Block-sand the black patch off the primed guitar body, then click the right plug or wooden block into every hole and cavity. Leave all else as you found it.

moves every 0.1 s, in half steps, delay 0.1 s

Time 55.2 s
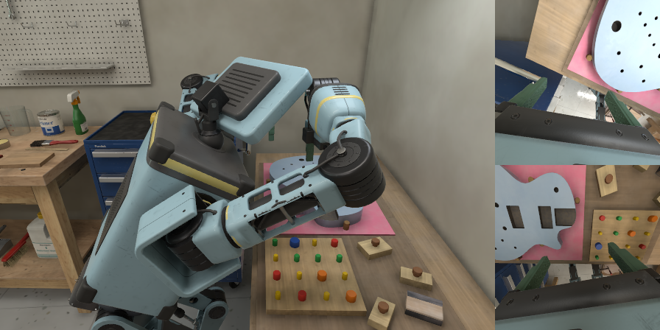C526 R544605449500600499520500402110e542567374 L516621560499600500520501402110e442575579

hold
R500494500e508512503 L500494500
R498480499e519524511 L500480500e495470494
R498462499e522520518 L500462500e493446490
R498450499e515508521 L500448500501500498500e492434487
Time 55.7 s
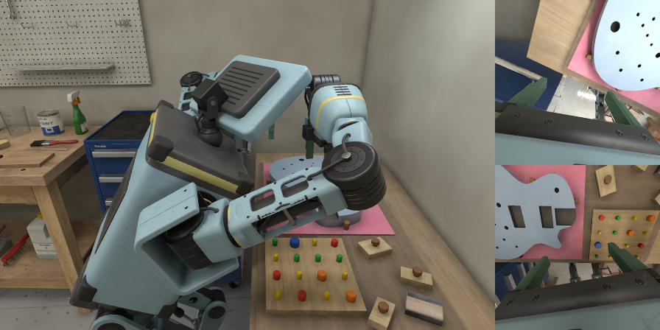C526 R544600448500600500520500402110e545571376 L516617560499600500520501402110e441569578

R499448502e509498521 L498446499e494438488
R499456502e505492516 L498454499e496446492
R500458500e502486514 L500460500e497446493
R503466500e500482507 L502466501e500446493
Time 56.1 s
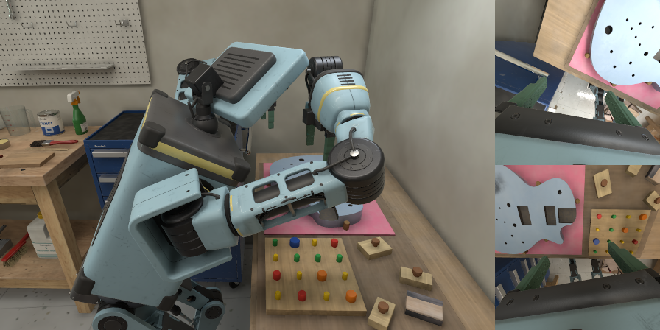C526 R544590448500600500520500402110e546569380 L515606560500600501520501402110e440556576

R503482500e499482502 L502482501499500502500e501458496
R502500501
hold
hold
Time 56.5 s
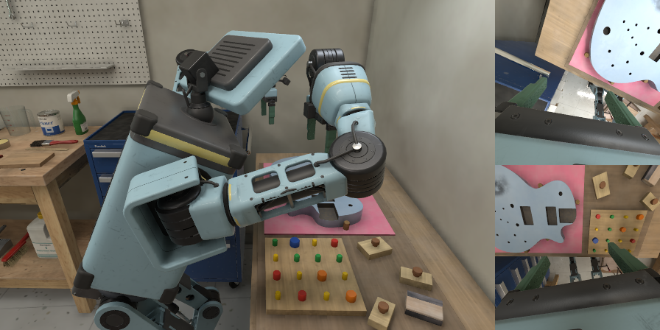C526 R544588449500600500520500402110e546567380 L516605560499600500520500402110e440551576

hold
hold
B500501501
B500504503
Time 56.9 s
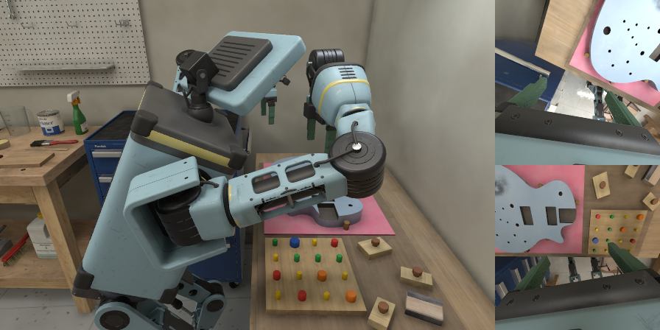C526 R544588449500600500520500402110e546567380 L516604560499600500520500402110e440551576

L500500500 B501509506
R499498502 B501515510
B502520514
B502523517
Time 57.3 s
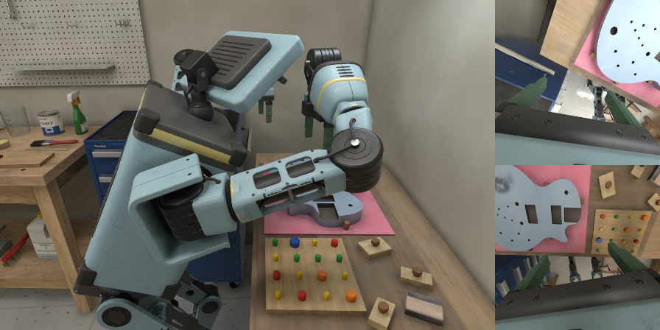C526 R543588457500600500523500403110e547567389 L511604568499600500523501403110e435551581

B502527519
B502530522
B502533524
B502535525
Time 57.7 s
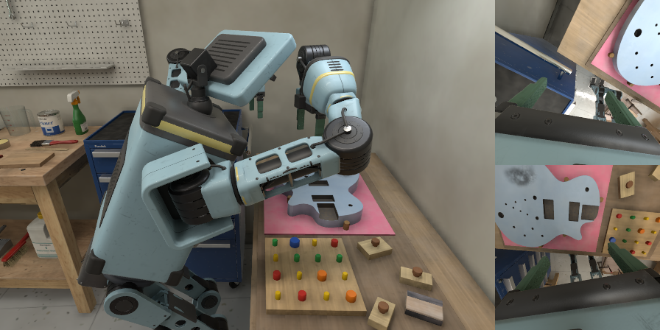C526 R540588476500600500529500404110e548567408 L501604585499600500529500404110e424551593

B503537526
B503538527
B502538527
B502537527
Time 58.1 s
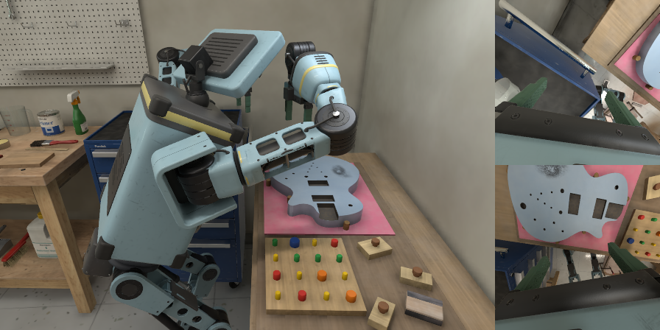C526 R534588501500600500537500407110e547567433 L487604606499600500536500407110e409551608

B502536526
B503534525
B503532523
B502529521
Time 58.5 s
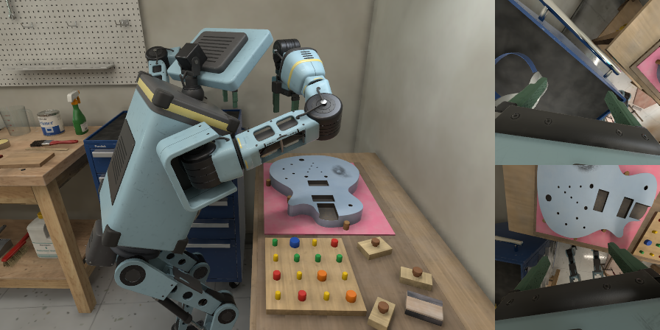C526 R527588523500600499544499410110e545567456 L472604624499600500543500410110e395551620

B501526518
B501521515
B502517512
B501512509
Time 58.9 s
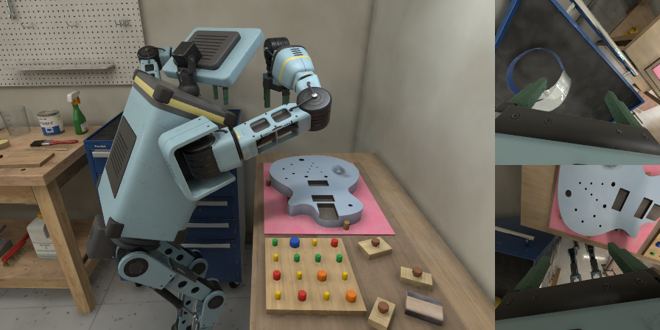C526 R521588536500600499548499412110e543567471 L461604635499600500547500412110e385551627

B501507506
hold
hold
hold
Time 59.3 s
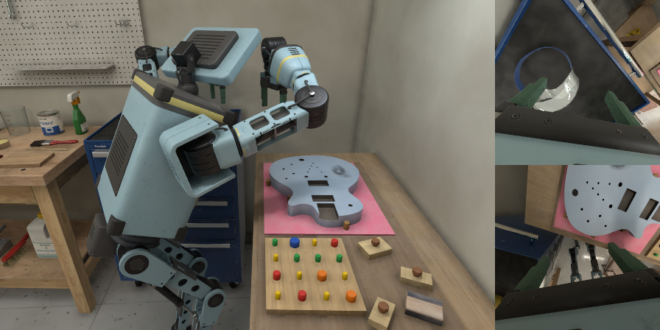C526 R520588539500600499549500413110e542567474 L459604637499600500548500412110e383551629

hold
hold
R503492485501504498500e502484477
R509482464504510495500e502466452
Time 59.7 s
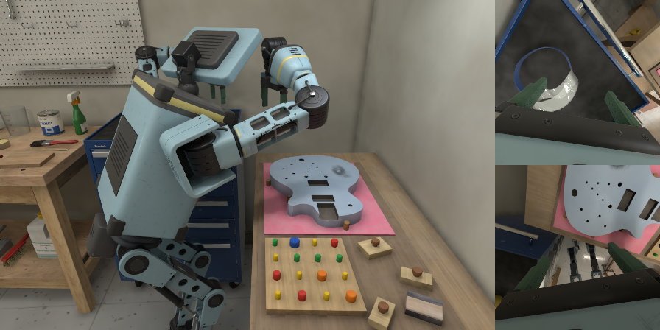C526 R520587538501600500548499412110e543566472 L459604637499600500548500412110e383551629

R516470437503520492500e499444420
R519462422504524491500e490432404
R516466433504520491500e486440411
R511478454504514495500e484458437
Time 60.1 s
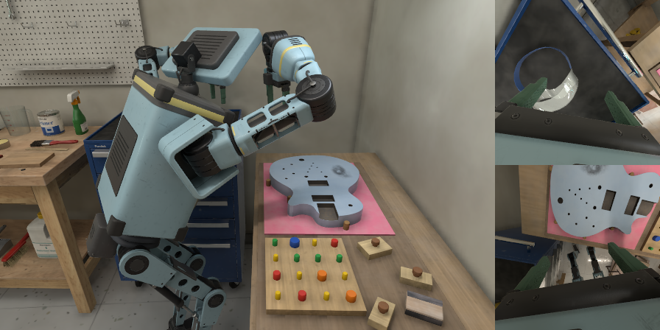C526 R524580524507600502535500406110e541553454 L459604637499600500548500412110e383551629

R506490477501508498500e489478470
hold
hold
hold
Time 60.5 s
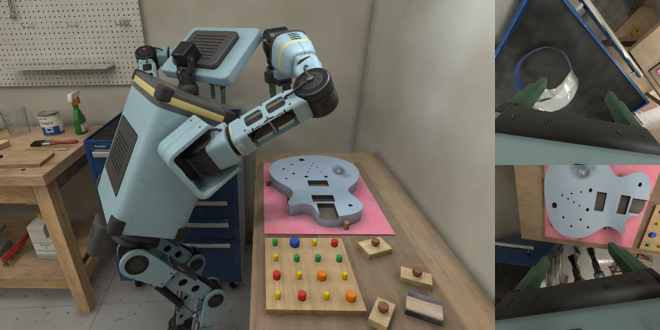C526 R524579521508600502531500405110e540551450 L459604637499600500548500412110e383551629

hold
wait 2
R508510486500502500464 L500484500
R516524465500506500500 L500468500
R527544438500510503500 L501452498
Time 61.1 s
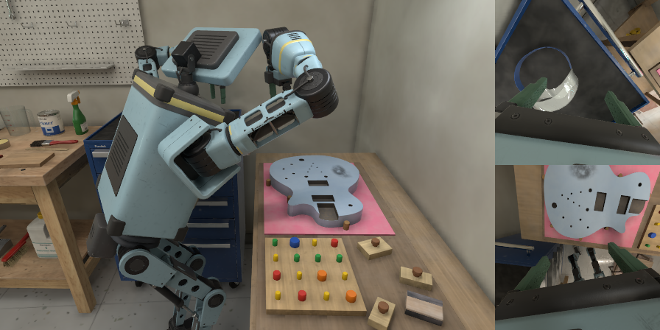C526 R525581519508600502530500405110e541552446 L459602637499600500548500413110e383550628

R536558423499512504500 L501442498
R539562415499514504500e506548406 L500438497
R538562414499516504500e496546403 L498440499
R538564414499514504500e490552404 L499440502
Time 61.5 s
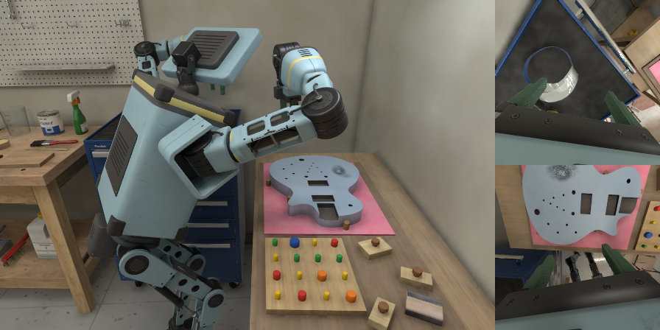C526 R533593503506600502521501402075e542563427 L459590637499600500548500413110e384545625

R539564415498514503500e484552409 L499442502
R541562413499514502500 L500448500
R539562412499514502500 L500462500
R539560412499516504500 L500478500
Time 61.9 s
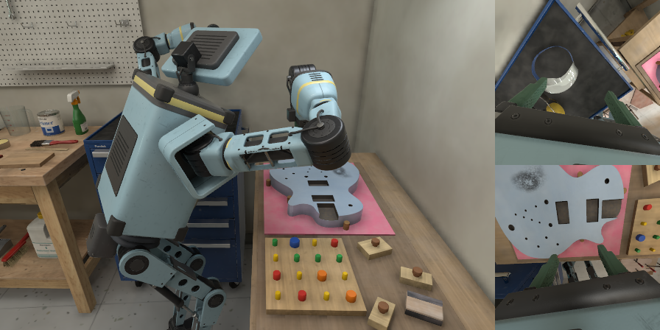C526 R541606484504600501510501401074e537574407 L459578637499600500548500413110e385540622

R540558411499516504500
R541552409498514503500
R542546407498514503500
R542540404499516502500
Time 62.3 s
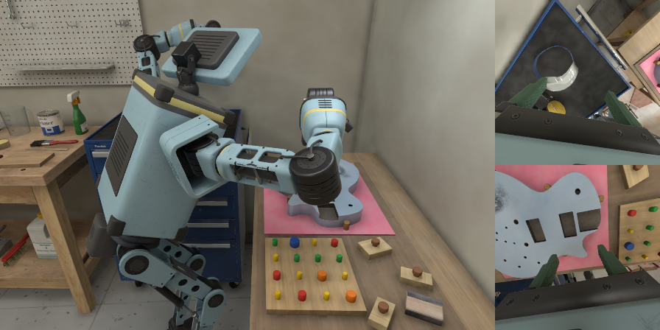C526 R550618465501600500500500400074e527584392 L459576637499600500548500413110e386540622

R544534401500516500500
R547528398500514500500
R547524398500514500500
R545518400498514499500
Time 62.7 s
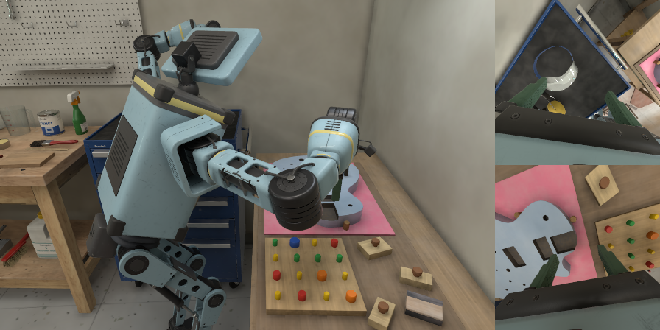C526 R559625443499600501488500401074e515588381 L459576637499600500548500413110e386540622

R545512400498514499500
R547510398498514499500
R547510398498514499500
R548512396500514500500
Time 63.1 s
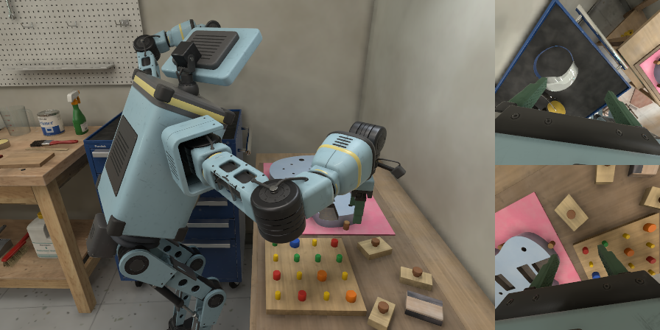C526 R569628422500600500478500402074e508589376 L459577637499600500548500413110e386540622

R548510396500514500500
R547510398498514499500
R547510398498516499500
R547510398498514499500
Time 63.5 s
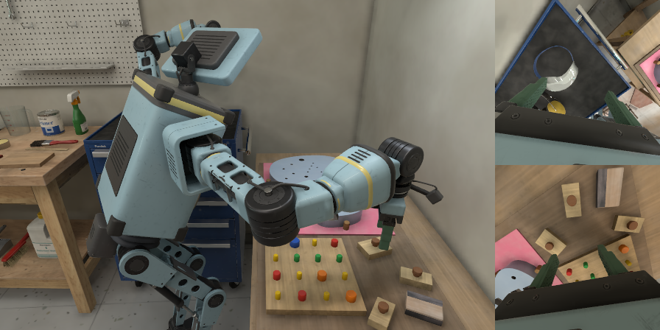C526 R579630399500600500468500405074e508589376 L459577637499600500548500413110e386540622

R546512402498514499500
R542524414498512499500
R537536428498512499500
R523542455
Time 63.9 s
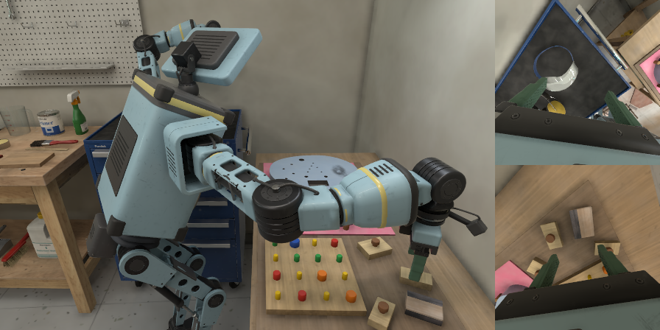C526 R588635379499600500458500409074e513589379 L459577637499600500548500413110e386540622

R510542483
R504526498
hold
hold
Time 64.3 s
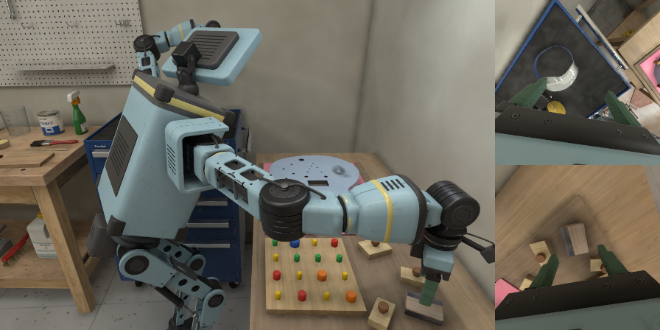C526 R590641375500600500457500410074e514590379 L459576637499600500548500413110e386540622

R502500501
hold
hold
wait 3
R504512501
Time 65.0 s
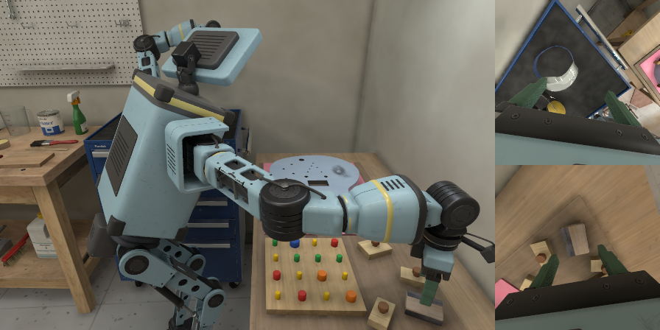C526 R591641375500600500457500410074e514590380 L459577637499600500548500413110e386540622

R508526499
R514540495
R516546495
R512544497
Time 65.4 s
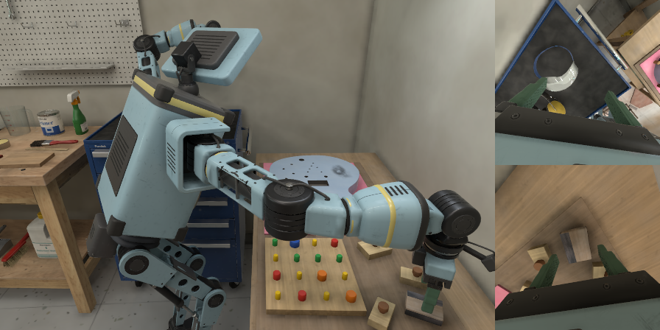C526 R593649374500600500457500410074e517591382 L459577637499600500548500413110e386540622

R506536499501502498500
R501530498
R500526500500500500500
R500514500
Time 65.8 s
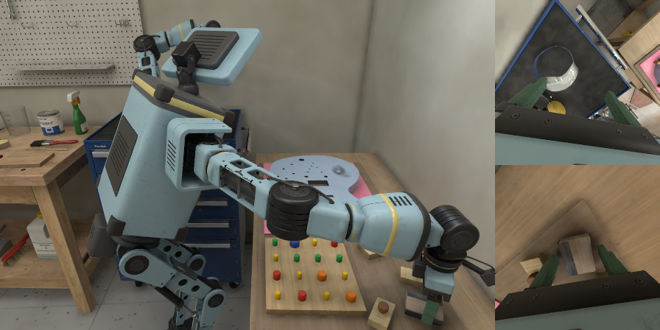C526 R594656374500600500456500410074e518593382 L459576637499600500548500413110e386540622

hold
R500500500
R500500500500500500460
R500500500500500500460
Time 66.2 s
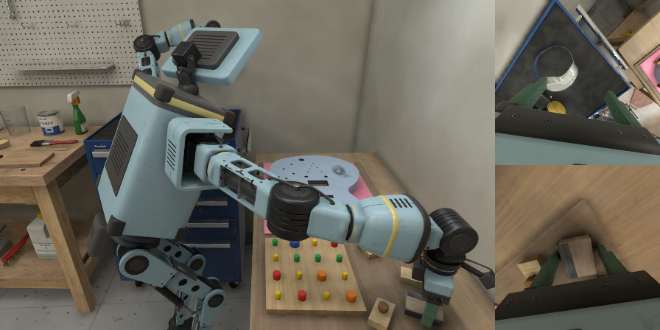C526 R594657374500600500456500410067e518593383 L459576637499600500548500413110e386540622

R500500500500500500460
R500500500500500500460
R500500500500500500490
R500500500500500500490
R500500500500500500490
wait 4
R500480500
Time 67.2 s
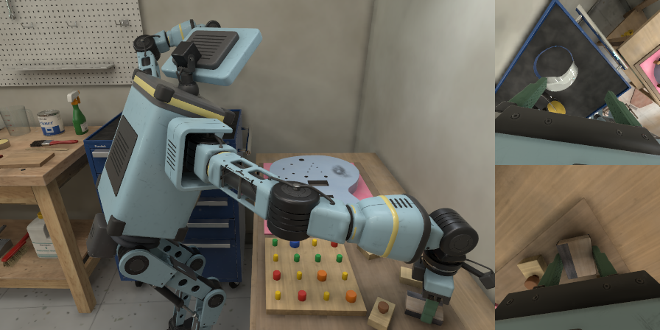C526 R594657374500600500456500410054e518593383 L459577637499600500548500413110e386540622

R499458502
R499428502
R500410507
R500424537502494501500
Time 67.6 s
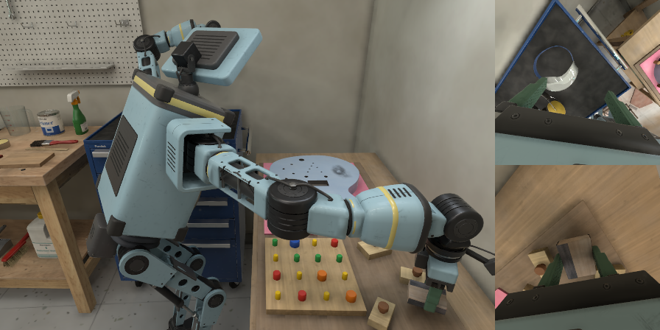C526 R594643375500600500456500410054e517591382 L459576637499600500548500413110e386540622

R502454573502488501500
R502480596500486500500
R501492607500486500500
R501498612500484500500
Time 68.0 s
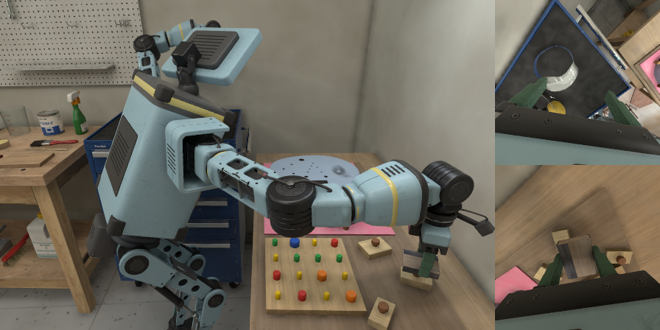C526 R594636393500600500465500406054e518590383 L459577637499600500548500413110e386540622

R500500609502484501500
R501500607502484501500
R503500608500484500500e533496526
R500500609500484500500
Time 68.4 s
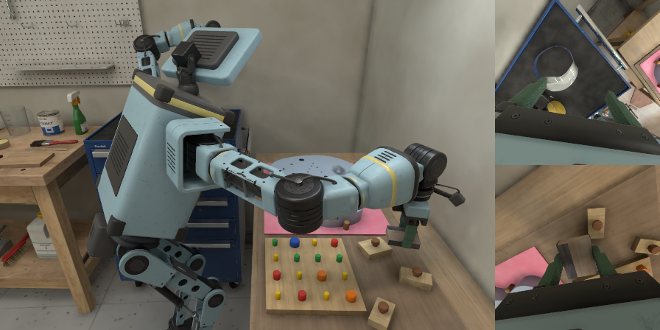C526 R594636417500600500476500403054e524590387 L459577637499600500548500413110e386540622

R500498609500484500500
R500500609502484501500
R501498607502484501500
R501498607500484500500
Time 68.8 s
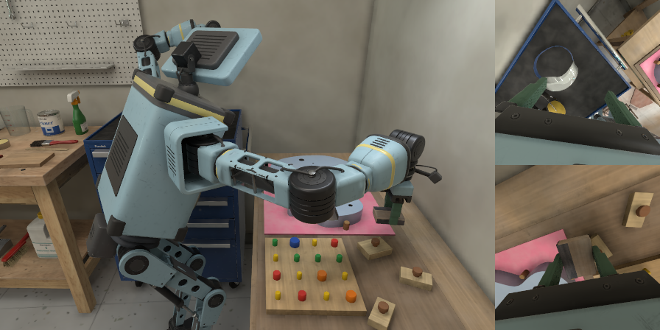C526 R594636440499600500488500401054e532591396 L459576637499600500548500413110e386540622

R502498610500484500500
R502500610500484500500
R500500609501484498500e539496565
R501500607501484498500e535494567
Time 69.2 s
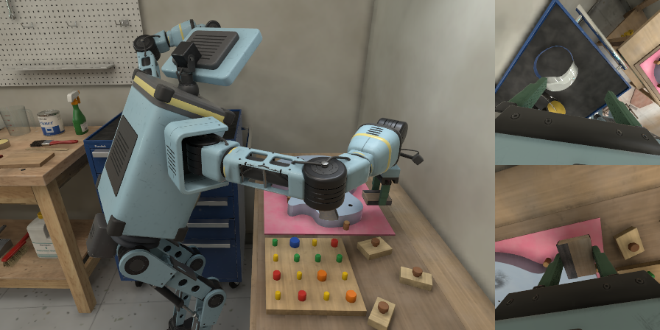C526 R595636463500600500500500400054e540591409 L459577637499600500548500413110e386540622

R501498607500484500500
R500498606500484500500
R501498602501486498500 L500500500
R500498582501488498500
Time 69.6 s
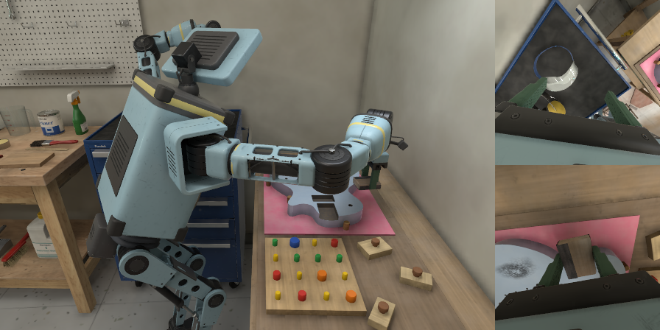C526 R595636486500600500512500401054e547590426 L459577637499600500548500413110e386540622

R500500554500492500500
R500500527
hold
hold
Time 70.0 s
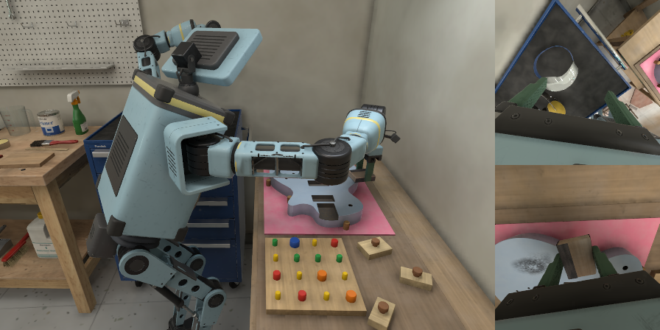C526 R595636493500600500515500401054e549590432 L459577637499600500548500413110e386540622

hold
hold
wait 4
R492504511
R481508526
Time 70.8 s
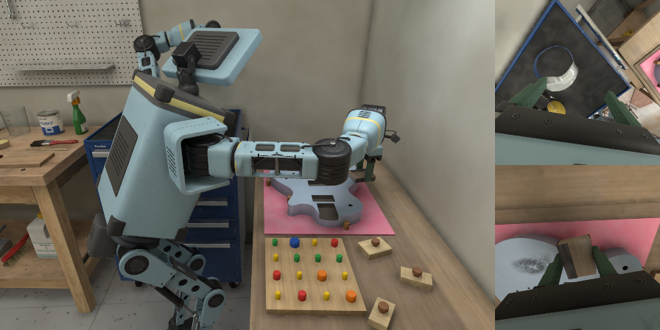C526 R594636494500600500515500401054e549590433 L459577637499600500548500413110e386540622

R467516545
R459520554499498502500
R466524544
R479526529
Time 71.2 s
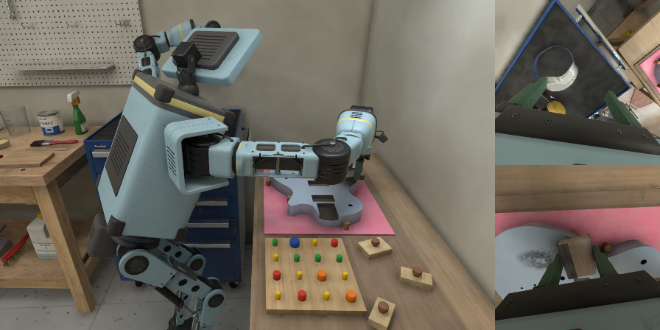C526 R587640504499600499516499401054e549593437 L459577637499600500548500413110e386540622

R492526511
R495524511
R492514546
R486504588
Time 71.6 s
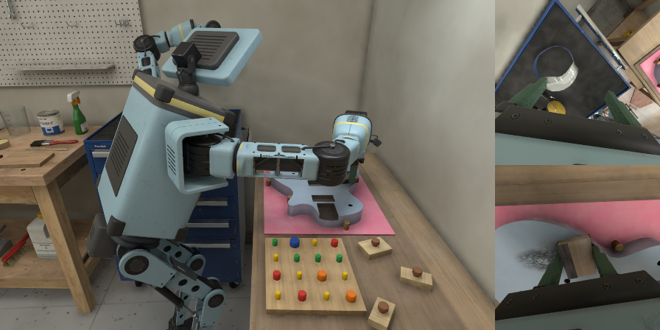C526 R585644508499600500516500401054e550595441 L459576636499600500548500413110e386540622

R482506613
R483504616
R482504613
R484504597
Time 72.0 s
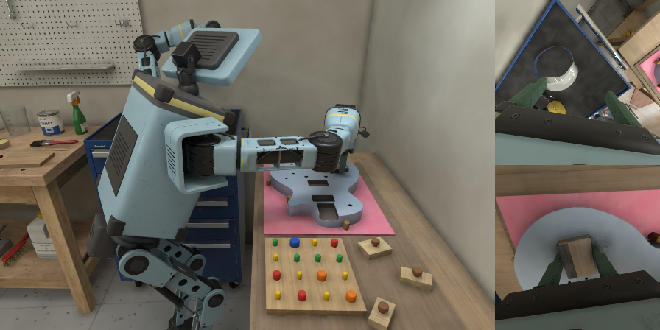C526 R582644532499600500516500401054e549594463 L459577637499600500548500413110e386540622

R496504522
R509504440
R520506391e516500396
R520506381
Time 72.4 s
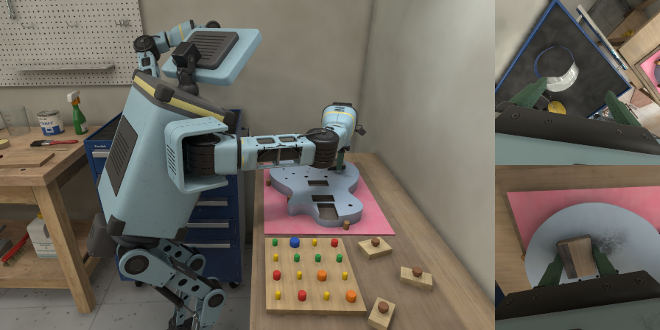C526 R582644526499600500516500401054e550594457 L459577637499600500548500413110e386540622

R518506382
R517506391
R512506429
R507506470
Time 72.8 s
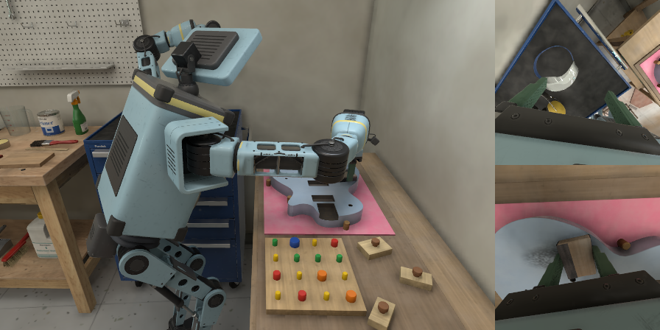C526 R585644506499600500516500401054e549594438 L459577637499600500548500413110e386540622

hold
hold
R494506543
R487508589
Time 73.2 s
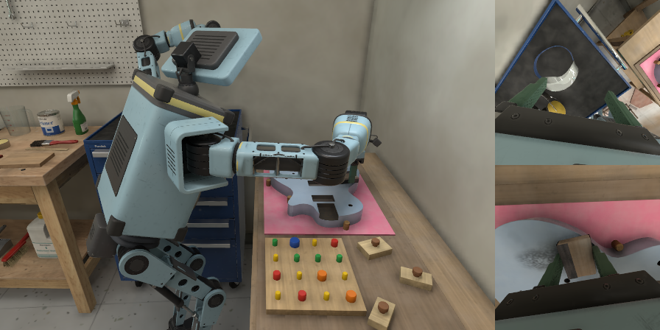C526 R585644508499600500516500401054e550594441 L459576637499600500548500413110e386540622

R483508616
R483508616
R482508613
R484508597
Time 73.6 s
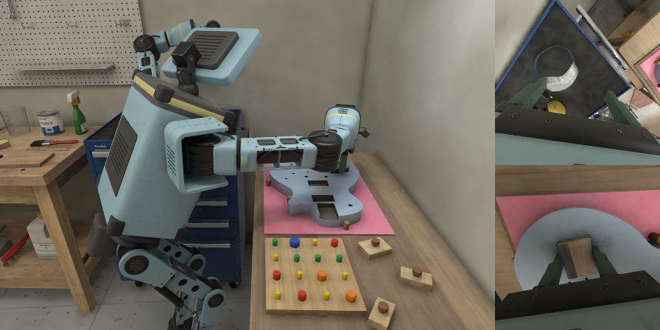C526 R582644532499600500515500401054e549594463 L459577637499600500548500413110e386540622

R495508521
R509508440
R520508391
R521508379
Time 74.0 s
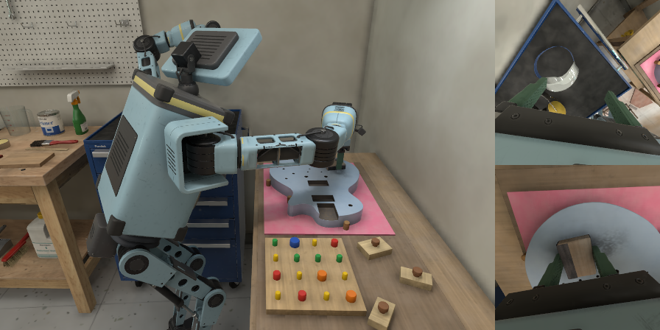C526 R582644526499600500516500401054e550594457 L459577637499600500549500413110e386540622

R520508381
R517508399
R504508474
R492508559
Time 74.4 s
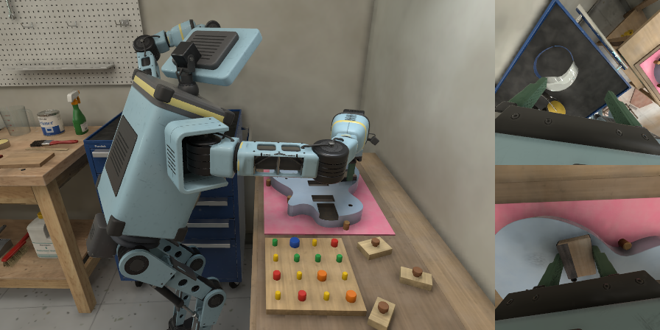C526 R585644509499600500515500401054e550595442 L459576636499600500548500413110e386540622

R484508607
R483508616
R481508615
R483508599
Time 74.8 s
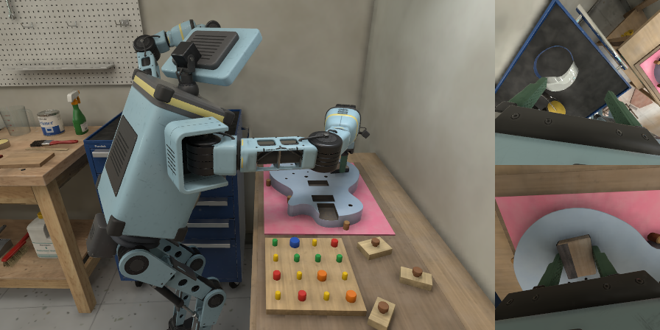C526 R582644532499600500516500401054e549594463 L459576637499600500548500413110e386540622

R495508524
R509508440e511500434
R518508390e515500390
R521508379
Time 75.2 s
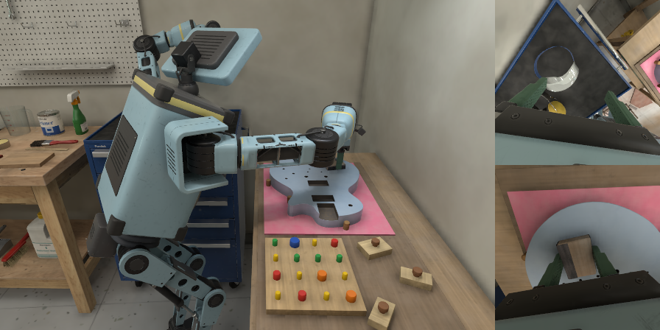C526 R582644526499600500516500401054e550594457 L459577637499600500549500413110e386540622

R521508382
R517508399
R504508474
R492508559
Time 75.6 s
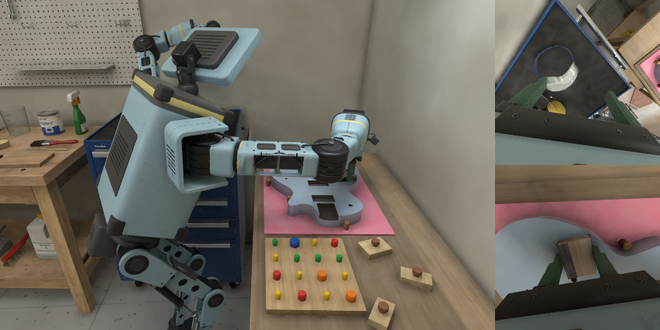C526 R585644509500600500515500401054e550594441 L459576637499600500548500413110e386540622

R483508609
R482506618
R481506615
R484506597
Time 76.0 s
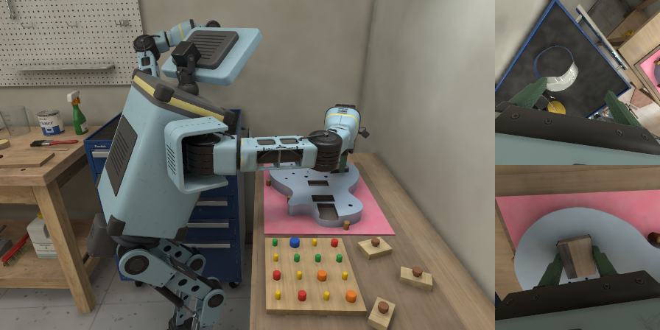C526 R582644532499600500515500401054e549594463 L459577637499600500548500413110e386540622

R496506522
R510506438
R519508388
R520508381
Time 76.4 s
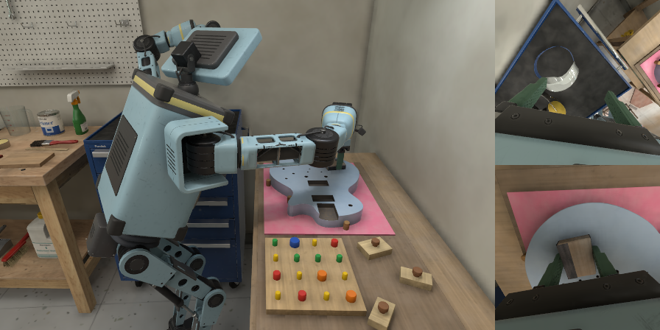C526 R582644526499600500516500401054e550594457 L459577637499600500548500413110e386540622

R520508381
R517508399
R506508475
R492508559
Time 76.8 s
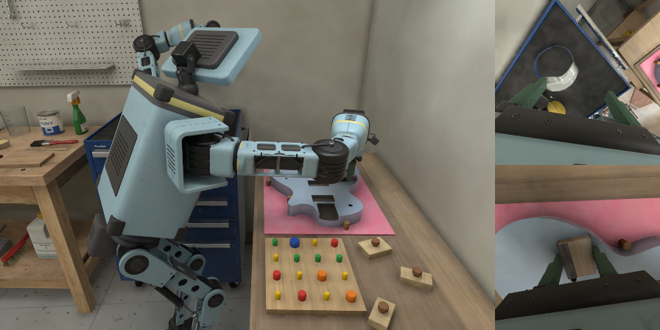C526 R585644509500600500515500401054e550595441 L459576636499600500548500413110e386540622

R483508609
R482506618
R480506616
R482506596
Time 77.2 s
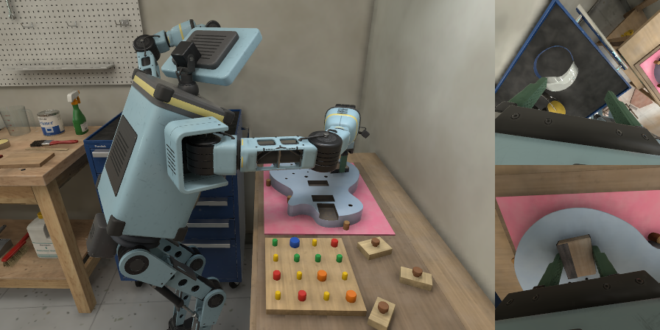C526 R582644532500600500515500401054e549594463 L459577637499600500548500413110e386540622

R495506521
R510506438
R520508391
R520508381
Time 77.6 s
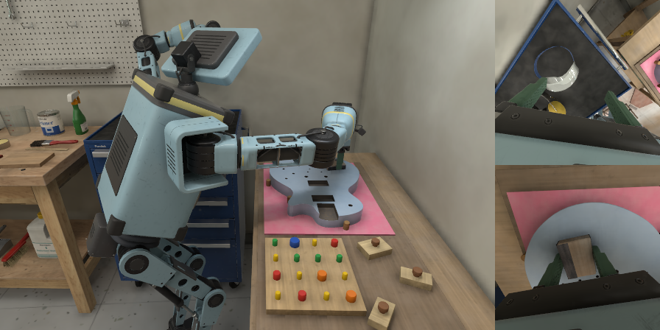C526 R582644526500600500516500401054e550594457 L459577637499600500548500413110e386540622

R518508382e503498394
R517508391
R513508428
hold
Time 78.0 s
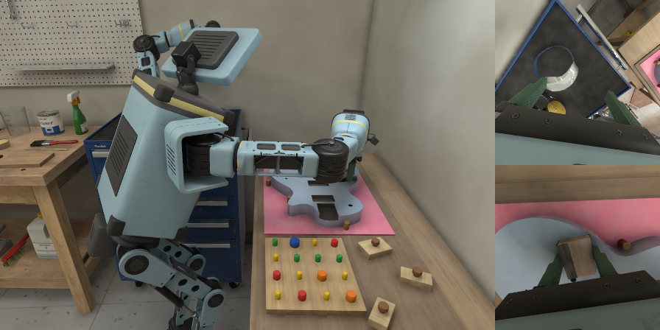C526 R585644506500600500516500401054e549594438 L459577637499600500548500413110e386540622

hold
R501508496
R501504496
R502490494
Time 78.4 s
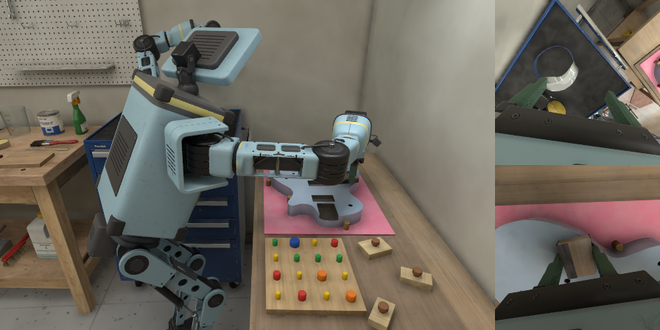C526 R585644506500600500516500401054e549594438 L459577637499600500548500413110e386540622

R507472490
R526460467
R542464442
R543476440
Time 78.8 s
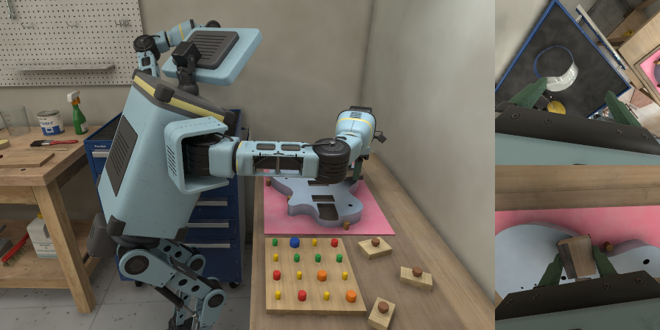C526 R591638499499600500516500401054e549591435 L459577637499600500548500413110e386540622

R530484458
R515492479
hold
hold
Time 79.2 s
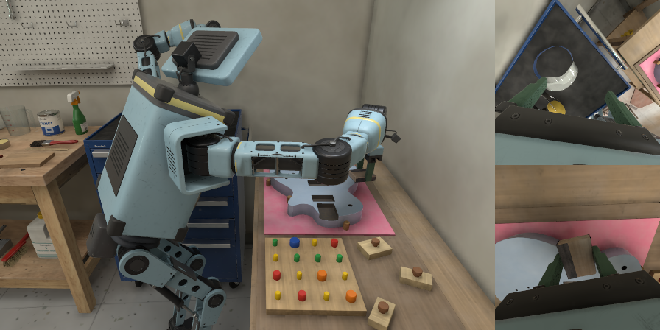C526 R595636493499600500516500401054e549590433 L459577637499600500548500413110e386540622

hold
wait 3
R500502480500504500500
R500502453500508500500
R500502421500512500500
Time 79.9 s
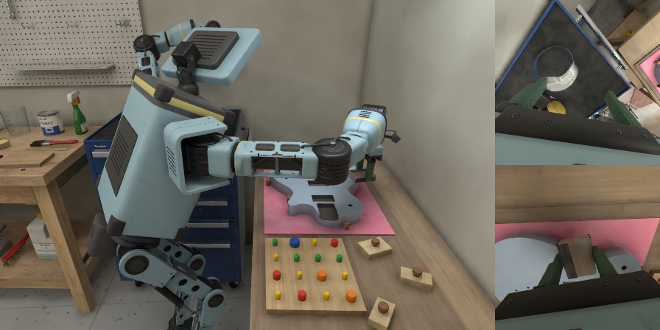C526 R595636490499600499514500401054e548590429 L459577637499600500548500413110e386540622

R499502398500514500500
R499504388500516500500
R499504386500516500500
R498502387500516500500
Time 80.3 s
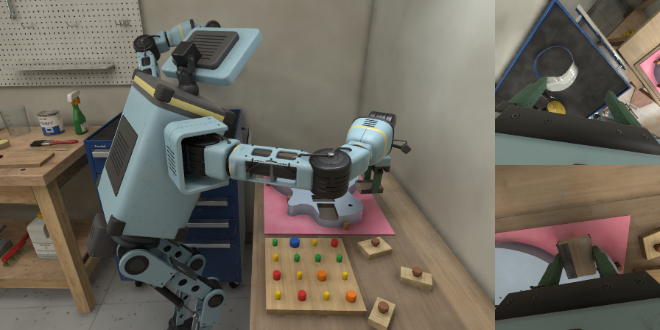C526 R595637469500600500503500400054e541591411 L459577637499600500548500413110e386540622

R499502386499518502500
R498504387499518502500
R499504386500516500500
R500502387500516500500
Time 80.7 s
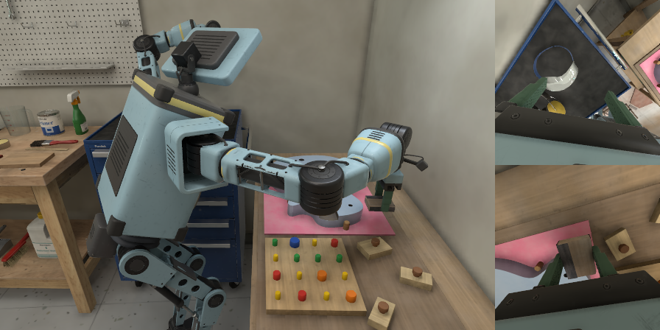C526 R594637444499600500491500400054e532592397 L459577637499600500548500413110e386540622

R499502388500518500500
R498504387500518500500
R499504386500516500500
R499504386499516502500
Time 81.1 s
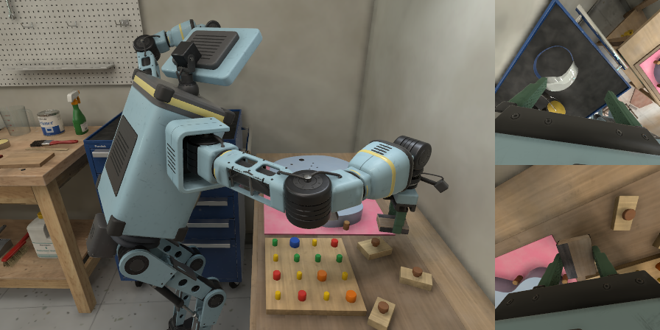C526 R594638420499600500478500402054e524591387 L459577637499600500548500413110e386540622

R498504387499516502500
R499502386498516499500
R499502388498516499500
R498504387498518499500
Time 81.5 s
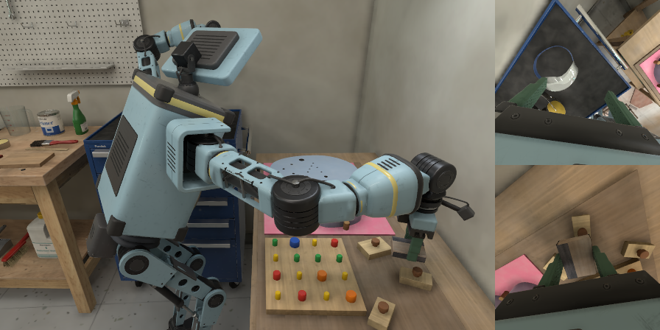C526 R594638396499600500467500406054e518591383 L459577637499600500548500413110e386540622

R497510392500518500500
R500534418500512500500
R500558453498506499500
R501570481
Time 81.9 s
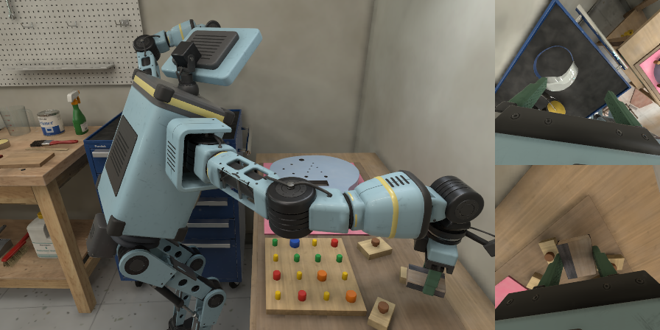C526 R594644376499600500457500410054e517591382 L459576637499600500548500413110e386540622

R502566494
R502550501500500500500
R500534500
R499516502
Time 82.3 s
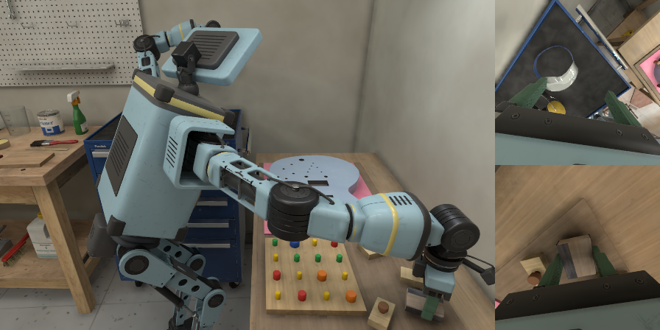C526 R594656374499600500456499410054e518593383 L459577637499600500548500413110e386540622

hold
R500506500
hold
R500506500500500500516
hold
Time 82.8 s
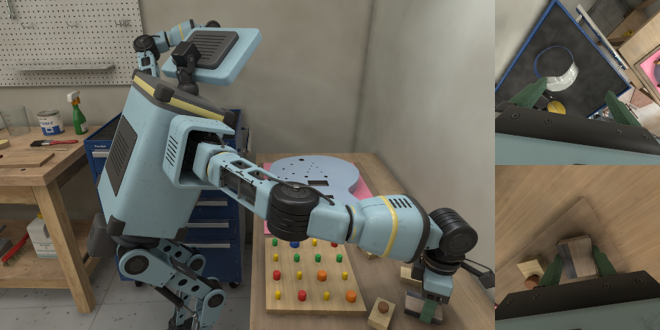C526 R594657374499600500456500410054e518593383 L459577637499600500548500413110e386540622

hold
hold
hold
hold
hold
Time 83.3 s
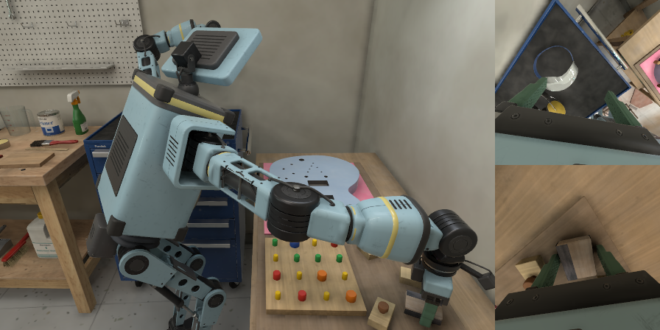C526 R594657374499600500456500410070e518593383 L459577637499600500548500413110e386540622

R500484500
R500462500
R500434500
R499414504500500500463
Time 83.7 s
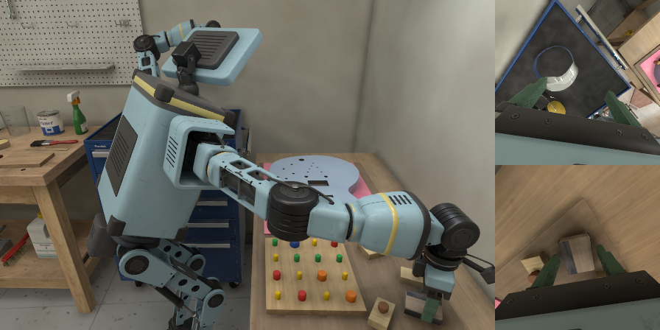C526 R594650374499600500456500410070e517592382 L459577637499600500548500413110e386540622

R503416520500504500500
R508434540502508501500
R517466569502512501500
R521494587499514502500
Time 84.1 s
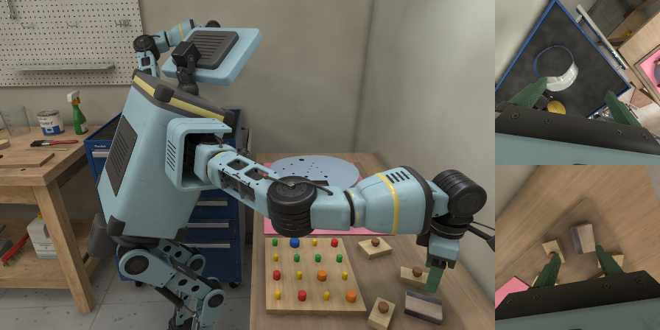C526 R595636383499600500451500413051e519591384 L459576637499600500548500413110e386540622

R519516583499514502500
R512526565500512500500
R507532537
R503534512
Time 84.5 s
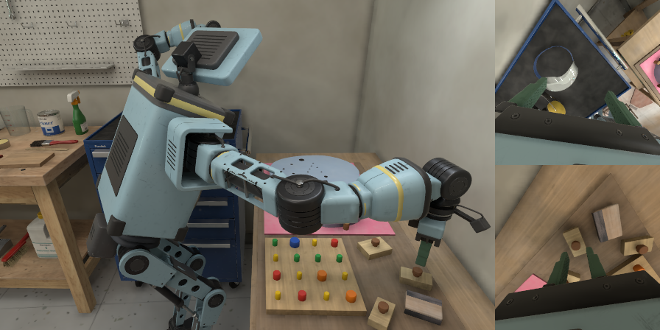C526 R598640397499600499445499417033e523592387 L459577637499600500548500413110e386540622

R500522500
hold
hold
hold
hold
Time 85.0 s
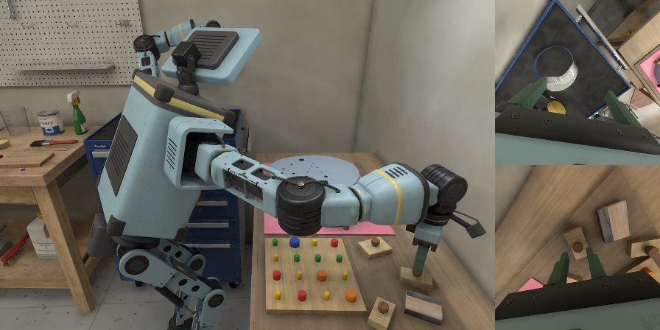C526 R598643397499600500445499417033e523593386 L459577637499600500548500413110e386540622

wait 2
R501512498
R501526496
R500534497
R500534497
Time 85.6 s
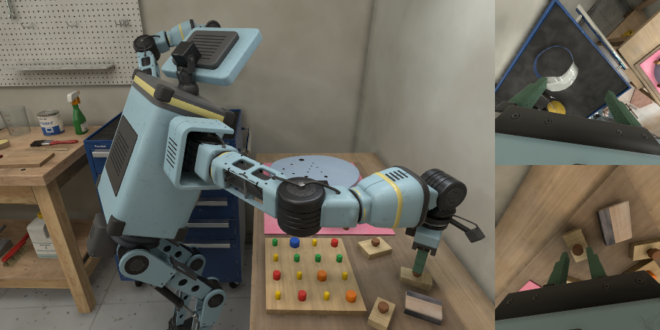C526 R598648396499600500445499417033e522594386 L459577637499600500548500413110e386540622

R500528500
R500524500
R500514500
hold
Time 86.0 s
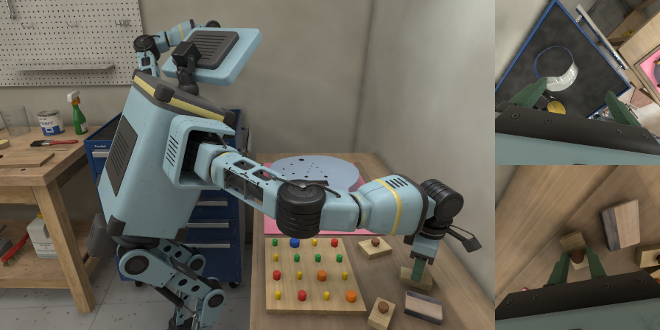C526 R598653396499600500445499417033e522595386 L459577637499600500548500413110e386540622

hold
R500500500500500500467
hold
hold
hold
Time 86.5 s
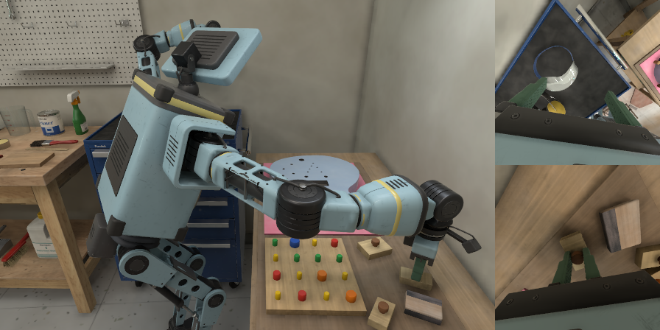C526 R598653396499600500445499417020e522595386 L459577637499600500548500413110e386540622

hold
hold
R500480500
R500456500
R500426500
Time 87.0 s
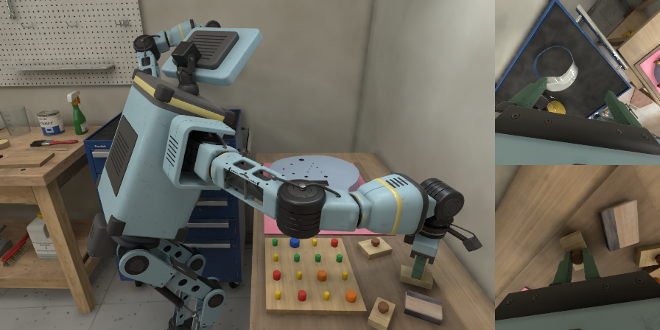C526 R598648396499600500445499417020e522594386 L459577637499600500548500413110e386540622

R498408506
R490416527500498500500
R479442554500494500500
R470470579500492500500
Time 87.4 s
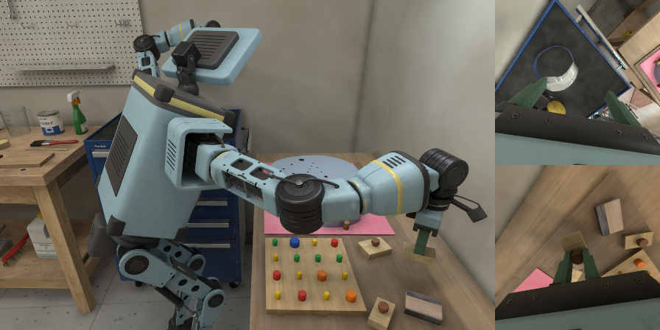C526 R596632402500600500446500416020e522591386 L459577637499600500548500413110e386540622

R464490595500490500500
R462502601502490501500
R462504603502490501500e509494504
R462502603502490501500
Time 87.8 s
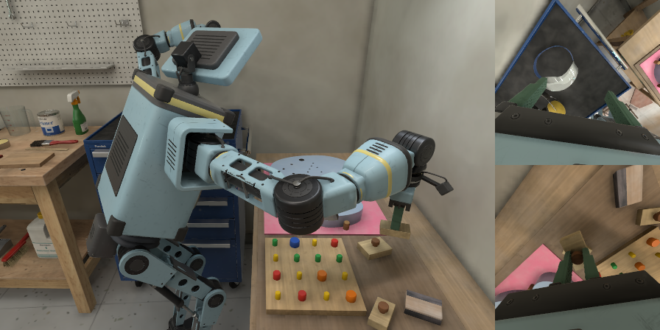C526 R588631422500600499452499412020e522591386 L459577637499600500548500413110e386540622

R461500605500488500500
R459502604500488500500
R462500603502490501500
R462500601502490501500
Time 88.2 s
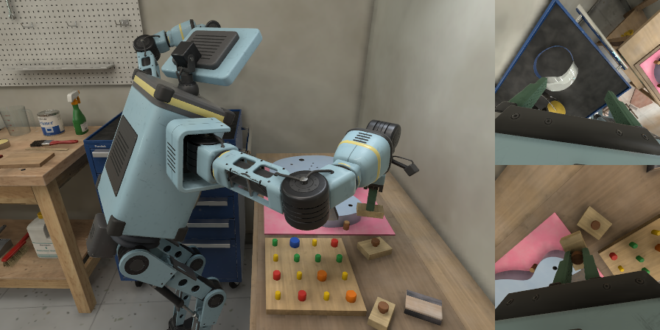C526 R580631445500600499460499408020e527591391 L459577637499600500548500413110e386540622

R461502602502490501500
R461502602500490500500
R461502602500488500500
R462500601500488500500e541502562
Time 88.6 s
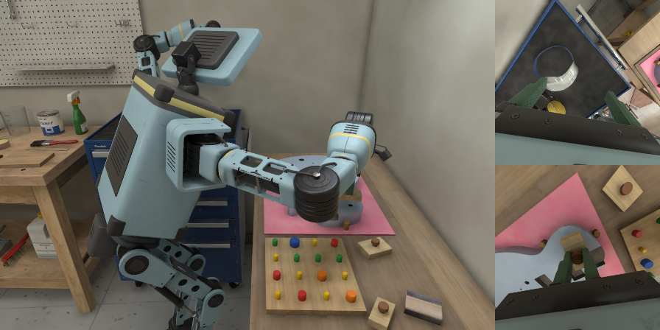C526 R571631466500600499467499406020e535593401 L459577637499600500548500413110e386540622

R462500603500490500500e541500567
R462500603500490500500e538502570
R462502601502490501500e535506575
R462504596502490501500e531504577
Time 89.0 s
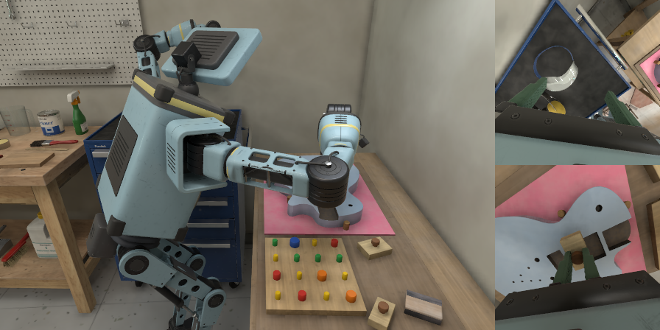C526 R563632488500600499475499403020e544594416 L459576637499600500548500413110e386540622

R467508587500490500500
R479520556
R492528521
R499522502
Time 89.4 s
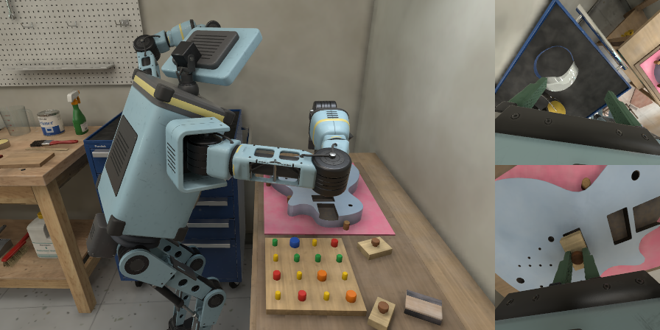C526 R558635501500600499479499402020e547596427 L459577637499600500548500413110e386540622

hold
R500500500
hold
hold
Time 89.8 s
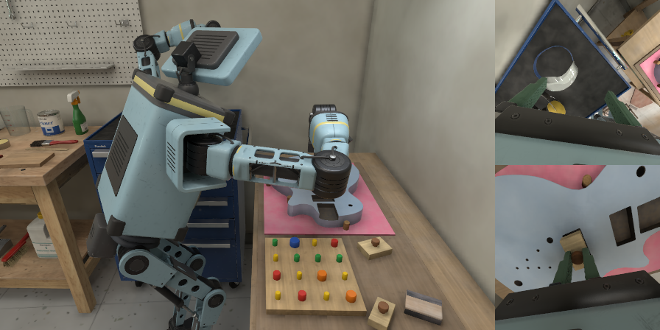C526 R558636501500600499479499402020e547596426 L459577637499600500548500413110e386540622

hold
hold
R500500500
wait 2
R498512499500498500500
R497522500
R497526500
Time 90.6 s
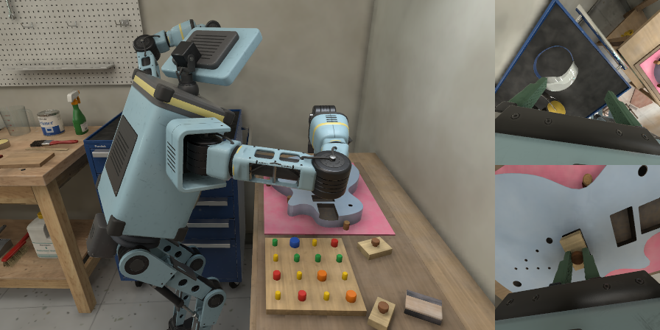C526 R558639501500600499480499402020e547597426 L459577637499600500548500413110e386540622

R500522500502500501500
R501514498
R498508499
hold
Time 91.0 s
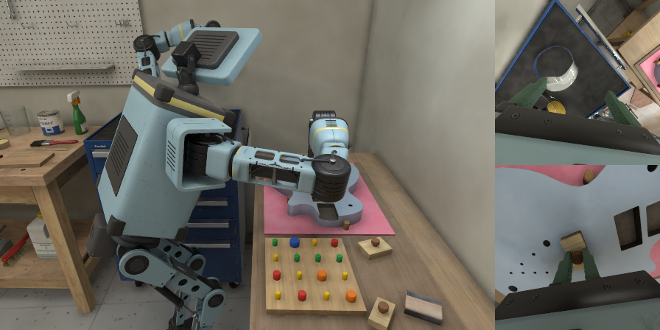C526 R558642501500600500480500402020e546599425 L459577637499600500548500413110e386540622

hold
R497514500
R497528500
R497536500
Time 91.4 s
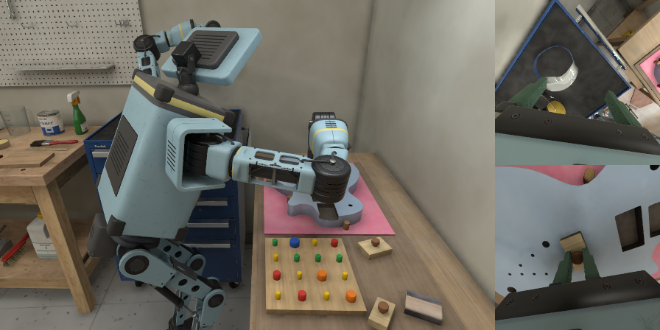C526 R558644501500600500480500402020e546600425 L459577637499600500548500413110e386540622

R500534500
R498536499499500502500
hold
hold
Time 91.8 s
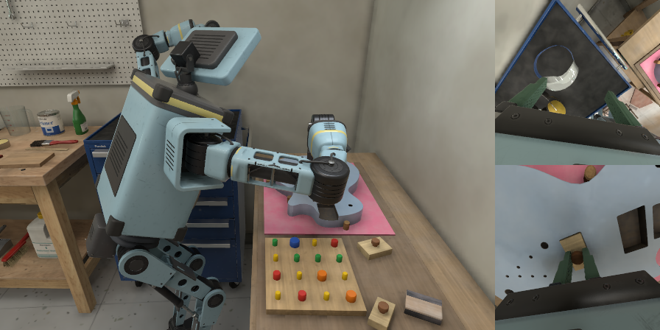C526 R558645501501600500480500402020e546600425 L459577637499600500548500413110e386540622

hold
R498526499
R498516499
R498506499
R498498499
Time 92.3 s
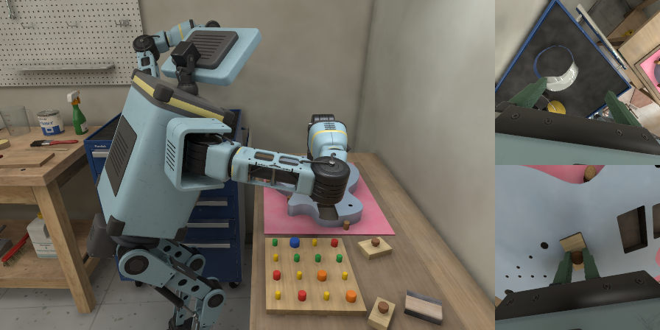C526 R558645501500600500480500402020e546600425 L459577637499600500548500413110e386540622

R500496500
hold
hold
hold
R500496500500500500513
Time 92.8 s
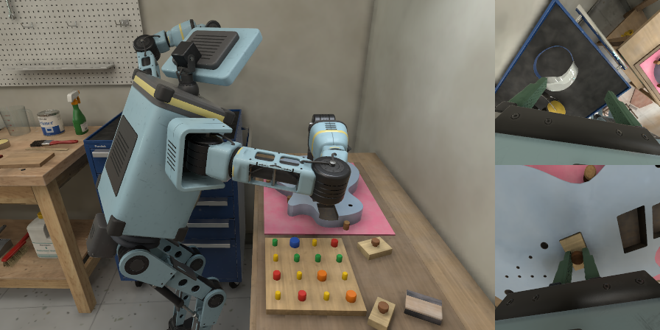C526 R558645501500600500480500402020e546600425 L459576637499600500548500413110e386540622

hold
hold
hold
hold
hold
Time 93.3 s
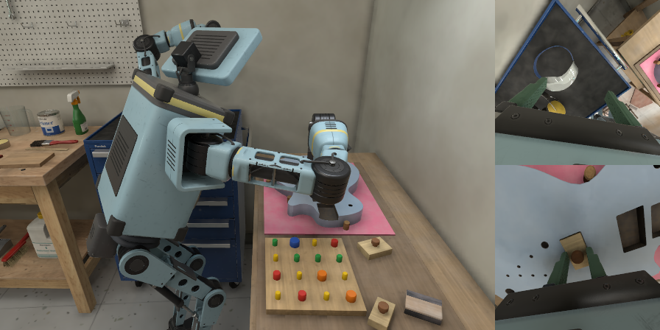C526 R558644501500600500480500402033e546600425 L459576637499600500548500413110e386540622

R498480499
R500460493
R511456464
R524470429
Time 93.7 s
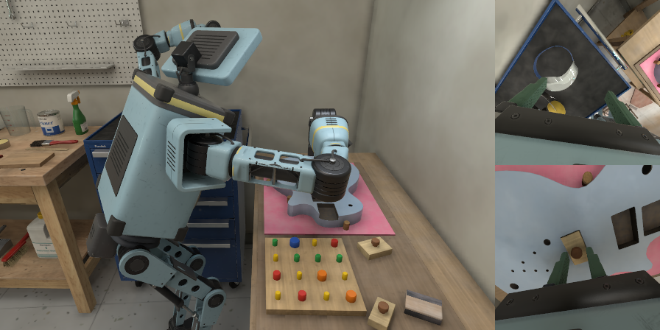C526 R559638498500600500480500402033e546597423 L459577637499600500548500413110e386540622

R532484405
R535496394499502502500e464484417
R537502391
R536502393500502500500
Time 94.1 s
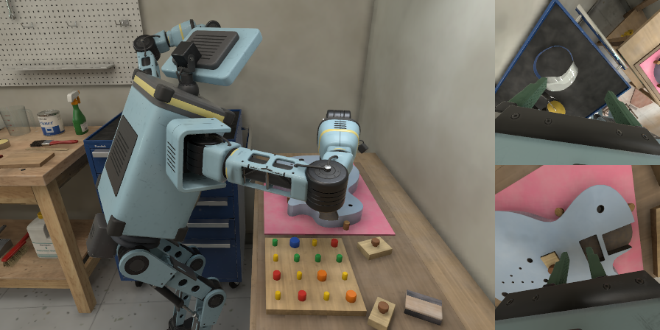C526 R566636476499600500479499402033e538594406 L459577637499600500548500413110e386540622

R534502391
R534502391
R536502393
R536502393500502500500
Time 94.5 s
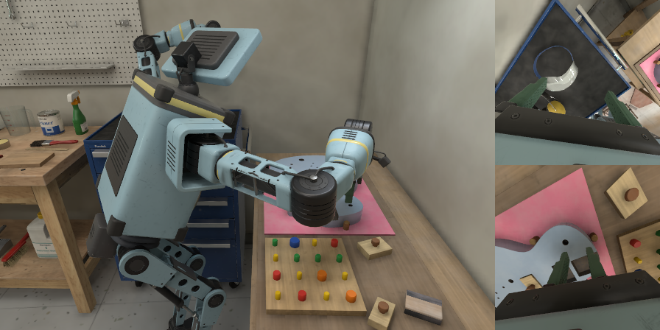C526 R574636453499600500478500402033e528593392 L459576637499600500548500413110e386540622

R536502393
R535504394498502499500
R530510403
R526518420
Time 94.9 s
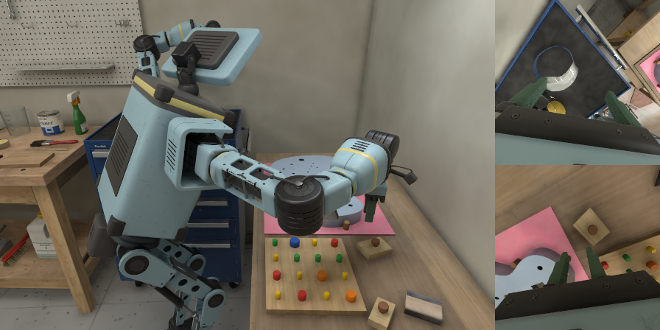C526 R581637430499600500477500403033e520592384 L459576637499600500548500413110e386540622

R517530453
R507536483
R501526498
hold
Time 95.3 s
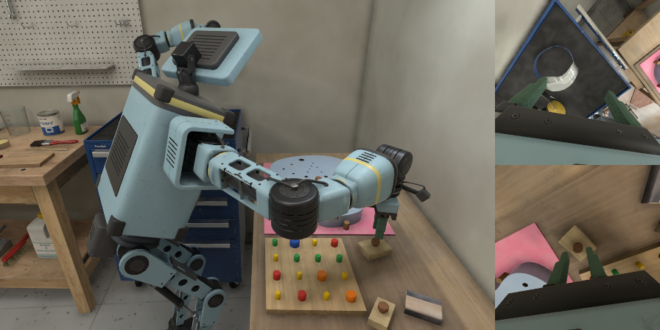C526 R583643424499600500477500403033e519592383 L459577637499600500548500413110e386540622

hold
hold
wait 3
R498514499
R498526499
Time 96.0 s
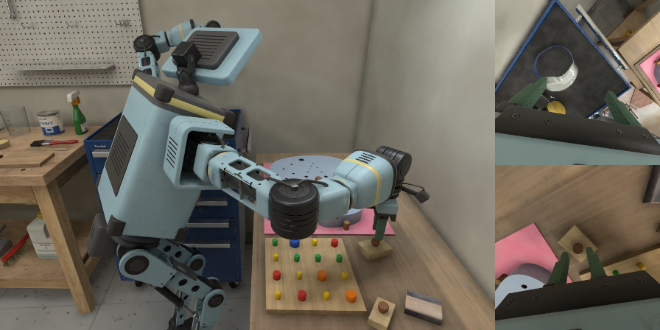C526 R583643424500600500477500403033e518592383 L459577637499600500548500413110e386540622

R498532499
R500532500500502500500
R500530500
R500526500
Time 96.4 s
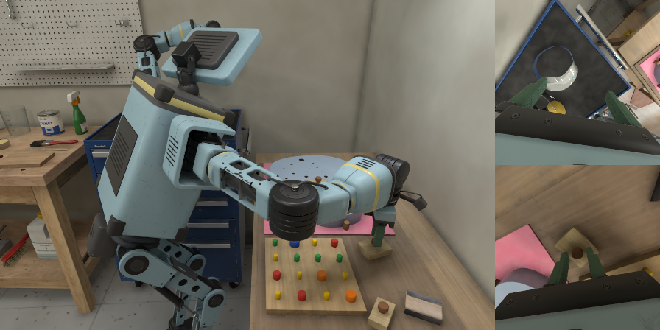C526 R583650424499600499476499403033e518593383 L459577637499600500548500413110e386540622

R500514500
hold
hold
R500500500500500500467
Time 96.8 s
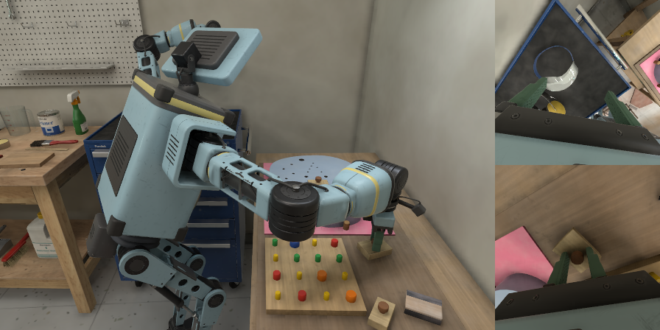C526 R583653424499600500476499403033e518593383 L459577637499600500548500413110e386540622

hold
hold
hold
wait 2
R500480500
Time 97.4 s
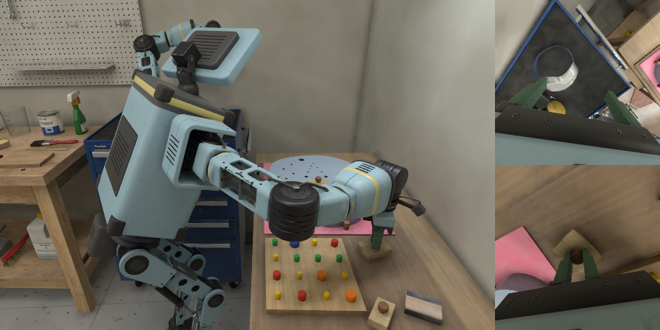C526 R583653424499600500476500403020e518593383 L459577637499600500548500413110e386540622

R500454500
R500422500
R499404502
R496418505502504501500
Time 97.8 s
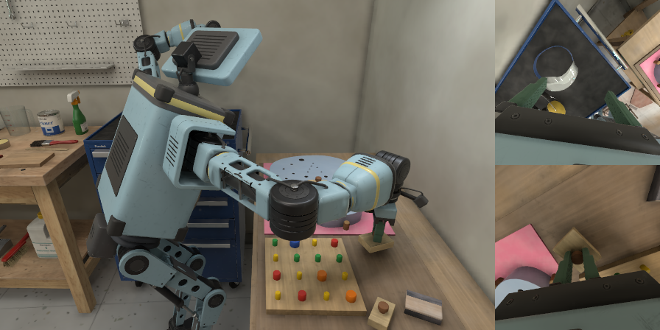C526 R583641424500600500476500403020e518592383 L459577637499600500548500413110e386540622

R494446508500510503500
R489474515499522502500
R486490519500532500500
R484498523500538500500
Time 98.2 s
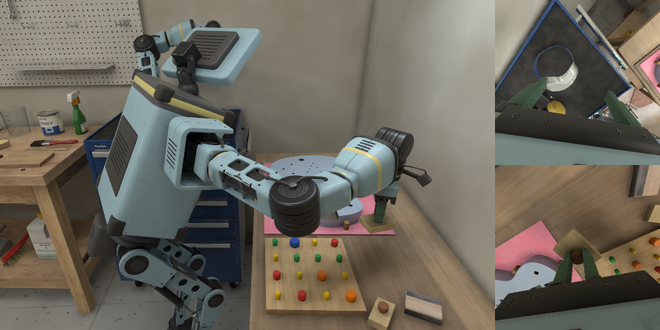C526 R581631426499600500465499406020e519591384 L459577637499600500548500413110e386540622

R481500523500540500500
R480502525500540500500
R481502523502538501500
R482502524502538501500
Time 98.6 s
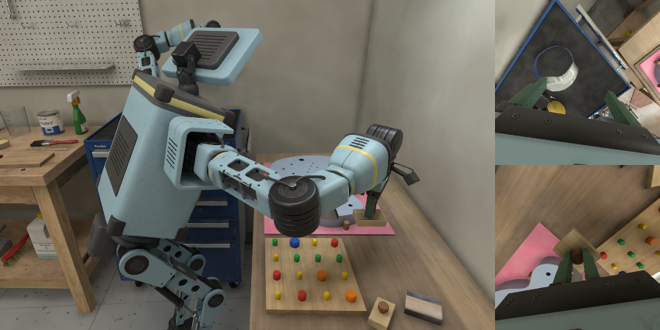C526 R577631431499600500439499421020e519591383 L459577637499600500548500413110e386540622

R482500524500538500500
R481500526500538500500
R481500526500540500500e501494498
R481500526502540501500
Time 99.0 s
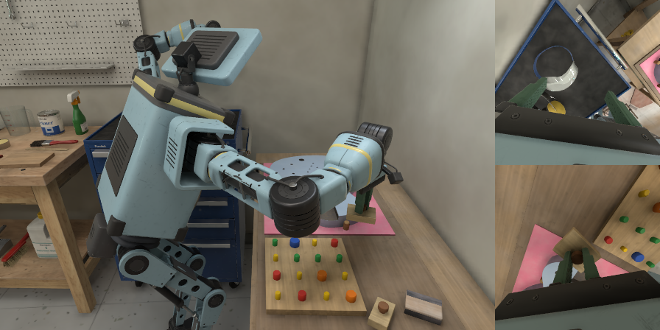C526 R573631437499600500419499441020e520591384 L459577637499600500548500413110e386540622

R482500524502538501500
R481504523500538500500
R481500523500540500500
R481500523500540500500
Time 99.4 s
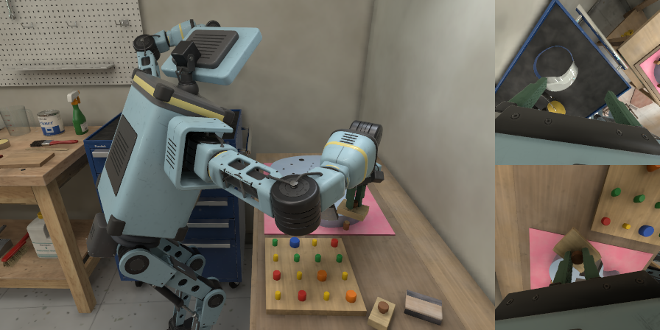C526 R569631442499600501406500467020e520591384 L459577637499600500548500413110e386539622

R481500523500538500500
R482502524500538500500
R482500524502540501500
R482500524502540501500
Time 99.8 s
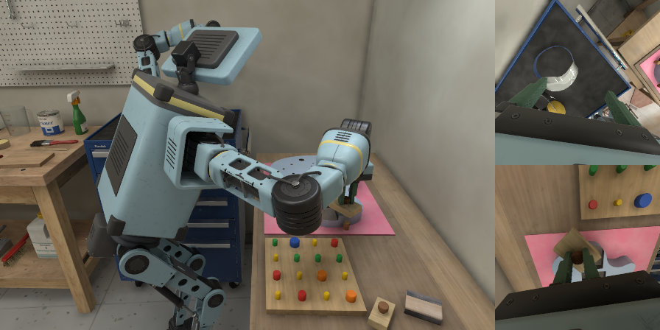C526 R565632447500600501400500495020e521591385 L459577637499600500548500413110e386539622

R480500525500538500500
R480500525499538502500
R482500524499538502500
R482502524500540500500e510496507
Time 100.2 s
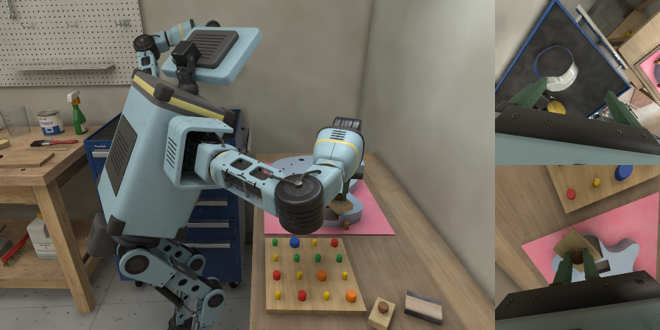C526 R561632452499600501403499524020e523592387 L459577637499600500548500413110e386539622

R482502524500538500500
R482502522502538501500
R484506518502534501500
R492520511500520500500
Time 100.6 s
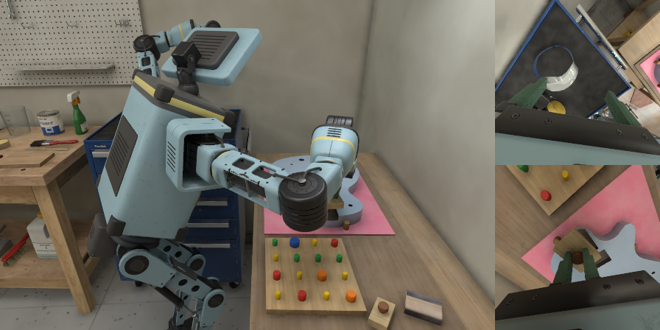C526 R557632457499600501414499550020e525591388 L459576637499600500548500413110e386540622

R496530505
R499522502
hold
R500500500
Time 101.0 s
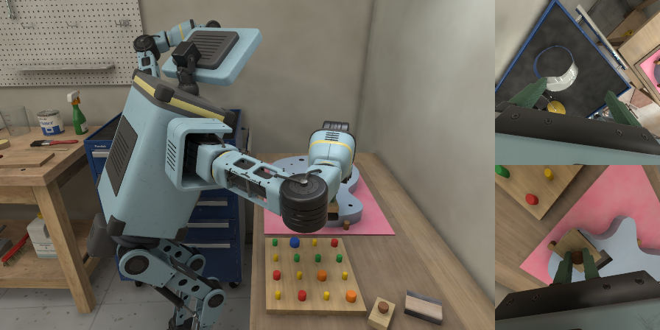C526 R556637458500600501417499555020e525592388 L459577637499600500548500413110e386540622

hold
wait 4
R502510497498502499500
R504522495497502500500
R502526497497502500500
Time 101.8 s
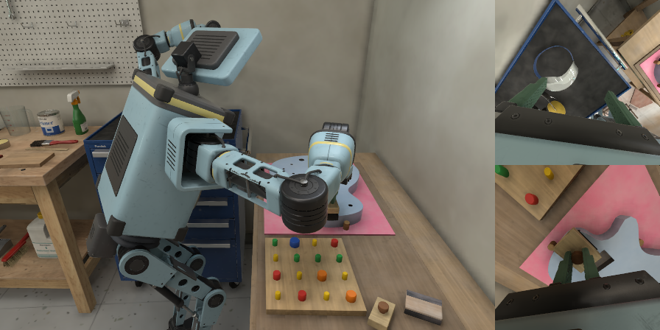C526 R556639458500600500417500556020e525593388 L459577637499600500548500413110e386540622

R501522498
R500512500
hold
hold
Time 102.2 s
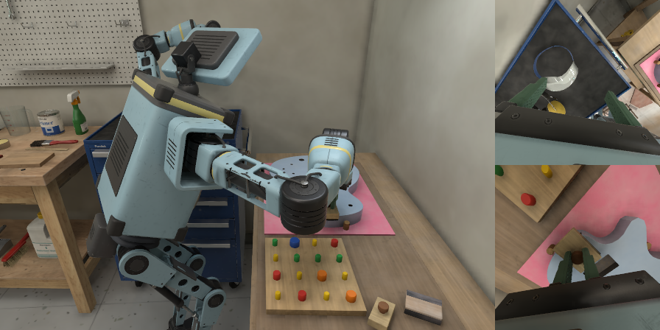C526 R557642458499600499417500556020e524593388 L459577637499600500548500413110e386540622

hold
R500514500
R500528500
R500534500
R500534500
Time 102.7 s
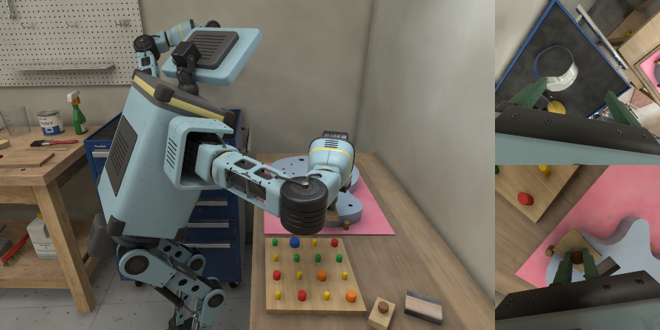C526 R557645458500600500417500556020e524594388 L459576637499600500548500413110e386540622

R501536498
hold
hold
hold
R501526498
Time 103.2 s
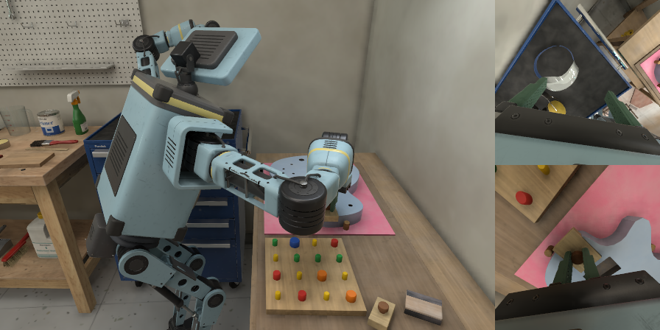C526 R557645458500600500417500556020e524594388 L459577637499600500548500413110e386540622

R501516498
R500506500
R500496500
R500494500
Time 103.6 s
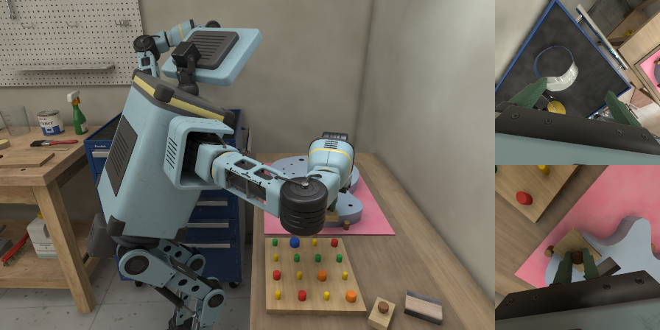C526 R557645458500600499417500556020e524594388 L459577637499600500548500413110e386540622

hold
hold
hold
R500494500500500500513
hold
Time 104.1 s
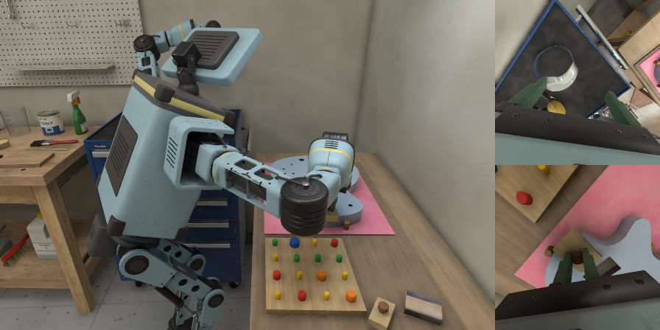C526 R557644458500600499417500556022e524594388 L459576637499600500548500413110e386540622

hold
hold
hold
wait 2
R500482500
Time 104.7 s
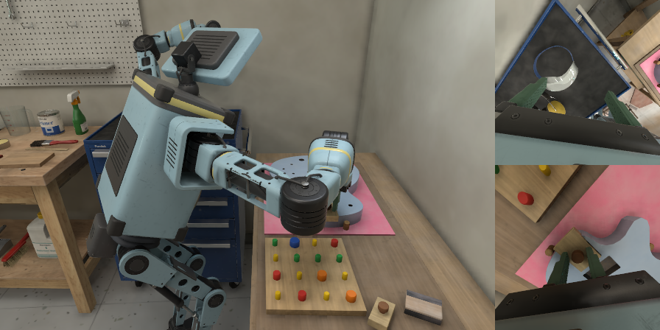C526 R557644458500600499417500556033e524594388 L459577637499600500548500413110e386540622

R500464493
R503458465500498500500
R509466433500496500500
R512482408500494500500
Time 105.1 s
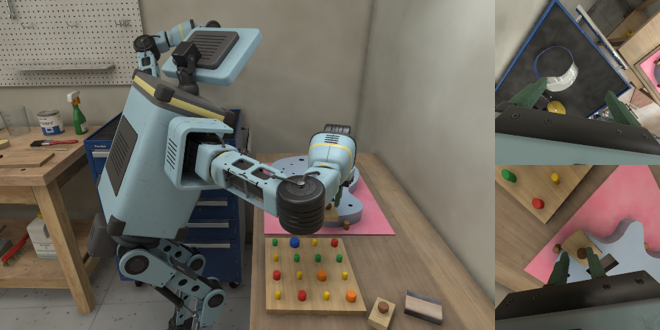C526 R558636451500600499416500555033e520591384 L459577637499600500548500413110e386540622

R512496395500494500500
R513502391500494500500
R514502392500494500500
R514502392500494500500e443494469
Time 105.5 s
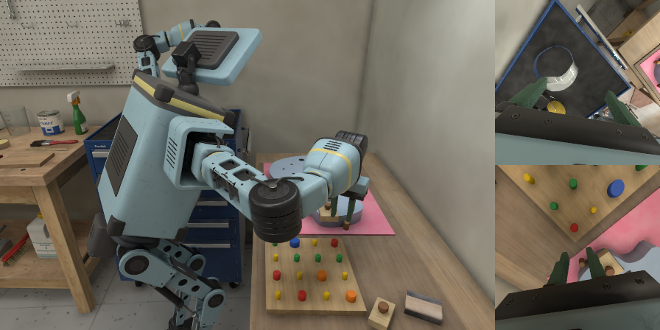C526 R560636428500600500414500551033e505587374 L459577637499600500548500413110e386540622

R516502393500494500500e450498476
R516502393500492500500e452490480
R513502391497492500500e457488484
R513502393497494500500e467494488
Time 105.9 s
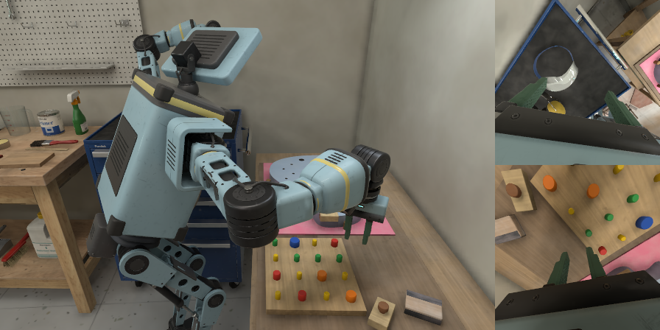C526 R563636405499600500411499546033e495586370 L459577637499600500548500413110e386540622

R514500392498494499500e474496491
R514502392500494500500e482498494
R515504395500494500500
R511512407498494499500
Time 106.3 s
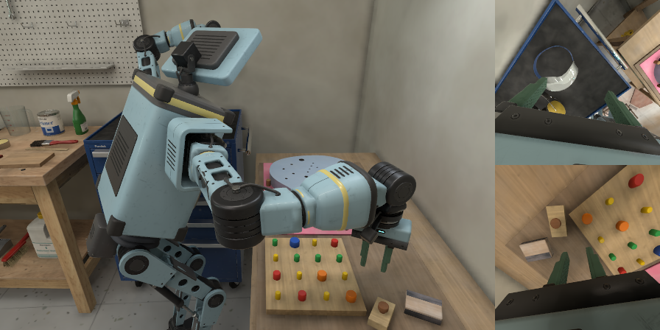C526 R567636382499600500410499543033e491585369 L459577637499600500548500413110e386540622

R508520424498494499500
R506530455
R505534484
R501524498
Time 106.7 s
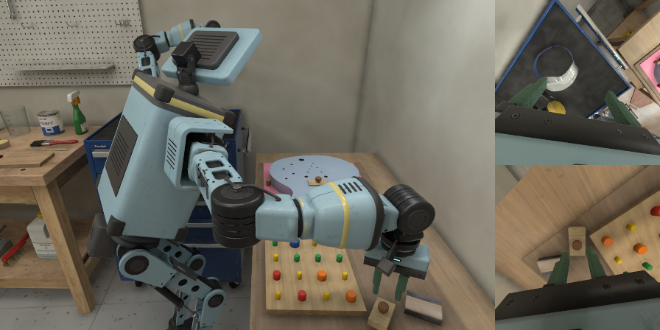C526 R568642371499600500408499540033e491585369 L459576637499600500548500413110e386540622

hold
hold
hold
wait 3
R500512500
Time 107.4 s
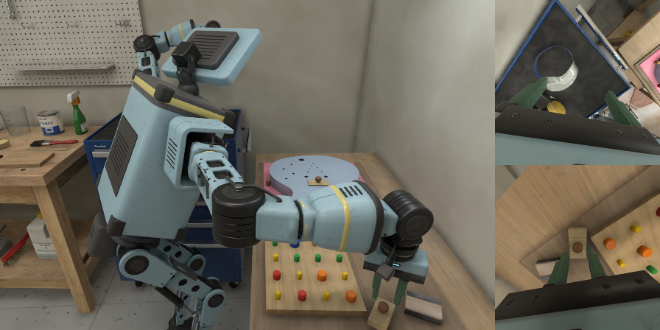C526 R568643371500600500408500540033e491585369 L459577637499600500548500413110e386540622

R499524502
R499532502
R500532500
R498530499
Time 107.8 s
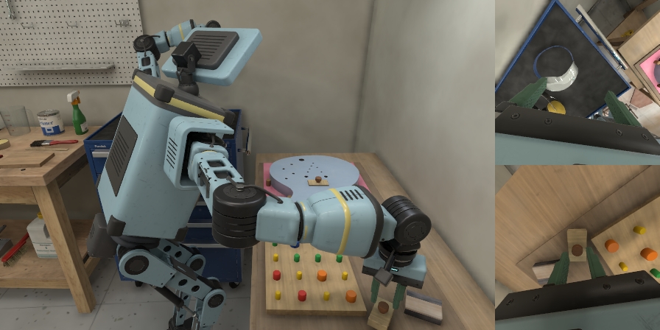C526 R568648371499600500408500540033e492585369 L459577637499600500548500413110e386540622

R498524499
R500514500
Re503508500
hold
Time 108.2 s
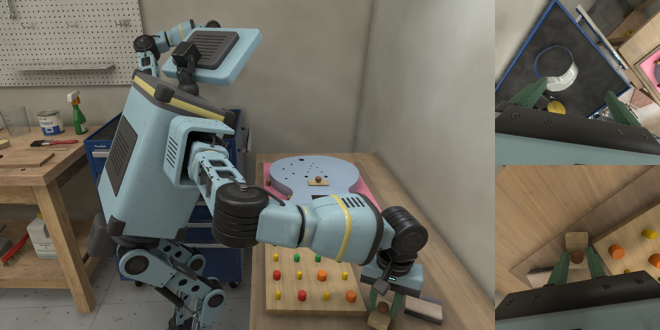C526 R568653371499600500408500540033e492586369 L459577637499600500548500413110e386540622

R500500500500500500467
hold
hold
hold
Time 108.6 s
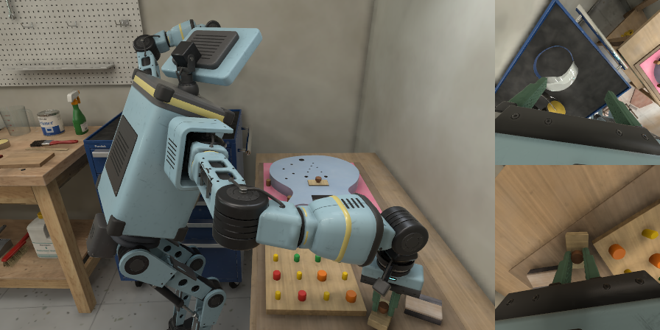C526 R568653371499600500408500540020e492586369 L459577637499600500548500413110e386540622

hold
hold
R500480500
R500454500
R500422500
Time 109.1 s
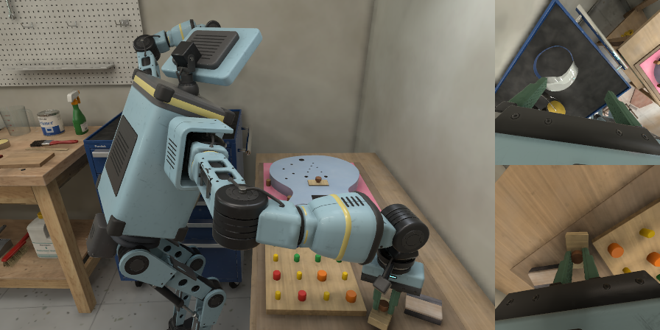C526 R568648371499600500408500540019e491585369 L459577637499600500548500413110e386540622

R498404506
R495418534502508501500e504500501
R495448565500518503500e506506502
R493476591499524502500
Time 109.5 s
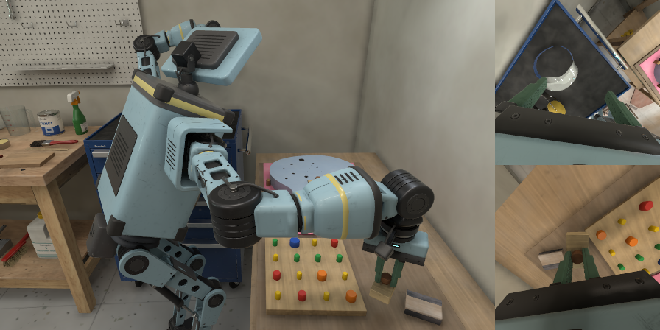C526 R567632378499600500411499546019e491585369 L459576637499600500548500413110e386540622

R490494606500528500500
R490500613502530501500
R488502615502532501500
R490502613502532501500
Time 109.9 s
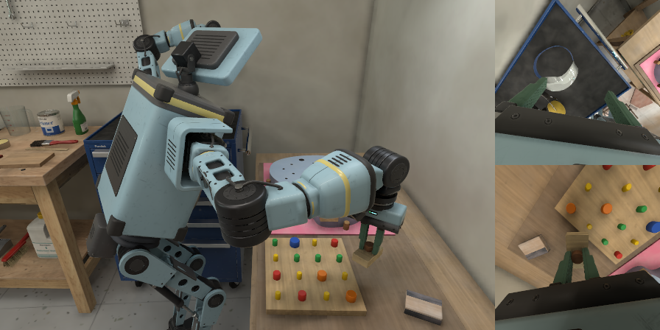C526 R565631401499600499423500564019e495585370 L459577637499600500548500413110e386540622

R490502613503530500500
R490500613500530500500
R490500613500532500500
R488502612502532501500
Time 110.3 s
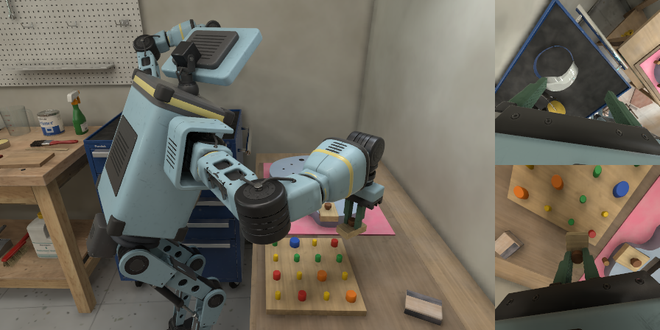C526 R562631425499600499439500580019e506587375 L459577637499600500548500413110e386540622

R490502613502530501500
R490502613500530500500
R490500613500532500500e573516553
R488502612500532500500
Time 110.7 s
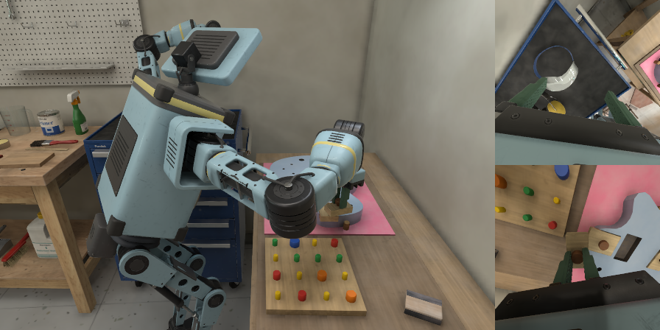C526 R560632450499600500459500591019e521591385 L459577637499600500548500413110e386540622

R489500611500530500500
R489504608502530501500
R491506597503528500500
R494520563500518500500
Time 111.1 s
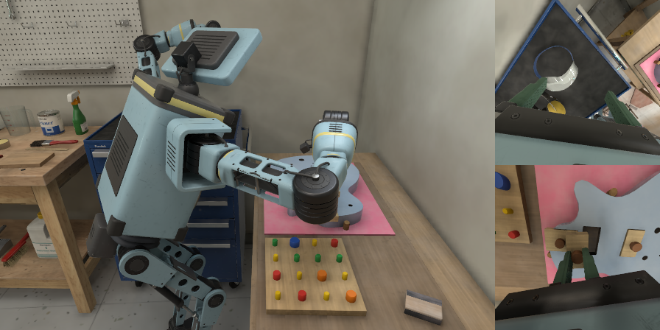C526 R558632472499600500480500598019e535594401 L459577637499600500548500413110e386540622

R497530525
R499524504
hold
R500500500501500498500
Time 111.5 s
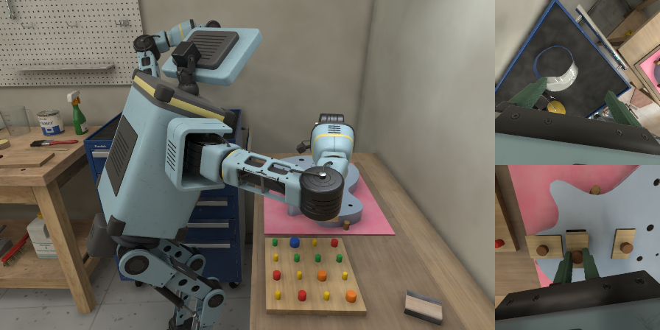C526 R557637476499600500483500598019e537596403 L459576637499600500548500413110e386540622

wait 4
R501500498
hold
hold
hold
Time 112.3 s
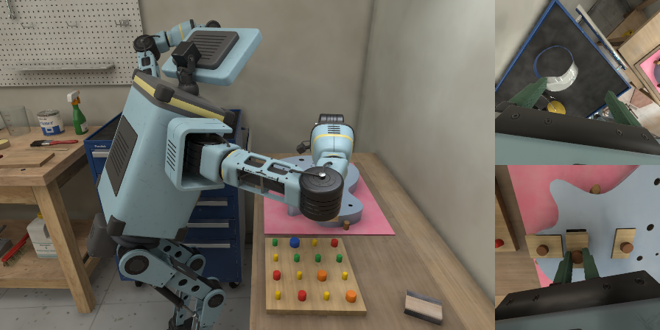C526 R557637476500600500483500598019e536596403 L459577637499600500548500413110e386540622

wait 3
R500510497499500502500
R500520497499502502500
R500526497
R500522500
R500512500
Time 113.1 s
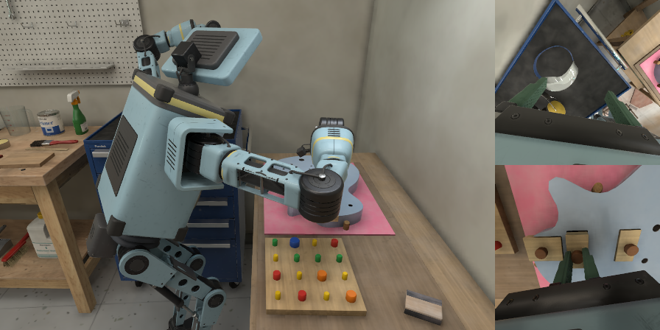C526 R557641475499600500483500599019e536597402 L459577637499600500548500413110e386540622

R500504500
hold
hold
R500514500
R500528500
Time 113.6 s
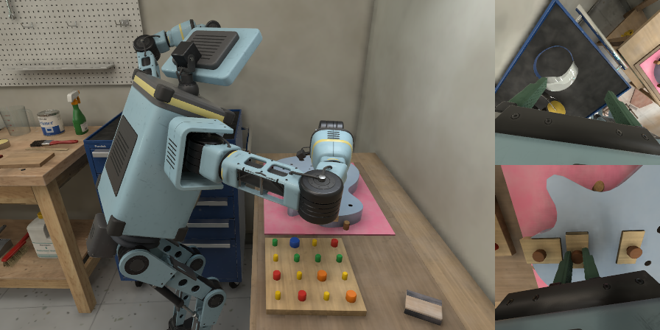C526 R557642475499600500483500599019e536598402 L459577637499600500548500413110e386540622

R500534500
R500534500
R501536498
hold
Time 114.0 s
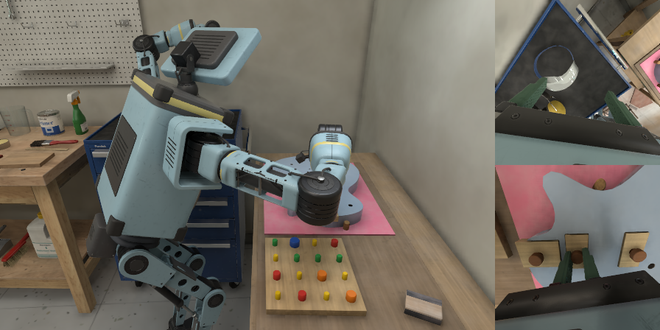C526 R557645475500600500484500599020e535599402 L458576637499600500548500413110e386540622

hold
hold
R501526498e500498500
R501516498
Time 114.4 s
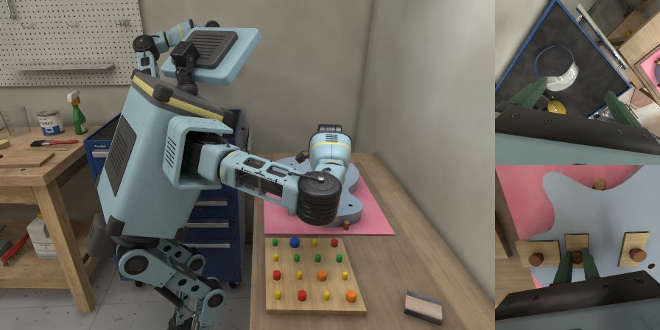C526 R557645475500600500484500599019e536598402 L459577637499600500548500413110e386540622

R500506500
R500496500
R500494500
hold
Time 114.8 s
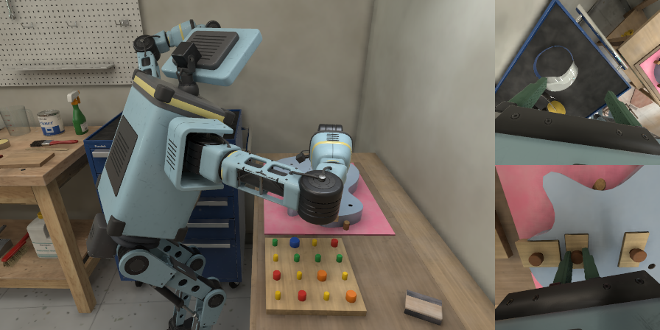C526 R557645475499600500484500599019e536598402 L459577637499600500548500413110e386540622

hold
R500494500500498500514
hold
hold
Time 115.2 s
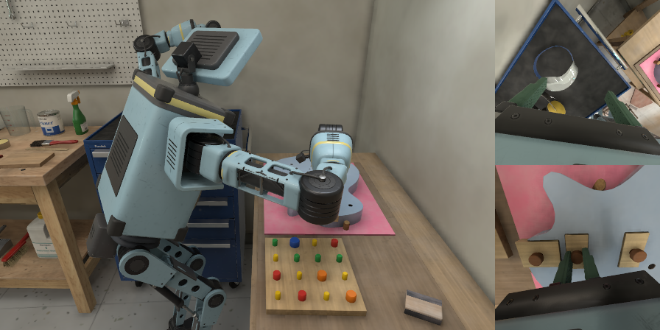C526 R557644475499600500483500599033e536597402 L459576637499600500548500413110e386540622

R498500499499500502500
hold
hold
R500502500
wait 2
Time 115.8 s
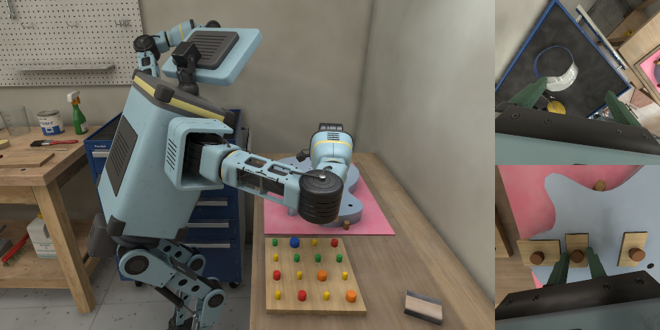C526 R557644475499600500483500599033e536597402 L459577637499600500548500413110e386540622

R499502502
hold
hold
hold
R500480500
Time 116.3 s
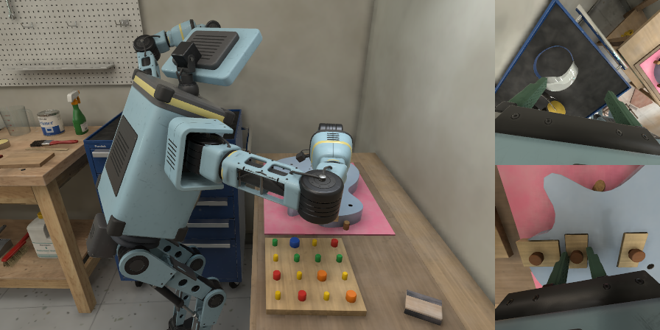C526 R557644475499600500483500599033e536597402 L459577637499600500548500413110e386540622

R500462497
R498452489500494500500
R493454475500486500500
R489468460500474500500
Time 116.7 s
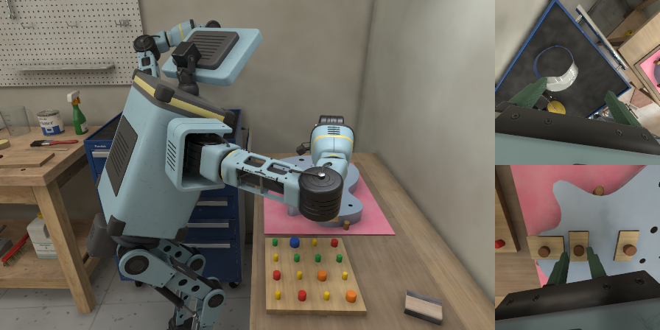C526 R556635473499600500479500598033e535595401 L459577637499600500548500413110e386540622

R486482448500466500500
R485492442500464500500
R483494441500462500500
R483492441500462500500
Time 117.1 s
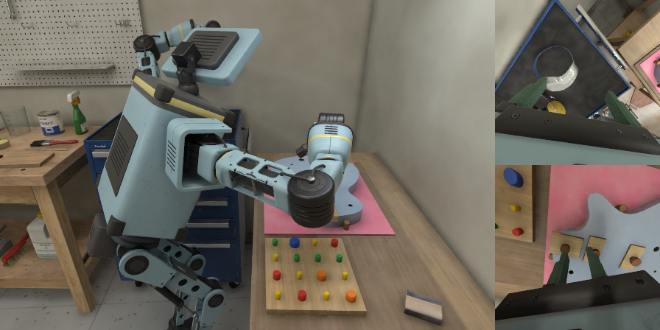C526 R553632461499600499454500589033e527593391 L459577637499600500548500413110e386540622

R483492441500462500500
R482494443500462500500
R483494441500462500509
R483492441500464500500
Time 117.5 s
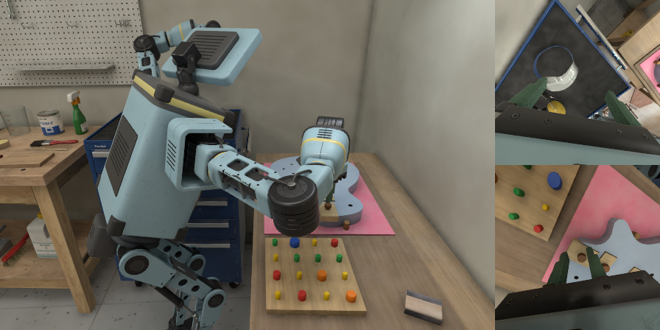C526 R549631449499600500431500572040e516590381 L459577637499600500548500413110e386540622

R483492441500464500500
R485492442500462500500
R485494442500462500500
R483494441500462500500
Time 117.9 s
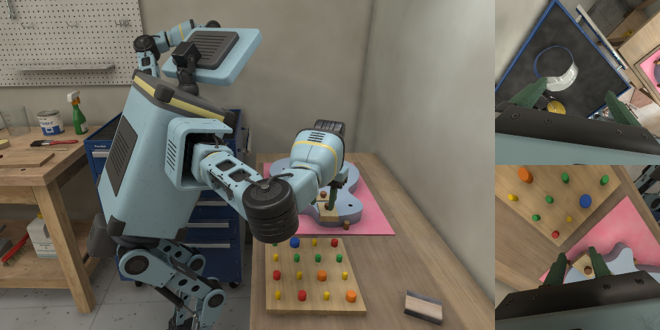C526 R546629436500600500414500550042e503586373 L459577637499600500548500413110e386540622

R483492441500462500500e442496475
R483492441500462500500e442500478
R485492442498462499500e442496481
R485494439498462499500
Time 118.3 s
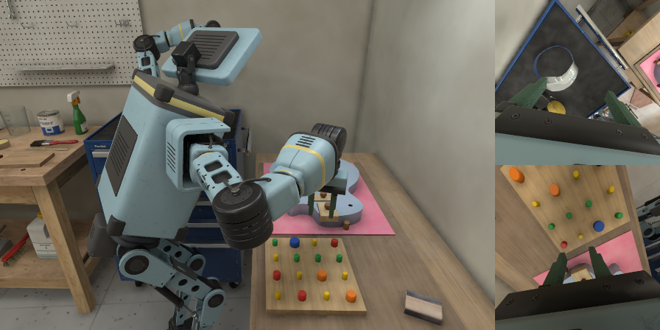C526 R542627423500600500403500524042e490585368 L459577637499600500548500413110e386540622

R483492441500464500500
R483492441500464500500
R483494441500462500500
R483494441499462502500
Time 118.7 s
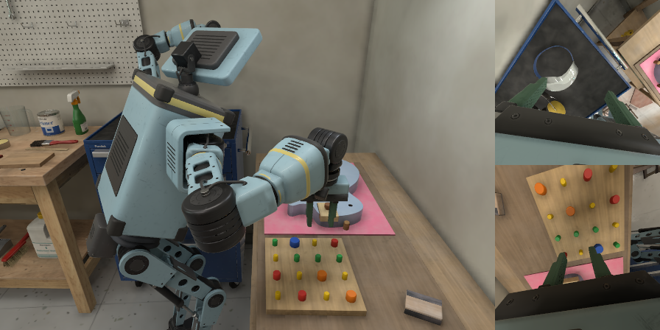C526 R539626411500600500400500497042e478584366 L459577637499600500548500413110e386540622

R483492441499462502500
R483492441498462499500e450490498
R483494441498462499500e451488499
R483492441500462500500e456492500
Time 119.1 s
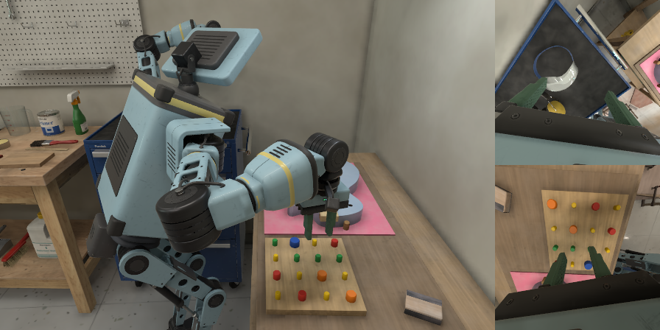C526 R535624398500600500405500470042e467583365 L459577637499600500548500413110e386540622

R483492441500462500500e462496502
R483494441500462500500e459482505
R483494441500462500500e464480506
R483492441498462499500
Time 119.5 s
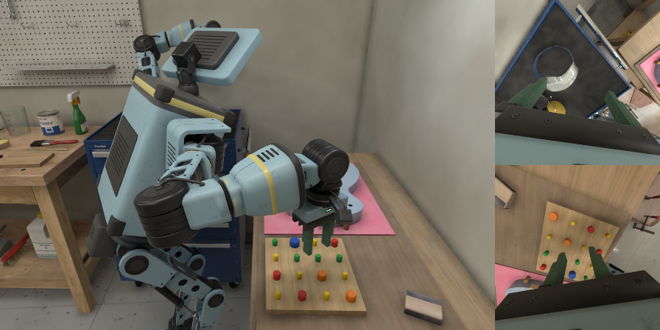C526 R532623385500600500417500444042e458580366 L459577637499600500548500413110e386540622

R485492442498464499500
R486494448500468500500
R489496460500474500500
R494498478500484500500
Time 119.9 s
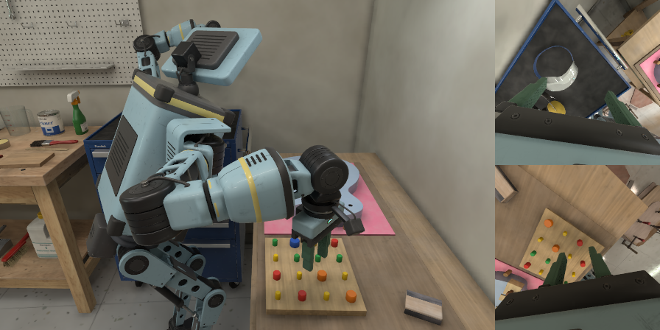C526 R529621375500600501432501426042e453580367 L459577637499600500548500413110e386540622

hold
hold
R500500500
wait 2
R500498500
hold
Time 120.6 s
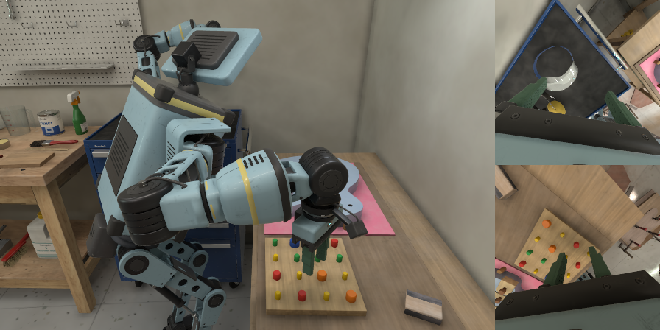C526 R529621374500600500434500425042e453580367 L459577637499600500548500413110e386540622

hold
hold
B497502503
B489507511
B478514523
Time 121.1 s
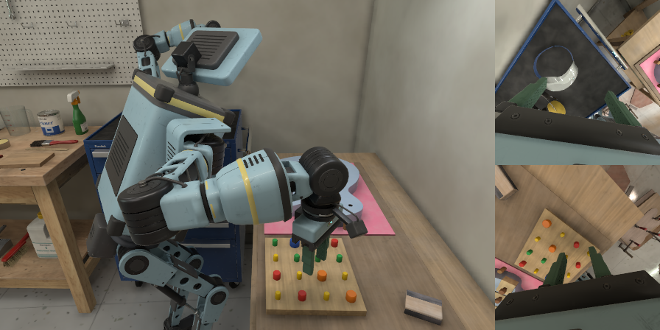C526 R529621374500600500435500424042e453580367 L458577637499600500549501413110e382540622

R493496500498500499500 B467522534
B459527542
B454530546
B453530547
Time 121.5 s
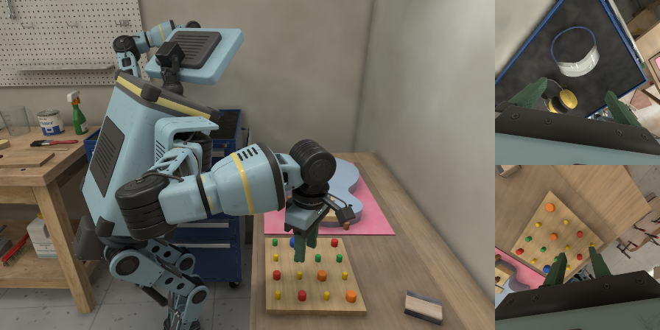C526 R523621387500600500443500418042e448580373 L425577641499600500558500419110e348540617

B457527544
B463523538
B472518530
B483511518
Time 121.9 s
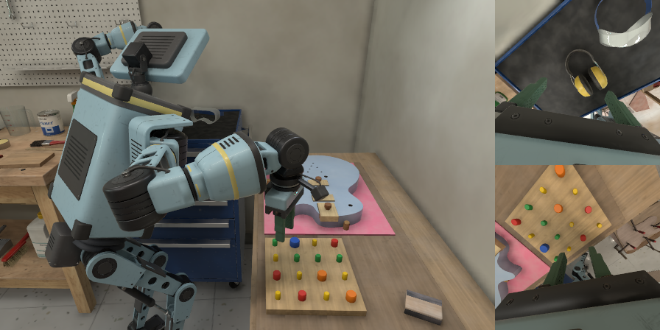C526 R514621402500600500454500411042e443580377 L385576641500600500568500426110e315540609

hold
hold
hold
hold
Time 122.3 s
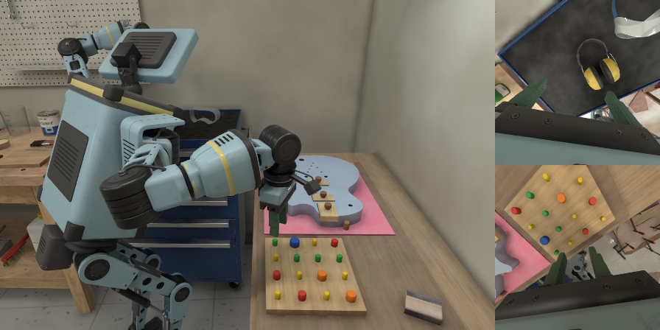C526 R514621404500600500456500410042e442580378 L380577641499600500569500428110e312540607

hold
hold
hold
hold
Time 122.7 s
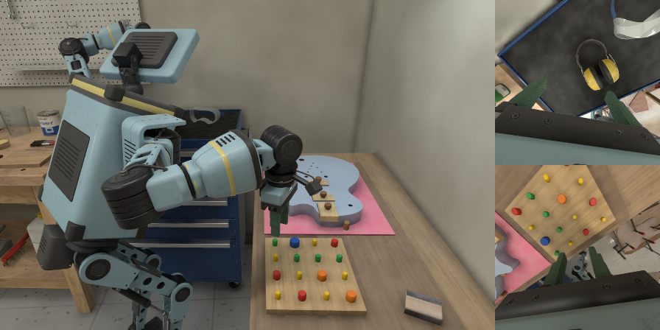C526 R513621404500600500456500410042e442580378 L379577641499600500569500428110e312540607

hold
hold
hold
hold
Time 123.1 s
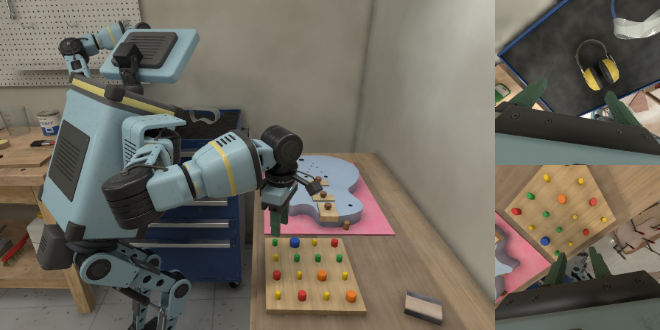C526 R513621404500600500456500410042e442580378 L379577641499600500569500428110e312540607

hold
R508510513
R517520532500502500500
R530534554
R541546569500504500500
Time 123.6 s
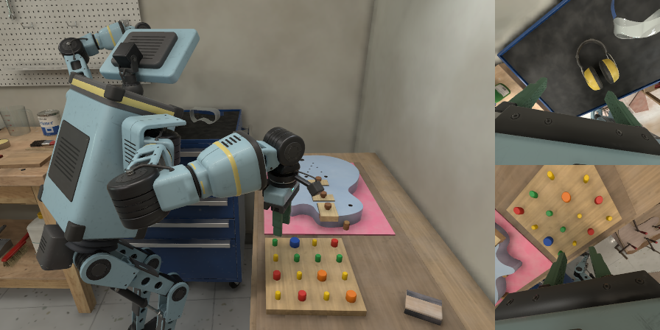C526 R517625410500600500455500411042e447580378 L379577641499600500569500428110e312540607

R544554579499504502500e575510515
R542554575e572512517
R532554558500502500500e555512515
R520554537
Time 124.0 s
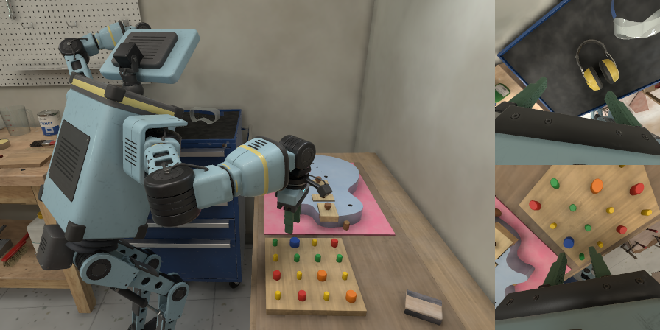C526 R525637425499600499453499412042e462582382 L379577641499600500569500428110e312540607

R510548517
R504540505
R500522500
hold
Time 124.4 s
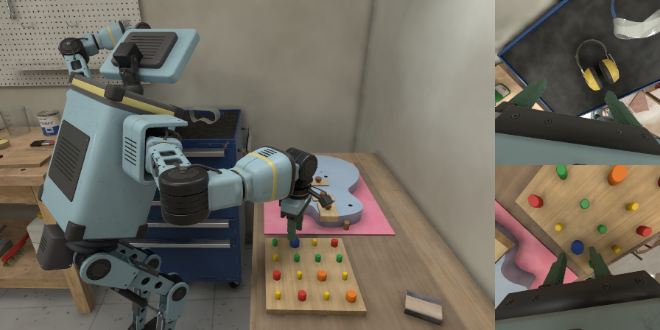C526 R527645427499600499453499412042e465582383 L379577641499600500569500428110e312540607

R498500499
hold
hold
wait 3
R502518501
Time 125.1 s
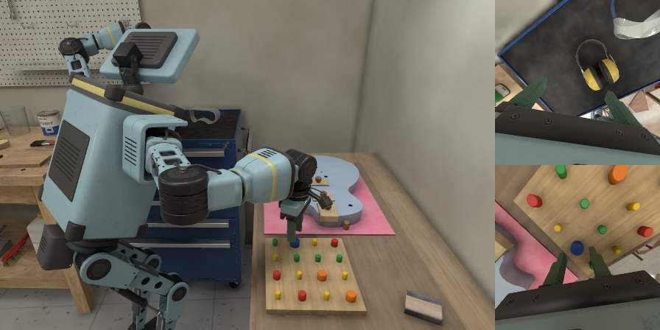C526 R526645427499600499453499412042e464582383 L379577641499600500569500428110e312540607

R502534501500502500500
R501536498
R501530498
R500518500
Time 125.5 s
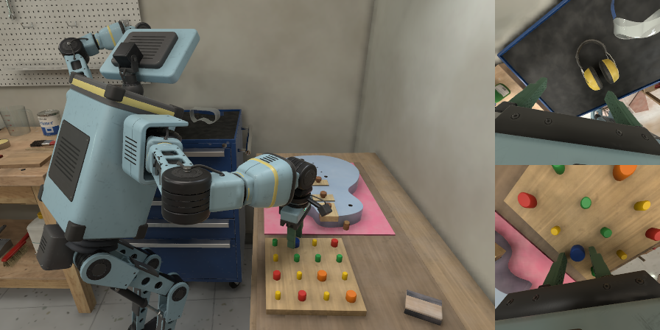C526 R527652427499600500452499412042e466582383 L379577641499600500569500428110e312540607

hold
hold
R500500500500500500460
R500500500500500500460
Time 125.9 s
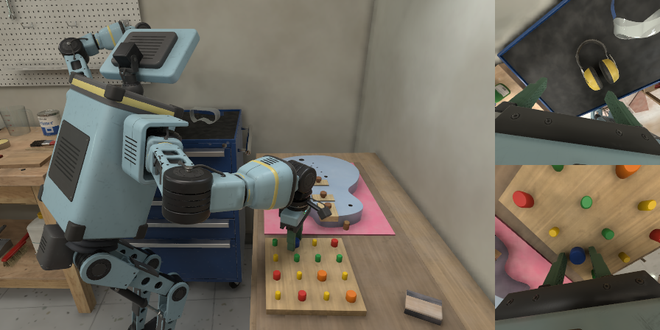C526 R527653427499600499452499412034e466582383 L379577641499600500569500428110e312540607

R500500500500500500466
hold
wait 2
R500480500e497508498
R500454500
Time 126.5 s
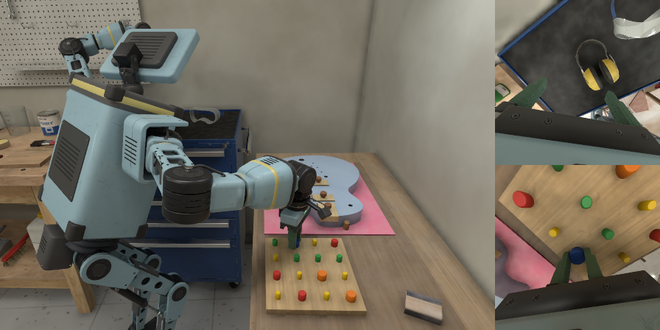C526 R527653427499600499452499412026e465583383 L379577641499600500569500428110e312540607

R500424500
R499406504
R504412525
R510434551e540508517
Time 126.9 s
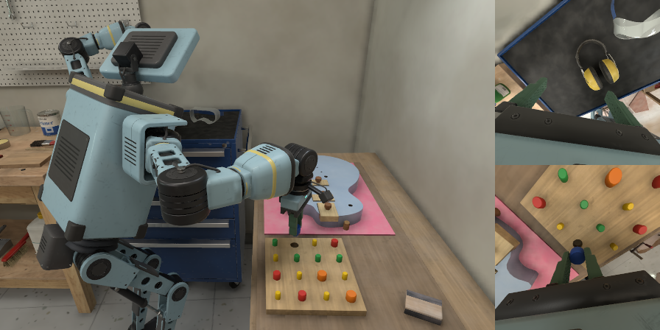C526 R527636428500600499452499412026e466582383 L379577641499600500569500428110e312539608

R516466581e563514529
R521488601e578518539
R522500610
R522502612
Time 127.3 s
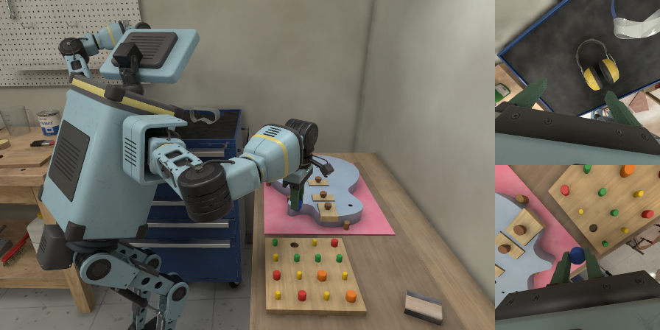C526 R530629446499600499452499412026e482585392 L379577641499600500569500428110e312540607

R522502610
R522502610
R522502610
R520500608
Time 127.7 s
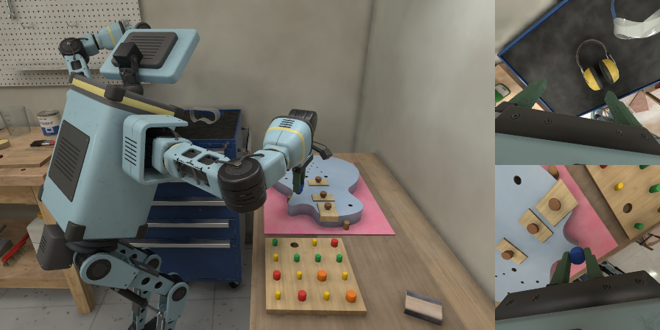C526 R535630470499600499452499412026e499590407 L379577641499600500569500428110e312540607

R520500608
R520500608e555514594
R521502611e548506597
R522502610e540510598
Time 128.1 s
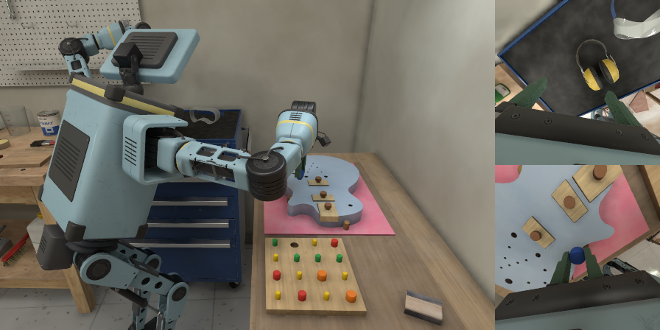C526 R539630493499600499452499412026e511593428 L379576641499600500569500428110e312540607

R520502608e534510603
R520500608
R520500608
R521500607
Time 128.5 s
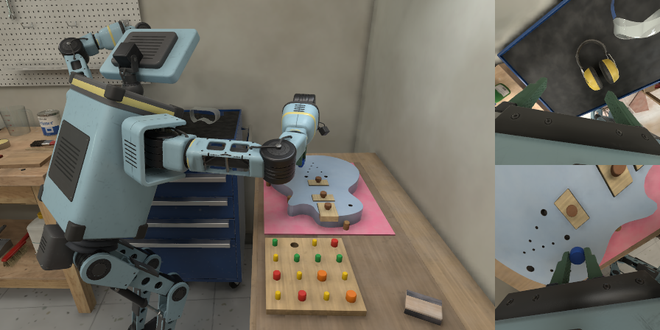C526 R544630517499600499452499412026e517594451 L379577641499600500569500428110e312540607

R521502607
R521502607
R521502604
R520504596
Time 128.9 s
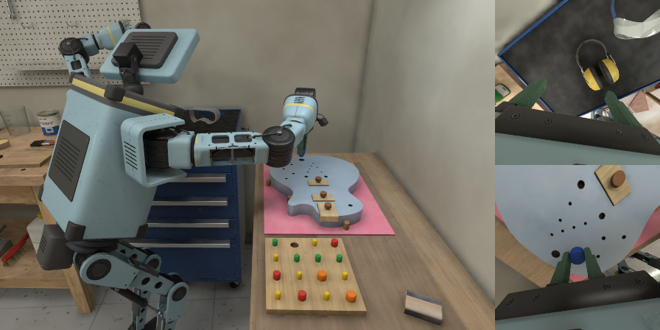C526 R548630540499600499452499412026e516593476 L379577641499600500569500428110e312540607

R513520561
R507530525
R504524501
hold
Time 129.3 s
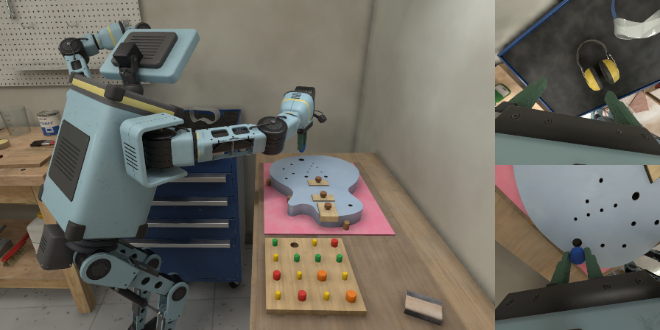C526 R550635551500600499452499412026e514593485 L379577641499600500569500428110e312540607

R501500498
hold
hold
hold
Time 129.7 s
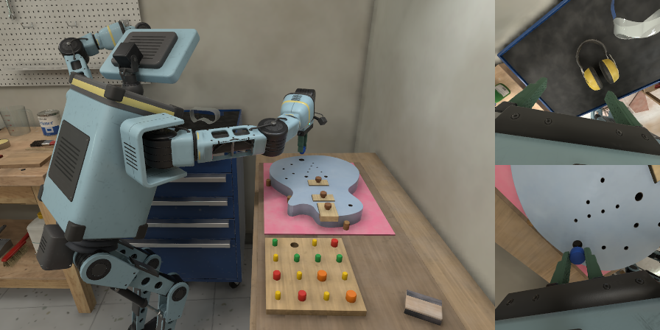C526 R551635551500600499452499412026e514593485 L379577641499600500569500428110e312540607

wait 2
R500512500
R500524500
R500532500
R500530500
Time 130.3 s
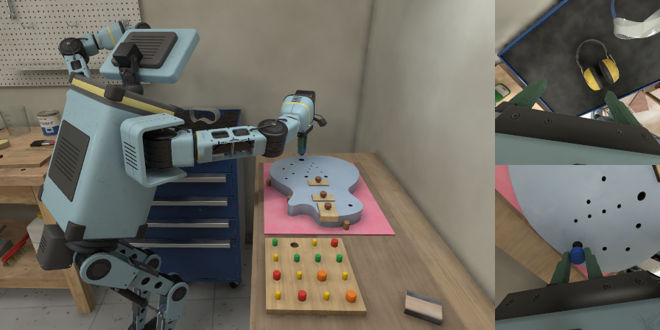C526 R550638551500600499452499412026e514595484 L379577641499600500569500428110e312540607

R500526500
R500520500
R500512500
hold
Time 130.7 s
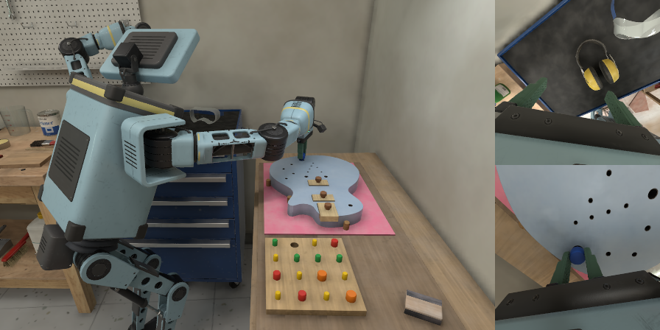C526 R550643551500600499452499412026e514597484 L379577641499600500569500428110e312540607

hold
hold
R500510500
R500522500
R500530500
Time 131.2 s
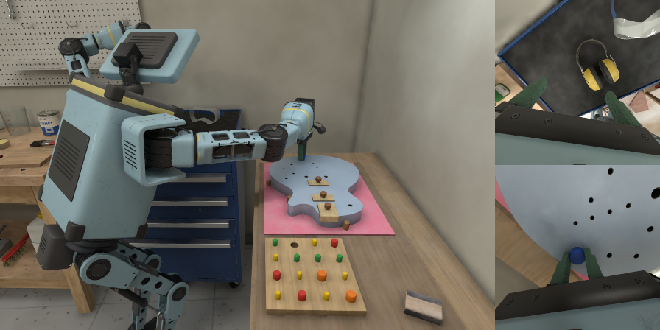C526 R550645551500600500452500412026e514598484 L379576641499600500569500428110e312540607

R500534500
R500536500
hold
hold
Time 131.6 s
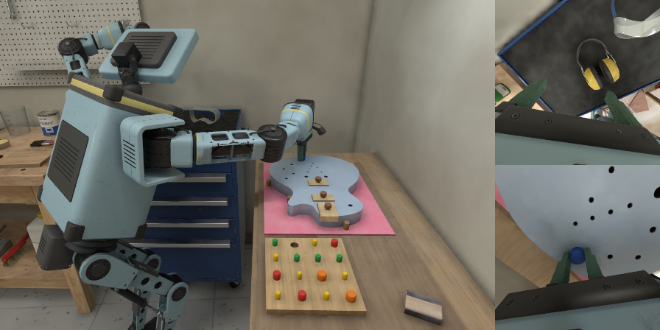C526 R551645551500600500452500412026e514598484 L379577640499600500569500428110e312540607

hold
R500524500
R500516500
R500506500
R500498500
R500496500
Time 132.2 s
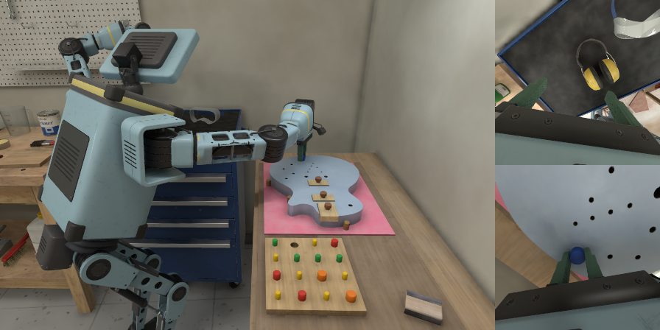C526 R551645551500600500452500412026e514598483 L379577641499600500569500428110e312540607

hold
hold
R500496500500500500510
R500496500500500500509
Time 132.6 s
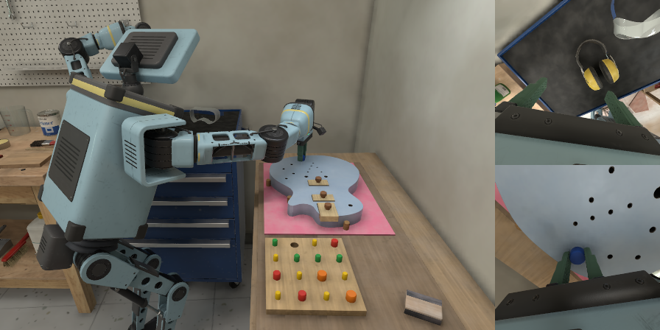C526 R551645551500600500452500412034e514598483 L379576641499600500569500428110e312540607

hold
hold
hold
hold
R500480500
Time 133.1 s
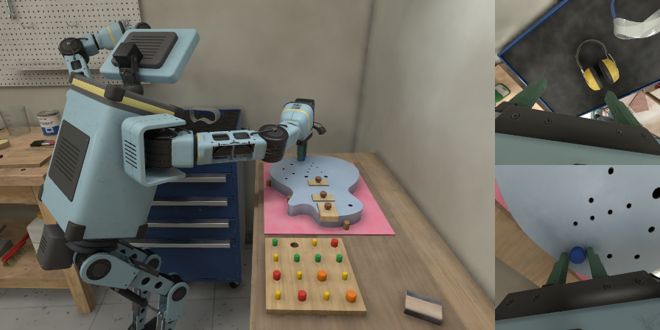C526 R551645551500600500452500412035e514598483 L379576641499600500569500428110e312540607

R499460494
R500454466
R502464430
R504478402
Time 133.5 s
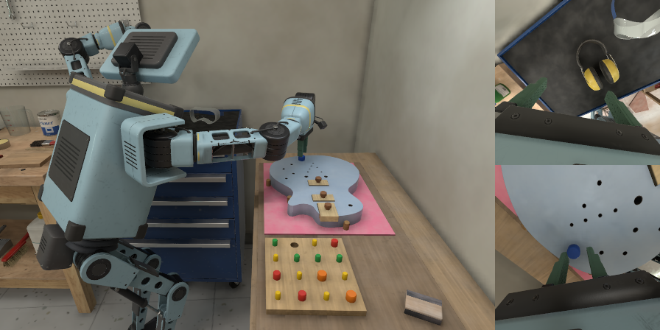C526 R551636543500600500452500412035e516595476 L379577641499600500569500428110e312540607

R504494392
R505504388
R504504389
R504502389
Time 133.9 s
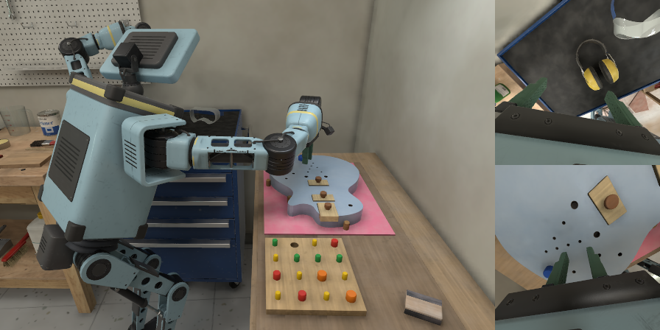C526 R552636520501600500452500412035e517596452 L379577641499600500569500428110e312540607

R505500388
R503500386
R504502389
R504502389
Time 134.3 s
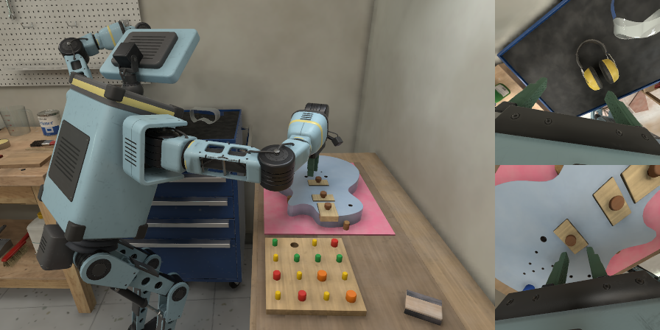C526 R552636496500600500452500412035e512595431 L379577641499600500569500428110e312540607

R505502388
R505502388
R504502389
R504500389
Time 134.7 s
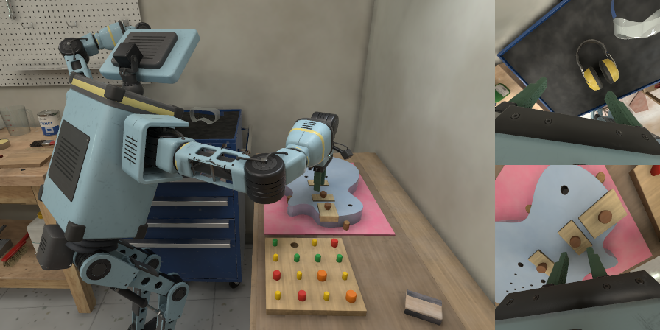C526 R553636471500600500452500412035e504592414 L379577641499600500569500428110e312540607

R502502388
R503502386500498500500
R503502386
R505502388
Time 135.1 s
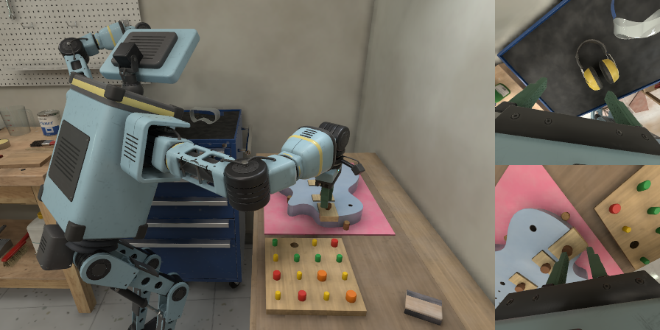C526 R554636447500600500453500412035e493588401 L379577641499600500569500428110e312540607

R504504392e458488462
R502516408e468496472
R504530434
R501540464
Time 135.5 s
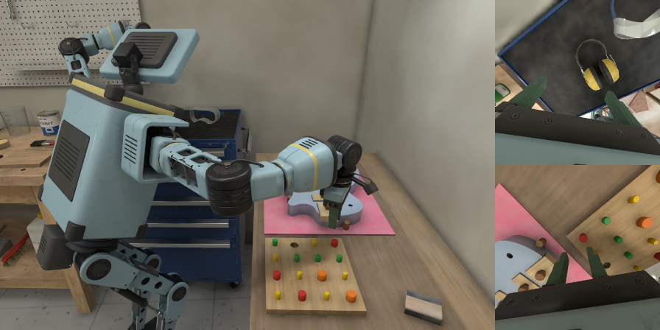C526 R555640428500600500453500412035e485586394 L379576641499600500569500428110e312540607

R499542487
R501524498
R500508500
hold
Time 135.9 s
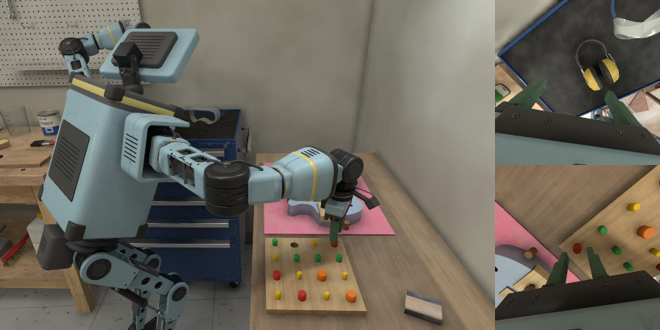C526 R555645426500600500453500412035e485586394 L379577641499600500569500428110e312540607

hold
hold
R502500501
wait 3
R500516500
R500532500499500502500
R500538500
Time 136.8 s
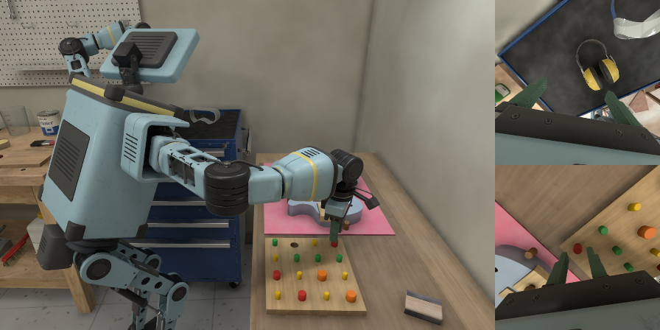C526 R555648426500600500453500412035e485586394 L379577641499600500569500428110e312540607

R500532500
R500518500
hold
hold
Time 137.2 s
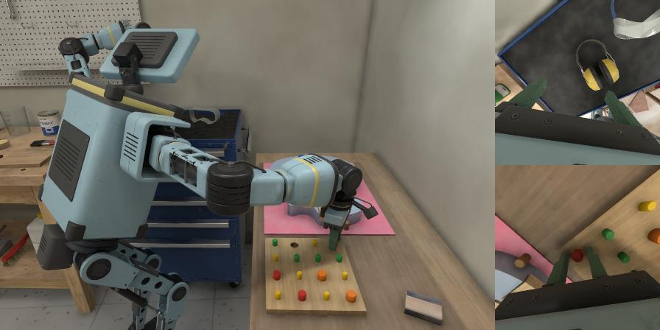C526 R555653426499600500453499412035e486586395 L379577641499600500569500428110e312540607

R500500500498500499465
hold
hold
hold
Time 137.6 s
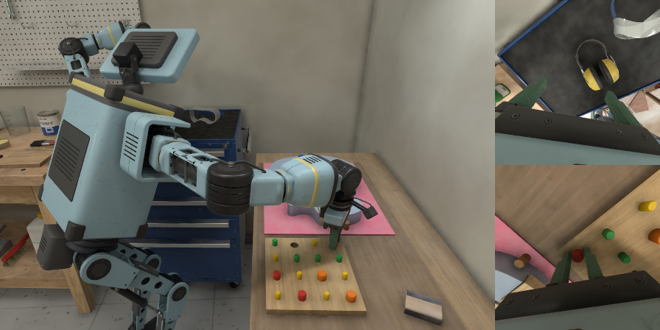C526 R555653426500600499453499412018e486586395 L379577641499600500569500428110e312540607

hold
hold
R500480500
R500458500
R499428502
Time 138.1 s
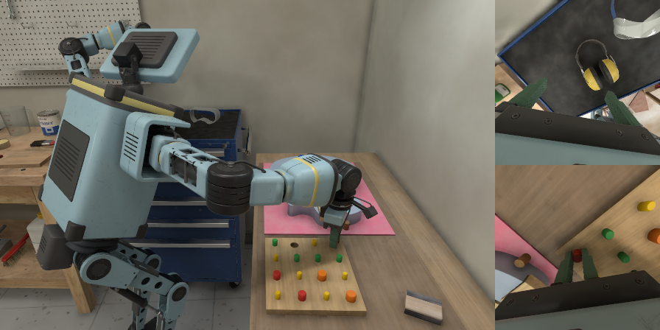C526 R555650426500600499453499412017e485586394 L379577641499600500569500428110e312540607

R501410506
R504416528502502501500
R509442556
R513472584
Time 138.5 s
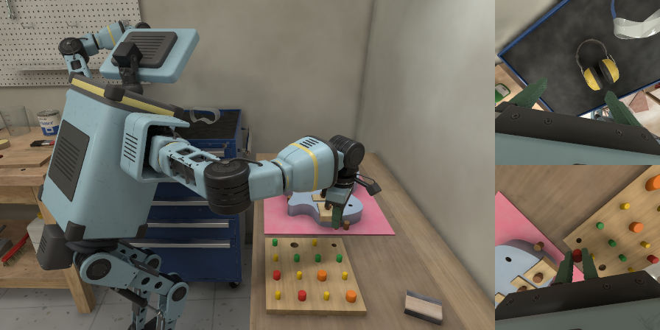C526 R555633430500600500452500412017e488586397 L379576641499600500569500428110e312540607

R516492601
R516502608
R516502608
R516502608
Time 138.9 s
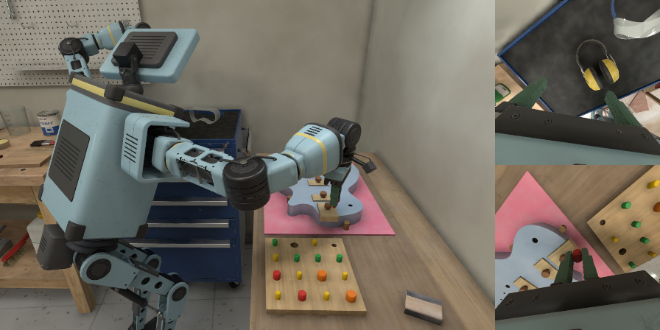C526 R559631451499600499452499412017e499590408 L379577641499600500569500428110e312540607

R516502608
R516502608e548512577
R516502608
R516500608
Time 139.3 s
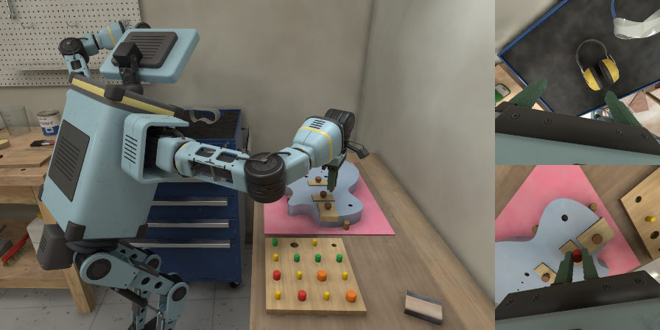C526 R562632474499600499452499412017e510593424 L379577641499600500569500428110e312540607

R514502607
R516502608
R515502605
R516504601
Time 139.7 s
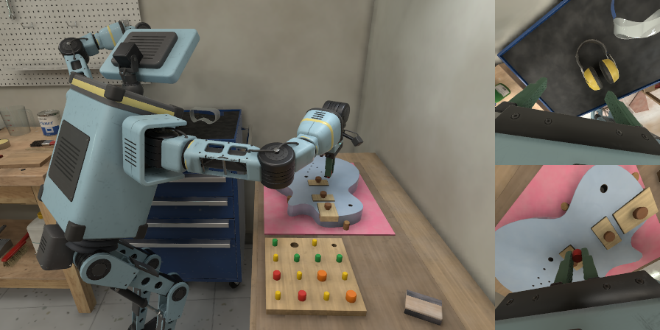C526 R565632497499600499452499412017e516595445 L379577641499600500569500428110e312540607

R513506591
R508520557
R504530522
R502524501
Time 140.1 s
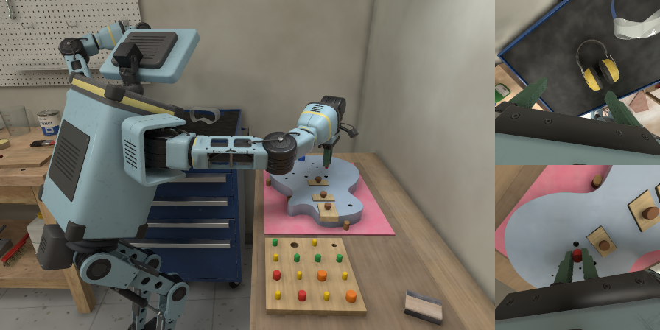C526 R568635513499600499452499412017e518596457 L379577641499600500569500428110e312540607

R500508497500498500500
hold
hold
R500500500
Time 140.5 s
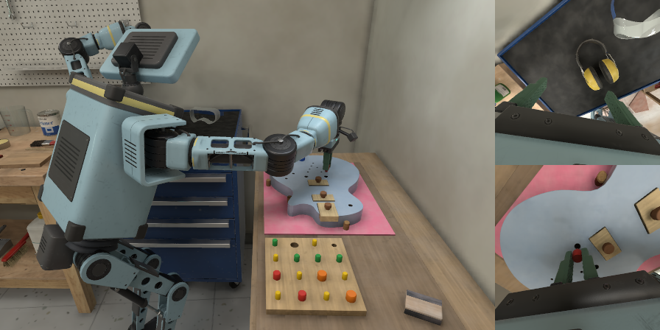C526 R568637513500600499453499412017e518596457 L379577641499600500569500428110e312540607

hold
hold
R500514500
R500528500
R501532498
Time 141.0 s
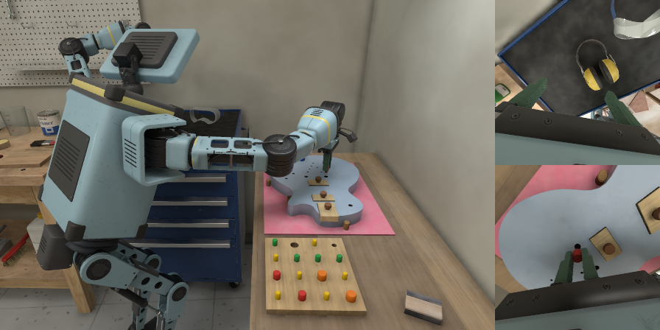C526 R568640513499600499453499412017e517597457 L379577641499600500569500428110e312540607

R500526500
R500514500
hold
hold
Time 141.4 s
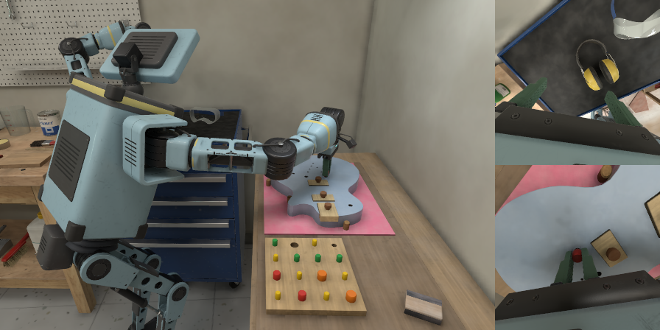C526 R568643513500600499453499412017e517599456 L379577641499600500569500428110e312540607

hold
R500512500
R500524500
R500530500
R500530500
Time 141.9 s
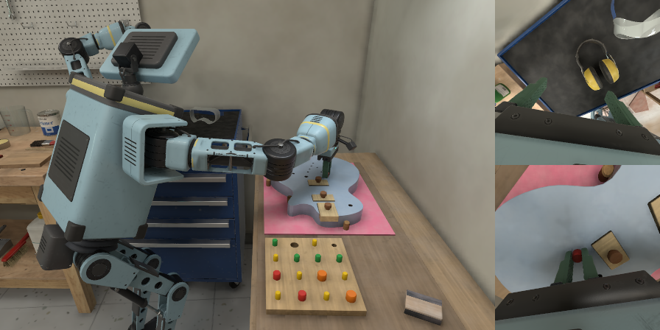C526 R568645513500600500452500412017e517600456 L379576640499600500569500428110e312540607

R500532500500500500500
hold
hold
hold
R500524500
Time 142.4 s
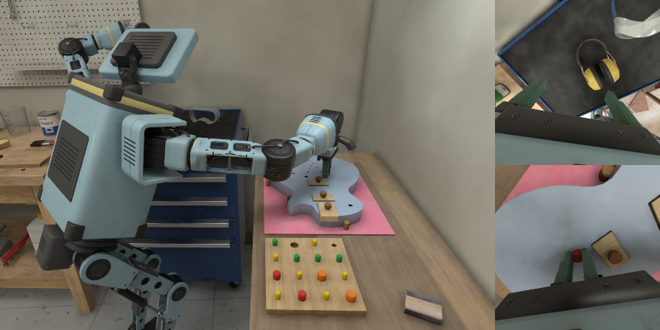C526 R568645513501600500452501412017e517600456 L379577640499600500569500428110e312540608

R500514500
R500506500
R500498500
R500496500
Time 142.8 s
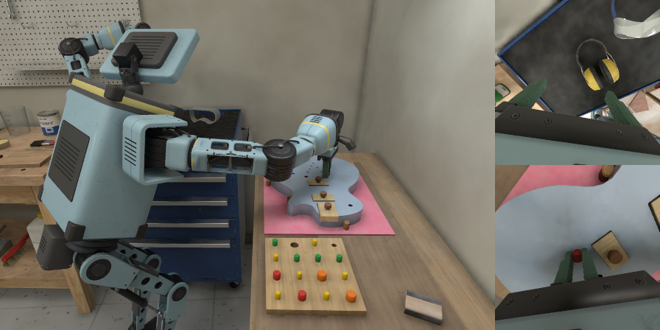C526 R568645513500600500452500412017e517600456 L379577641499600500569500428110e312540607

hold
hold
R500496500500500500510
R500496500500500500509
hold
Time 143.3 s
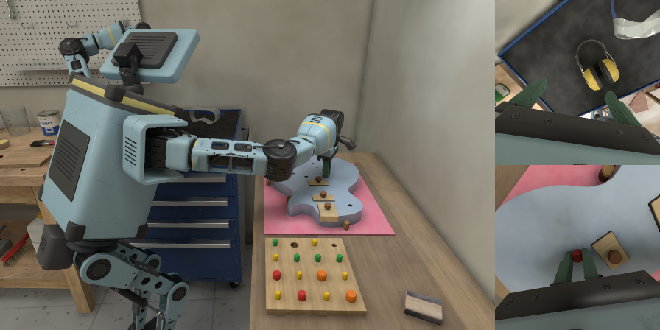C526 R568645513500600500452500412027e517600456 L379576641499600500569500428110e312540607

hold
hold
hold
R500482500
R498464496
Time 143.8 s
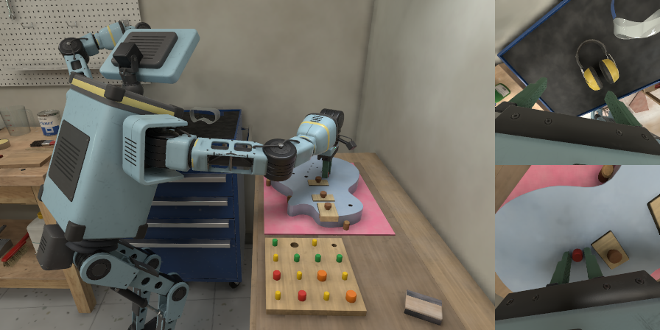C526 R568643513500600500452500412026e517599456 L379577641499600500569500428110e312540607

R486454472
R474460444500500500508
R463476421
R455494408
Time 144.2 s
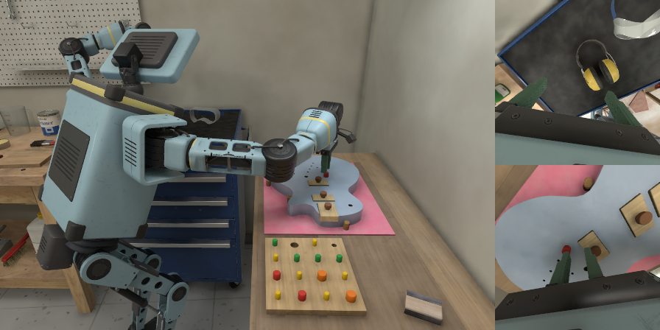C526 R563635503501600500452500412034e516597444 L379577641499600500569500428110e312540607

R453502404
R452502403
R452502403
R453502402
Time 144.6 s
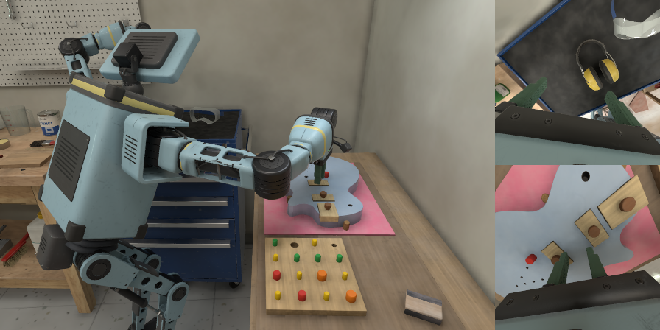C526 R553635482501600500452500412034e508595421 L379577641499600500569500428110e312540607

R454502403
R454502403
R453500404
R453500404e427468427
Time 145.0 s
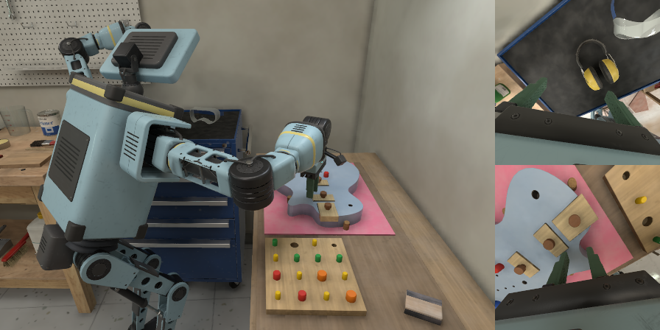C526 R543636461501600500452500412034e494588402 L379577641499600500569500428110e312540607

R452502403e419472431
R453502404
R454500403
R454500403
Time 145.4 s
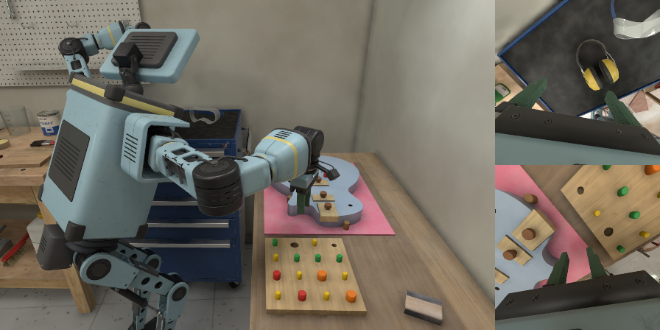C526 R532636440500600500453500412034e475581388 L379576641499600500569500428110e312540607

R453502404e414480462
R453502404e410484467
R454502403e411486473
R453500402e414490479
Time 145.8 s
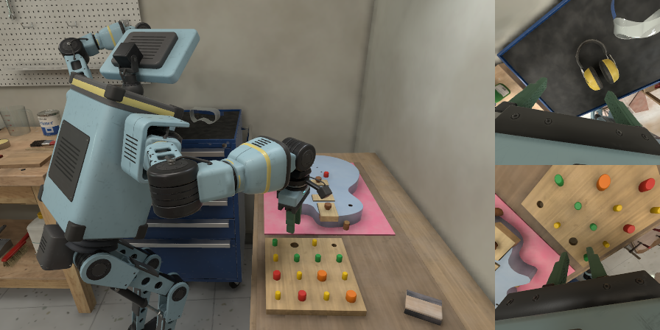C526 R522636420500600500453500412034e456577381 L379577641499600500569500428110e312540607

R453500402e417494485
R455504408e424496489
R465518425e443500493
R474534447e465506497
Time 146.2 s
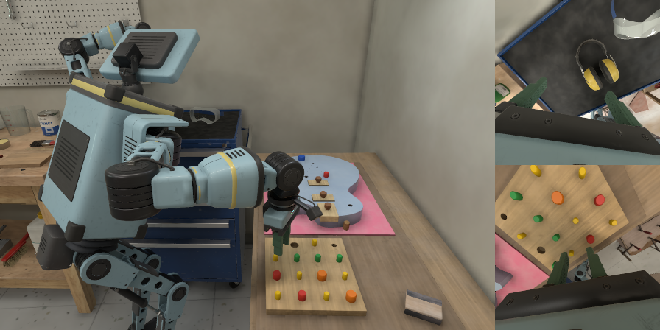C526 R513638401500600500453500412034e440576378 L379576641499600500569500428110e312540607

R487540471e484510498
R497538490
R500524500
hold
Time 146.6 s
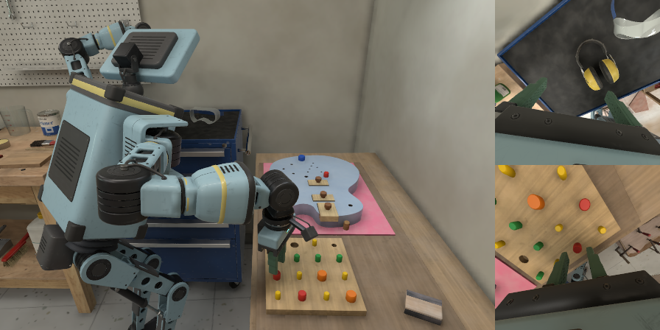C526 R512645397500600500452500412034e438578378 L379577641499600500569500428110e312540607

hold
hold
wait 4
R500516500499502502500
R500532500
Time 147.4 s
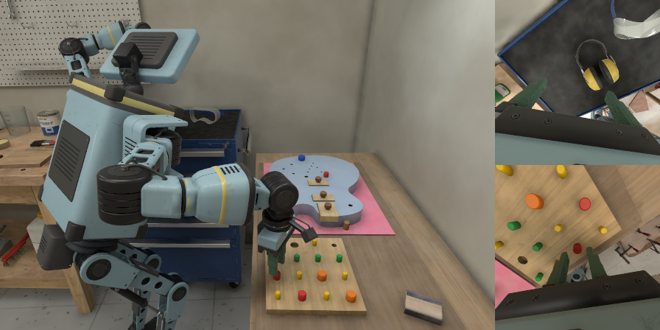C526 R511646397500600499452499412034e438578378 L379577641499600500569500428110e312540607

R502538501
R500532500
R500518500
hold
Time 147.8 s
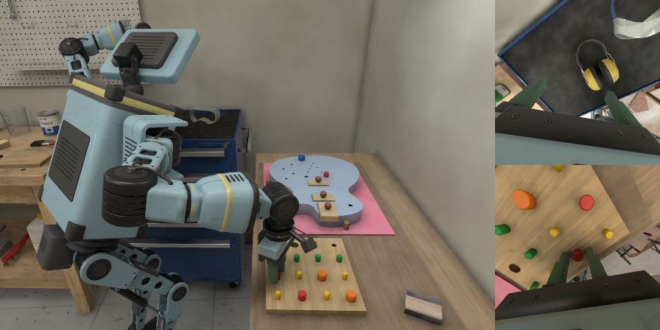C526 R512653397499600499452499412034e440579378 L379577641499600500569500428110e312540607

hold
R500500500500500500466
hold
hold
hold
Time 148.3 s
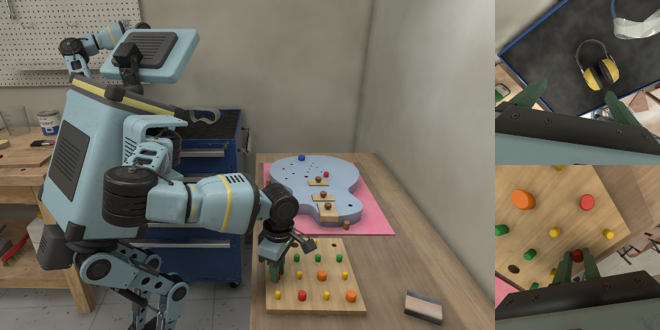C526 R512653397499600499452499412018e440579378 L379577641499600500569500428110e312540607

hold
hold
R500480500e491500499
R500456500e490496500
R500428500e487486501
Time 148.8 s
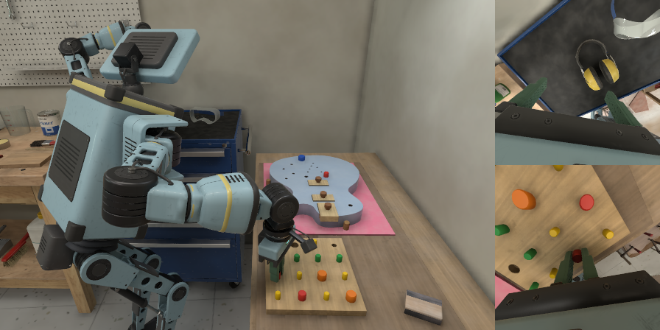C526 R512650397500600499452499412017e439579378 L379576641499600500569500428110e312540607

R499410504e490478503
R507420527e508480503
R517442555
R529470580
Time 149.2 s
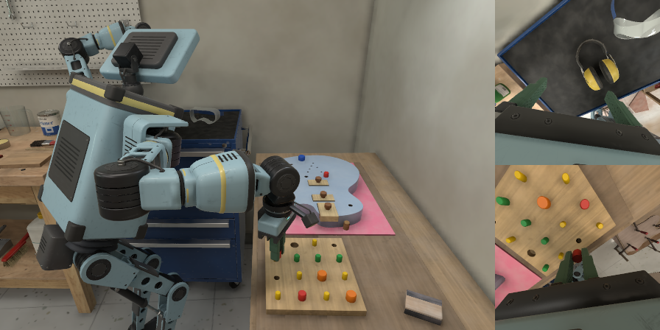C526 R513633401500600499452499412017e441575378 L379576641499600500569500428110e312540607

R534492596
R534502603e573504511
R533502605e580512516
R533500605e585514522
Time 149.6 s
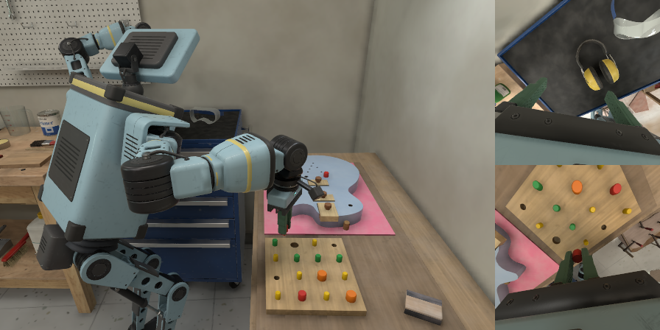C526 R519631421499600499452499412017e457575381 L379577641499600500569500428110e312540607

R534502603e589520527
R535502602
R535500602
R532502602
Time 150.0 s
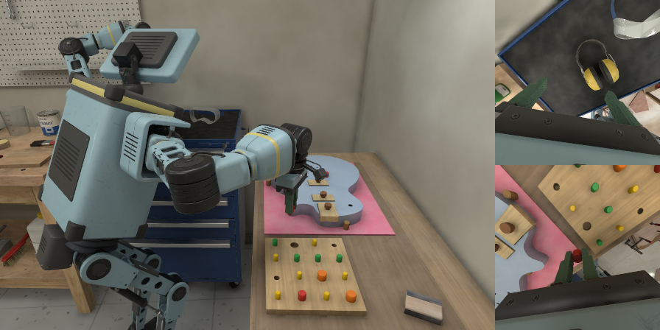C526 R527631443499600499452499412017e477580389 L379576641499600500569500428110e312540607

R533502605
R534502603
R534502603
R533500601
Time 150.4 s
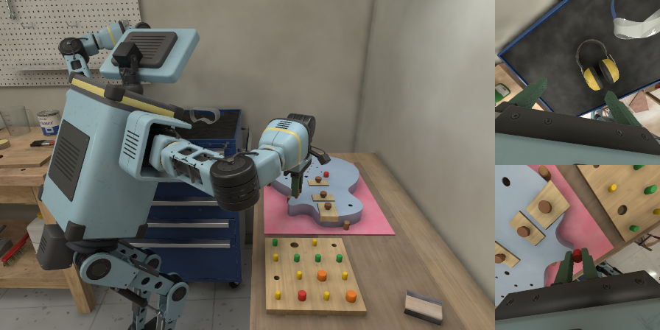C526 R534632465499600499452498412017e496588404 L379577641499600500569500428110e312540607

R532500602
R534500603
R534502603e554528599
R532502602e546518600
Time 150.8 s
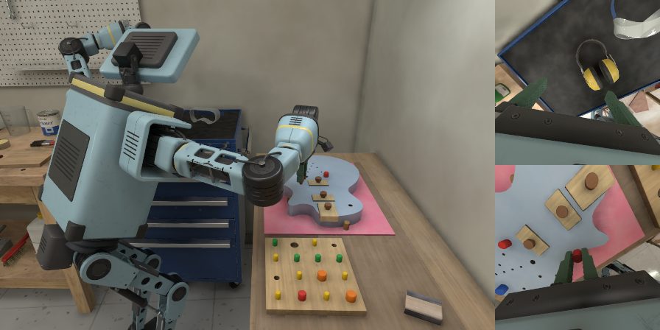C526 R541632487499600499452499412017e509596424 L379577641499600500569500428110e312540607

R533500601
R531502597
R528508587e521500584
R517520555e510494547
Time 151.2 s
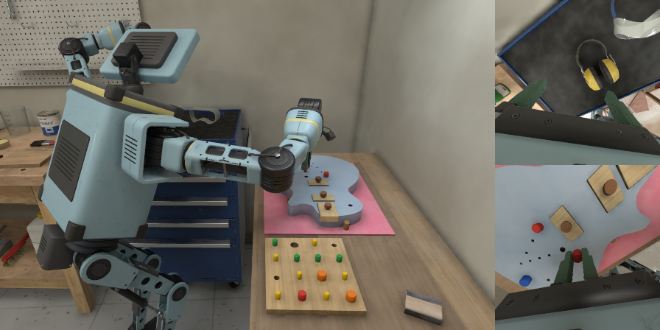C526 R548632509499600499452499412017e516598445 L379577641499600500569500428110e312540607

R508530520e502498511
R502524501
hold
hold
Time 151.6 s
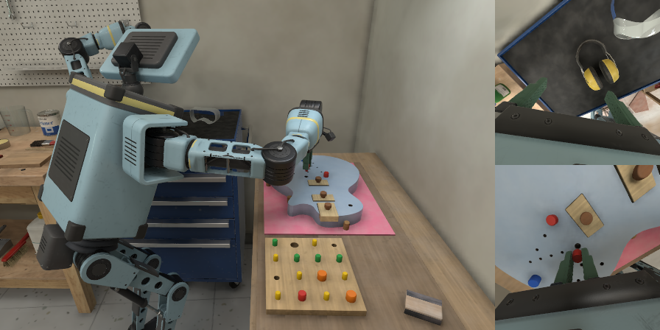C526 R549637514500600499452499412017e516598447 L379576640499600500569500428110e312540607

hold
hold
hold
hold
R499514502
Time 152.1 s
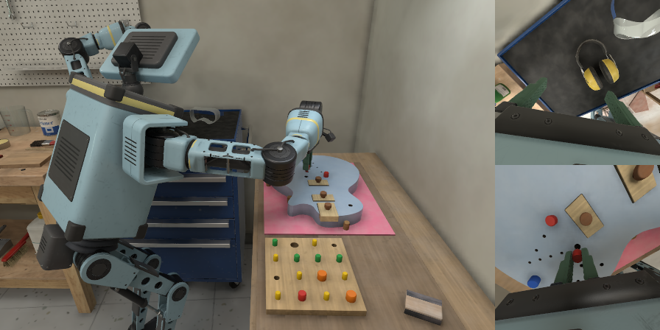C526 R549637514500600499452499412017e516598447 L379577641499600500569500428110e312540607

R499526502
R500530500
R500526500
R500516500501500498500
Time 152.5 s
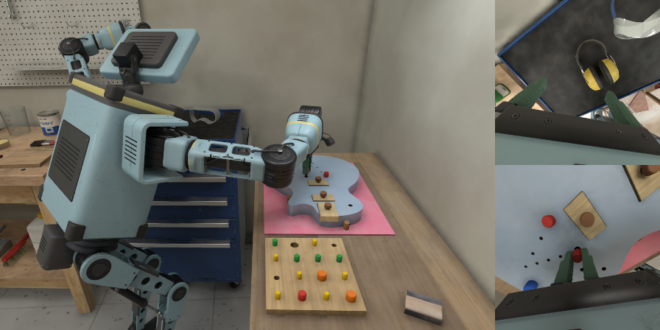C526 R549643514500600499452499412017e516600446 L379577641499600500569500428110e312540607

hold
hold
hold
R500512500
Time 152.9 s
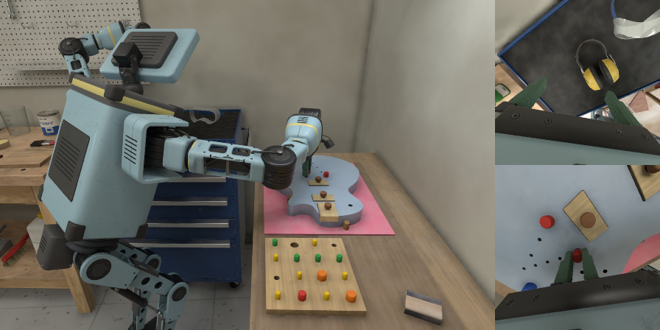C526 R549643514500600499452500412017e516600446 L379577641499600500569500428110e312540607

R500522500
R500528500
R500530500
R500532500
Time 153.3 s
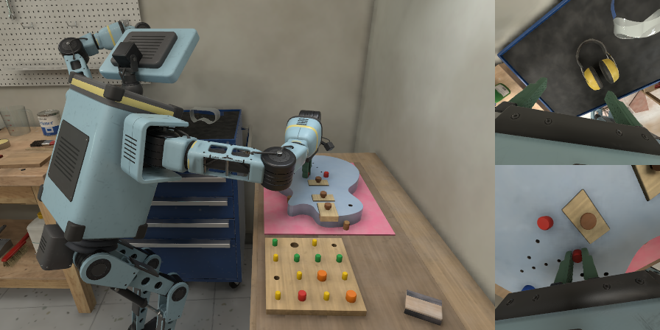C526 R549645514501600500452501413017e516601445 L379576640499600500569500428110e312540607

hold
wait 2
R500522500
R500514500
R498504499
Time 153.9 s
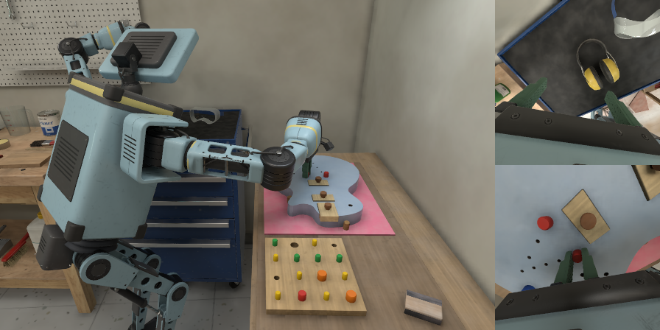C526 R549645514501600500452500413017e516601445 L379577641499600500569500428110e312540608

R498496499
hold
R500494500
hold
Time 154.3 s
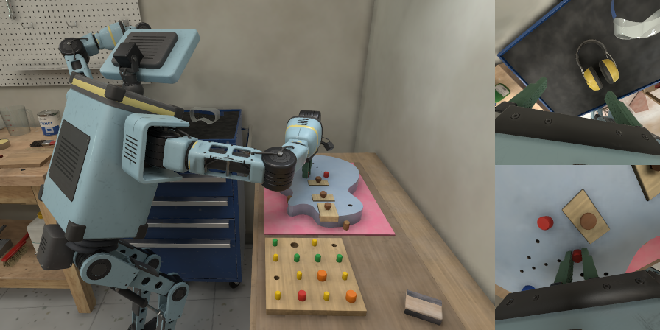C526 R549645514500600500452500412017e516601445 L379576641499600500569500428110e312540607

hold
R498494499499500502510
R498494499499500502509
hold
R500502500
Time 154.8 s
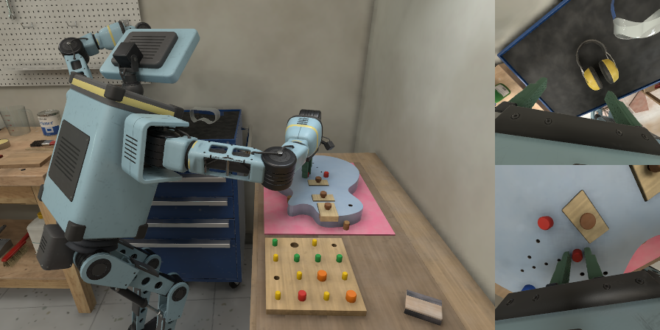C526 R549644513500600499452500412026e516601445 L379576641499600500569500428110e312540607

hold
hold
hold
R500480500
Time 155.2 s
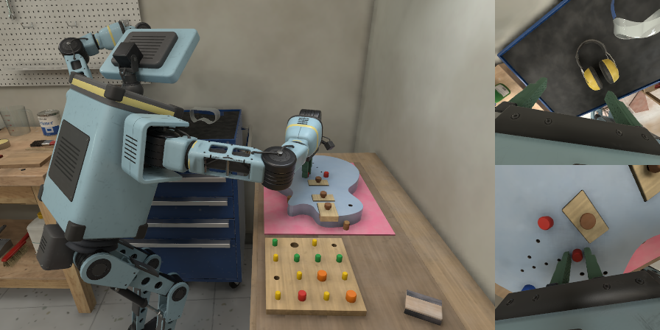C526 R549644513500600499452499412026e516601446 L379577641499600500569500428110e312540607

R499460494
R493454468
R488462435500500500508
R484478407
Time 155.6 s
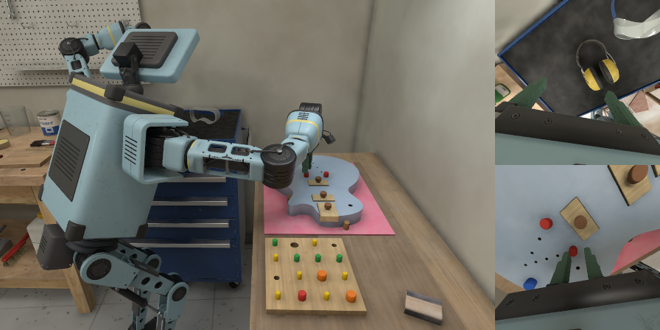C526 R548636507500600499452499412026e515598440 L379577641499600500569500428110e312540607

R480494394
R481502390
R481502390
R480502392
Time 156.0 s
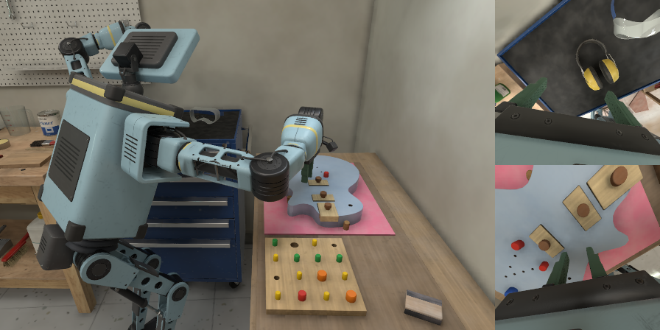C526 R544635484500600499452499412034e506594418 L379577641499600500569500428110e312540607

R478502390500500500500
R479500389
R481500390
R481502390e424470430
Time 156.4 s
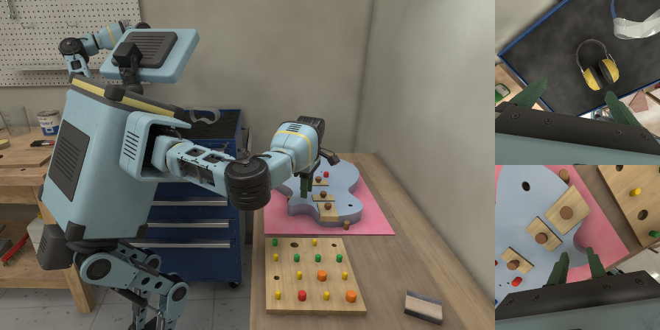C526 R539635460500600499452500412034e492586400 L379577641499600500569500428110e312540607

R480502392
R480500392
R481500390
R481502390
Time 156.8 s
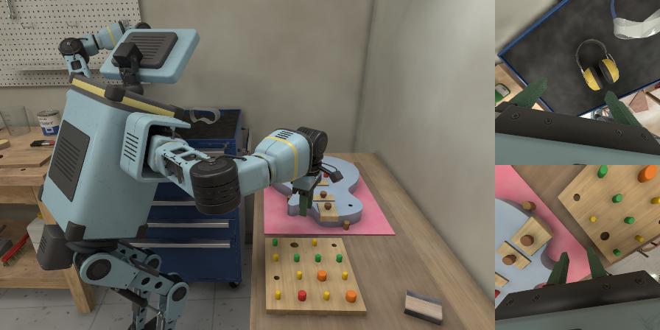C526 R535636436500600500452500412034e475580388 L379576641499600500569500428110e312540607

R480502392e427480467
R481500390e431486472
R483500391e439492478
R481502390e440494481
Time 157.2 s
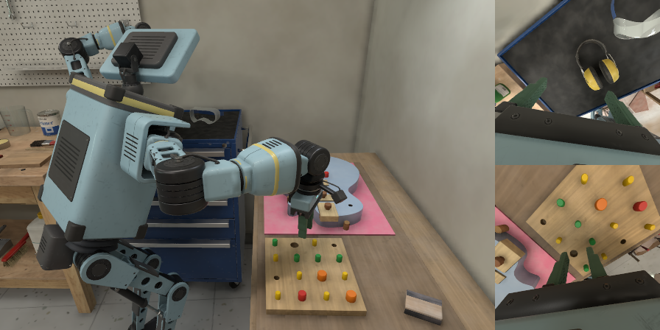C526 R531636413500600500452500412034e461577382 L379577641499600500569500428110e312540607

R478502390e445496485
R478502390e454496489
R480504394e461498492
R484516412e475504494
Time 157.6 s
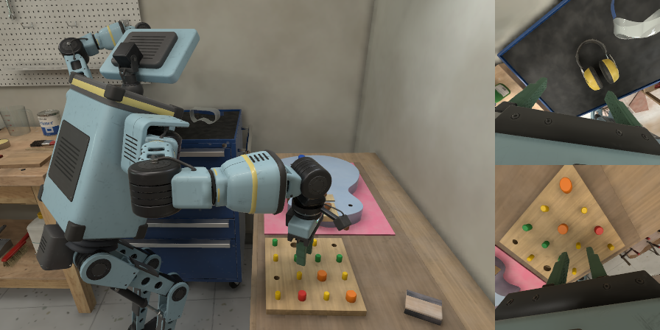C526 R527636390500600500452500412034e450576380 L379577641499600500569500428110e312540607

R490530436498498499500e484510495
R495540466
R498540489
R500524500
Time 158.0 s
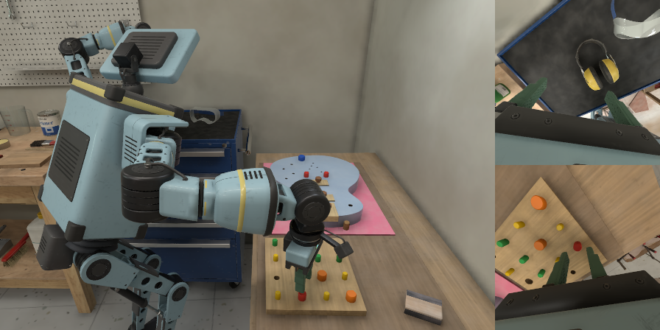C526 R525644381500600500453500412034e449578379 L379577641499600500569500428110e312540607

R500508500
hold
hold
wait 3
R499518502
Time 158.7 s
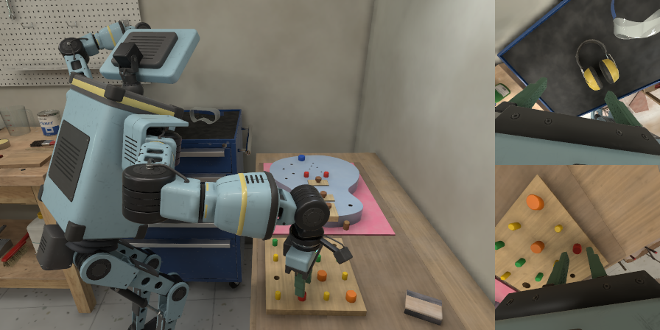C526 R525645381500600499453500412034e449578379 L379577641499600500569500428110e312540607

R500534503500500503500
R500540503
R500532500
R498518499
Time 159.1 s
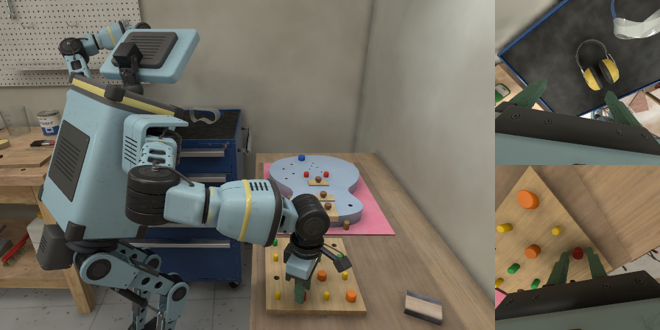C526 R525652381499600500453499412034e450580379 L379577641499600500569500428110e312540607

hold
hold
R502500501500502500466
hold
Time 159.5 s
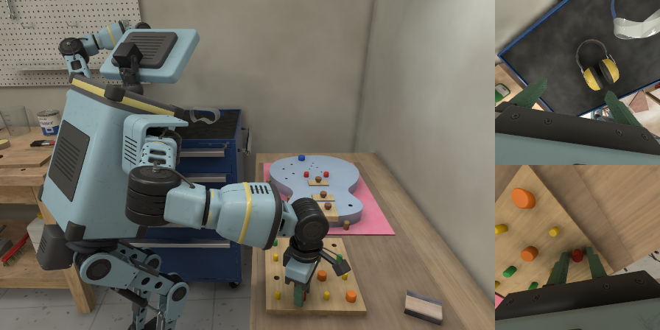C526 R525653381499600500452499412030e451580379 L379577641499600500569500428110e312540607

R500500500
hold
hold
hold
R500480500e491502499
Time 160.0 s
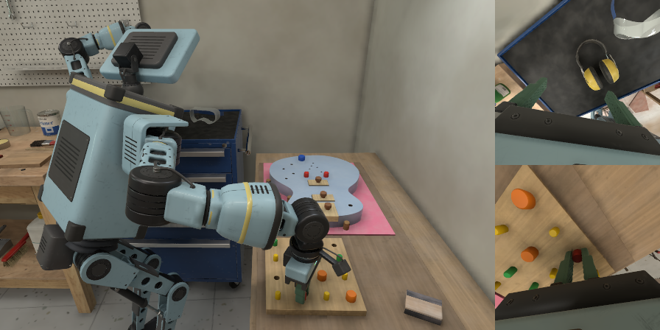C526 R525653381499600500452499412017e451580379 L379577641499600500569500428110e312540607

R500458500
R498430499
R500412503
R512416524e506480505
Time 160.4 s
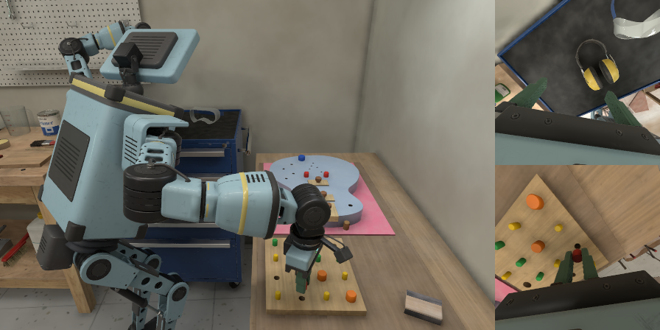C526 R525639381499600500452499412017e449576379 L379577641499600500569500428110e312540607

R529440546e527492507
R546470570e551498512
R555492584e563504516
R556500593e568508519
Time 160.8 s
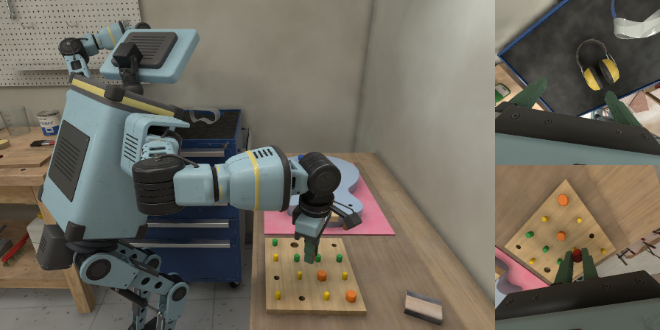C526 R533631395499600499452499412017e458576382 L379576641499600500569500428110e312540607

R556502593e570512523
R556502593e573516528
R556502590e571520532
R558502591e572524537
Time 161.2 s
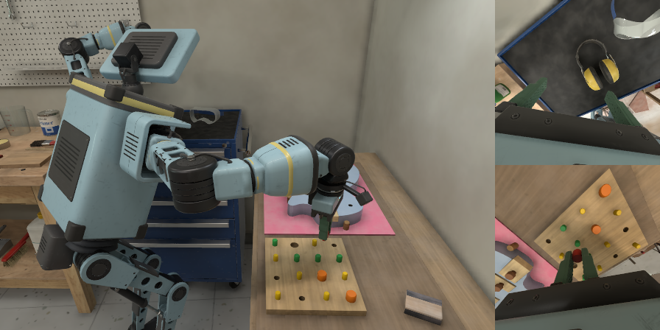C526 R545631414499600499452499412017e474579388 L379577641499600500569500428110e312540607

R558502591e573528543
R556502593e577534551
R556500590
R556502590
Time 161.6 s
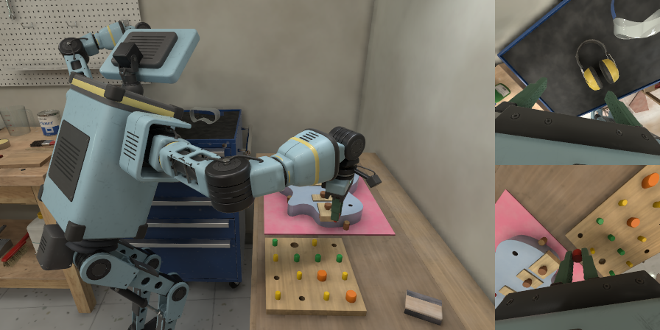C526 R558631434499600500452499412017e490586399 L379576641499600500569500428110e312540607

R556502590
R556502590
R556502590
R553504588
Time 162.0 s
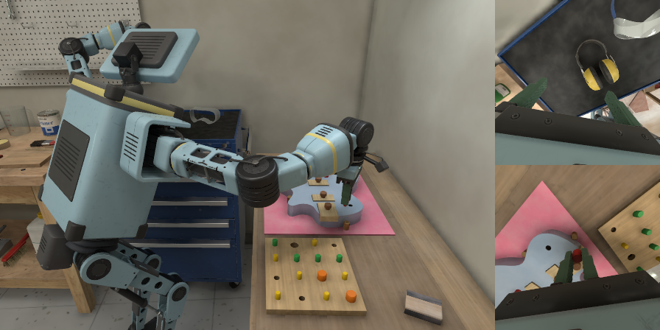C526 R570632453499600500452499412017e505593416 L379577641499600500569500428110e312540607

R546506576
R529518548
R512530518
R502524501
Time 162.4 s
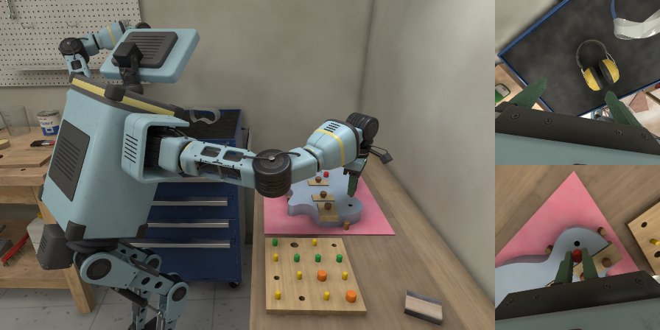C526 R576636464499600499452499412017e511596428 L379577641499600500569500428110e312540607

hold
hold
hold
hold
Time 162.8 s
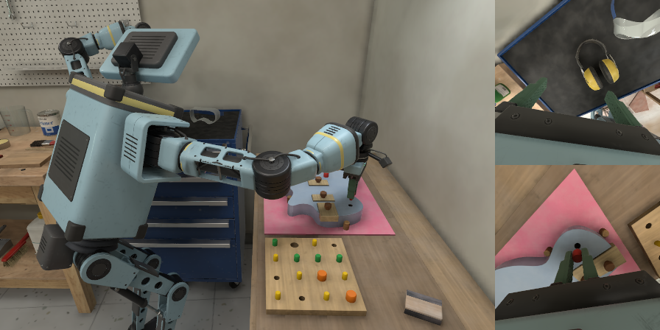C526 R576637464499600499452499412017e511597427 L379577641499600500569500428110e312540607

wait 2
R501514498
R501526498
R501530498
R500526500501500498500
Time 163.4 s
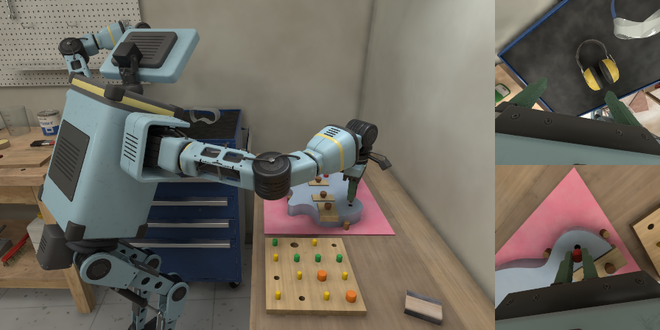C526 R576640464499600499452499412017e510598427 L379577641499600500569500428110e312540607

R500516500
hold
hold
hold
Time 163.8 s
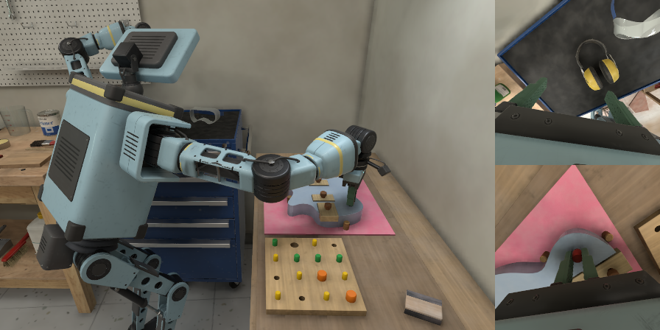C526 R576643464500600500452500412017e510598426 L379577641499600500569500428110e312540607

hold
R500510500
R500522500
R500528500
R500532500
hold
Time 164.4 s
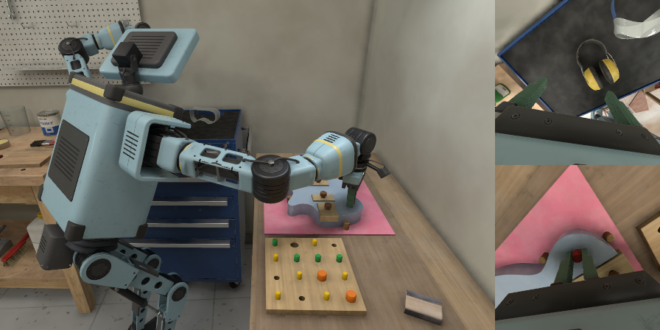C526 R576645464501600501452501412017e510599426 L379577641499600500569500428110e312540607

R500532500
hold
hold
R500522500
R500514500
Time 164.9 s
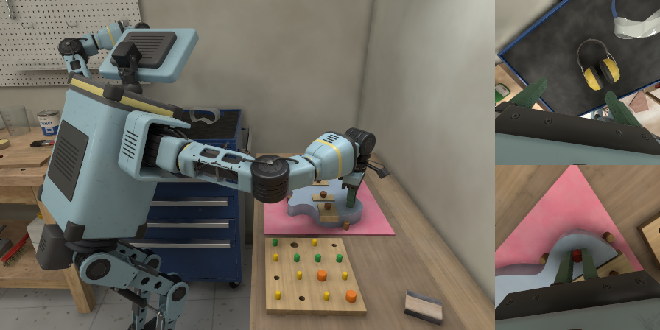C526 R576645464501600500451501413017e510599426 L379577641499600500569500428110e312540608

R500504500
R500496500
hold
R500494500
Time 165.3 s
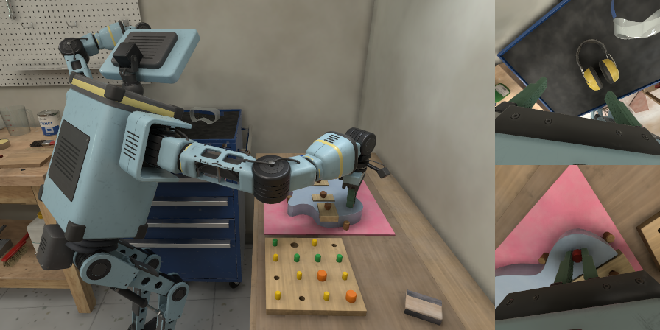C526 R576645464500600500452500412017e510599426 L379576641499600500569500428110e312540607

hold
hold
R500494500500500500510
R500494500500500500509
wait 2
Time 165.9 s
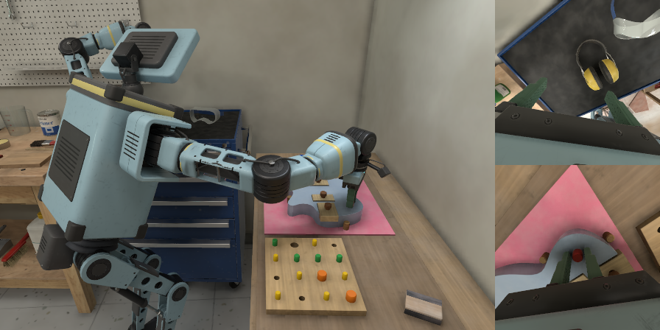C526 R577644464500600500452500412026e510598426 L379576641499600500569500428110e312540607

hold
hold
hold
R500482500
R495462496
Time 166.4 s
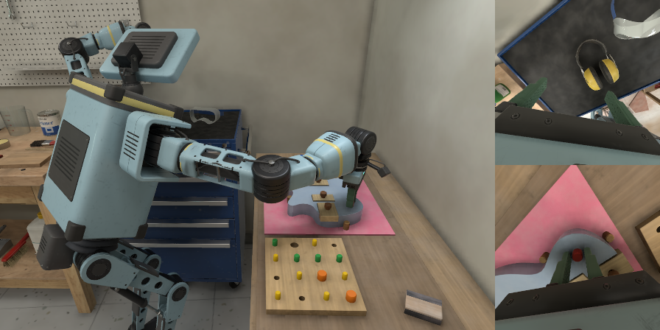C526 R577643464500600500452500412026e510598426 L379577641499600500569500428110e312540607

R470456483
R443464466500500500504
R422478454
R409492449
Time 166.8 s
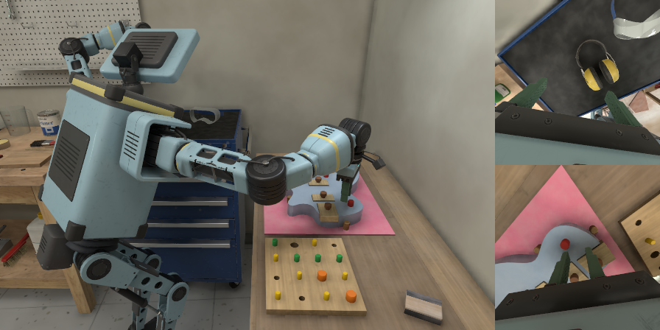C526 R566635458500600500452500412030e504594414 L379577641499600500569500428110e312540607

R404502445
R401504446e424450418
R403502447e418450429
R403502447e410456433
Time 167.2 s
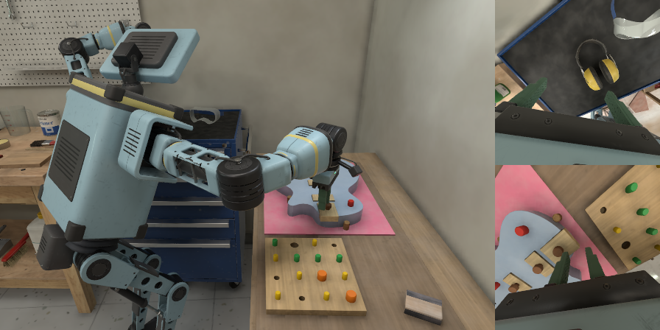C526 R546636447500600500452500412030e487583396 L379577641499600500569500428110e312540607

R402502444499498502500
R404502445
R404504445
R409504449e398470463
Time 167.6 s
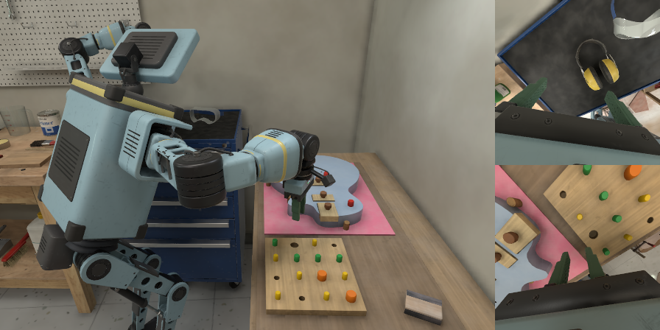C526 R525636435500600499453499412030e467574385 L379577641499600500569500428110e312540607

R424518458e417484475
R445534470
R472540484
R490538493
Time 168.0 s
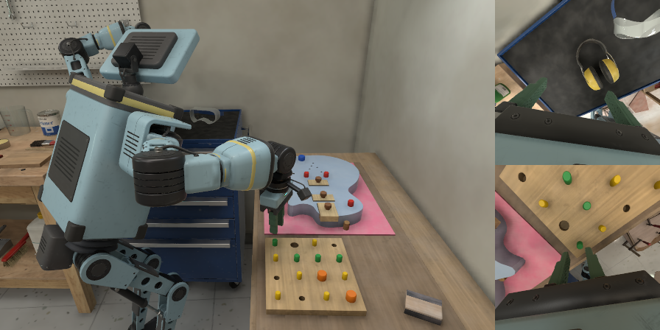C526 R513642428500600499453499412030e454571381 L379576641499600500569500428110e312540607

R500524497
R500510500
hold
hold
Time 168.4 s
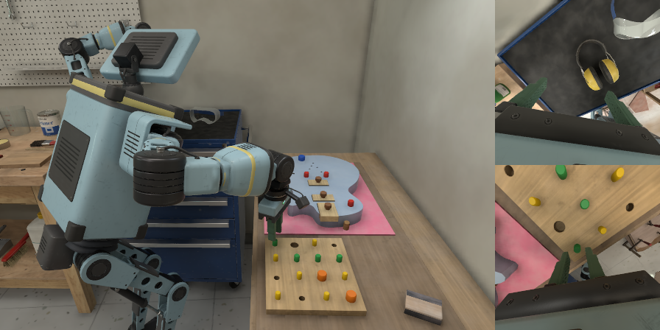C526 R512645428500600499453499412030e454572381 L379577641499600500569500428110e312540607

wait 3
R502516501
R502532501
R502538501
R500530500
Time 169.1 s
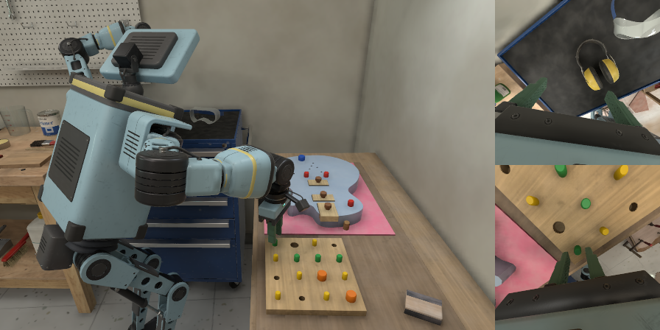C526 R513649428500600499453499412030e456572382 L379577641499600500569500428110e312540607

R500518500
hold
hold
R500500500500502500470
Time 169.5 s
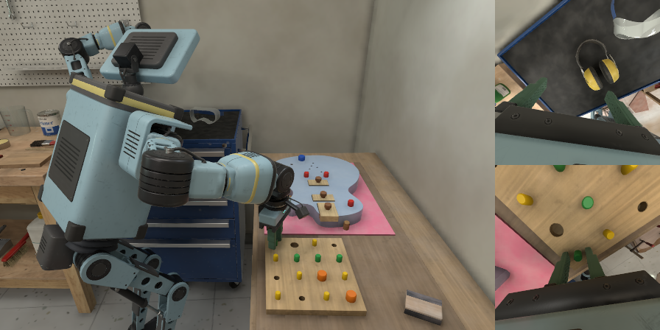C526 R513653428500600499453499412030e457572382 L379577641499600500569500428110e312540607

hold
hold
hold
hold
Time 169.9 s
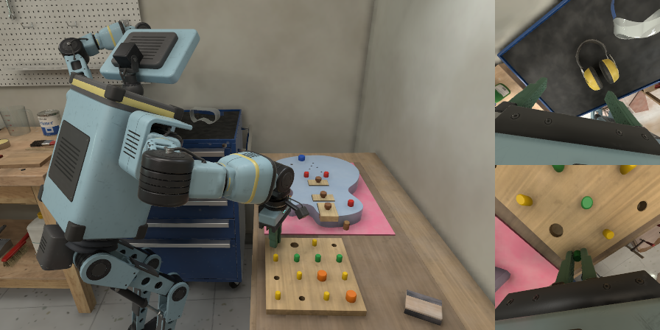C526 R513653428500600499452499412013e457572382 L379577641499600500569500428110e312540607

hold
R500480500e491504496
R500454500e484498495
R498424499e478490496
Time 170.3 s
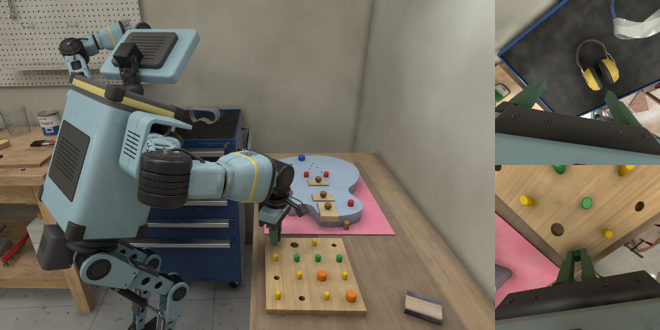C526 R513648428500600499452499412013e455572382 L379577641499600500569500428110e312540607

R499406504e484490498
R507420532e513498502
R516446563
R523474591
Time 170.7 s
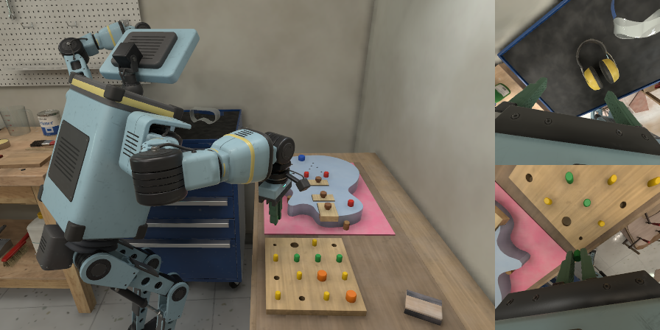C526 R514632434500600499452499412013e458571382 L379576641499600500569500428110e312540607

R525494605
R525502609
R525502609
R525502609
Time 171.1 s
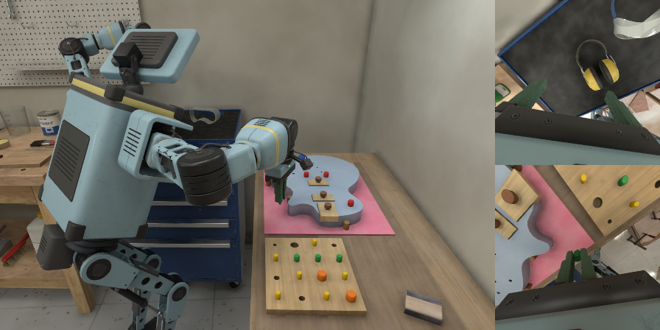C526 R519631457500600499452499412013e480578392 L379577641499600500569500428110e312540607

R526502608
R526502610
R525500609
R525500609e574558598
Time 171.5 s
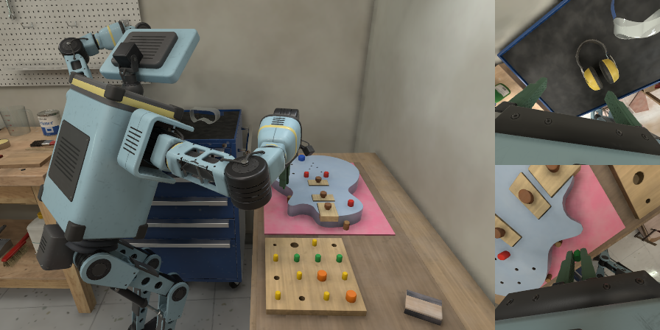C526 R525631480499600499452499412013e501592410 L379577641499600500569500428110e312540607

R525502609
R525502609
R525502609e545522609
R526500608e535498602
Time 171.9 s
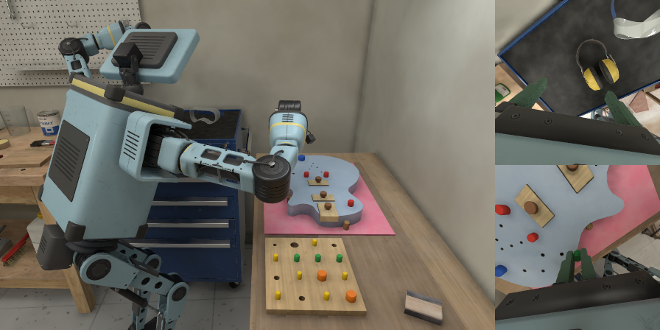C526 R530632504499600499452499412013e513600433 L379577641499600500569500428110e312540607

R526500608e528476597
R525500609e520478598
R526502608e514484604
R525504605e505494602
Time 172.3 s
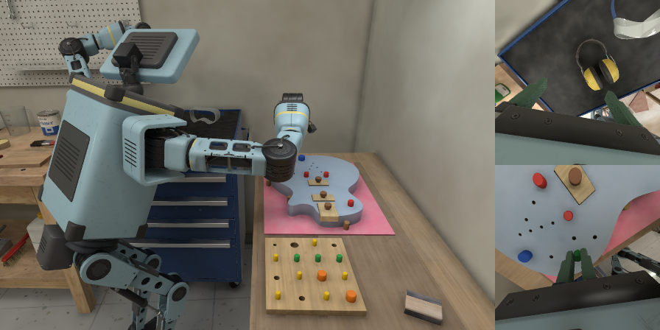C526 R536632527500600499452499412013e517596455 L379576641499600500569500428110e312540607

R522508592
R514520559
R507532525
R503526502
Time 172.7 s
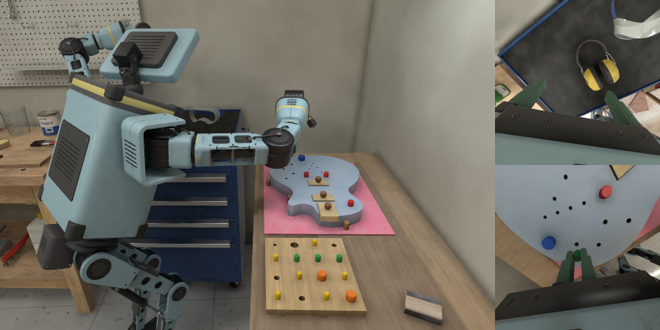C526 R539635541500600499452499412013e517597469 L379577641499600500569500428110e312540607

hold
hold
hold
hold
hold
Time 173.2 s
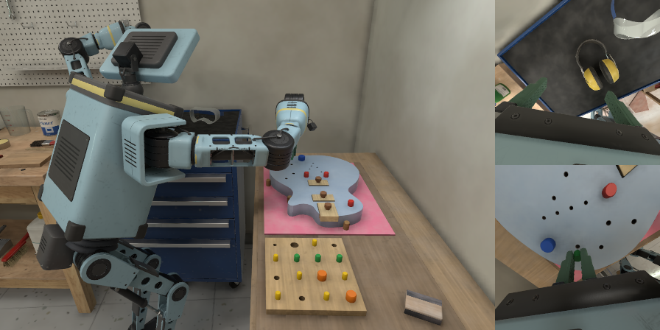C526 R539637540500600499452499412013e517598469 L379577641499600500569500428110e312540607

hold
R500514500
R499528502
R500534500
R500528500
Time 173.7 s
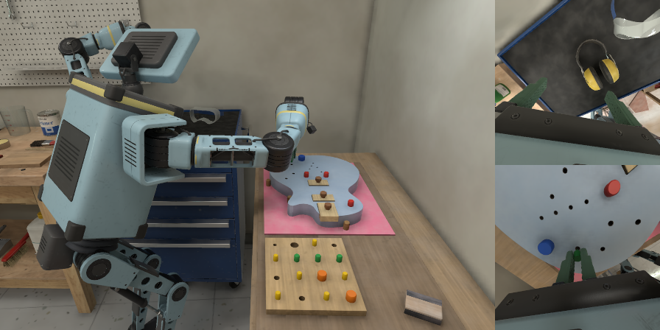C526 R539641540500600499452499412013e517600468 L379577641499600500569500428110e312540607

R500516500
hold
hold
R500512500
R500522500
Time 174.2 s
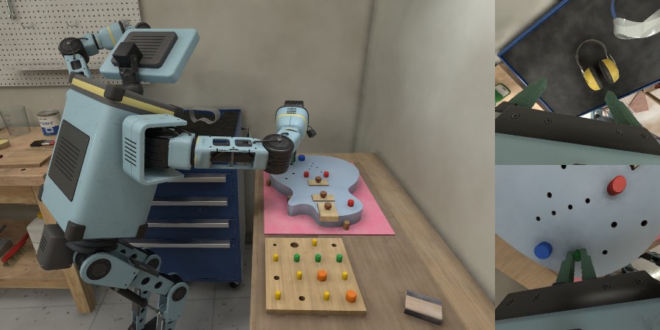C526 R539643540500600499452499412013e517601468 L379577641499600500569500428110e312540607

R500528500
R500532500
R500534500
hold
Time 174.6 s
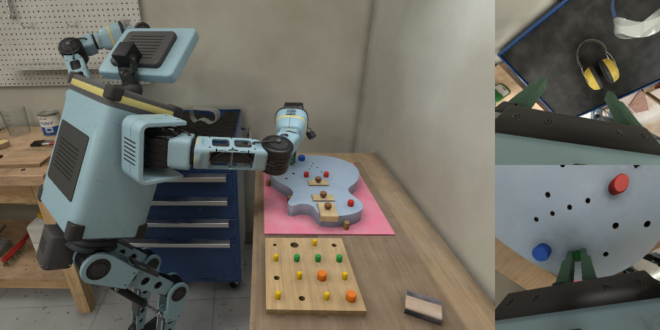C526 R539645540501600500452501412013e517601468 L379576640499600500569500428110e312540608

hold
hold
R500524500
R500514500
R500504500
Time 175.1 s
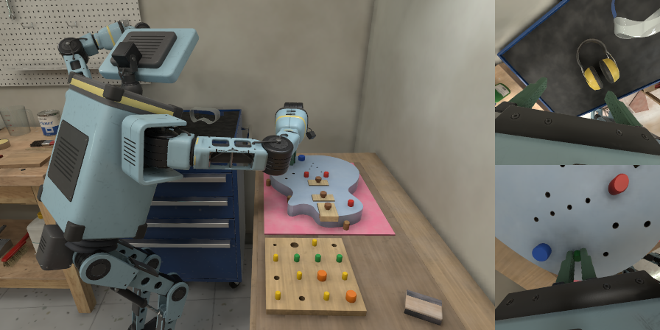C526 R539645540500600500452500412013e517601468 L379577641499600500569500428110e312540608

R500496500
R500494500
hold
hold
R500494500500500500510
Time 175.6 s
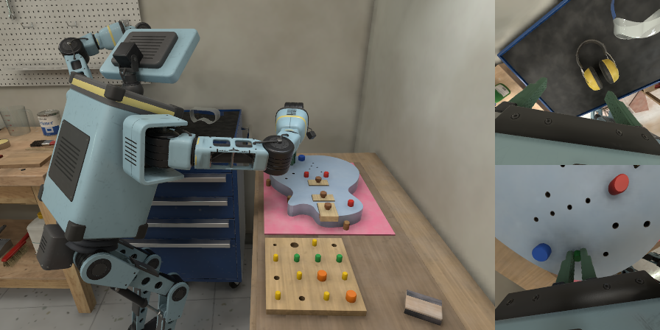C526 R539645540500600499452499412013e517601468 L379576641499600500569500428110e312540607

R500494500500500500509
hold
hold
hold
hold
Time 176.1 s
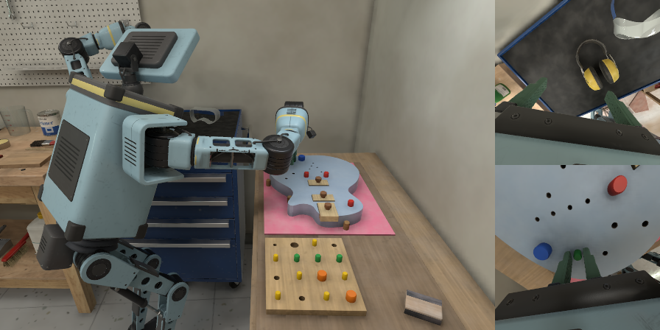C526 R539644540500600499452500412022e517601468 L379577641499600500569500428110e312540607

hold
R500482500
R499464494
R496456468
R493462438500500500508
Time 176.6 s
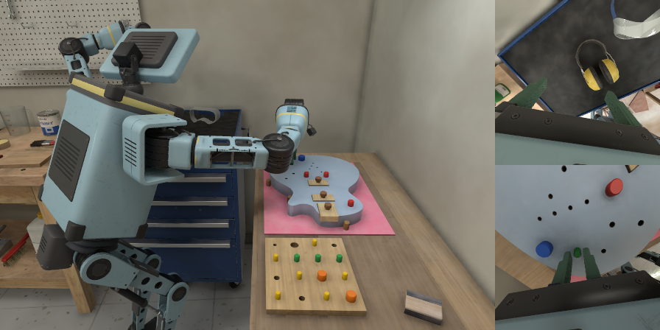C526 R539639539500600499452499412022e517598465 L379577641499600500569500428110e312540607

R492476413
R491492400
R490502394
R490502394
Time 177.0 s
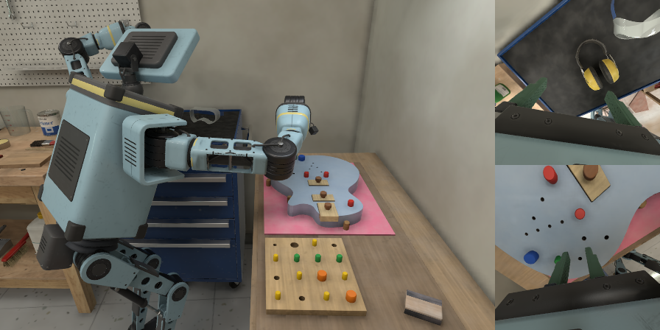C526 R537635520500600500452500412030e516598445 L379577641499600500569500428110e312540607

R490502391
R489500393
R489502393
R490502394
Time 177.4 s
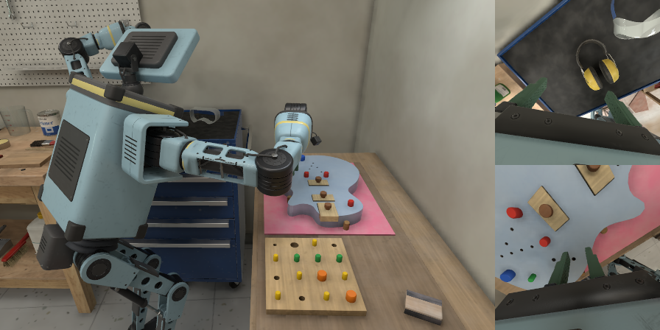C526 R535635497500600499452500412030e509595423 L379577641499600500569500428110e312540608

R490502394
R489502393
R490500394
R490500391
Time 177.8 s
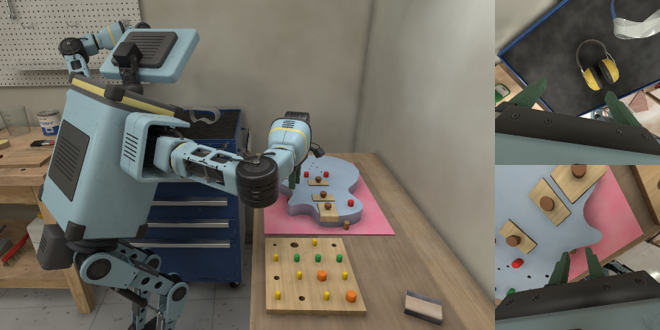C526 R532636474500600499452500412030e496589404 L379577641499600500569500428110e312540608

R489500393e424472430
R489502393500498500500e423478439
R490502394
R490500394
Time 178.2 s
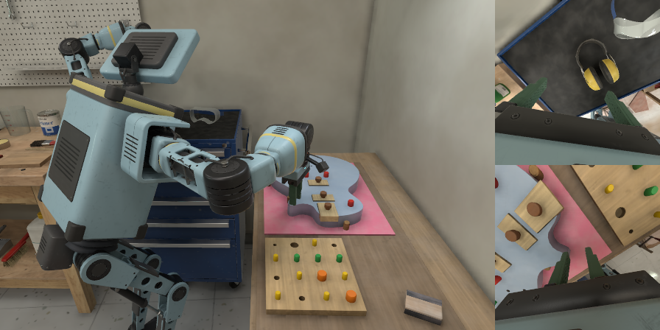C526 R530636451500600500453500412030e479583390 L379577641499600500569500428110e312540607

R489502393
R490502391
R490500394e431488472
R491504397e439496478
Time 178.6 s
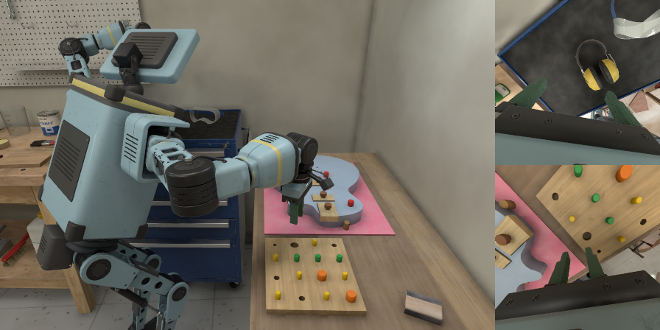C526 R528636428500600500453500412030e463578383 L379577641499600500569500428110e312540607

R491518417e456500486
R493534441
R498540469
R500538490
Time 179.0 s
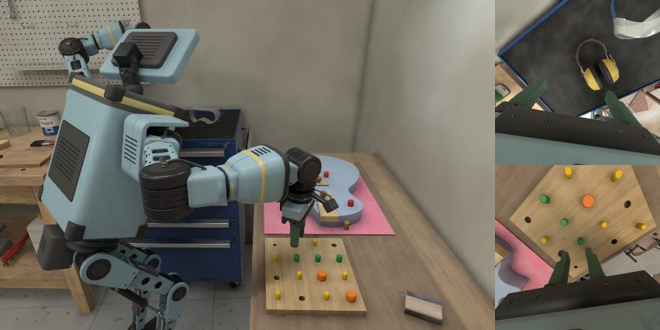C526 R526641412500600500453500412030e456578381 L379576641499600500569500428110e312540607

R500524500
hold
hold
hold
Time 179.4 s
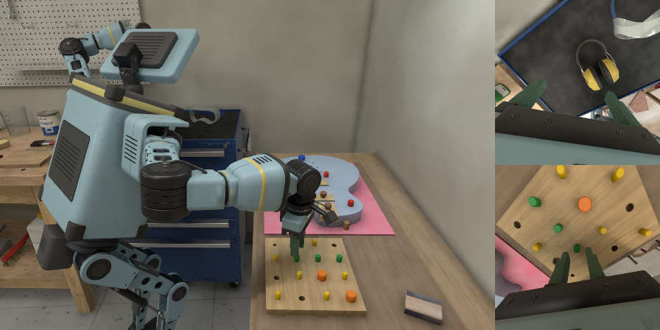C526 R526645412500600500453500412030e457578381 L379577641499600500569500428110e312540607

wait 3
R502516501
R502534501
R502538501
R500530500500502500500
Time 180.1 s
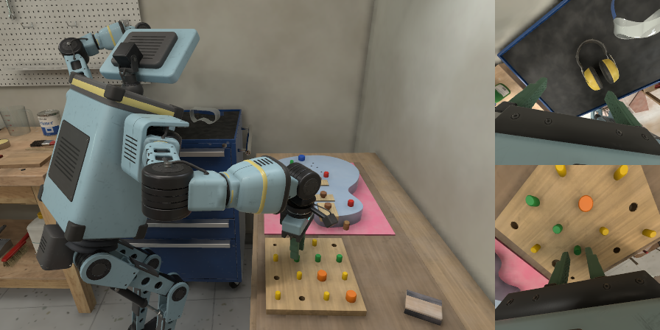C526 R526650412500600500453500412030e458579381 L379577641499600500569500428110e312540607

R498518499
hold
hold
R500500500500500500470
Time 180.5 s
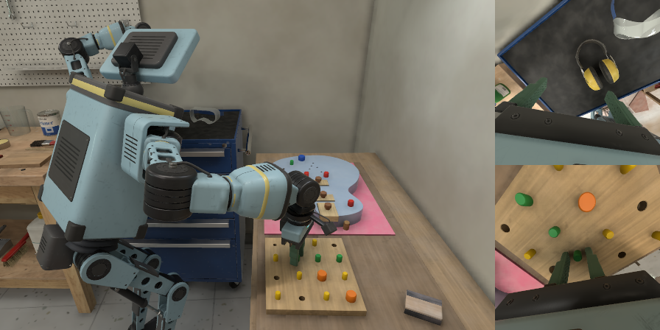C526 R526653412500600500452500412030e458579381 L379577641499600500569500428110e312540607

hold
hold
hold
hold
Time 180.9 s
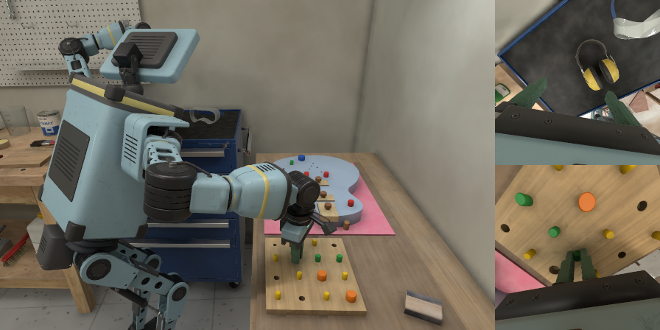C526 R526653412500600500452500412013e458579381 L379577641499600500569500428110e312540607

hold
R500478500e494504498
R500452500e494504498
R500422500
R500404507
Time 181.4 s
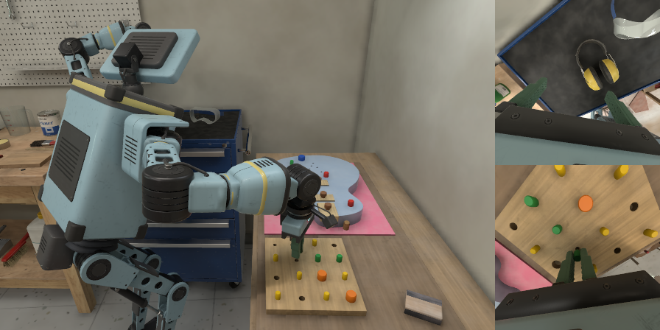C526 R526643412500600500452500412013e456579381 L379576641499600500569500428110e312540607

R500420537
R501450570
R504478597e553510516
R505494610e565516522
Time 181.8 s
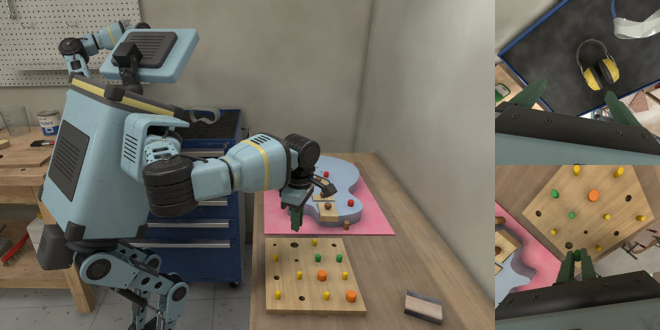C526 R526631425500600499452499412013e462578383 L379577641499600500569500428110e312540607

R504500614502500501500e572514530
R503502616e579516537
R504502614e579526540
R504502614
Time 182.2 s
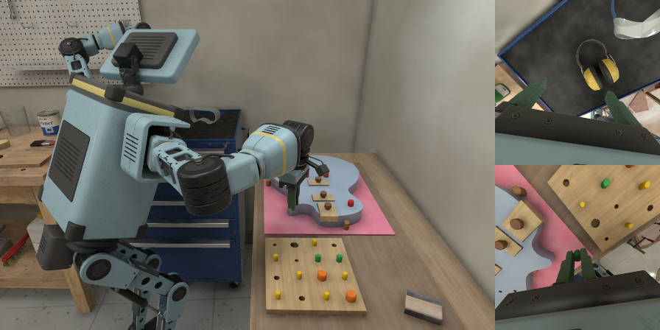C526 R527631449499600500452499412013e479582390 L379576641499600500569500428110e312540607

R504502614
R504502614
R504502614
R504500614
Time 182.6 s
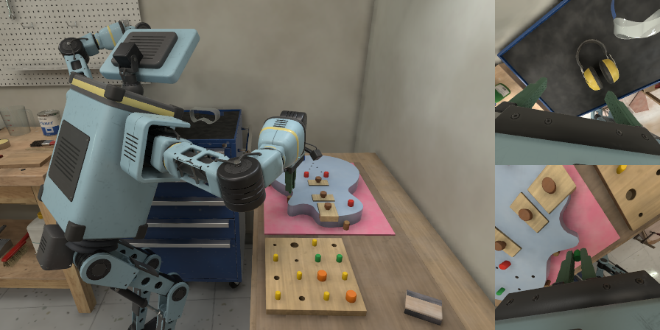C526 R528632474500600499452499412013e497589405 L379577641499600500569500428110e312540607

R502500613
R502502613
R504502614
R504500614e546518607
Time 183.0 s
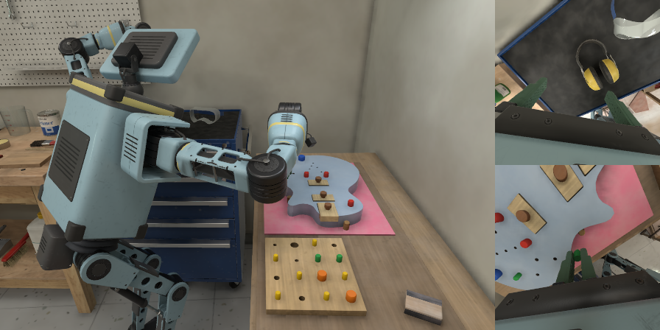C526 R529632498499600499452499412013e510596426 L379577641499600500569500428110e312540607

R504500614e537508609
R502502613e529500607
R503502608e521492601
R503506598e513492591
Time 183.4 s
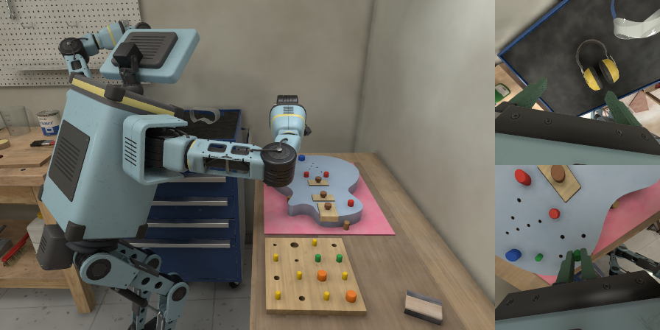C526 R529632522499600499452499412013e517597449 L379576641499600500569500428110e312540607

R501520563500500500500e505506558
R501530526
R502524504
hold
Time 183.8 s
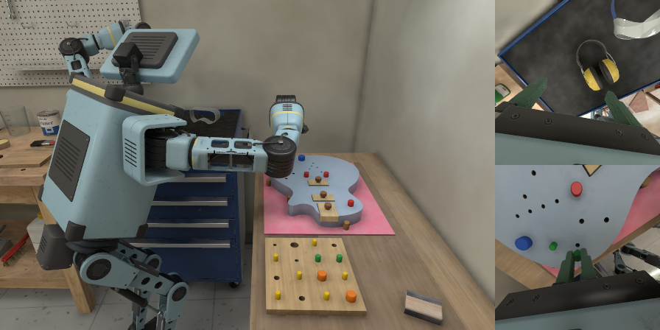C526 R530637531499600499452499412013e517598457 L379576641499600500569500428110e312540607

hold
hold
hold
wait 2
R498516499
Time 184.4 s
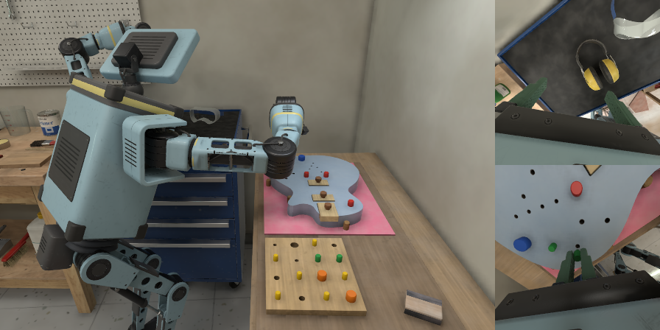C526 R530637531499600499452499412013e517598457 L379577641499600500569500428110e312540607

R498530499500500497500
R500534500
R500526500
R500516500
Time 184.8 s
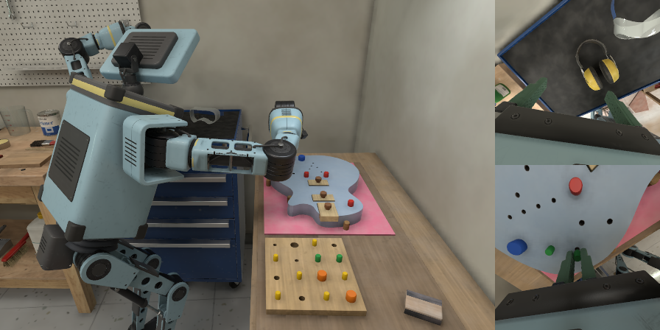C526 R530642531501600499452500412013e517601456 L379577641499600500569500428110e312540607

hold
hold
hold
R500512500
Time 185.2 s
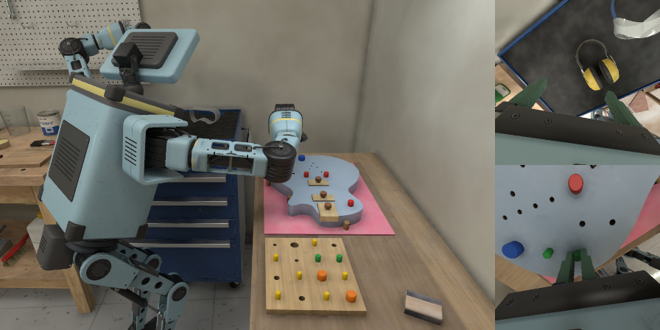C526 R530644531501600499452500412013e517601456 L379577641499600500569500428110e312540607

R500522500
R500528500
R498532499
R498534499
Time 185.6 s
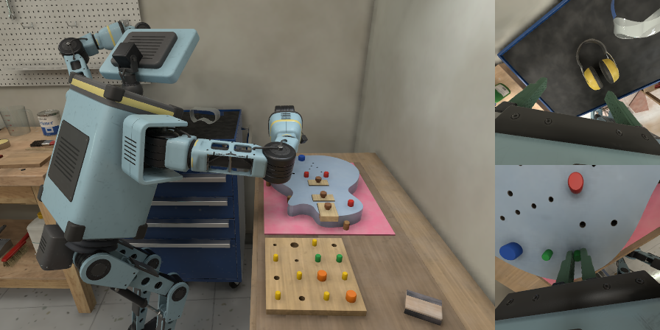C526 R530645531502600500452501412013e517602456 L379576640499600500569500428110e312540607

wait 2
R498534499
hold
R498526499
R498516499
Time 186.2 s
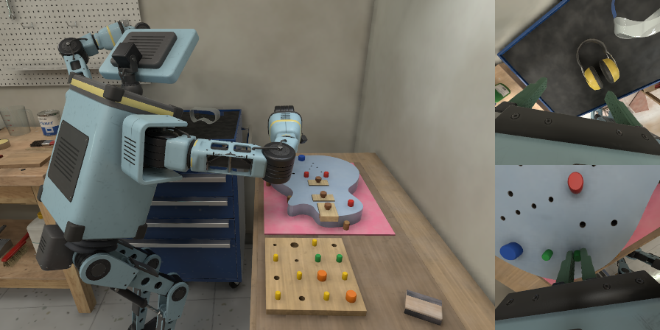C526 R530645531502600500452501412013e517602456 L379577640499600500569500428110e312540607

R498506499
R498498499
R498496499
hold
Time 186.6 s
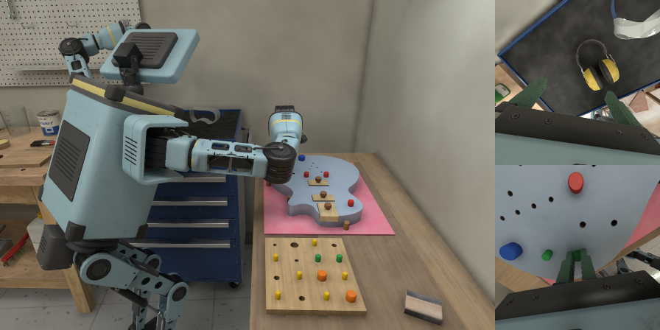C526 R530645531501600499452500412013e517602456 L379577641499600500569500428110e312540607

hold
R498496499499500502510
R498496499499500502509
hold
hold
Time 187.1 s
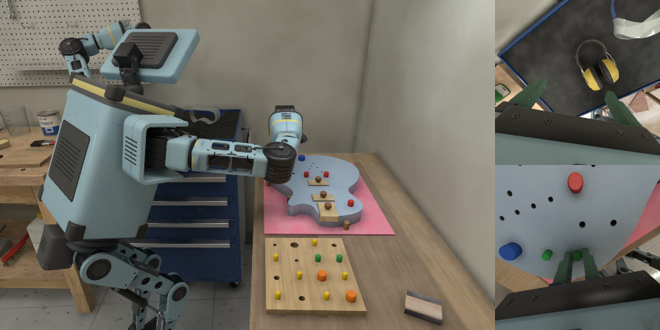C526 R529645530500600499452499412022e517602456 L379576641499600500569500428110e312540607

hold
hold
R500480500
R501462496
R503456468
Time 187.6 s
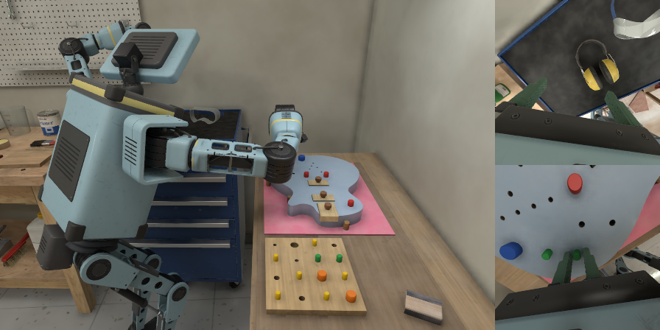C526 R530642530500600499452499412022e517600456 L379577641499600500569500428110e312540607

R505462435500500500508
R508478410
R509494395
R510502391
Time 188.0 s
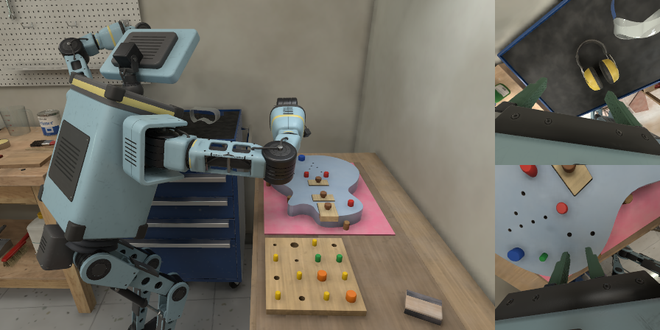C526 R531635516501600499452500412030e515597440 L379577641499600500569500428110e312540607

R509502393
R510502391
R510502391
R510502391
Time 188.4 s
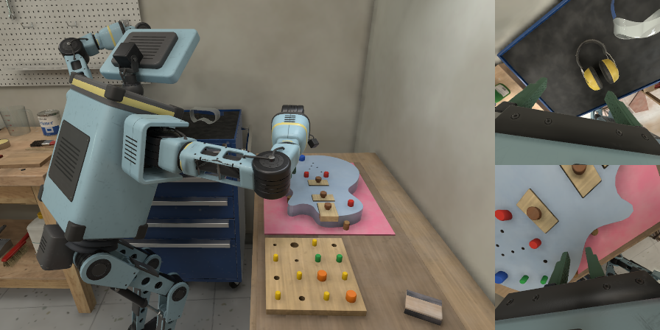C526 R533636492501600499452500412030e507594419 L379577641499600500569500428110e312540607

R510500391
R510502391
R510502391
R510502391
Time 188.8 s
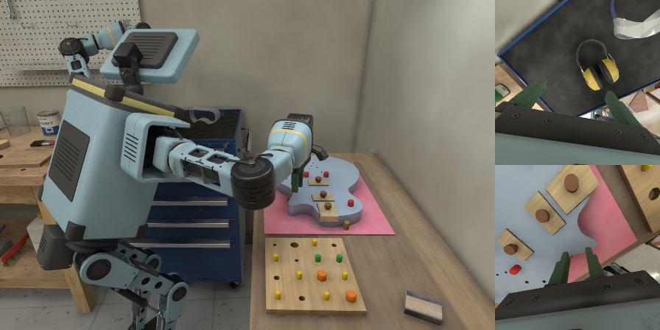C526 R535636469500600499452499412030e494588402 L379577641499600500569500428110e312540607

R510500391e437478444
R510502391
R510502391
R509502393500498500500
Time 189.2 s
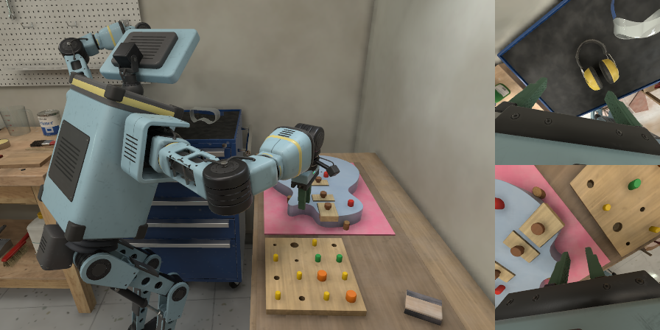C526 R537636445500600499452499412030e480583391 L379576641499600500569500428110e312540607

R510500391
R509502393e453490476
R509504395e464500481
R508518414
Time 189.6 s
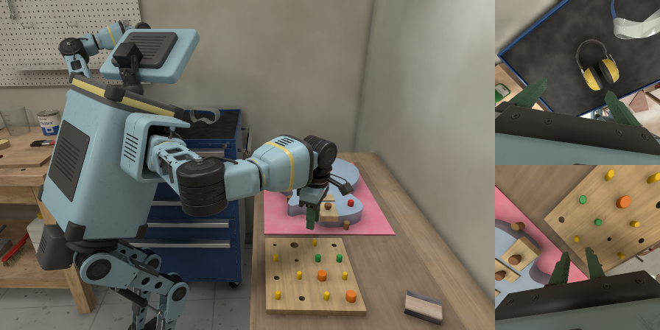C526 R539637422500600500453500412030e470581386 L379577641499600500569500428110e312540607

R506532437
R502540467
R501538488
R500524500
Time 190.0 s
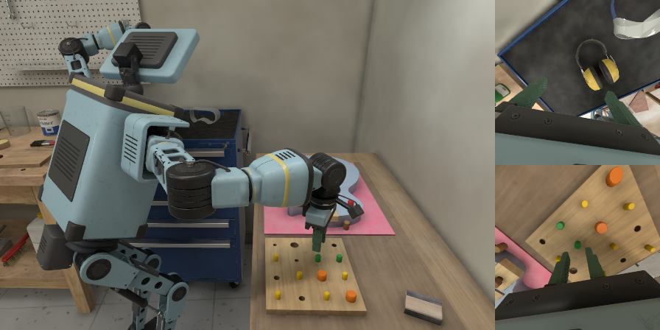C526 R540643411500600500453500412030e468581385 L379577641499600500569500428110e312540607

hold
hold
R500500500
hold
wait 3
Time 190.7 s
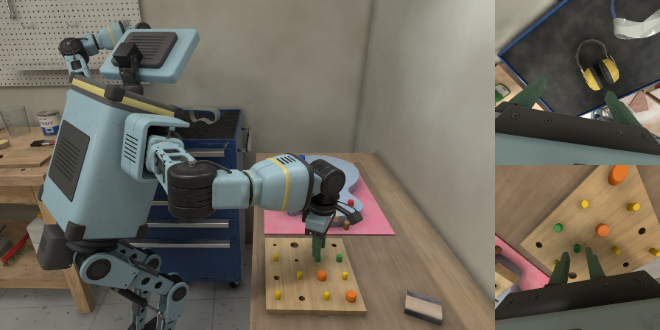C526 R540645411500600500453500412030e468581385 L379577641499600500569500428110e312540607

R500516500
R502532501499502502500
R502536501
R502530501
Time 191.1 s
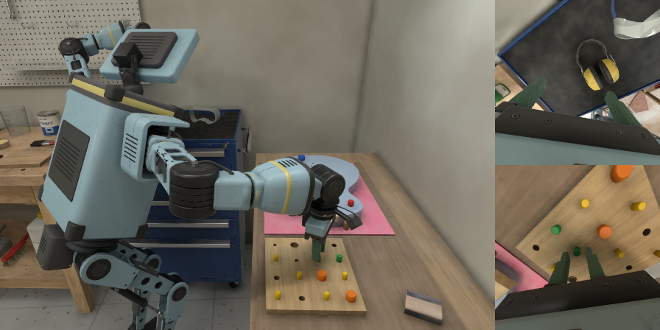C526 R540651411499600499452499412030e470581385 L379577641499600500569500428110e312540607

R500518500
hold
hold
R498500499500500500470
hold
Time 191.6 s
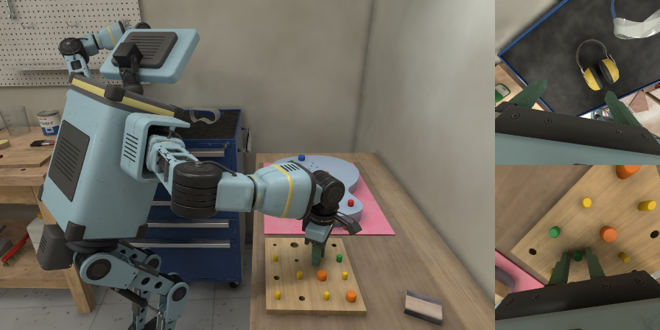C526 R540653411499600499452499412030e470581385 L379577641499600500569500428110e312540607

R500500500
hold
hold
hold
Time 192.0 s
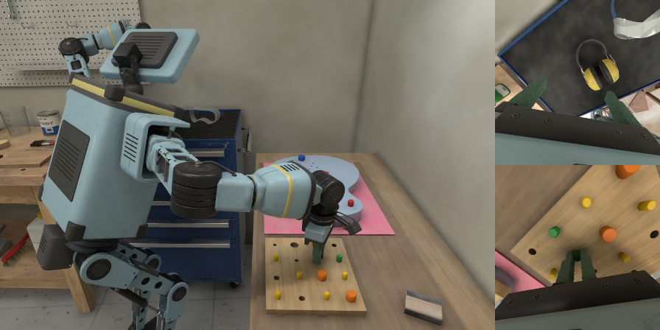C526 R540653411499600499452499412013e470581385 L379577641499600500569500428110e312540607

R500482500
R500458500e491502496
R500428500
R499410504
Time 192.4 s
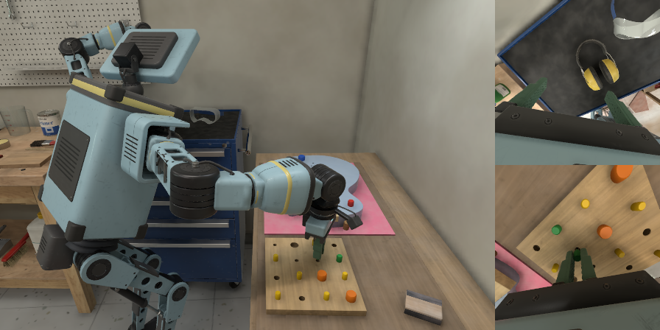C526 R540644411500600499452499412013e469581385 L379577641499600500569500428110e312540607

R498418526
R499440553
R499470583
R499490600e540514519
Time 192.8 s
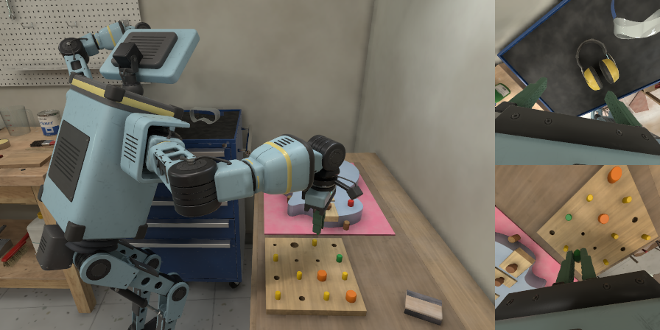C526 R540631422500600499452499412013e472580386 L379576641499600500569500428110e312540607

R499500608e548518525
R499502608e552522528
R499502608
R500502606
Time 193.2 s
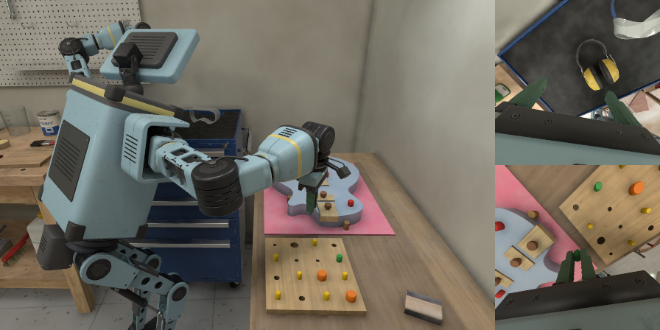C526 R539631444500600499452499412013e483584393 L379576641499600500569500428110e312539607

R499504608502500501500
R497500606
R497500606
R499502608
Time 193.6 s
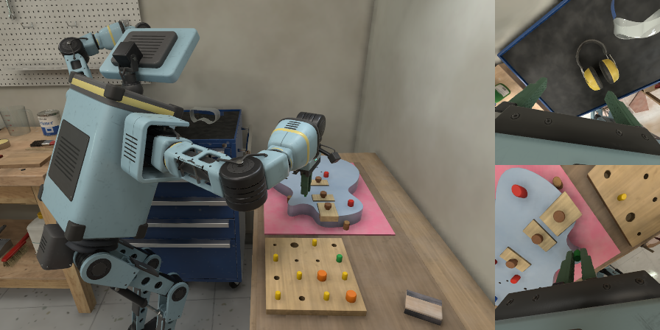C526 R539631467499600499452499412013e497589405 L379577641499600500569500428110e312539608

R499502608
R499500608
R497500606
R498502605
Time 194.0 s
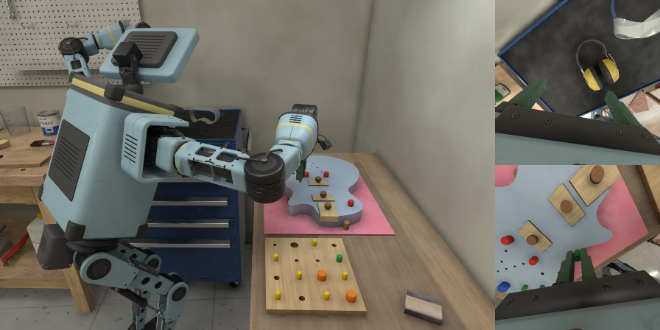C526 R539632490499600499452499412013e509594422 L379577641499600500569500428110e312539607

R497502606
R498502605
R499504600
R497506589
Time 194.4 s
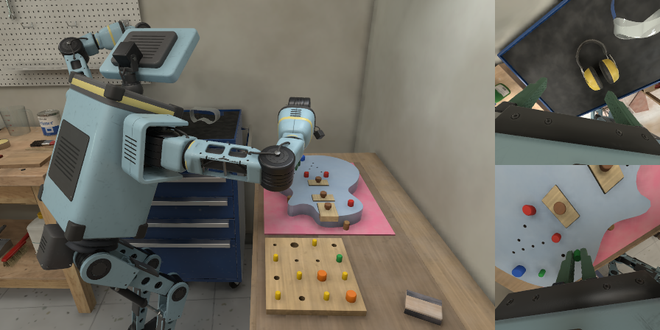C526 R538632513499600499452499412013e516598443 L379577641499600500569500428110e312539607

R499520556
R499530522
R500524503
hold
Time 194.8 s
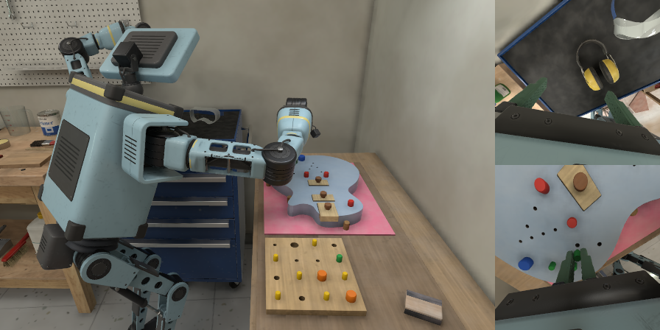C526 R538637520499600499452499412013e516600449 L379577641499600500569500428110e312539608

hold
hold
hold
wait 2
R500514500
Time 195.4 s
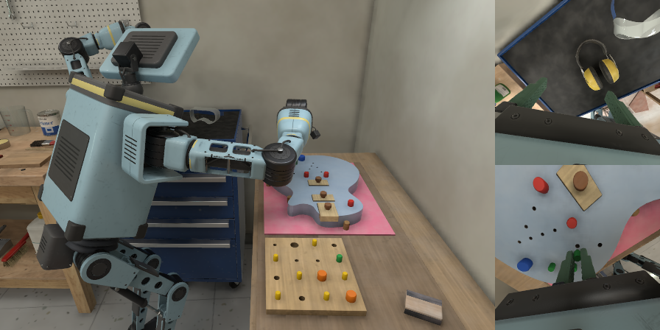C526 R538637520500600499452499412013e516600449 L379577641499600500569500428110e312539608

R501528498498500499500
R501532498
R500526500
R500514500
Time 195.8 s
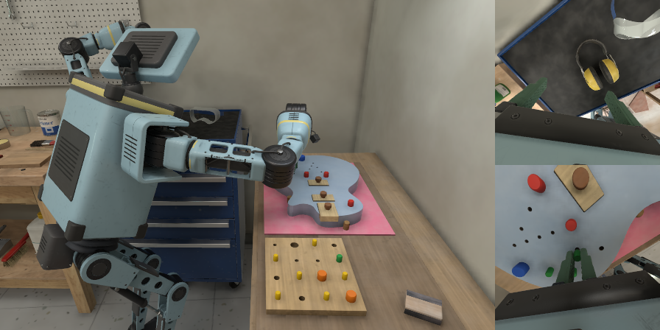C526 R538642520500600499452499412013e516602449 L379577641499600500569500428110e312539608

R498506499
hold
hold
R500510500
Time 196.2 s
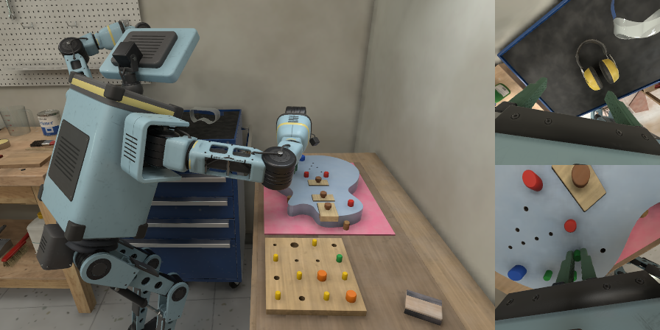C526 R538643520500600499452499412013e516602448 L379577641499600500569500428110e312539608

R500522500
R500528500
R500530500e499506494
R500532500e499506494
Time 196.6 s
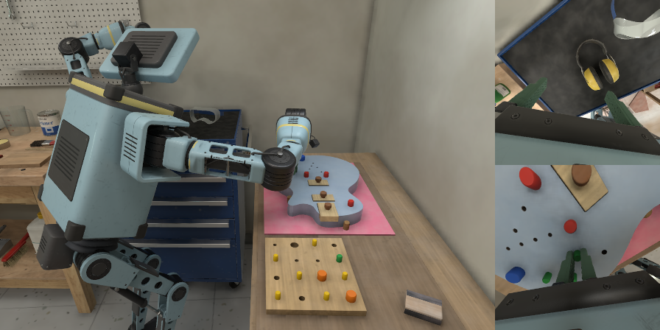C526 R538645520501600499452500412013e516603448 L379576641499600500569500428110e312540608

Re500506497
hold
hold
R501524498
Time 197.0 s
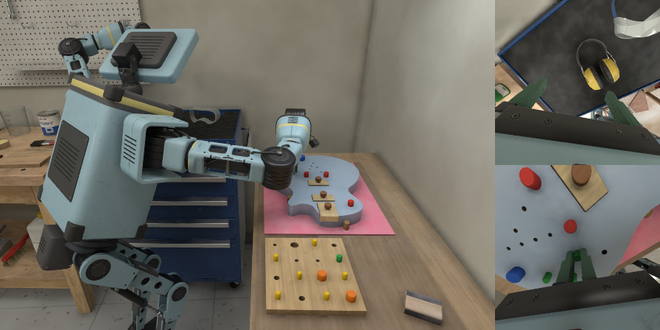C526 R538645520501600500452500412013e516602448 L379577640499600500569500428110e312540607

R501514498
R500506500
R500498500
R500496500
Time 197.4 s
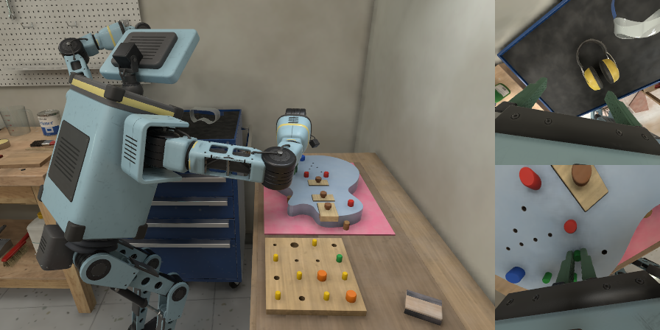C526 R538645520500600499452499412013e516602448 L379577641499600500569500428110e312540607

hold
hold
R500496500500500500510
R500496500500500500509
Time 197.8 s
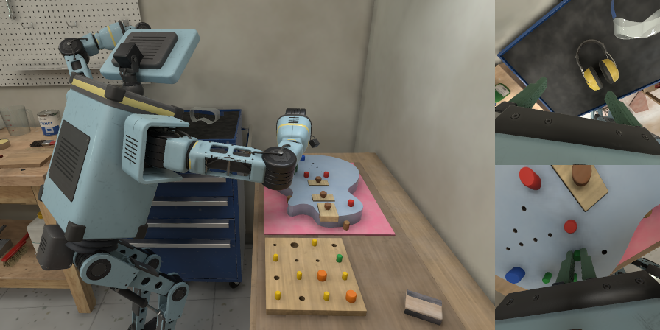C526 R538645520500600499452499412023e516602448 L379576641499600500569500428110e312540607

hold
hold
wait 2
R498480499
R500460493
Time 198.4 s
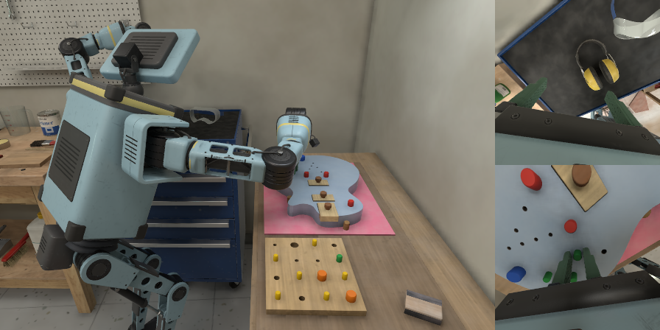C526 R538644520500600499452499412022e516602448 L379577641499600500569500428110e312540607

R505454466
R509464433500500500508
R514478406
R516494393
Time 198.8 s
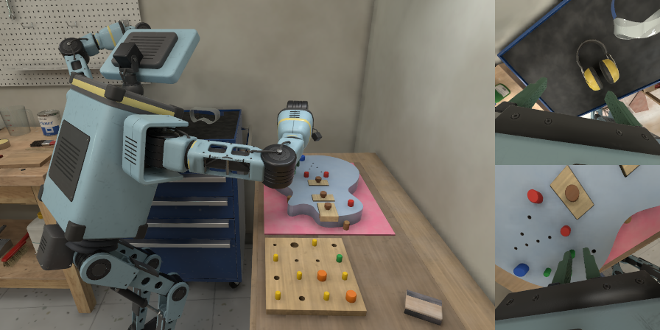C526 R539635511501600499452500412030e514598438 L379577641499600500569500428110e312540607

R518502390
R517502391
R515502390
R515502390
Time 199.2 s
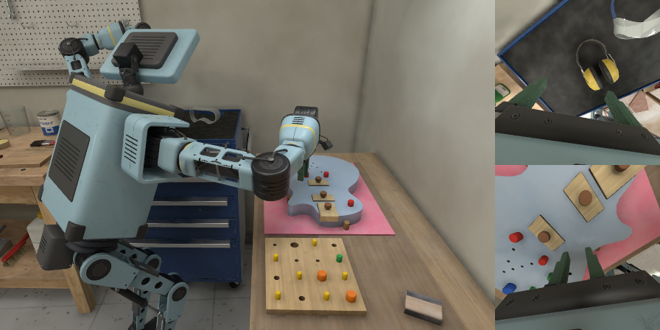C526 R543635487500600499452499412030e506595418 L379577641499600500569500428110e312540607

R516502389
R517502391
R515500390
R515500390
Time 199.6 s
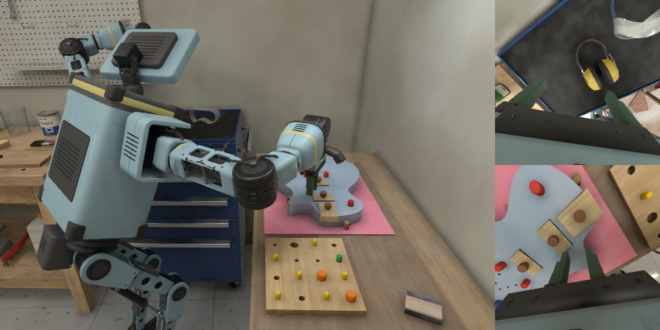C526 R546636464500600499452499412030e496589404 L379577641499600500569500428110e312540607

R516502389500498500500
R517502391
R517502391e457484467
R515502390e466494473
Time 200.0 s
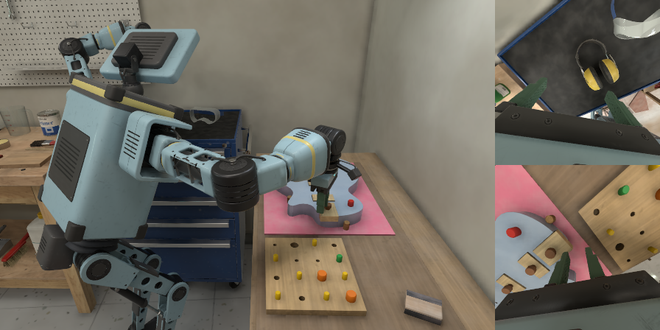C526 R550636440500600500453500412030e486584395 L379577641499600500569500428110e312540607

R516502389e468492477
R516502393e477488484
R513518411
R510530435
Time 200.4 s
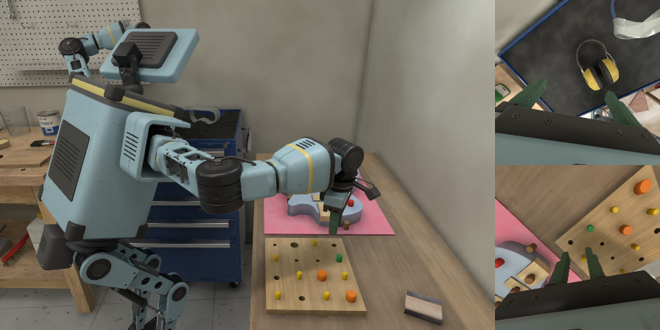C526 R553637417500600500453500412030e480582391 L379576641499600500569500428110e312540607

R505542466
R501540488
R500524500
hold
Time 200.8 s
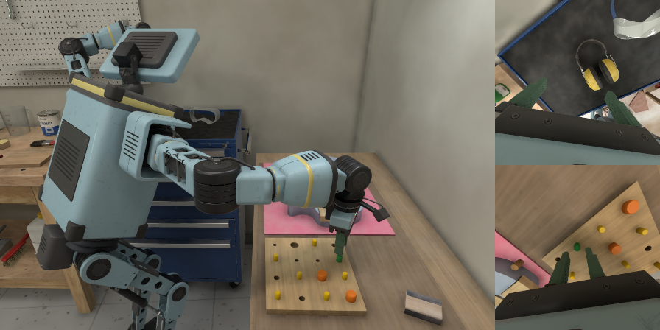C526 R554645410500600500453499412030e480582391 L379577641499600500569500428110e312540608

hold
R500500500
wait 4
R500518500
R500534503
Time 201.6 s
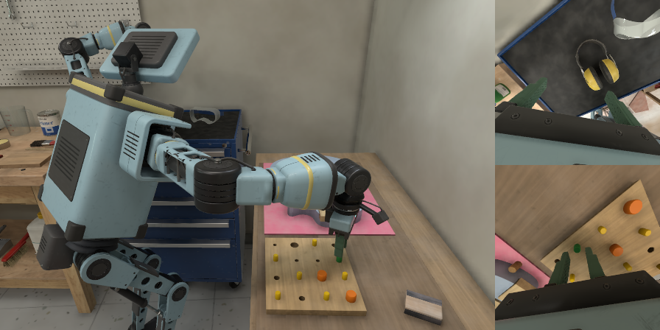C526 R554645411500600500453500412030e480582391 L379577641499600500569500428110e312540607

R500538503
R502532501
R500518500
hold
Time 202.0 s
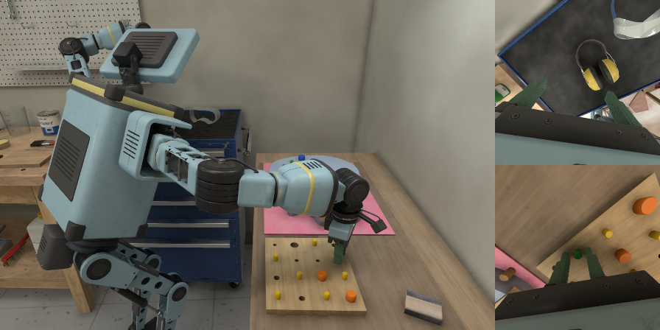C526 R554653411500600500453499412030e481583392 L379577641499600500569500428110e312540607

hold
R500500500500502500470
hold
hold
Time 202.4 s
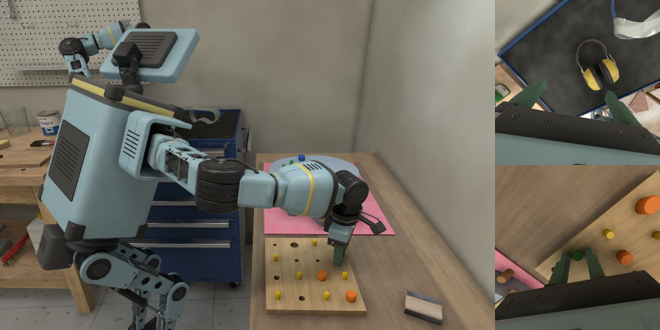C526 R554653411500600500452500412020e481583392 L379577641499600500569500428110e312540607

hold
hold
hold
R500480500
R500456500
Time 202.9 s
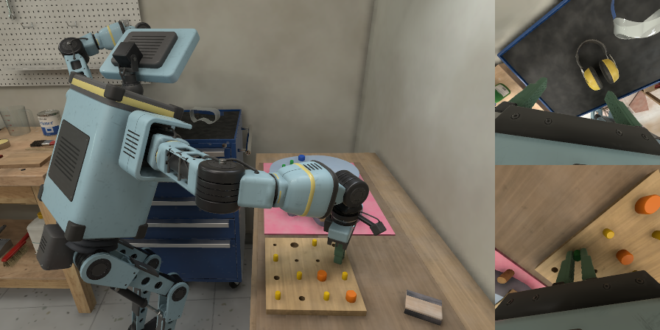C526 R554653411500600500452499412013e481583391 L379577641499600500569500428110e312540607

R498424499e494500495
R496406505
R493418530
R487446559
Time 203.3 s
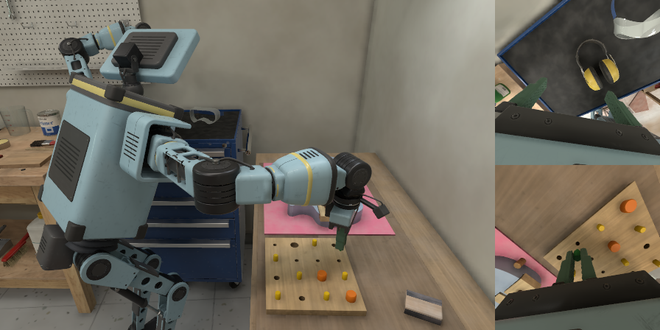C526 R554636412500600500452500412013e480582391 L379577641499600500569500428110e312540607

R481474588
R477492604
R473502609
R473502609
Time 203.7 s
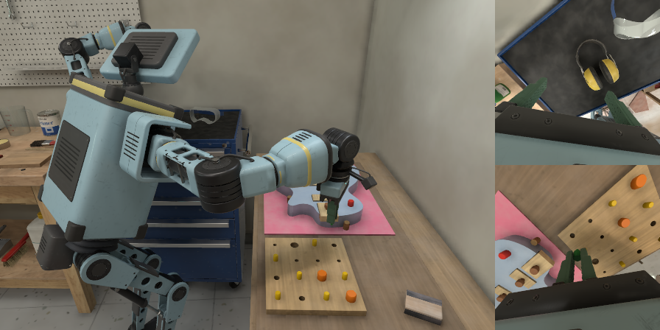C526 R549631431500600499452499412013e484582393 L379577641499600500569500428110e312540607

R474502607
R476502608
R476502608
R474502607
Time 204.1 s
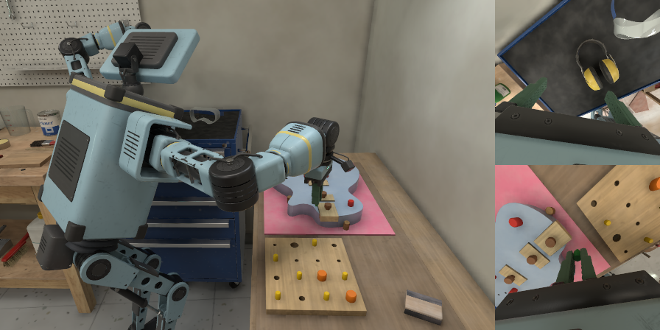C526 R544631454500600499452499412013e492587400 L379577641499600500569500428110e312540607

R474502607
R475502610
R475502610e552522568
R474500607e548522574
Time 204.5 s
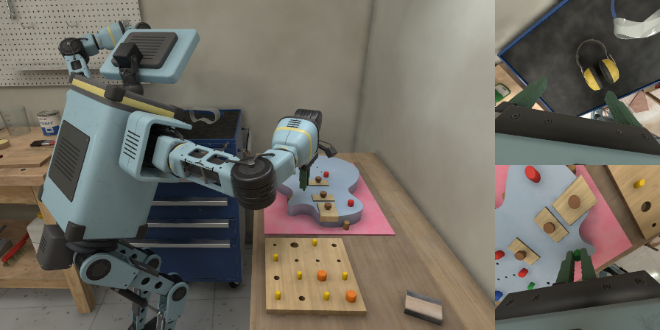C526 R538632477500600499452499412013e503593413 L379577641499600500569500428110e312540607

R474498607e546520580
R473504606
R475504603
R479506591
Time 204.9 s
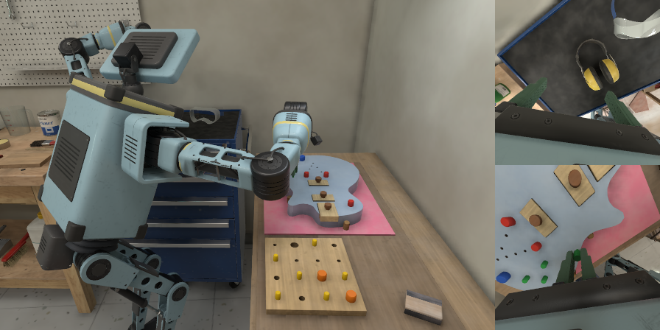C526 R532632500500600499452499412013e512597432 L379577641499600500569500428110e312540607

R487520559
R495530524
R498524503
hold
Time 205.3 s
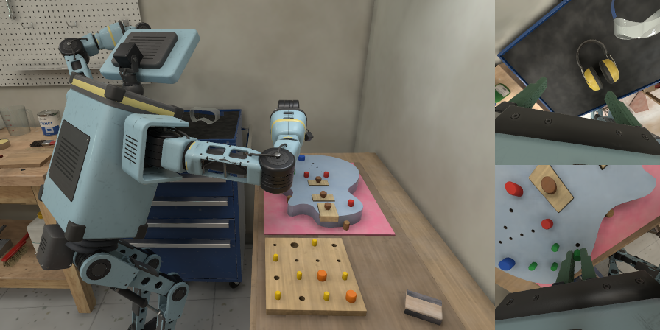C526 R530637511500600499452499412013e514600438 L379577641499600500569500428110e312540607

hold
hold
hold
hold
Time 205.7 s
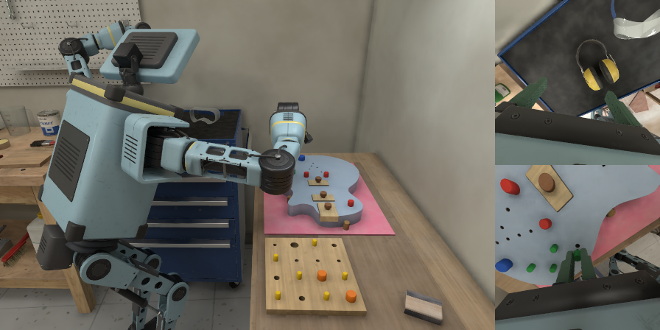C526 R530637511500600499452499412013e514600438 L379577641499600500569500428110e312540607

hold
R501516498
R501530498
R501532498
R500526500
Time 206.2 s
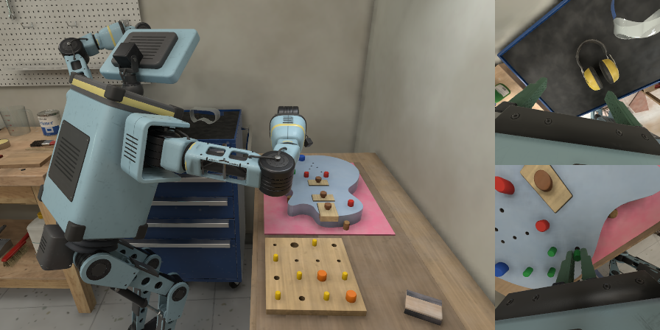C526 R530641511500600499452499412013e514601437 L379577641499600500569500428110e312540607

R500516500
hold
hold
hold
R500510500
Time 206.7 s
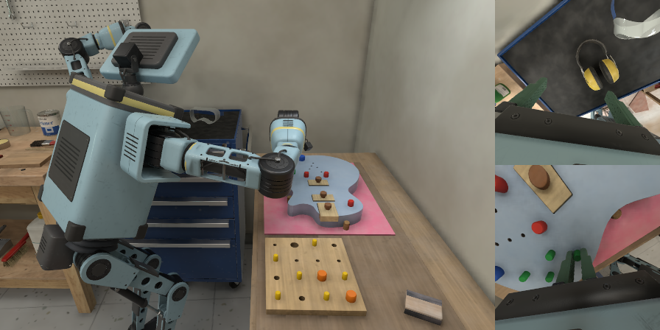C526 R530644511500600499452499412013e514602437 L379577641499600500569500428110e312540607

R500522500
R500528500
R500532500
R501534498
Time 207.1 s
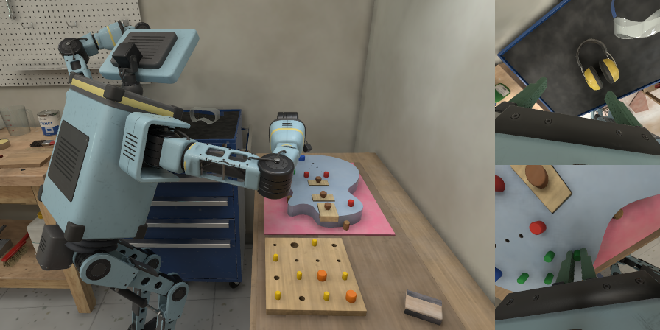C526 R530645511501600500452500412013e513603437 L379576640499600500569500428110e312540607

hold
hold
hold
R500524500
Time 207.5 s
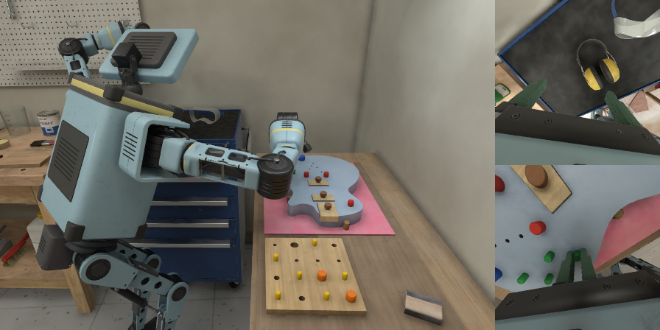C526 R530645511501600500452501412013e513603436 L379577641499600500569500428110e312540607

R500516500
R500506500
R501498498
R501496498
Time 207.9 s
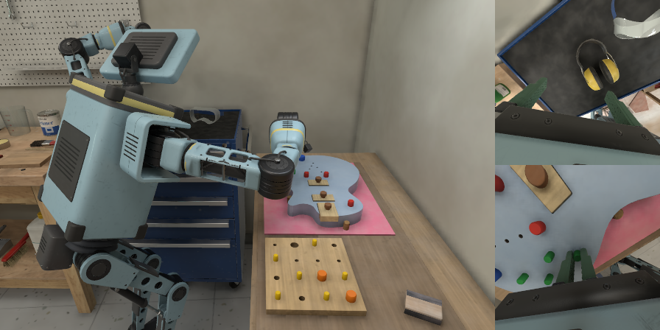C526 R530645511500600499452500412013e514603437 L379577641499600500569500428110e312540607

hold
hold
R500496500500500500510
R500496500499500502509
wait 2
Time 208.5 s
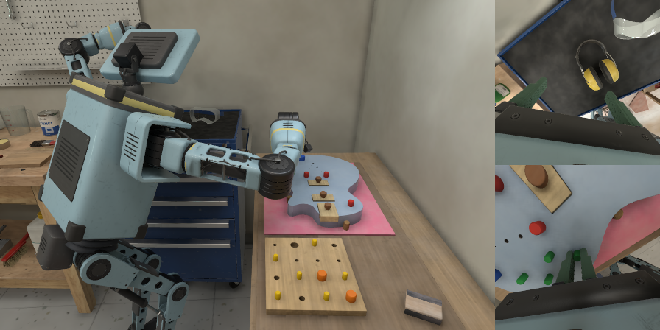C526 R530645511500600499452499412013e514603437 L379576641499600500569500428110e312540607

hold
hold
hold
hold
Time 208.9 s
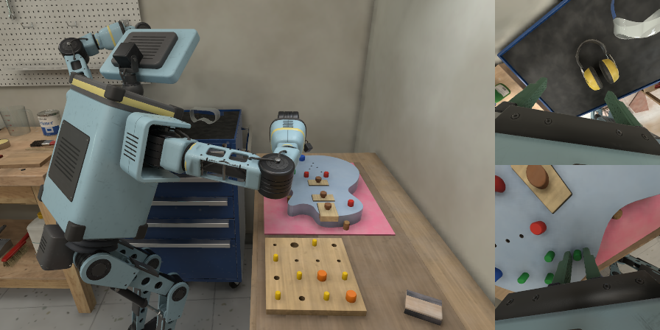C526 R530645511500600499452499412022e514602437 L379577641499600500569500428110e312540607

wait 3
R500482500
R500462493
R503454468
R509460437500500500506
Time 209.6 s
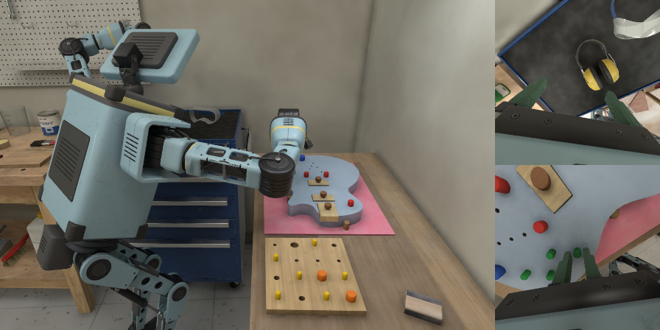C526 R530639509500600499452499412022e513600435 L379577641499600500569500428110e312540607

R513478411
R513494396
R513502391
R513502393
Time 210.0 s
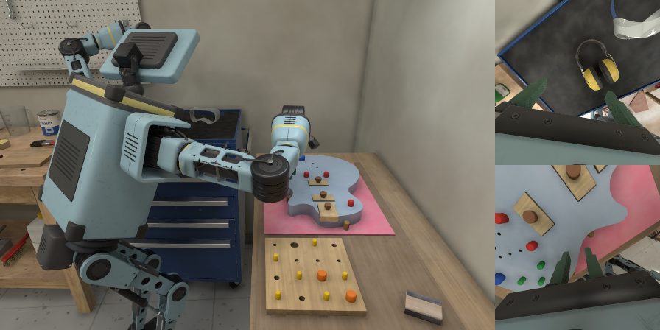C526 R533636490500600499452499412028e506595417 L379577641499600500569500428110e312540607

R513502393500498500500
R514502392
R514502392
R515502390
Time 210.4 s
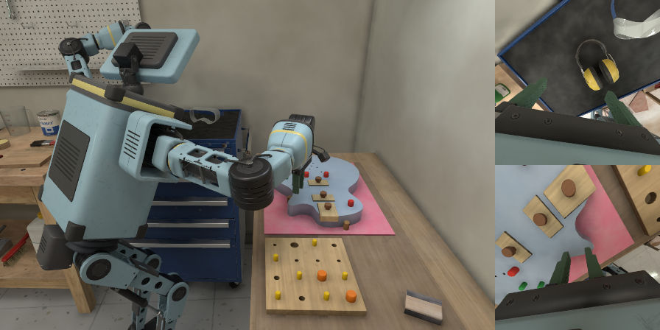C526 R536636467500600499453499412028e493587401 L379577641499600500569500428110e312540607

R514502392e439472448
R514502392e441480455
R513502393
R512504395
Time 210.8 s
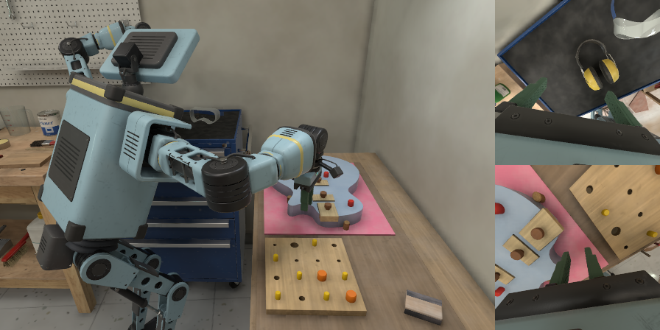C526 R539636443500600500453499412028e480581391 L379576641499600500569500428110e312540607

R511518414
R510532438
R506542467
R501540488
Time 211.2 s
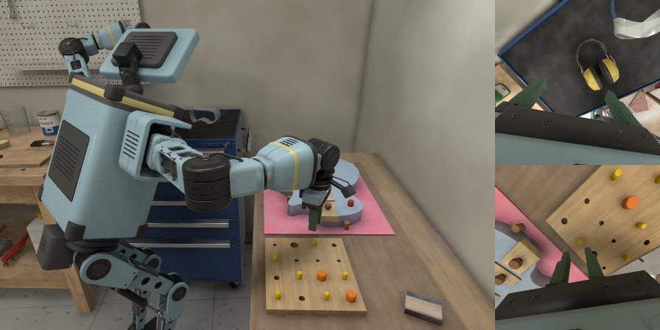C526 R541641427499600499453499412028e475579388 L379577641499600500569500428110e312540607

R500524500
hold
hold
hold
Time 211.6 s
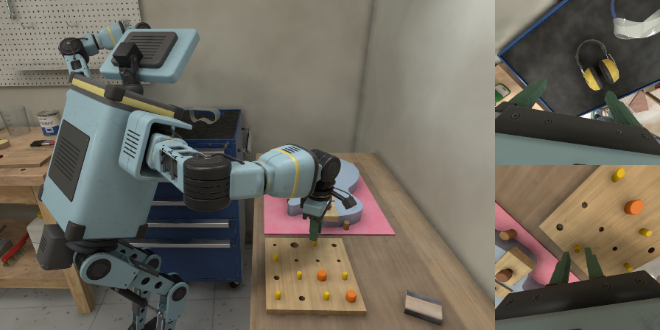C526 R541645427499600499453499412028e475579388 L379577641499600500569500428110e312540607

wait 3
R498516499
R497532500
R499536502
R500530500
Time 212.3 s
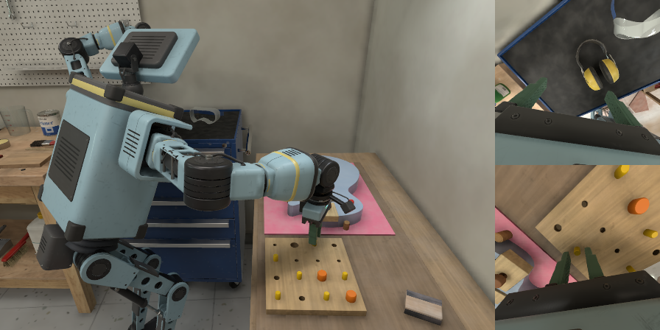C526 R540650427499600499453499412028e476579389 L379577641499600500569500428110e312540607

R500518500501502498500
hold
R500500500500500500500
R500500500500500500472
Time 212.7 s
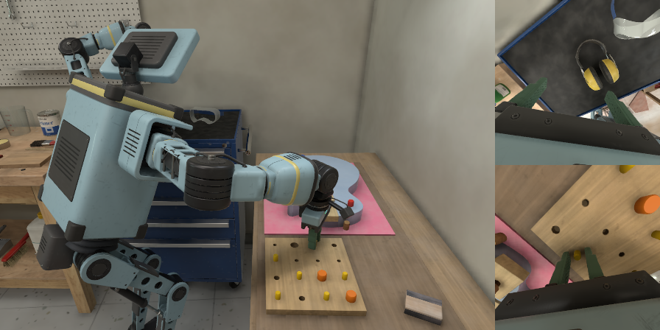C526 R540653427500600500452500412028e476579389 L379577641499600500569500428110e312540607

hold
hold
hold
hold
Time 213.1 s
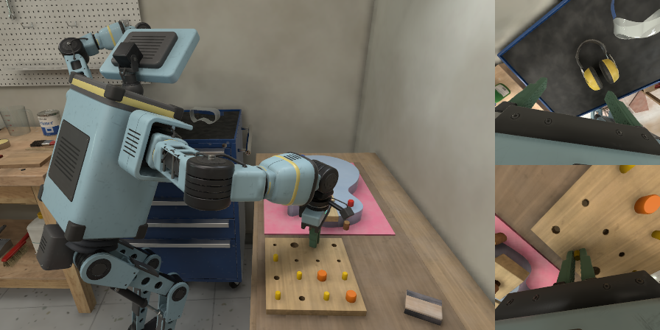C526 R540653427500600500452500412011e476579389 L379577641499600500569500428110e312540607

hold
R500480500e495504496
R500454500e494504495
R500422500
R499406504
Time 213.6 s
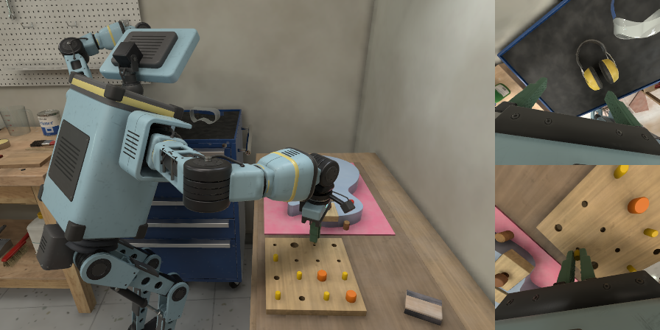C526 R541643427500600500452500412011e475579388 L379576641499600500569500428110e312539607

R505420534
R511448567
R516476593
R519494607
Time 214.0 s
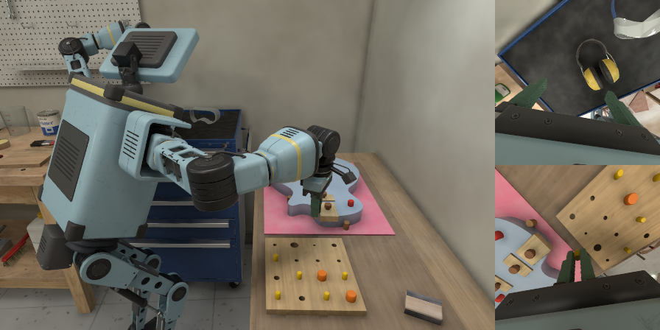C526 R543631439500600499452500412011e482581392 L379577641499600500569500428110e312539608

R520502613
R520502613
R521502611
R520502613
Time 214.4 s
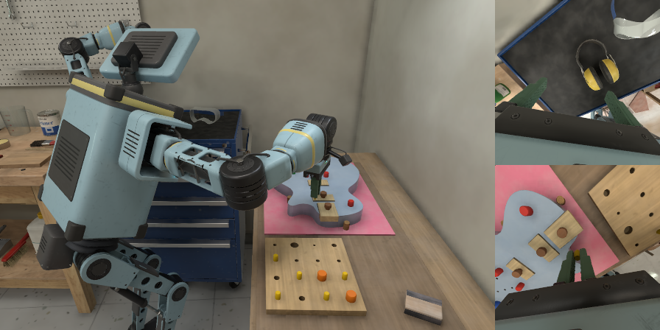C526 R547631463500600499452499412011e497589406 L379577641499600500569500428110e312539607

R520502613
R520500613
R519500610e551524596
R519502610e544514599
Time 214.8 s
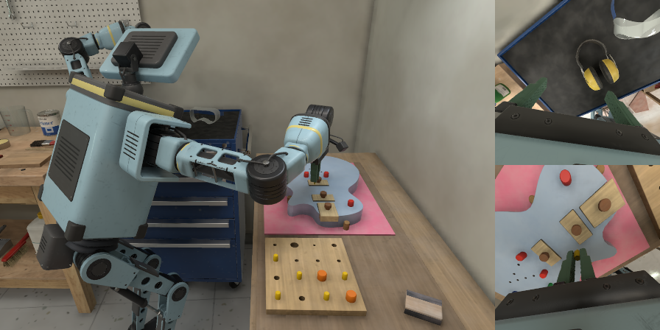C526 R551631487500600499452499412011e510597425 L379577641499600500569500428110e312540607

R519500610
R519500610
R519502610500498500500e523496605
R518502612e515484605
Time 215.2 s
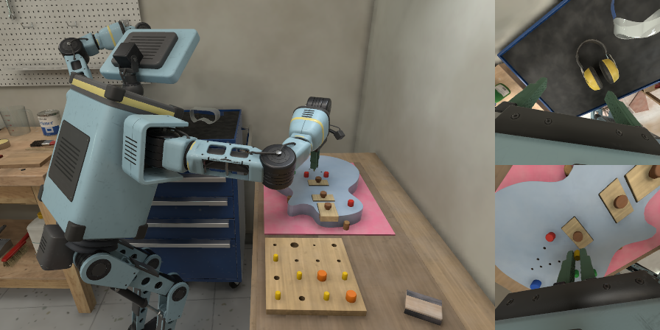C526 R555632511499600499452499412011e517598448 L379576641499600500569500428110e312540607

R521500611
R519502610
R519504607
R517506596
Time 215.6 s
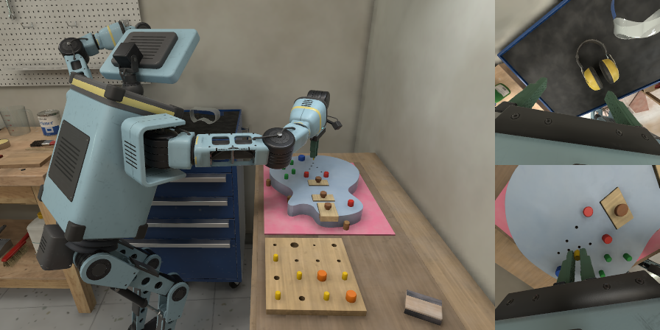C526 R559632534499600499452499412011e517594473 L379577641499600500569500428110e312540607

R511520563
R505532524
R504524501
R502510497
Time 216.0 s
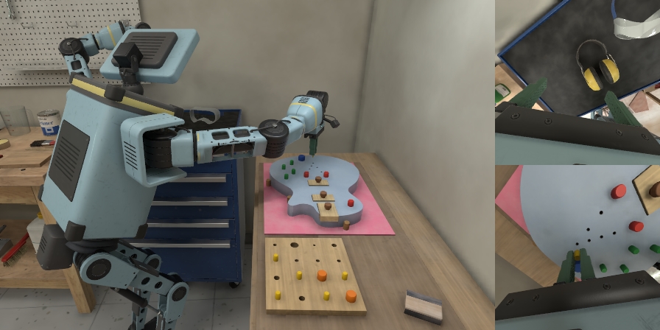C526 R561637542500600499453499412011e515595482 L379577641499600500569500428110e312540607

hold
hold
hold
hold
hold
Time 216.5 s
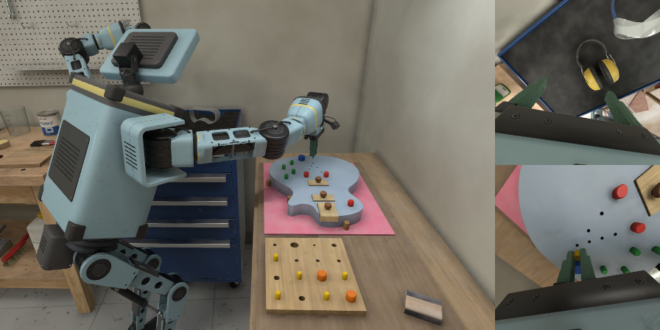C526 R561637542500600499453499412011e515595482 L379577641499600500569500428110e312540607

R502514501
R502528501
R500532500
R500526500
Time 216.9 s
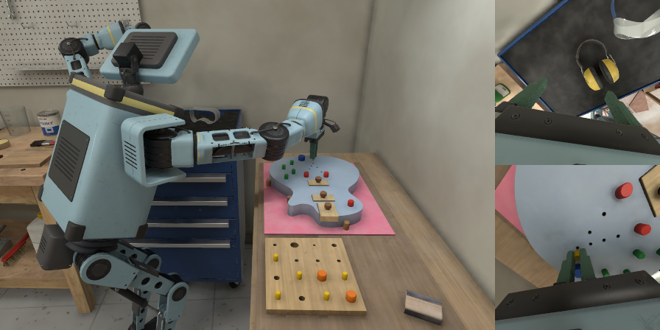C526 R561641543500600499453499412011e515597482 L379577641499600500569500428110e312540607

R500516500
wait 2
R500500500
R500502500
R500512500
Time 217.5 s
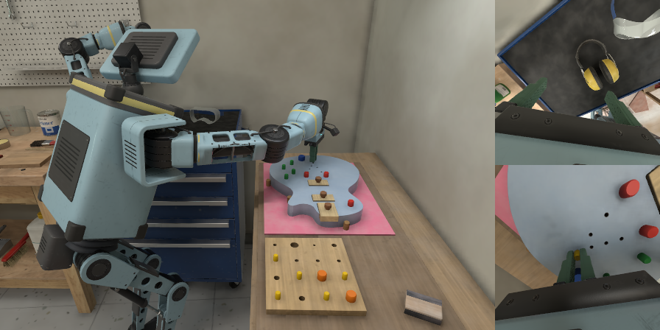C526 R561643542500600499453499412011e515598482 L379577641499600500569500428110e312540607

R500522500
R500528500
R500532500
R500534500
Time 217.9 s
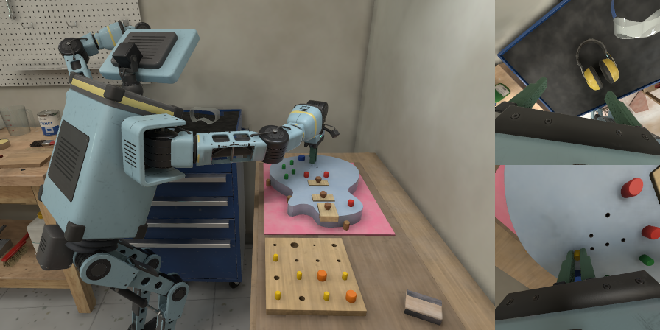C526 R561645542501600500452500412011e515599482 L379576640499600500569500428110e312540607

hold
hold
hold
R500524500
R500514500499500502500
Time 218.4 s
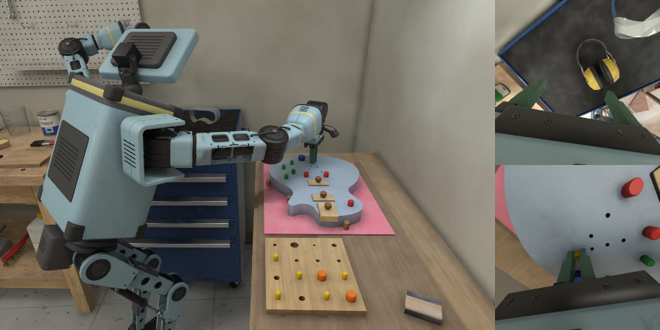C526 R561645542501600500452500412011e515599482 L379577640499600500569500428110e312540607

R500504500
R500496500
hold
R500494500
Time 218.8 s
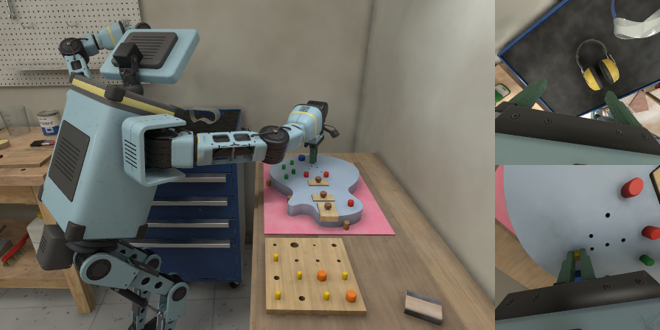C526 R561645542500600499452499412011e515599482 L379577641499600500569500428110e312540607

hold
hold
R500494500500500500510
R500494500500500500509
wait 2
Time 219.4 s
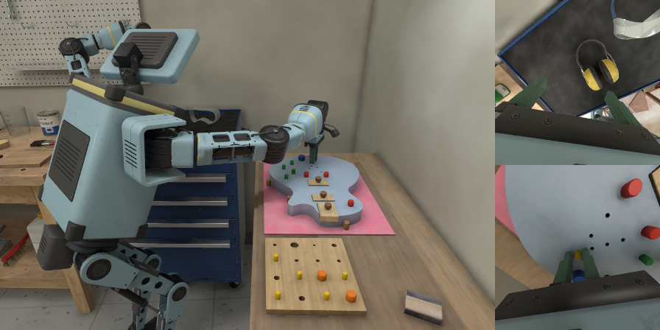C526 R561644542500600500452500412020e515598482 L379576641499600500569500428110e312540607

hold
hold
hold
R500480500
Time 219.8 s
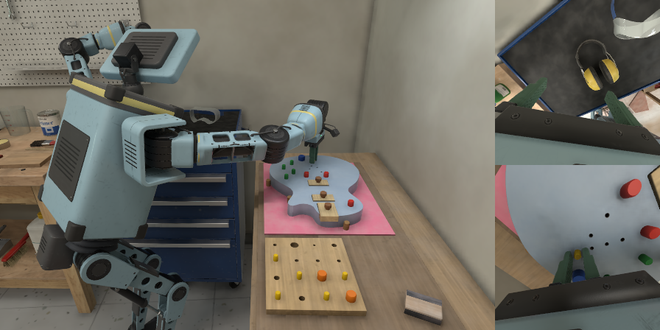C526 R561644542500600500452500412020e515598482 L379577641499600500569500428110e312540607

R496460495
R487454466
R475464432500502500508
R466482407
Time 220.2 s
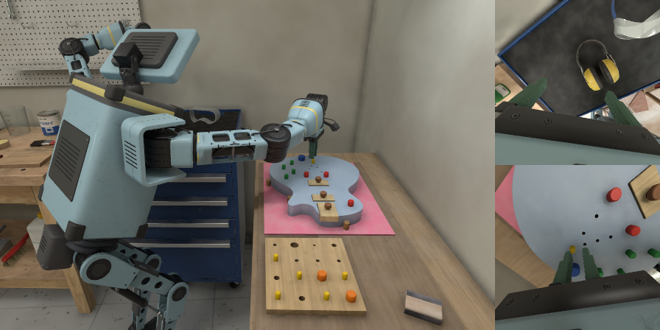C526 R558636535500600499452500412028e517596472 L379577641499600500569500428110e312540607

R462496396500502500500
R460502392
R459502393499502502500
R459502393499504502500
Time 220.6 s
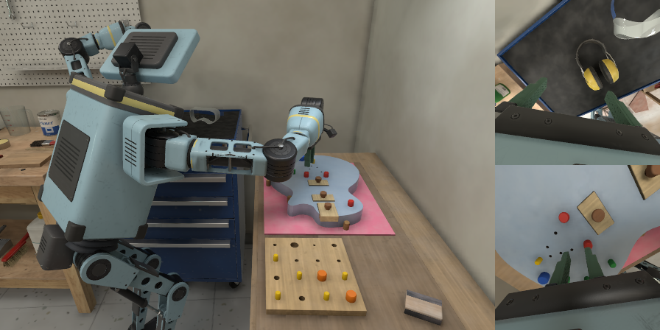C526 R550635513501600499451500413028e516598446 L379577641499600500569500428110e312540607

R460502392
R460502392500502503500
R458502391500502503500
R460502392
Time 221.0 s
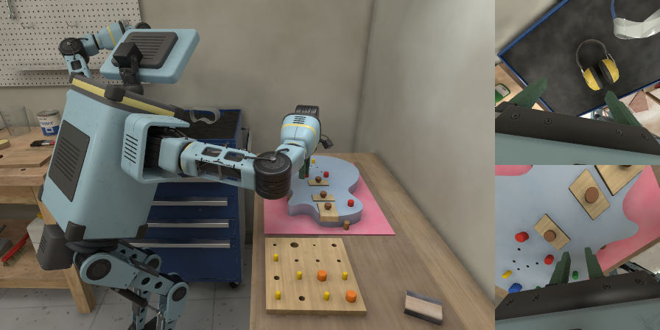C526 R541636490500600500449500414028e508596422 L379577641499600500569500428110e312540607

R460500392500502500500
R460500392500504500500
R459502393
R460502395499502502500
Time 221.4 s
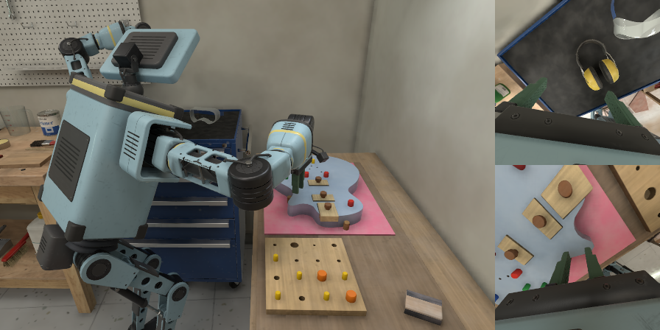C526 R533636467501600500448500415028e493587401 L379577641499600500569500428110e312540607

R461500393499502502500e408458426
R460500392e402466434
R460502395500502500500
R460502395
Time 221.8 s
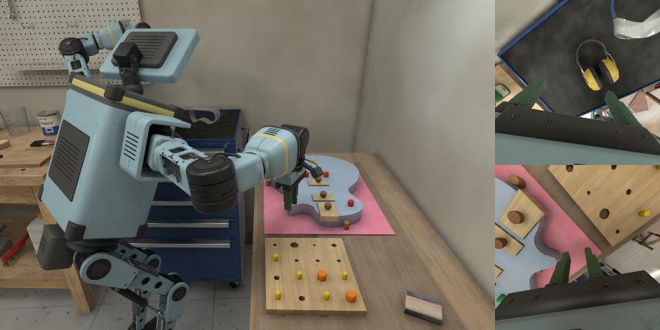C526 R524636444500600499447500416028e472579387 L379577641499600500569500428110e312540608

R460500392499502502500
R460500392499504502500e401480470
R462504396e406490476
R468516415
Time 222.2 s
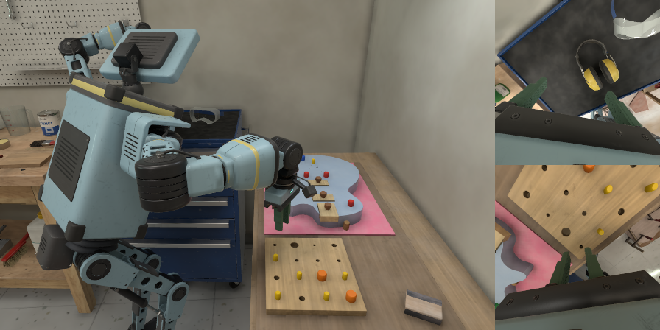C526 R515636421500600499445499417028e451574380 L379576641499600500569500428110e312540607

R477530436
R487540463
R495540486
R501526498
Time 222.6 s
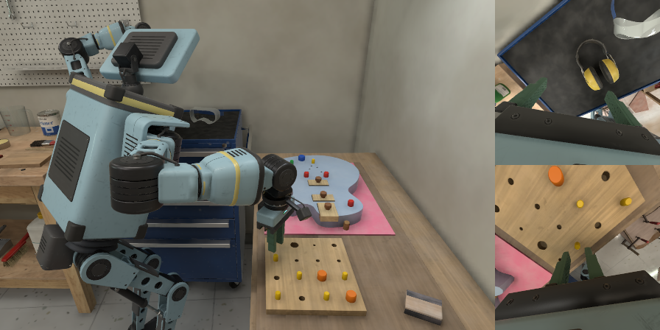C526 R512644412500600499445499417028e444574379 L379577641499600500569500428110e312540607

hold
hold
hold
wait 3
R499518502
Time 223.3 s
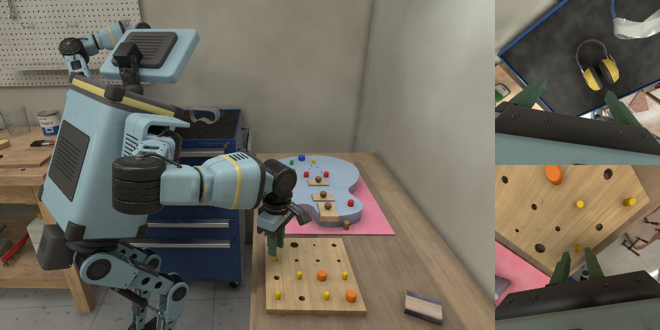C526 R512645412500600499445499417028e445574379 L379577641499600500569500428110e312540607

R499534502e504512498
R499538502
R500530500
R500518500
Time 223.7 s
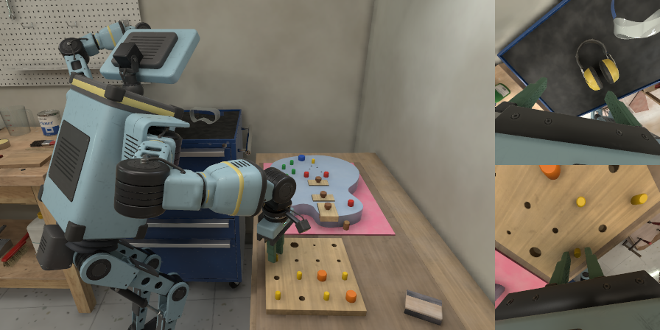C526 R512652413500600499445499417028e446576379 L379577641499600500569500428110e312540607

hold
hold
R500500500501500498472
hold
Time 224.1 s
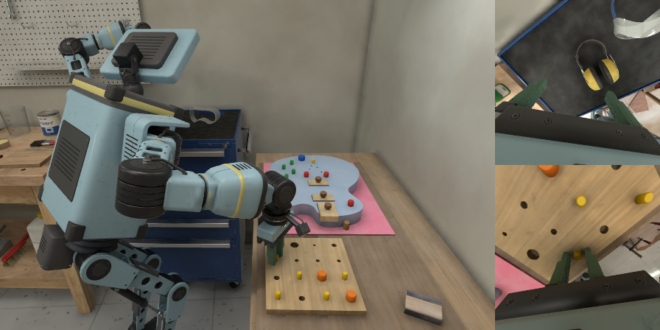C526 R512653413500600499445500417023e446576379 L379577641499600500569500428110e312540607

hold
hold
hold
hold
R500478500
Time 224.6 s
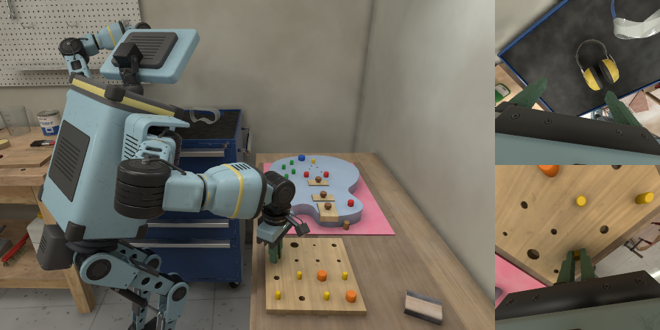C526 R512653413500600500445500417011e446576379 L379577641499600500569500428110e312540607

R500452500
R500422500e486490499
R501404506499502502500e492488501
R513420534502508501500e523490506
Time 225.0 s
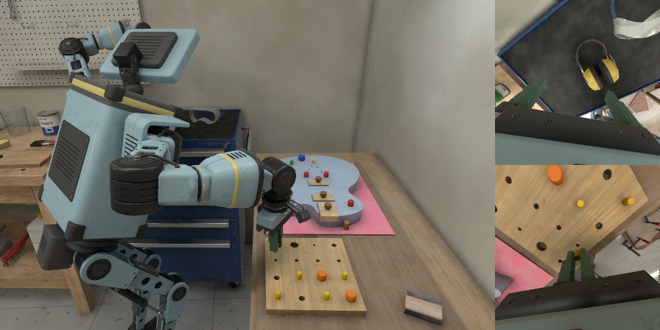C526 R512638413500600499444500417011e444573379 L379576641499600500569500428110e312540607

R525452568502512501500e556496511
R536478593500516500500
R540494605500518500500
R540502608500520500500
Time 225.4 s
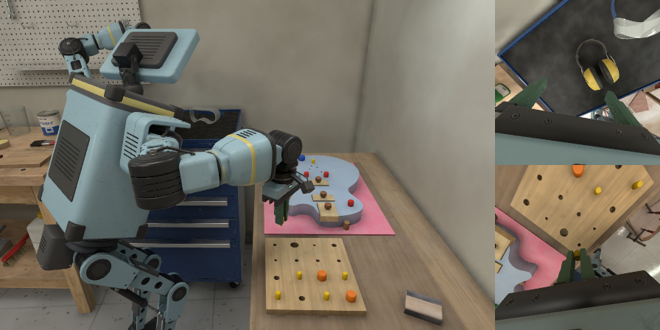C526 R519631431500600499435499424011e459573382 L379577641499600500569500428110e312540607

R539502610500520500500
R539502607502520501500e605536546
R539502607502520501500e601550551
R540502608501520498500
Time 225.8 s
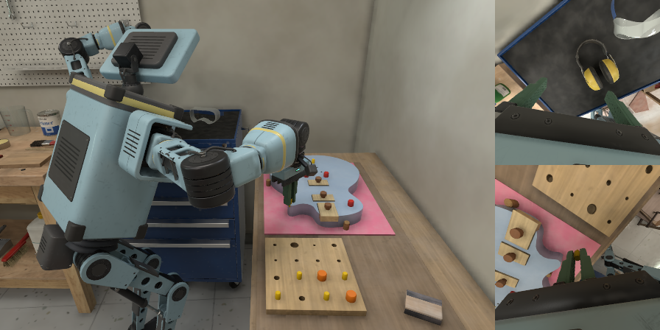C526 R527632453499600499425499434011e481580392 L379577641499600500569500428110e312540607

R540502608500520500500
R539502607500520500500
R539502607500518500500
R539500607500518500500
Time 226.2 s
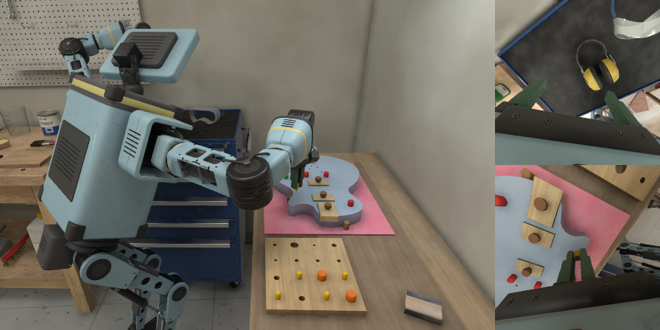C526 R536632477499600499416499446011e501592410 L379577641499600500569500428110e312540607

R540500608501520498500
R540502608500520497500e553528608
R539502607498518499500
R537500609500518500500e536502610
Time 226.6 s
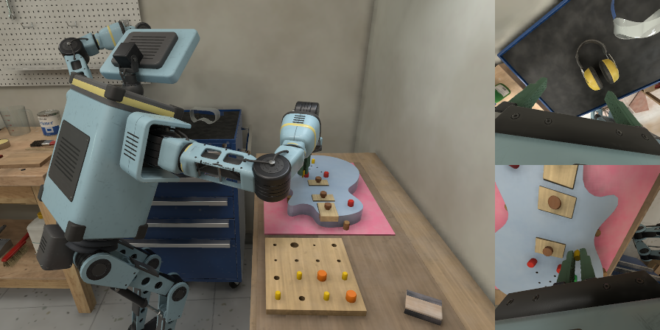C526 R544632500499600499409499458011e513599434 L379577641499600500569500428110e312540607

R539502607501520498500e529486607
R541500607501520498500e520480606
R540502605501518498500e512484613
R539502603501518498500
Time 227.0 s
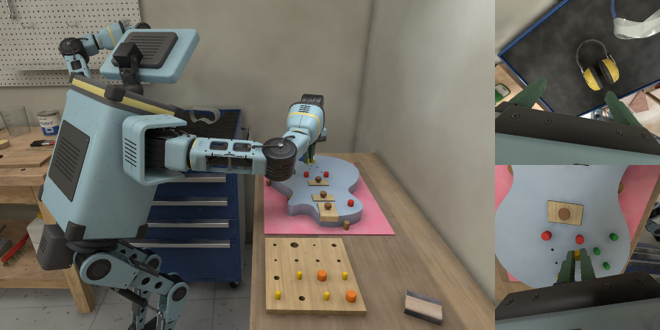C526 R552632523499600499404498472011e518596458 L379576641499600500569500428110e312540607

R535506592501518498500
R524520559
R511532525501504498500
R505526504
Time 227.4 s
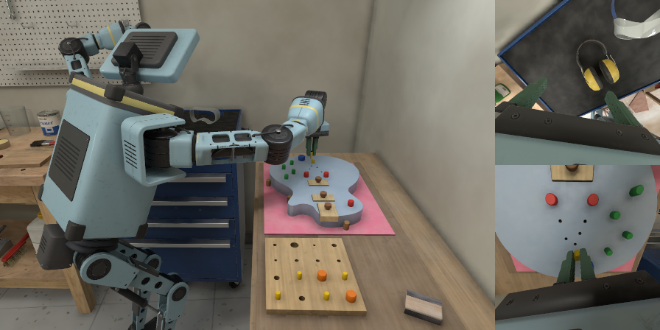C526 R557636536499600499402499480011e517596473 L379577641499600500569500428110e312540607

hold
hold
hold
hold
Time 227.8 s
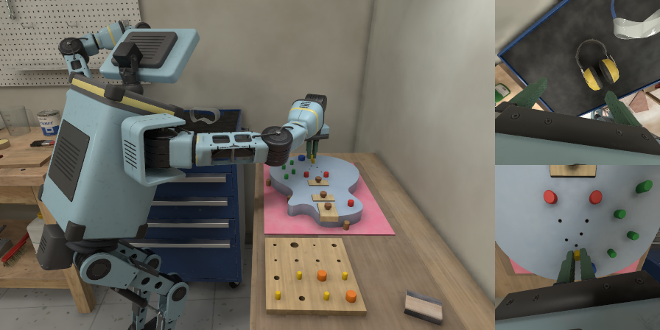C526 R558637537499600500402499481011e517596473 L379577641499600500569500428110e312540607

R500502497
hold
R500500500
hold
hold
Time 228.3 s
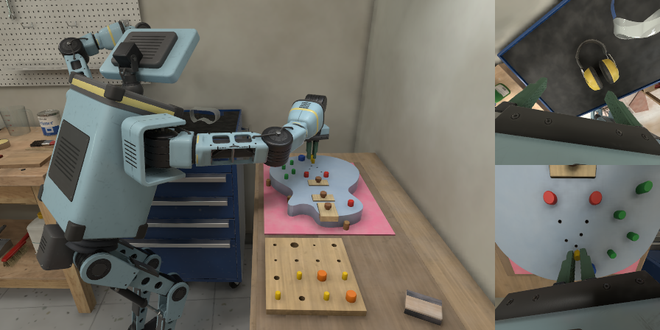C526 R558637536499600500402499481011e517596473 L379577641499600500569500428110e312540607

R503514500498500499500
R504526498
R503532500
R502526501
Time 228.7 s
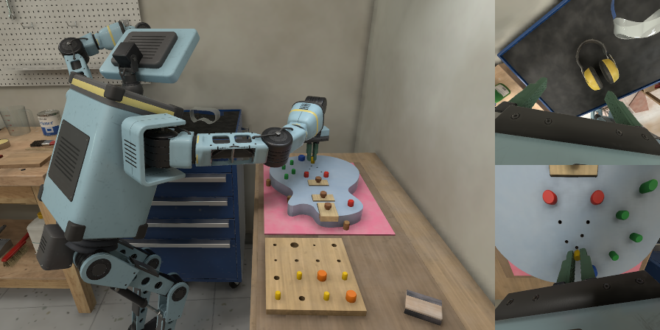C526 R558641536500600499402499481011e516598473 L379577641499600500569500428110e312540607

R500514500
R500504500
hold
hold
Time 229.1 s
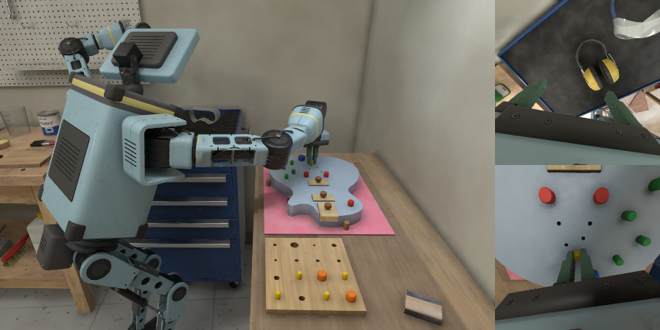C526 R558643536500600499402499481011e516599473 L379577641499600500569500428110e312540607

hold
R500512500
R500522500
R500528500
R500532500
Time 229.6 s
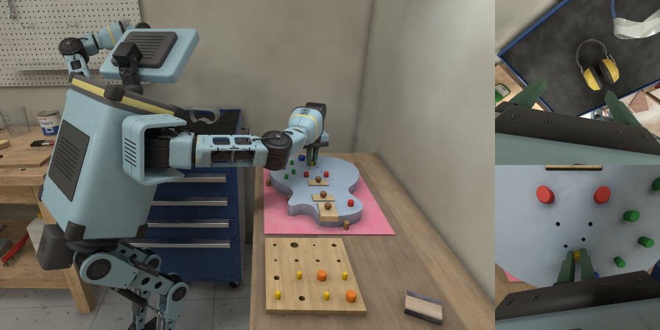C526 R558645536500600499402500481011e516600473 L379576641499600500569500428110e312540607

R500534500
hold
hold
hold
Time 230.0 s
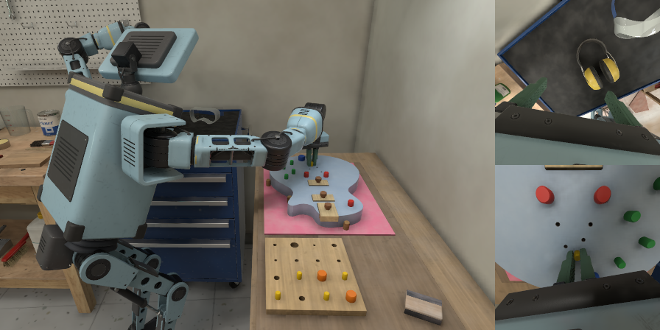C526 R558645536500600500402500481011e516600473 L379577640499600500569500428110e312540608

R500524500
R500514500
R500504500
R500498500
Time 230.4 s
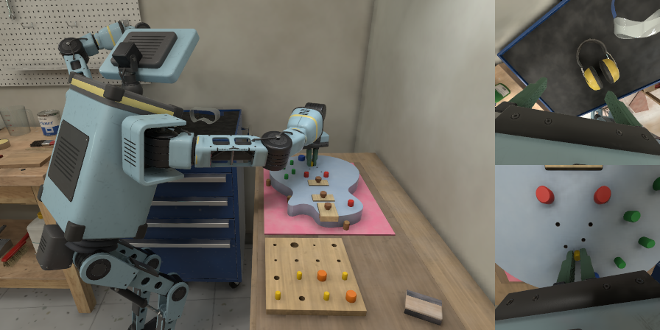C526 R558645536500600499402500481011e516600473 L379577641499600500569500428110e312540607

R500496500
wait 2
R500494500500500500510
R500494500500500500509
hold
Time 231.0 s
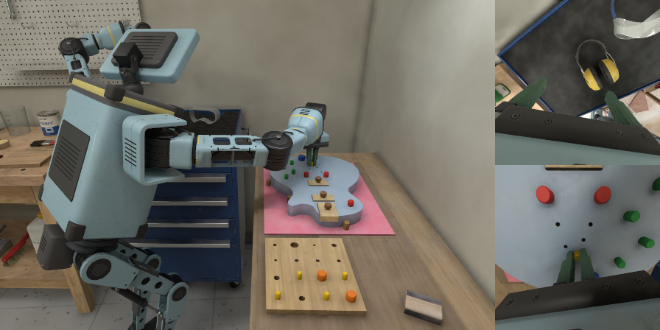C526 R558644536500600499402500481021e516599473 L379576641499600500569500428110e312540607

hold
hold
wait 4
R500482500
R499464494
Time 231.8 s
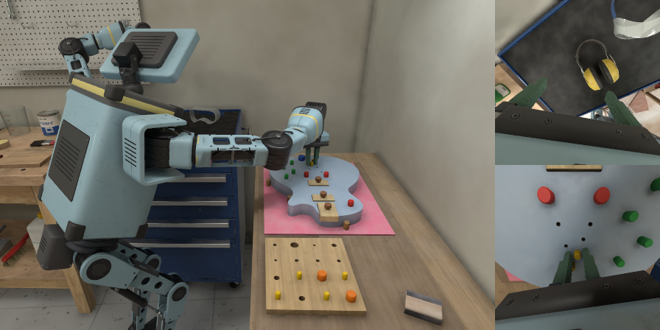C526 R558644536500600499402499481020e516599473 L379577641499600500569500428110e312540607

R498454472500498500500
R497460439500496500500
R498476410500494500500
R498494397500492500507
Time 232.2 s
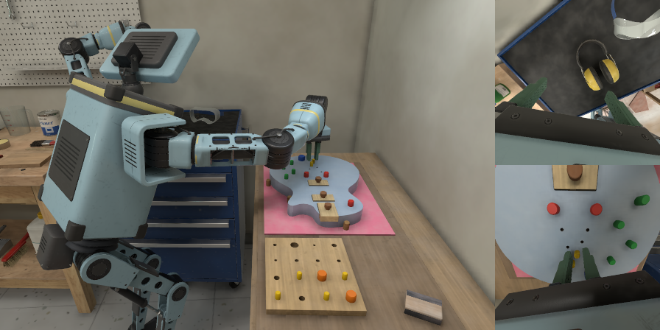C526 R558635527500600499402500479020e518597462 L379577641499600500569500428110e312540608

R497502392500492500500
R496502393500492500500
R496502393499492502500
R497500392499492502500
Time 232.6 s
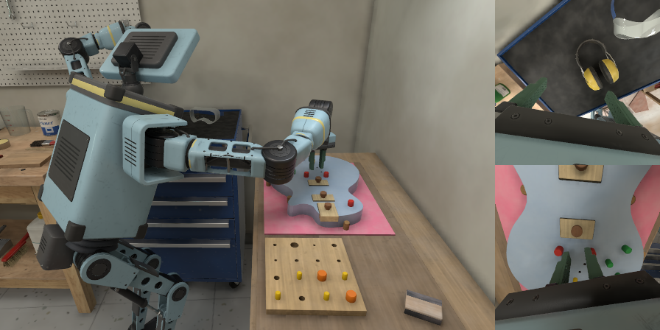C526 R557635504501600499404500473027e515597439 L379577641499600500569500428110e312540608

R497500394500492500500
R497502394500492500500
R497502392499492502500
R497502392499494502500
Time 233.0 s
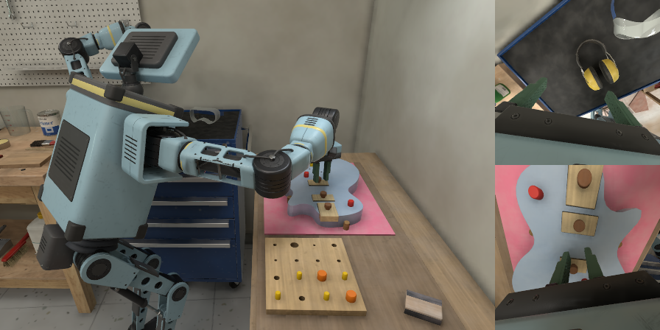C526 R556636481501600499406500467027e508594421 L379577641499600500569500428110e312540607

R496500393500494500500
R496500393500492500500
R499500393500492500500
R496502393500492500500
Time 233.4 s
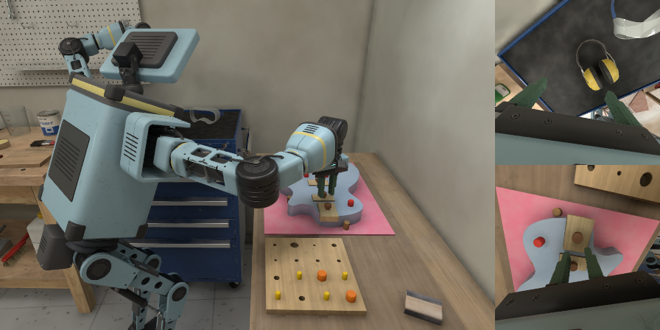C526 R556636458500600499408500462027e498590406 L379577641499600500569500428110e312540607

R495502390500492500500
R496500393500492500500e451480455
R499502393500492500500e454484462
R499502393500492500500e459488468
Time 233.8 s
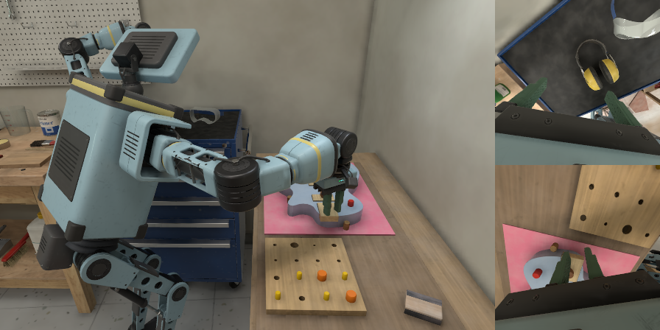C526 R555636435500600499410500456027e487585396 L379577641499600500569500428110e312540607

R496500393499494502500
R494500392499494502500
R497502392498492499500
R496504396498492499500
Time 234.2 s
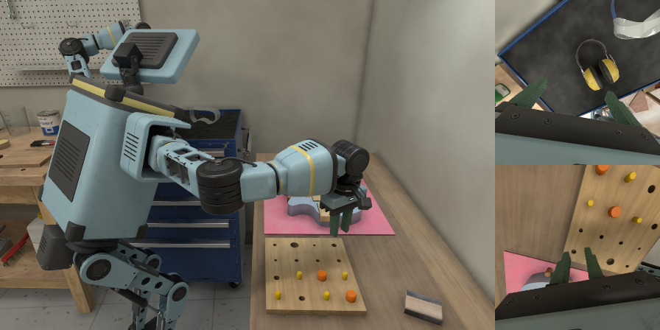C526 R554636412500600499413500451027e479582390 L379577641499600500569500428110e312540607

R497518416500494500500
R499532440500496500500
R499540470
R500538490e501512498
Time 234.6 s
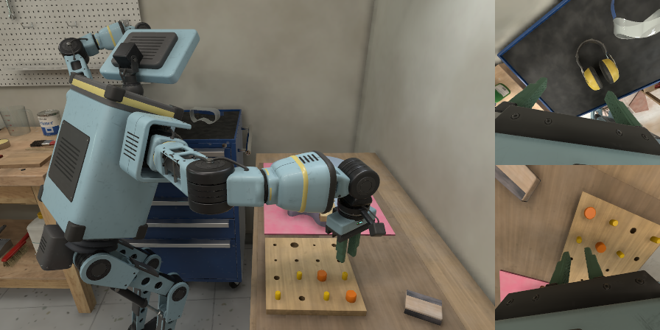C526 R554641396500600500415500448027e477581389 L379576641499600500569500428110e312540607

R500524500e503510500
hold
hold
hold
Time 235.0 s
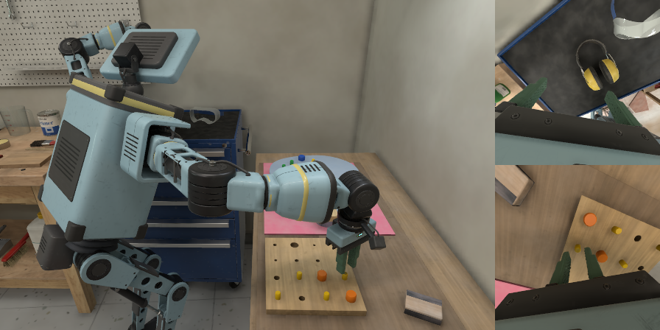C526 R554645395500600499415500448027e477583389 L379577641499600500569500428110e312540607

hold
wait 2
R500518500
R498534499
R498538499
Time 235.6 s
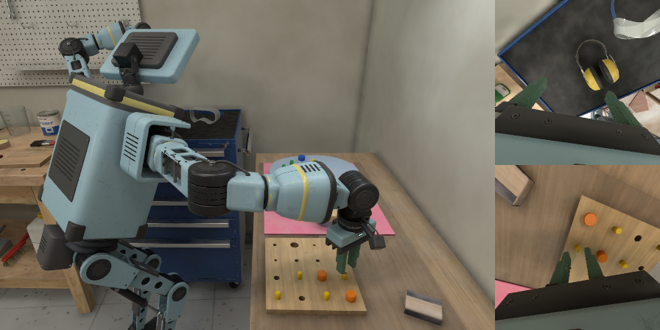C526 R554648395500600499415500448027e477583389 L379577641499600500569500428110e312540607

R500530500
R502518501
hold
R500500500
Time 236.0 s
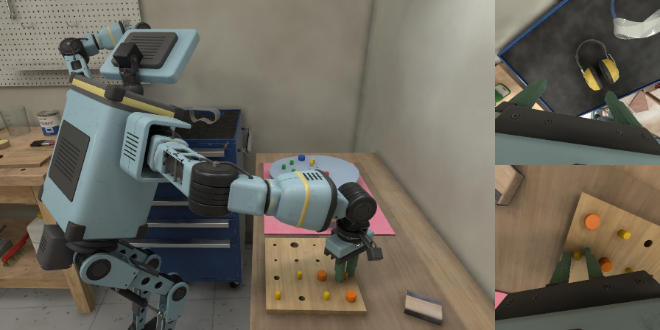C526 R554653395500600499415500448027e478583390 L379577641499600500569500428110e312540607

R500498500500498500473
hold
R500500500
hold
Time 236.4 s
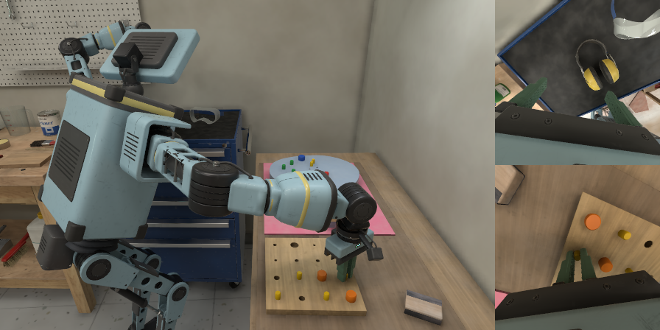C526 R554653395500600499415500447012e478583390 L379577641499600500569500428110e312540607

hold
hold
R500480500
R500456500
R498426499
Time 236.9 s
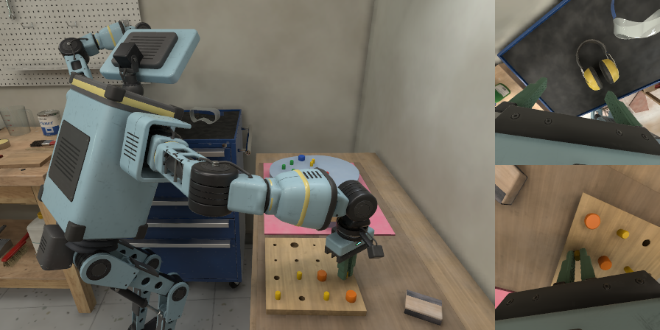C526 R554648395500600499415500447011e477582389 L379577641499600500569500428110e312540607

R498408506e497494498
R501420530e506502502
R504446562
R507474589
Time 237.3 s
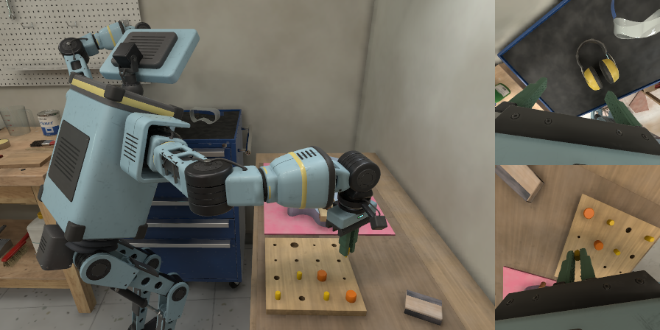C526 R554632402500600499415500447011e478582389 L379576641499600500569500428110e312540607

R508492605
R509500610
R509502610
R509502610
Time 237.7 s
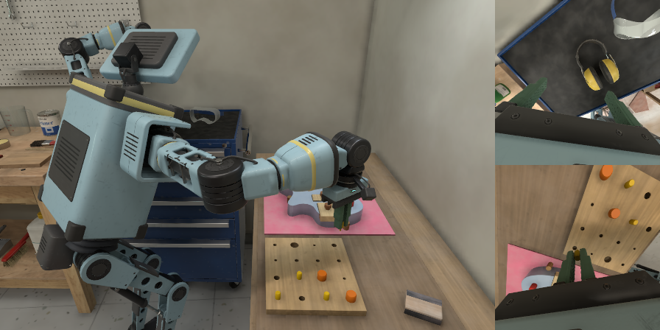C526 R556631424500600499415500447011e485584394 L379577641499600500569500428110e312540607

R508502612
R508500612
R507500609
R507500609502500501500
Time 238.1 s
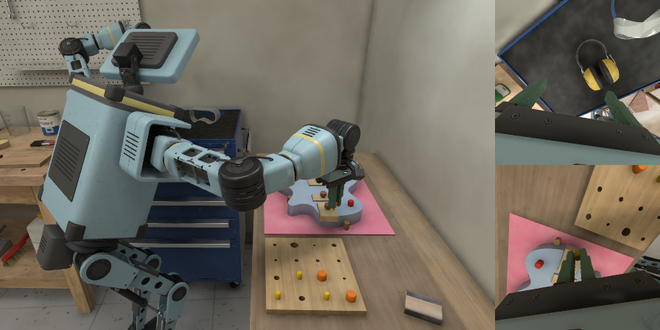C526 R557631448500600499415500447011e496589404 L379577641499600500569500428110e312540607

R507502609
R509502610
R509500610e548518574
R508500612
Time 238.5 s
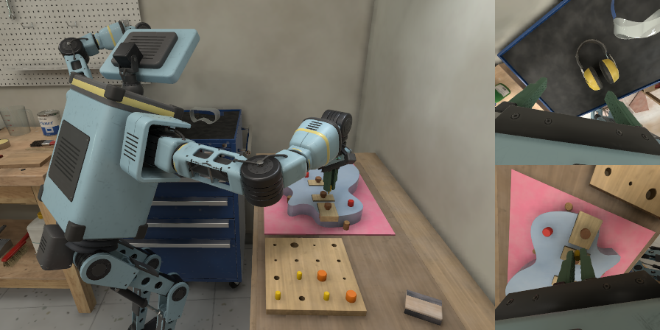C526 R559632472499600499415499447011e507594419 L379577641499600500569500428110e312540607

R507500609
R507502609
R507502609
R506502611
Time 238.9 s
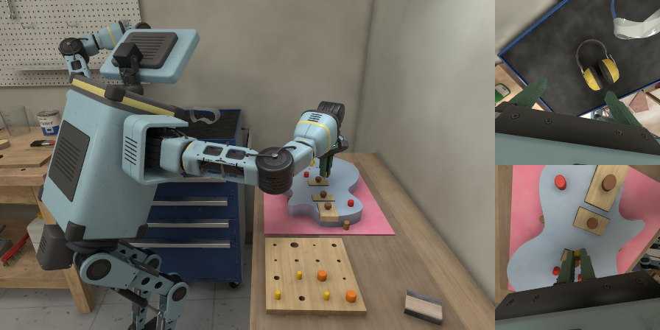C526 R561632495499600499415499447011e514597437 L379576641499600500569500428110e312540607

R507500609
R509500610
R507502609
R507502606
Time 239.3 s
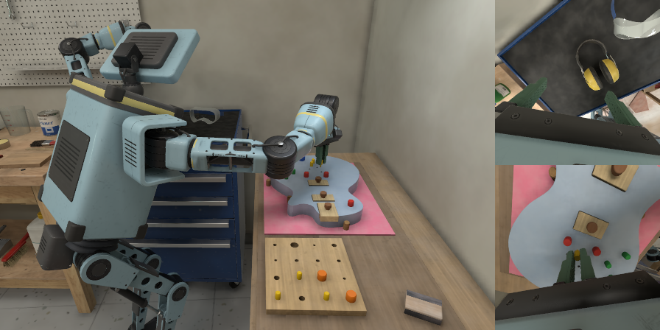C526 R562632519499600499415499447011e518596460 L379577641499600500569500428110e312540607

R506506594500500497500
R505520558
R502530521
R502524501
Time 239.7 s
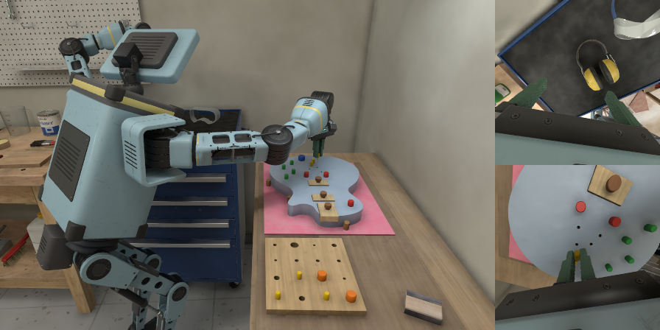C526 R563636533500600499415500447011e517596474 L379577641499600500569500428110e312540607

hold
R500500500
R499500502
hold
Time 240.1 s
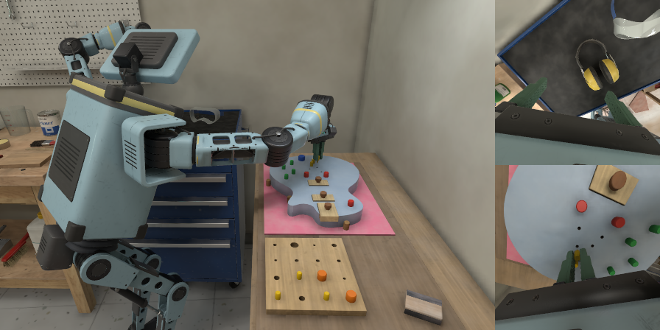C526 R563637532500600499415500447011e517597473 L379577641499600500569500428110e312540607

hold
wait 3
R500514500499500502500
R501528498
R501534498
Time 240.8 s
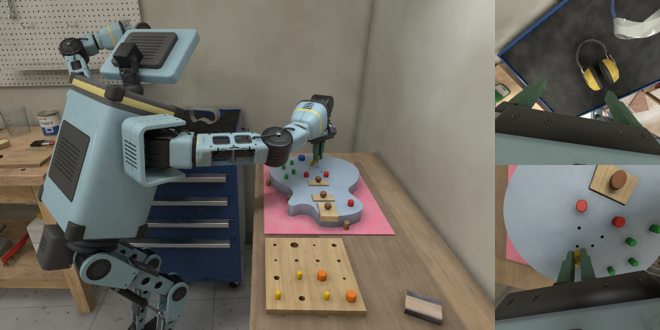C526 R563639532500600499415499447011e516598474 L379577641499600500569500428110e312540607

R501526498
R500514500
hold
R500502500
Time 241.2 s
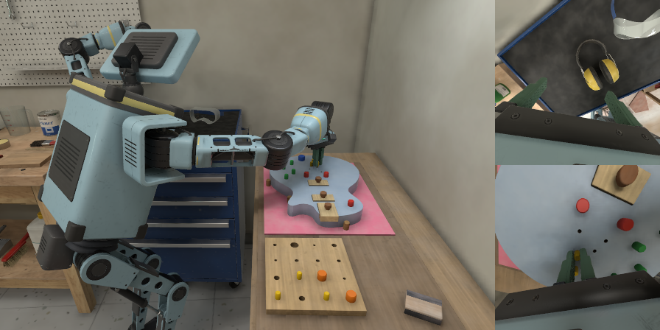C526 R563643532500600499415499447011e516600473 L379577641499600500569500428110e312540607

hold
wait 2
R500510500
R500522500
R500528500
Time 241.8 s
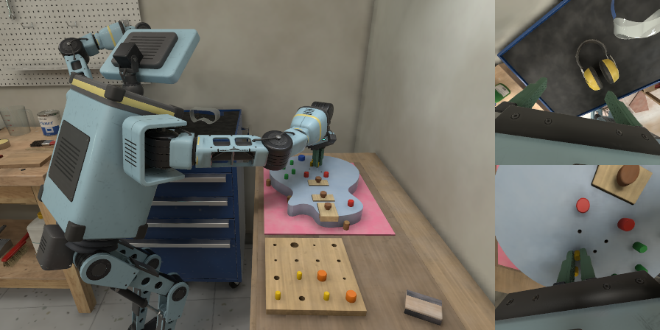C526 R563645532500600499415499447011e516600473 L379577641499600500569500428110e312540607

R500532500
R500534500
hold
hold
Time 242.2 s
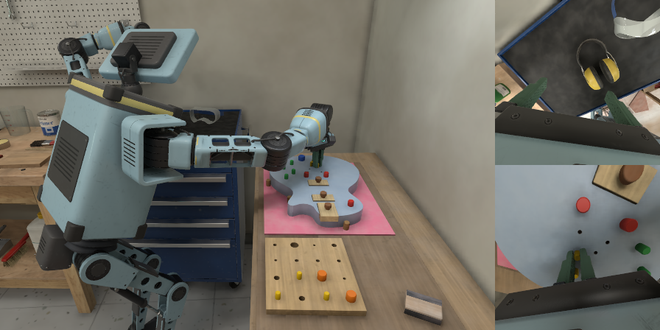C526 R563645532501600499415500447011e516601473 L379577640499600500569500428110e312540607

hold
R500524500
R500516500
R500506500
R500498500
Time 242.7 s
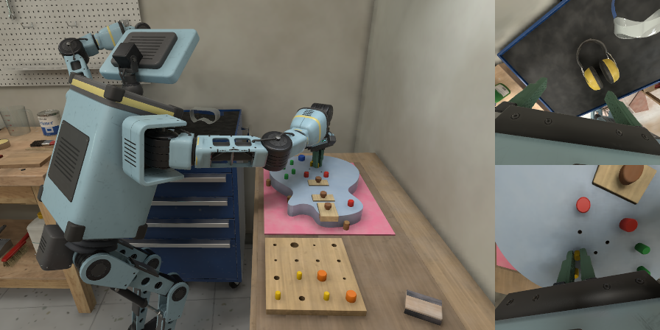C526 R563645532500600499415499447011e516600473 L379577641499600500569500428110e312540607

R500496500
hold
hold
R500494500500500500510
R500494500500500500509
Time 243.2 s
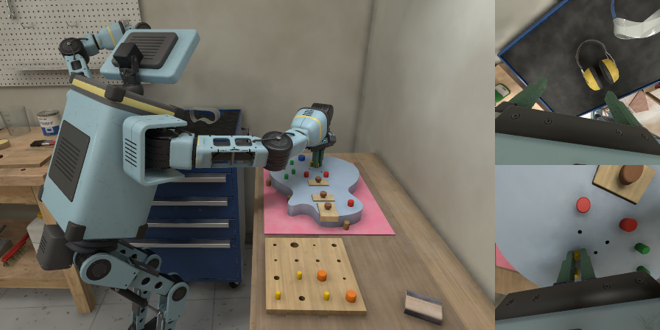C526 R563645532500600499415499447012e516600473 L379576641499600500569500428110e312540607

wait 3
R500502500
hold
hold
R500482500
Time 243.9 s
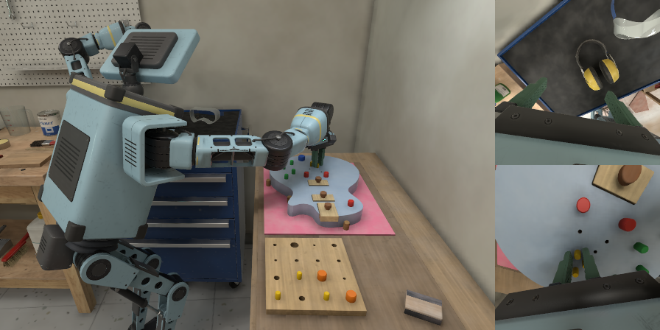C526 R563644532500600499415499447020e516600473 L379577641499600500569500428110e312540607

R498464496
R489456470
R483462438
R479478413
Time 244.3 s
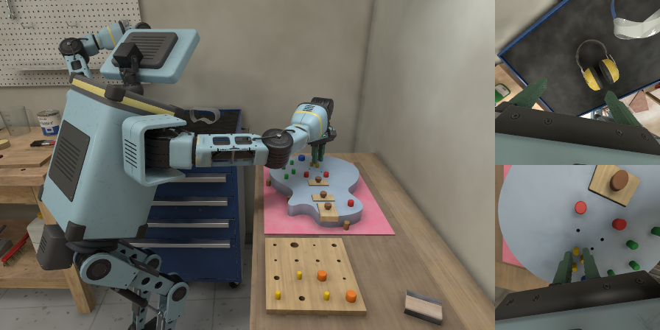C526 R562637528500600499415499447020e517598466 L379577641499600500569500428110e312540607

R474494402502500501507
R472502396
R471502397
R470502394
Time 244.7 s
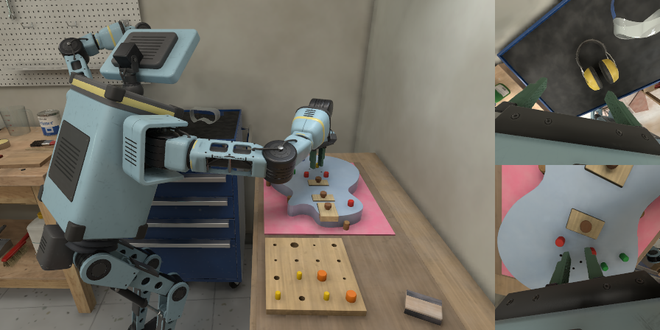C526 R557635507500600499415500447027e515599442 L379577641499600500569500428110e312540607

R470502394
R472502396
R471502397
R472500396
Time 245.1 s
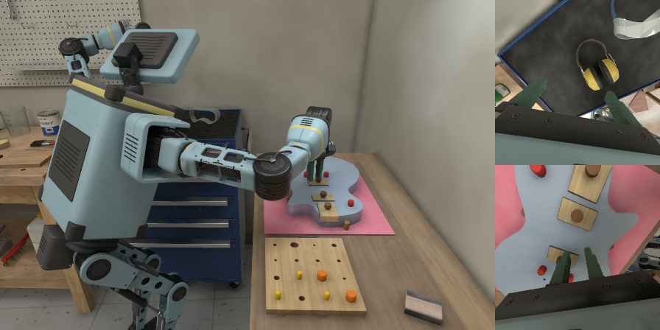C526 R550636485500600499415500447027e507596420 L379577641499600500569500428110e312540607

R472500396499502502500
R471500397
R471502397
R472502396
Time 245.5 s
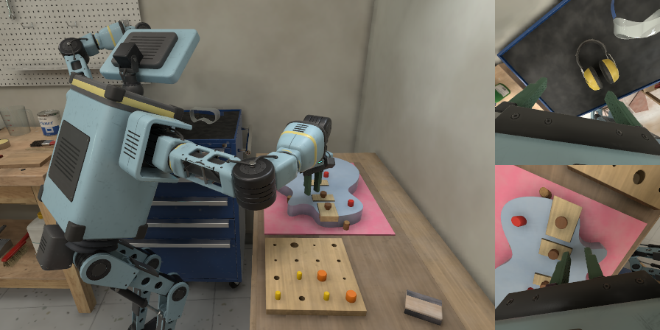C526 R544636463500600499415499448027e494588402 L379577641499600500569500428110e312540607

R472502396e426460439
R472500396e422466444
R471500397e424470452
R472500396e422468458
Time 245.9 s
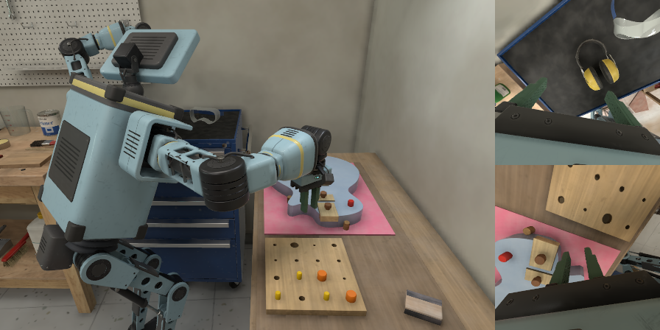C526 R538636440499600499415499448027e477579389 L379576641499600500569500428110e312540607

R471502397e424472465
R472500396e428480470
R472500396e432484475
R472502396e435488480
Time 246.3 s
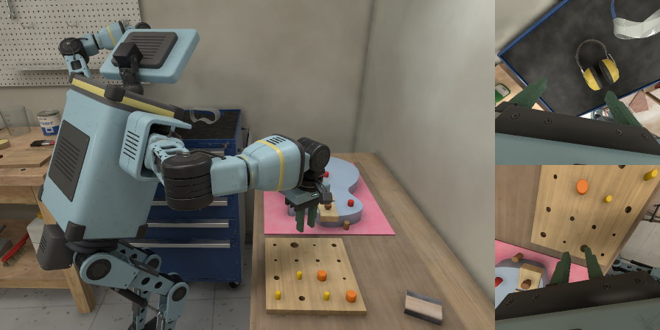C526 R531636418499600499415499448027e462575383 L379576641499600500569500428110e312540607

R472504398e442492485
R477518419
R484532444
R492540470
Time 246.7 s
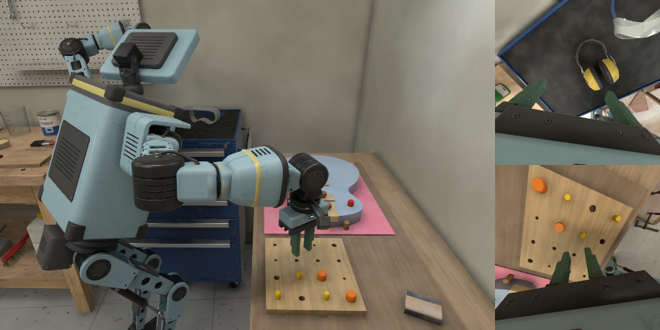C526 R526639399499600499415499448027e452574380 L379577641499600500569500428110e312540607

R499538492
R500524500
hold
hold
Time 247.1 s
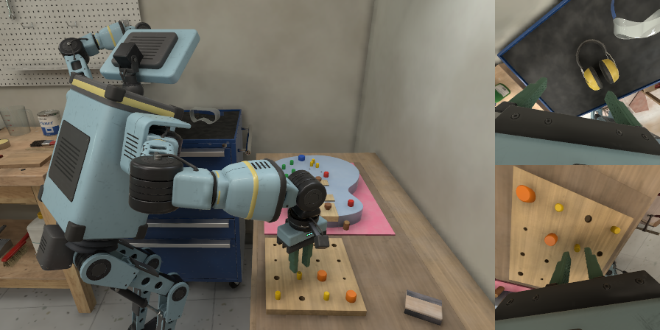C526 R525645396499600499415499448027e452574380 L379577641499600500569500428110e312540607

hold
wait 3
R502518501
R502534501501500498500
R500540500e504514498
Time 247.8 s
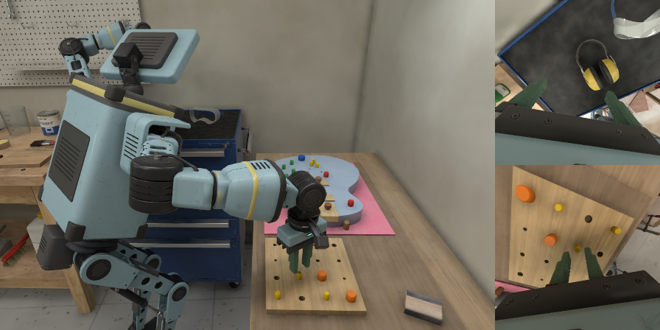C526 R525647397499600499415499448027e453575380 L379577641499600500569500428110e312540607

R500532500e504514498
R500518500
hold
hold
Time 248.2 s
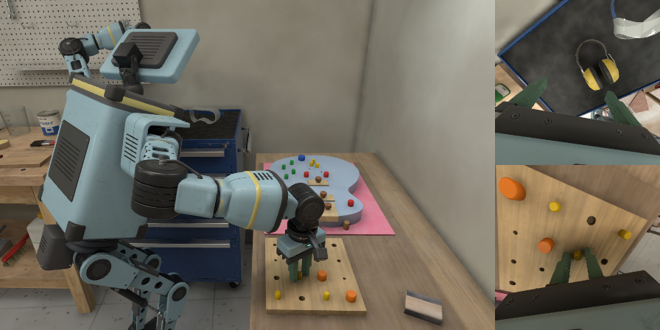C526 R526653397500600500415500448027e453577380 L379577641499600500569500428110e312540607

R500500500500500500473
hold
hold
hold
hold
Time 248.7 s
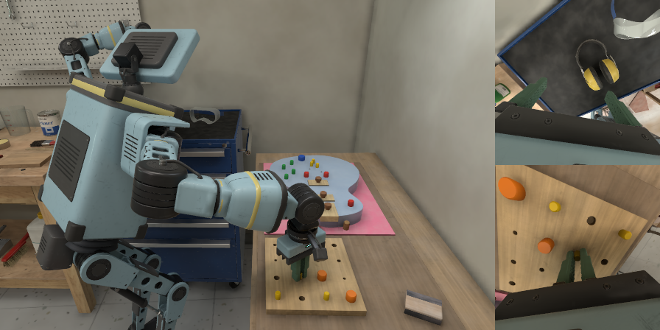C526 R526653397500600500415500448011e453577380 L379577641499600500569500428110e312540607

hold
R500480500
R500456500
R500426500
R501408506e492484501
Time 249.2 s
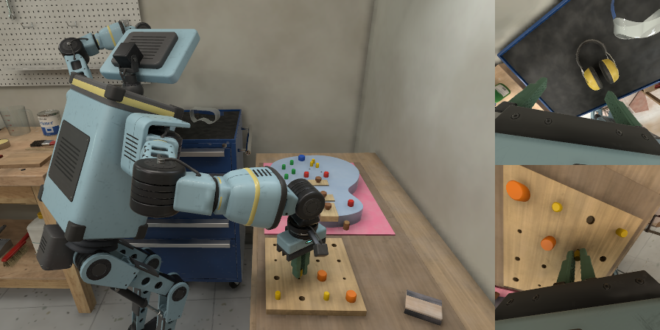C526 R526647396500600500415500448011e452574380 L379577641499600500569500428110e312540607

R505420531500502500500
R512446558500504500500
R521472587500506500500
R525492602502508501500
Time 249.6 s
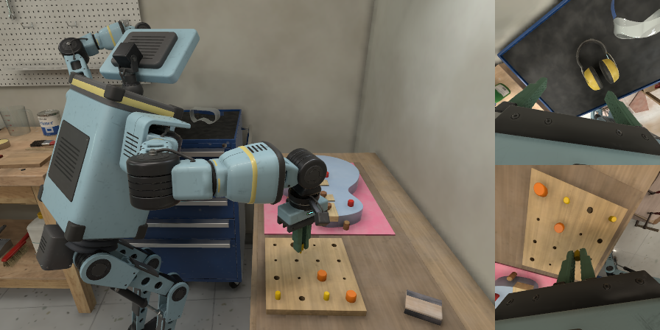C526 R527631405500600499414500450011e456572382 L379577641499600500569500428110e312540607

R524502606502508501500e566516518
R524502606500508500500
R525500609500508500500
R523502608500508500500
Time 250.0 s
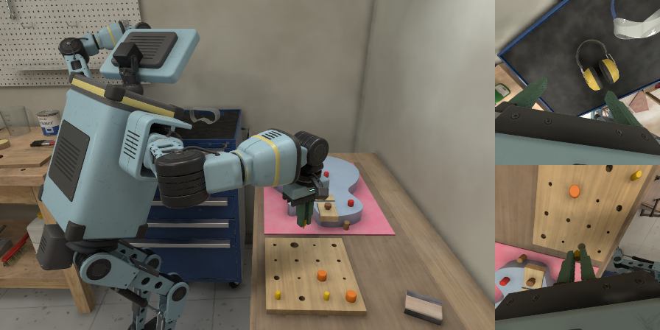C526 R533631428500600499411499455011e471575387 L379576641499600500569500428110e312540607

R524502606500508500500
R524502606500508500500
R524500606501508498500
R524500606501508498500
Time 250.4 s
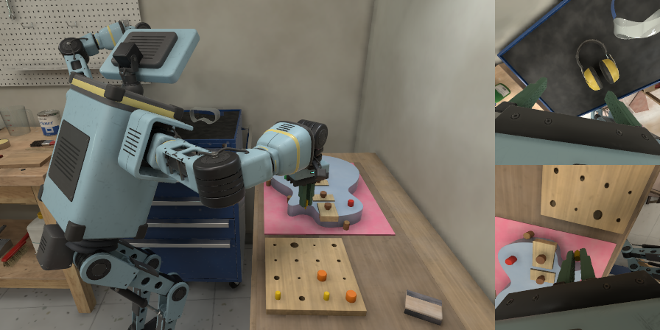C526 R538632451499600499408499460011e488582396 L379577641499600500569500428110e312540607

R523500608500508500500
R523502608500508500500
R524502606500508500500
R524502606500508500500e559538592
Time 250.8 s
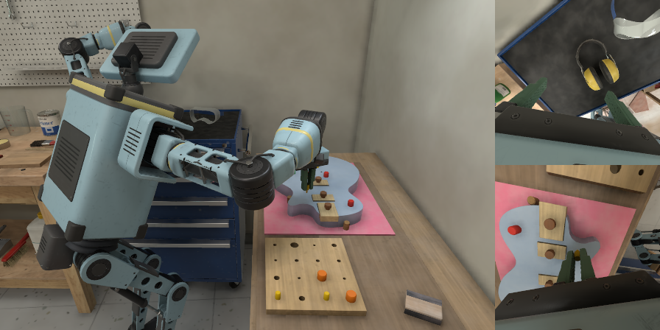C526 R543632474500600499406499466011e504594414 L379577641499600500569500428110e312540607

R523500605500506500500
R524500606501506498500
R523502608501508498500
R523502605500508500500e530500598
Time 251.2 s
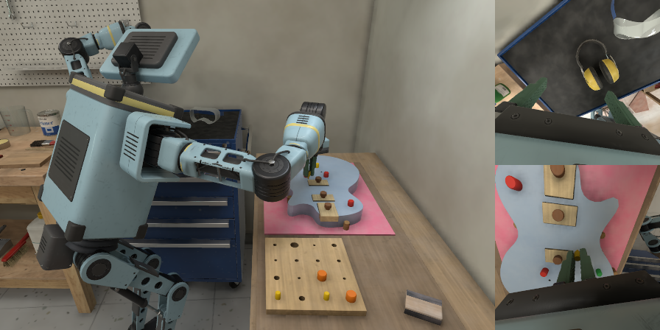C526 R548632497499600499404499471011e513600435 L379577641499600500569500428110e312540607

R523502605500508500500e526482600
R524500604501508498500e518478597
R522502602501508498500
R520506591501508498500
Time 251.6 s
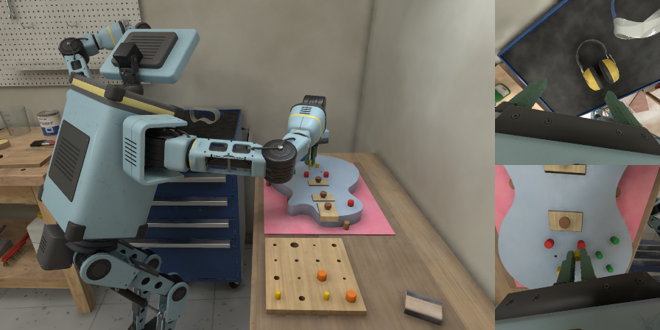C526 R553632519499600499403499477011e518596457 L379577641499600500569500428110e312540607

R513520557
R506530522
R503524502
hold
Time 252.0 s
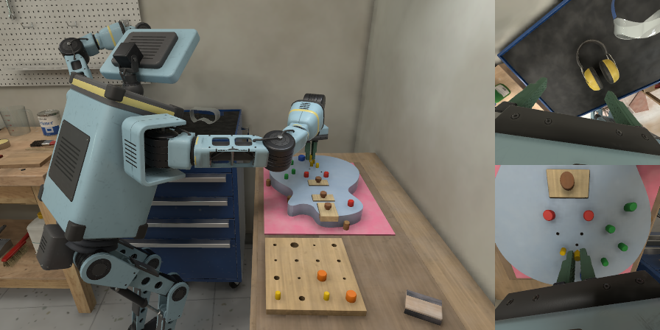C526 R555637530499600499402499480011e517598465 L379577641499600500569500428110e312540607

hold
hold
hold
hold
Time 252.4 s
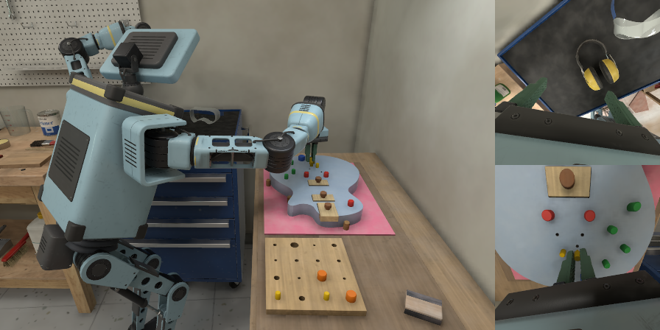C526 R555637530500600499402499480011e517598465 L379577641499600500569500428110e312540607

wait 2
R500516500
R500528500498500499500
R501532498
R500526500
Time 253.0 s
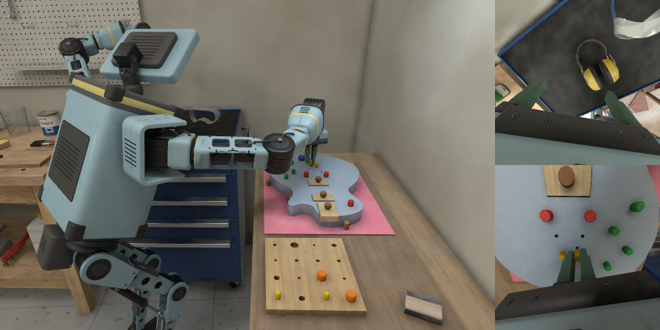C526 R555641530500600499402500480011e517600464 L379577641499600500569500428110e312540607

R500516500
hold
hold
hold
R500512500
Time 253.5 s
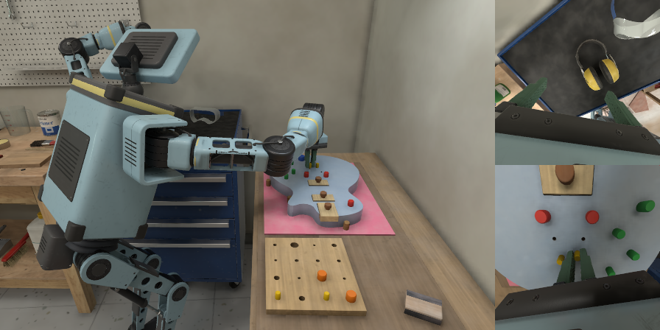C526 R555644530500600499402500480011e517600464 L379577641499600500569500428110e312540607

R500524500
R500528500
R500532500
R500534500
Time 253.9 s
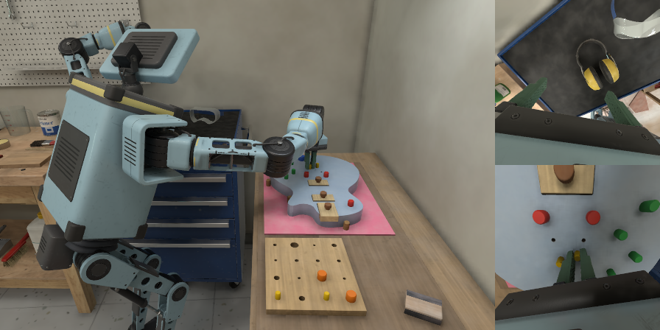C526 R555645529501600500402501480011e517601464 L379576640499600500569500428110e312540607

hold
hold
hold
R500524500
R500516500
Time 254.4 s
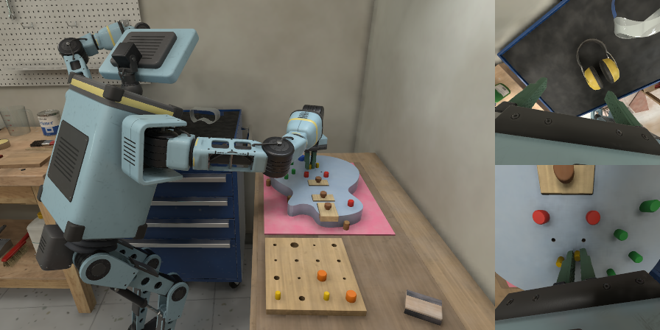C526 R555645529501600499402501480011e517601464 L379577640499600500569500428110e312540607

R500506500
R500498500
R500496500
hold
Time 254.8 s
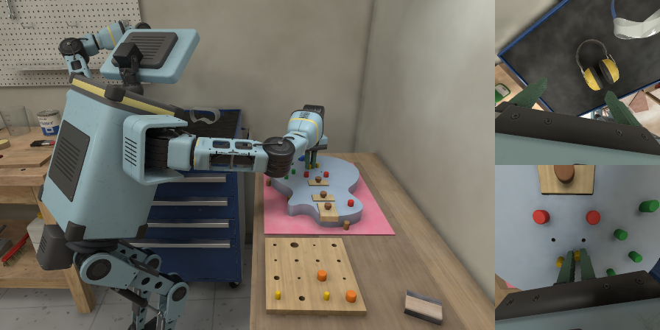C526 R555645529500600499402500480011e517601464 L379577641499600500569500428110e312540607

hold
R500496500500500500510
R500496500500500500509
hold
hold
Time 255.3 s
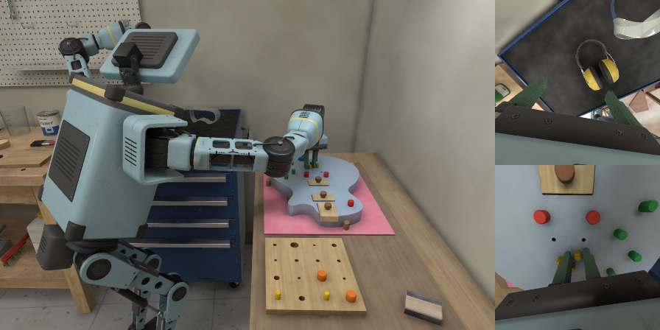C526 R555645529500600499402500480020e517601464 L379576641499600500569500428110e312540607

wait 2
R498480499
R499458494
R496452465
R492464430
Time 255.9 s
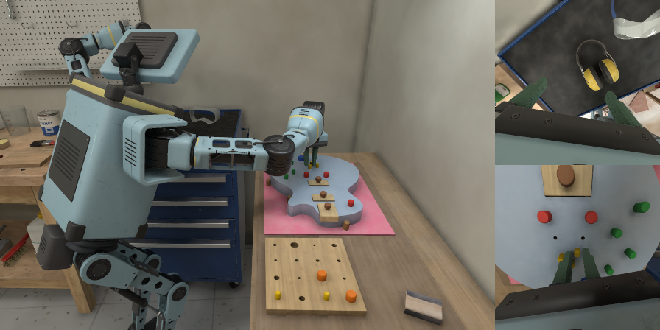C526 R555639528500600499402500480020e517598462 L379577641499600500569500428110e312540607

R490480404
R489494393500500500507
R488500387
R488502387
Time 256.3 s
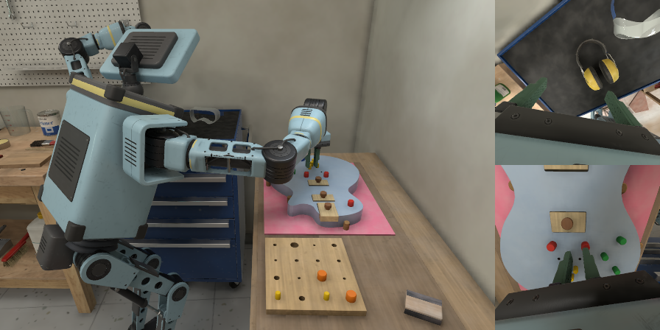C526 R553635508501600499402501480027e515598440 L379577641499600500569500428110e312540607

R488502387500500503500
R488502387
R488502387
R488502387
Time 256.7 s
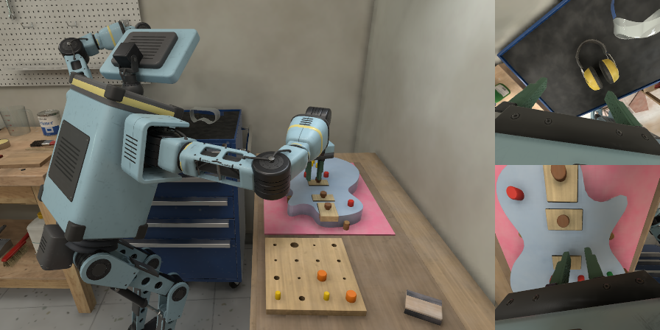C526 R550635483500600499402500480027e506595418 L379577641499600500569500428110e312540607

R489500389
R488500387
R488500387
R488502387
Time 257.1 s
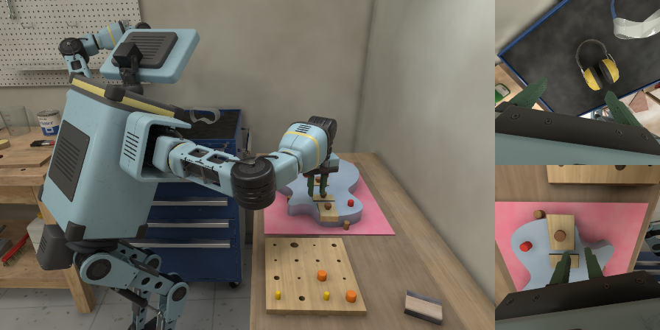C526 R548636459500600499402500480027e494588402 L379577641499600500569500428110e312540607

R488502387e435476443
R488502387e436478451
R489500389e439478458
R489502386
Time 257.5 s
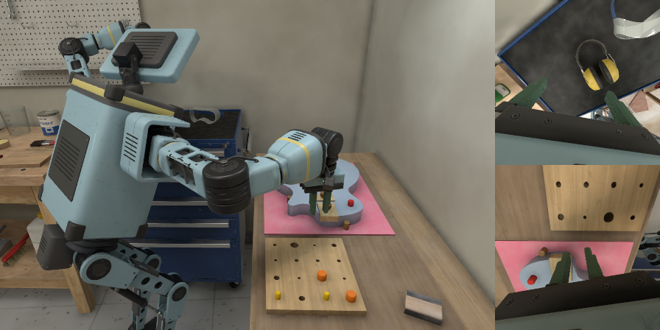C526 R545636435499600499402499480027e480582391 L379577641499600500569500428110e312540607

R488500387
R488502387498500499500
R487500389
R488502387e458496482
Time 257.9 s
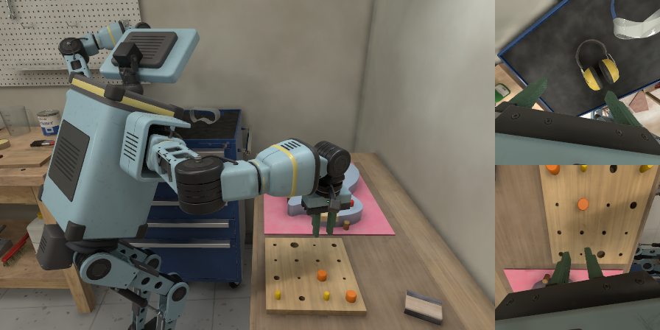C526 R542636411500600499402500480027e469578385 L379577641499600500569500428110e312540607

R488502387e468502487
R489504393e477498491
R490516409e483502493
R492530433
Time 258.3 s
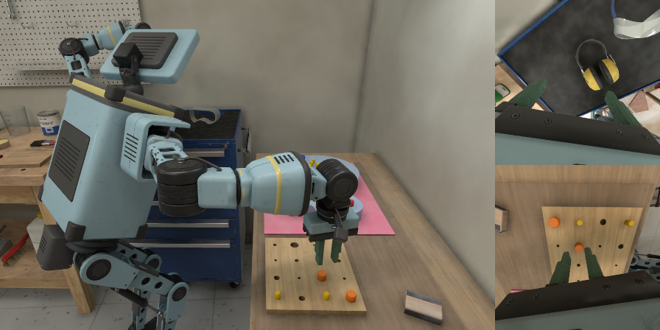C526 R540637387500600500402500480027e463578383 L379576641499600500569500428110e312540607

R495540462
R499540487
R501526498
hold
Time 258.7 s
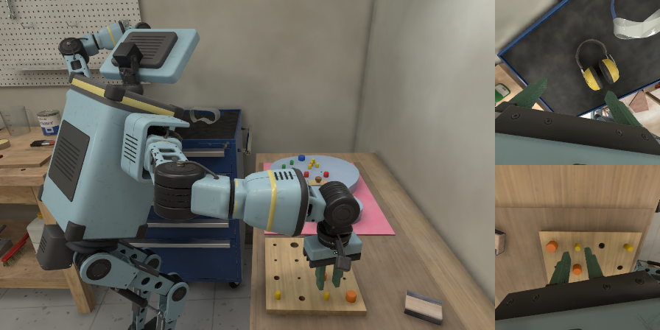C526 R539645380500600499402500480027e463579383 L379577641499600500569500428110e312540607

R500500500
hold
hold
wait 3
R499516502
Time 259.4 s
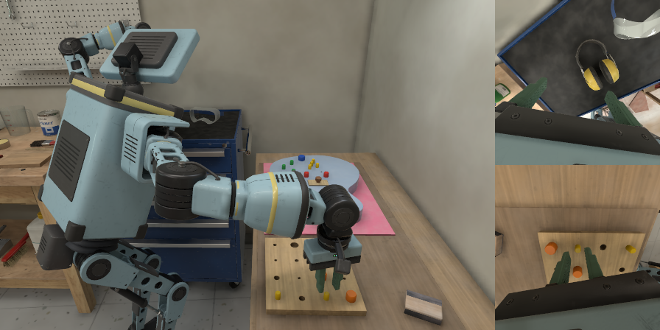C526 R539645380500600499402500480027e463579383 L379577641499600500569500428110e312540607

R499532502
R499536502502500501500
R500530500
R500518500
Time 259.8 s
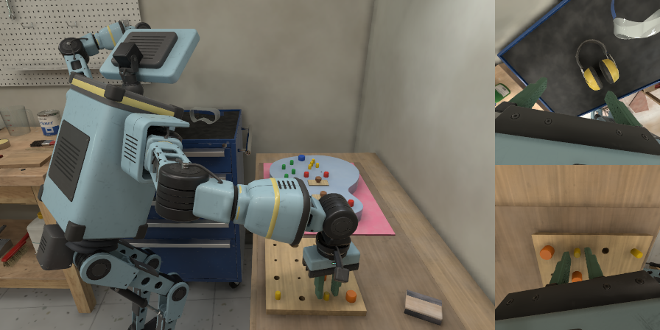C526 R539652381499600500402499480027e464581383 L379577641499600500569500428110e312540607

hold
hold
R500500500500500500473
hold
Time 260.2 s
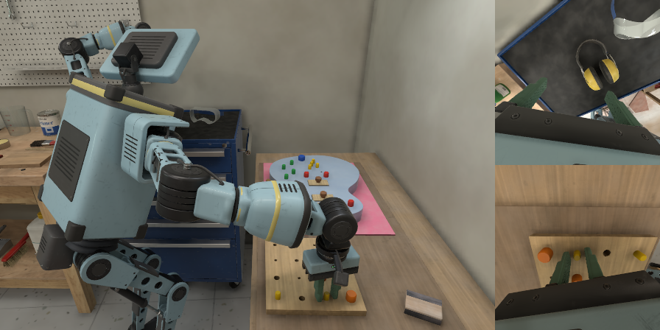C526 R539653381499600500402499480023e464581383 L379577641499600500569500428110e312540607

hold
hold
hold
hold
R500482500
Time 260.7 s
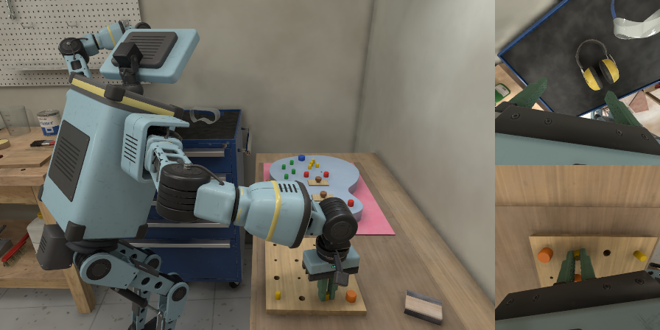C526 R539653381499600500402499480011e464581383 L379577641499600500569500428110e312540607

R500458500e494496498
R500428500e490494497
R501410506
R504418525
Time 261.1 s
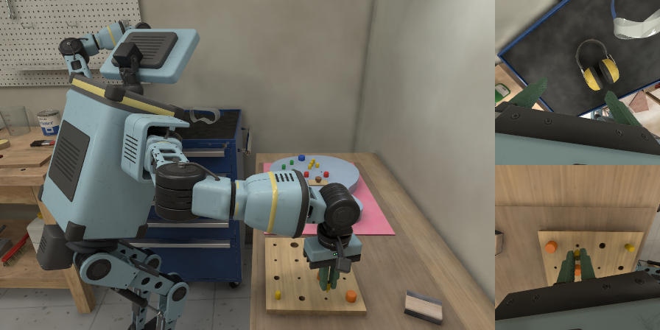C526 R539639381500600500402500480011e462579382 L379576641499600500569500428110e312540607

R509440553
R517468582
R520492598
R520502606e537510514
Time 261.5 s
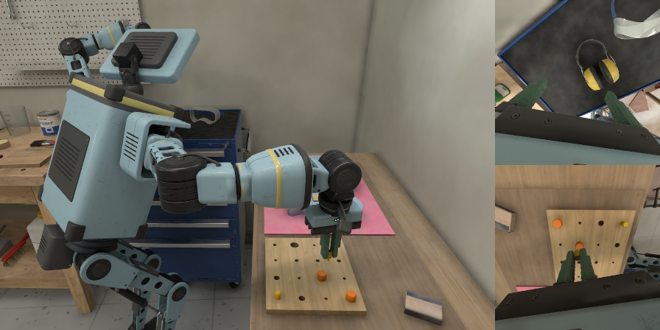C526 R542631396499600499402499480011e466576384 L379577641499600500569500428110e312540607

R520502608e544516517
R521500607e545514520
R521500607e551516525
R518502605
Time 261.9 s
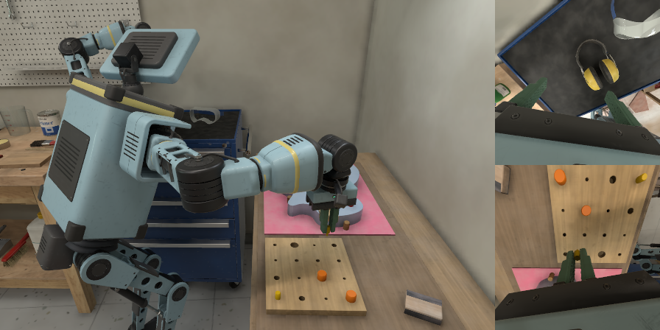C526 R546631419499600499402499480011e476580389 L379577641499600500569500428110e312540607

R520502606
R520502606
R520500606
R520500606
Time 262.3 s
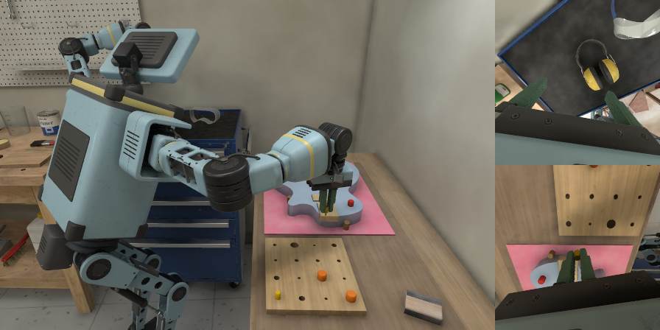C526 R550631442499600499402499480011e489585397 L379577641499600500569500428110e312540607

R520502606
R520502606
R520500606
R520500606
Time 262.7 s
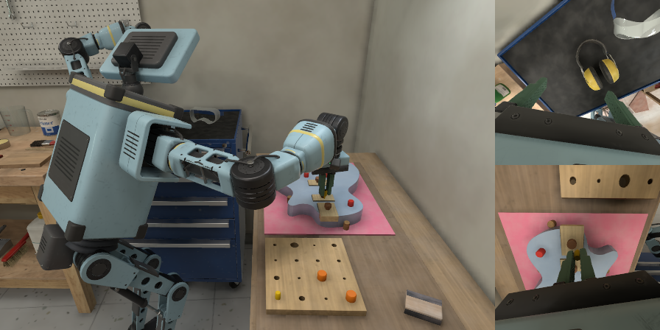C526 R555631465499600499402499480011e502592411 L379577641499600500569500428110e312540607

R520502606
R520502606e545520587
R520500606e540510591
R520500606
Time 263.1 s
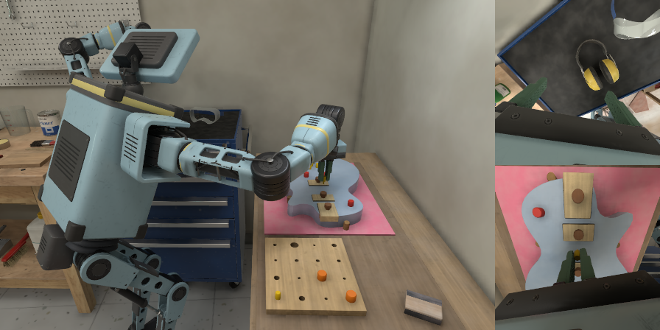C526 R559632487499600499402499480011e512597430 L379577641499600500569500428110e312540607

R520502606500500500500
R518502605
R519500603
R519502600
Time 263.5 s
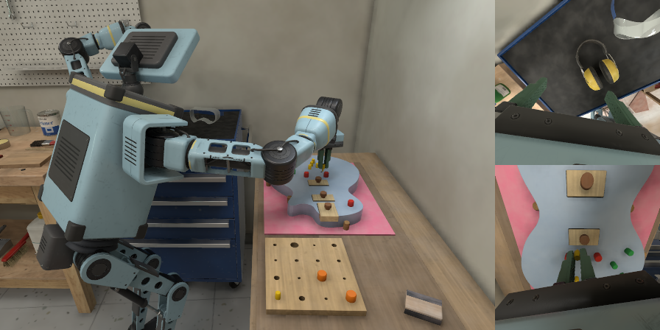C526 R563632510499600499402499480011e517597453 L379577641499600500569500428110e312540607

R517508589
R510520554
R505530521
R502522501
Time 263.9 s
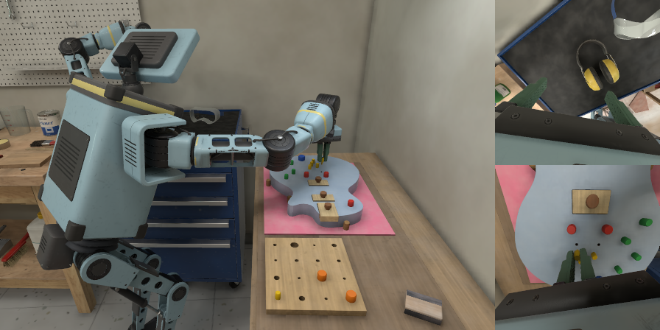C526 R565636523499600499402499480011e517597466 L379577641499600500569500428110e312540607

hold
R500502500
hold
hold
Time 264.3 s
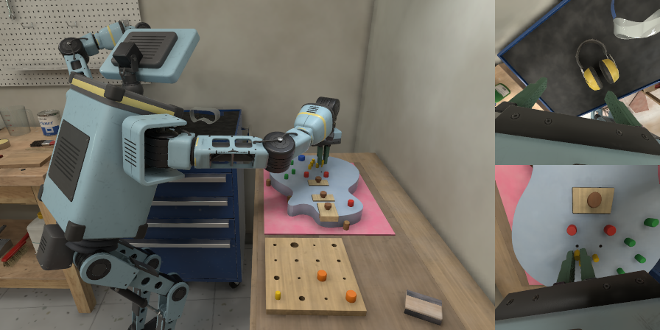C526 R565637523499600500402499480011e517598466 L379577641499600500569500428110e312540607

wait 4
R500512500498500499500
R501526498
R500530500
R500524500
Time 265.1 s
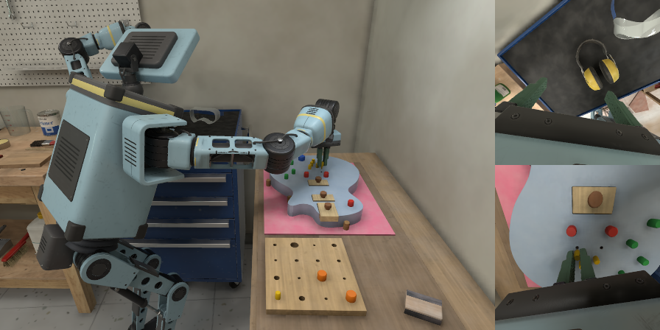C526 R565640523500600499402499480011e517600465 L379577641499600500569500428110e312540607

R500516500
hold
hold
hold
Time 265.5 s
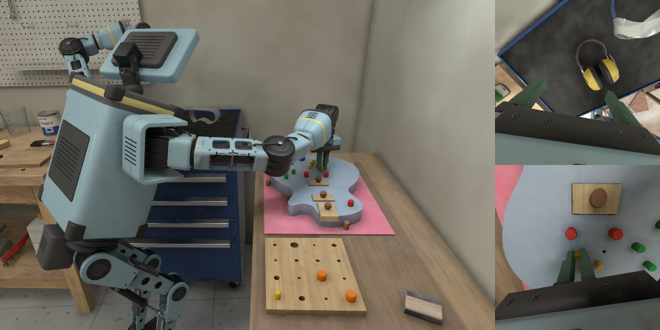C526 R566643523500600499402499480011e517601465 L379577641499600500569500428110e312540607

R500510500
R500522500
R500528500
R500530500
R500532500
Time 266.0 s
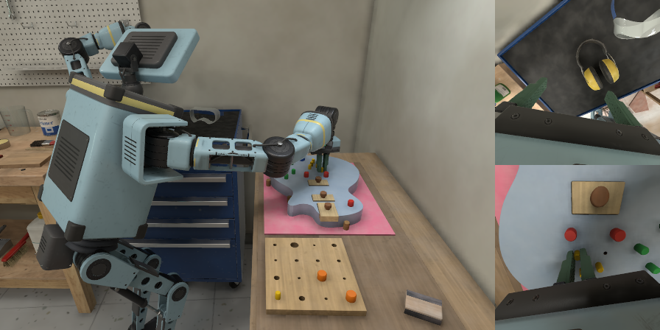C526 R566645523500600500402500480011e517602465 L379576640499600500569500428110e312540607

hold
hold
hold
R500522500
R500514500
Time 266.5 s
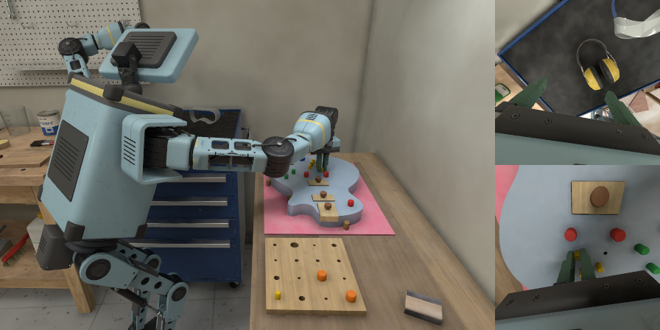C526 R566645523500600499402500480011e517602465 L379577640499600500569500428110e312540608

R500504500
R500496500
R500494500
hold
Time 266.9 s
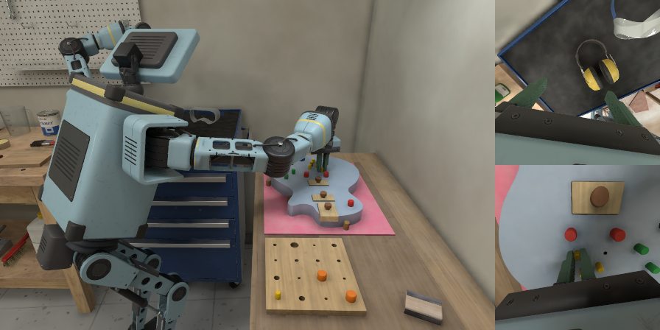C526 R566645523499600499402499480011e517601465 L379577641499600500569500428110e312540607

hold
R500494500500500500510
R500494500500500500508
R498498499
hold
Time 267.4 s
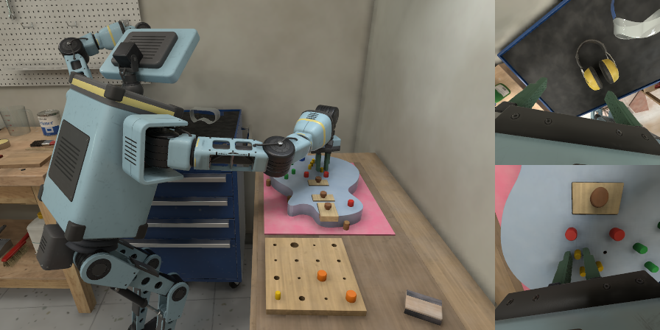C526 R566644523500600499402499480019e517601465 L379576641499600500569500428110e312540607

hold
hold
R500480500
R498460496
R486454468
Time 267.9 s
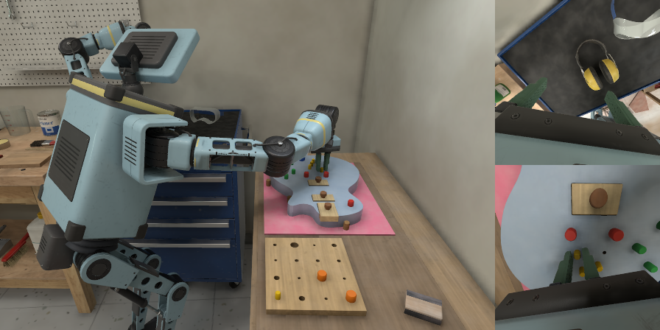C526 R566641523500600499402499480019e517599465 L379577641499600500569500428110e312540607

R475464432
R465480405
R460494395500500500508
R459502393
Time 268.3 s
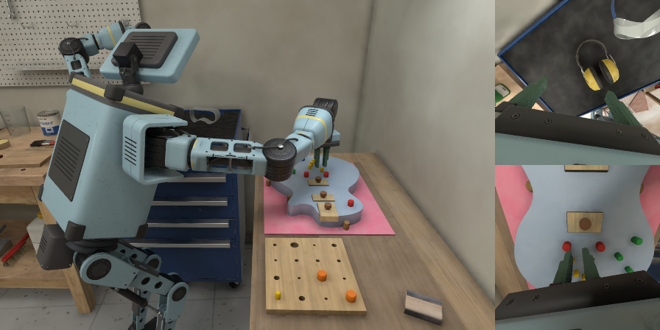C526 R560635508500600499402500480019e516599444 L379577641499600500569500428110e312540607

R459502393
R457502392
R457502392
R458502391
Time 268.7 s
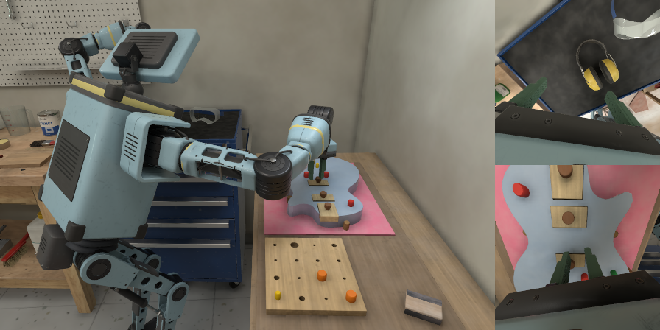C526 R551635485501600499402500480027e507596420 L379577641499600500569500428110e312540607

R459502393
R459500393
R459500393
R460500392e416452425
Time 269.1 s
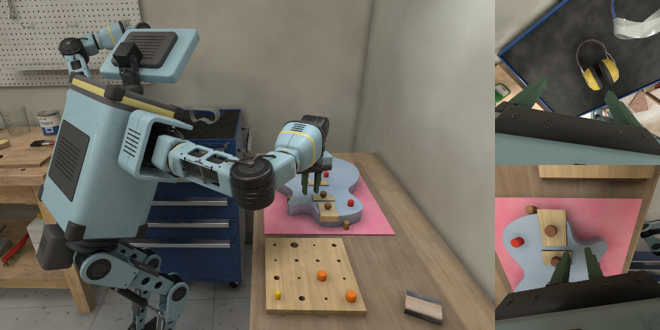C526 R542635462500600499402500480027e492586400 L379577641499600500569500428110e312540607

R460502392
R460502395
R459502393
R459500393e409468459
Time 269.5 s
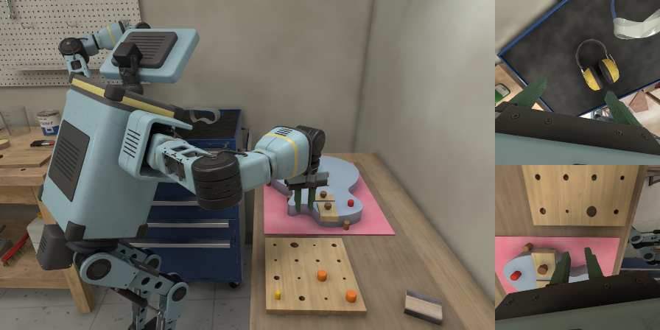C526 R533636439500600499402500480027e473576387 L379577641499600500569500428110e312540607

R459500393e413478467
R460502392e414482472
R460502392e416484479
R460500395e425490485
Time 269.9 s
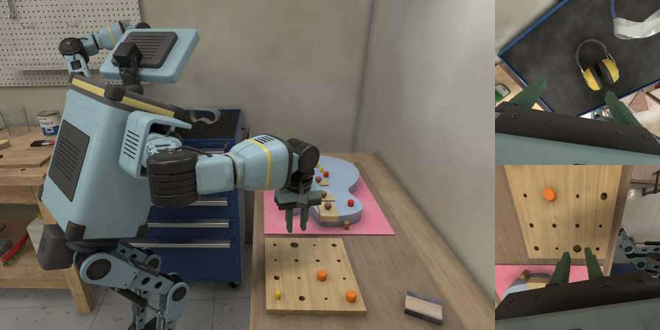C526 R524636416500600499402500480027e454572381 L379577641499600500569500428110e312540607

R457500395e425494488
R459502393e430496491
R459504396e440500494
R466516414e456506496
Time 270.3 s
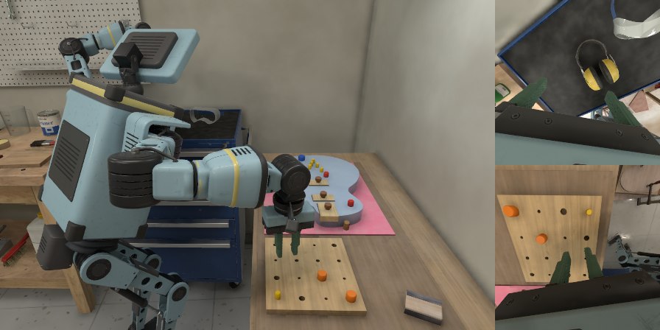C526 R515636393500600499402500480027e439571379 L379577641499600500569500428110e312540607

R475530435e471512496
R487540463
R495540486
R501526498
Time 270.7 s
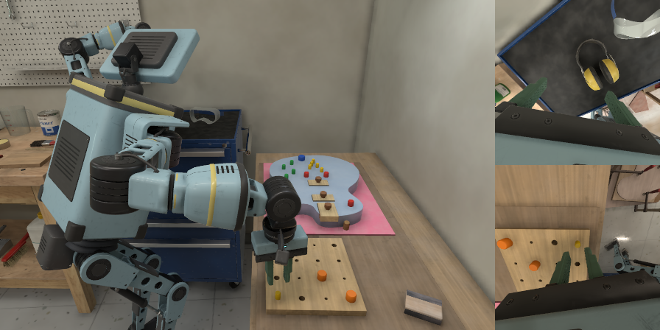C526 R511643381500600499402500480027e435574378 L379577641499600500569500428110e312540607

R502510501
hold
hold
hold
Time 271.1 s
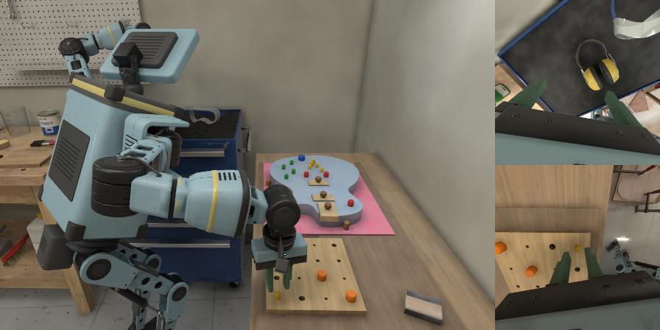C526 R511645381500600499402499480027e436574378 L379577641499600500569500428110e312540607

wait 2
R499516502
R499532502
R502538501
R502532501
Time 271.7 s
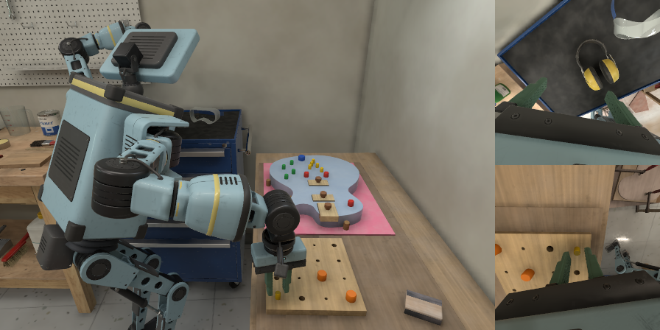C526 R511650382499600499402499480027e437575378 L379577641499600500569500428110e312540607

R500520500
hold
hold
R500498500500500500473
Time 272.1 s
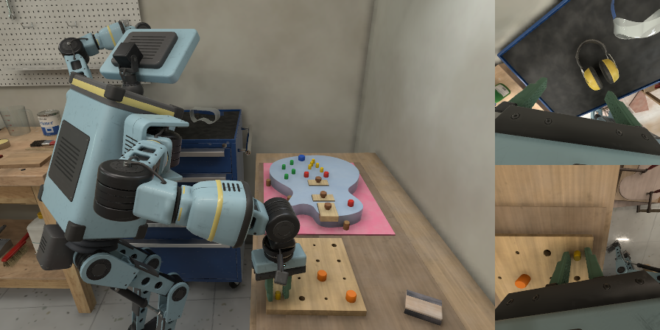C526 R511653382500600499402499480027e437576378 L379577641499600500569500428110e312540607

hold
hold
hold
hold
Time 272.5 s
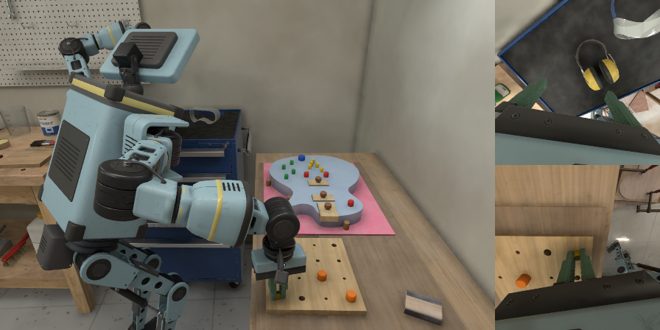C526 R511652382500600499402499480011e437576378 L379577641499600500569500428110e312540607

hold
R500480500e497498500
R500458500e492494501
R500428500e488482503
R501410506e491472506
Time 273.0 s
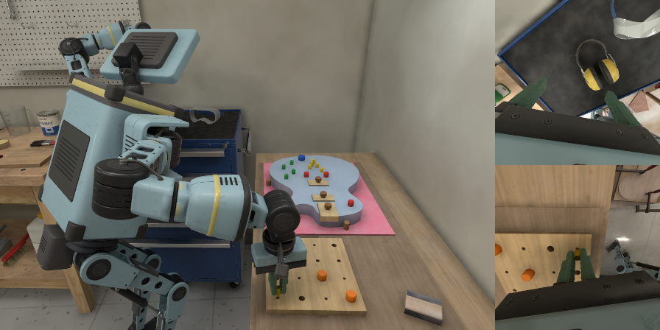C526 R511644382500600499402500480011e436574378 L379577641499600500569500428110e312540607

R508418530e501472506
R516442556e518480506
R526472583
R530492598
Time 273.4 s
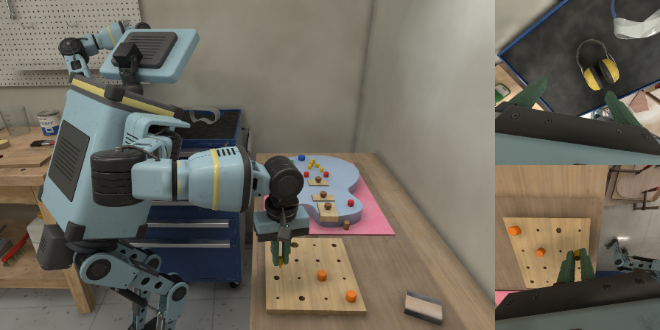C526 R514631392499600499402499480011e439569380 L379577641499600500569500428110e312540607

R531502607
R531502607e564506507
R533502605
R533500605
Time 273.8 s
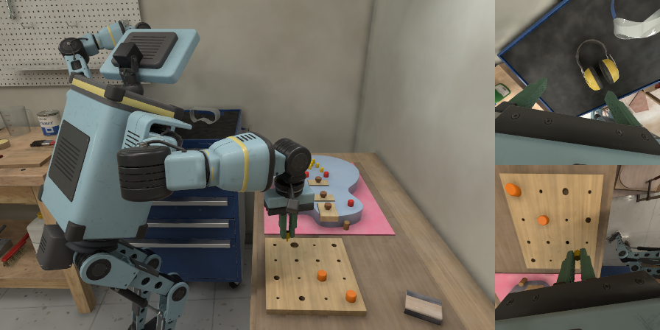C526 R521631415499600498402499480011e452569382 L379576641499600500569500428110e312540607

R530502606
R530500606
R531500604e587528531
R531502604e589540534
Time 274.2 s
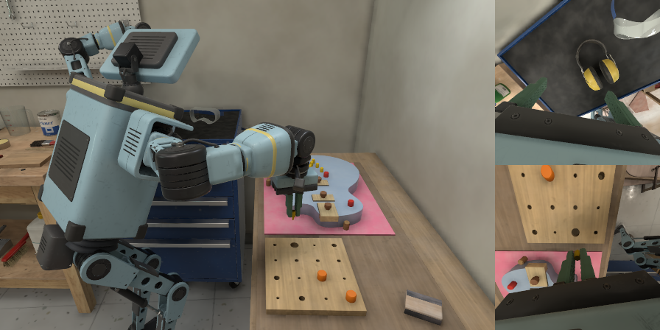C526 R527631437499600498402499480011e470573387 L379577641499600500569500428110e312540607

R531502604e590546543
R530500606
R530502606
R531500604
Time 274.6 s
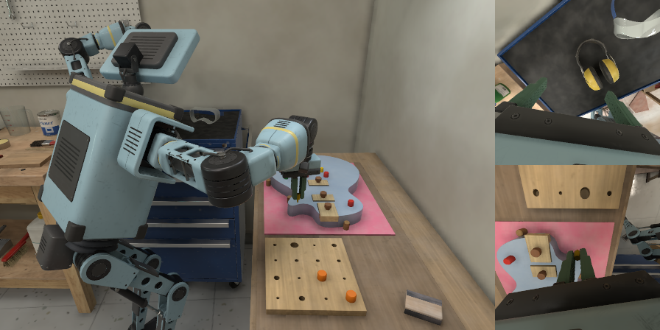C526 R534631460500600498402499480011e490583398 L379577641499600500569500428110e312540607

R531502604
R530502606
R530502606e566550597
R530500606
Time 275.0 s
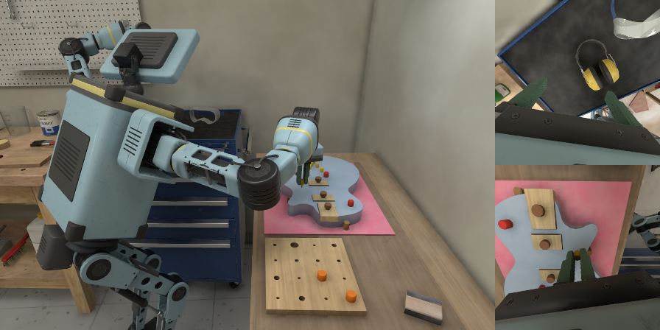C526 R540632482499600499402499480011e506596417 L379577641499600500569500428110e312540607

R530500606
R531502604500500500500e539512603
R533502605e533488601
R531500604e525476595
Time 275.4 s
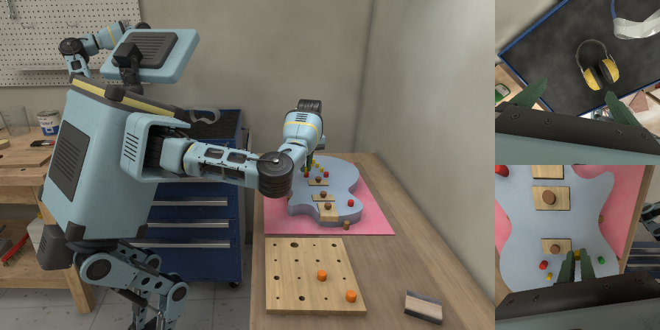C526 R547632505499600498402499480011e515599440 L379576641499600500569500428110e312540607

R529502600e518480592
R527506589e511488587
R517520555
R506532522
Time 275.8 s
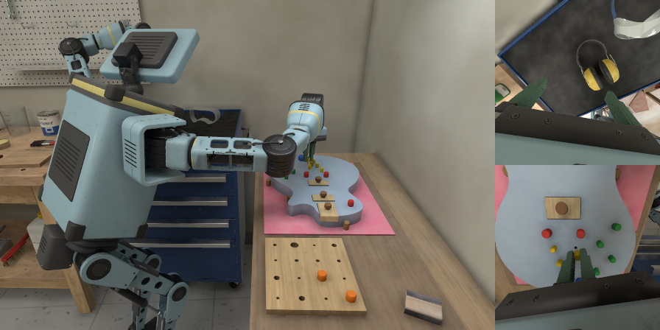C526 R552634523499600498402499480011e518596457 L379577641499600500569500428110e312540607

R502524501
hold
hold
hold
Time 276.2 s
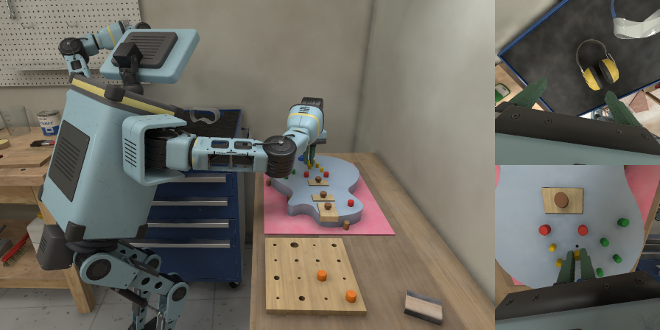C526 R552637523500600499402499480011e517598457 L379576641499600500569500428110e312540607

R500502500
hold
hold
hold
R500514500
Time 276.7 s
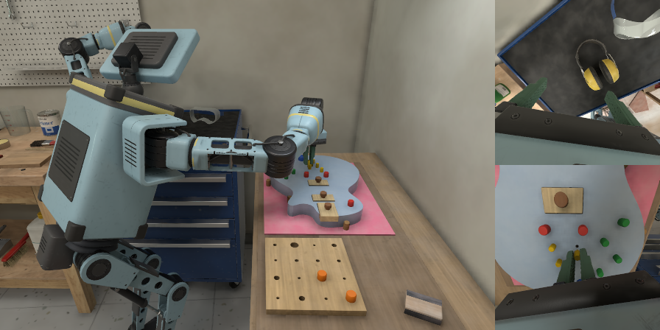C526 R552637523499600499402499480011e517598457 L379577641499600500569500428110e312540607

R503528500501500498500
R503532500
R500526500
hold
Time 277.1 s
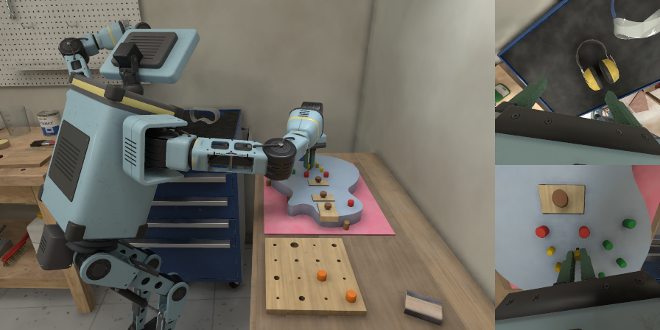C526 R552642523500600499402500480011e517600456 L379577641499600500569500428110e312540607

R500504500
hold
hold
R500512500
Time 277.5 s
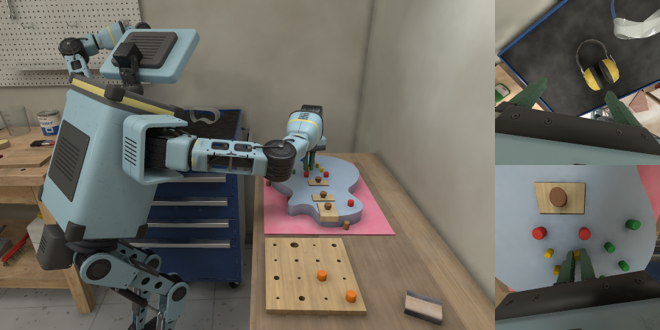C526 R552643523500600499402500480011e517600456 L379577641499600500569500428110e312540607

R500522500
R500528500
R500532500
R500534500
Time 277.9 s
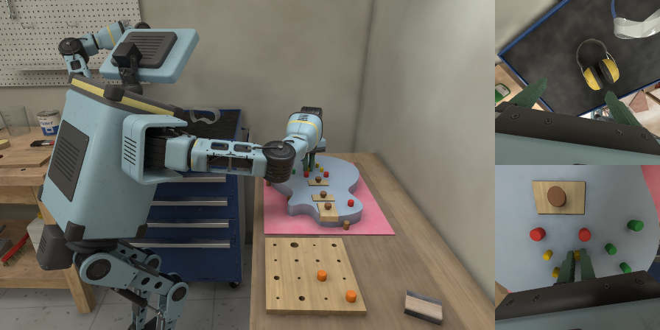C526 R552645523501600500402501480011e517601456 L379576640499600500569500428110e312540607

hold
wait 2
R500524500
R500514500
R500504500
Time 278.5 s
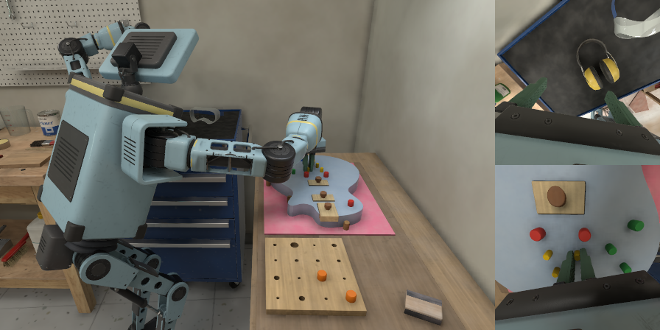C526 R552645523501600500402501480011e517601456 L379577641499600500569500428110e312540607

R500496500
R500494500
hold
hold
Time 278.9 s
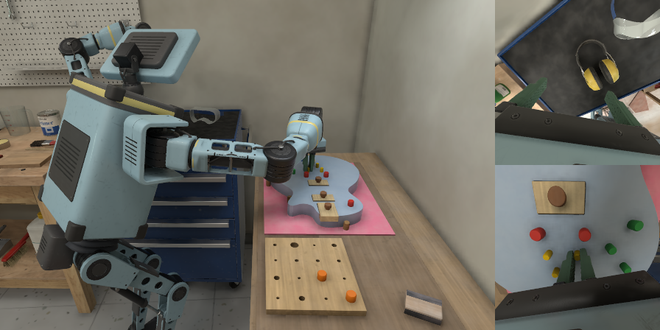C526 R552645523500600499402500480011e517601456 L379576641499600500569500428110e312540607

R500494500500500500510
R500494500500500500508
hold
hold
hold
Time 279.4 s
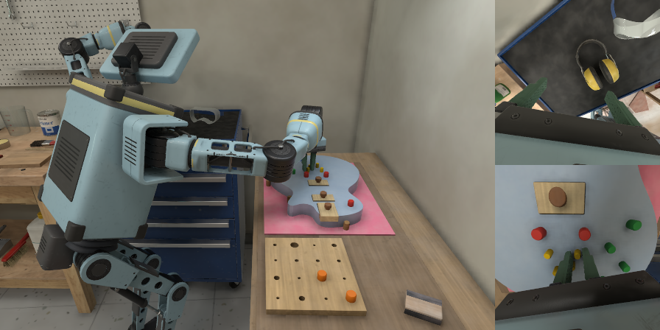C526 R552644523500600499402500480019e517601456 L379576641499600500569500428110e312540607

hold
hold
R498480499
R497456500500498500540
R489432502498492499540
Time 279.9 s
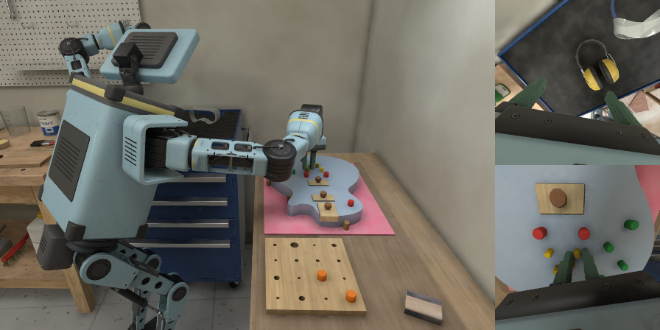C526 R552640523500600499402500480029e517599456 L379577641499600500569500428110e312540607

R475420504495484496540e504458508
R461418506493474493540e503440500
R451422506491466491540e501430498
R446426506489464492538e498428503
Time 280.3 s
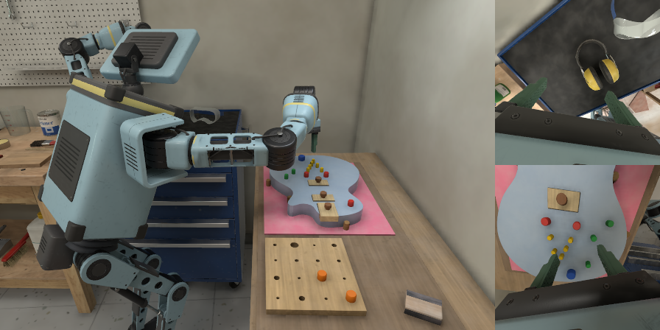C526 R545623524505600495407503462087e518588456 L379577641499600500569500428110e312540607

R447426509489464492500e495426504
R446426510490464493500e488422506
R446428510490464493500e485422507
R447428509489464492500e480420508
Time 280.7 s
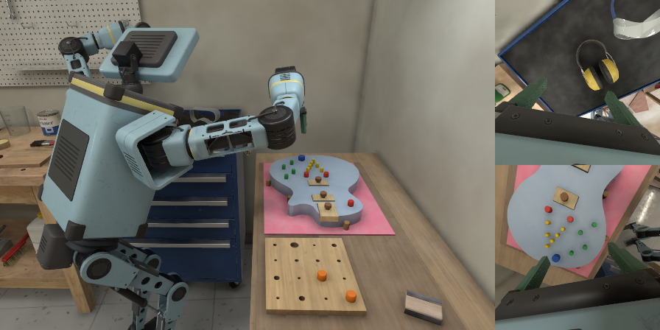C526 R533607526514599490421504438110e516571457 L379577641499600500569500428110e312539608

R447426509489464492500e477424511
R446426510490464493500e479440515
R446426510490464493500
R449428510489464492500
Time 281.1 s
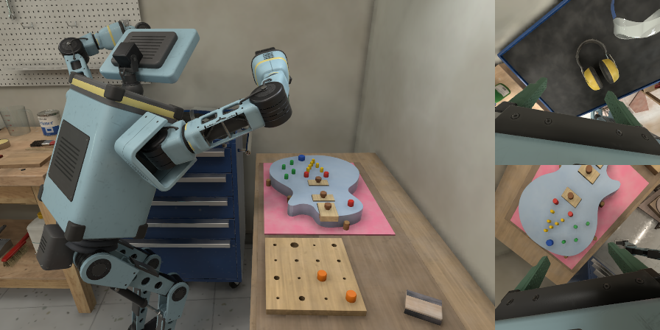C526 R522591528523597487441503419110e511558460 L379577641499600500569500428110e312540607

R449428510490464490500
R457440508493470493500e478456514
R468456507494478495500e477458508
R483478503
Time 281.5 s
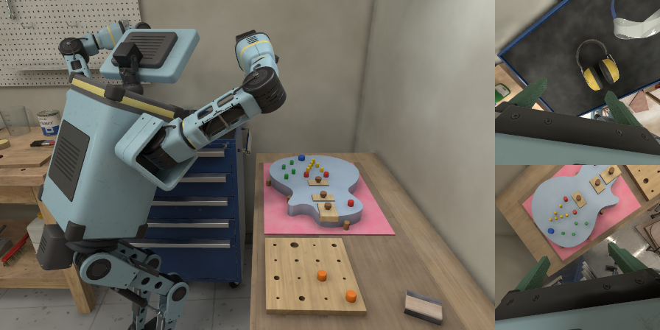C526 R512578530531594487461501408110e507549464 L379576641499600500569500428110e312540607

hold
R502500501500500500500
hold
hold
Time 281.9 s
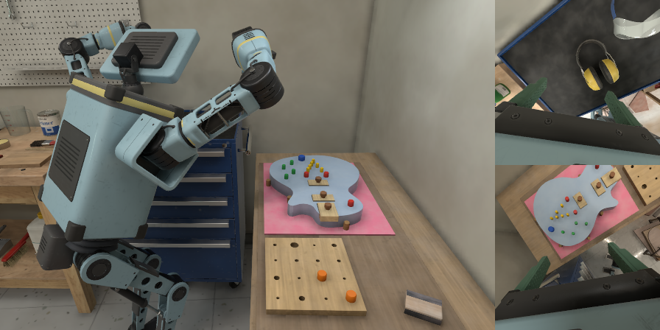C526 R512577530532594487462500408110e506548464 L379577641499600500569500428110e312540607

hold
hold
hold
hold
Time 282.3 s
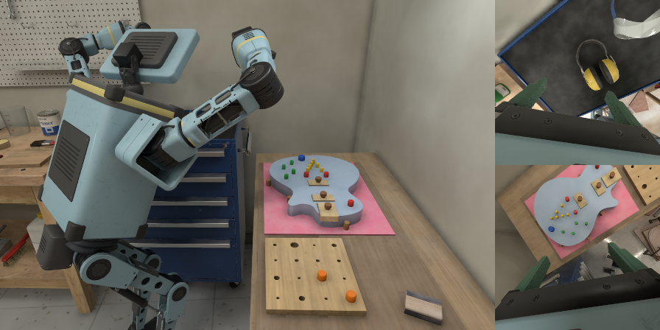C526 R512577530532594487462500408110e506548464 L379577641499600500569500428110e312540607

hold
hold
hold
hold
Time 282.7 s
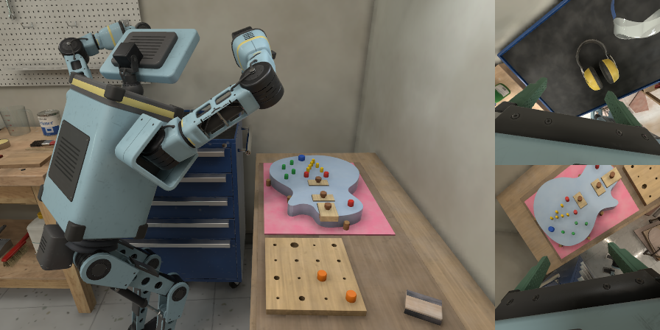C526 R512577530532594487462500408110e506548464 L379577641499600500569500428110e312540607

hold
hold
hold
hold
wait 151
done
